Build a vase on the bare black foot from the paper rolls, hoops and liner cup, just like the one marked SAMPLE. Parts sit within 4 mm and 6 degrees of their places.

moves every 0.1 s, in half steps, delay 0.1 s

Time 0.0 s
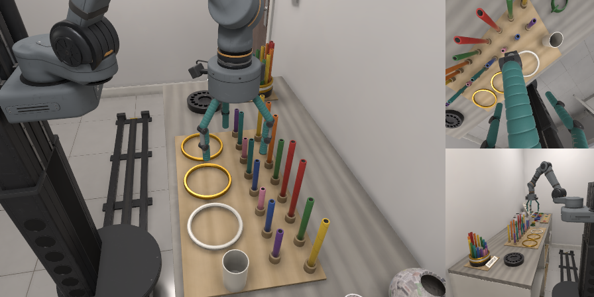C539 R505608385500600500517500402128e462497400

hold
B500495500
B500482500
B500466500
B500456500
B499455500
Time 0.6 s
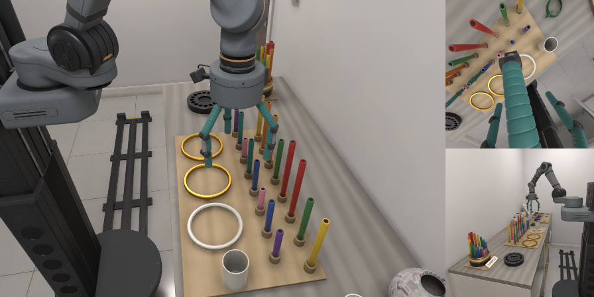C539 R507608376500600499517499402128e463497393

B499463500
B500478500
hold
hold
hold
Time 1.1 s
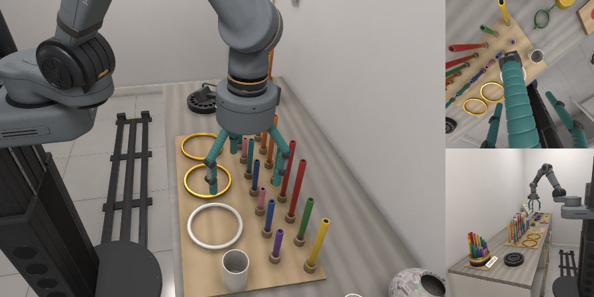C539 R509608362500600501517501402128e466497377

hold
hold
hold
hold
hold
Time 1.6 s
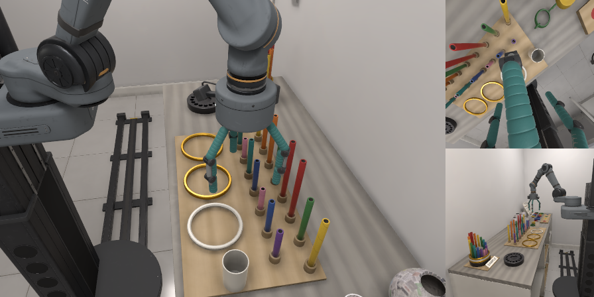C539 R509608362500600500517500402128e466497378

hold
hold
R495496514500500500460
R489496531500500500460
R481512555500500500460
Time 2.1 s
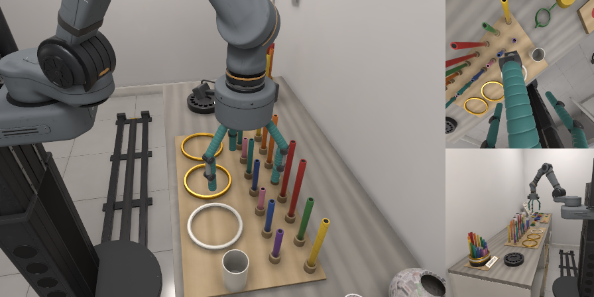C539 R508608364500600500517500401126e465496378

R475532571500500500462
R472544577
R472550579
R472554579
R472554579
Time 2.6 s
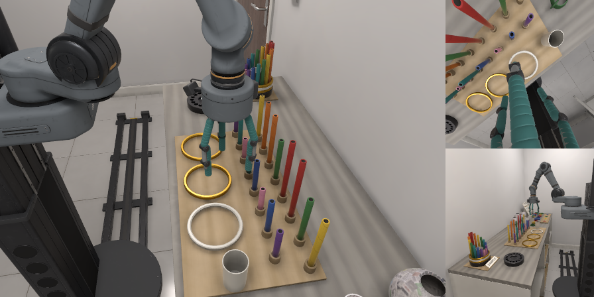C539 R502618384500600500517500401086e467495388

R472554579
R472556577
R473562571
R477568563
R481572553
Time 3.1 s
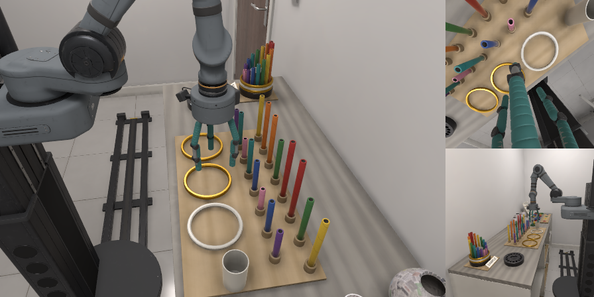C539 R494634404500600500517500401086e479501402

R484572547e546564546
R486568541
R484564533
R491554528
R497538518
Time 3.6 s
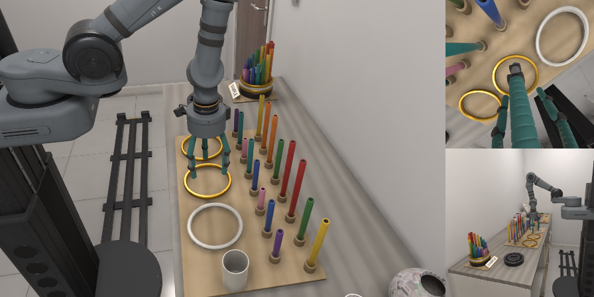C539 R490653415500600499517499401086e493519416

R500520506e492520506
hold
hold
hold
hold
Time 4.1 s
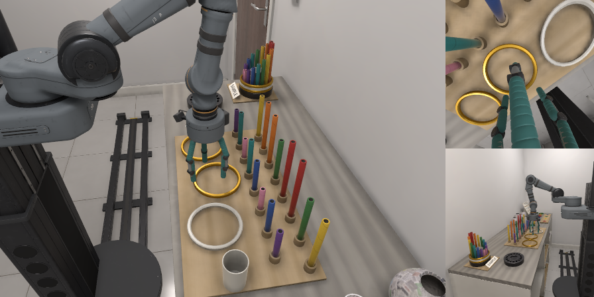C539 R489657417500600500517500401086e494524419

R500500500
R502500500
R512502503
R524508505
R532518507
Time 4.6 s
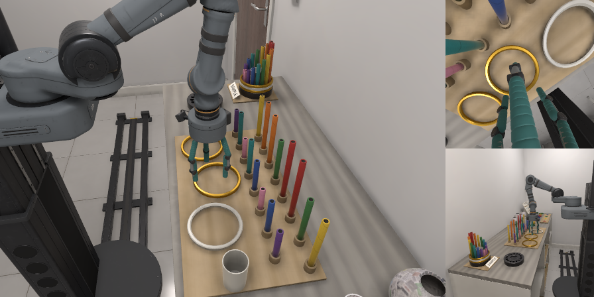C539 R491657417500600500517500402086e494524419

R534528508
R522536505
R506538502
R500528502
R500516500500500500518
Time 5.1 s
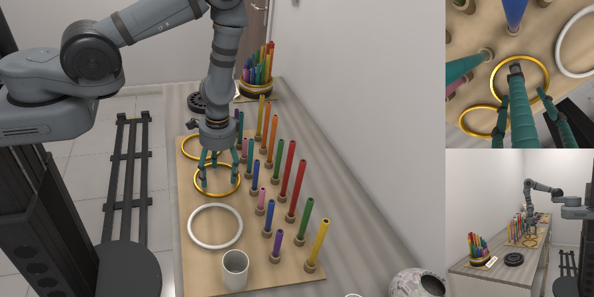C539 R497666418499600500517500401086e498532420

R500508500
hold
R500500500
hold
hold
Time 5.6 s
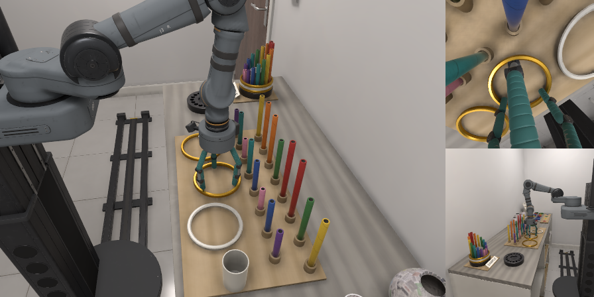C539 R497668419500600500517500401102e499534420

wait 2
R500488500
R500474500
R500450500
R498430500
R500410500
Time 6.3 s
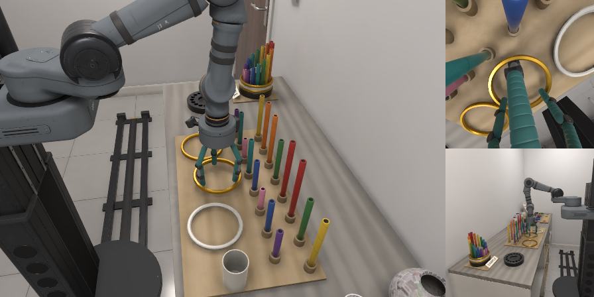C539 R497662418500600500517500401102e497528419

R498404504500500500500
R493414532e430426499
R485434565e433450527
R478460589e449468554
R475482601
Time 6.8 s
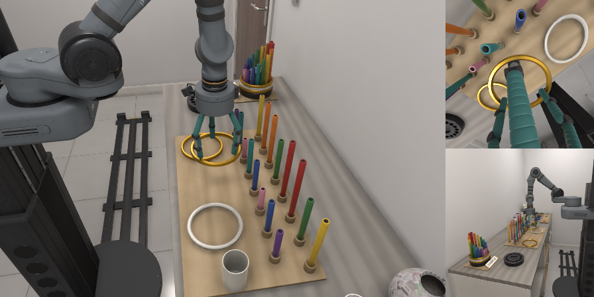C539 R495639425500600500517500402102e481508419

R475496605
R477498605
R475504603
R475510603
R475516603
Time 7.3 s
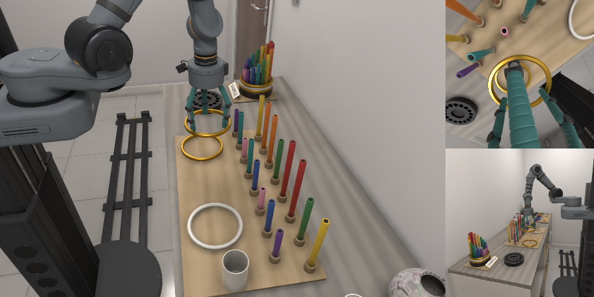C539 R488637453500600500517500401102e473507439

R475518603
R477520601
R477520601
R477520601
R477520603
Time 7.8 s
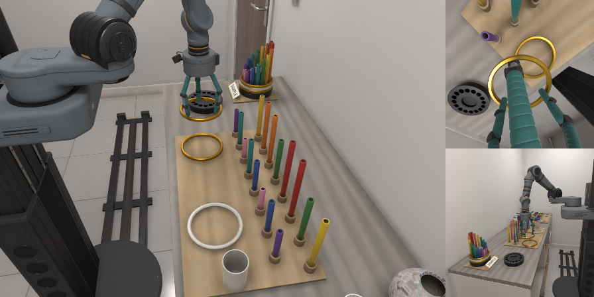C539 R482642480500600499517499401102e468514461

R479520603
R485522603
R497522604
R509522603
R519524601
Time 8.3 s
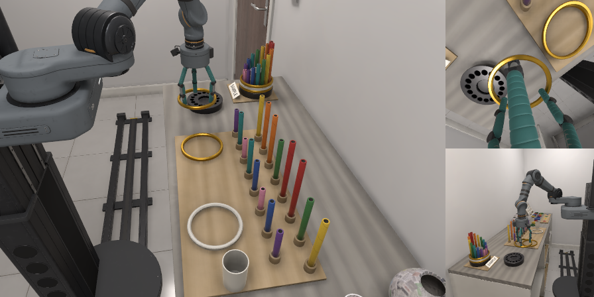C539 R477648508499600499517499401102e463525480

R527528597
R528530583
R525532565
R516528541
R509524520
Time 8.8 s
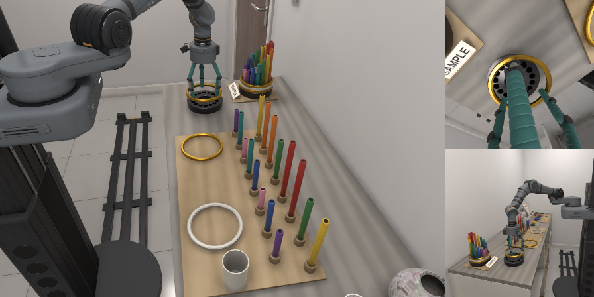C539 R483655532499600499517499401102e463543493

hold
hold
R502500500
hold
R500500500
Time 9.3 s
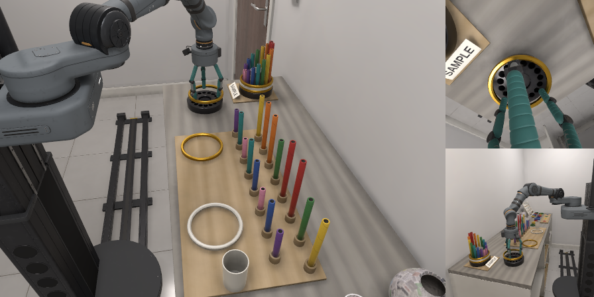C539 R484658534500600500517500402102e463547495

hold
R498504500
R494514500
R490522500
R492518500
R498508500
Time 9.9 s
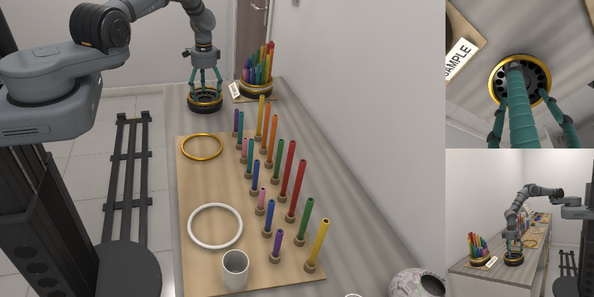C539 R483661534500600500517500402102e462548495

hold
hold
R500500500500500500490
R500500500500500500490
R500500500500500500490
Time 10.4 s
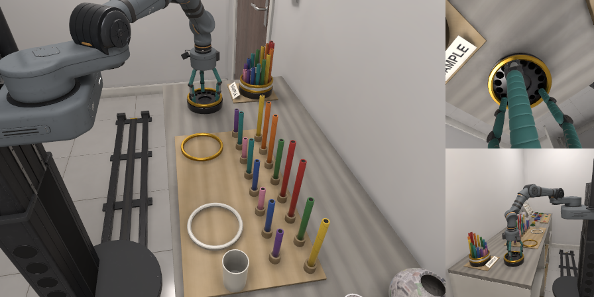C539 R483662534500600500517500402101e462549495

R500500500500500500491
hold
hold
hold
hold
R500482500
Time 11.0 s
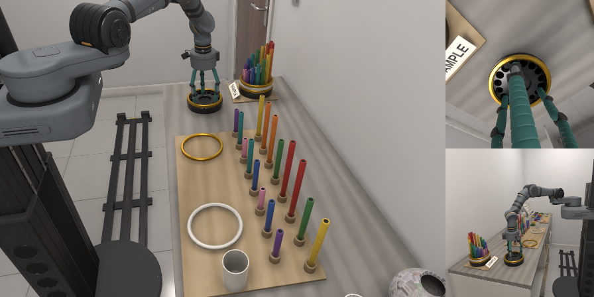C539 R483662534500600500517500402088e462549495

R500464496
R503454474500500500497
R505456446
R508462420
R507470402
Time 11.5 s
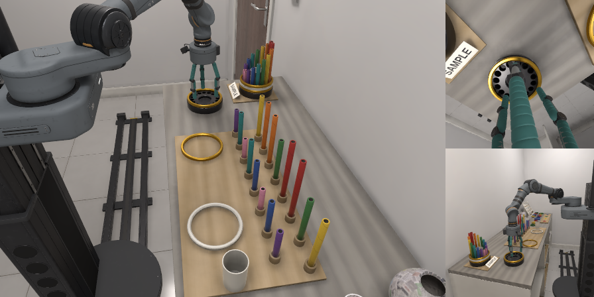C539 R483654529500600500517500402085e463539491

R507478392
R507484390
R507486390
R507486392
R509486390
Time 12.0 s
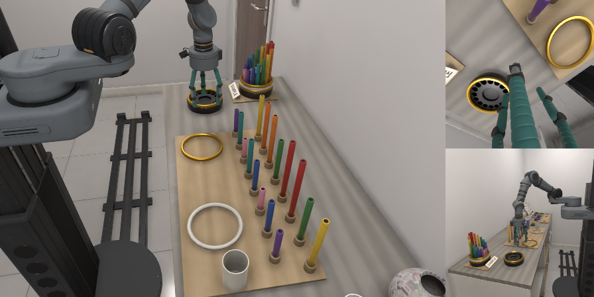C539 R486648501501600501517501402085e468523474

R509488390
R507492390e519476427
R507498392
R509502390
R509506390
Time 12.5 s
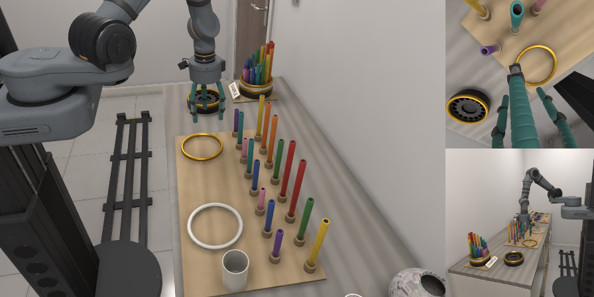C539 R488645471500600501518501402085e474516455

R509508392
R507508390e526500421
R507508390
R507508390
R507508392
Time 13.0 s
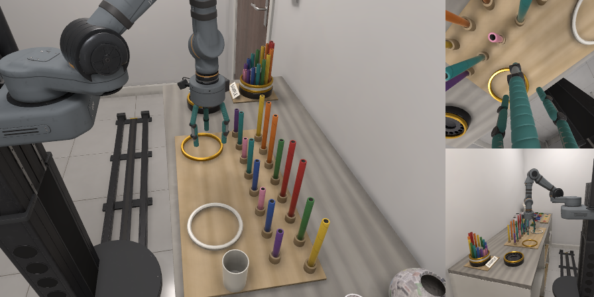C539 R490647441500600500517500402085e481515434

R509508392
R509508392
R509506390
R509506390
R509506392
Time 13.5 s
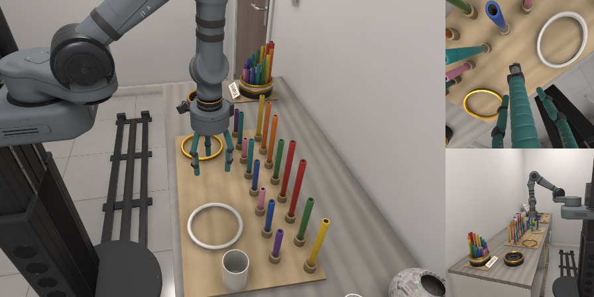C539 R493649412500600501517501402085e487516410

R511510394
R511512394
R509516404
R508520420
R509522446
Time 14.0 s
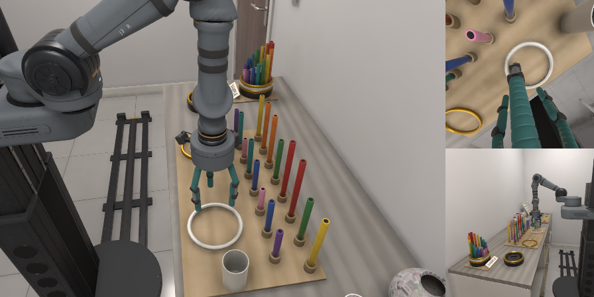C539 R495653383500600501518501402085e488520383

R507522470
R507512488e461522486
Re460510496
hold
hold
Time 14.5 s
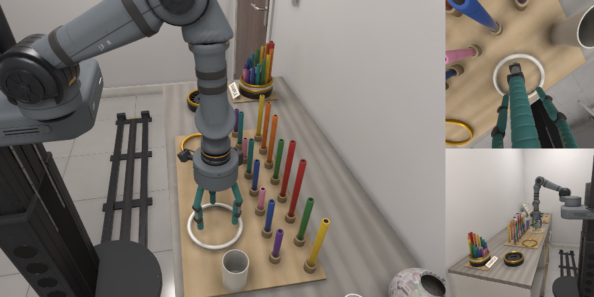C539 R496657375500600500517500402085e483525376

hold
R500502500
R496506500
R498516500
R502530502
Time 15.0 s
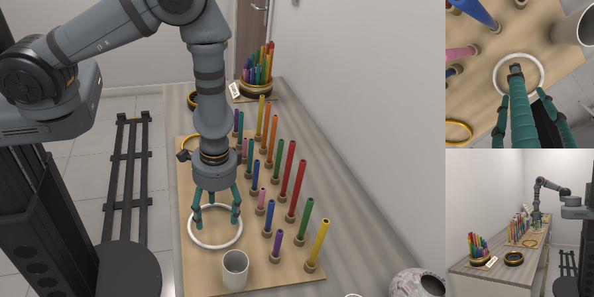C539 R495658375500600500517500402085e483526376

R502542502
R500542500
R500528500
R500514500500500498519
R500506500
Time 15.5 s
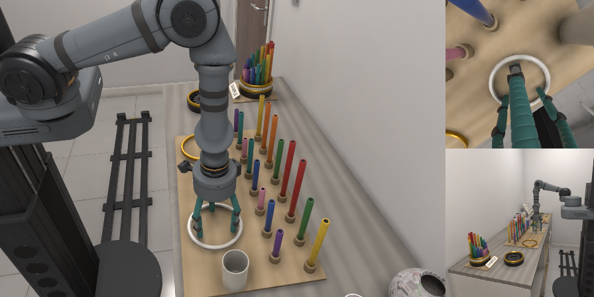C539 R496667376500600500517500401085e487534376

hold
hold
hold
hold
hold
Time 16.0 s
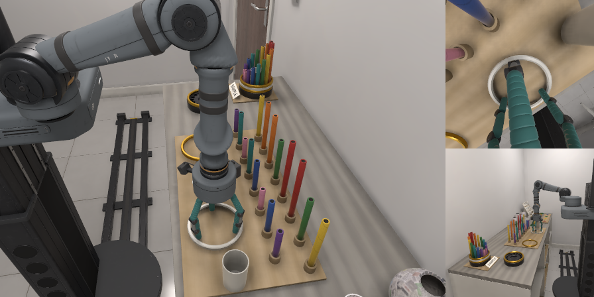C539 R496668376500600500517500402102e487535376

hold
R500488500
R500476504
R497464526
R493460554
R490466582
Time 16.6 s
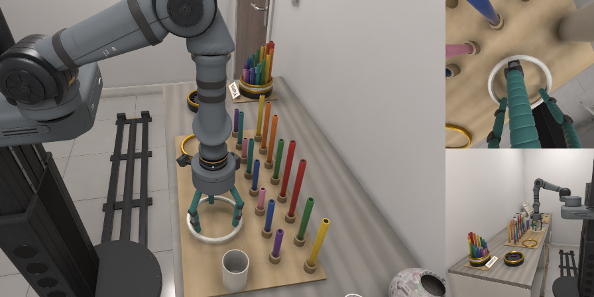C539 R495662379501600500517500401102e486530378

R489478602
R489486608
R489490610
R487490610
R489490610
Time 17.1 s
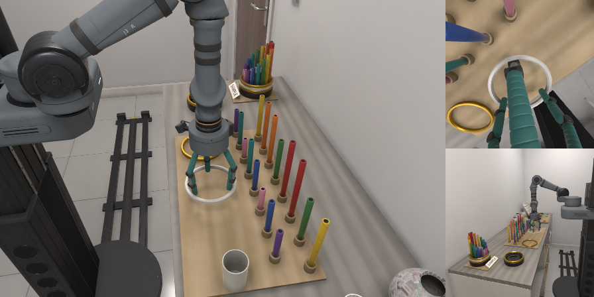C539 R492657407501600500517500401102e484524402

R489490610
R489492610
R489492610e455504560
R491492610e436510539
R489488606e450508552
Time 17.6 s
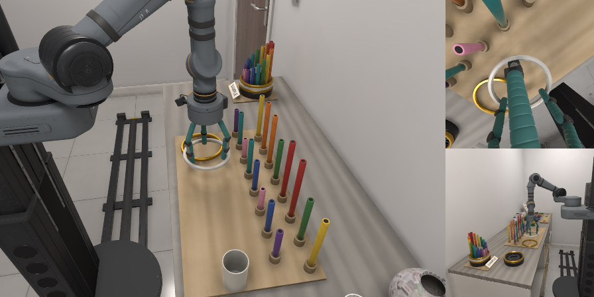C539 R488655436500600500517500401102e480523427

R487490609e475502569
R491494614e483504571
R491496612e481512565
R487492608
R485492607
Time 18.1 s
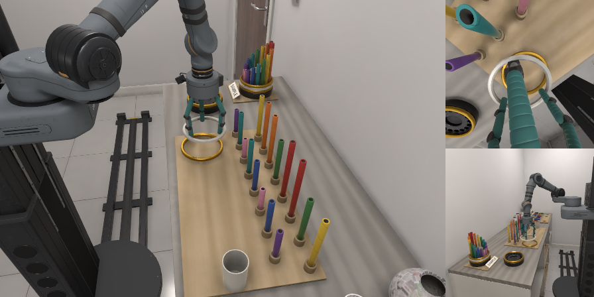C539 R485652466500600499517499401102e470525444

R489494608
R491494610
R489494610
R487494610
R489498610
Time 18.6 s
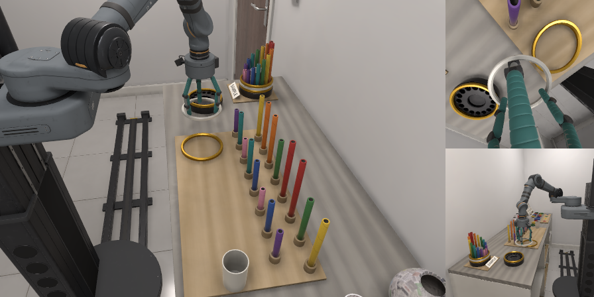C539 R482650496500600499517499401102e466529462

R493500612
R499502610
R503504606
R510512593
R514518577
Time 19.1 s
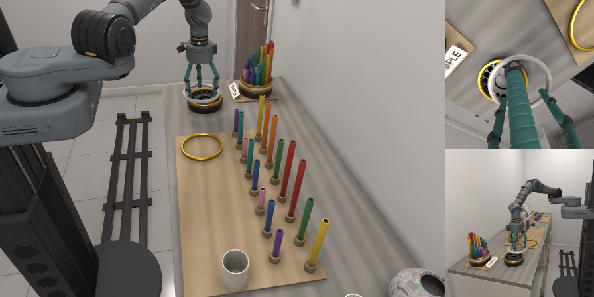C539 R481651525500600499517499401102e463539481

R514520549
R509520524
R506512506
hold
R500500500
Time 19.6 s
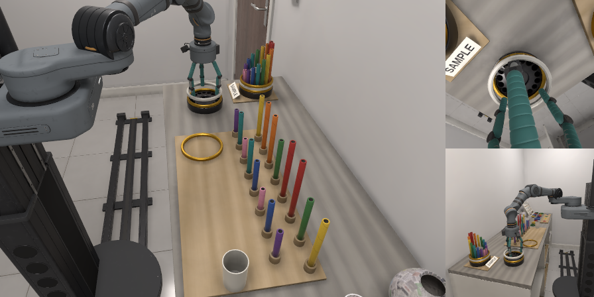C539 R483655534500600500517500401102e463549490

hold
hold
hold
R502512500
R502524500
R500522500
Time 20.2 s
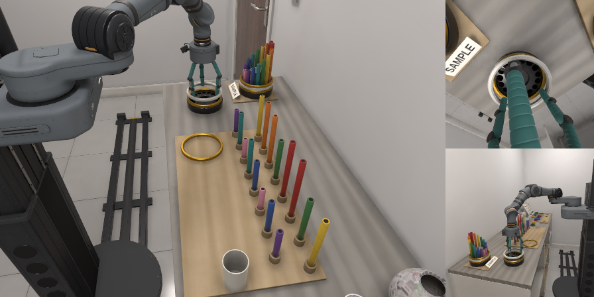C539 R483656534500600500517500402102e463549490

R500510502
hold
R500500500
hold
hold
R500500500500500500490
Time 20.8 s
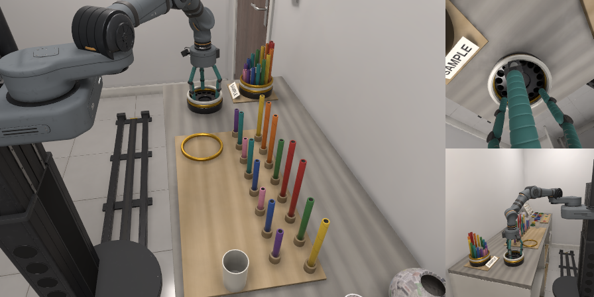C539 R483659534500600500517500402102e463552490

R500500500500500500490
R500500500500500500490
R500500500500500500492
hold
hold
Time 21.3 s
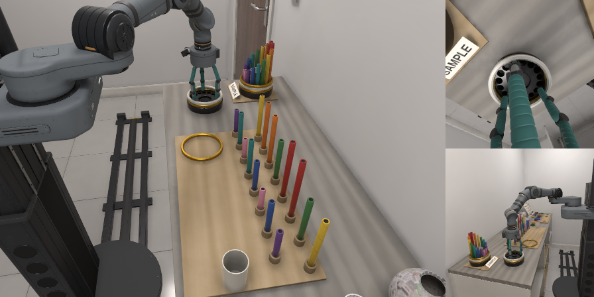C539 R483659534500600500517500402089e463552490

hold
hold
R500482500
R500464496
R499456476500500500497
R500456448
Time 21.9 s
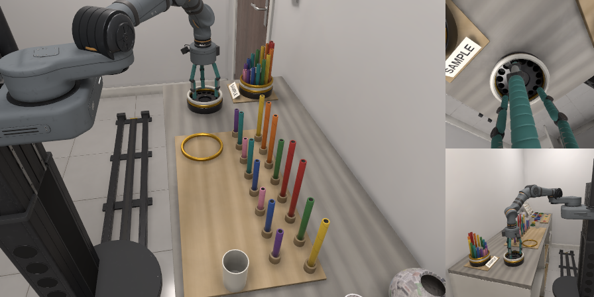C539 R483656534500600500517500402088e463548489

R502466420
R501478400
R501490392e511460426
R501496392
R501502392
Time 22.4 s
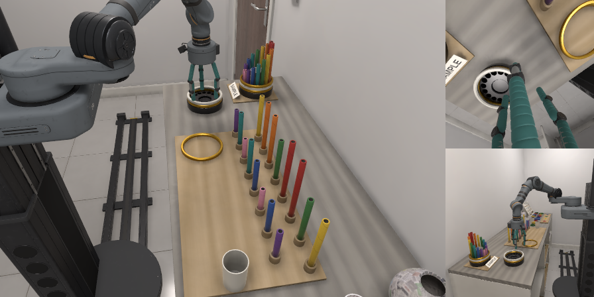C539 R483648513501600501517501402085e465534473

R499504392
R499506392
R501510392
R501514394
R501516396
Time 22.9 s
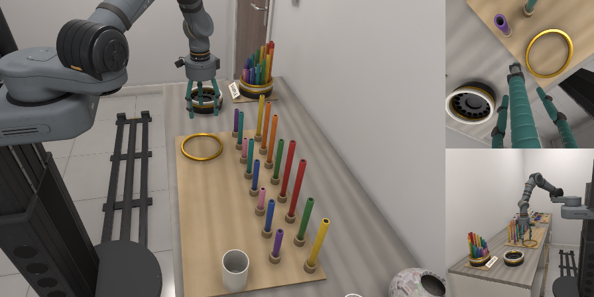C539 R484649483501600501517501402085e467526455

R500520408
R500526422
R501528446
R501524472
R500514490
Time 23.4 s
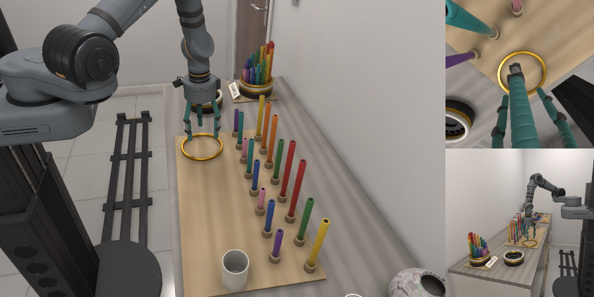C539 R484655461501600501517500402085e471526443

hold
hold
hold
R498510500
R498524500
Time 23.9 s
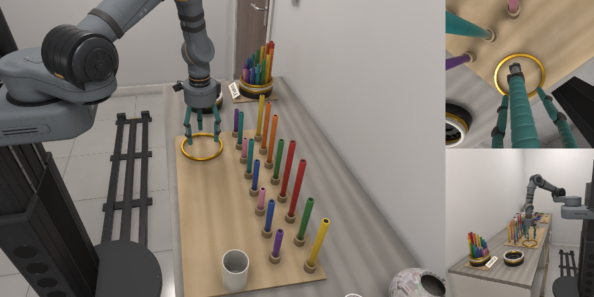C539 R484657459500600500517500401085e471528443

R498536498
R498542498
R498534498
R500520500500500500519
R500508500
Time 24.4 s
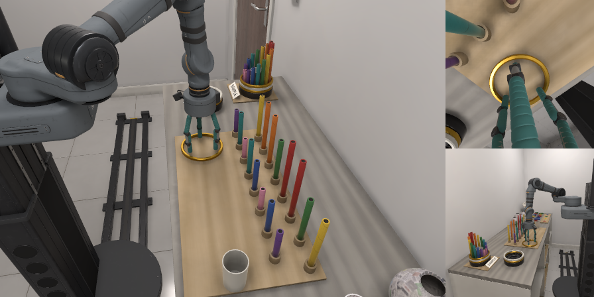C539 R483666459500600500517500402085e473535446

R500504500
hold
hold
hold
hold
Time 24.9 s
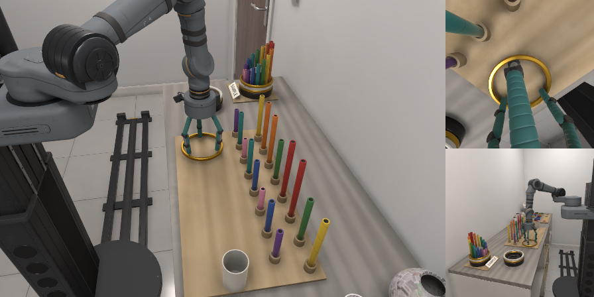C539 R483667459500600500517500402103e473536446

hold
R500488500
R500474502
R499462520
R500456542
R499454564
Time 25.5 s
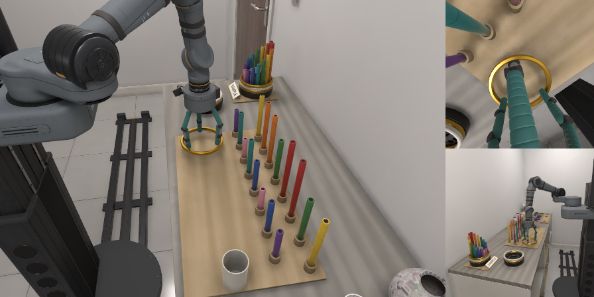C539 R483661462500600500517500401103e472532446

R500458582
R500462590
R500466592
R500472592e484504539
R500476594
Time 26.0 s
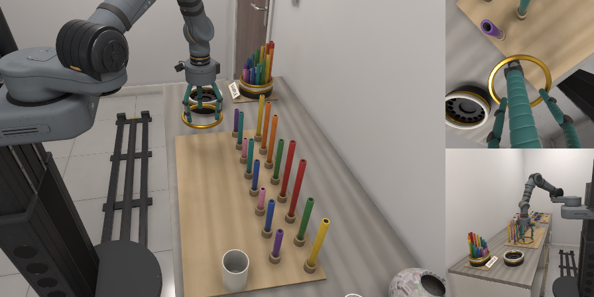C539 R483650484500600500517500401103e468526455

R499484596
R501494598
R501500600
R499500598
R499502598
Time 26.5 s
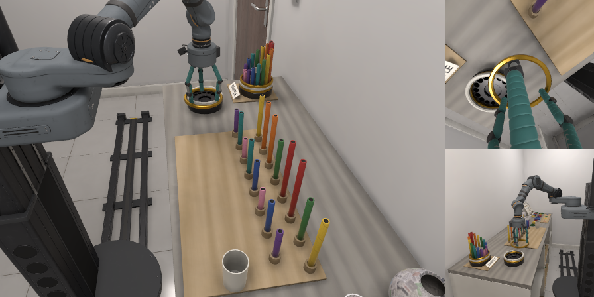C539 R483647511499600499517499401103e465532470

R499506596
R500514586
R501518570
R502520542
R501518520
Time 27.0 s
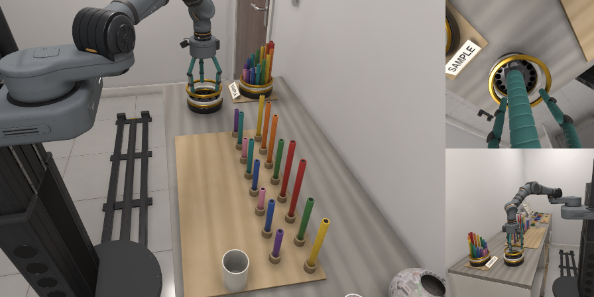C539 R483650533499600499517499402103e463544487

R502512506
hold
hold
hold
R500512498
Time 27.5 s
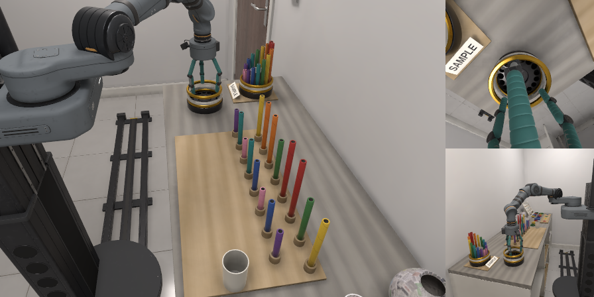C539 R483652534500600500517500402103e462547489

R502522498
R502520500
R502510502
R500504500
hold
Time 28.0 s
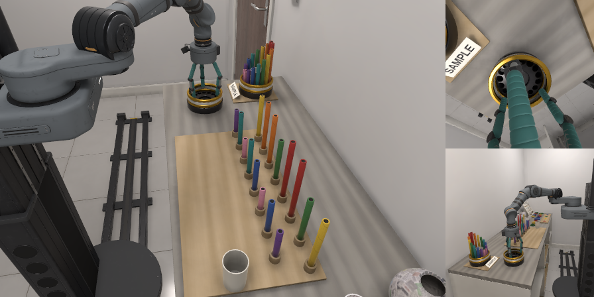C539 R483656534500600500517500401103e463550490

hold
hold
R500500500500500500490
R500500500500500500490
R500500500500500500490
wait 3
R500500500500500500488
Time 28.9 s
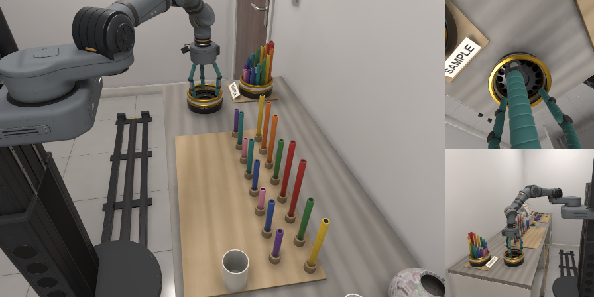C539 R483656534500600500517500402099e463550489

hold
hold
hold
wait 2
R500482500
R502464496
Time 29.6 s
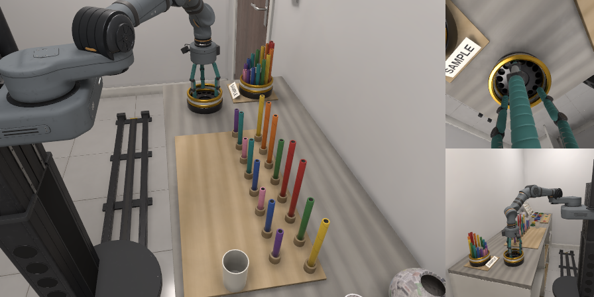C539 R483656534500600500517500402088e463550489

R507450478500498500500
R516446457500496500460
R525444433500496500460
R532448415500496502460
R534454406498496502460
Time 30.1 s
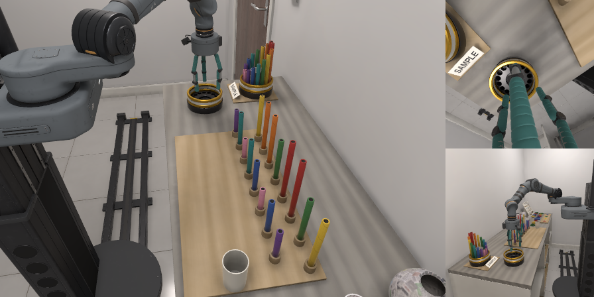C539 R486644526501600501520500402079e465537481

R535458404498494502460
R535460404498494502468
R537460404498494502500
R537460404498494502500
R537460404498496502500e514464421
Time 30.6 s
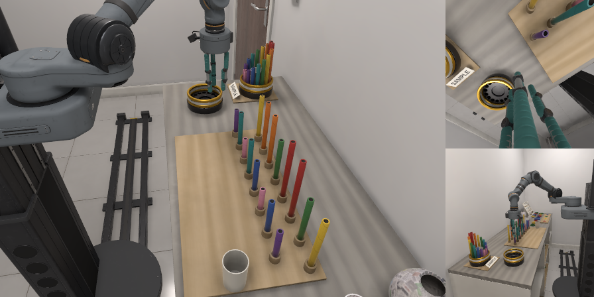C539 R496632500500600501525501403036e470522460

R535462404498496500500
R535462404498494500500
R536462406498494502500
R539462404498494502500
R537464404
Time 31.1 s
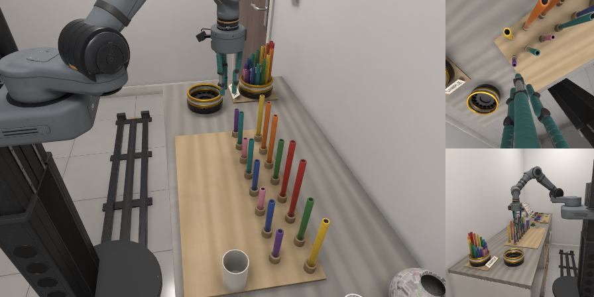C539 R506621474500600501529501404031e473512439

R537470402498496500500
R537492404498494500500
R536518406498494502500
R530552425500494502500
R523574447500496500500
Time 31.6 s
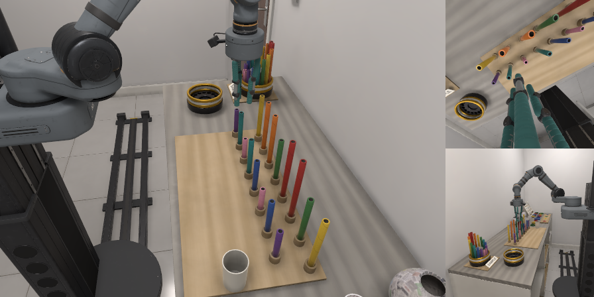C539 R516617448500600500534500406031e476508422

R509584472498496498500
R502580492
R500562502
R500540504
R500518502
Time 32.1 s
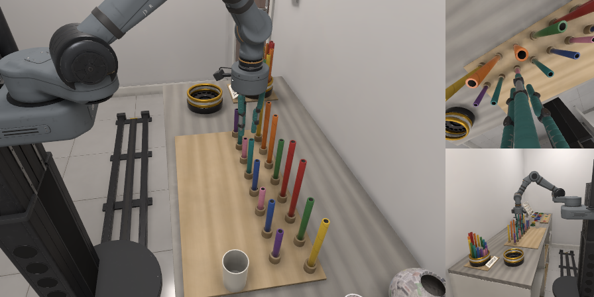C539 R519637441500600500537500407031e485518422

hold
R500500500
hold
R500502500
R500508500
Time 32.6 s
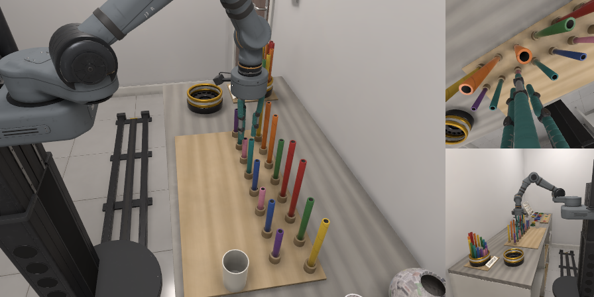C539 R519639441500600500537500407031e486520422

R500516500
R500526500
R500532500
R500526500e504522500
R500514500
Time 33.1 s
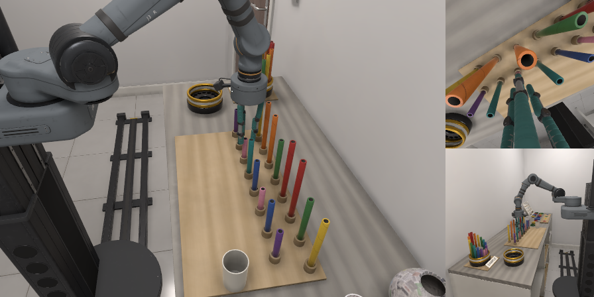C539 R519645441500600500537500407031e488523424

R500504500
R500502500
hold
R500500500500500500480
hold
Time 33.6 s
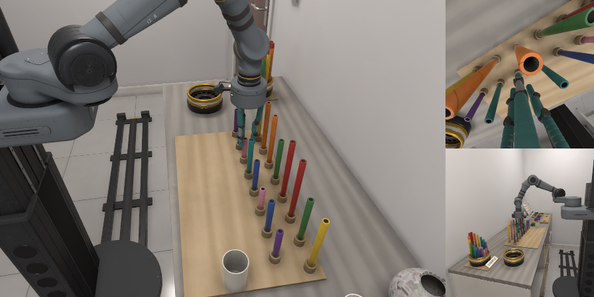C539 R519647441500600500537500407031e488525423

R500502500
R500502500
hold
hold
R500500500500500500495
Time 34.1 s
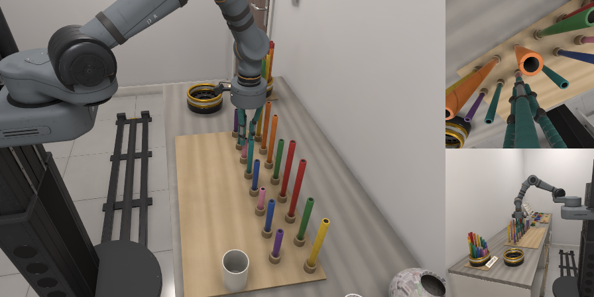C539 R519647441500600500537500407015e488526423

R500500500500500500504
hold
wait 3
R500488500
R500472500
R498456500
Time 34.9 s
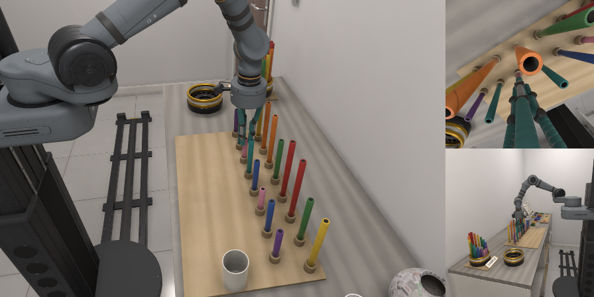C539 R519646441500600500537500407015e487525423

R496448500500498502500
R488440509
R475434523500496502500
R458430540500494500500
R451434556500494500500
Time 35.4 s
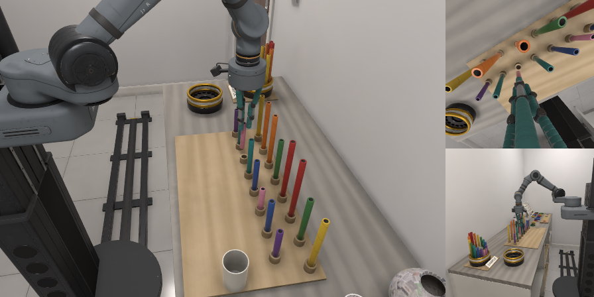C539 R516631443500600500539500408015e481514421

R452458576498494502500
R460486594498494502500
R471502607500492502500
R481504609500492500500
R485504607502494500500
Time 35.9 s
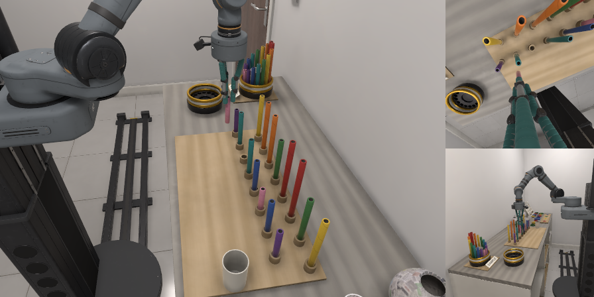C539 R505622465500600500545500411015e472509434

R487504610502494500500
R489504610502494498500
R489504610500492498500
R487504610502492498500
R487504610502494498500
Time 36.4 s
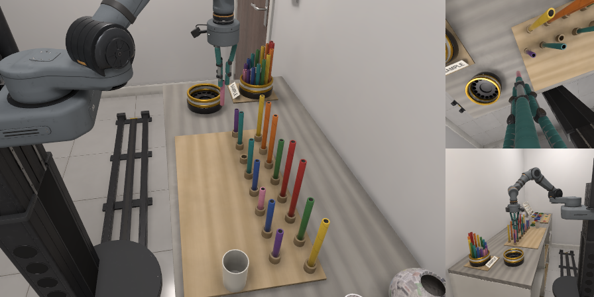C539 R501623494499600499550500413015e471517455

R487504608502494500500
R487504610500494500500
R487508610500494498500
R487512606502494498500
R490520592
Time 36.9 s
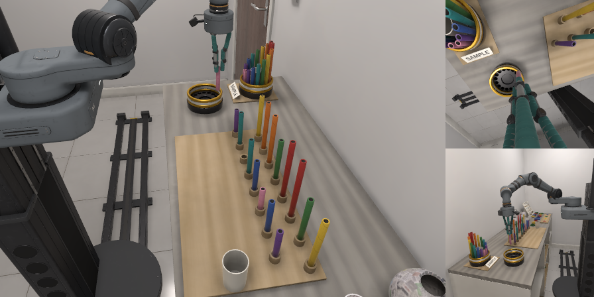C539 R497624524499600499555500416015e469529477

R493528574
R496528546
R501522522
R504512506
R502504500
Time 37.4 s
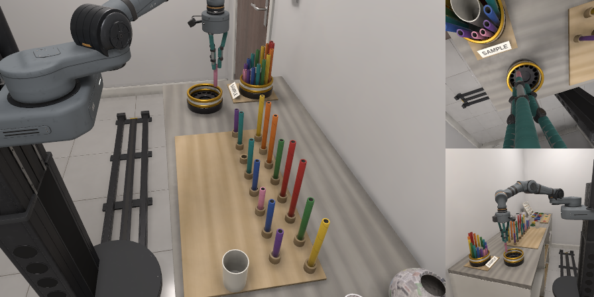C539 R495630540499600500556500417015e466542491

hold
hold
R500508500
R500518500
R502530500
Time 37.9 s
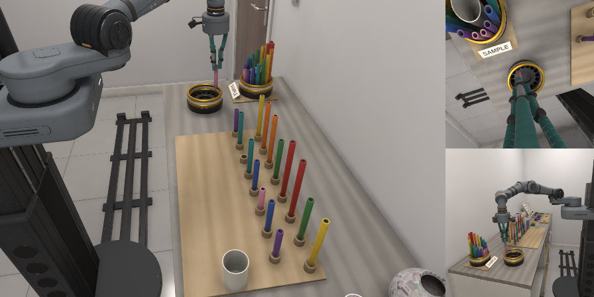C539 R495631540500600500556501417015e466543491

R500536500
R500536500
R500532500
R502524500
R500518502
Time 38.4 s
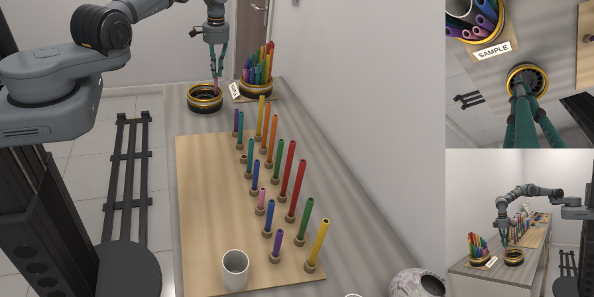C539 R495640540499600500556500417015e467548492

R500518500
R500522500
R500520500
R500516500e502516498
R500512500
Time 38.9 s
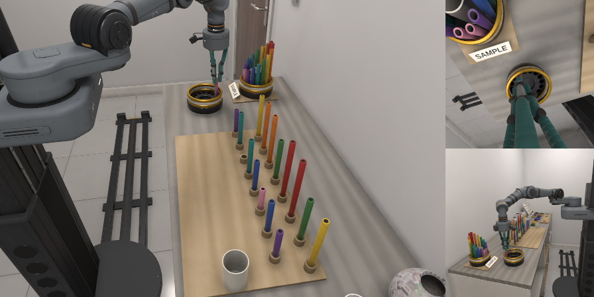C539 R495646540499600500556501417015e467552493

R500508500
R500506500
hold
hold
R500500500
hold
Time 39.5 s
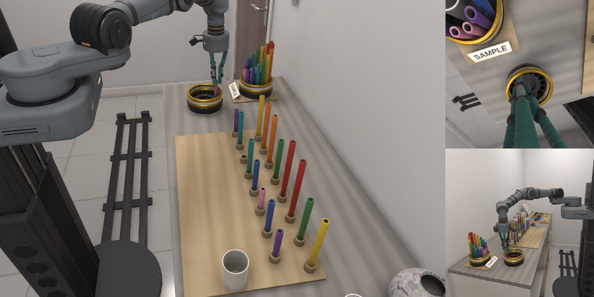C539 R495647540500600500556500417015e467554492

hold
hold
R500500500500500500510
R500500500500500500509
hold
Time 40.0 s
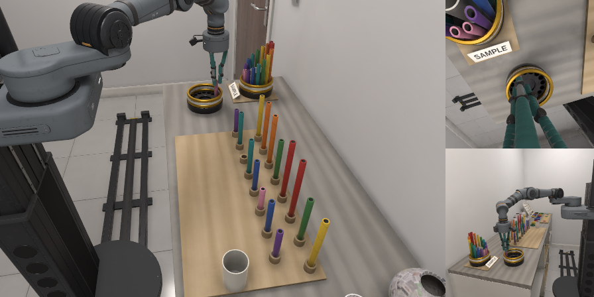C539 R495647540500600500556501417019e467553492

hold
hold
hold
R500480500
R502460496
R505450476
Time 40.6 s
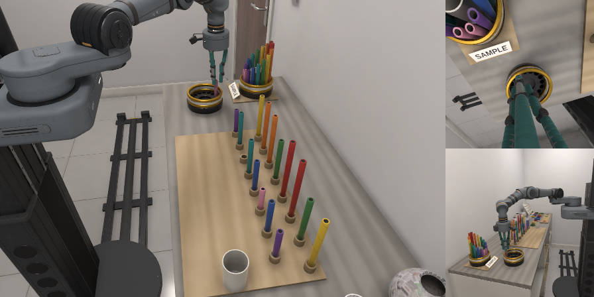C539 R495644540500600501556501417024e467552492

R508452452500500500506
R515458427
R518464409
R519470401
R517474401498498502500
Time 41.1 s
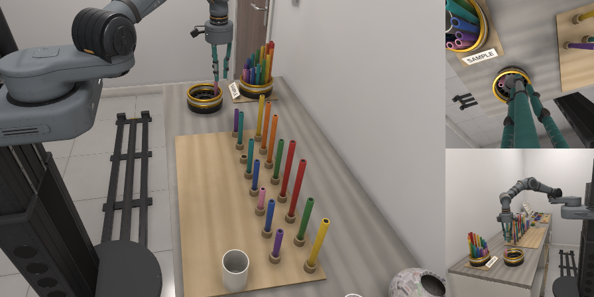C539 R499633523501600501556501417030e470536479

R519478401
R521478399
R521478397
R519478399
R519478401498498502500
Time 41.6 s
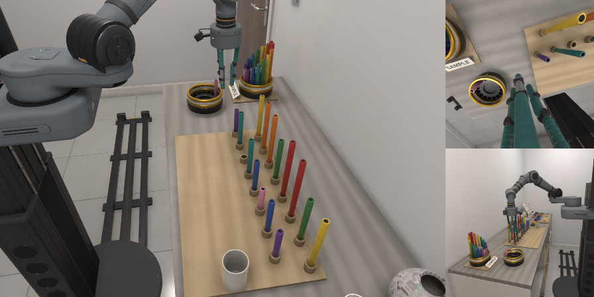C539 R504627496500600501557501418030e474522458

R519478401
R521480399e506474424
R521482399
R521488397498498500500
R521496399
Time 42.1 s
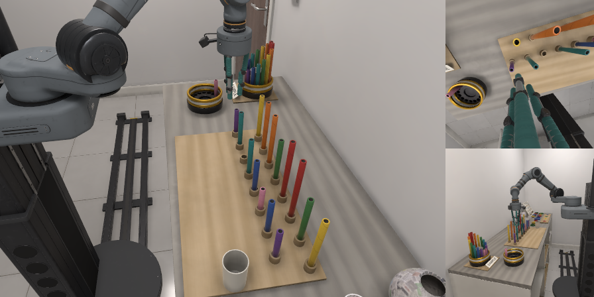C539 R510621469500600501558500418030e475513438

R521500399
R521500397
R521500397
R521500399
R521502399500498500500
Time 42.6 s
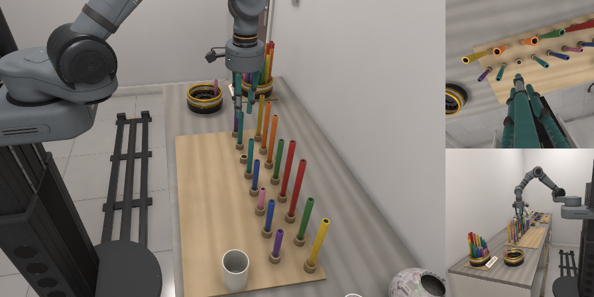C539 R516621441500600500559500419030e477509419

R519502399
R521500397
R521500397
R521508399
R521518403498498500500
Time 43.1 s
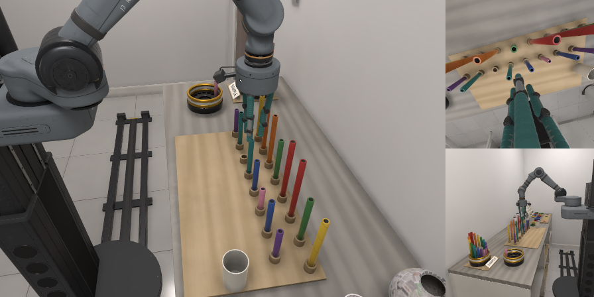C539 R521621413500600501559501420030e478508402

R520532405
R520542411e521536447
R513554431
R508560452
R505550474
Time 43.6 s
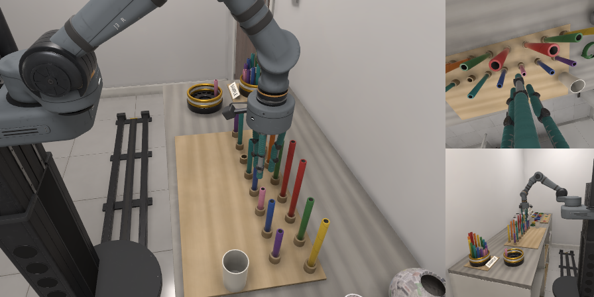C539 R526633390500600500560501420030e484515388

R505536488
R502516494
R500504498
hold
hold
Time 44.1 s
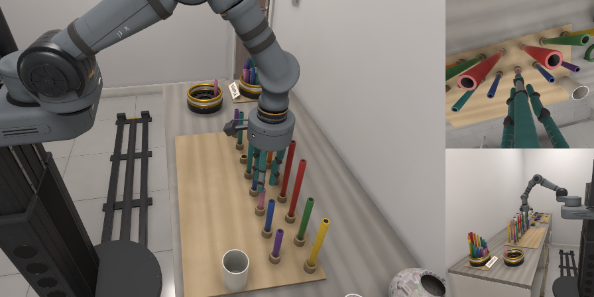C539 R526639387500600500560500420030e487521385

R502508500
R502518500
R502528500
R502532500
R500526500
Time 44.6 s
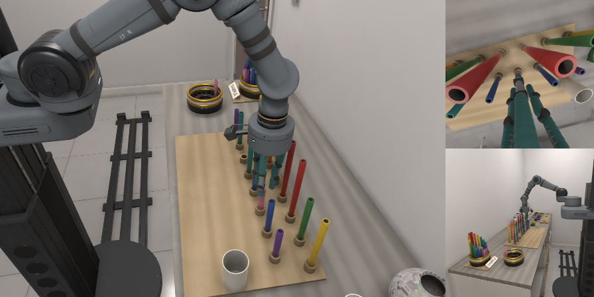C539 R527644387500600500560500420030e489523386

R500514500
R500506500
hold
hold
R500500500500500500481
hold
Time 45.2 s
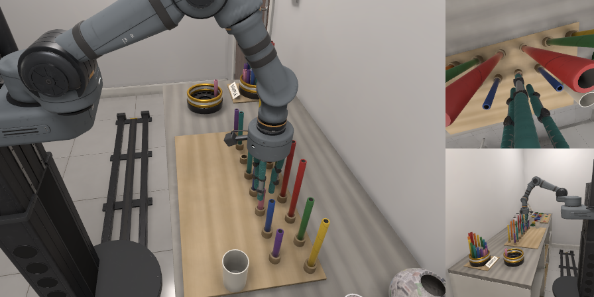C539 R527647387500600500560500420030e490526386

hold
hold
hold
hold
R500500500500500500494
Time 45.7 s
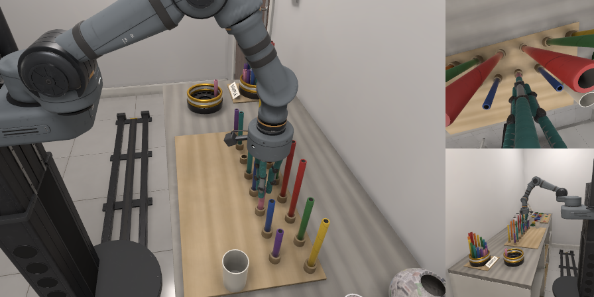C539 R527647387500600500560500420015e490526386

R500500500500500500504
hold
hold
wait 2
R500488500
R500472500
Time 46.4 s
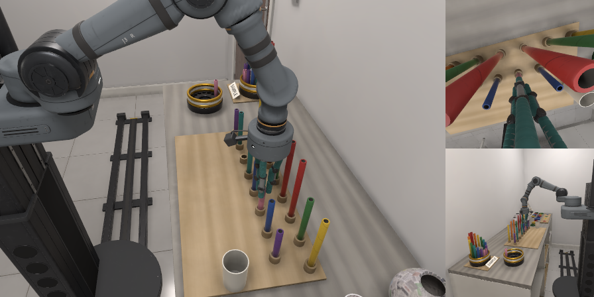C539 R527647387500600500560500420015e490526386

R498458500
R496448502
R483444511
R469444527500498502500
R456446546
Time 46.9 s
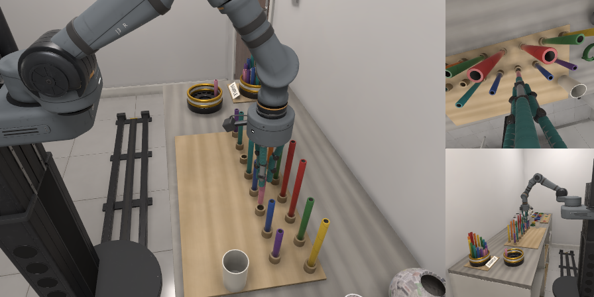C539 R525635388501600500560500420015e485517386

R447450566
R450462584
R460474592
R473482599500498502500
R481486603
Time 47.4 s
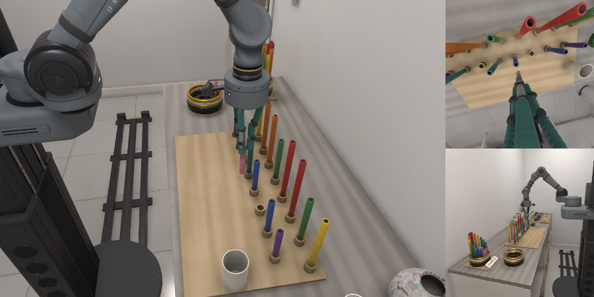C539 R513623407501600500561499421015e474506396

R483490605
R483492605e493504560
R483494605502498500500e493508558
R485494605
R485494603
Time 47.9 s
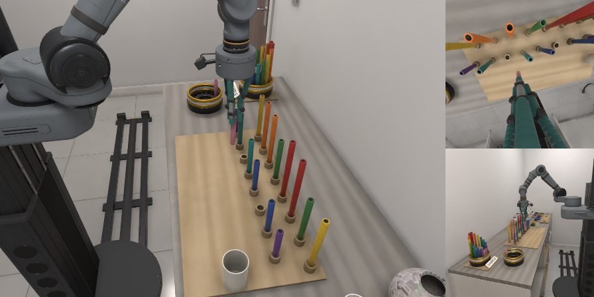C539 R508620435500600499562499421015e472505413

R485494605
R485494605502498500500
R483494605
R485494603
R485494603500498500500
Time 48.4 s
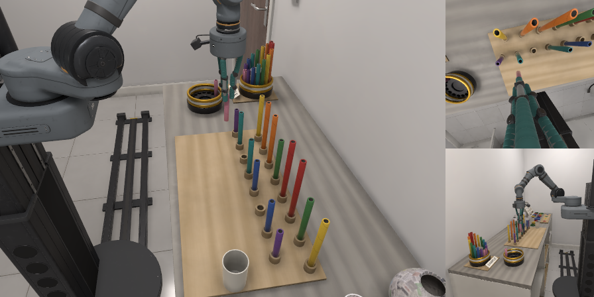C539 R504619463500600500562500422015e471507431

R485494603
R485494603
R485494603
R485494605
R485494605502498498500
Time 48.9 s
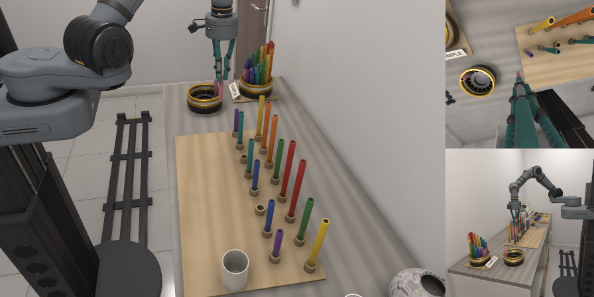C539 R500617491499600499563500422015e470513451

R485494605
R485494605
R485494605
R485496605
R485502603500498498500
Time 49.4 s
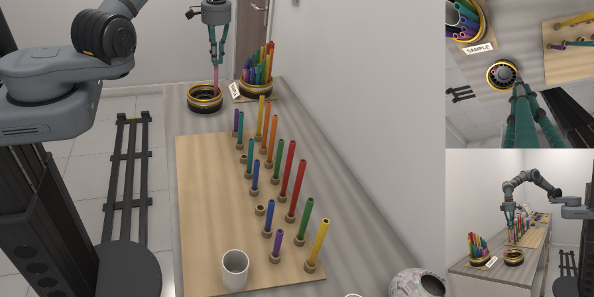C539 R495615520499600500564500423015e467522472

R485520599
R488540592
R493558558
R499566524
R504552504
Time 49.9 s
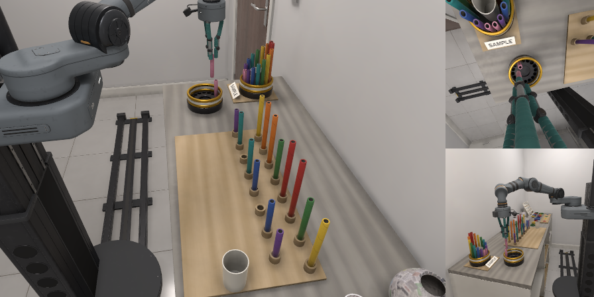C539 R491623544500600498564499423015e463540494

R504534500
R502516502502500500500
hold
hold
hold
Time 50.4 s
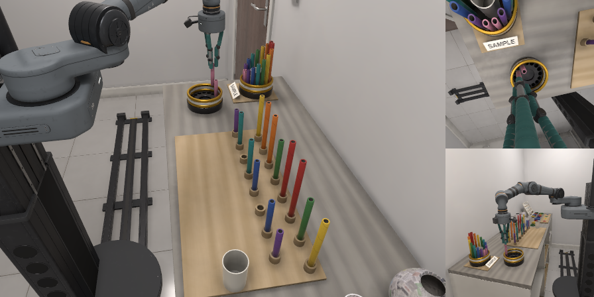C539 R491631545500600500564500423015e463544494

hold
hold
R502510500
R502520498
R502528500e504524500
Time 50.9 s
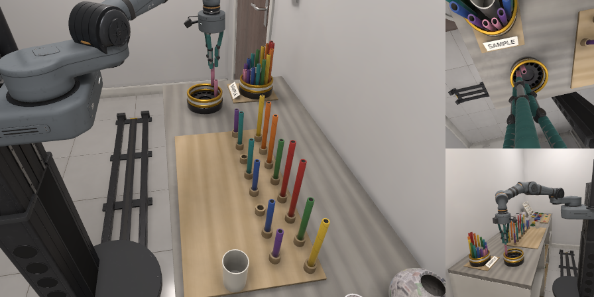C539 R491631545500600500564500423015e463545494

R502534500
R500536500
R500530500
R500524502
R500518500
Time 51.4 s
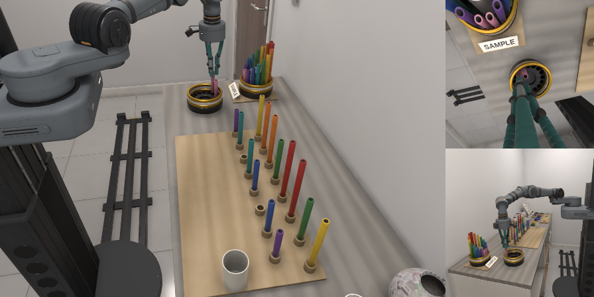C539 R492640544500600500564500423015e464551495

R502518500
R502520500
R500522500
R500518500
R500512502
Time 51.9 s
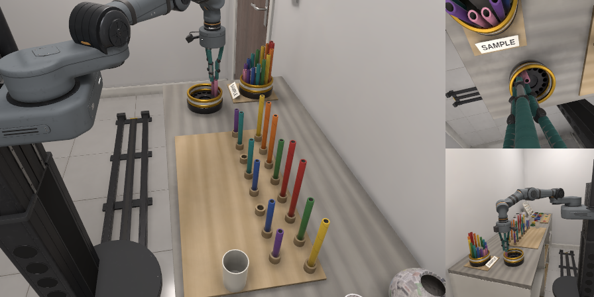C539 R492646544500600500564500423015e464555495

R500508500
hold
hold
R500502500500500500510
R500502500500500500509
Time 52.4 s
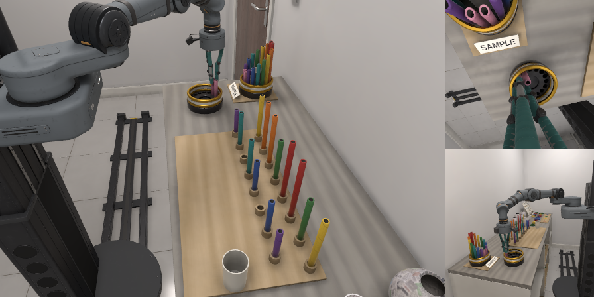C539 R492647545500600500564500423015e464556495

hold
hold
hold
hold
R500478500
R502458496500500500506
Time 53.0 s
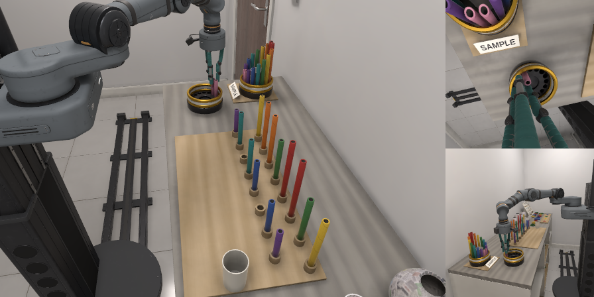C539 R492647544500600500564500423024e464556495

R507450476
R514454455500498500500
R523462429
R528470411500498502500
R531480403500496502500
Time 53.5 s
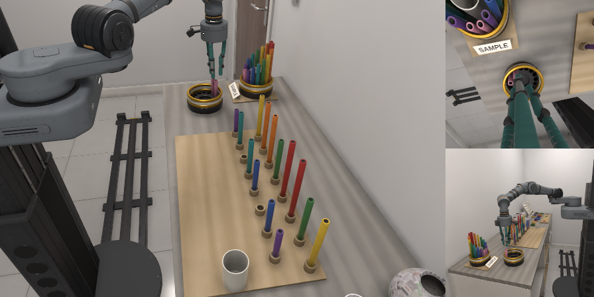C539 R495636536501600501565500424030e467542487

R529486401e528462425
R529490401498498502500
R531490403498498502500
R531490401498496502500
R531490401
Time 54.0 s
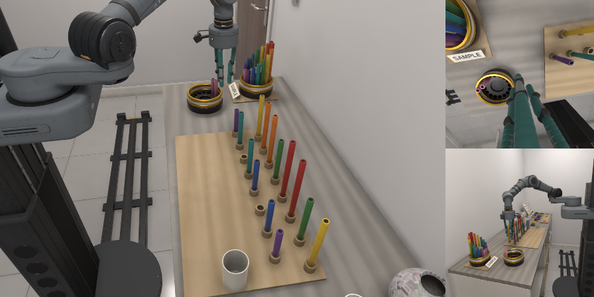C539 R503632509500600501567500426030e474530466

R531492401498498502500
R530498405498496500500
R528506413
R523514427
R514520451500500502500
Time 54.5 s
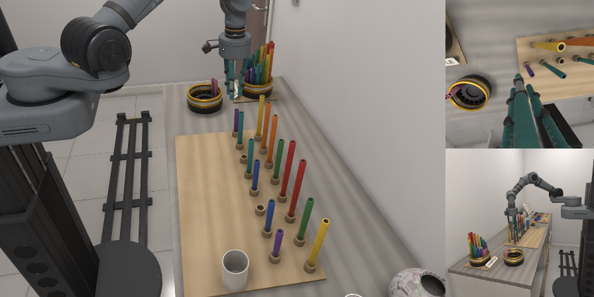C539 R511631484501600500569500428030e478523448

R507522474
R502514490
hold
R500500500
hold
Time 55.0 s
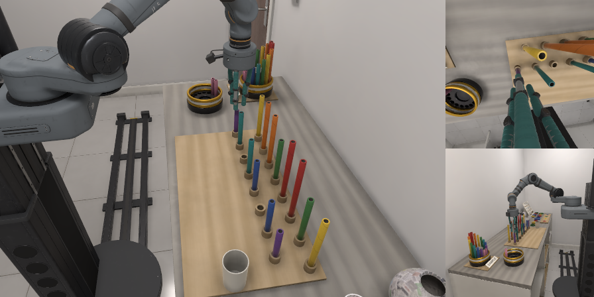C539 R514635476500600500569500428030e481524444

R502502500
R500508500
R500518500
R500528500
R500532502
R500526502
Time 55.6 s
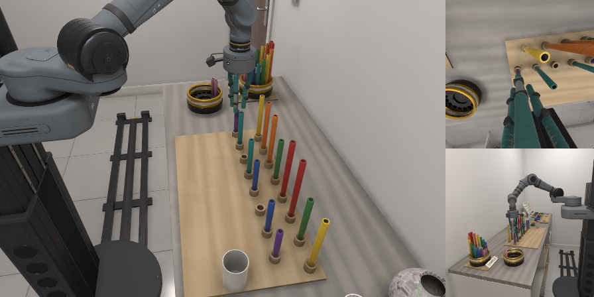C539 R514639476500600500569500428030e482526445

R500516500
hold
hold
hold
R500500500500500500481
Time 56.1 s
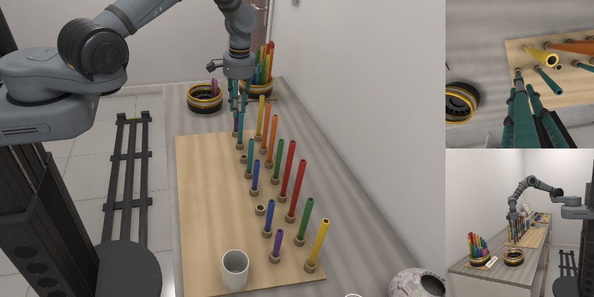C539 R514642476500600500569500428030e482529446

hold
R500502500
hold
hold
hold
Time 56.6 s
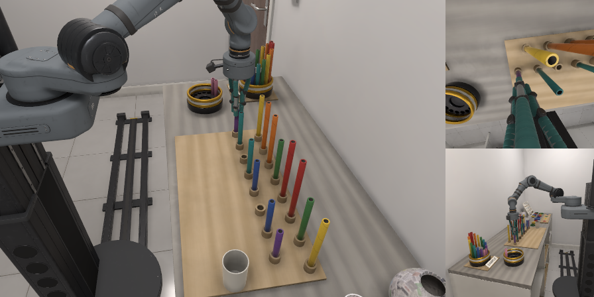C539 R514643476500600500569500428015e482529446

hold
R500500500500500500495
R500500500500500500504
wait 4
R500486500
R500472500
R500458500
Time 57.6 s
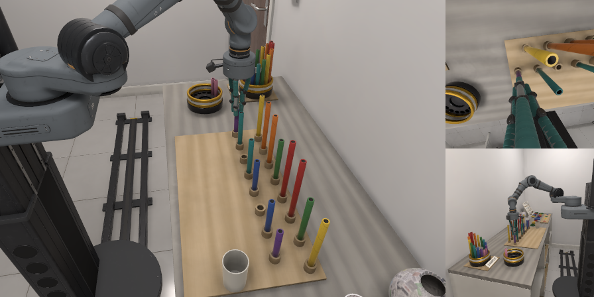C539 R514642477500600500569500428015e482528446

R498450504
R493448524500498500500
R486452547
R478460575498498500500
R474466595498496500500e479508559
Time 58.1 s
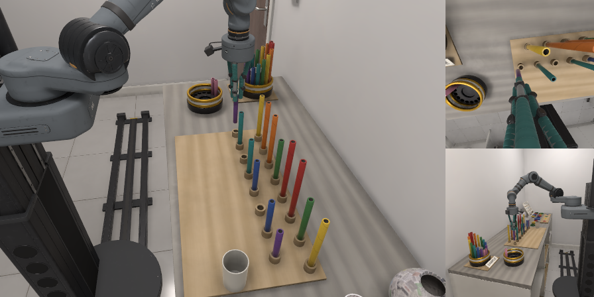C539 R512629481500600501570501429015e479521446

R471474603e479516565
R471480603500496500500
R471480603
R469484603502496500500
R471492603502496498500
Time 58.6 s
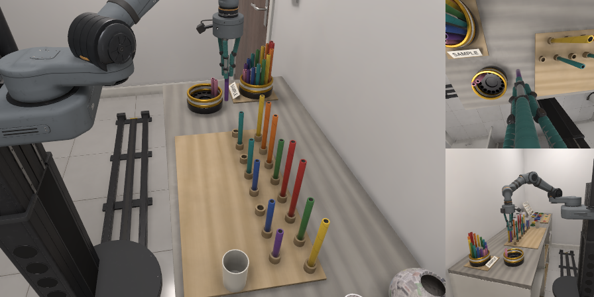C539 R504621508499600500572500431015e473525464

R471504601500496498500
R476518589
R481528571502498498500
R490528544
R497522520
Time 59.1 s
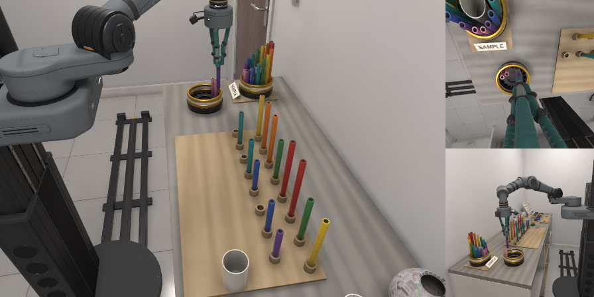C539 R497624533500600499574500433015e468535484

R502512506502500500500
hold
R500500500
hold
hold
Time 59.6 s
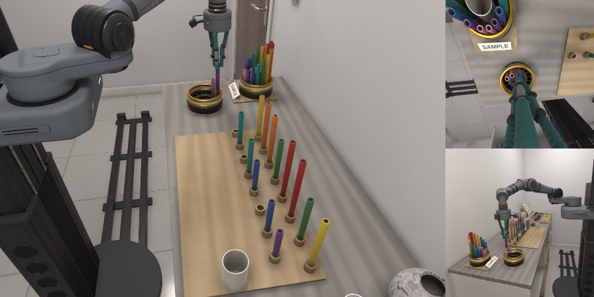C539 R497627535500600500574500433015e468538486

R498508500
R498518500
R498528500
R500534500
R500534500
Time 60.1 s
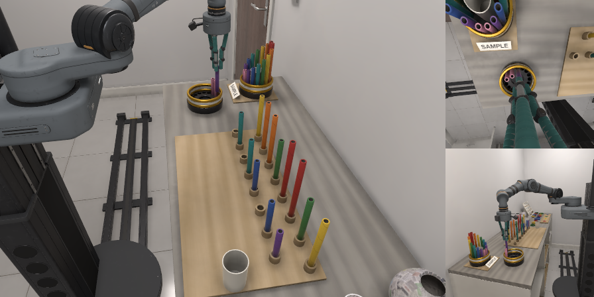C539 R496630535500600500574500433015e468540486

R502530502
R500524500
R500518500
R500518500
R500522500
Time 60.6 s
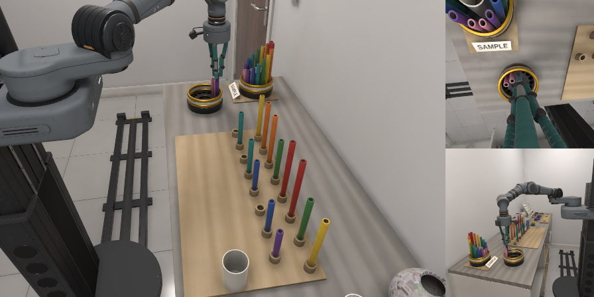C539 R496638535500600500574500433015e468544487

R500520500
R500516502
R500512500
R500508500
hold
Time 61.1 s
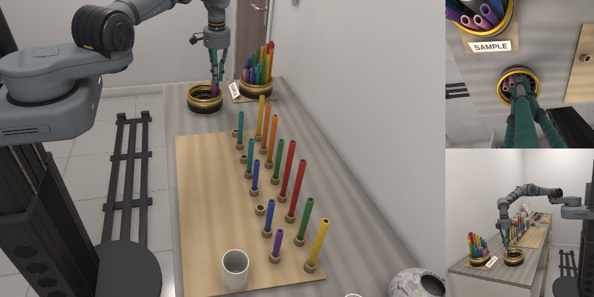C539 R496642535500600500574500433015e468547488

hold
R500500500
hold
R500500500500500500510
R500500500500500500509
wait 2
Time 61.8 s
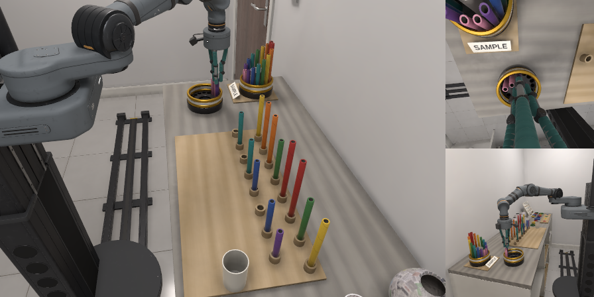C539 R496643535500600500574500433018e468548488

hold
hold
R500478500
R502458496
R505450476e503464470
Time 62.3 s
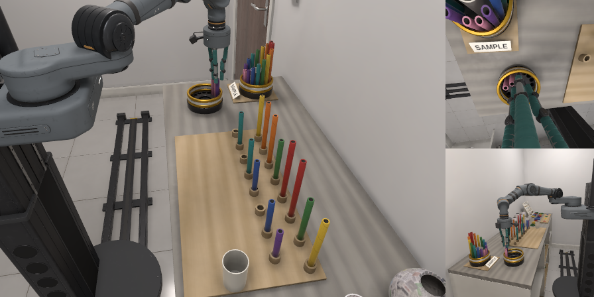C539 R496640536500600500574500433024e468546488

R508454450500500500506e510456454
R516460423
R517468405
R517476397498500502500
R519480397
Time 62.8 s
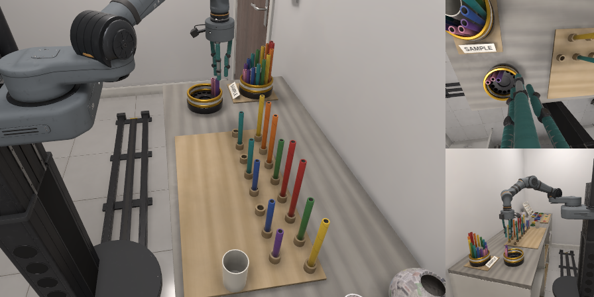C539 R500629518501600501574500433030e470533473

R519484397
R519484397
R519484395
R519484397
R519484397
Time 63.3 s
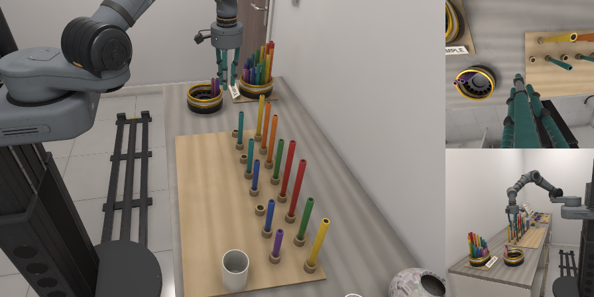C539 R505625489501600501574500433030e473520452

R519484397
R519488397
R519494397
R521498395
R521498395
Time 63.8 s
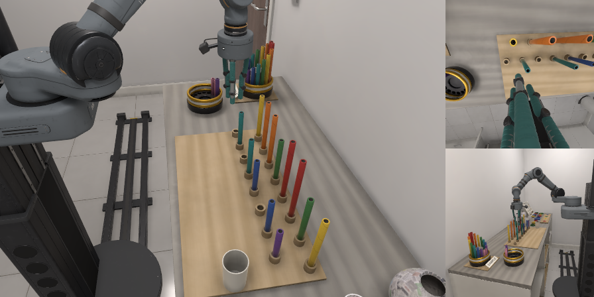C539 R510621461500600500574500433030e474512432

R519500395e503494430
R519500397
R519500395
R521500397
R521500397
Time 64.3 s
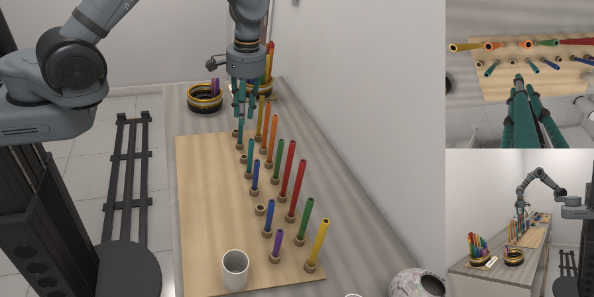C539 R516621433500600500574500433030e476510413

R521500397
R519502395
R519504395
R521506395
R521508397
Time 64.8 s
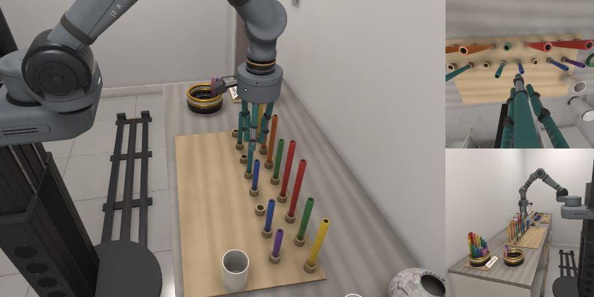C539 R521622404500600500574500433030e477509396

R521510397
R521508395
R521508395
R519510395
R519514399e507532440
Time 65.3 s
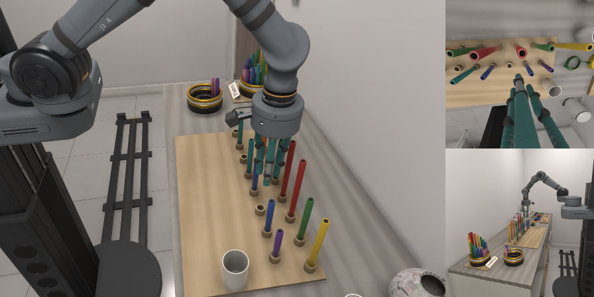C539 R527624376500600500574501433030e480513379

R521520401
R516530413
R515540433
R510538458
R505530478
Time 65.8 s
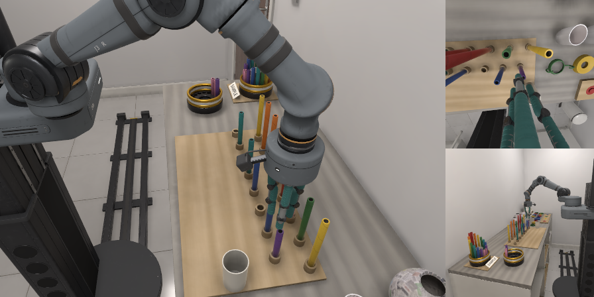C539 R531632353499600501574501433030e484523365

R502516494
hold
hold
hold
R502508500
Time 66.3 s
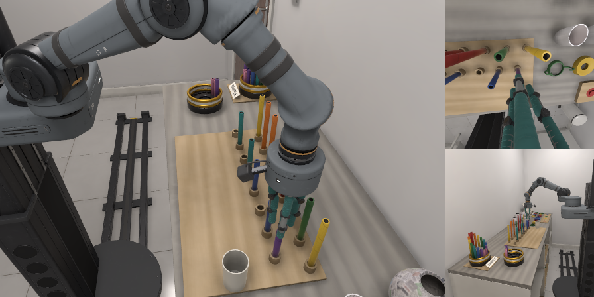C539 R532635352500600500574500433030e485526363

R502518498
R502528498
R502532500
R500526500
R500516500
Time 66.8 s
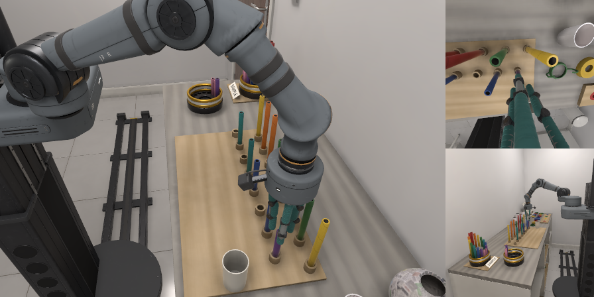C539 R532641352500600500574500433030e487530363

hold
hold
R498500500500500500481
hold
R500502500
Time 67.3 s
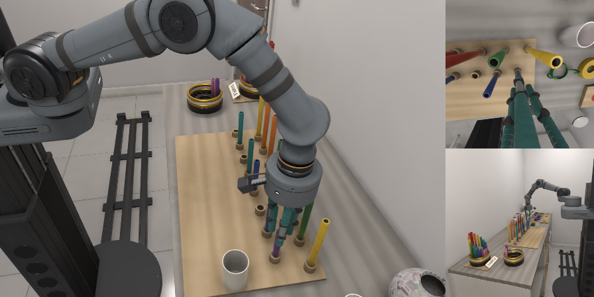C539 R532642351500600500574500433026e488531363

hold
hold
hold
R500500500500500500494
hold
hold
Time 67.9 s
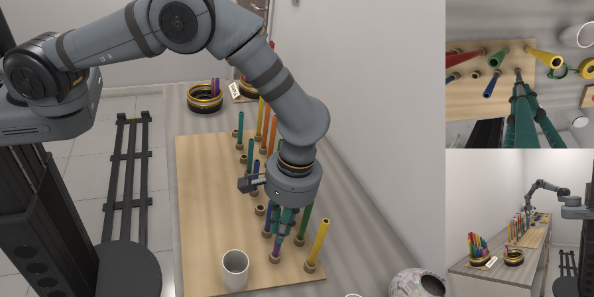C539 R532642352500600500574500433015e488531363

hold
hold
R500488500
R500472500
R500456500
R496448502
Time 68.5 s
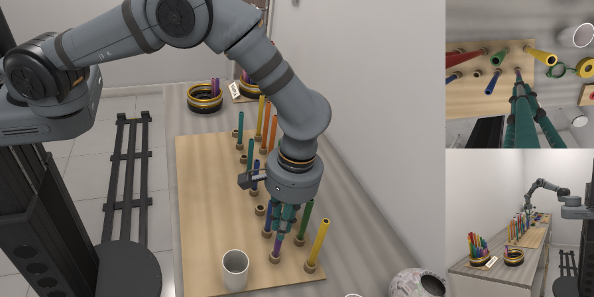C539 R532638352500600500574500433015e487529363

R479450515
R460454534
R445464559
R438474579
R448486594
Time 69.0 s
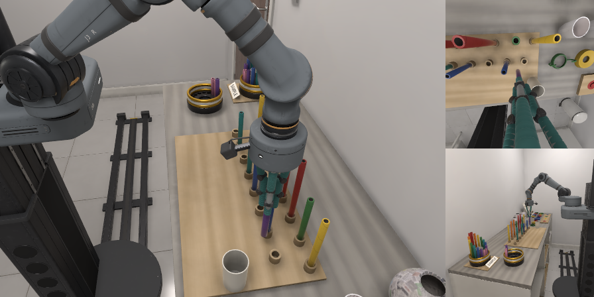C539 R523627361501600500574499433015e479516367

R459494602
R467496607e485482557
R471496609e483490557
R473496607e489488560
R475496607
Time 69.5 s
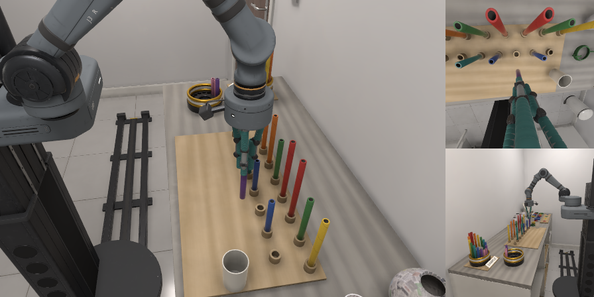C539 R513625389500600499574499433015e472508383

R477496607
R475496609
R475496609
R475496607
R475496607
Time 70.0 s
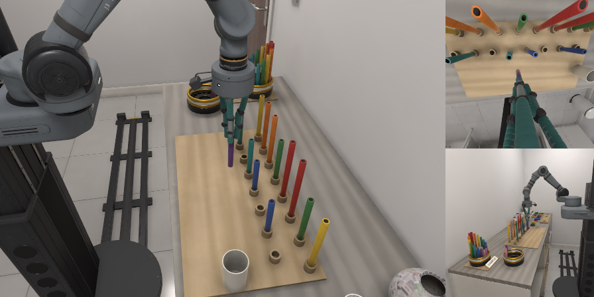C539 R506623418500600499574499433015e470505400

R475496607
R475496607
R475496607
R475494607
R475496607
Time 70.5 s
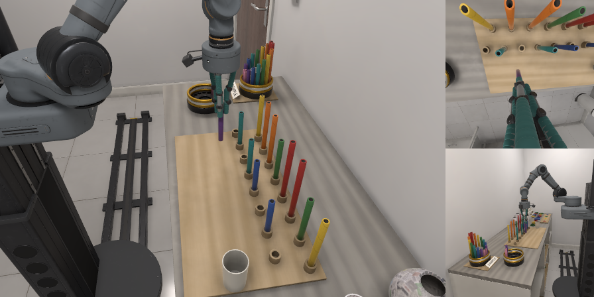C539 R499622447500600499574500433015e468506419

R477496607e489516562
R475496607
R475496607
R477496607
R475496609
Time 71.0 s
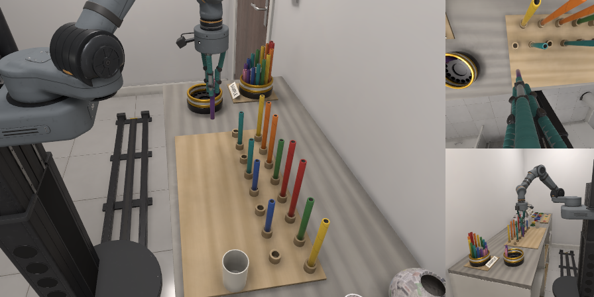C539 R492621476500600499574500433015e466510437

R475496607
R475494607
R475496609
R477498607
R477498607
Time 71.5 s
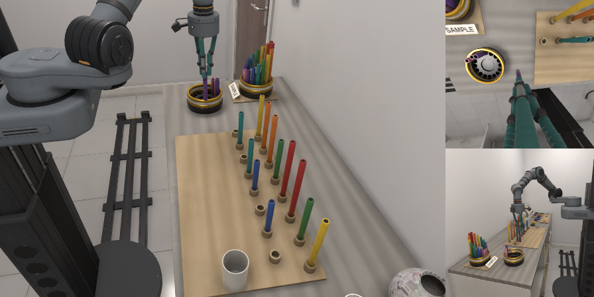C539 R485620505499600499574500433015e463516458

R477498609
R479500609
R493504610
R509510605
R526520587
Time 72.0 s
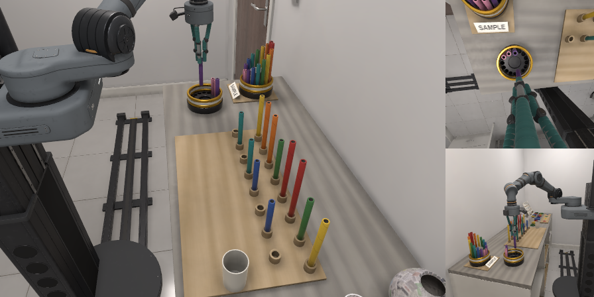C539 R481620535499600499574500433015e459527481

R537528566
R530528537
R517524515
R508514504
R504504500
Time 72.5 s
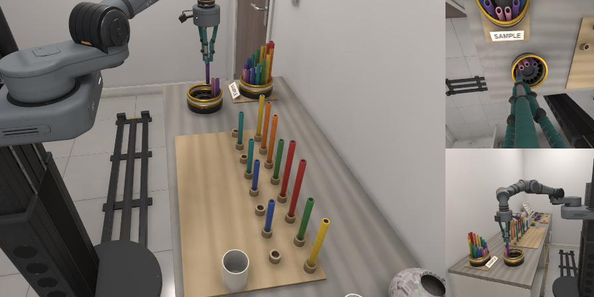C539 R486627547500600499574500433015e460542495

hold
hold
R500508500
R502518500
R502528502
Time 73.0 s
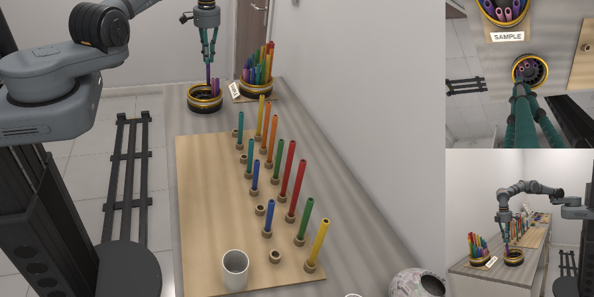C539 R487628547500600500574500433015e460543495

R502534502
R500534502
R500530500
R500524500
R500518500
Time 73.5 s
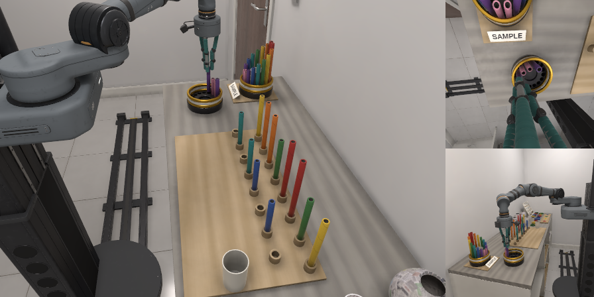C539 R487636547500600500574500433015e461548496

R502518500
R500522500
R500520500
R500516500
R500512500
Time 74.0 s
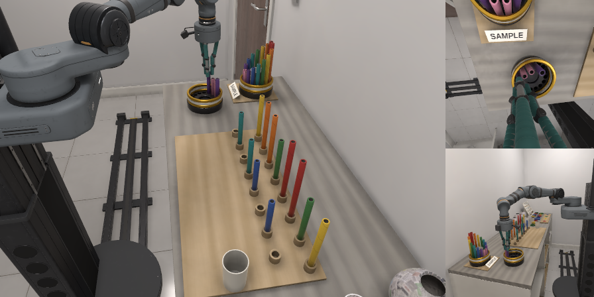C539 R487641547500600500574500433015e461551497

R500508500
R500504500
hold
hold
R500500500500500500510
R500500500500500500509
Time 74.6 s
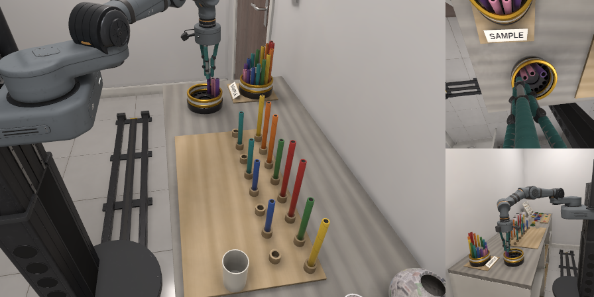C539 R487643547500600500574500433015e461552497

hold
hold
hold
hold
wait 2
R500480500
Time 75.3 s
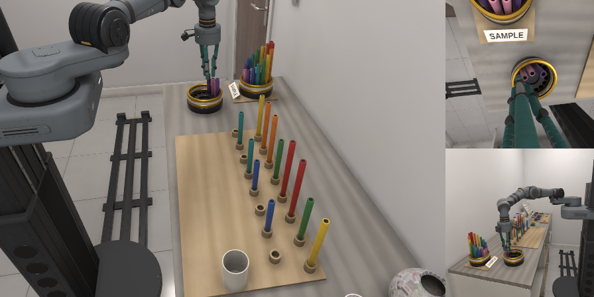C539 R487643547500600500574500433024e461552497

R500458496
R501450474e507456470
R505454446
R510464416
R511474396500502502540
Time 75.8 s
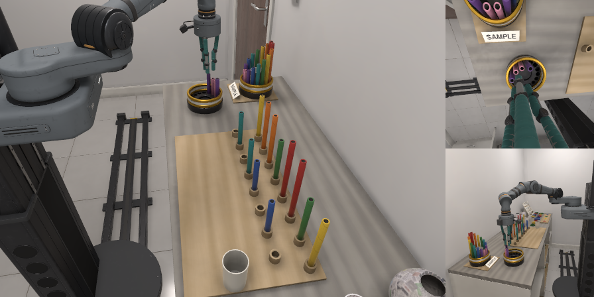C539 R488633540501600500575500433024e463543491

R509486388500502502540
R507492388498502502540
R509494388498500502540
R509494388498500502540
R509496386498502502500
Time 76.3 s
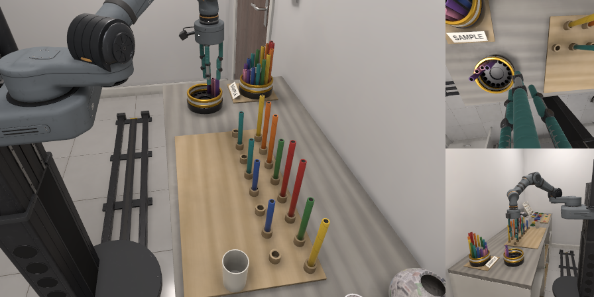C539 R491629510501600501574500433048e466526467

R509494388
R511494388
R509494388
R509496390498502502500e502478422
R509496390
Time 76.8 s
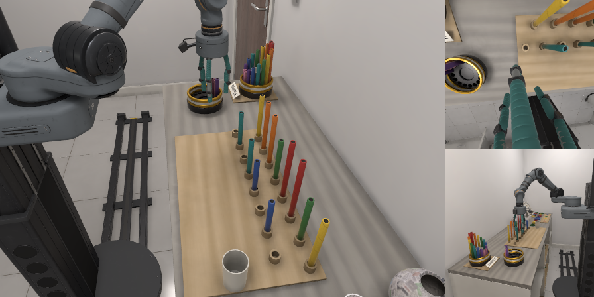C539 R493628480501600501573500432075e467516445

R509496390
R511498390
R511500390
R509500390498502500500
R509500388
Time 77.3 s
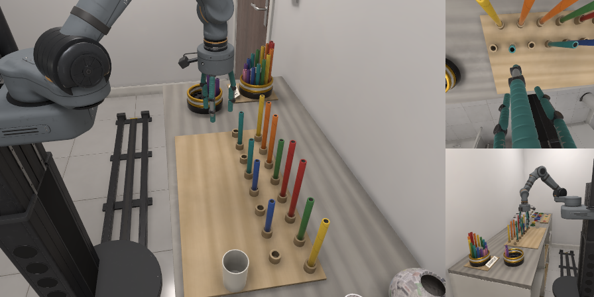C539 R496627450500600500573500431075e467510424

R509500390
R509500390500502502500
R511500390
R511502388
R509506390498502500500
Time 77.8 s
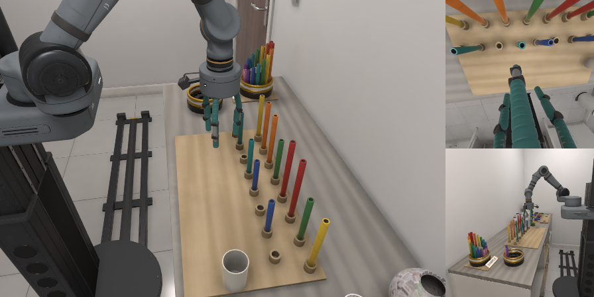C539 R499627420500600501572501431075e468506405

R509508390
R511510390e501508432
R511510390e497512430
R509510390498502500500
R509510390
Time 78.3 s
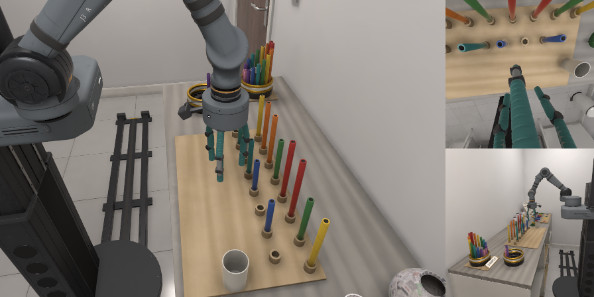C539 R502630390500600501571501430075e468507386

R511510390
R511510390
R511510388498502500500
R511512390
R511516392
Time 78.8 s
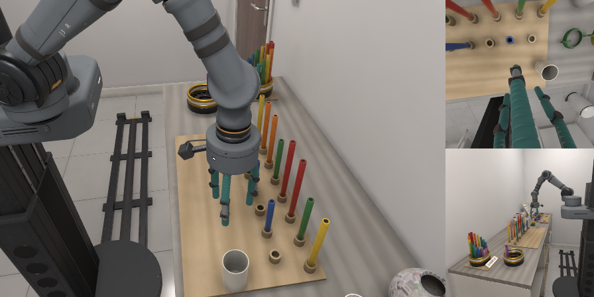C539 R505633360499600500571501429075e469511367

R511520404498502498500
R508524420
R505528446
R503526472
R502514490
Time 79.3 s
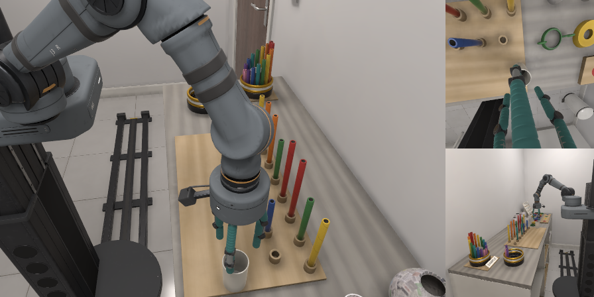C539 R507639339500600501570501429075e471519353

hold
hold
hold
R500514500
R500526500
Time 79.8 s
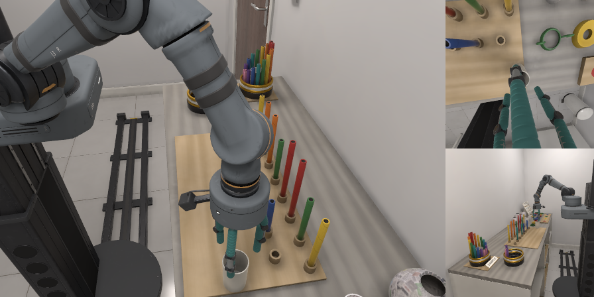C539 R507640338500600500570500428075e471521352

R500540500
R500546498500502500500
R500538498
R500522500
R500508500
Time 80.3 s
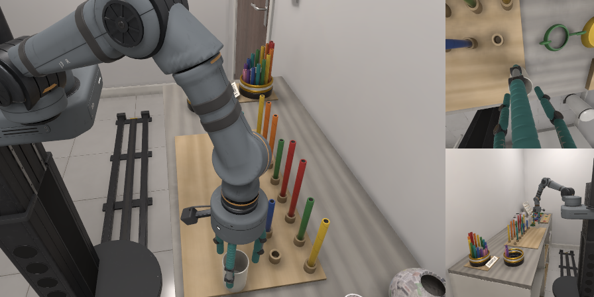C539 R507650338500600500569500428075e475527350

hold
R500500500
R500500500500500500474
R500502500
hold
hold
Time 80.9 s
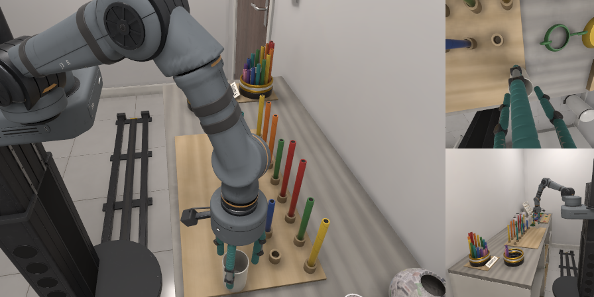C539 R507651338500600500569500428071e476528350

hold
hold
hold
R500500500500500500493
hold
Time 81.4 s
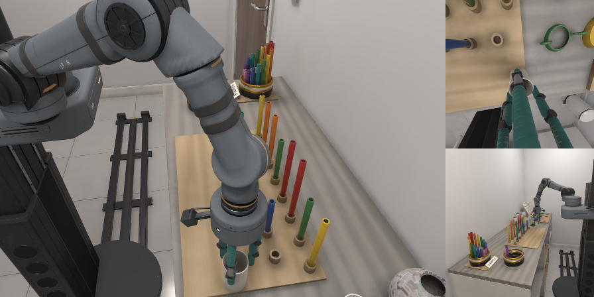C539 R507651338500600500569500428054e476528350

hold
hold
hold
R500484500
R500468504
R497460526500504500500e483472519
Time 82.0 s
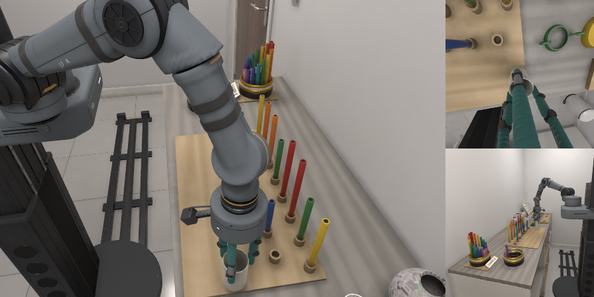C539 R507649338500600500569500428054e475527350

R493460554500508500500
R488466582500512500500
R487476600502514502500
R489484608502514502500
R489488608502516502500
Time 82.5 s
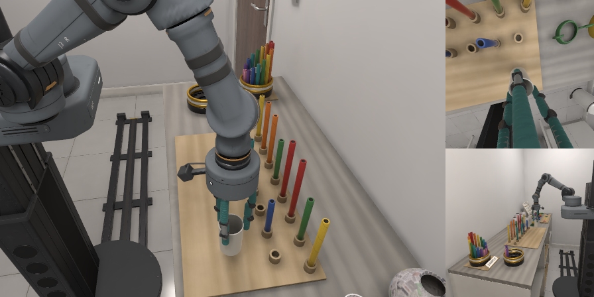C539 R505640357500600499562499421053e472518361

R485490607502516502500
R485492607502516500500
R487492608502516500500
R487492608502516500500
R489490608500516500500e491492572
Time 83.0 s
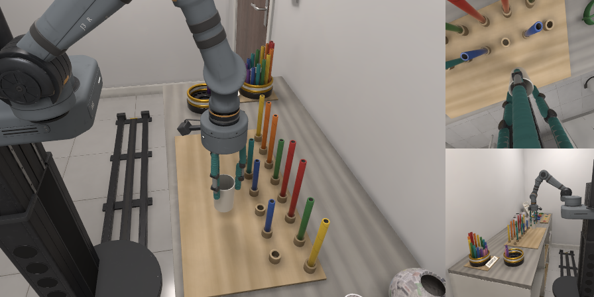C539 R501637386500600500549500413054e472512381

R487490608500516502500
R487490606502516502500
R487492608502514500500
R487492608502514500500
R487490610502516500500
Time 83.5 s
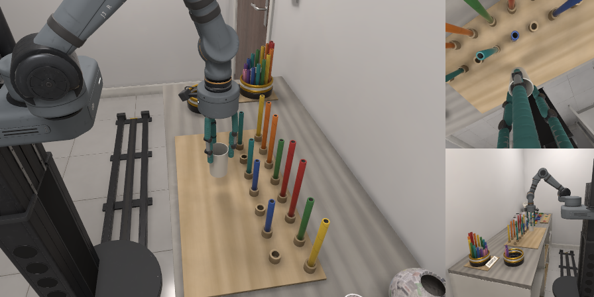C539 R497635415500600499536499407054e470510400

R489490608502516500500
R487492606500516500500
R487492608500516500500
R487490608502514500500
R487490608502512500500
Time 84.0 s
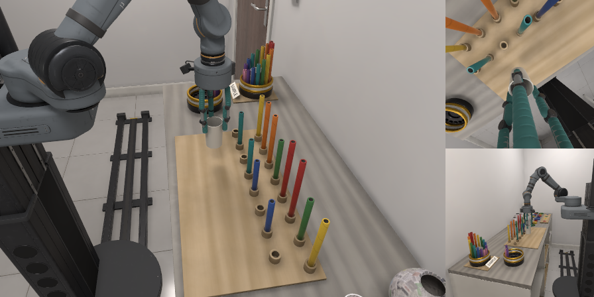C539 R494632444500600499521499402054e468510420

R489492606502510500500
R489492608e493518564
R489490608e491518562
R487490608e491518564
R487490608
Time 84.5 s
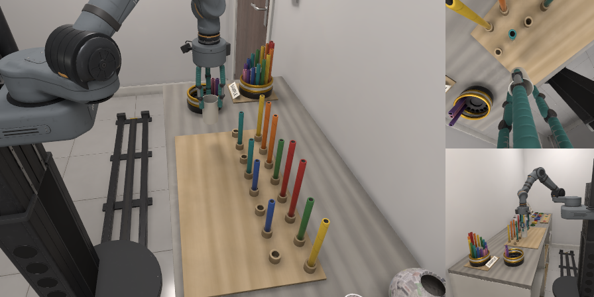C539 R491630474499600500516500401054e466514438

R489492608
R489492608
R487492608
R487494608
R487498610
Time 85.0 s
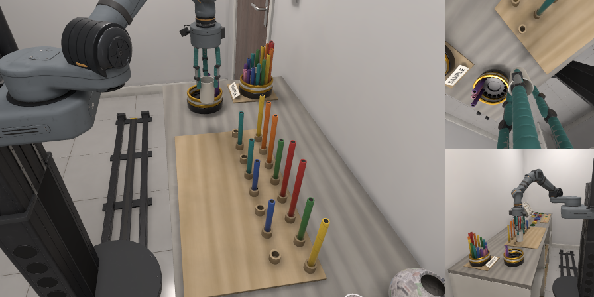C539 R487627503499600500516500401054e465520457

R489504608
R489516606
R489530598
R493546574
R496554544502500498500
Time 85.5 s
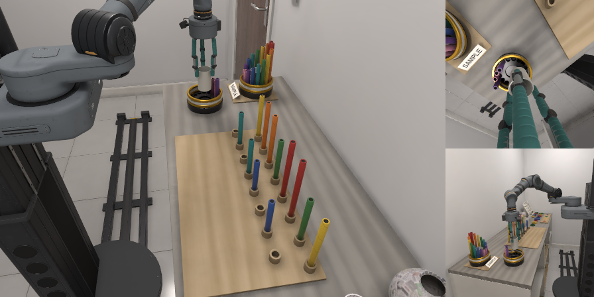C539 R483632530499600499516499401054e462532480

R499546518
R502530504
R502516498
hold
hold
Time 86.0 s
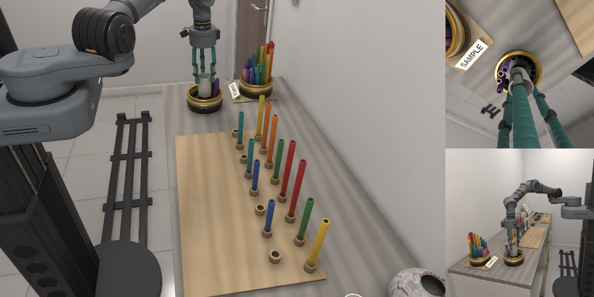C539 R483641534500600500516500401054e462541486

hold
R500508500
R500516500
R500518502
R500518502
R500516500
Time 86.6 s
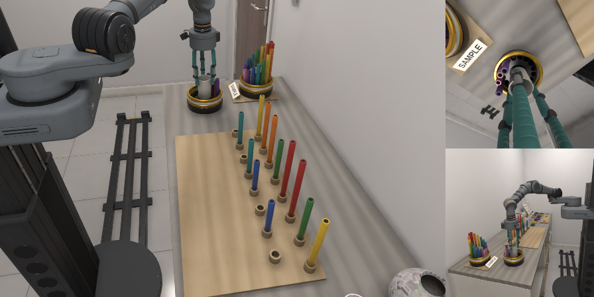C539 R483643534500600500516500401054e462542486

R500514500
R500514500
R500512500
R500510500
R500506500
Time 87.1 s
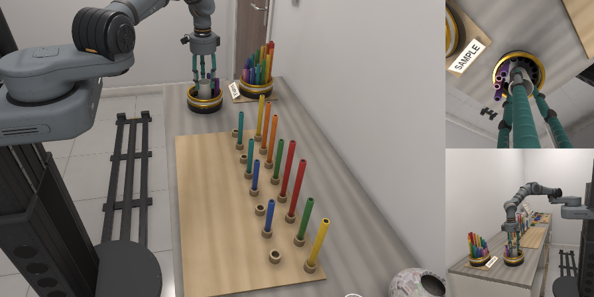C539 R483648534500600500516500401054e462545487

R500504500
hold
hold
R500500500500500500512
hold
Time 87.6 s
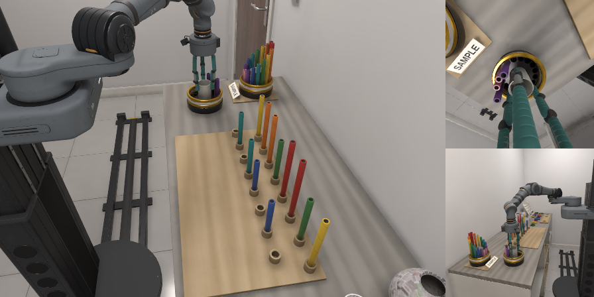C539 R483648534500600500516500401054e463546487

hold
hold
hold
hold
R500472500
R500446498
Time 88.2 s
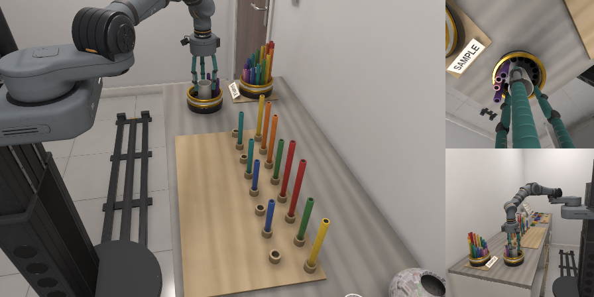C539 R483648534500600500516500401066e463546487

R505434488e499458476
R509436470500498500464
R519446443498496500500
R526458419498496500500
R528470405500496502500
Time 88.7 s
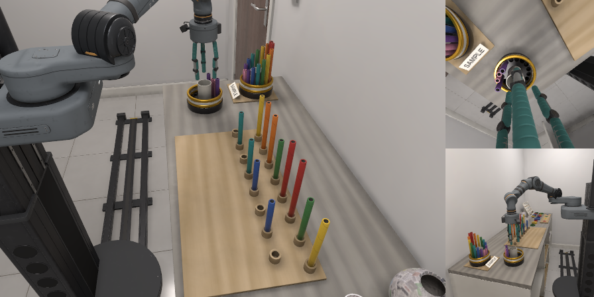C539 R485633528501600500517500402057e463534479

R531476401500496502500
R531482399498496502500
R531484401498496502500
R531484401498496500500
R531484401498494500500
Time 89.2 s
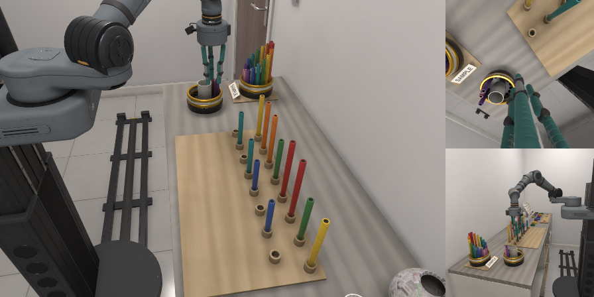C539 R494627502500600501521501402030e468521458

R531484401
R531484399498496502500
R531486399498496502500
R531488401498496500500
R531494401498496500500e507490430
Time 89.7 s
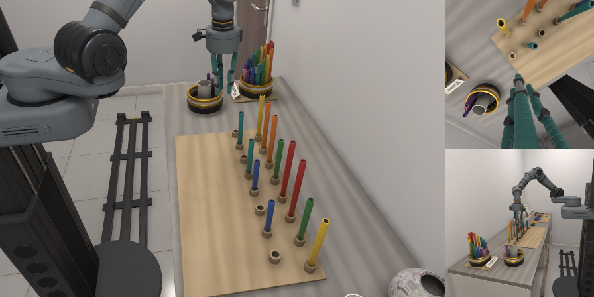C539 R502622475500600501526501403030e471513439

R531498401498496502500
R533500399500496502500
R533500401500496500500
R531502399498496500500
R531500399498496500500
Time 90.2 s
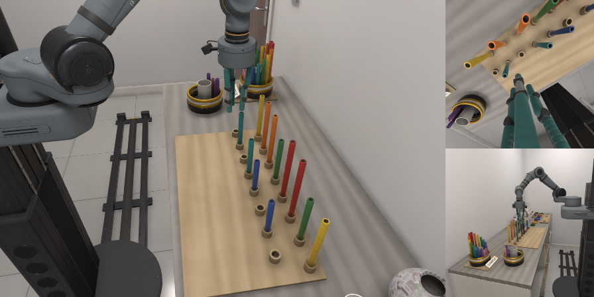C539 R511621448500600501529501404030e474510420

R533500399500496500500
R533500399500496500500
R531506399498494500500
R530512405
R526526417498496500500
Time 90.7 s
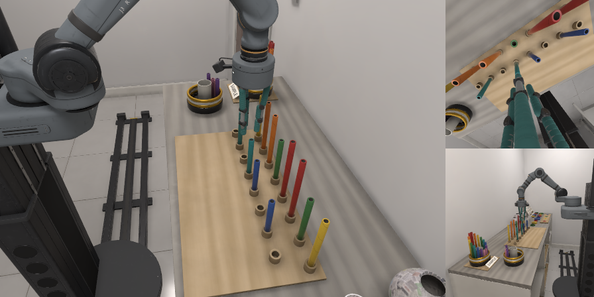C539 R519622420500600501534501406030e477510404

R521536435
R514538459
R507530480
R502516494
hold
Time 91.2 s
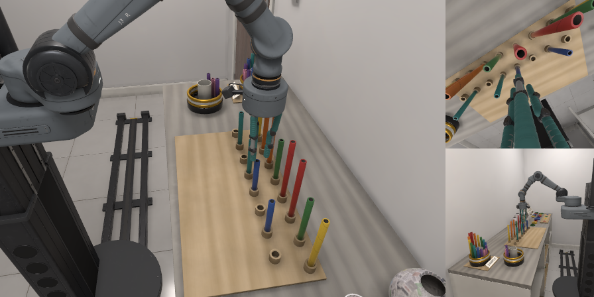C539 R524630405499600500536500407030e483515396

hold
hold
R500508502
R500518502
R500528502
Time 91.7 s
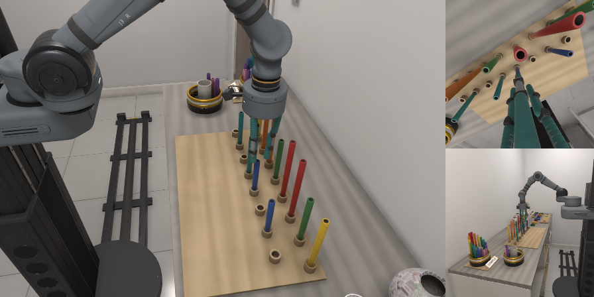C539 R524631405500600500536500407030e483516396

R500532500
R500526500
R500514500
R500506500
R500502500
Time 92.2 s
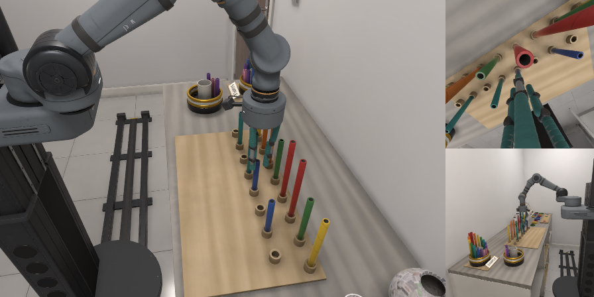C539 R524638405500600500536500407030e486520397

hold
R500500500500500500481
hold
R500502500
hold
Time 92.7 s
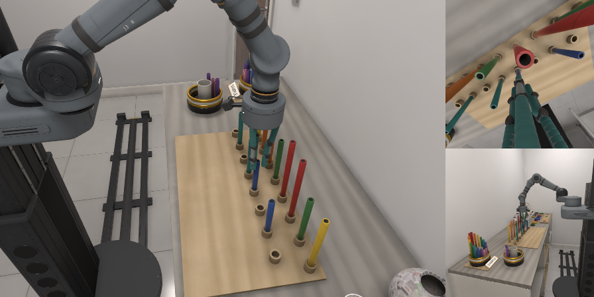C539 R524638405500600500536500407018e486520397

hold
hold
R500500500500500500495
R500500500500500500504
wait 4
R500488500
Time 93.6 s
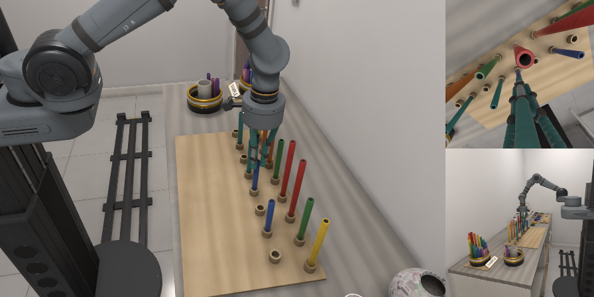C539 R524638405500600500536500407015e486520397

R500472500
R500456500
R496450502
R479450515500498500500e466470500
R462454534500496500500
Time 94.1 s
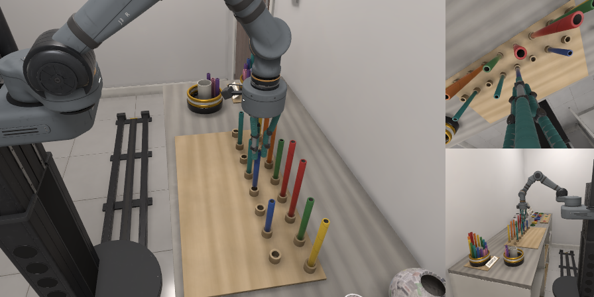C539 R524629406500600500536500407015e482515396

R449464556500496500500
R444474577500496502500
R454484594500494502500
R467492601500494502500
R477494603500494502500
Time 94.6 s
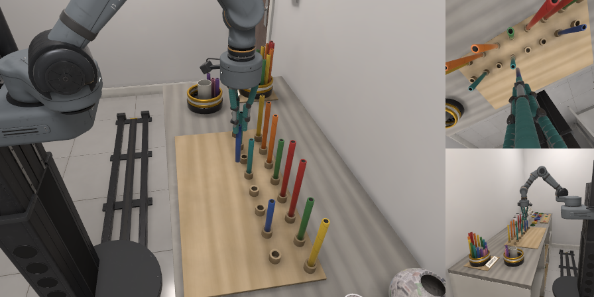C539 R511621425501600500540499408015e472507404

R483494605502494502500
R485494607502494500500
R487494608
R487494606500494500500
R487494606500494500500
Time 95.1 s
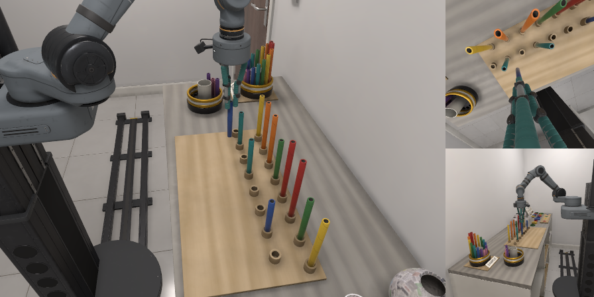C539 R506619453500600500544500410015e471508422

R487494606502494500500
R485494607502494500500
R485494605e495524564
R487494606500496498500
R487494606502494498500
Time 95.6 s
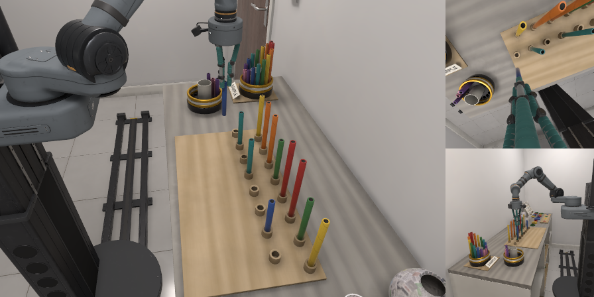C539 R502617482500600499548500413015e471513441

R487494606502494500500
R485494605500494500500
R487494608500494498500
R487500608502494498500
R487508604
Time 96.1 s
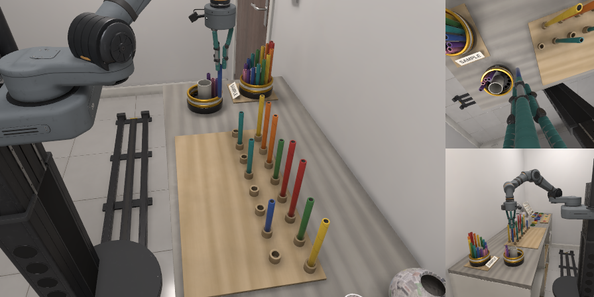C539 R498616511500600499553500415015e469520462

R490518590
R491526572
R496528544
R499522518
R502512504
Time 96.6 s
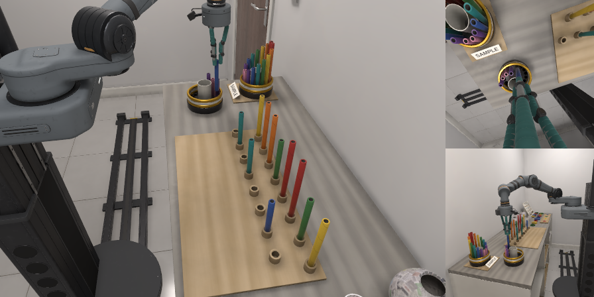C539 R496621530500600499554500416015e467532480

hold
hold
hold
R500510500
R500518498
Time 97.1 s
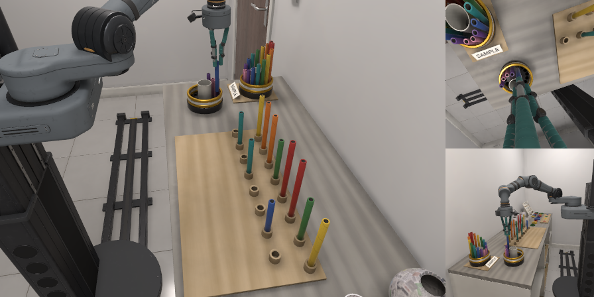C539 R496622530500600500554500416015e468533481

R500530498
R500536500
R500536500
R500532500
R500524500
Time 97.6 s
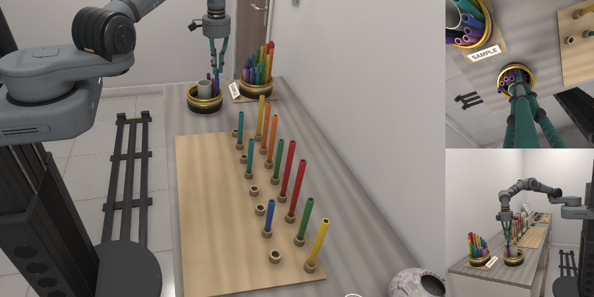C539 R496631530500600500554500416015e468537482

R500518500
R500518500
R500522500
R500520500
R500516500
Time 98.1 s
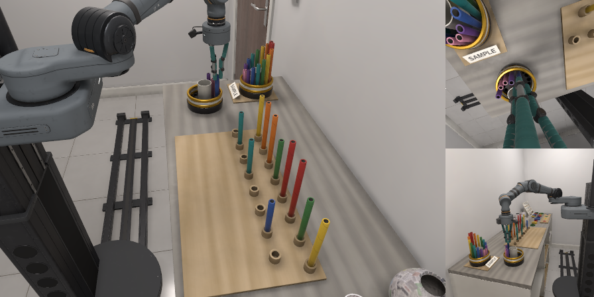C539 R496637530500600500554500416015e469540482

R500512500
R500508500
hold
R500502500
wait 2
R500502500500500500510
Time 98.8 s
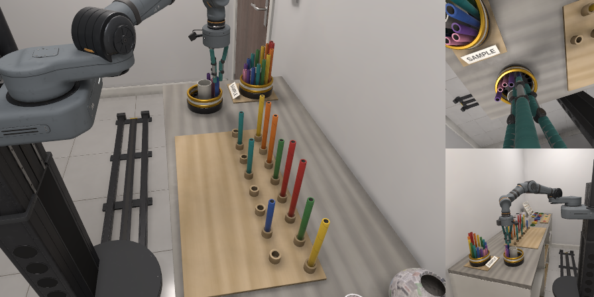C539 R496639530500600500554500416015e469542483

R500502500500500500509
hold
hold
hold
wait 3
R500480500e498492494
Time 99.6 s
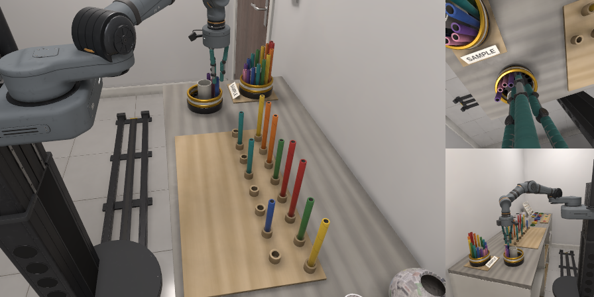C539 R496639530500600500554500416024e469542483

R502458496e499480488
R505448476
R508450452500500500506
R515460427
R520470409
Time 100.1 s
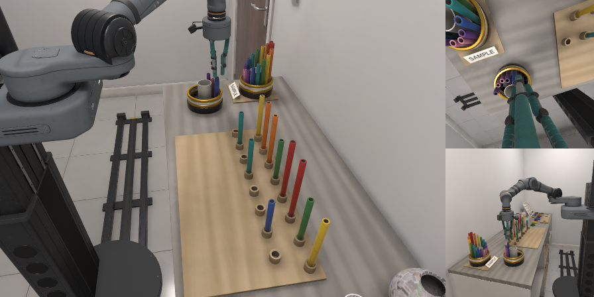C539 R497629525501600501554500416024e469534477

R521480399498500502500
R521488397
R519492397
R521490395
R521490397
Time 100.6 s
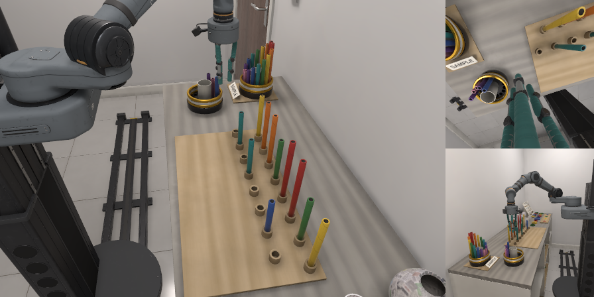C539 R502624499501600501554500416030e472522456

R521490397
R521492399
R521492397
R521494397
R521498397e505488430
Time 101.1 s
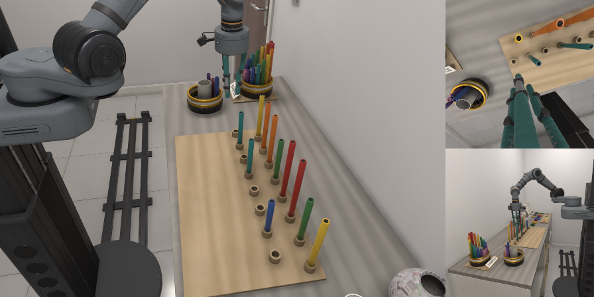C539 R508622471501600500554500416030e474514436

R523500397e505492430
R521500395e505492432
R521500397
R521500399
R521500397
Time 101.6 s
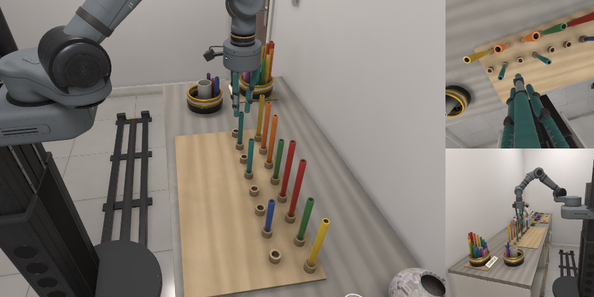C539 R514621443500600500554500416030e475511417

R521500397
R521500395
R523500397
R523504399
R523506399
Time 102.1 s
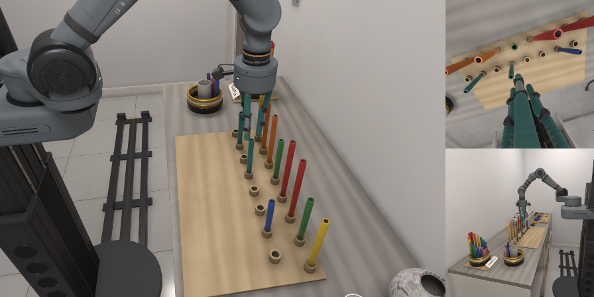C539 R520621415500600500554500416030e477510400

R521508397
R521510397
R521512397
R523514401
R520520411e511532446
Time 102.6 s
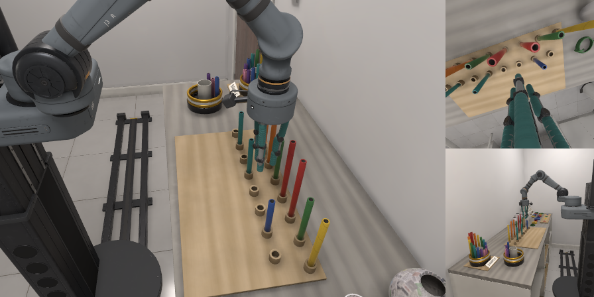C539 R526624387500600500555501416030e480513384

R515526427e512532457
R510526450
R507524474
R502514490
hold
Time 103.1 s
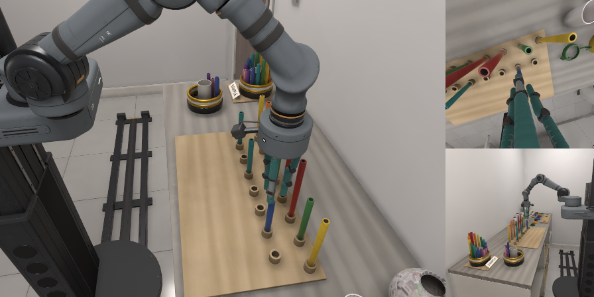C539 R530630370500600500554501416030e483520374

R500500500
hold
hold
R500508500
R498516500
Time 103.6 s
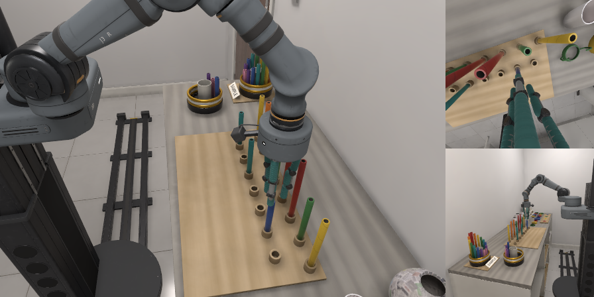C539 R530631369500600500554500416030e484520374

R498528500
R500534500
R500528500
R500514500
R500506500
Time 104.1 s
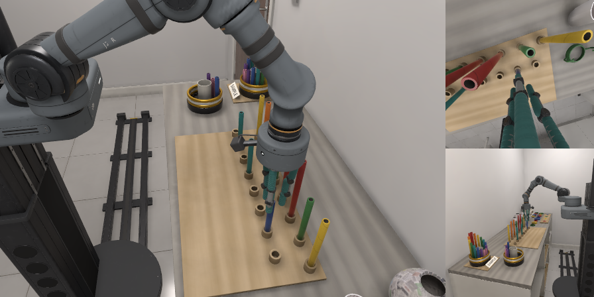C539 R530638369500600500554500416030e486524374

hold
hold
R500500500500500500481
hold
hold
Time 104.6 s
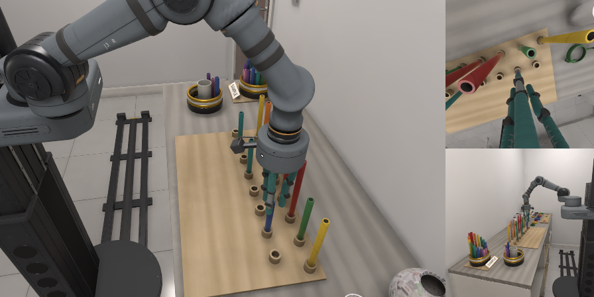C539 R530638369500600500554500416029e486524374

hold
hold
hold
R500500500500500500495
R500500500500500500504
hold
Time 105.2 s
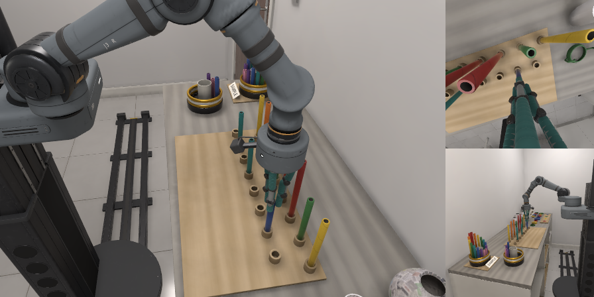C539 R529638369500600500554500416015e486524373

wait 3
R500488500
R500472500
R500458500
R498450504
R491450524
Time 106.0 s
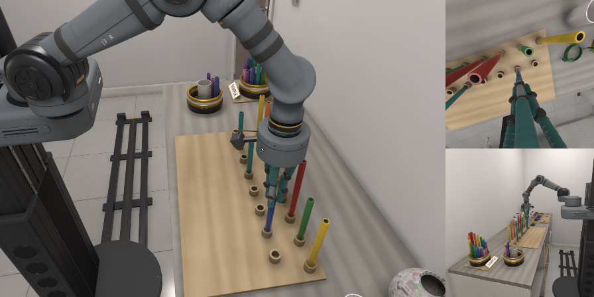C539 R530633369500600500554500416015e484521374

R482456547
R473464573
R466474590
R463482598
R463486598
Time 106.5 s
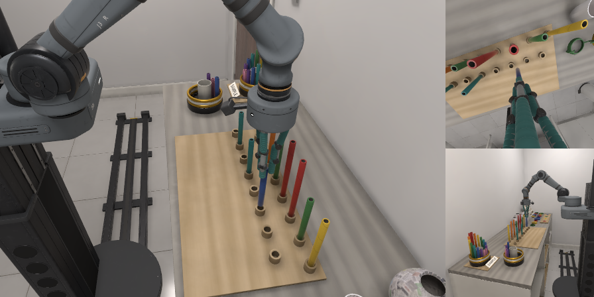C539 R524622384501600500554499416015e477511382

R463488598e480486551
R463490598e478490549
R463490596
R463490598
R465488598
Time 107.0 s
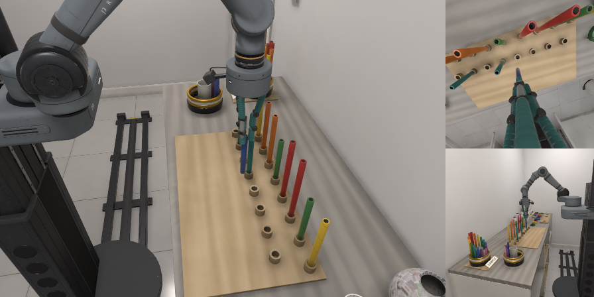C539 R514619411501600499554499416015e471506397

R463490598
R463488598
R461488598
R463490598
R465490598
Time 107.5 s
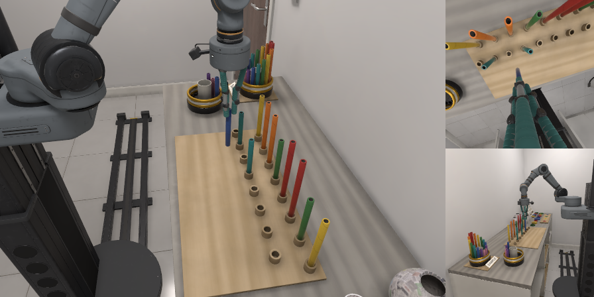C539 R504615437500600499554499416015e467503412

R465488598
R463488598
R463490596
R463490598
R463490598
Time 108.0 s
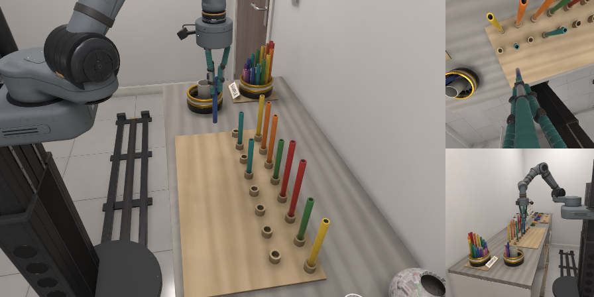C539 R494612464500600499554499416015e463504428

R463490598
R463488598e487516561
R465488598e487520561
R463488598e485520561
R465490598
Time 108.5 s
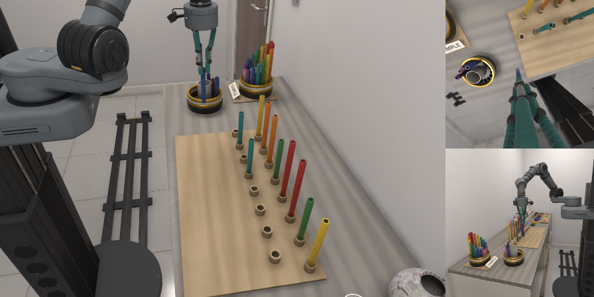C539 R484609491500600499554499416015e460507445

R465490598
R469490601
R481490603
R493492604
R507498604
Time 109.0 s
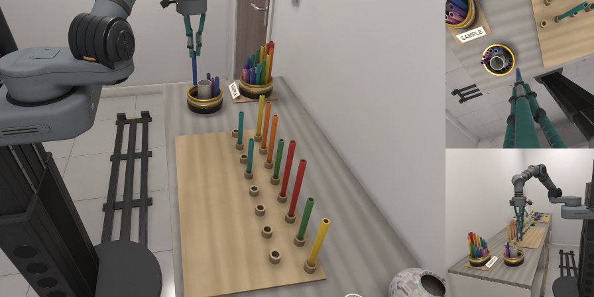C539 R476606518500600499554500416015e456514466

R519506601
R528524593
R528544581
R521562555
R515566529
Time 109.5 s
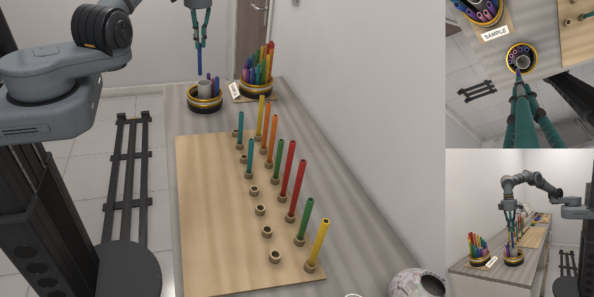C539 R480611544499600499554500416015e457531491

R510552510
R506532504
R502516502
hold
hold
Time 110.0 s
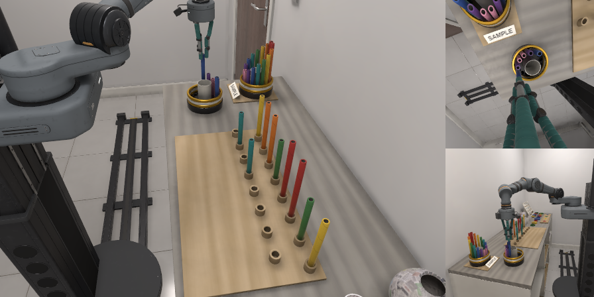C539 R482623548500600500554500416015e458539495

hold
R502508498
R502518498
R502528498
R500534500
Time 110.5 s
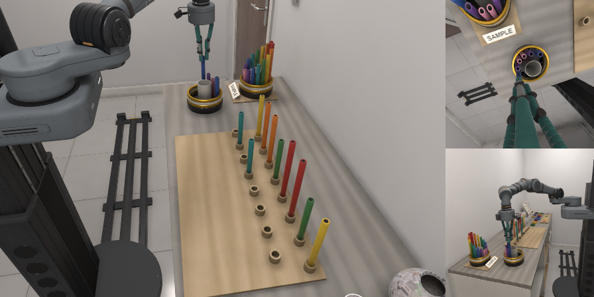C539 R482625547500600500554500416015e458540495

R500534500
R500530500
R500524500
R500520500
R500518500
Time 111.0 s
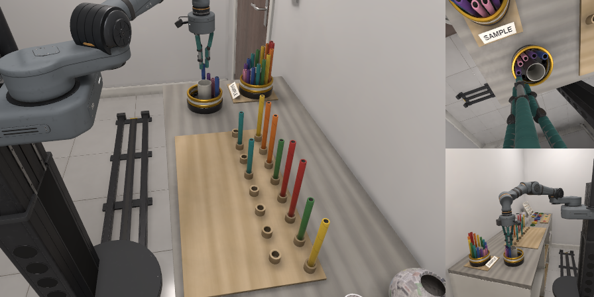C539 R482633547500600500554500416015e459545495

R502520500
R500520500
R500516500
R500512500
R500508500
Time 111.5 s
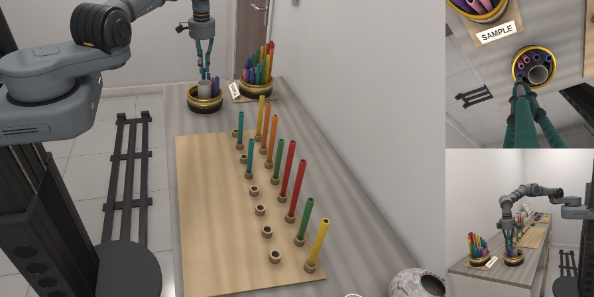C539 R482638547500600500554500416015e459548496

hold
hold
R500502500500500500510
R500502500500500500509
hold
hold
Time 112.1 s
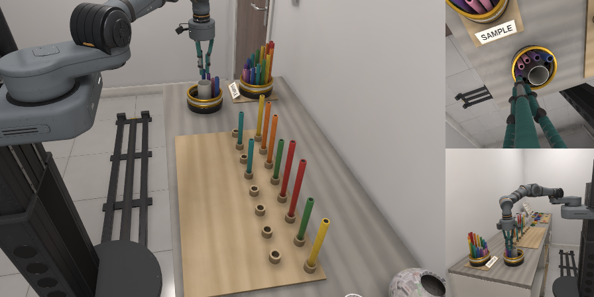C539 R482639547500600500554500416018e459548496

hold
hold
R500478500e500492496
R502456496e501478488
R509448478
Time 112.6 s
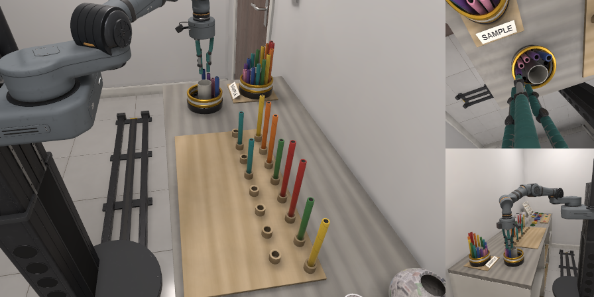C539 R482636548500600500554500416024e459548495

R516454455500500500506
R527462429
R534472412
R537482402
R535490402
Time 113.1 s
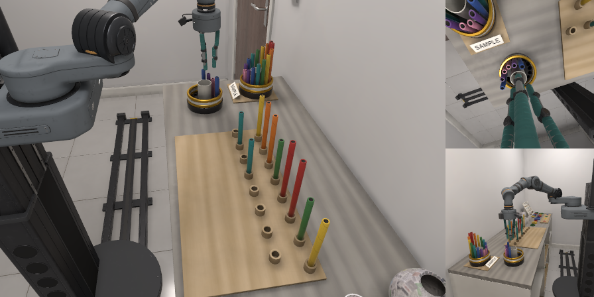C539 R488626531501600501554500416030e463535482

R537494404
R537494404
R537492402
R537492402
R537494402
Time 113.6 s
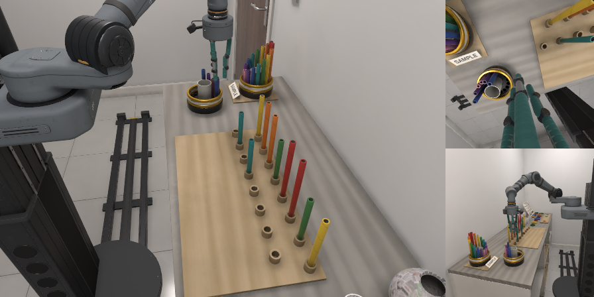C539 R499624505501600501554500416030e469524461

R537494402
R537492404
R536492406e515486433
R537496404
R537500404
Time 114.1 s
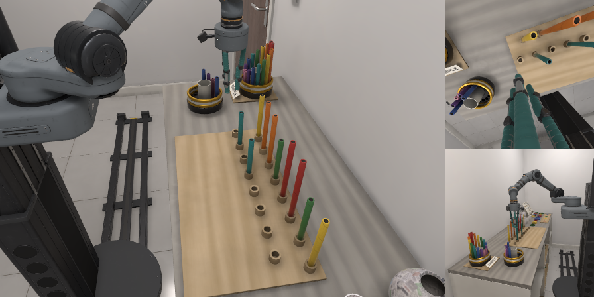C539 R509622478501600501554500416030e474518442

R534508412
R527516427
R518520453
R509520474
R502514490
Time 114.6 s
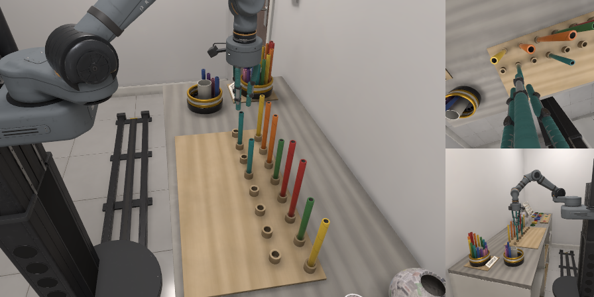C539 R516625459500600501554500416030e478517429

hold
hold
hold
R502508500
R502518500
R502528502
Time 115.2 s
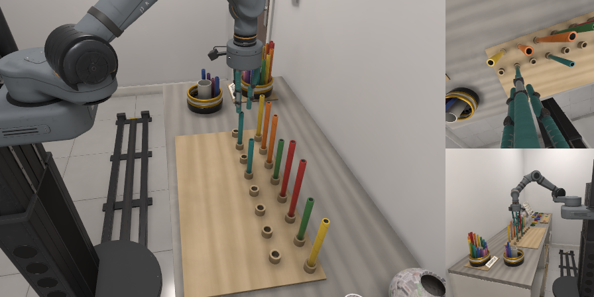C539 R516627458500600500554500416030e479518429

R500532502
R500526500
R500516500
hold
R500502500
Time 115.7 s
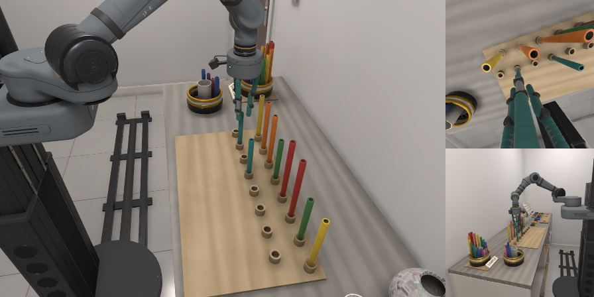C539 R516634459500600500554500416030e481522430

R500500500500500500481
hold
R500500500
hold
hold
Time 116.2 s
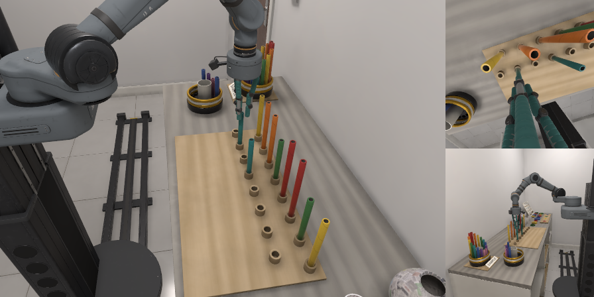C539 R516634459500600500554500416018e481522430

hold
hold
R500500500500500500494
hold
hold
hold
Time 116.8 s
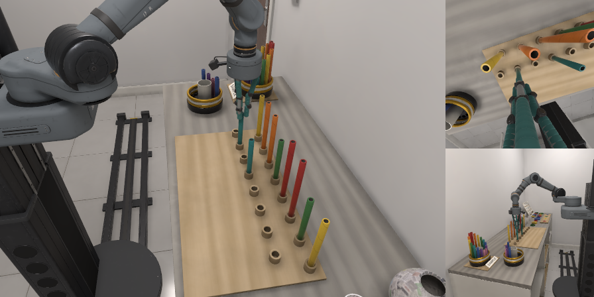C539 R516634459500600500554500416015e481522430

hold
R500488500
R500472500
R500458500
R498450502
R491450522
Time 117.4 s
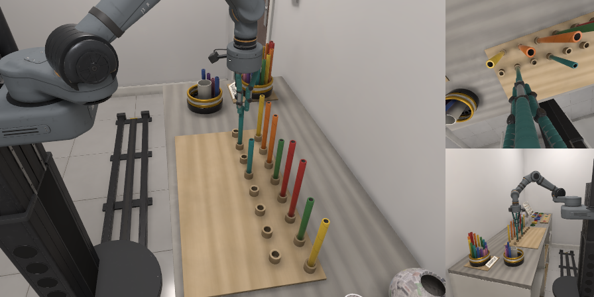C539 R516627459500600500554500416015e479519429

R484454547
R477464573
R472472591
R467480599e483510559
R467484599
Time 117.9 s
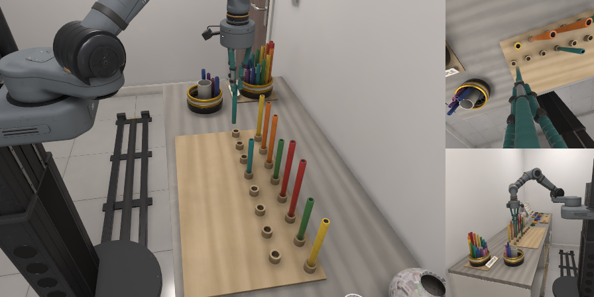C539 R510617476500600500554500416015e475514437

R467486597
R467486599
R467488601
R465488600
R465492598
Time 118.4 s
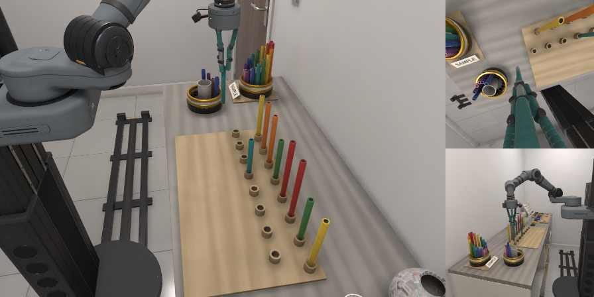C539 R501613502500600500554500416015e471518455

R468500595
R474514585
R479526567
R486528539
R495522518
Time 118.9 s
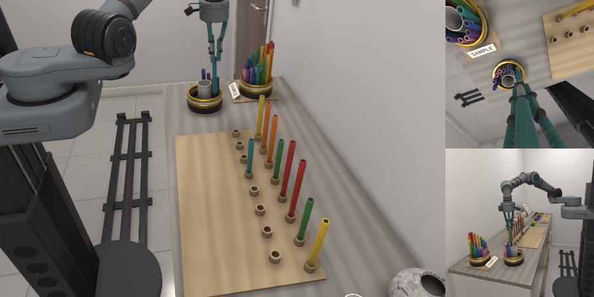C539 R493616524500600499554499416015e467526474

R500512504
hold
hold
hold
R502508500
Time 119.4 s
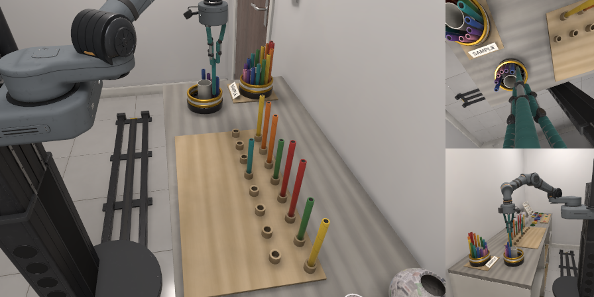C539 R493618526500600500554500416015e466528475

R504518500
R502528500
R500534500
R500534500
R500530500e504524502
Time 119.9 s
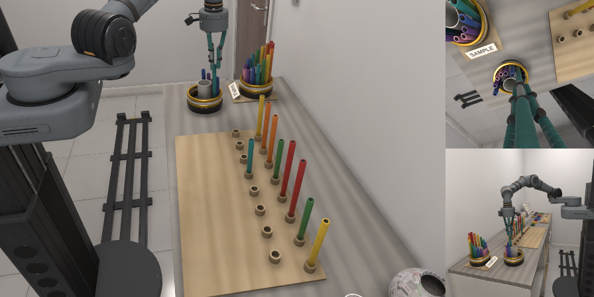C539 R494625526500600500554500416015e467531476

R500522502
R500520500
R500518500
R500520500
R500520500
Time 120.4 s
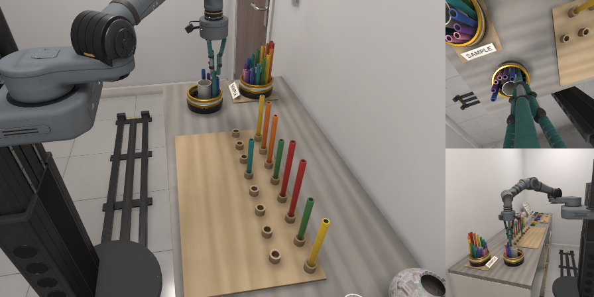C539 R494631526500600500554500416015e468536477

R500516500
R500512500
R500508500
R500504500
hold
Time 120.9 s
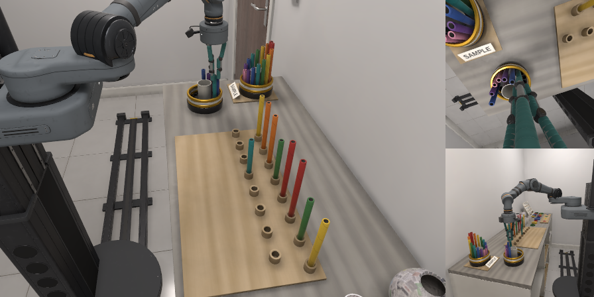C539 R494634526500600500554500416015e468538477

hold
R500500500500500500510
R500500500500500500509
hold
hold
hold
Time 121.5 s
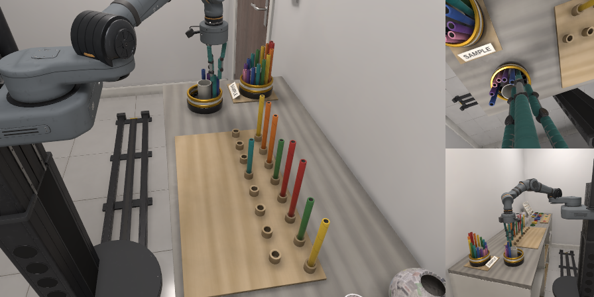C539 R494634526500600500554500416024e468538477

hold
hold
hold
R500480500
R500458496
R505450476
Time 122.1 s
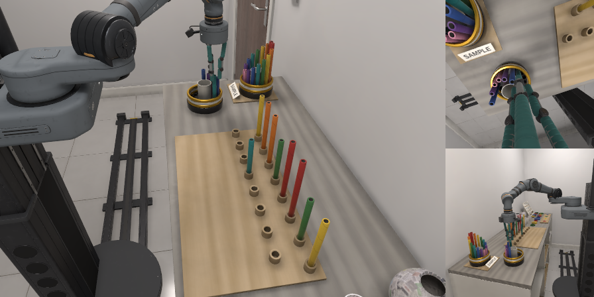C539 R494633526500600500554500416024e468537477

R512454453500500500506
R519464427
R524476409
R527488401
R527496399
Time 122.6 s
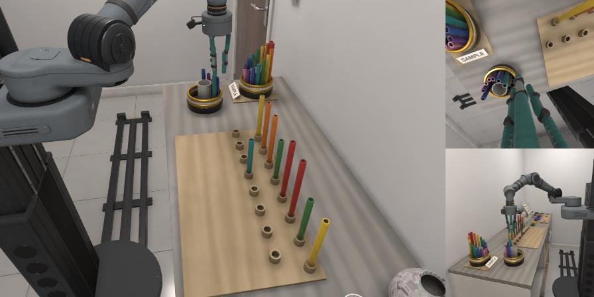C539 R498622511501600501554500416030e469525464

R527500399
R527500399498500502500
R527498399e511486428
R527498399
R527498399
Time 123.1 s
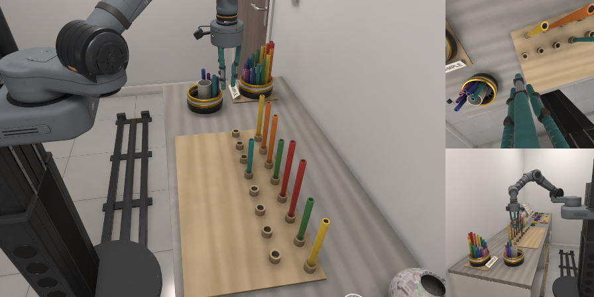C539 R505622484500600500555500416030e472518444

R527500401
R527500399
R527498399
R527498399
R527500401
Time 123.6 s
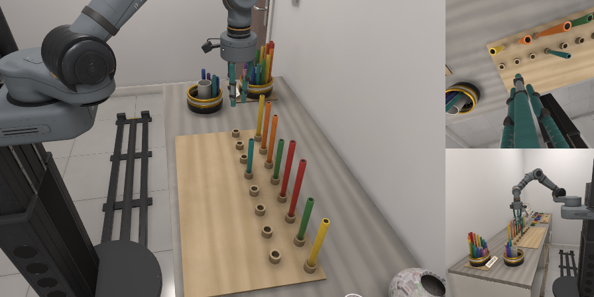C539 R513621457500600500555500416030e475514425

R527502399
R529504401
R524512411
R520518425
R514522451
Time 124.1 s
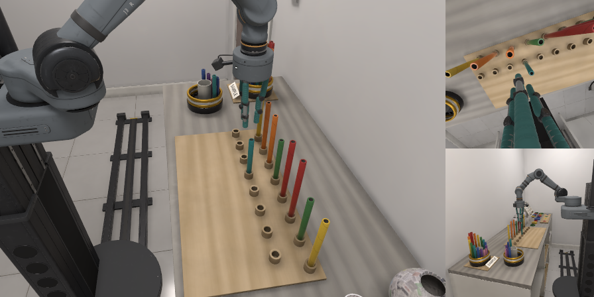C539 R520622430500600501554500416030e478512409

R507520474
R502514492
hold
hold
hold
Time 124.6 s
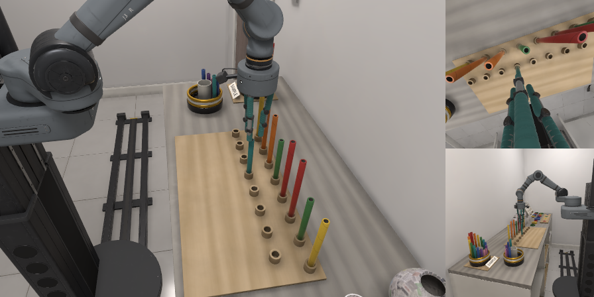C539 R522626423500600500554500416030e480515406

R500508500
R498518500
R498528500
R500532500
R500526500
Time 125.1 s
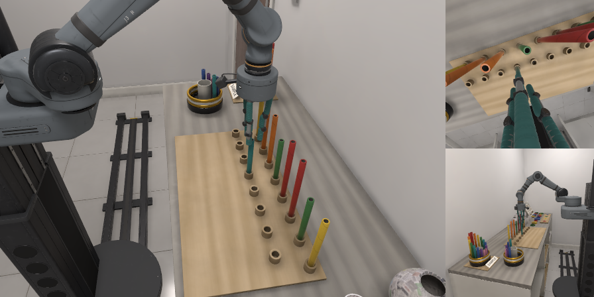C539 R521631423500600500554500416030e481516406

R500514500
R500506500e496510496
Re496508496
hold
R500500500500500500481
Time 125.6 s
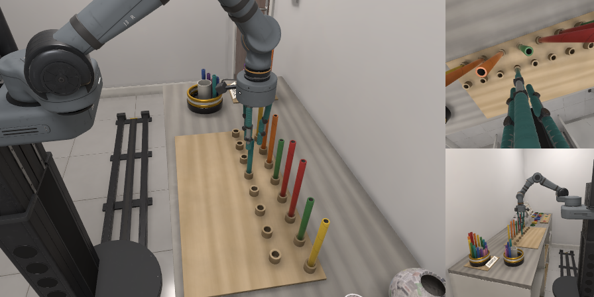C539 R521634423500600500554500416030e482520406

hold
hold
hold
hold
hold
R500500500500500500495
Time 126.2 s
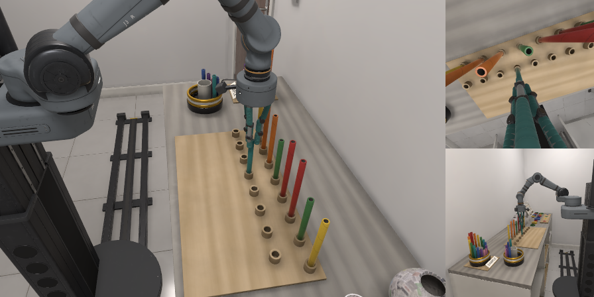C539 R522634423500600500554500416015e482519406

R500500500500500500504
hold
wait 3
R500486500
R500472500
R500458500
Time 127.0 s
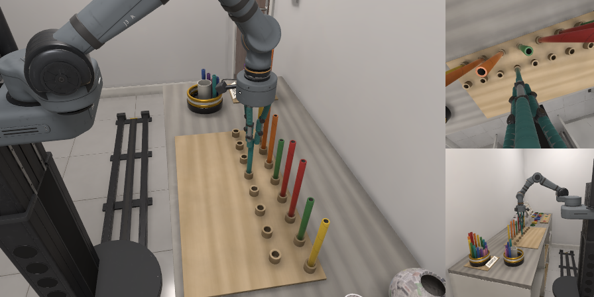C539 R522633423500600500554500416015e481519406

R498450504
R491448522
R484454545
R475462571
R468468589
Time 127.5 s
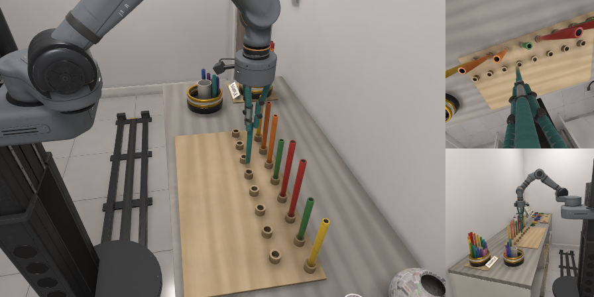C539 R520620428500600500554500416015e477511407

R465476596
R465480600
R465482598
R463482598
R463484598
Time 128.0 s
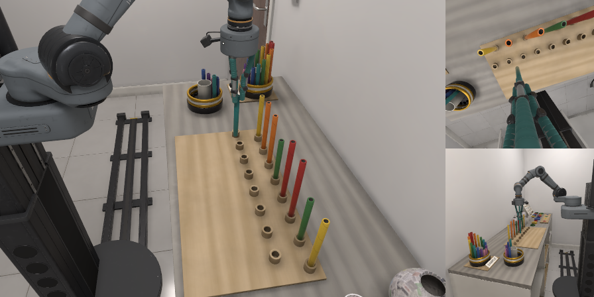C539 R511613453500600499554500416015e471508422

R465484598
R465484598e485514555
R465482596e485516555
R465482596e487510561
R465482598
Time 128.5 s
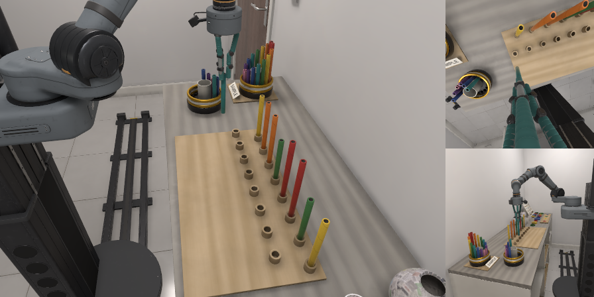C539 R501609480500600499554500416015e467511438

R465484600
R465484598
R465484598
R465482598
R465486598
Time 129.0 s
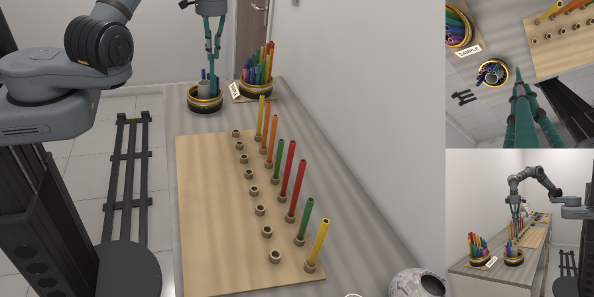C539 R491604506500600499554500416015e464514457

R465488598
R465496598
R465506598
R468526593
R472544581
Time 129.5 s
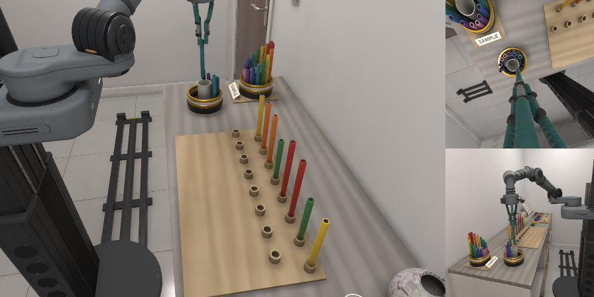C539 R481602533499600499554500416015e459522480

R481560555
R493564530
R500552510
R502534502e506524498
R502516500
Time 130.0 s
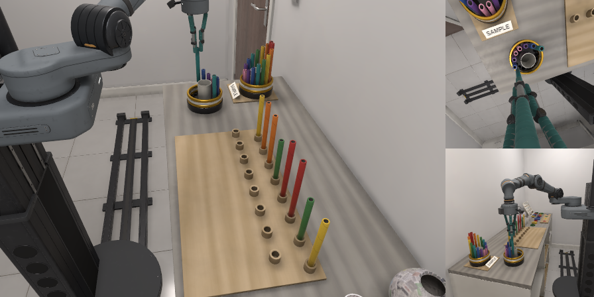C539 R476616546500600499554499416015e455534492

hold
hold
R498508500
R498518500
R500530500
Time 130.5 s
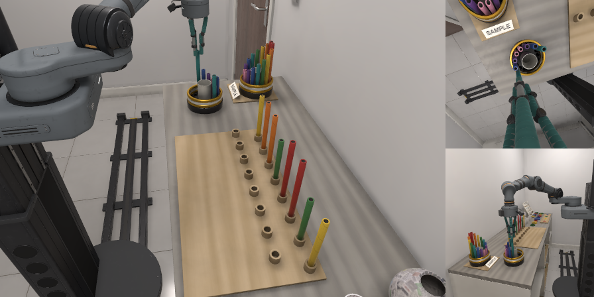C539 R477619546500600500554500416015e456536492

R500536500
R500534500
R500530500
R500524500
R500520500
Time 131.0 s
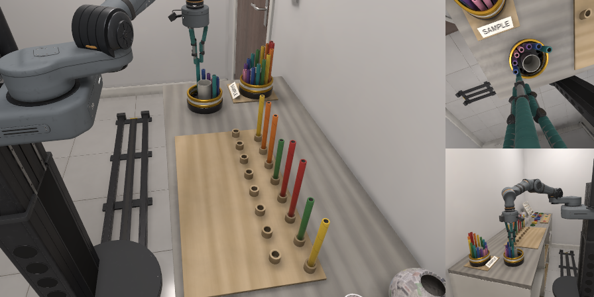C539 R476627546500600500554500416015e456541492

R500520500
R500520500
R500518500
R500516500
R500512500
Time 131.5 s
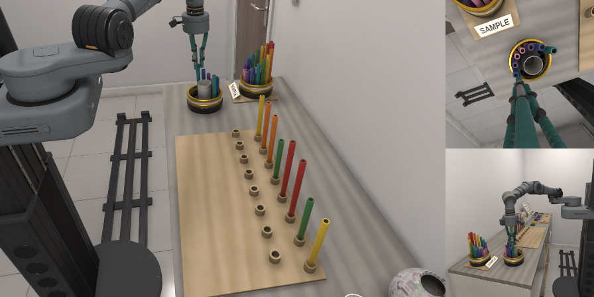C539 R476633546500600500554500416015e457544493

R500508500
R500504500
hold
hold
R500502500500500500510
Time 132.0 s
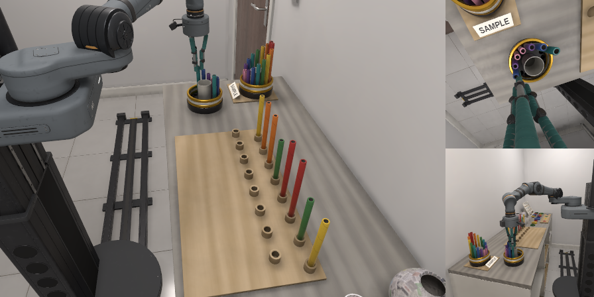C539 R476635546500600500554500416015e457545493

R500502500500500500509
hold
hold
hold
hold
R502478500
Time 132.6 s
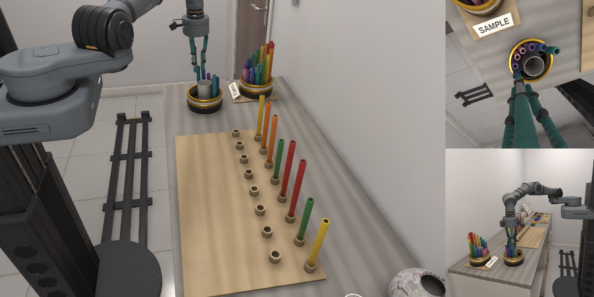C539 R476635546500600500554500416024e457545493

R502458498
R509450480
R520452457500500500506
R535458432
R542468416
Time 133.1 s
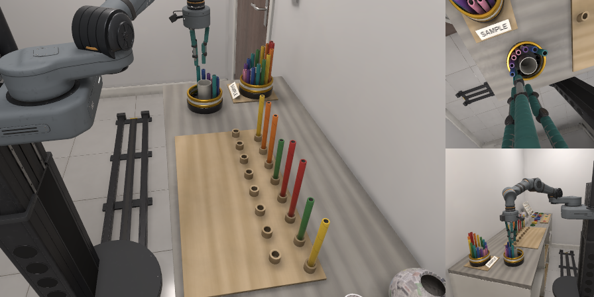C539 R479625542500600500555500416024e458537488

R544478408
R544482410e527470427
R544484410
R544486406
R546486406
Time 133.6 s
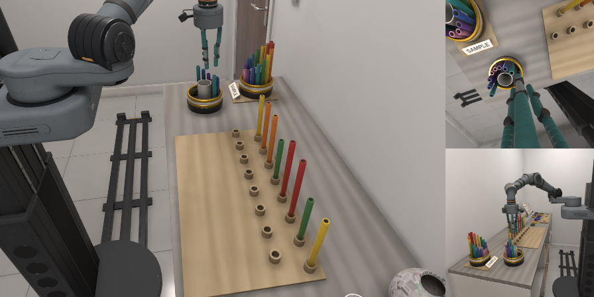C539 R491619518500600501555500416030e465526467

R546486408
R544486408
R544486410
R546484410
R546486408
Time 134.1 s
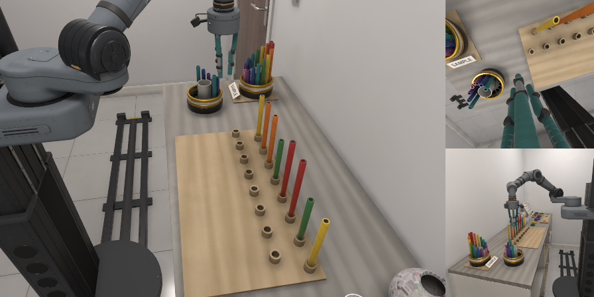C539 R503615493500600501555500416030e471518448

R546486408
R546486408
R544486410e515496439
R544486410e515496441
R544488408
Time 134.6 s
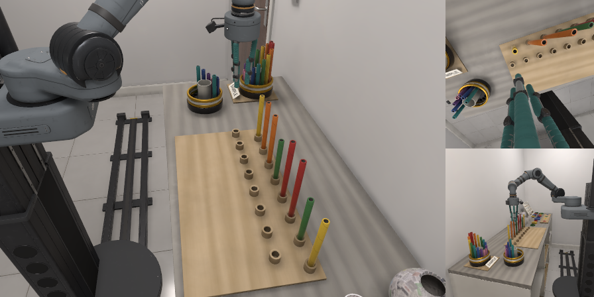C539 R516611468500600501554500416030e475514431

R546490408
R546494408
R546498408
R546500408
R546502408
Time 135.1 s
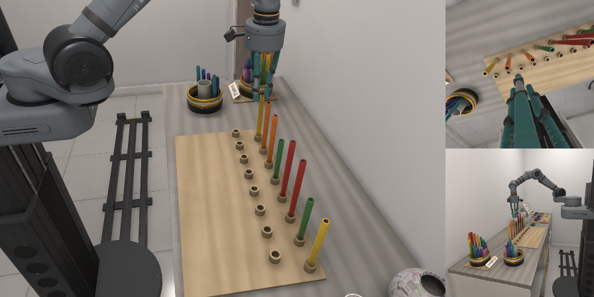C539 R528608443500600500555500416030e480513416

R546514412
R542528418
R533544435
R524554453
R515548473
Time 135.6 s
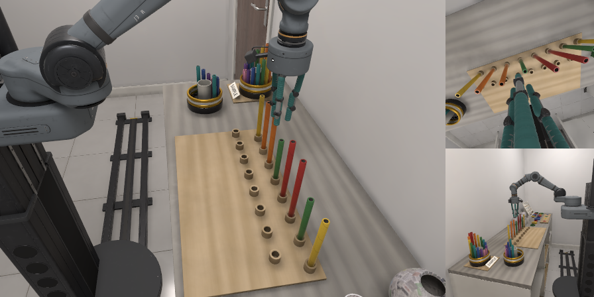C539 R539614421499600500554501416030e487518405

R507536486
R502518496
hold
hold
R500508500
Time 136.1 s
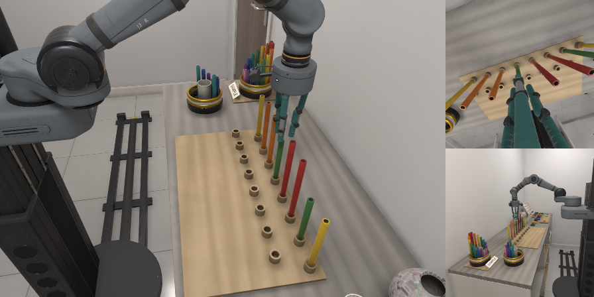C539 R542622417500600500554500416030e490522403

R500518498
R498528498e506520498
R500532500e504522498
R500526500
R500516500
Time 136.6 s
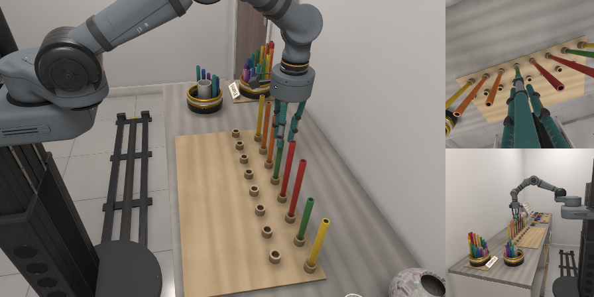C539 R541628417500600500554500416030e491525403

hold
hold
R500500500500500500481
hold
R500502500
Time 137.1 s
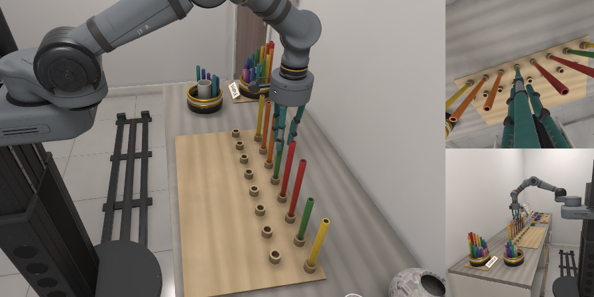C539 R542630417500600500554500416028e492527403

hold
hold
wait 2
R500500500500500500495
R500500500500500500504
hold
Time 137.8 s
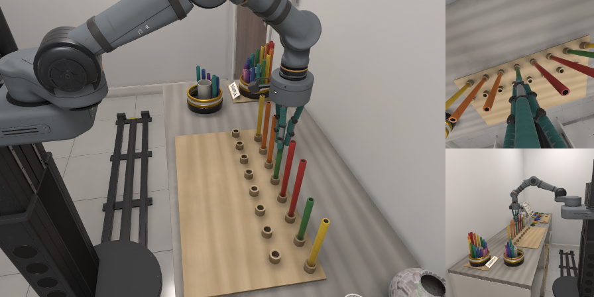C539 R541630417500600500554500416015e492527403

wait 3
R500486500
R500472500
R498458500
R496448502
R483442513
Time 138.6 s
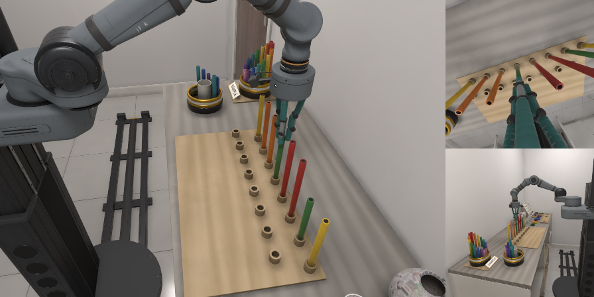C539 R541624417500600500554500416015e490523403

R467444526
R450446548
R439454563
R438474579
R444490589
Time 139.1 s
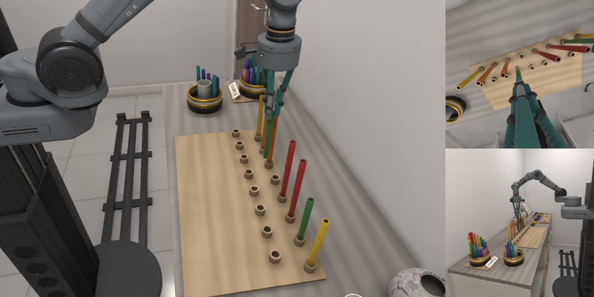C539 R531610426501600500554500416015e480512406

R451498598
R455500602e483504555
R457498602e483506555
R457498600e485506557
R459498600e487506559
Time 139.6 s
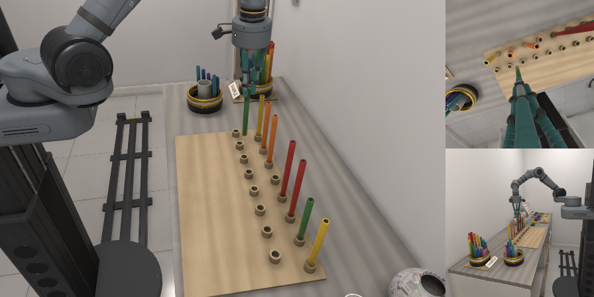C539 R518608452500600499554499416015e474510421

R459498602e487510561
R459498602
R459498600
R459498600
R459498600
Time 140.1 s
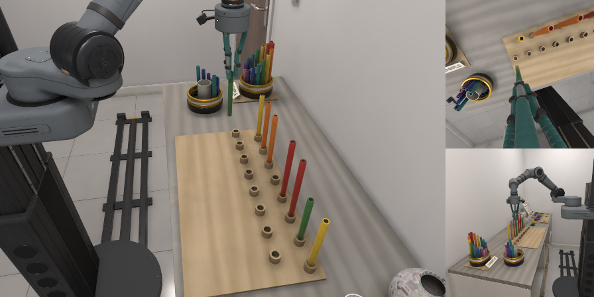C539 R507608479500600499554500416015e471513438

R459498600
R459498602
R459502600
R461508598
R466518584
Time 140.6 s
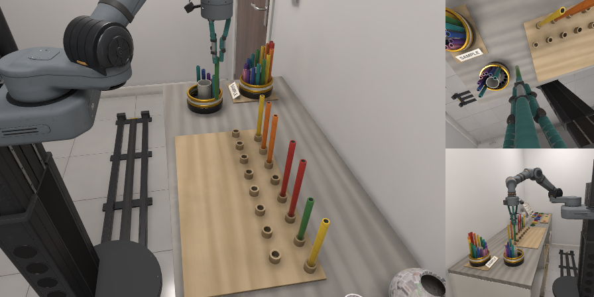C539 R495607507499600499554500416015e467518458

R473526567
R484528539
R493522518
R500512506
hold
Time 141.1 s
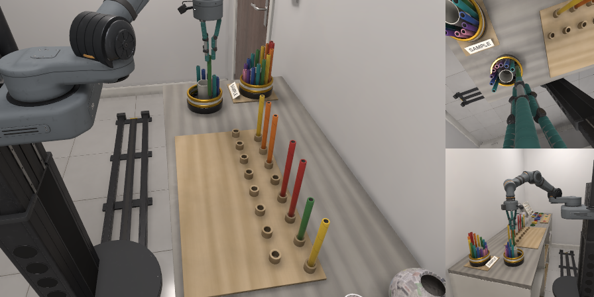C539 R489613522500600499554500416015e464525471

hold
hold
R502504498
R504510498
R504528500
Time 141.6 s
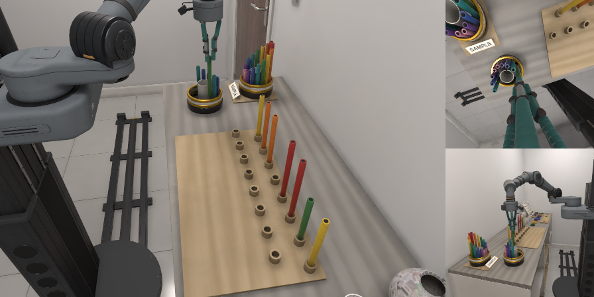C539 R489614522500600500554500416015e464525471

R502542500e504526500
R500544500e504528502
R500534500e504524502
R500524500e502514500
R500518500
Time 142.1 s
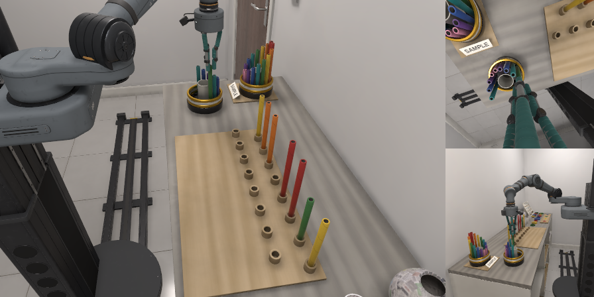C539 R490623522500600500554500416015e465531472

R500520500
R500520500
R500520500
R500516500
R500512500
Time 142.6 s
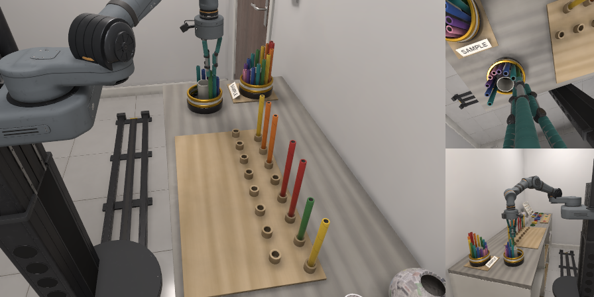C539 R490629522500600500554500416015e466534472

R500508500
hold
R500504500
hold
hold
R500500500
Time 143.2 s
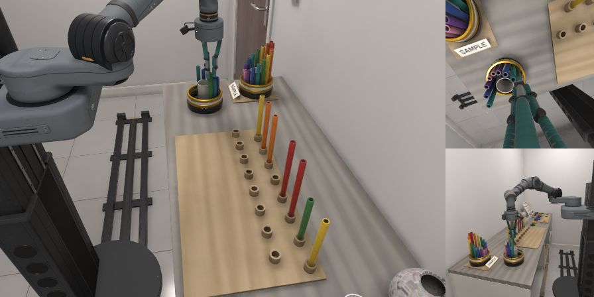C539 R490630522500600500554500416015e466535473

hold
hold
hold
R500500500500500500510
R500500500500500500509
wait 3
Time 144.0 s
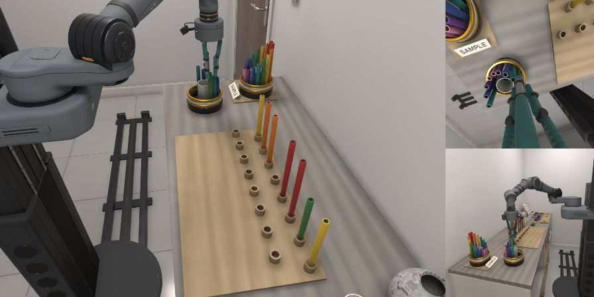C539 R490630522500600500554500416024e466535473

hold
hold
hold
hold
R500482500
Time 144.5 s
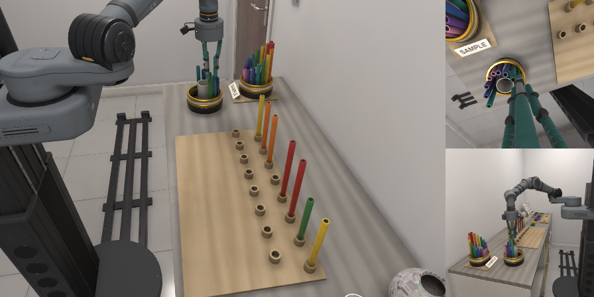C539 R490630522500600500554500416024e466535473

R502462496
R509450478
R516452453498500500506
R525458427
R534468410
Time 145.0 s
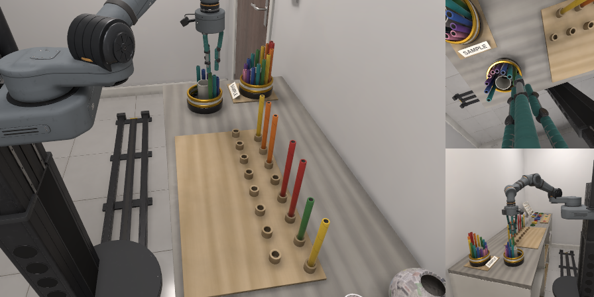C539 R491621517500600500555500416024e466528468

R537478402
R537486402
R537488402
R537488400
R537486400
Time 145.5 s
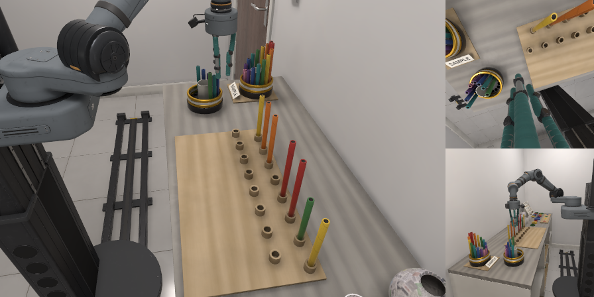C539 R501615492501600500555500416030e469517447

R537486400e509484428
R537488402
R537488402
R537488402
R537488400
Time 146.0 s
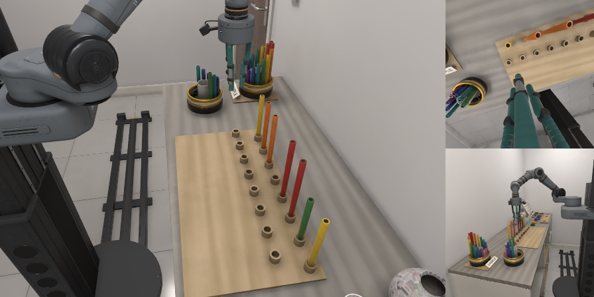C539 R511611464500600500555500416030e472512428

R537488400
R539488400
R537488400
R537488402
R537488402
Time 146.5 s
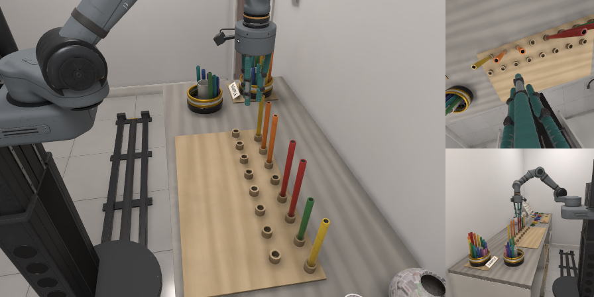C539 R522608437500600500555500416030e475509411

R537488402500500500500
R539488400
R539488400e515512447
R539492400e516514449
R537496400e520520449
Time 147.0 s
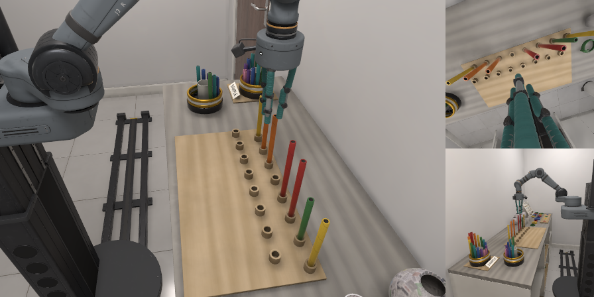C539 R532605410500600500555500416030e478509396

R537500402e524518453
R539500402e524520455
R539502400e526526453
R537506402e528534453
R534524410
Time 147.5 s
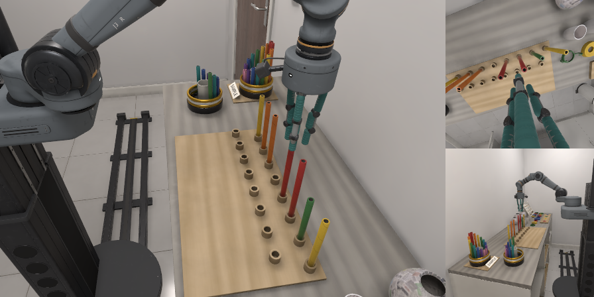C539 R542604383500600501555501416030e485515383

R532546421
R523564445
R516568465
R509556480
R504538490
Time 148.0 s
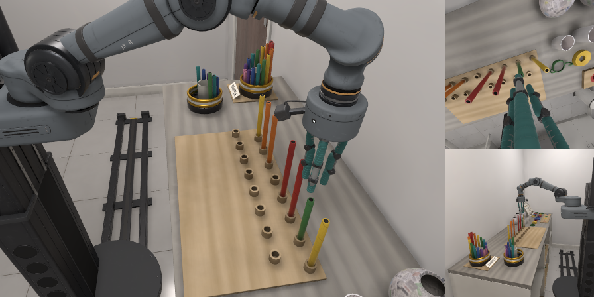C539 R549617364499600501555501416030e493528374

R502518498
hold
hold
R500500500
R500502500
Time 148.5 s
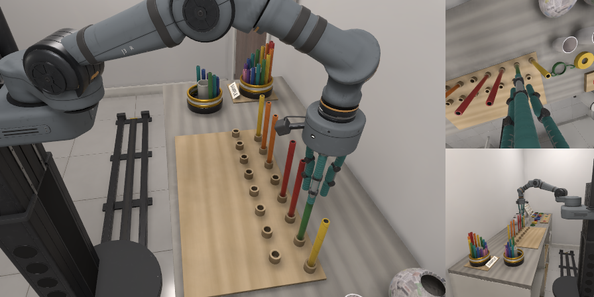C539 R549622363500600500555500416030e494530373

R500510500
R500518500
R500528500
R500534500
R500528500
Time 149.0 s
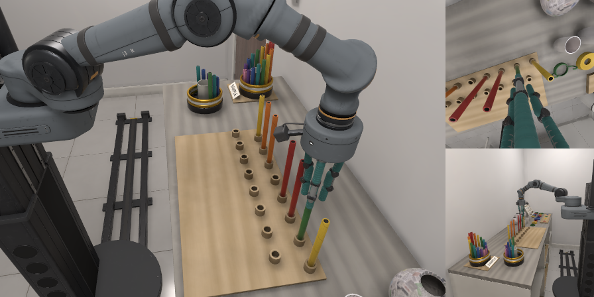C539 R549627363500600500555500416030e494532373

R500516500
hold
hold
R500500500
R500502500500500500481
hold
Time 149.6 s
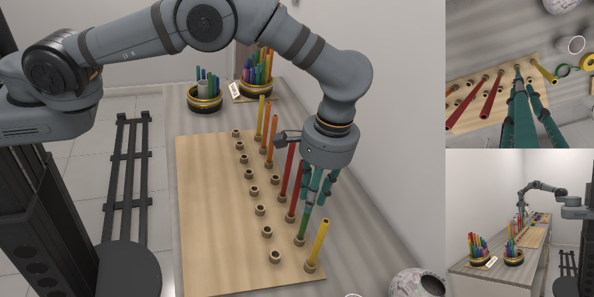C539 R549630363500600500555500416030e495534373

hold
hold
hold
hold
hold
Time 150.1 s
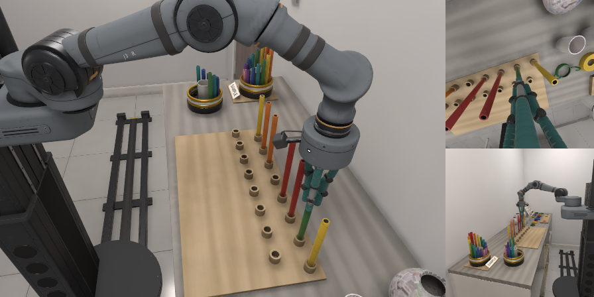C539 R549630363500600500555500416015e495534373

R500500500500500500495
R500500500500500500504
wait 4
R500486500
R500472500
R500458500
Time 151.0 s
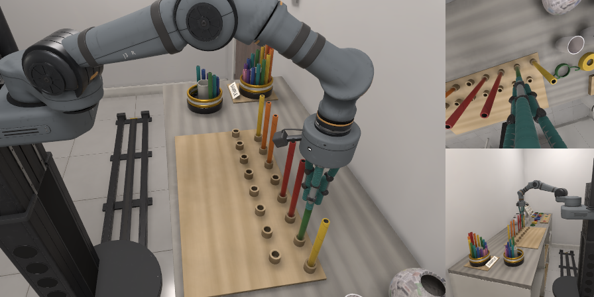C539 R549628363500600500555500416015e495534373

R496448504
R485440511
R473436521
R458430534e455444512
R450430548e449438520
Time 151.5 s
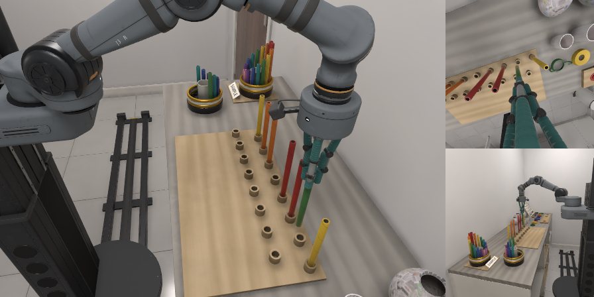C539 R546613366501600500555499416015e490523374

R443452565e451440530
R442480583e454454536
R447494596
R453496596
R459496598
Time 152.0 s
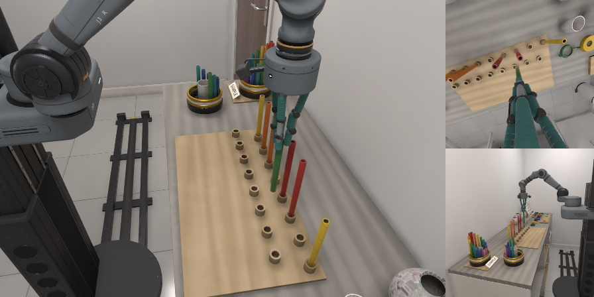C539 R531604387501600499555499416015e476509382

R461496600
R461496600
R461496598
R461494598
R461496598
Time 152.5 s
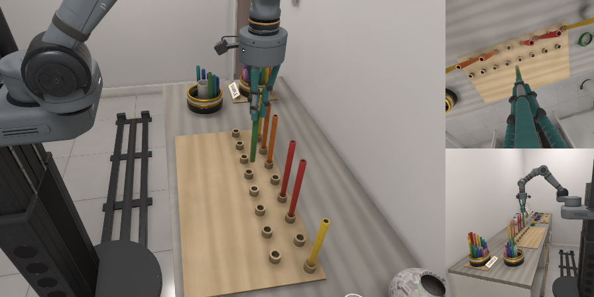C539 R520603414500600499555499416015e470504395

R461496598
R461496600e486502547
R461494598
R461494598
R461496598
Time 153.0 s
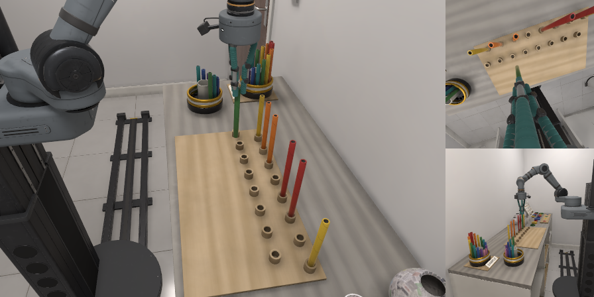C539 R510601440500600499555499416015e466503409

R463496598
R463496598
R461496598
R461496598
R463494598
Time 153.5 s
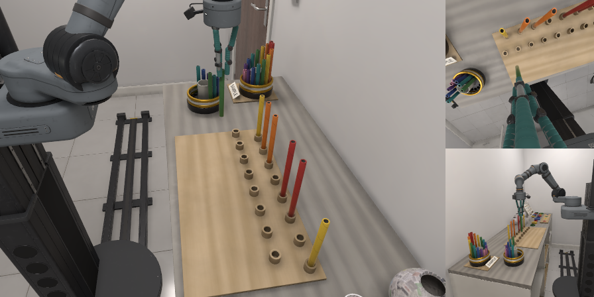C539 R499600467500600499555499416015e463503425

R463496598
R463496598
R463496598
R461496598e491528570
R461496600
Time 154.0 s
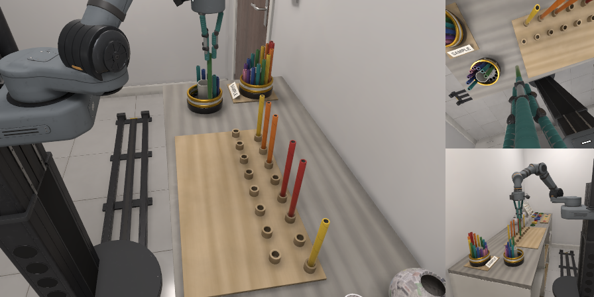C539 R489599494500600499554500416015e461507443

R461496598
R461496598
R463496600
R465498600
R467506599
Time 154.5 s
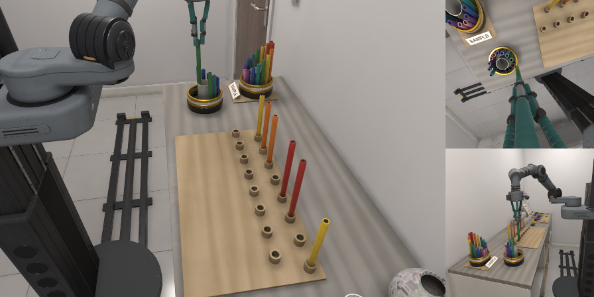C539 R479597521499600499555500416015e458515465

R474526593
R480546581
R489560558
R494564532
R499550514
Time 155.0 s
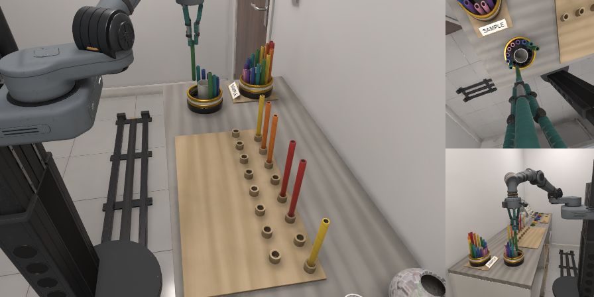C539 R472608542500600499555499416015e454527486

R502532504
R502514500
R500506500
hold
hold
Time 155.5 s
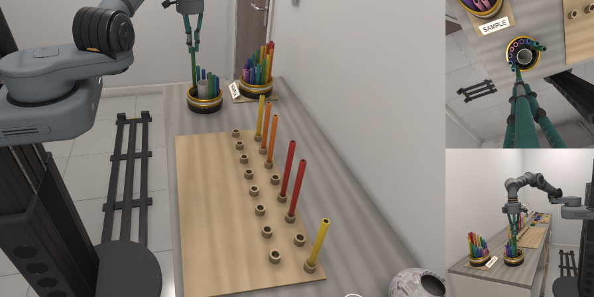C539 R472614543500600500555500416015e454531487

R502508498
R502518498
R500528500
R500534502
R500534500
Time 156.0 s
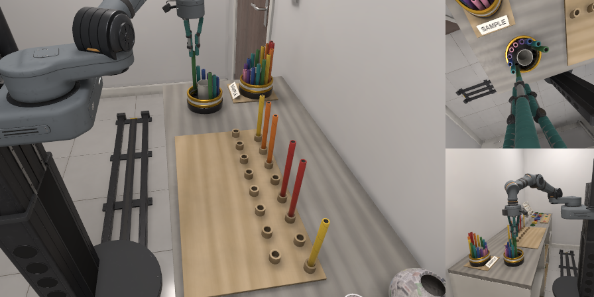C539 R473619543500600500555500416015e454533488

R500530500e502522496
R500524500
R502520500
R502518500
R500520500
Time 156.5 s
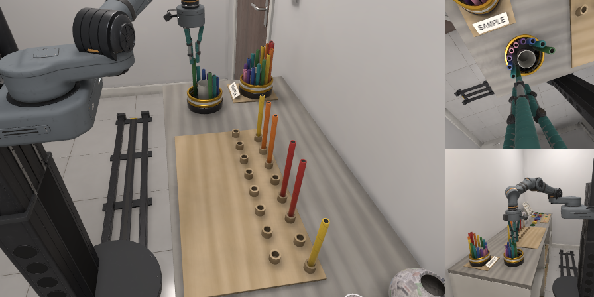C539 R473626543500600500555500416015e455538488

R500518500
R500516500
R500512500
R500510500
hold
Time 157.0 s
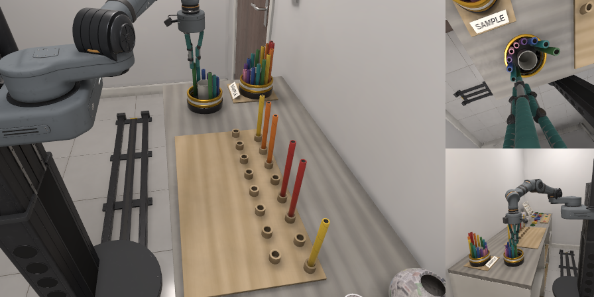C539 R473630543500600500555500416015e455541489

hold
R500500500500500500510
R500500500500500500509
hold
hold
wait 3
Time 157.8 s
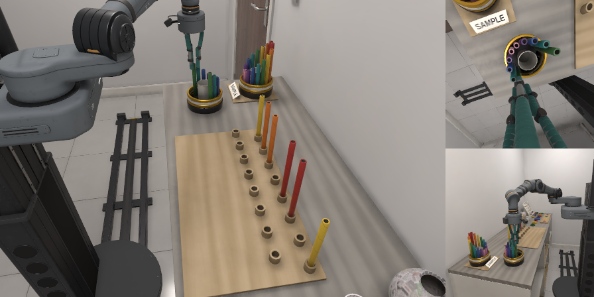C539 R473630543500600500555500416020e455541489

hold
hold
hold
R500480500
R502458496
R515450481
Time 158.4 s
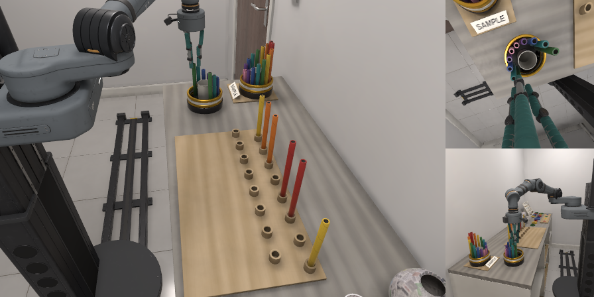C539 R473628543500600500555500416024e455540488

R532454463500500500506
R549462442
R559472429
R564482421
R564490421
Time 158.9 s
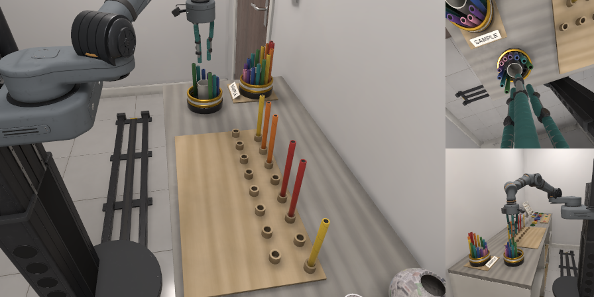C539 R484617529500600501555500416030e461530478

R566494421
R566494421
R566492419e535492442
R566492419
R566492421
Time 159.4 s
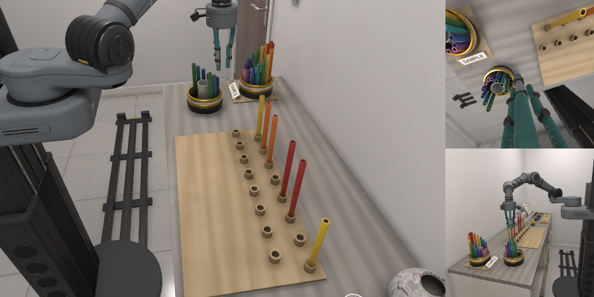C539 R502615508500600500555500416030e470525461

R566494421
R566494423
R568494421
R566496421
R566500423
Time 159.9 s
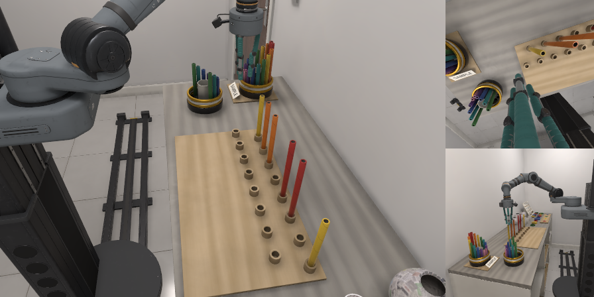C539 R520613486500600500555500416030e479523447

R559508429
R549516440
R534520462
R519520479
R506514494
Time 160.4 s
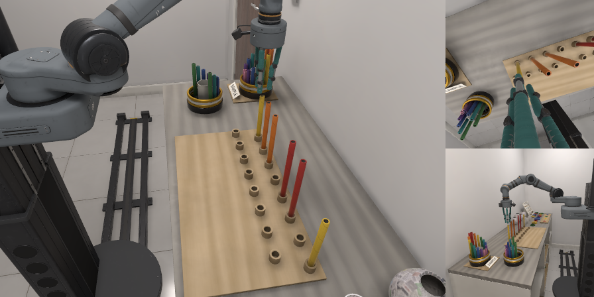C539 R533617471500600500555501416030e487525438

R500506498
hold
hold
R500508500
R500518500
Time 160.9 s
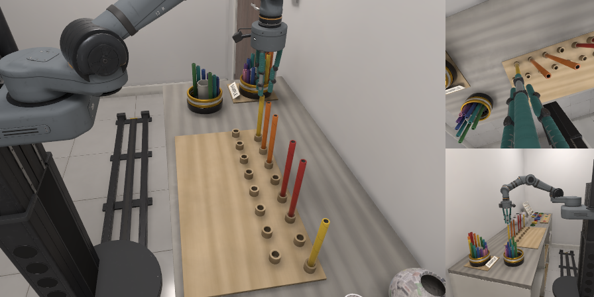C539 R534618470500600500555500416030e488526438

R500526500
R500530500
R500526500
R500516500
R500506500
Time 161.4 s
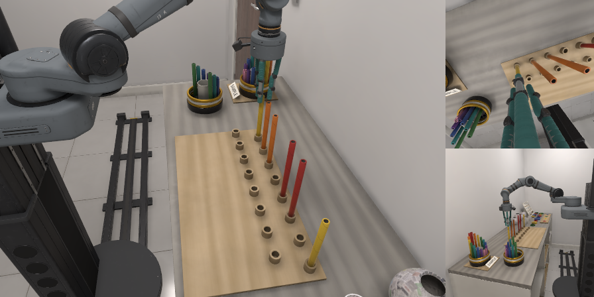C539 R534625470500600500555500416030e489529438

hold
hold
R500500500500500500481
hold
R500502500
hold
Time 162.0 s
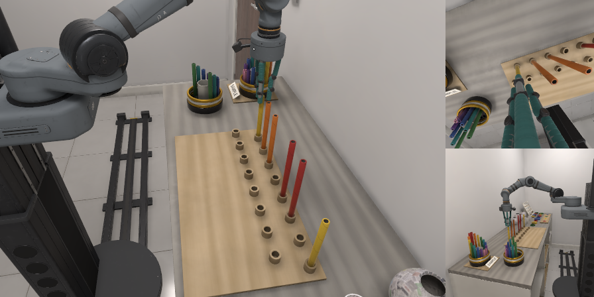C539 R534625470500600500555500416023e489529438

hold
hold
R500500500500500500495
R500500500500500500504
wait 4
R500486500
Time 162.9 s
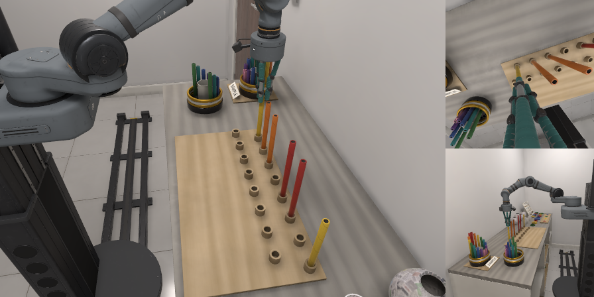C539 R534625470500600500555500416015e489529438

R500472500
R500458500e494484496
R496450504e490482496
R479450515
R461454530
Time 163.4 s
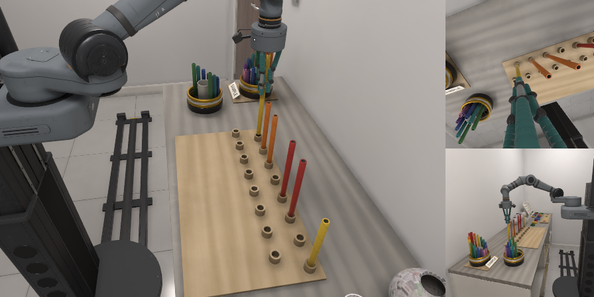C539 R533617470500600500555500416015e487526437

R440462549
R425472563
R419480566
R419484566
R417486566
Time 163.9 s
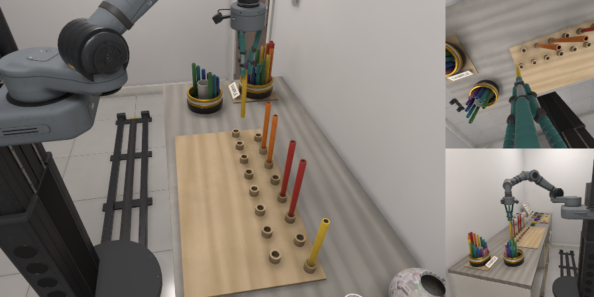C539 R517608484501600500555500416015e477518443

R417488566
R419486568
R421488570
R430492577
R440500583
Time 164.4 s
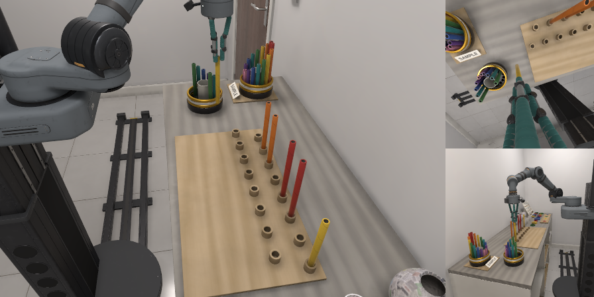C539 R495604502500600500554500416015e465515453

R456514578
R473526565e491536554
R488528539
R497522518
R500512504
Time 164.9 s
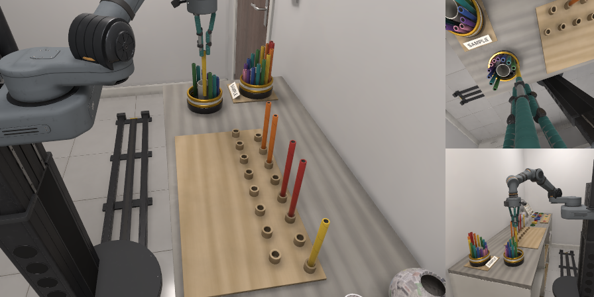C539 R484608520500600499555499416015e461521468

hold
hold
hold
R502504502
R502510502
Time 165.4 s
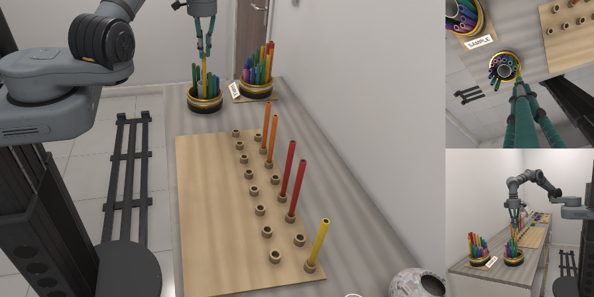C539 R484610521500600500555500416015e461522468

R502526502
R502538500
R502540500
R500532500
R498524500
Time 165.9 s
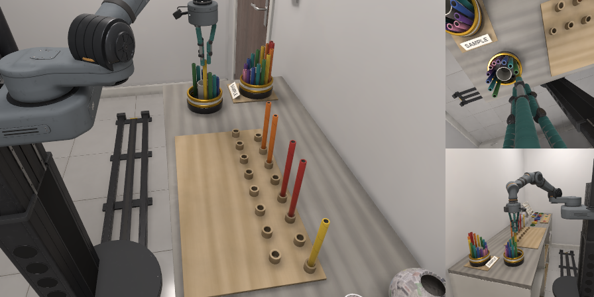C539 R485618521500600500555500416015e462526469

R500518500
R502518500
R500520500
R500520500
R500516500
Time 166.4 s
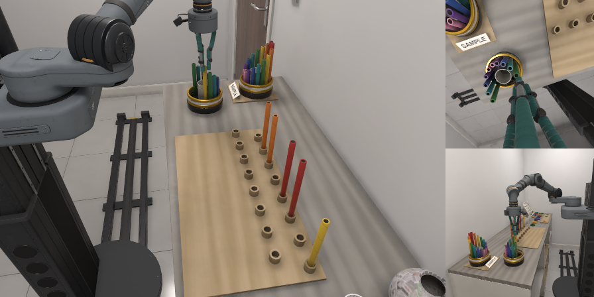C539 R485623521500600500555500416015e462529470

R500512500
R500508500
hold
hold
hold
R500500500500500500510
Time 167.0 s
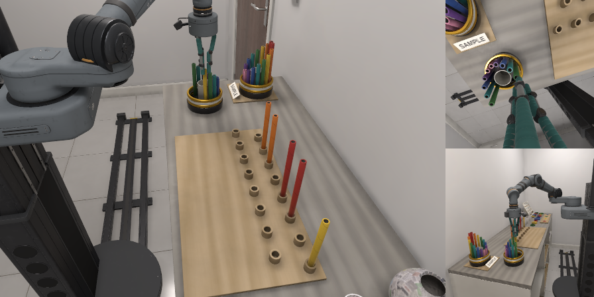C539 R485626521500600500555500416015e463530470

R500500500500500500509
hold
hold
hold
hold
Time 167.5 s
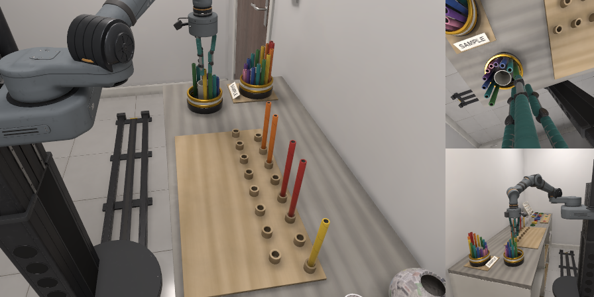C539 R485626521500600500555500416024e463530470

hold
R500480500
R500458496
R507448476
R518454453500500500506
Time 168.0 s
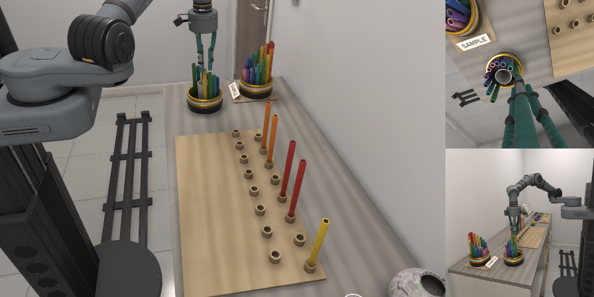C539 R485621521500600500555500416024e462528469

R529464427
R534474410
R537482402e514472423
R535488402e513478427
R537492400e513478429
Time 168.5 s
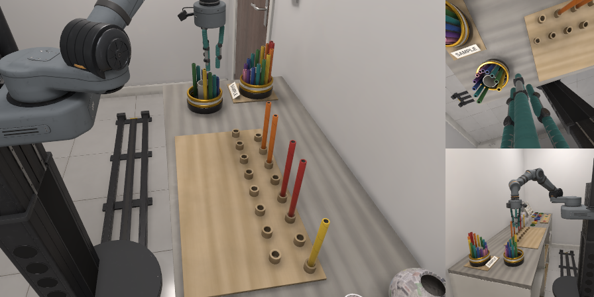C539 R492612501501600501555500416030e465518452

R539492400e513478431
R539492400
R537492400
R537492402
R537492402
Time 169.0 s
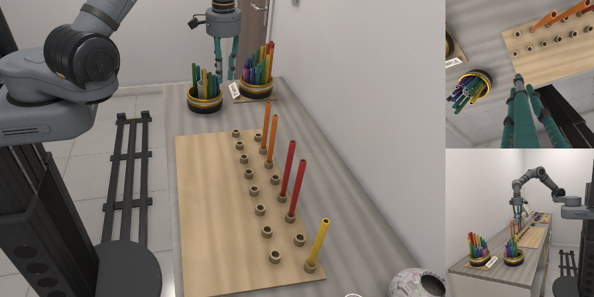C539 R503610474500600501555500416030e467511432

R539492402
R539492400
R539492400
R537492400
R537492402498500500500
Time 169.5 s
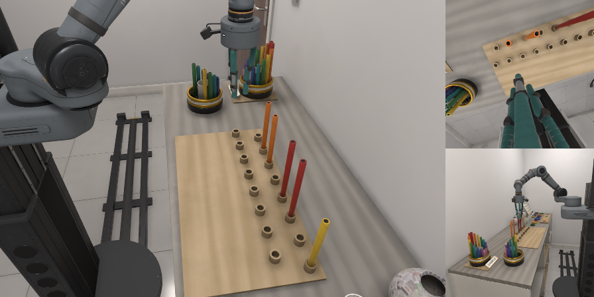C539 R513608447500600501555501416030e470507415

R537492402e511502446
R539492402e513506447
R539492400e513506447
R539492400
R539492402
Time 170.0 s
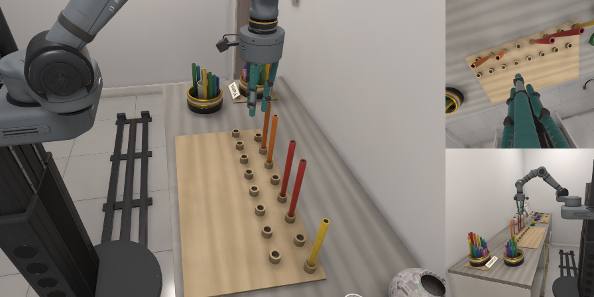C539 R523606420500600500555500416030e473507400

R539494402
R539496402
R537498402
R539500402
R539500402
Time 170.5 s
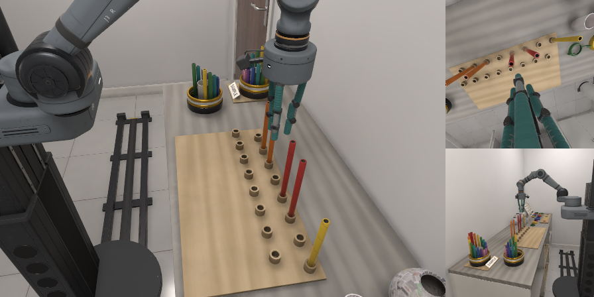C539 R533604393500600501555501416030e478510387

R539500400
R539506402
R539512402
R539524404
R536536410
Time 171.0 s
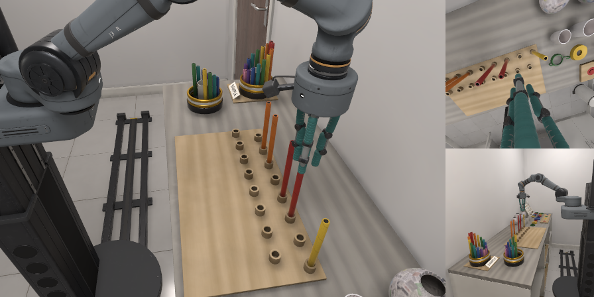C539 R544605366500600501555501416030e487519374

R532544419
R527544433
R520538457
R511528478
R506514492
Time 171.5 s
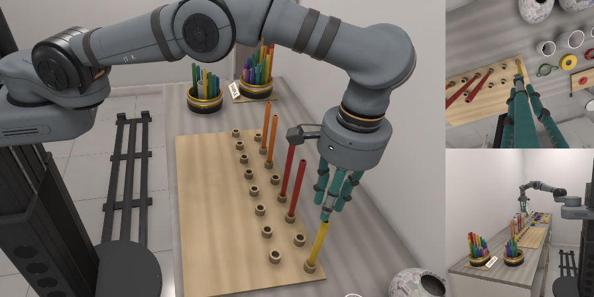C539 R551616346500600501555501416030e496536365

hold
hold
hold
hold
R500510500
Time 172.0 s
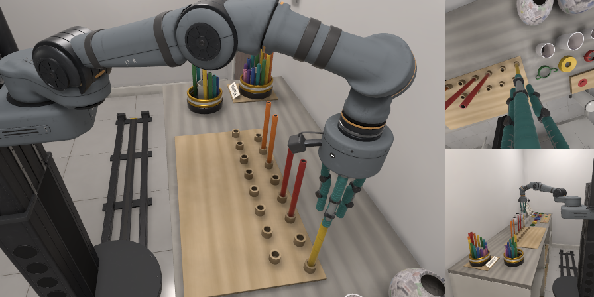C539 R552618345500600500555500416030e496538365

R500520500
R500530500
R500532500
R500526500e498516494
R500516500
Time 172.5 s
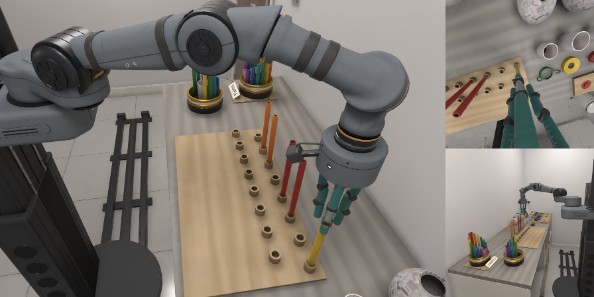C539 R552624345500600500555500416030e497540365

R500508500
hold
hold
R500498498500500500481
R500500498
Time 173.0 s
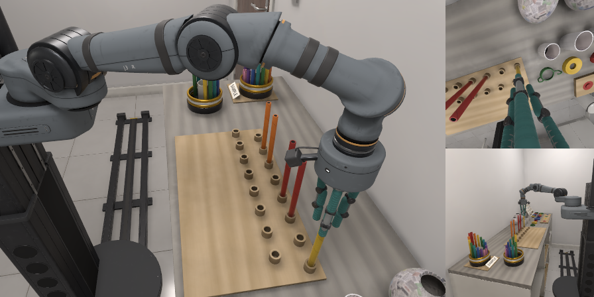C539 R552626346500600500555500416030e496542364

hold
hold
hold
hold
R500500500500500500495
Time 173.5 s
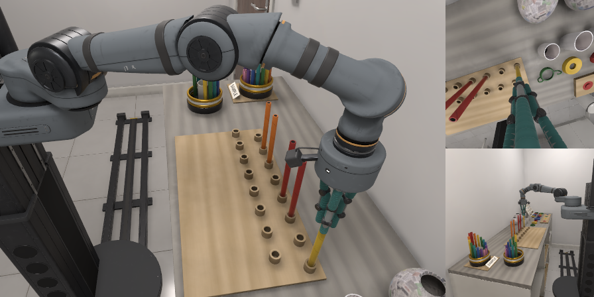C539 R552626345500600500555500416015e496542364

R500500500500500500504
hold
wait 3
R500486500
R500472500
R498458500
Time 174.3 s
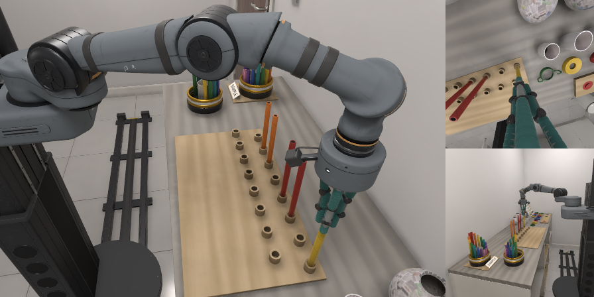C539 R552625345500600500555500416015e496541364

R498450504
R489448522
R478450545
R465456568
R458462586
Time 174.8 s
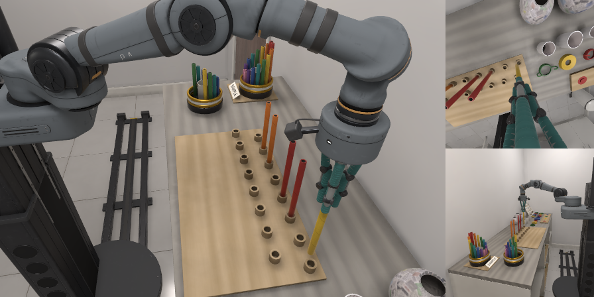C539 R550612350501600500555499416015e493531367

R454470594
R453478596e456452540
R453488596
R453494596
R455498598
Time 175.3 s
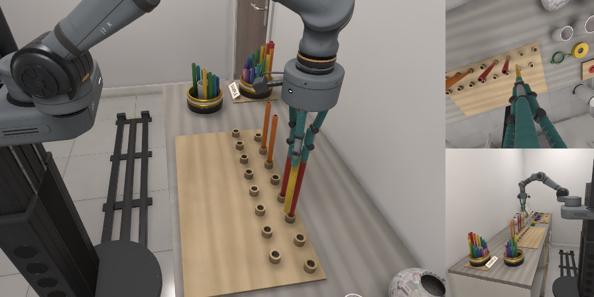C539 R538605375501600499555499416015e481514378

R455500598
R453498598
R453498596
R453498596
R455498596
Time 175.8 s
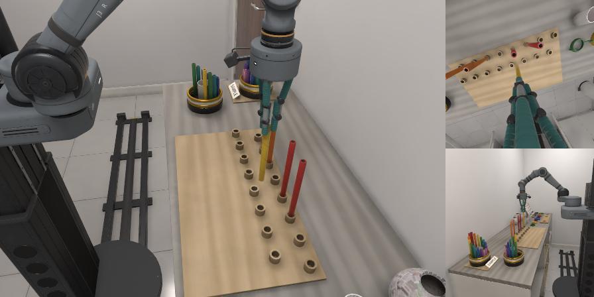C539 R525604401501600500555499416015e472506390

R455498596
R455500596
R453500598
R455498598e484502547
R455498596
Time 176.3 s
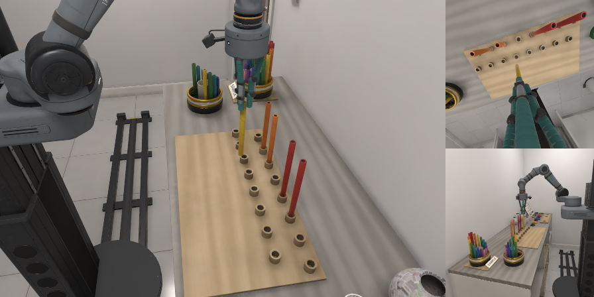C539 R513604427500600500555499416015e466503403

R453498596
R453498596
R453500598
R455500596
R455498596
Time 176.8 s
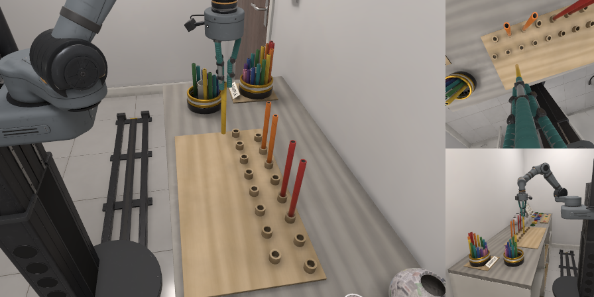C539 R501604454500600499555499416015e462503417

R455498596
R455498598
R455500598
R455500596
R455498596e487524561
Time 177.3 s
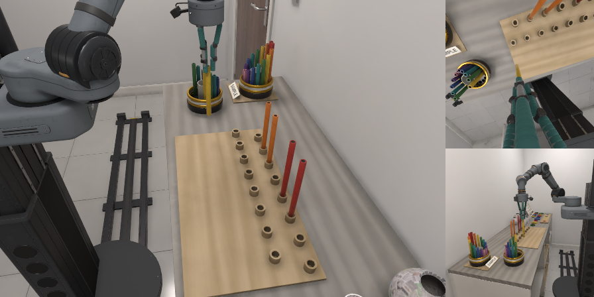C539 R488603480500600499555499416015e459506434

R455498596
R455500596
R455500598
R457500598
R459500600
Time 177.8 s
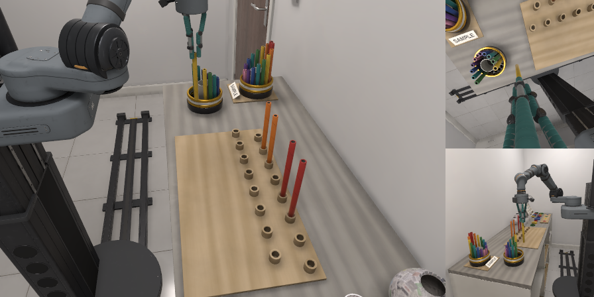C539 R476603506500600499555500416015e456512454

R471504601
R481510601
R496520590
R509528570
R510526543
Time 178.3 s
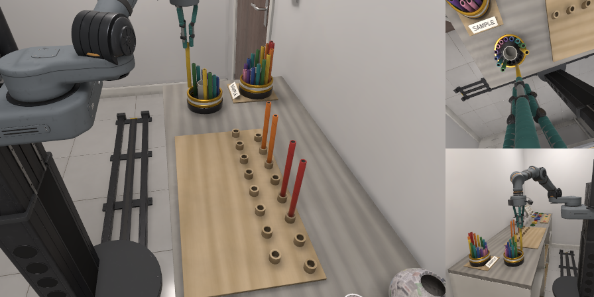C539 R469605532499600499555499416015e453522477

R507522518
R504512504
hold
hold
hold
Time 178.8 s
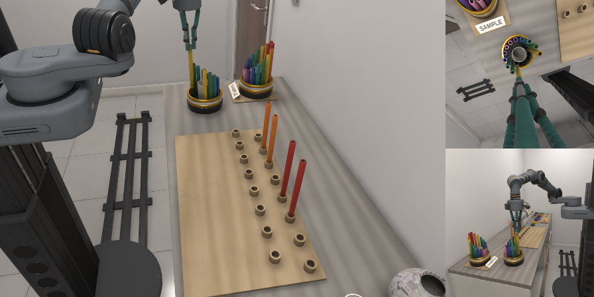C539 R470610538500600500555500416015e453526483

R500508500
R500518498
R500530498
R500536500
R500536500
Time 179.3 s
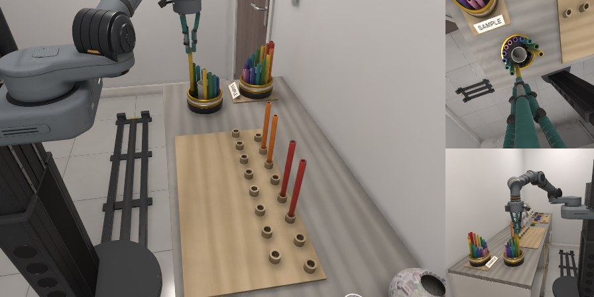C539 R470613538500600500555500416015e453528483

R500532500
R502524500
R500518500
R500518500
R500520500
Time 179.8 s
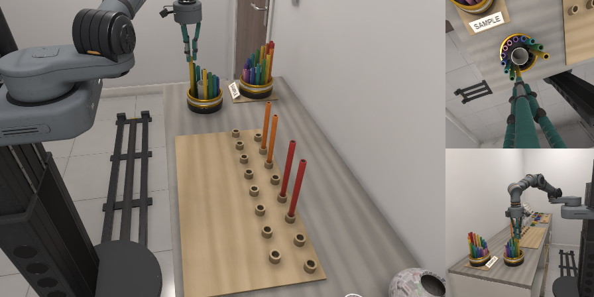C539 R470621538500600500555500416015e454532484

R500520500
R500516500
R500512500
R500508500
hold
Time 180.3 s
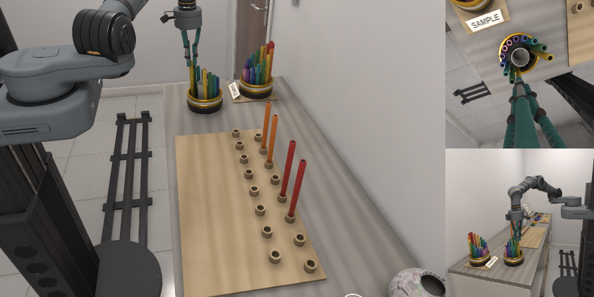C539 R470626538500600500555500416015e454535484

R500502500
hold
hold
R500502500500500500510
R500502500500500500509
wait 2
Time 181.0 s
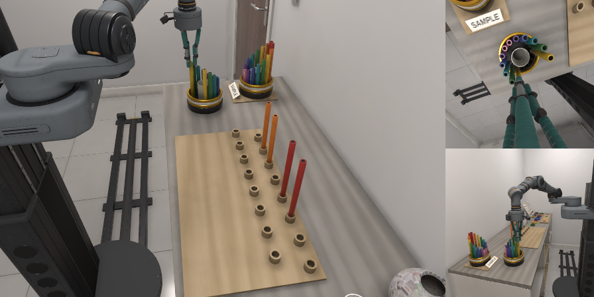C539 R470626538500600500555500416020e454535484

hold
hold
hold
R500480500e500498498
R502458498
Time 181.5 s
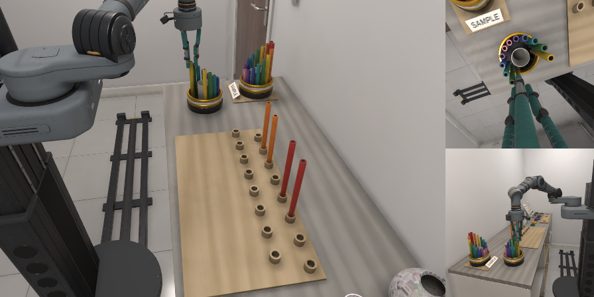C539 R470626538500600500555500416024e454535484

R515448481
R530452461500500500506
R547462440
R558472425
R562482417
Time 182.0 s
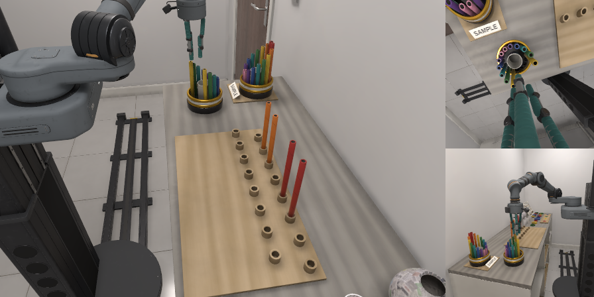C539 R476615531500600500555500416030e457527476

R562490417
R564494417
R564496415
R564494415
R562494415
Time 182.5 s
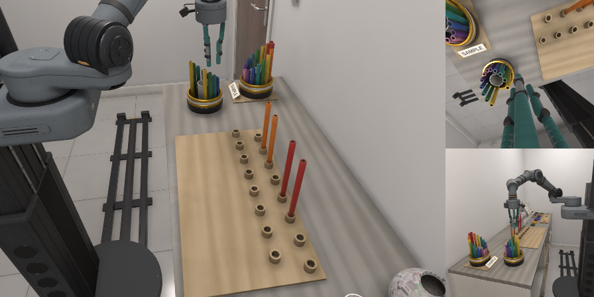C539 R494612508500600501555500416030e466520458

R564494417
R564494417
R564494417e529500445
R564494415
R564494415
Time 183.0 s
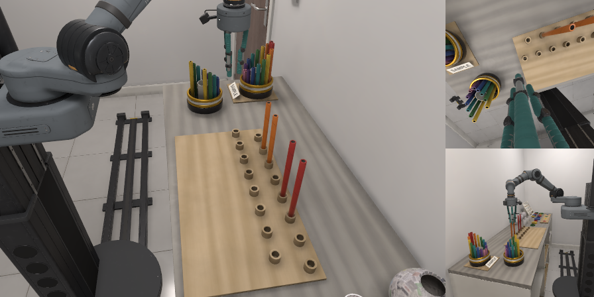C539 R511610485500600501555500416030e474517443

R564494417
R564498417
R562500419
R558508425
R547516438
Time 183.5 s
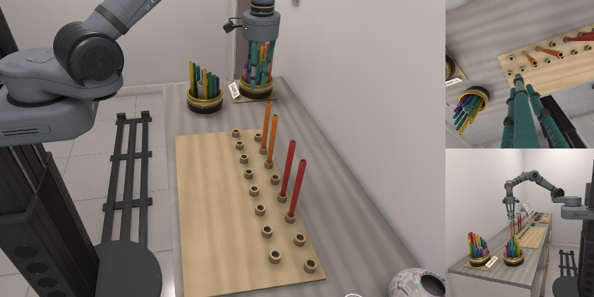C539 R528609462500600500555500416030e482517429

R532522457
R517520479
R506512492
R502504498
hold
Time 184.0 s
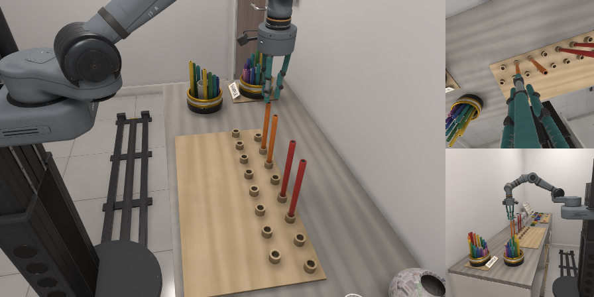C539 R536614452500600500555500416030e487521425

R500500500
R500500500
R500508500
R500518502
R500528502
R500532500
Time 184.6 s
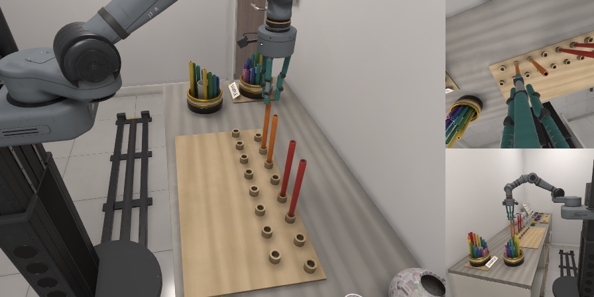C539 R536616452500600500555500416030e488522425

R500524500
R500514500
R500506500
hold
hold
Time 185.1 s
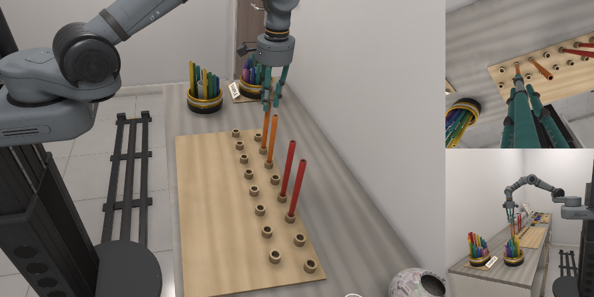C539 R536621452500600500555500416030e489524425

R502500500500500500481
hold
R500502500
hold
hold
hold
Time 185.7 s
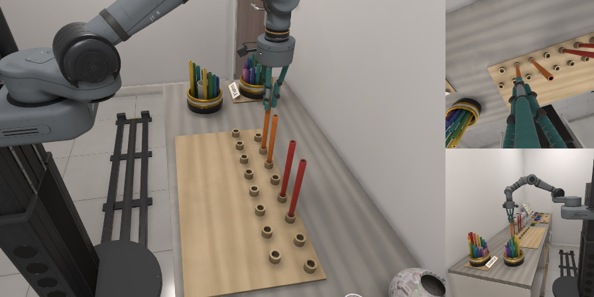C539 R536621452500600500555500416015e489524425

hold
R500500500500500500495
R500500500500500500504
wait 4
R500486500
R500472500
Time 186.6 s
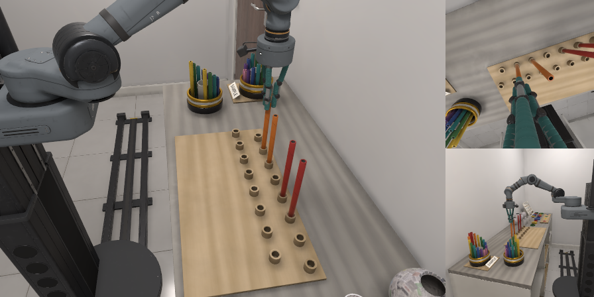C539 R536621452500600500555500416015e489524425

R500458500
R496450504
R481450517
R464456534
R443466553e465478522
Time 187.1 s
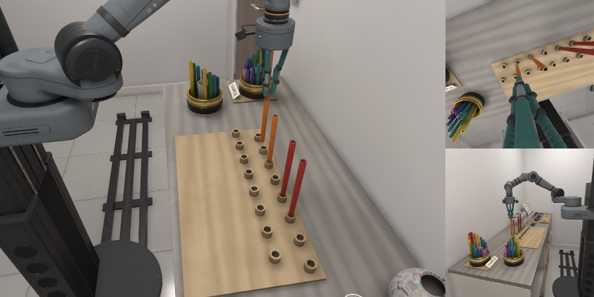C539 R534609455500600501555500416015e486518425

R429474565e459480526
R425482569
R425488571
R424492573
R425490573
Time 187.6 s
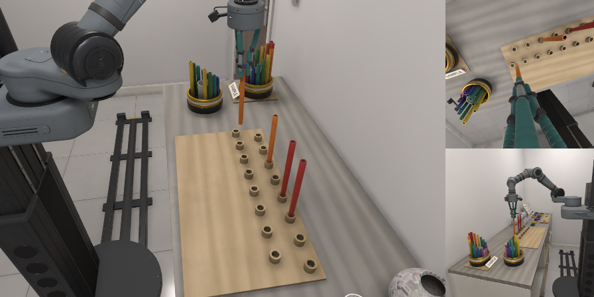C539 R515603472501600500555500416015e475512432

R423490570
R425490571
R425490571
R425490571
R427490573
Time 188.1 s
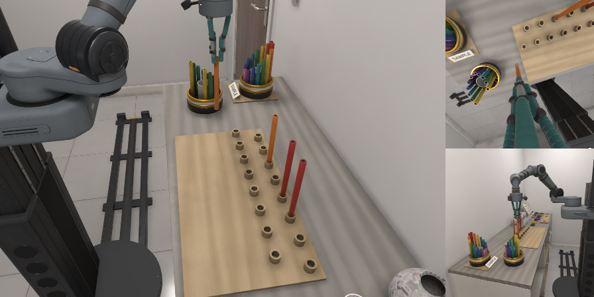C539 R494601492500600500555500416015e464510443

R428492575
R440496581e477520559
R458504588500500500500
R480516583
R499526568
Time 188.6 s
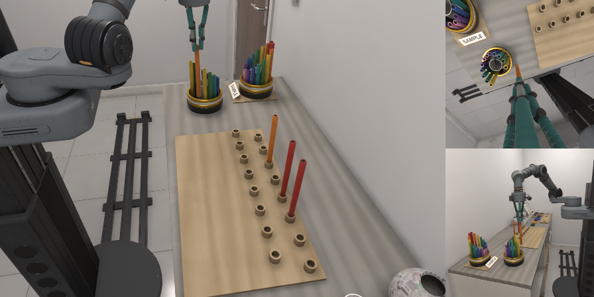C539 R478600513500600499555499416015e457513458

R506528542
R507522516
R506512502
hold
hold
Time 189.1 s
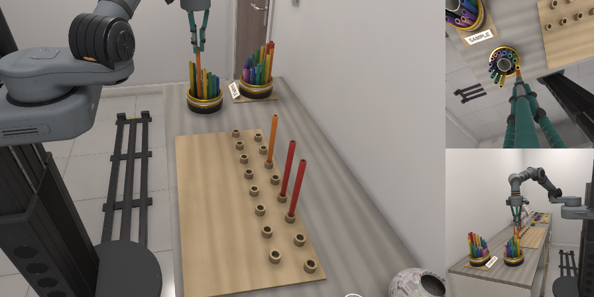C539 R479605521500600500554500416015e458519468

hold
R500508500
R502518500
R502528500
R500534500
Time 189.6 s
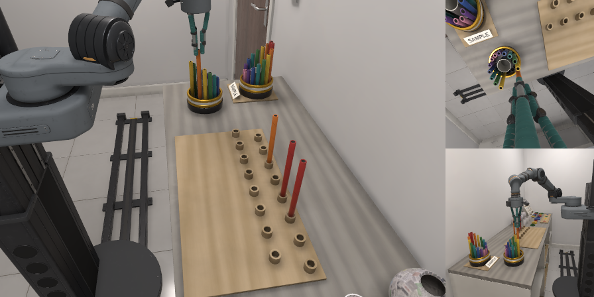C539 R479608521500600500554500416015e458520468

R498536500
R500530500
R502522500
R500518500
R500518500
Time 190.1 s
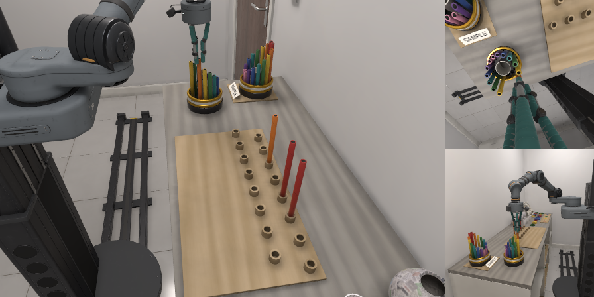C539 R479616521500600500555500416015e459524469

R498522500
R500520500
R500516500
R500512500
R500508500
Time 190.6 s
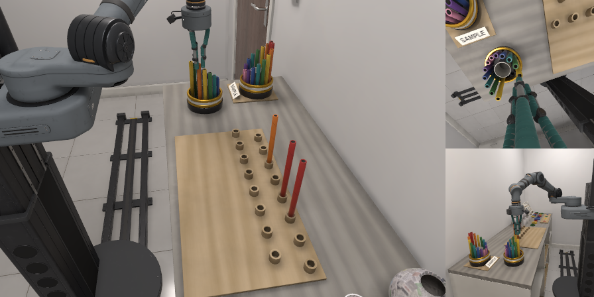C539 R479621521500600500555500416015e459526470

R500504500
hold
hold
R500502500500500500510
R500502500500500500509
hold
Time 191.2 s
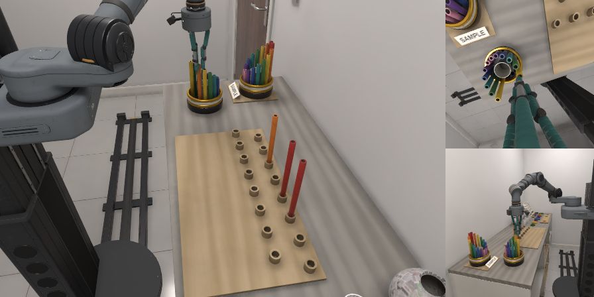C539 R479622521500600500555500416017e459527470

hold
hold
hold
hold
R500478500
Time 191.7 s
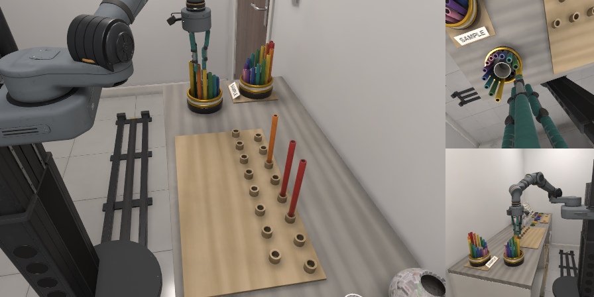C539 R479622521500600500555500416024e459527470

R502456496
R513448481
R526454461500500500506
R543466440
R552476422
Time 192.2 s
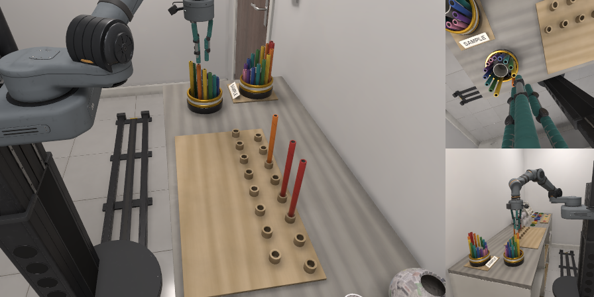C539 R483611516501600500555500416025e460521465

R556486417e527486439
R558494415
R558500415
R558500415
R558500417
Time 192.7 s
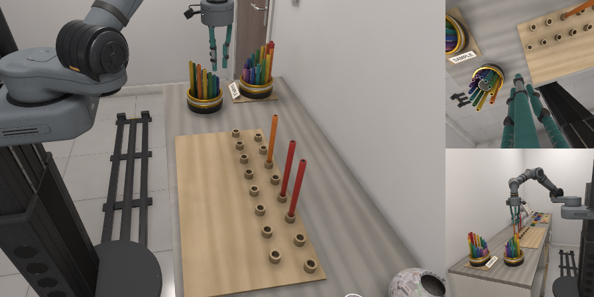C539 R499609493500600501555500416030e467516448

R558498415
R556498415
R558500415
R558500415
R558498417
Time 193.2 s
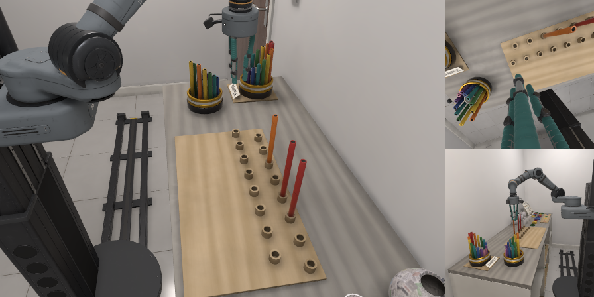C539 R514609470500600500555500416030e473513433

R558498417
R558500417
R558502415e528514453
R556506417
R552512424
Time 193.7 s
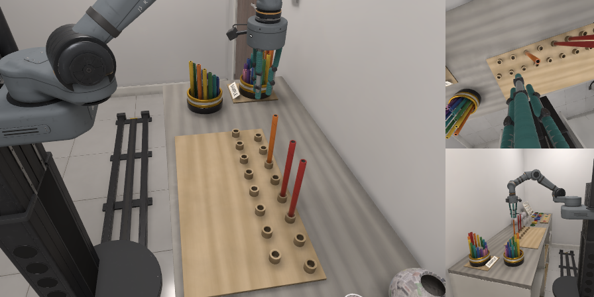C539 R530609447500600500555500416030e481514420

R543516438
R528520459498500500500
R515522477
R506514492
hold
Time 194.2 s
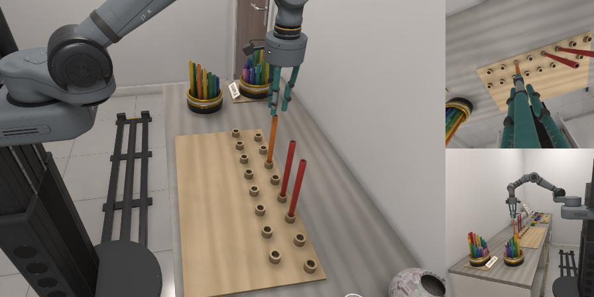C539 R539614434499600500555500416030e487519413

hold
R500508502
R500518502
R500530502
R500534500
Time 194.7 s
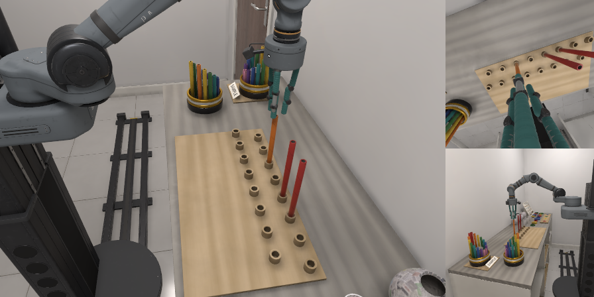C539 R539616435500600500555500416030e488520414

R500526500
R500514500
R500506500
hold
hold
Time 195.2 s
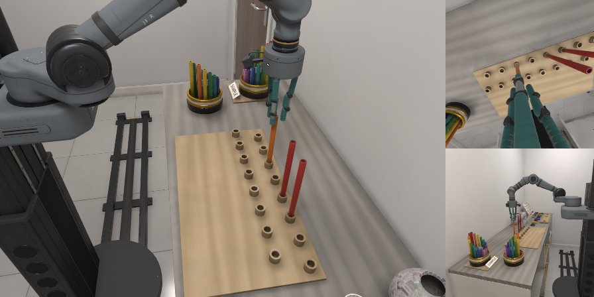C539 R539621435500600500555500416030e489523414

R500500500500500500481
hold
hold
hold
hold
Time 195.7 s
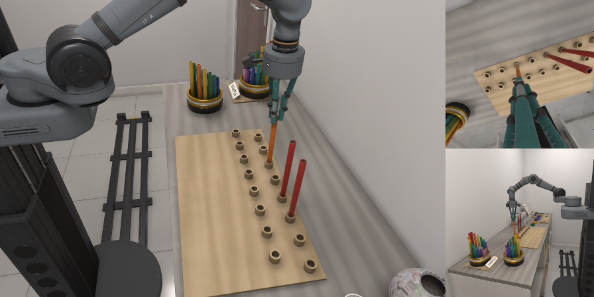C539 R539621435500600500555500416015e489523414

hold
R500502500500500500495
R500502500500500500504
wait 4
R500488500
R500472500
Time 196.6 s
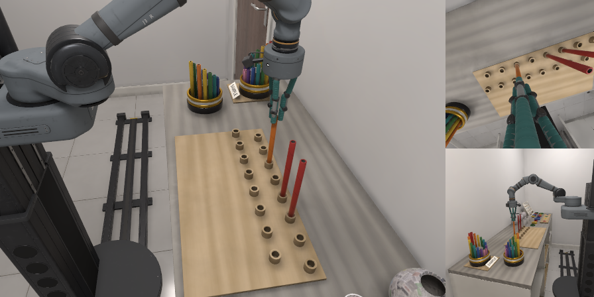C539 R539621435500600500555500416015e489523414

R500456500
R496448502
R483450521
R466456542
R447466564
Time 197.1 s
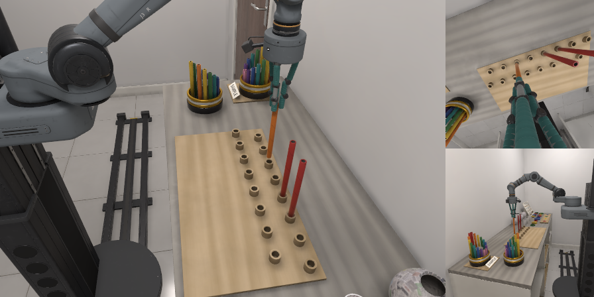C539 R537610436500600500554500416015e486517414

R434476577e460478534
R430486585e458486536
R430490583
R428492585
R428490585
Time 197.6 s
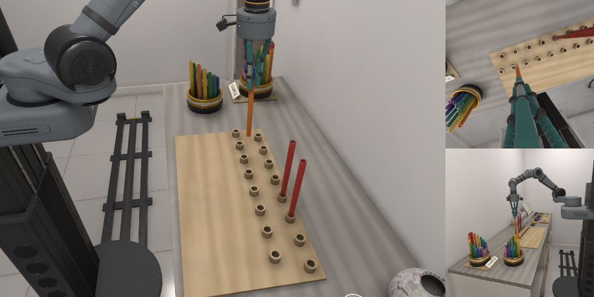C539 R520604456501600499555499416015e475511423

R428492585
R430492585
R430492585
R430490585
R428490585502500500500
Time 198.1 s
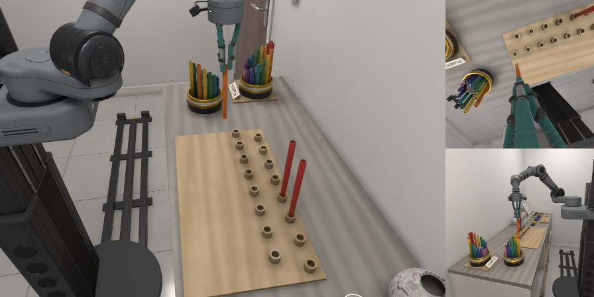C539 R501602479500600499554499416015e466509436

R430492585
R430492585
R430492585
R430492585e471516559
R434494587e473524563
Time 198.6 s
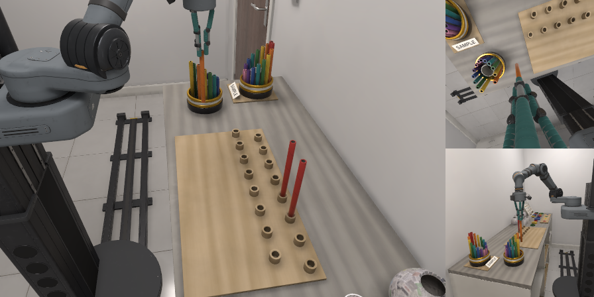C539 R482599502500600500554500416015e458509451

R446500592
R461508598
R482520589
R499528572
R508528544
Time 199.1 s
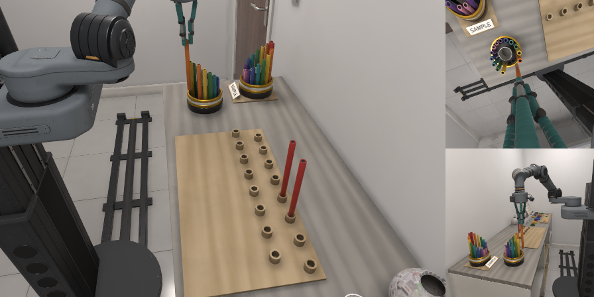C539 R469601527500600499554499416015e453518471

R507524520
R506512504
R502502500
hold
hold
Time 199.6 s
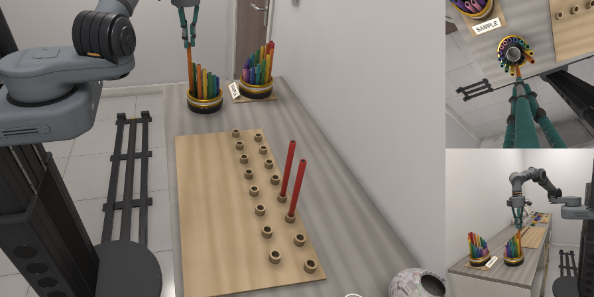C539 R470605533500600500554500416015e453523477

R502504498
R502510496
R500526498
R500540500
R500542500
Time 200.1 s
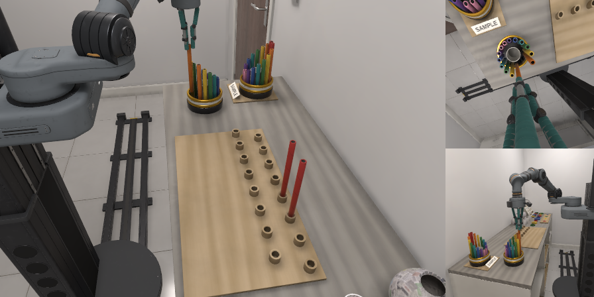C539 R470608533500600500554500416015e453524477

R500534500
R500524498
R500518500
R500520500
R500522500
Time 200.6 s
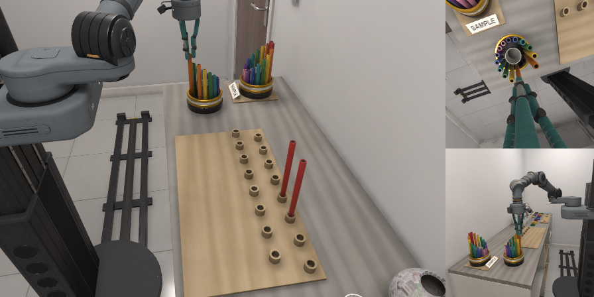C539 R470617533500600500554500416015e454528478

R500518500
R500516500
R500512500
R500508500
R500504500
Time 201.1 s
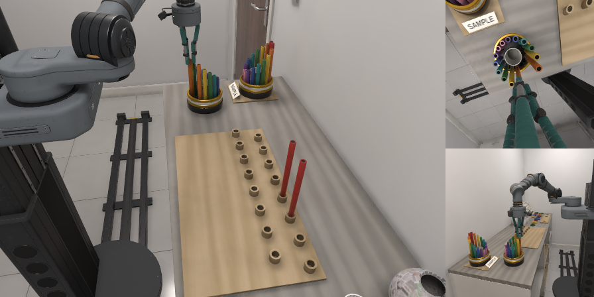C539 R470621533500600500554500416015e454530479

hold
hold
R500502500500500500510
R500502500500500500509
hold
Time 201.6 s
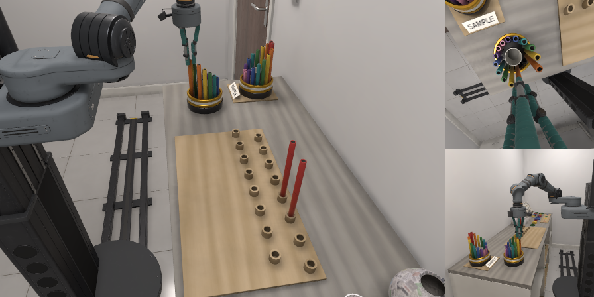C539 R470622533500600500554500416016e454530479

hold
hold
hold
hold
hold
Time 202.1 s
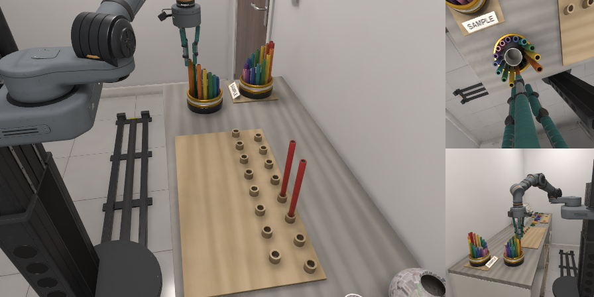C539 R470622533500600500554500416024e454530479

hold
R500478500
R502458496
R513450481
R524452457498500500506
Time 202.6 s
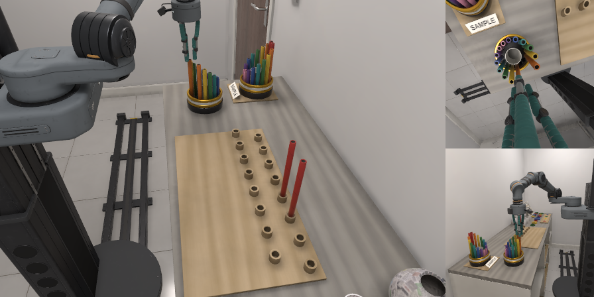C539 R470616532500600500555500416024e454528478

R537462434498498500500
R546474416e521470427
R548486408500498502500
R548494406
R550496408498498500500
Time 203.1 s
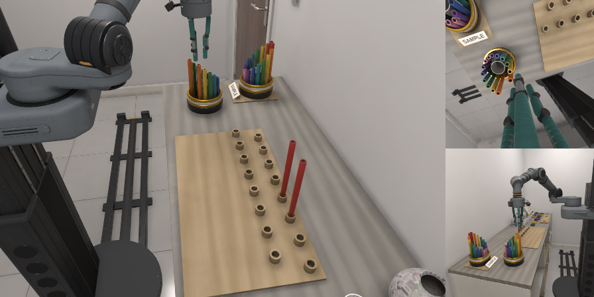C539 R481608512500600501556500417030e459519461

R550496410498496500500
R550496410
R550496406498498502500
R548496408
R550496408500498500500
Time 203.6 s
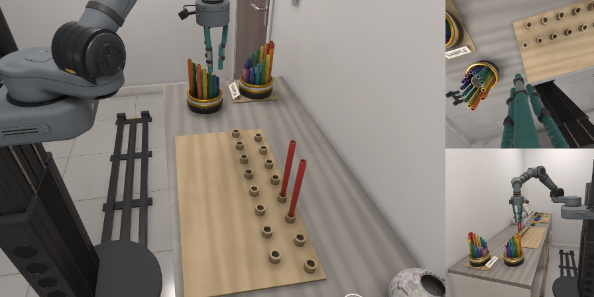C539 R495607487500600500558500418030e464512443

R550498408
R552496406498498500500
R550496406498498500500
R550496408498496500500e515498443
R550496410e515502445
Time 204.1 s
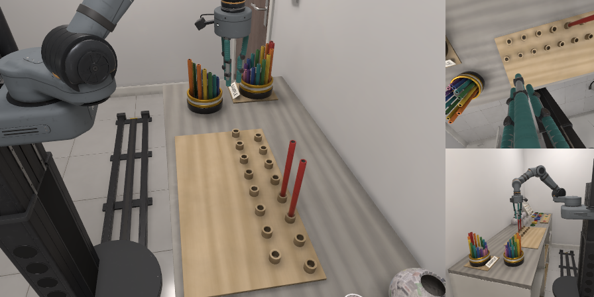C539 R509607462500600500560500420030e469509427

R550496408500498500500
R550496408500498500500
R550498408498498500500
R550496410498498500500
R552496408
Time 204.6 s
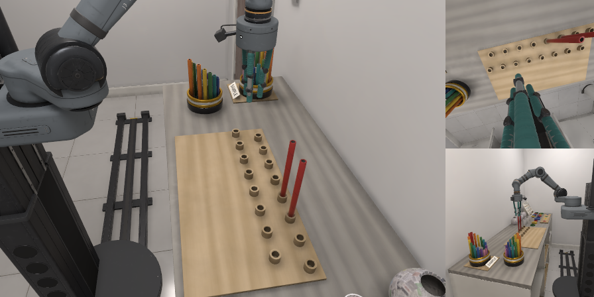C539 R523605437500600500562500421030e474509412

R550496408500498500500
R550498408
R550498410498498498500
R550502410498498498500
R546508418500498500500
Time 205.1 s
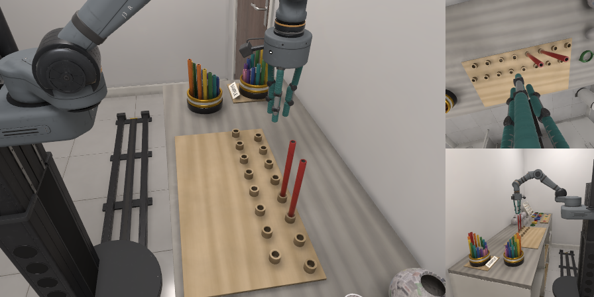C539 R536605412500600500563500423030e481512400

R539516430500498500500
R526522455
R513522477
R504512492498500498500
R502504498
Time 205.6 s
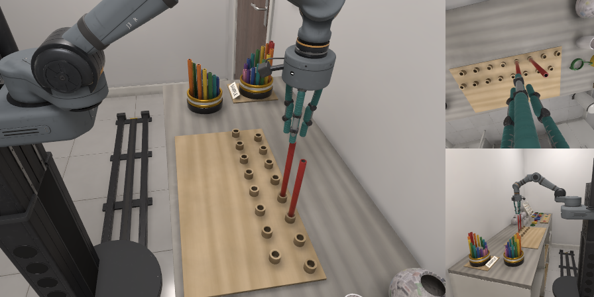C539 R544609399499600500564501423030e488517393

hold
hold
R500508500e500510496
R500518500
R500528500
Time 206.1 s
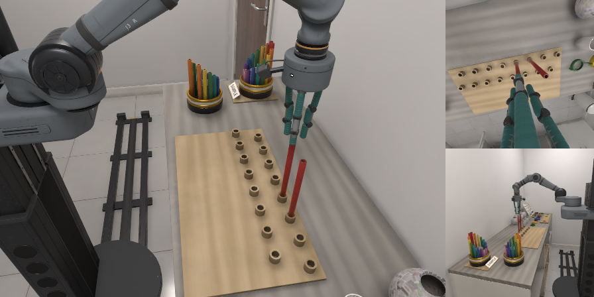C539 R544611399500600500564500423030e488518392

R500534502
R502526502
R502514500
R500506498
hold
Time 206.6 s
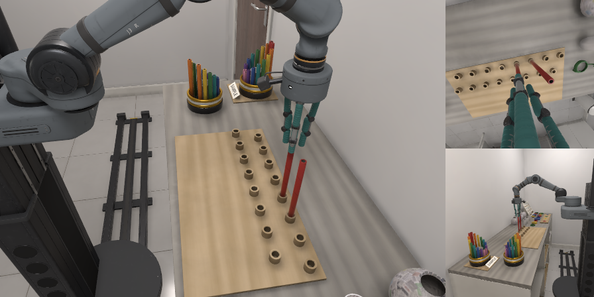C539 R544617399500600500564500423030e489522392

R500500500
R500500502500500500481
hold
hold
hold
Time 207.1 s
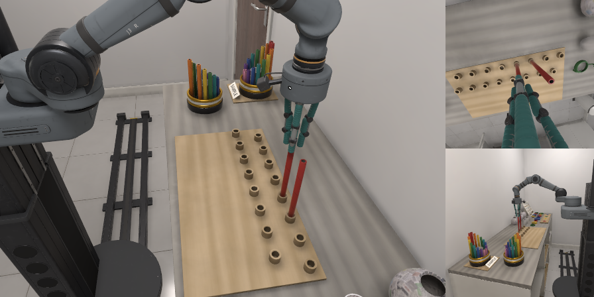C539 R544617399500600500564500423020e489522392

hold
hold
R500502500500500500495
R500502500500500500504
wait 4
R500488500
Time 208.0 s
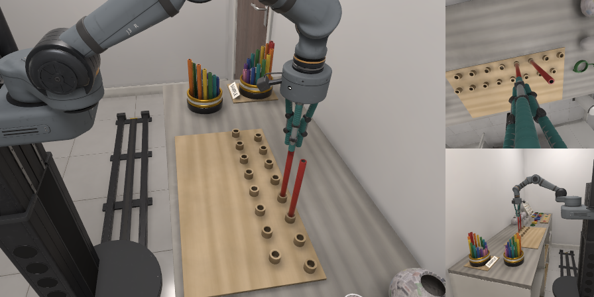C539 R544617399500600500564500423015e489522392

R500472500
R500456500
R498450502
R487452519
R472458543500498500500
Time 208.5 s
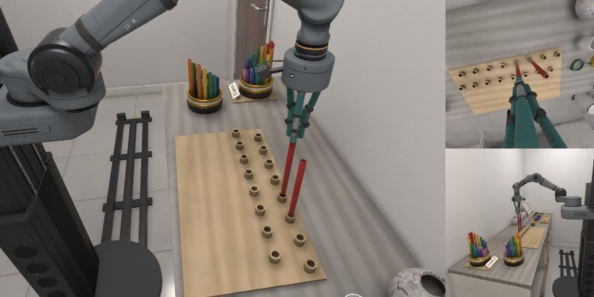C539 R544609399500600500564500423015e487518392

R457468566
R446476582500498502500
R442486587500496502500
R444492587
R444494587500498502500
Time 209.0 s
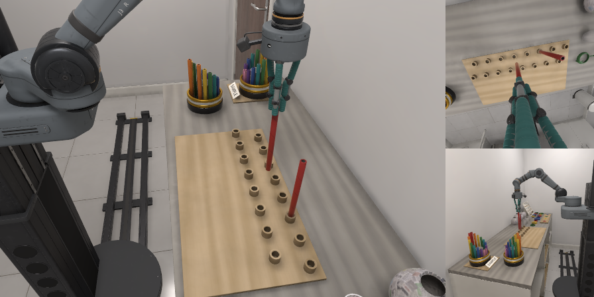C539 R532601417501600500566499425015e478509400

R442494587500496502500e466490536
R442494589
R442494587502498500500
R442494587502498502500
R442494587500496502500
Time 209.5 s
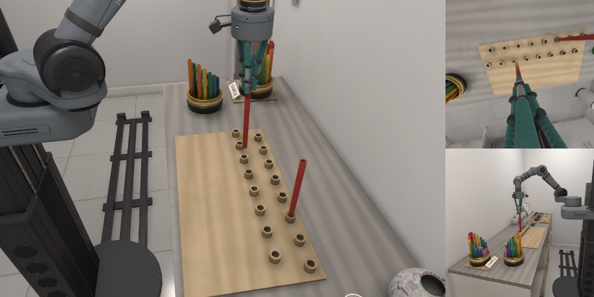C539 R517599440501600499567499426015e469505411

R444494587
R444494587502496500500
R442494587502496500500
R442494587
R444494587500498500500
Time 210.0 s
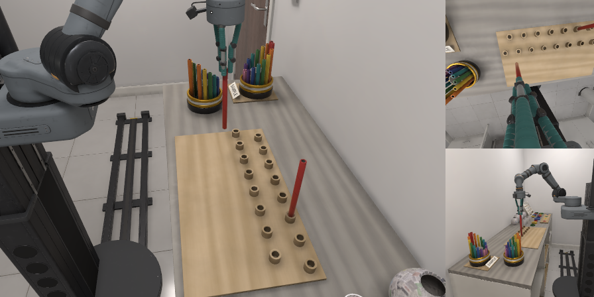C539 R501598464500600500570499428015e463503424

R444494587500496500500
R442494587502496502500
R444494587
R444494587502498500500e481516555
R444494587500496500500e481518561
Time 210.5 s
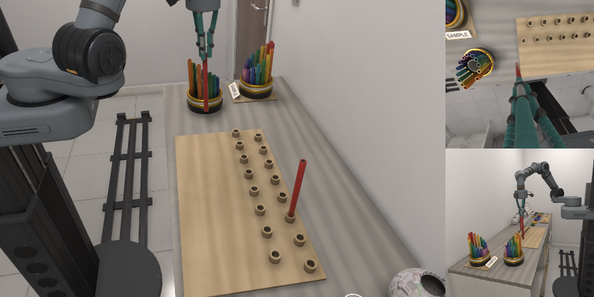C539 R485596488500600500571500430015e458505439

R444494587e481518563
R450496590
R459502596
R473508597502498498500
R492518588
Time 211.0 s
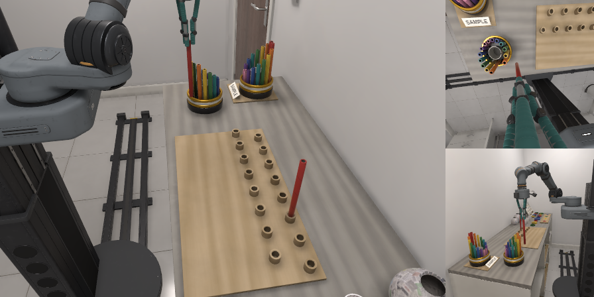C539 R471595512500600499573500431015e453510458

R505526570
R510528541502500500500
R507522516
R506512502
hold
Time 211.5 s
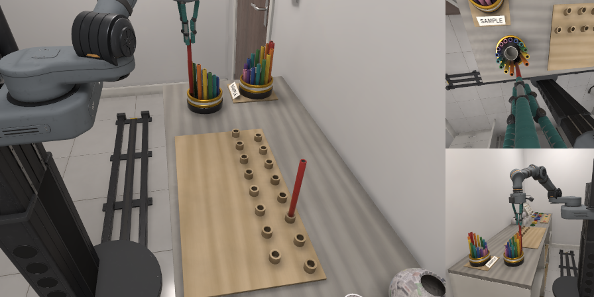C539 R471601528500600499573500432015e454519473

hold
hold
R500508502
R500518502
R500528502
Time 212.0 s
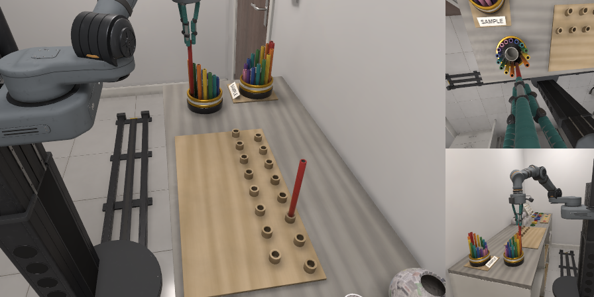C539 R471602528500600500573500432015e454519472

R500534500
R500536500
R502532500
R502524500
R500518500
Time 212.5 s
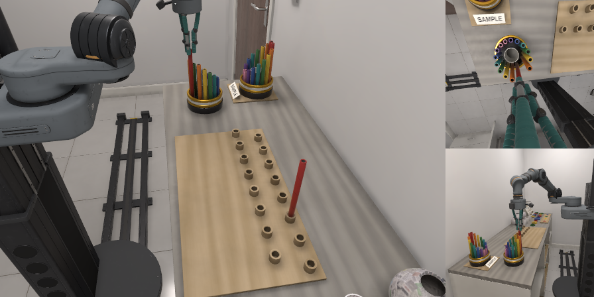C539 R471610528500600500573500432015e454523474

R498518500
R500520500
R500520500
R500518500
R500512500
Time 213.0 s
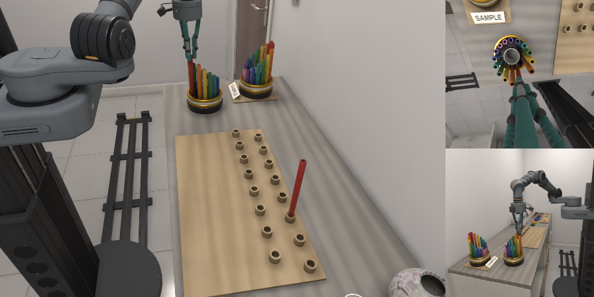C539 R471616528500600500573500432015e455525474

R500508500
hold
hold
R500502500500500500510
R500502500500500500509
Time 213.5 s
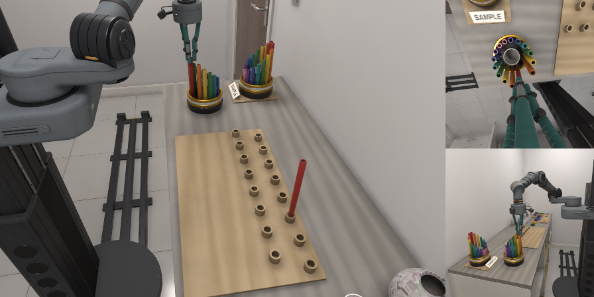C539 R471618528500600500573500432015e455526474

hold
hold
hold
hold
R500496500
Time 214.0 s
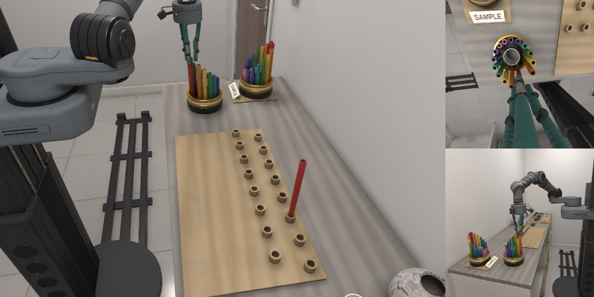C539 R471618528500600500573500432024e455526474

R500478500
R502460496
R511450478500498500500e503474474
R522454457500496500506e510472460
R535464432500494500500e515466441
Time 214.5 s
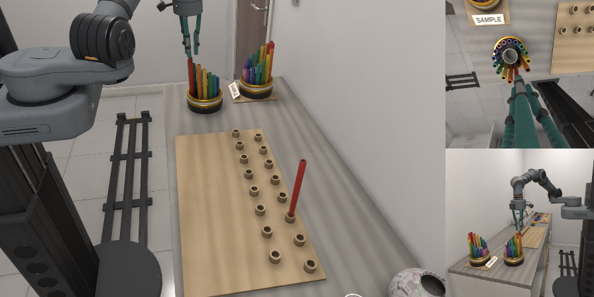C539 R473609525500600500574500433024e455522472

R544476414498492500500e517468429
R546488408498492500500
R546496406498492502500
R546498406500492502500
R548498406500492500500
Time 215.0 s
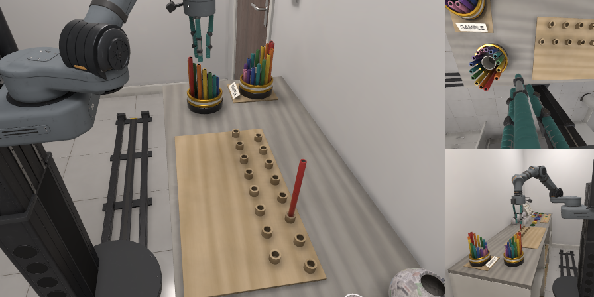C539 R485605502500600500579500438030e459514453

R547500404498492500500
R547500404498492502500
R546500408498492502500
R548500408498492500500
R548500406498492500500
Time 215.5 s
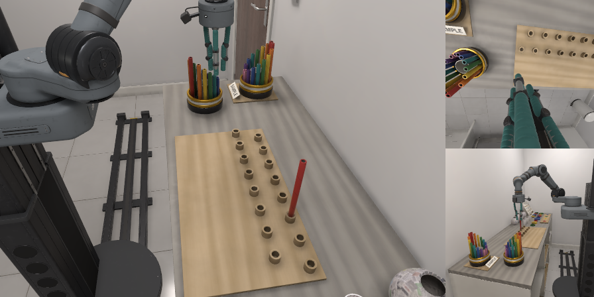C539 R498605477500600500583500445030e464509434

R549498404498492500500
R548498406500492500500
R548500406500492500500
R546500406498492500500
R546500408498492500500e514504449
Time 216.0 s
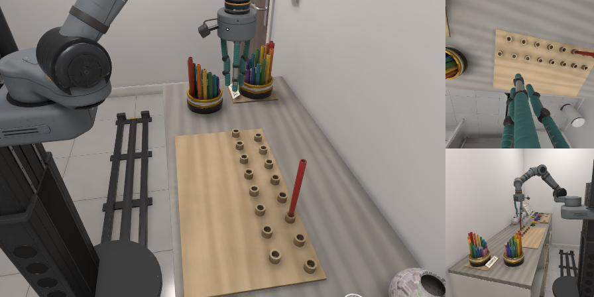C539 R511604451500600501587500451030e468506419

R548500406498492500500e515508447
R548498406500492500500
R548498406500492500500
R548500406498492500500
R548502406498492498500
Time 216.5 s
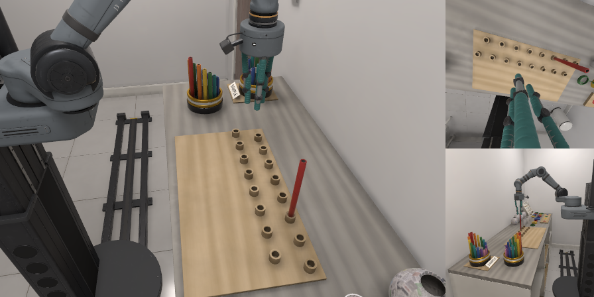C539 R524604425500600500591501459030e473507405

R548500406498492498500
R548498406500492500500
R548500406500492500500
R548502406498492498500
R546506408498492498500
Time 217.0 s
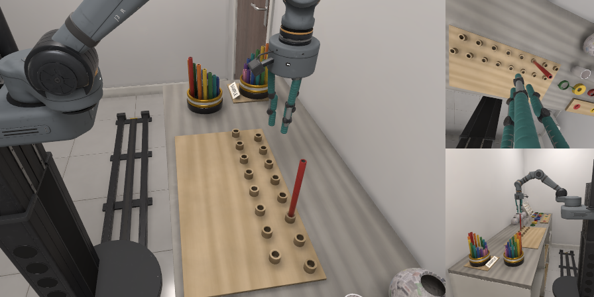C539 R537604400500600500594501466030e481511393

R542512418500492500500
R537518432500494500500
R526522455
R513522477
R504512492
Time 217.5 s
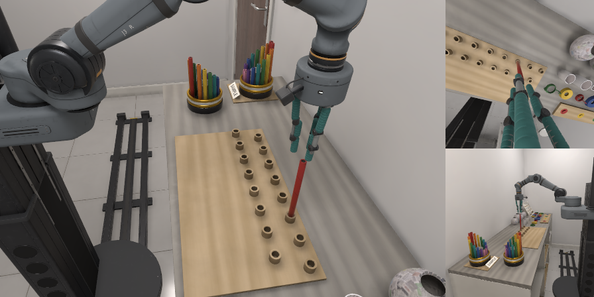C539 R546608382499600501596501471030e489519384

R500504496498500498500
R500500500
hold
hold
hold
R502508500
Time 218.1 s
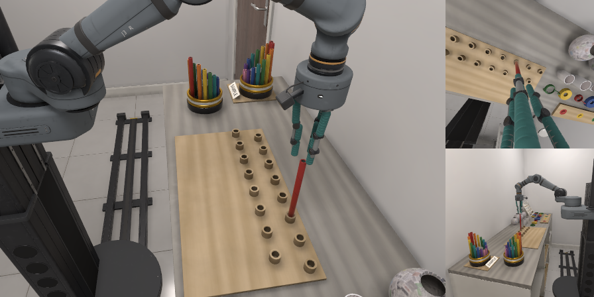C539 R546609381500600500596500471030e489520383

R502518500
R502528502e504518496
R500534502
R500526500
R500516500
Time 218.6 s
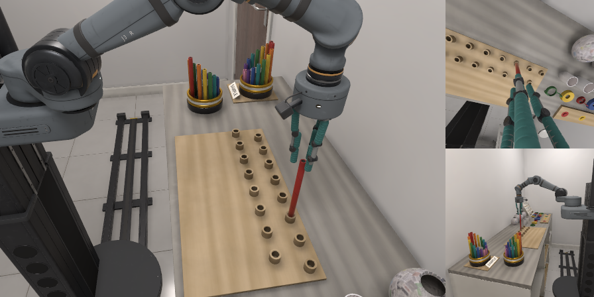C539 R547616381500600500596500471030e491523383

hold
hold
hold
R500500500500500500481
R500502500
hold
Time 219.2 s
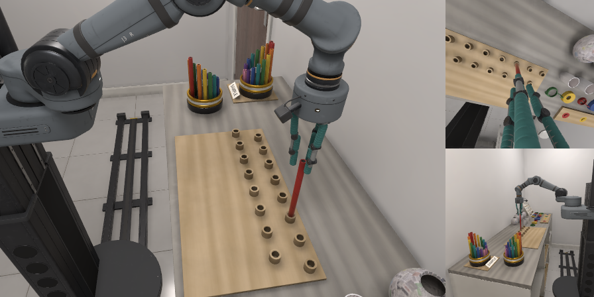C539 R547617381500600500596500471030e491524383

hold
hold
hold
hold
R500500500500500500495
R500500500500500500504
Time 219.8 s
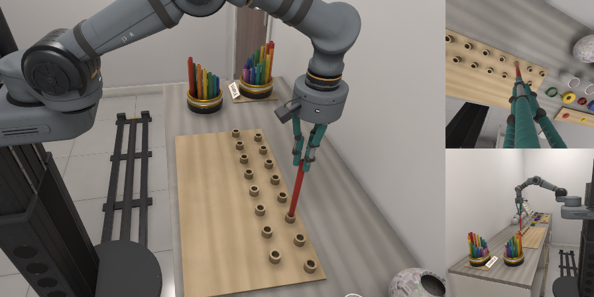C539 R547617381500600500596500471015e491524383

hold
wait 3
R500486500
R500472500
R500458500
R498450504
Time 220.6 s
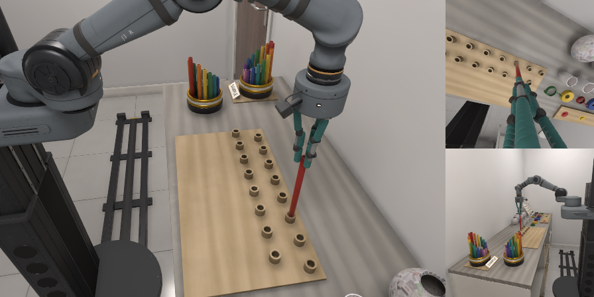C539 R547613381500600500596500471015e490523383

R487450523500498500500
R474458545500496500500
R459468568500492502500
R450478584500490502500
R446488592500490502500
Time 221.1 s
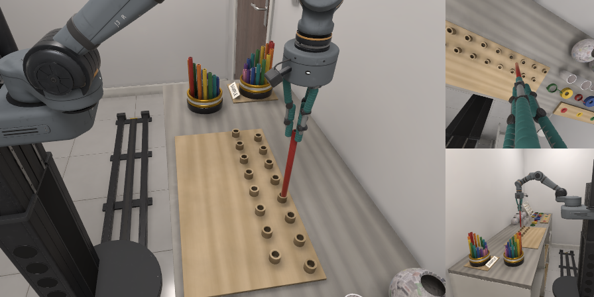C539 R540602392501600500597499475015e484514387

R446494592500490502500
R446494592500490502500
R446494592502490502500e468486537
R446494592502490502500
R446494590502490500500
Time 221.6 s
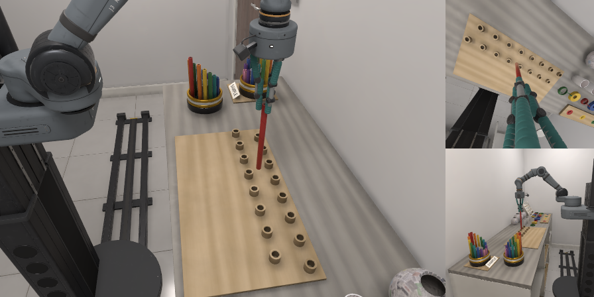C539 R526600417500600499599500484015e474506398

R446496592500490500500
R446496594500490502500
R446494594500490502500
R446494592502490502500
R446494592502490500500
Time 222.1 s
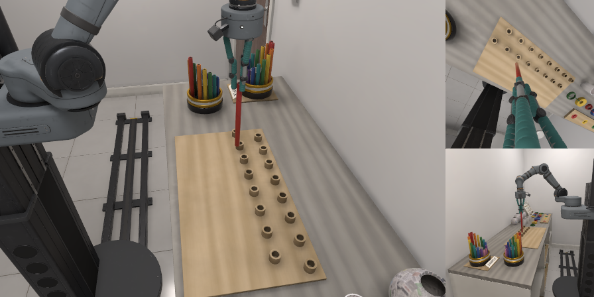C539 R511598442501600499600499493015e466503410

R446494592500490500500
R448494592500490502500
R448496594502490502500
R448496592502490500500e484510549
R446494590500490500500
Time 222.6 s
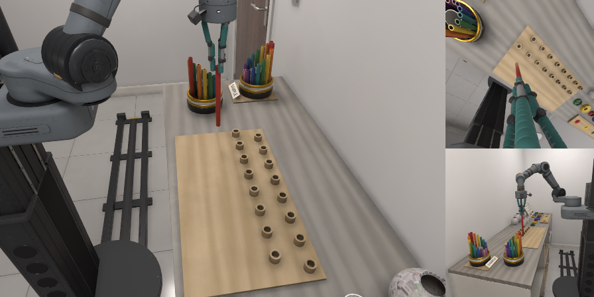C539 R496597467500600500600500503015e461502424

R446494590500492500500
R448494592502492500500
R448496594502490500500
R446496592500490500500
R446494592500492500500
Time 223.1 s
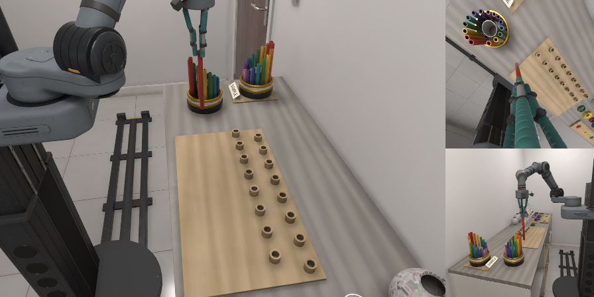C539 R481596492500600499599500511015e457505440

R450496592502492500500
R460500594
R474506593
R500516580
R523526561
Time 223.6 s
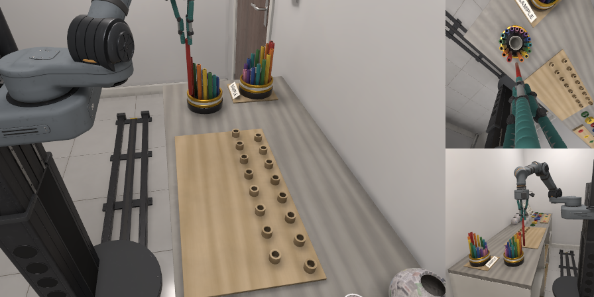C539 R471596517500600499599500516015e453511460

R524528535
R515522515
R506512502
hold
hold
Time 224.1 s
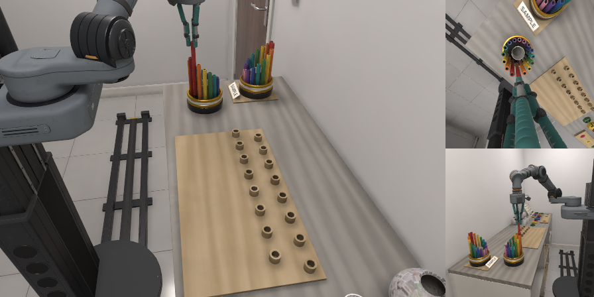C539 R475601524500600500599500516015e455517469

R500500500
R500502500
R500508500e502512500
R500518500
R500528500
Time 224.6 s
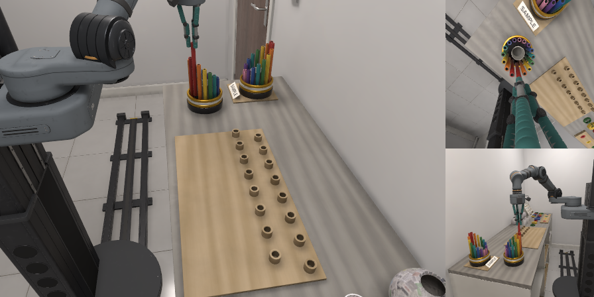C539 R474603524500600500599500516015e456518469

R500536500
R500538500
R500534500
R500526500
R500518500
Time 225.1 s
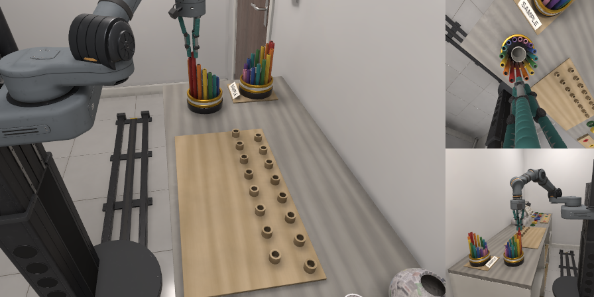C539 R475612524500600500599500516015e456522470

R500518500
R500520500
R500520500
R500516500
R500512498
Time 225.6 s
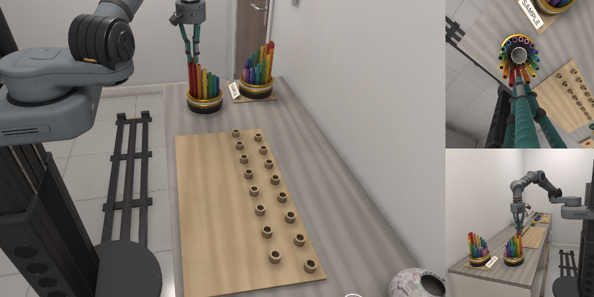C539 R475617524500600500599500516015e457525471

R500508498
R500504500
hold
hold
R500500500
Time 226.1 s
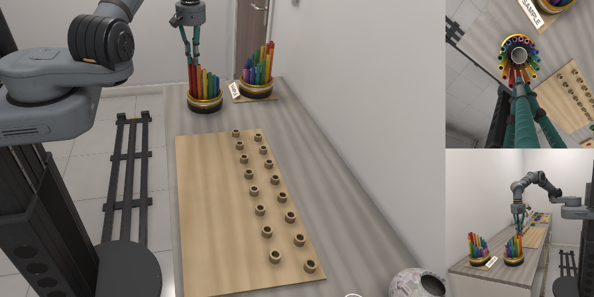C539 R475618524500600500599500516015e457525471

hold
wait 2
R502500500500500500510
R502500500500500500509
hold
hold
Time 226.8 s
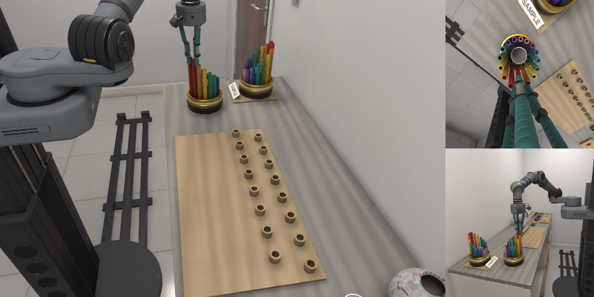C539 R475618524500600500599500516023e457525470

hold
hold
R498482500
R498460500500500500540
R498440496500500500540
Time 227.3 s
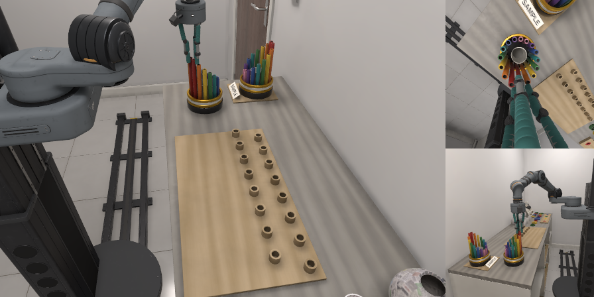C539 R475615524500600500599500516024e457524470

R499434486498500500540
R494440456498500500539
R486454425
R482470405
R481484397
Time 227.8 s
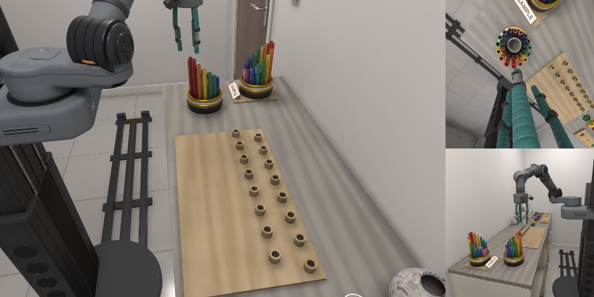C539 R473600513501600500599499516062e454513460

R482492405
R484494419
R489496439
R494498460
R497500482
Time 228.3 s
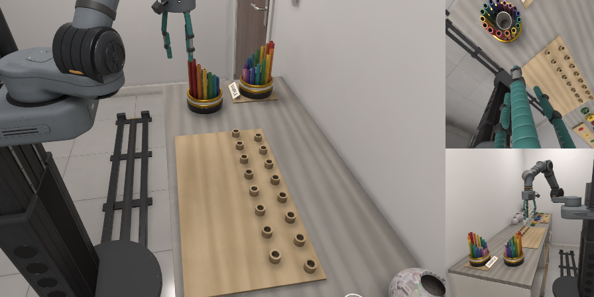C539 R469598491501600500599499516070e450503440

hold
hold
hold
hold
hold
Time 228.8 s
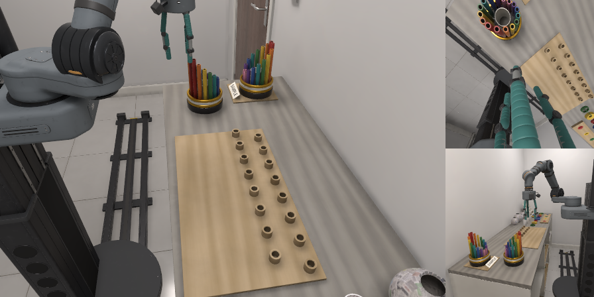C539 R469598490500600500599500516070e450502438

hold
hold
hold
hold
hold
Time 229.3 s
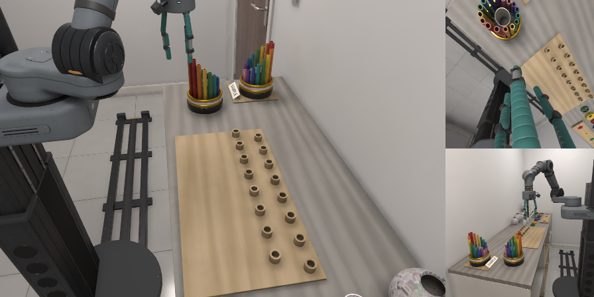C539 R469598490500600500599500516070e450502438

done
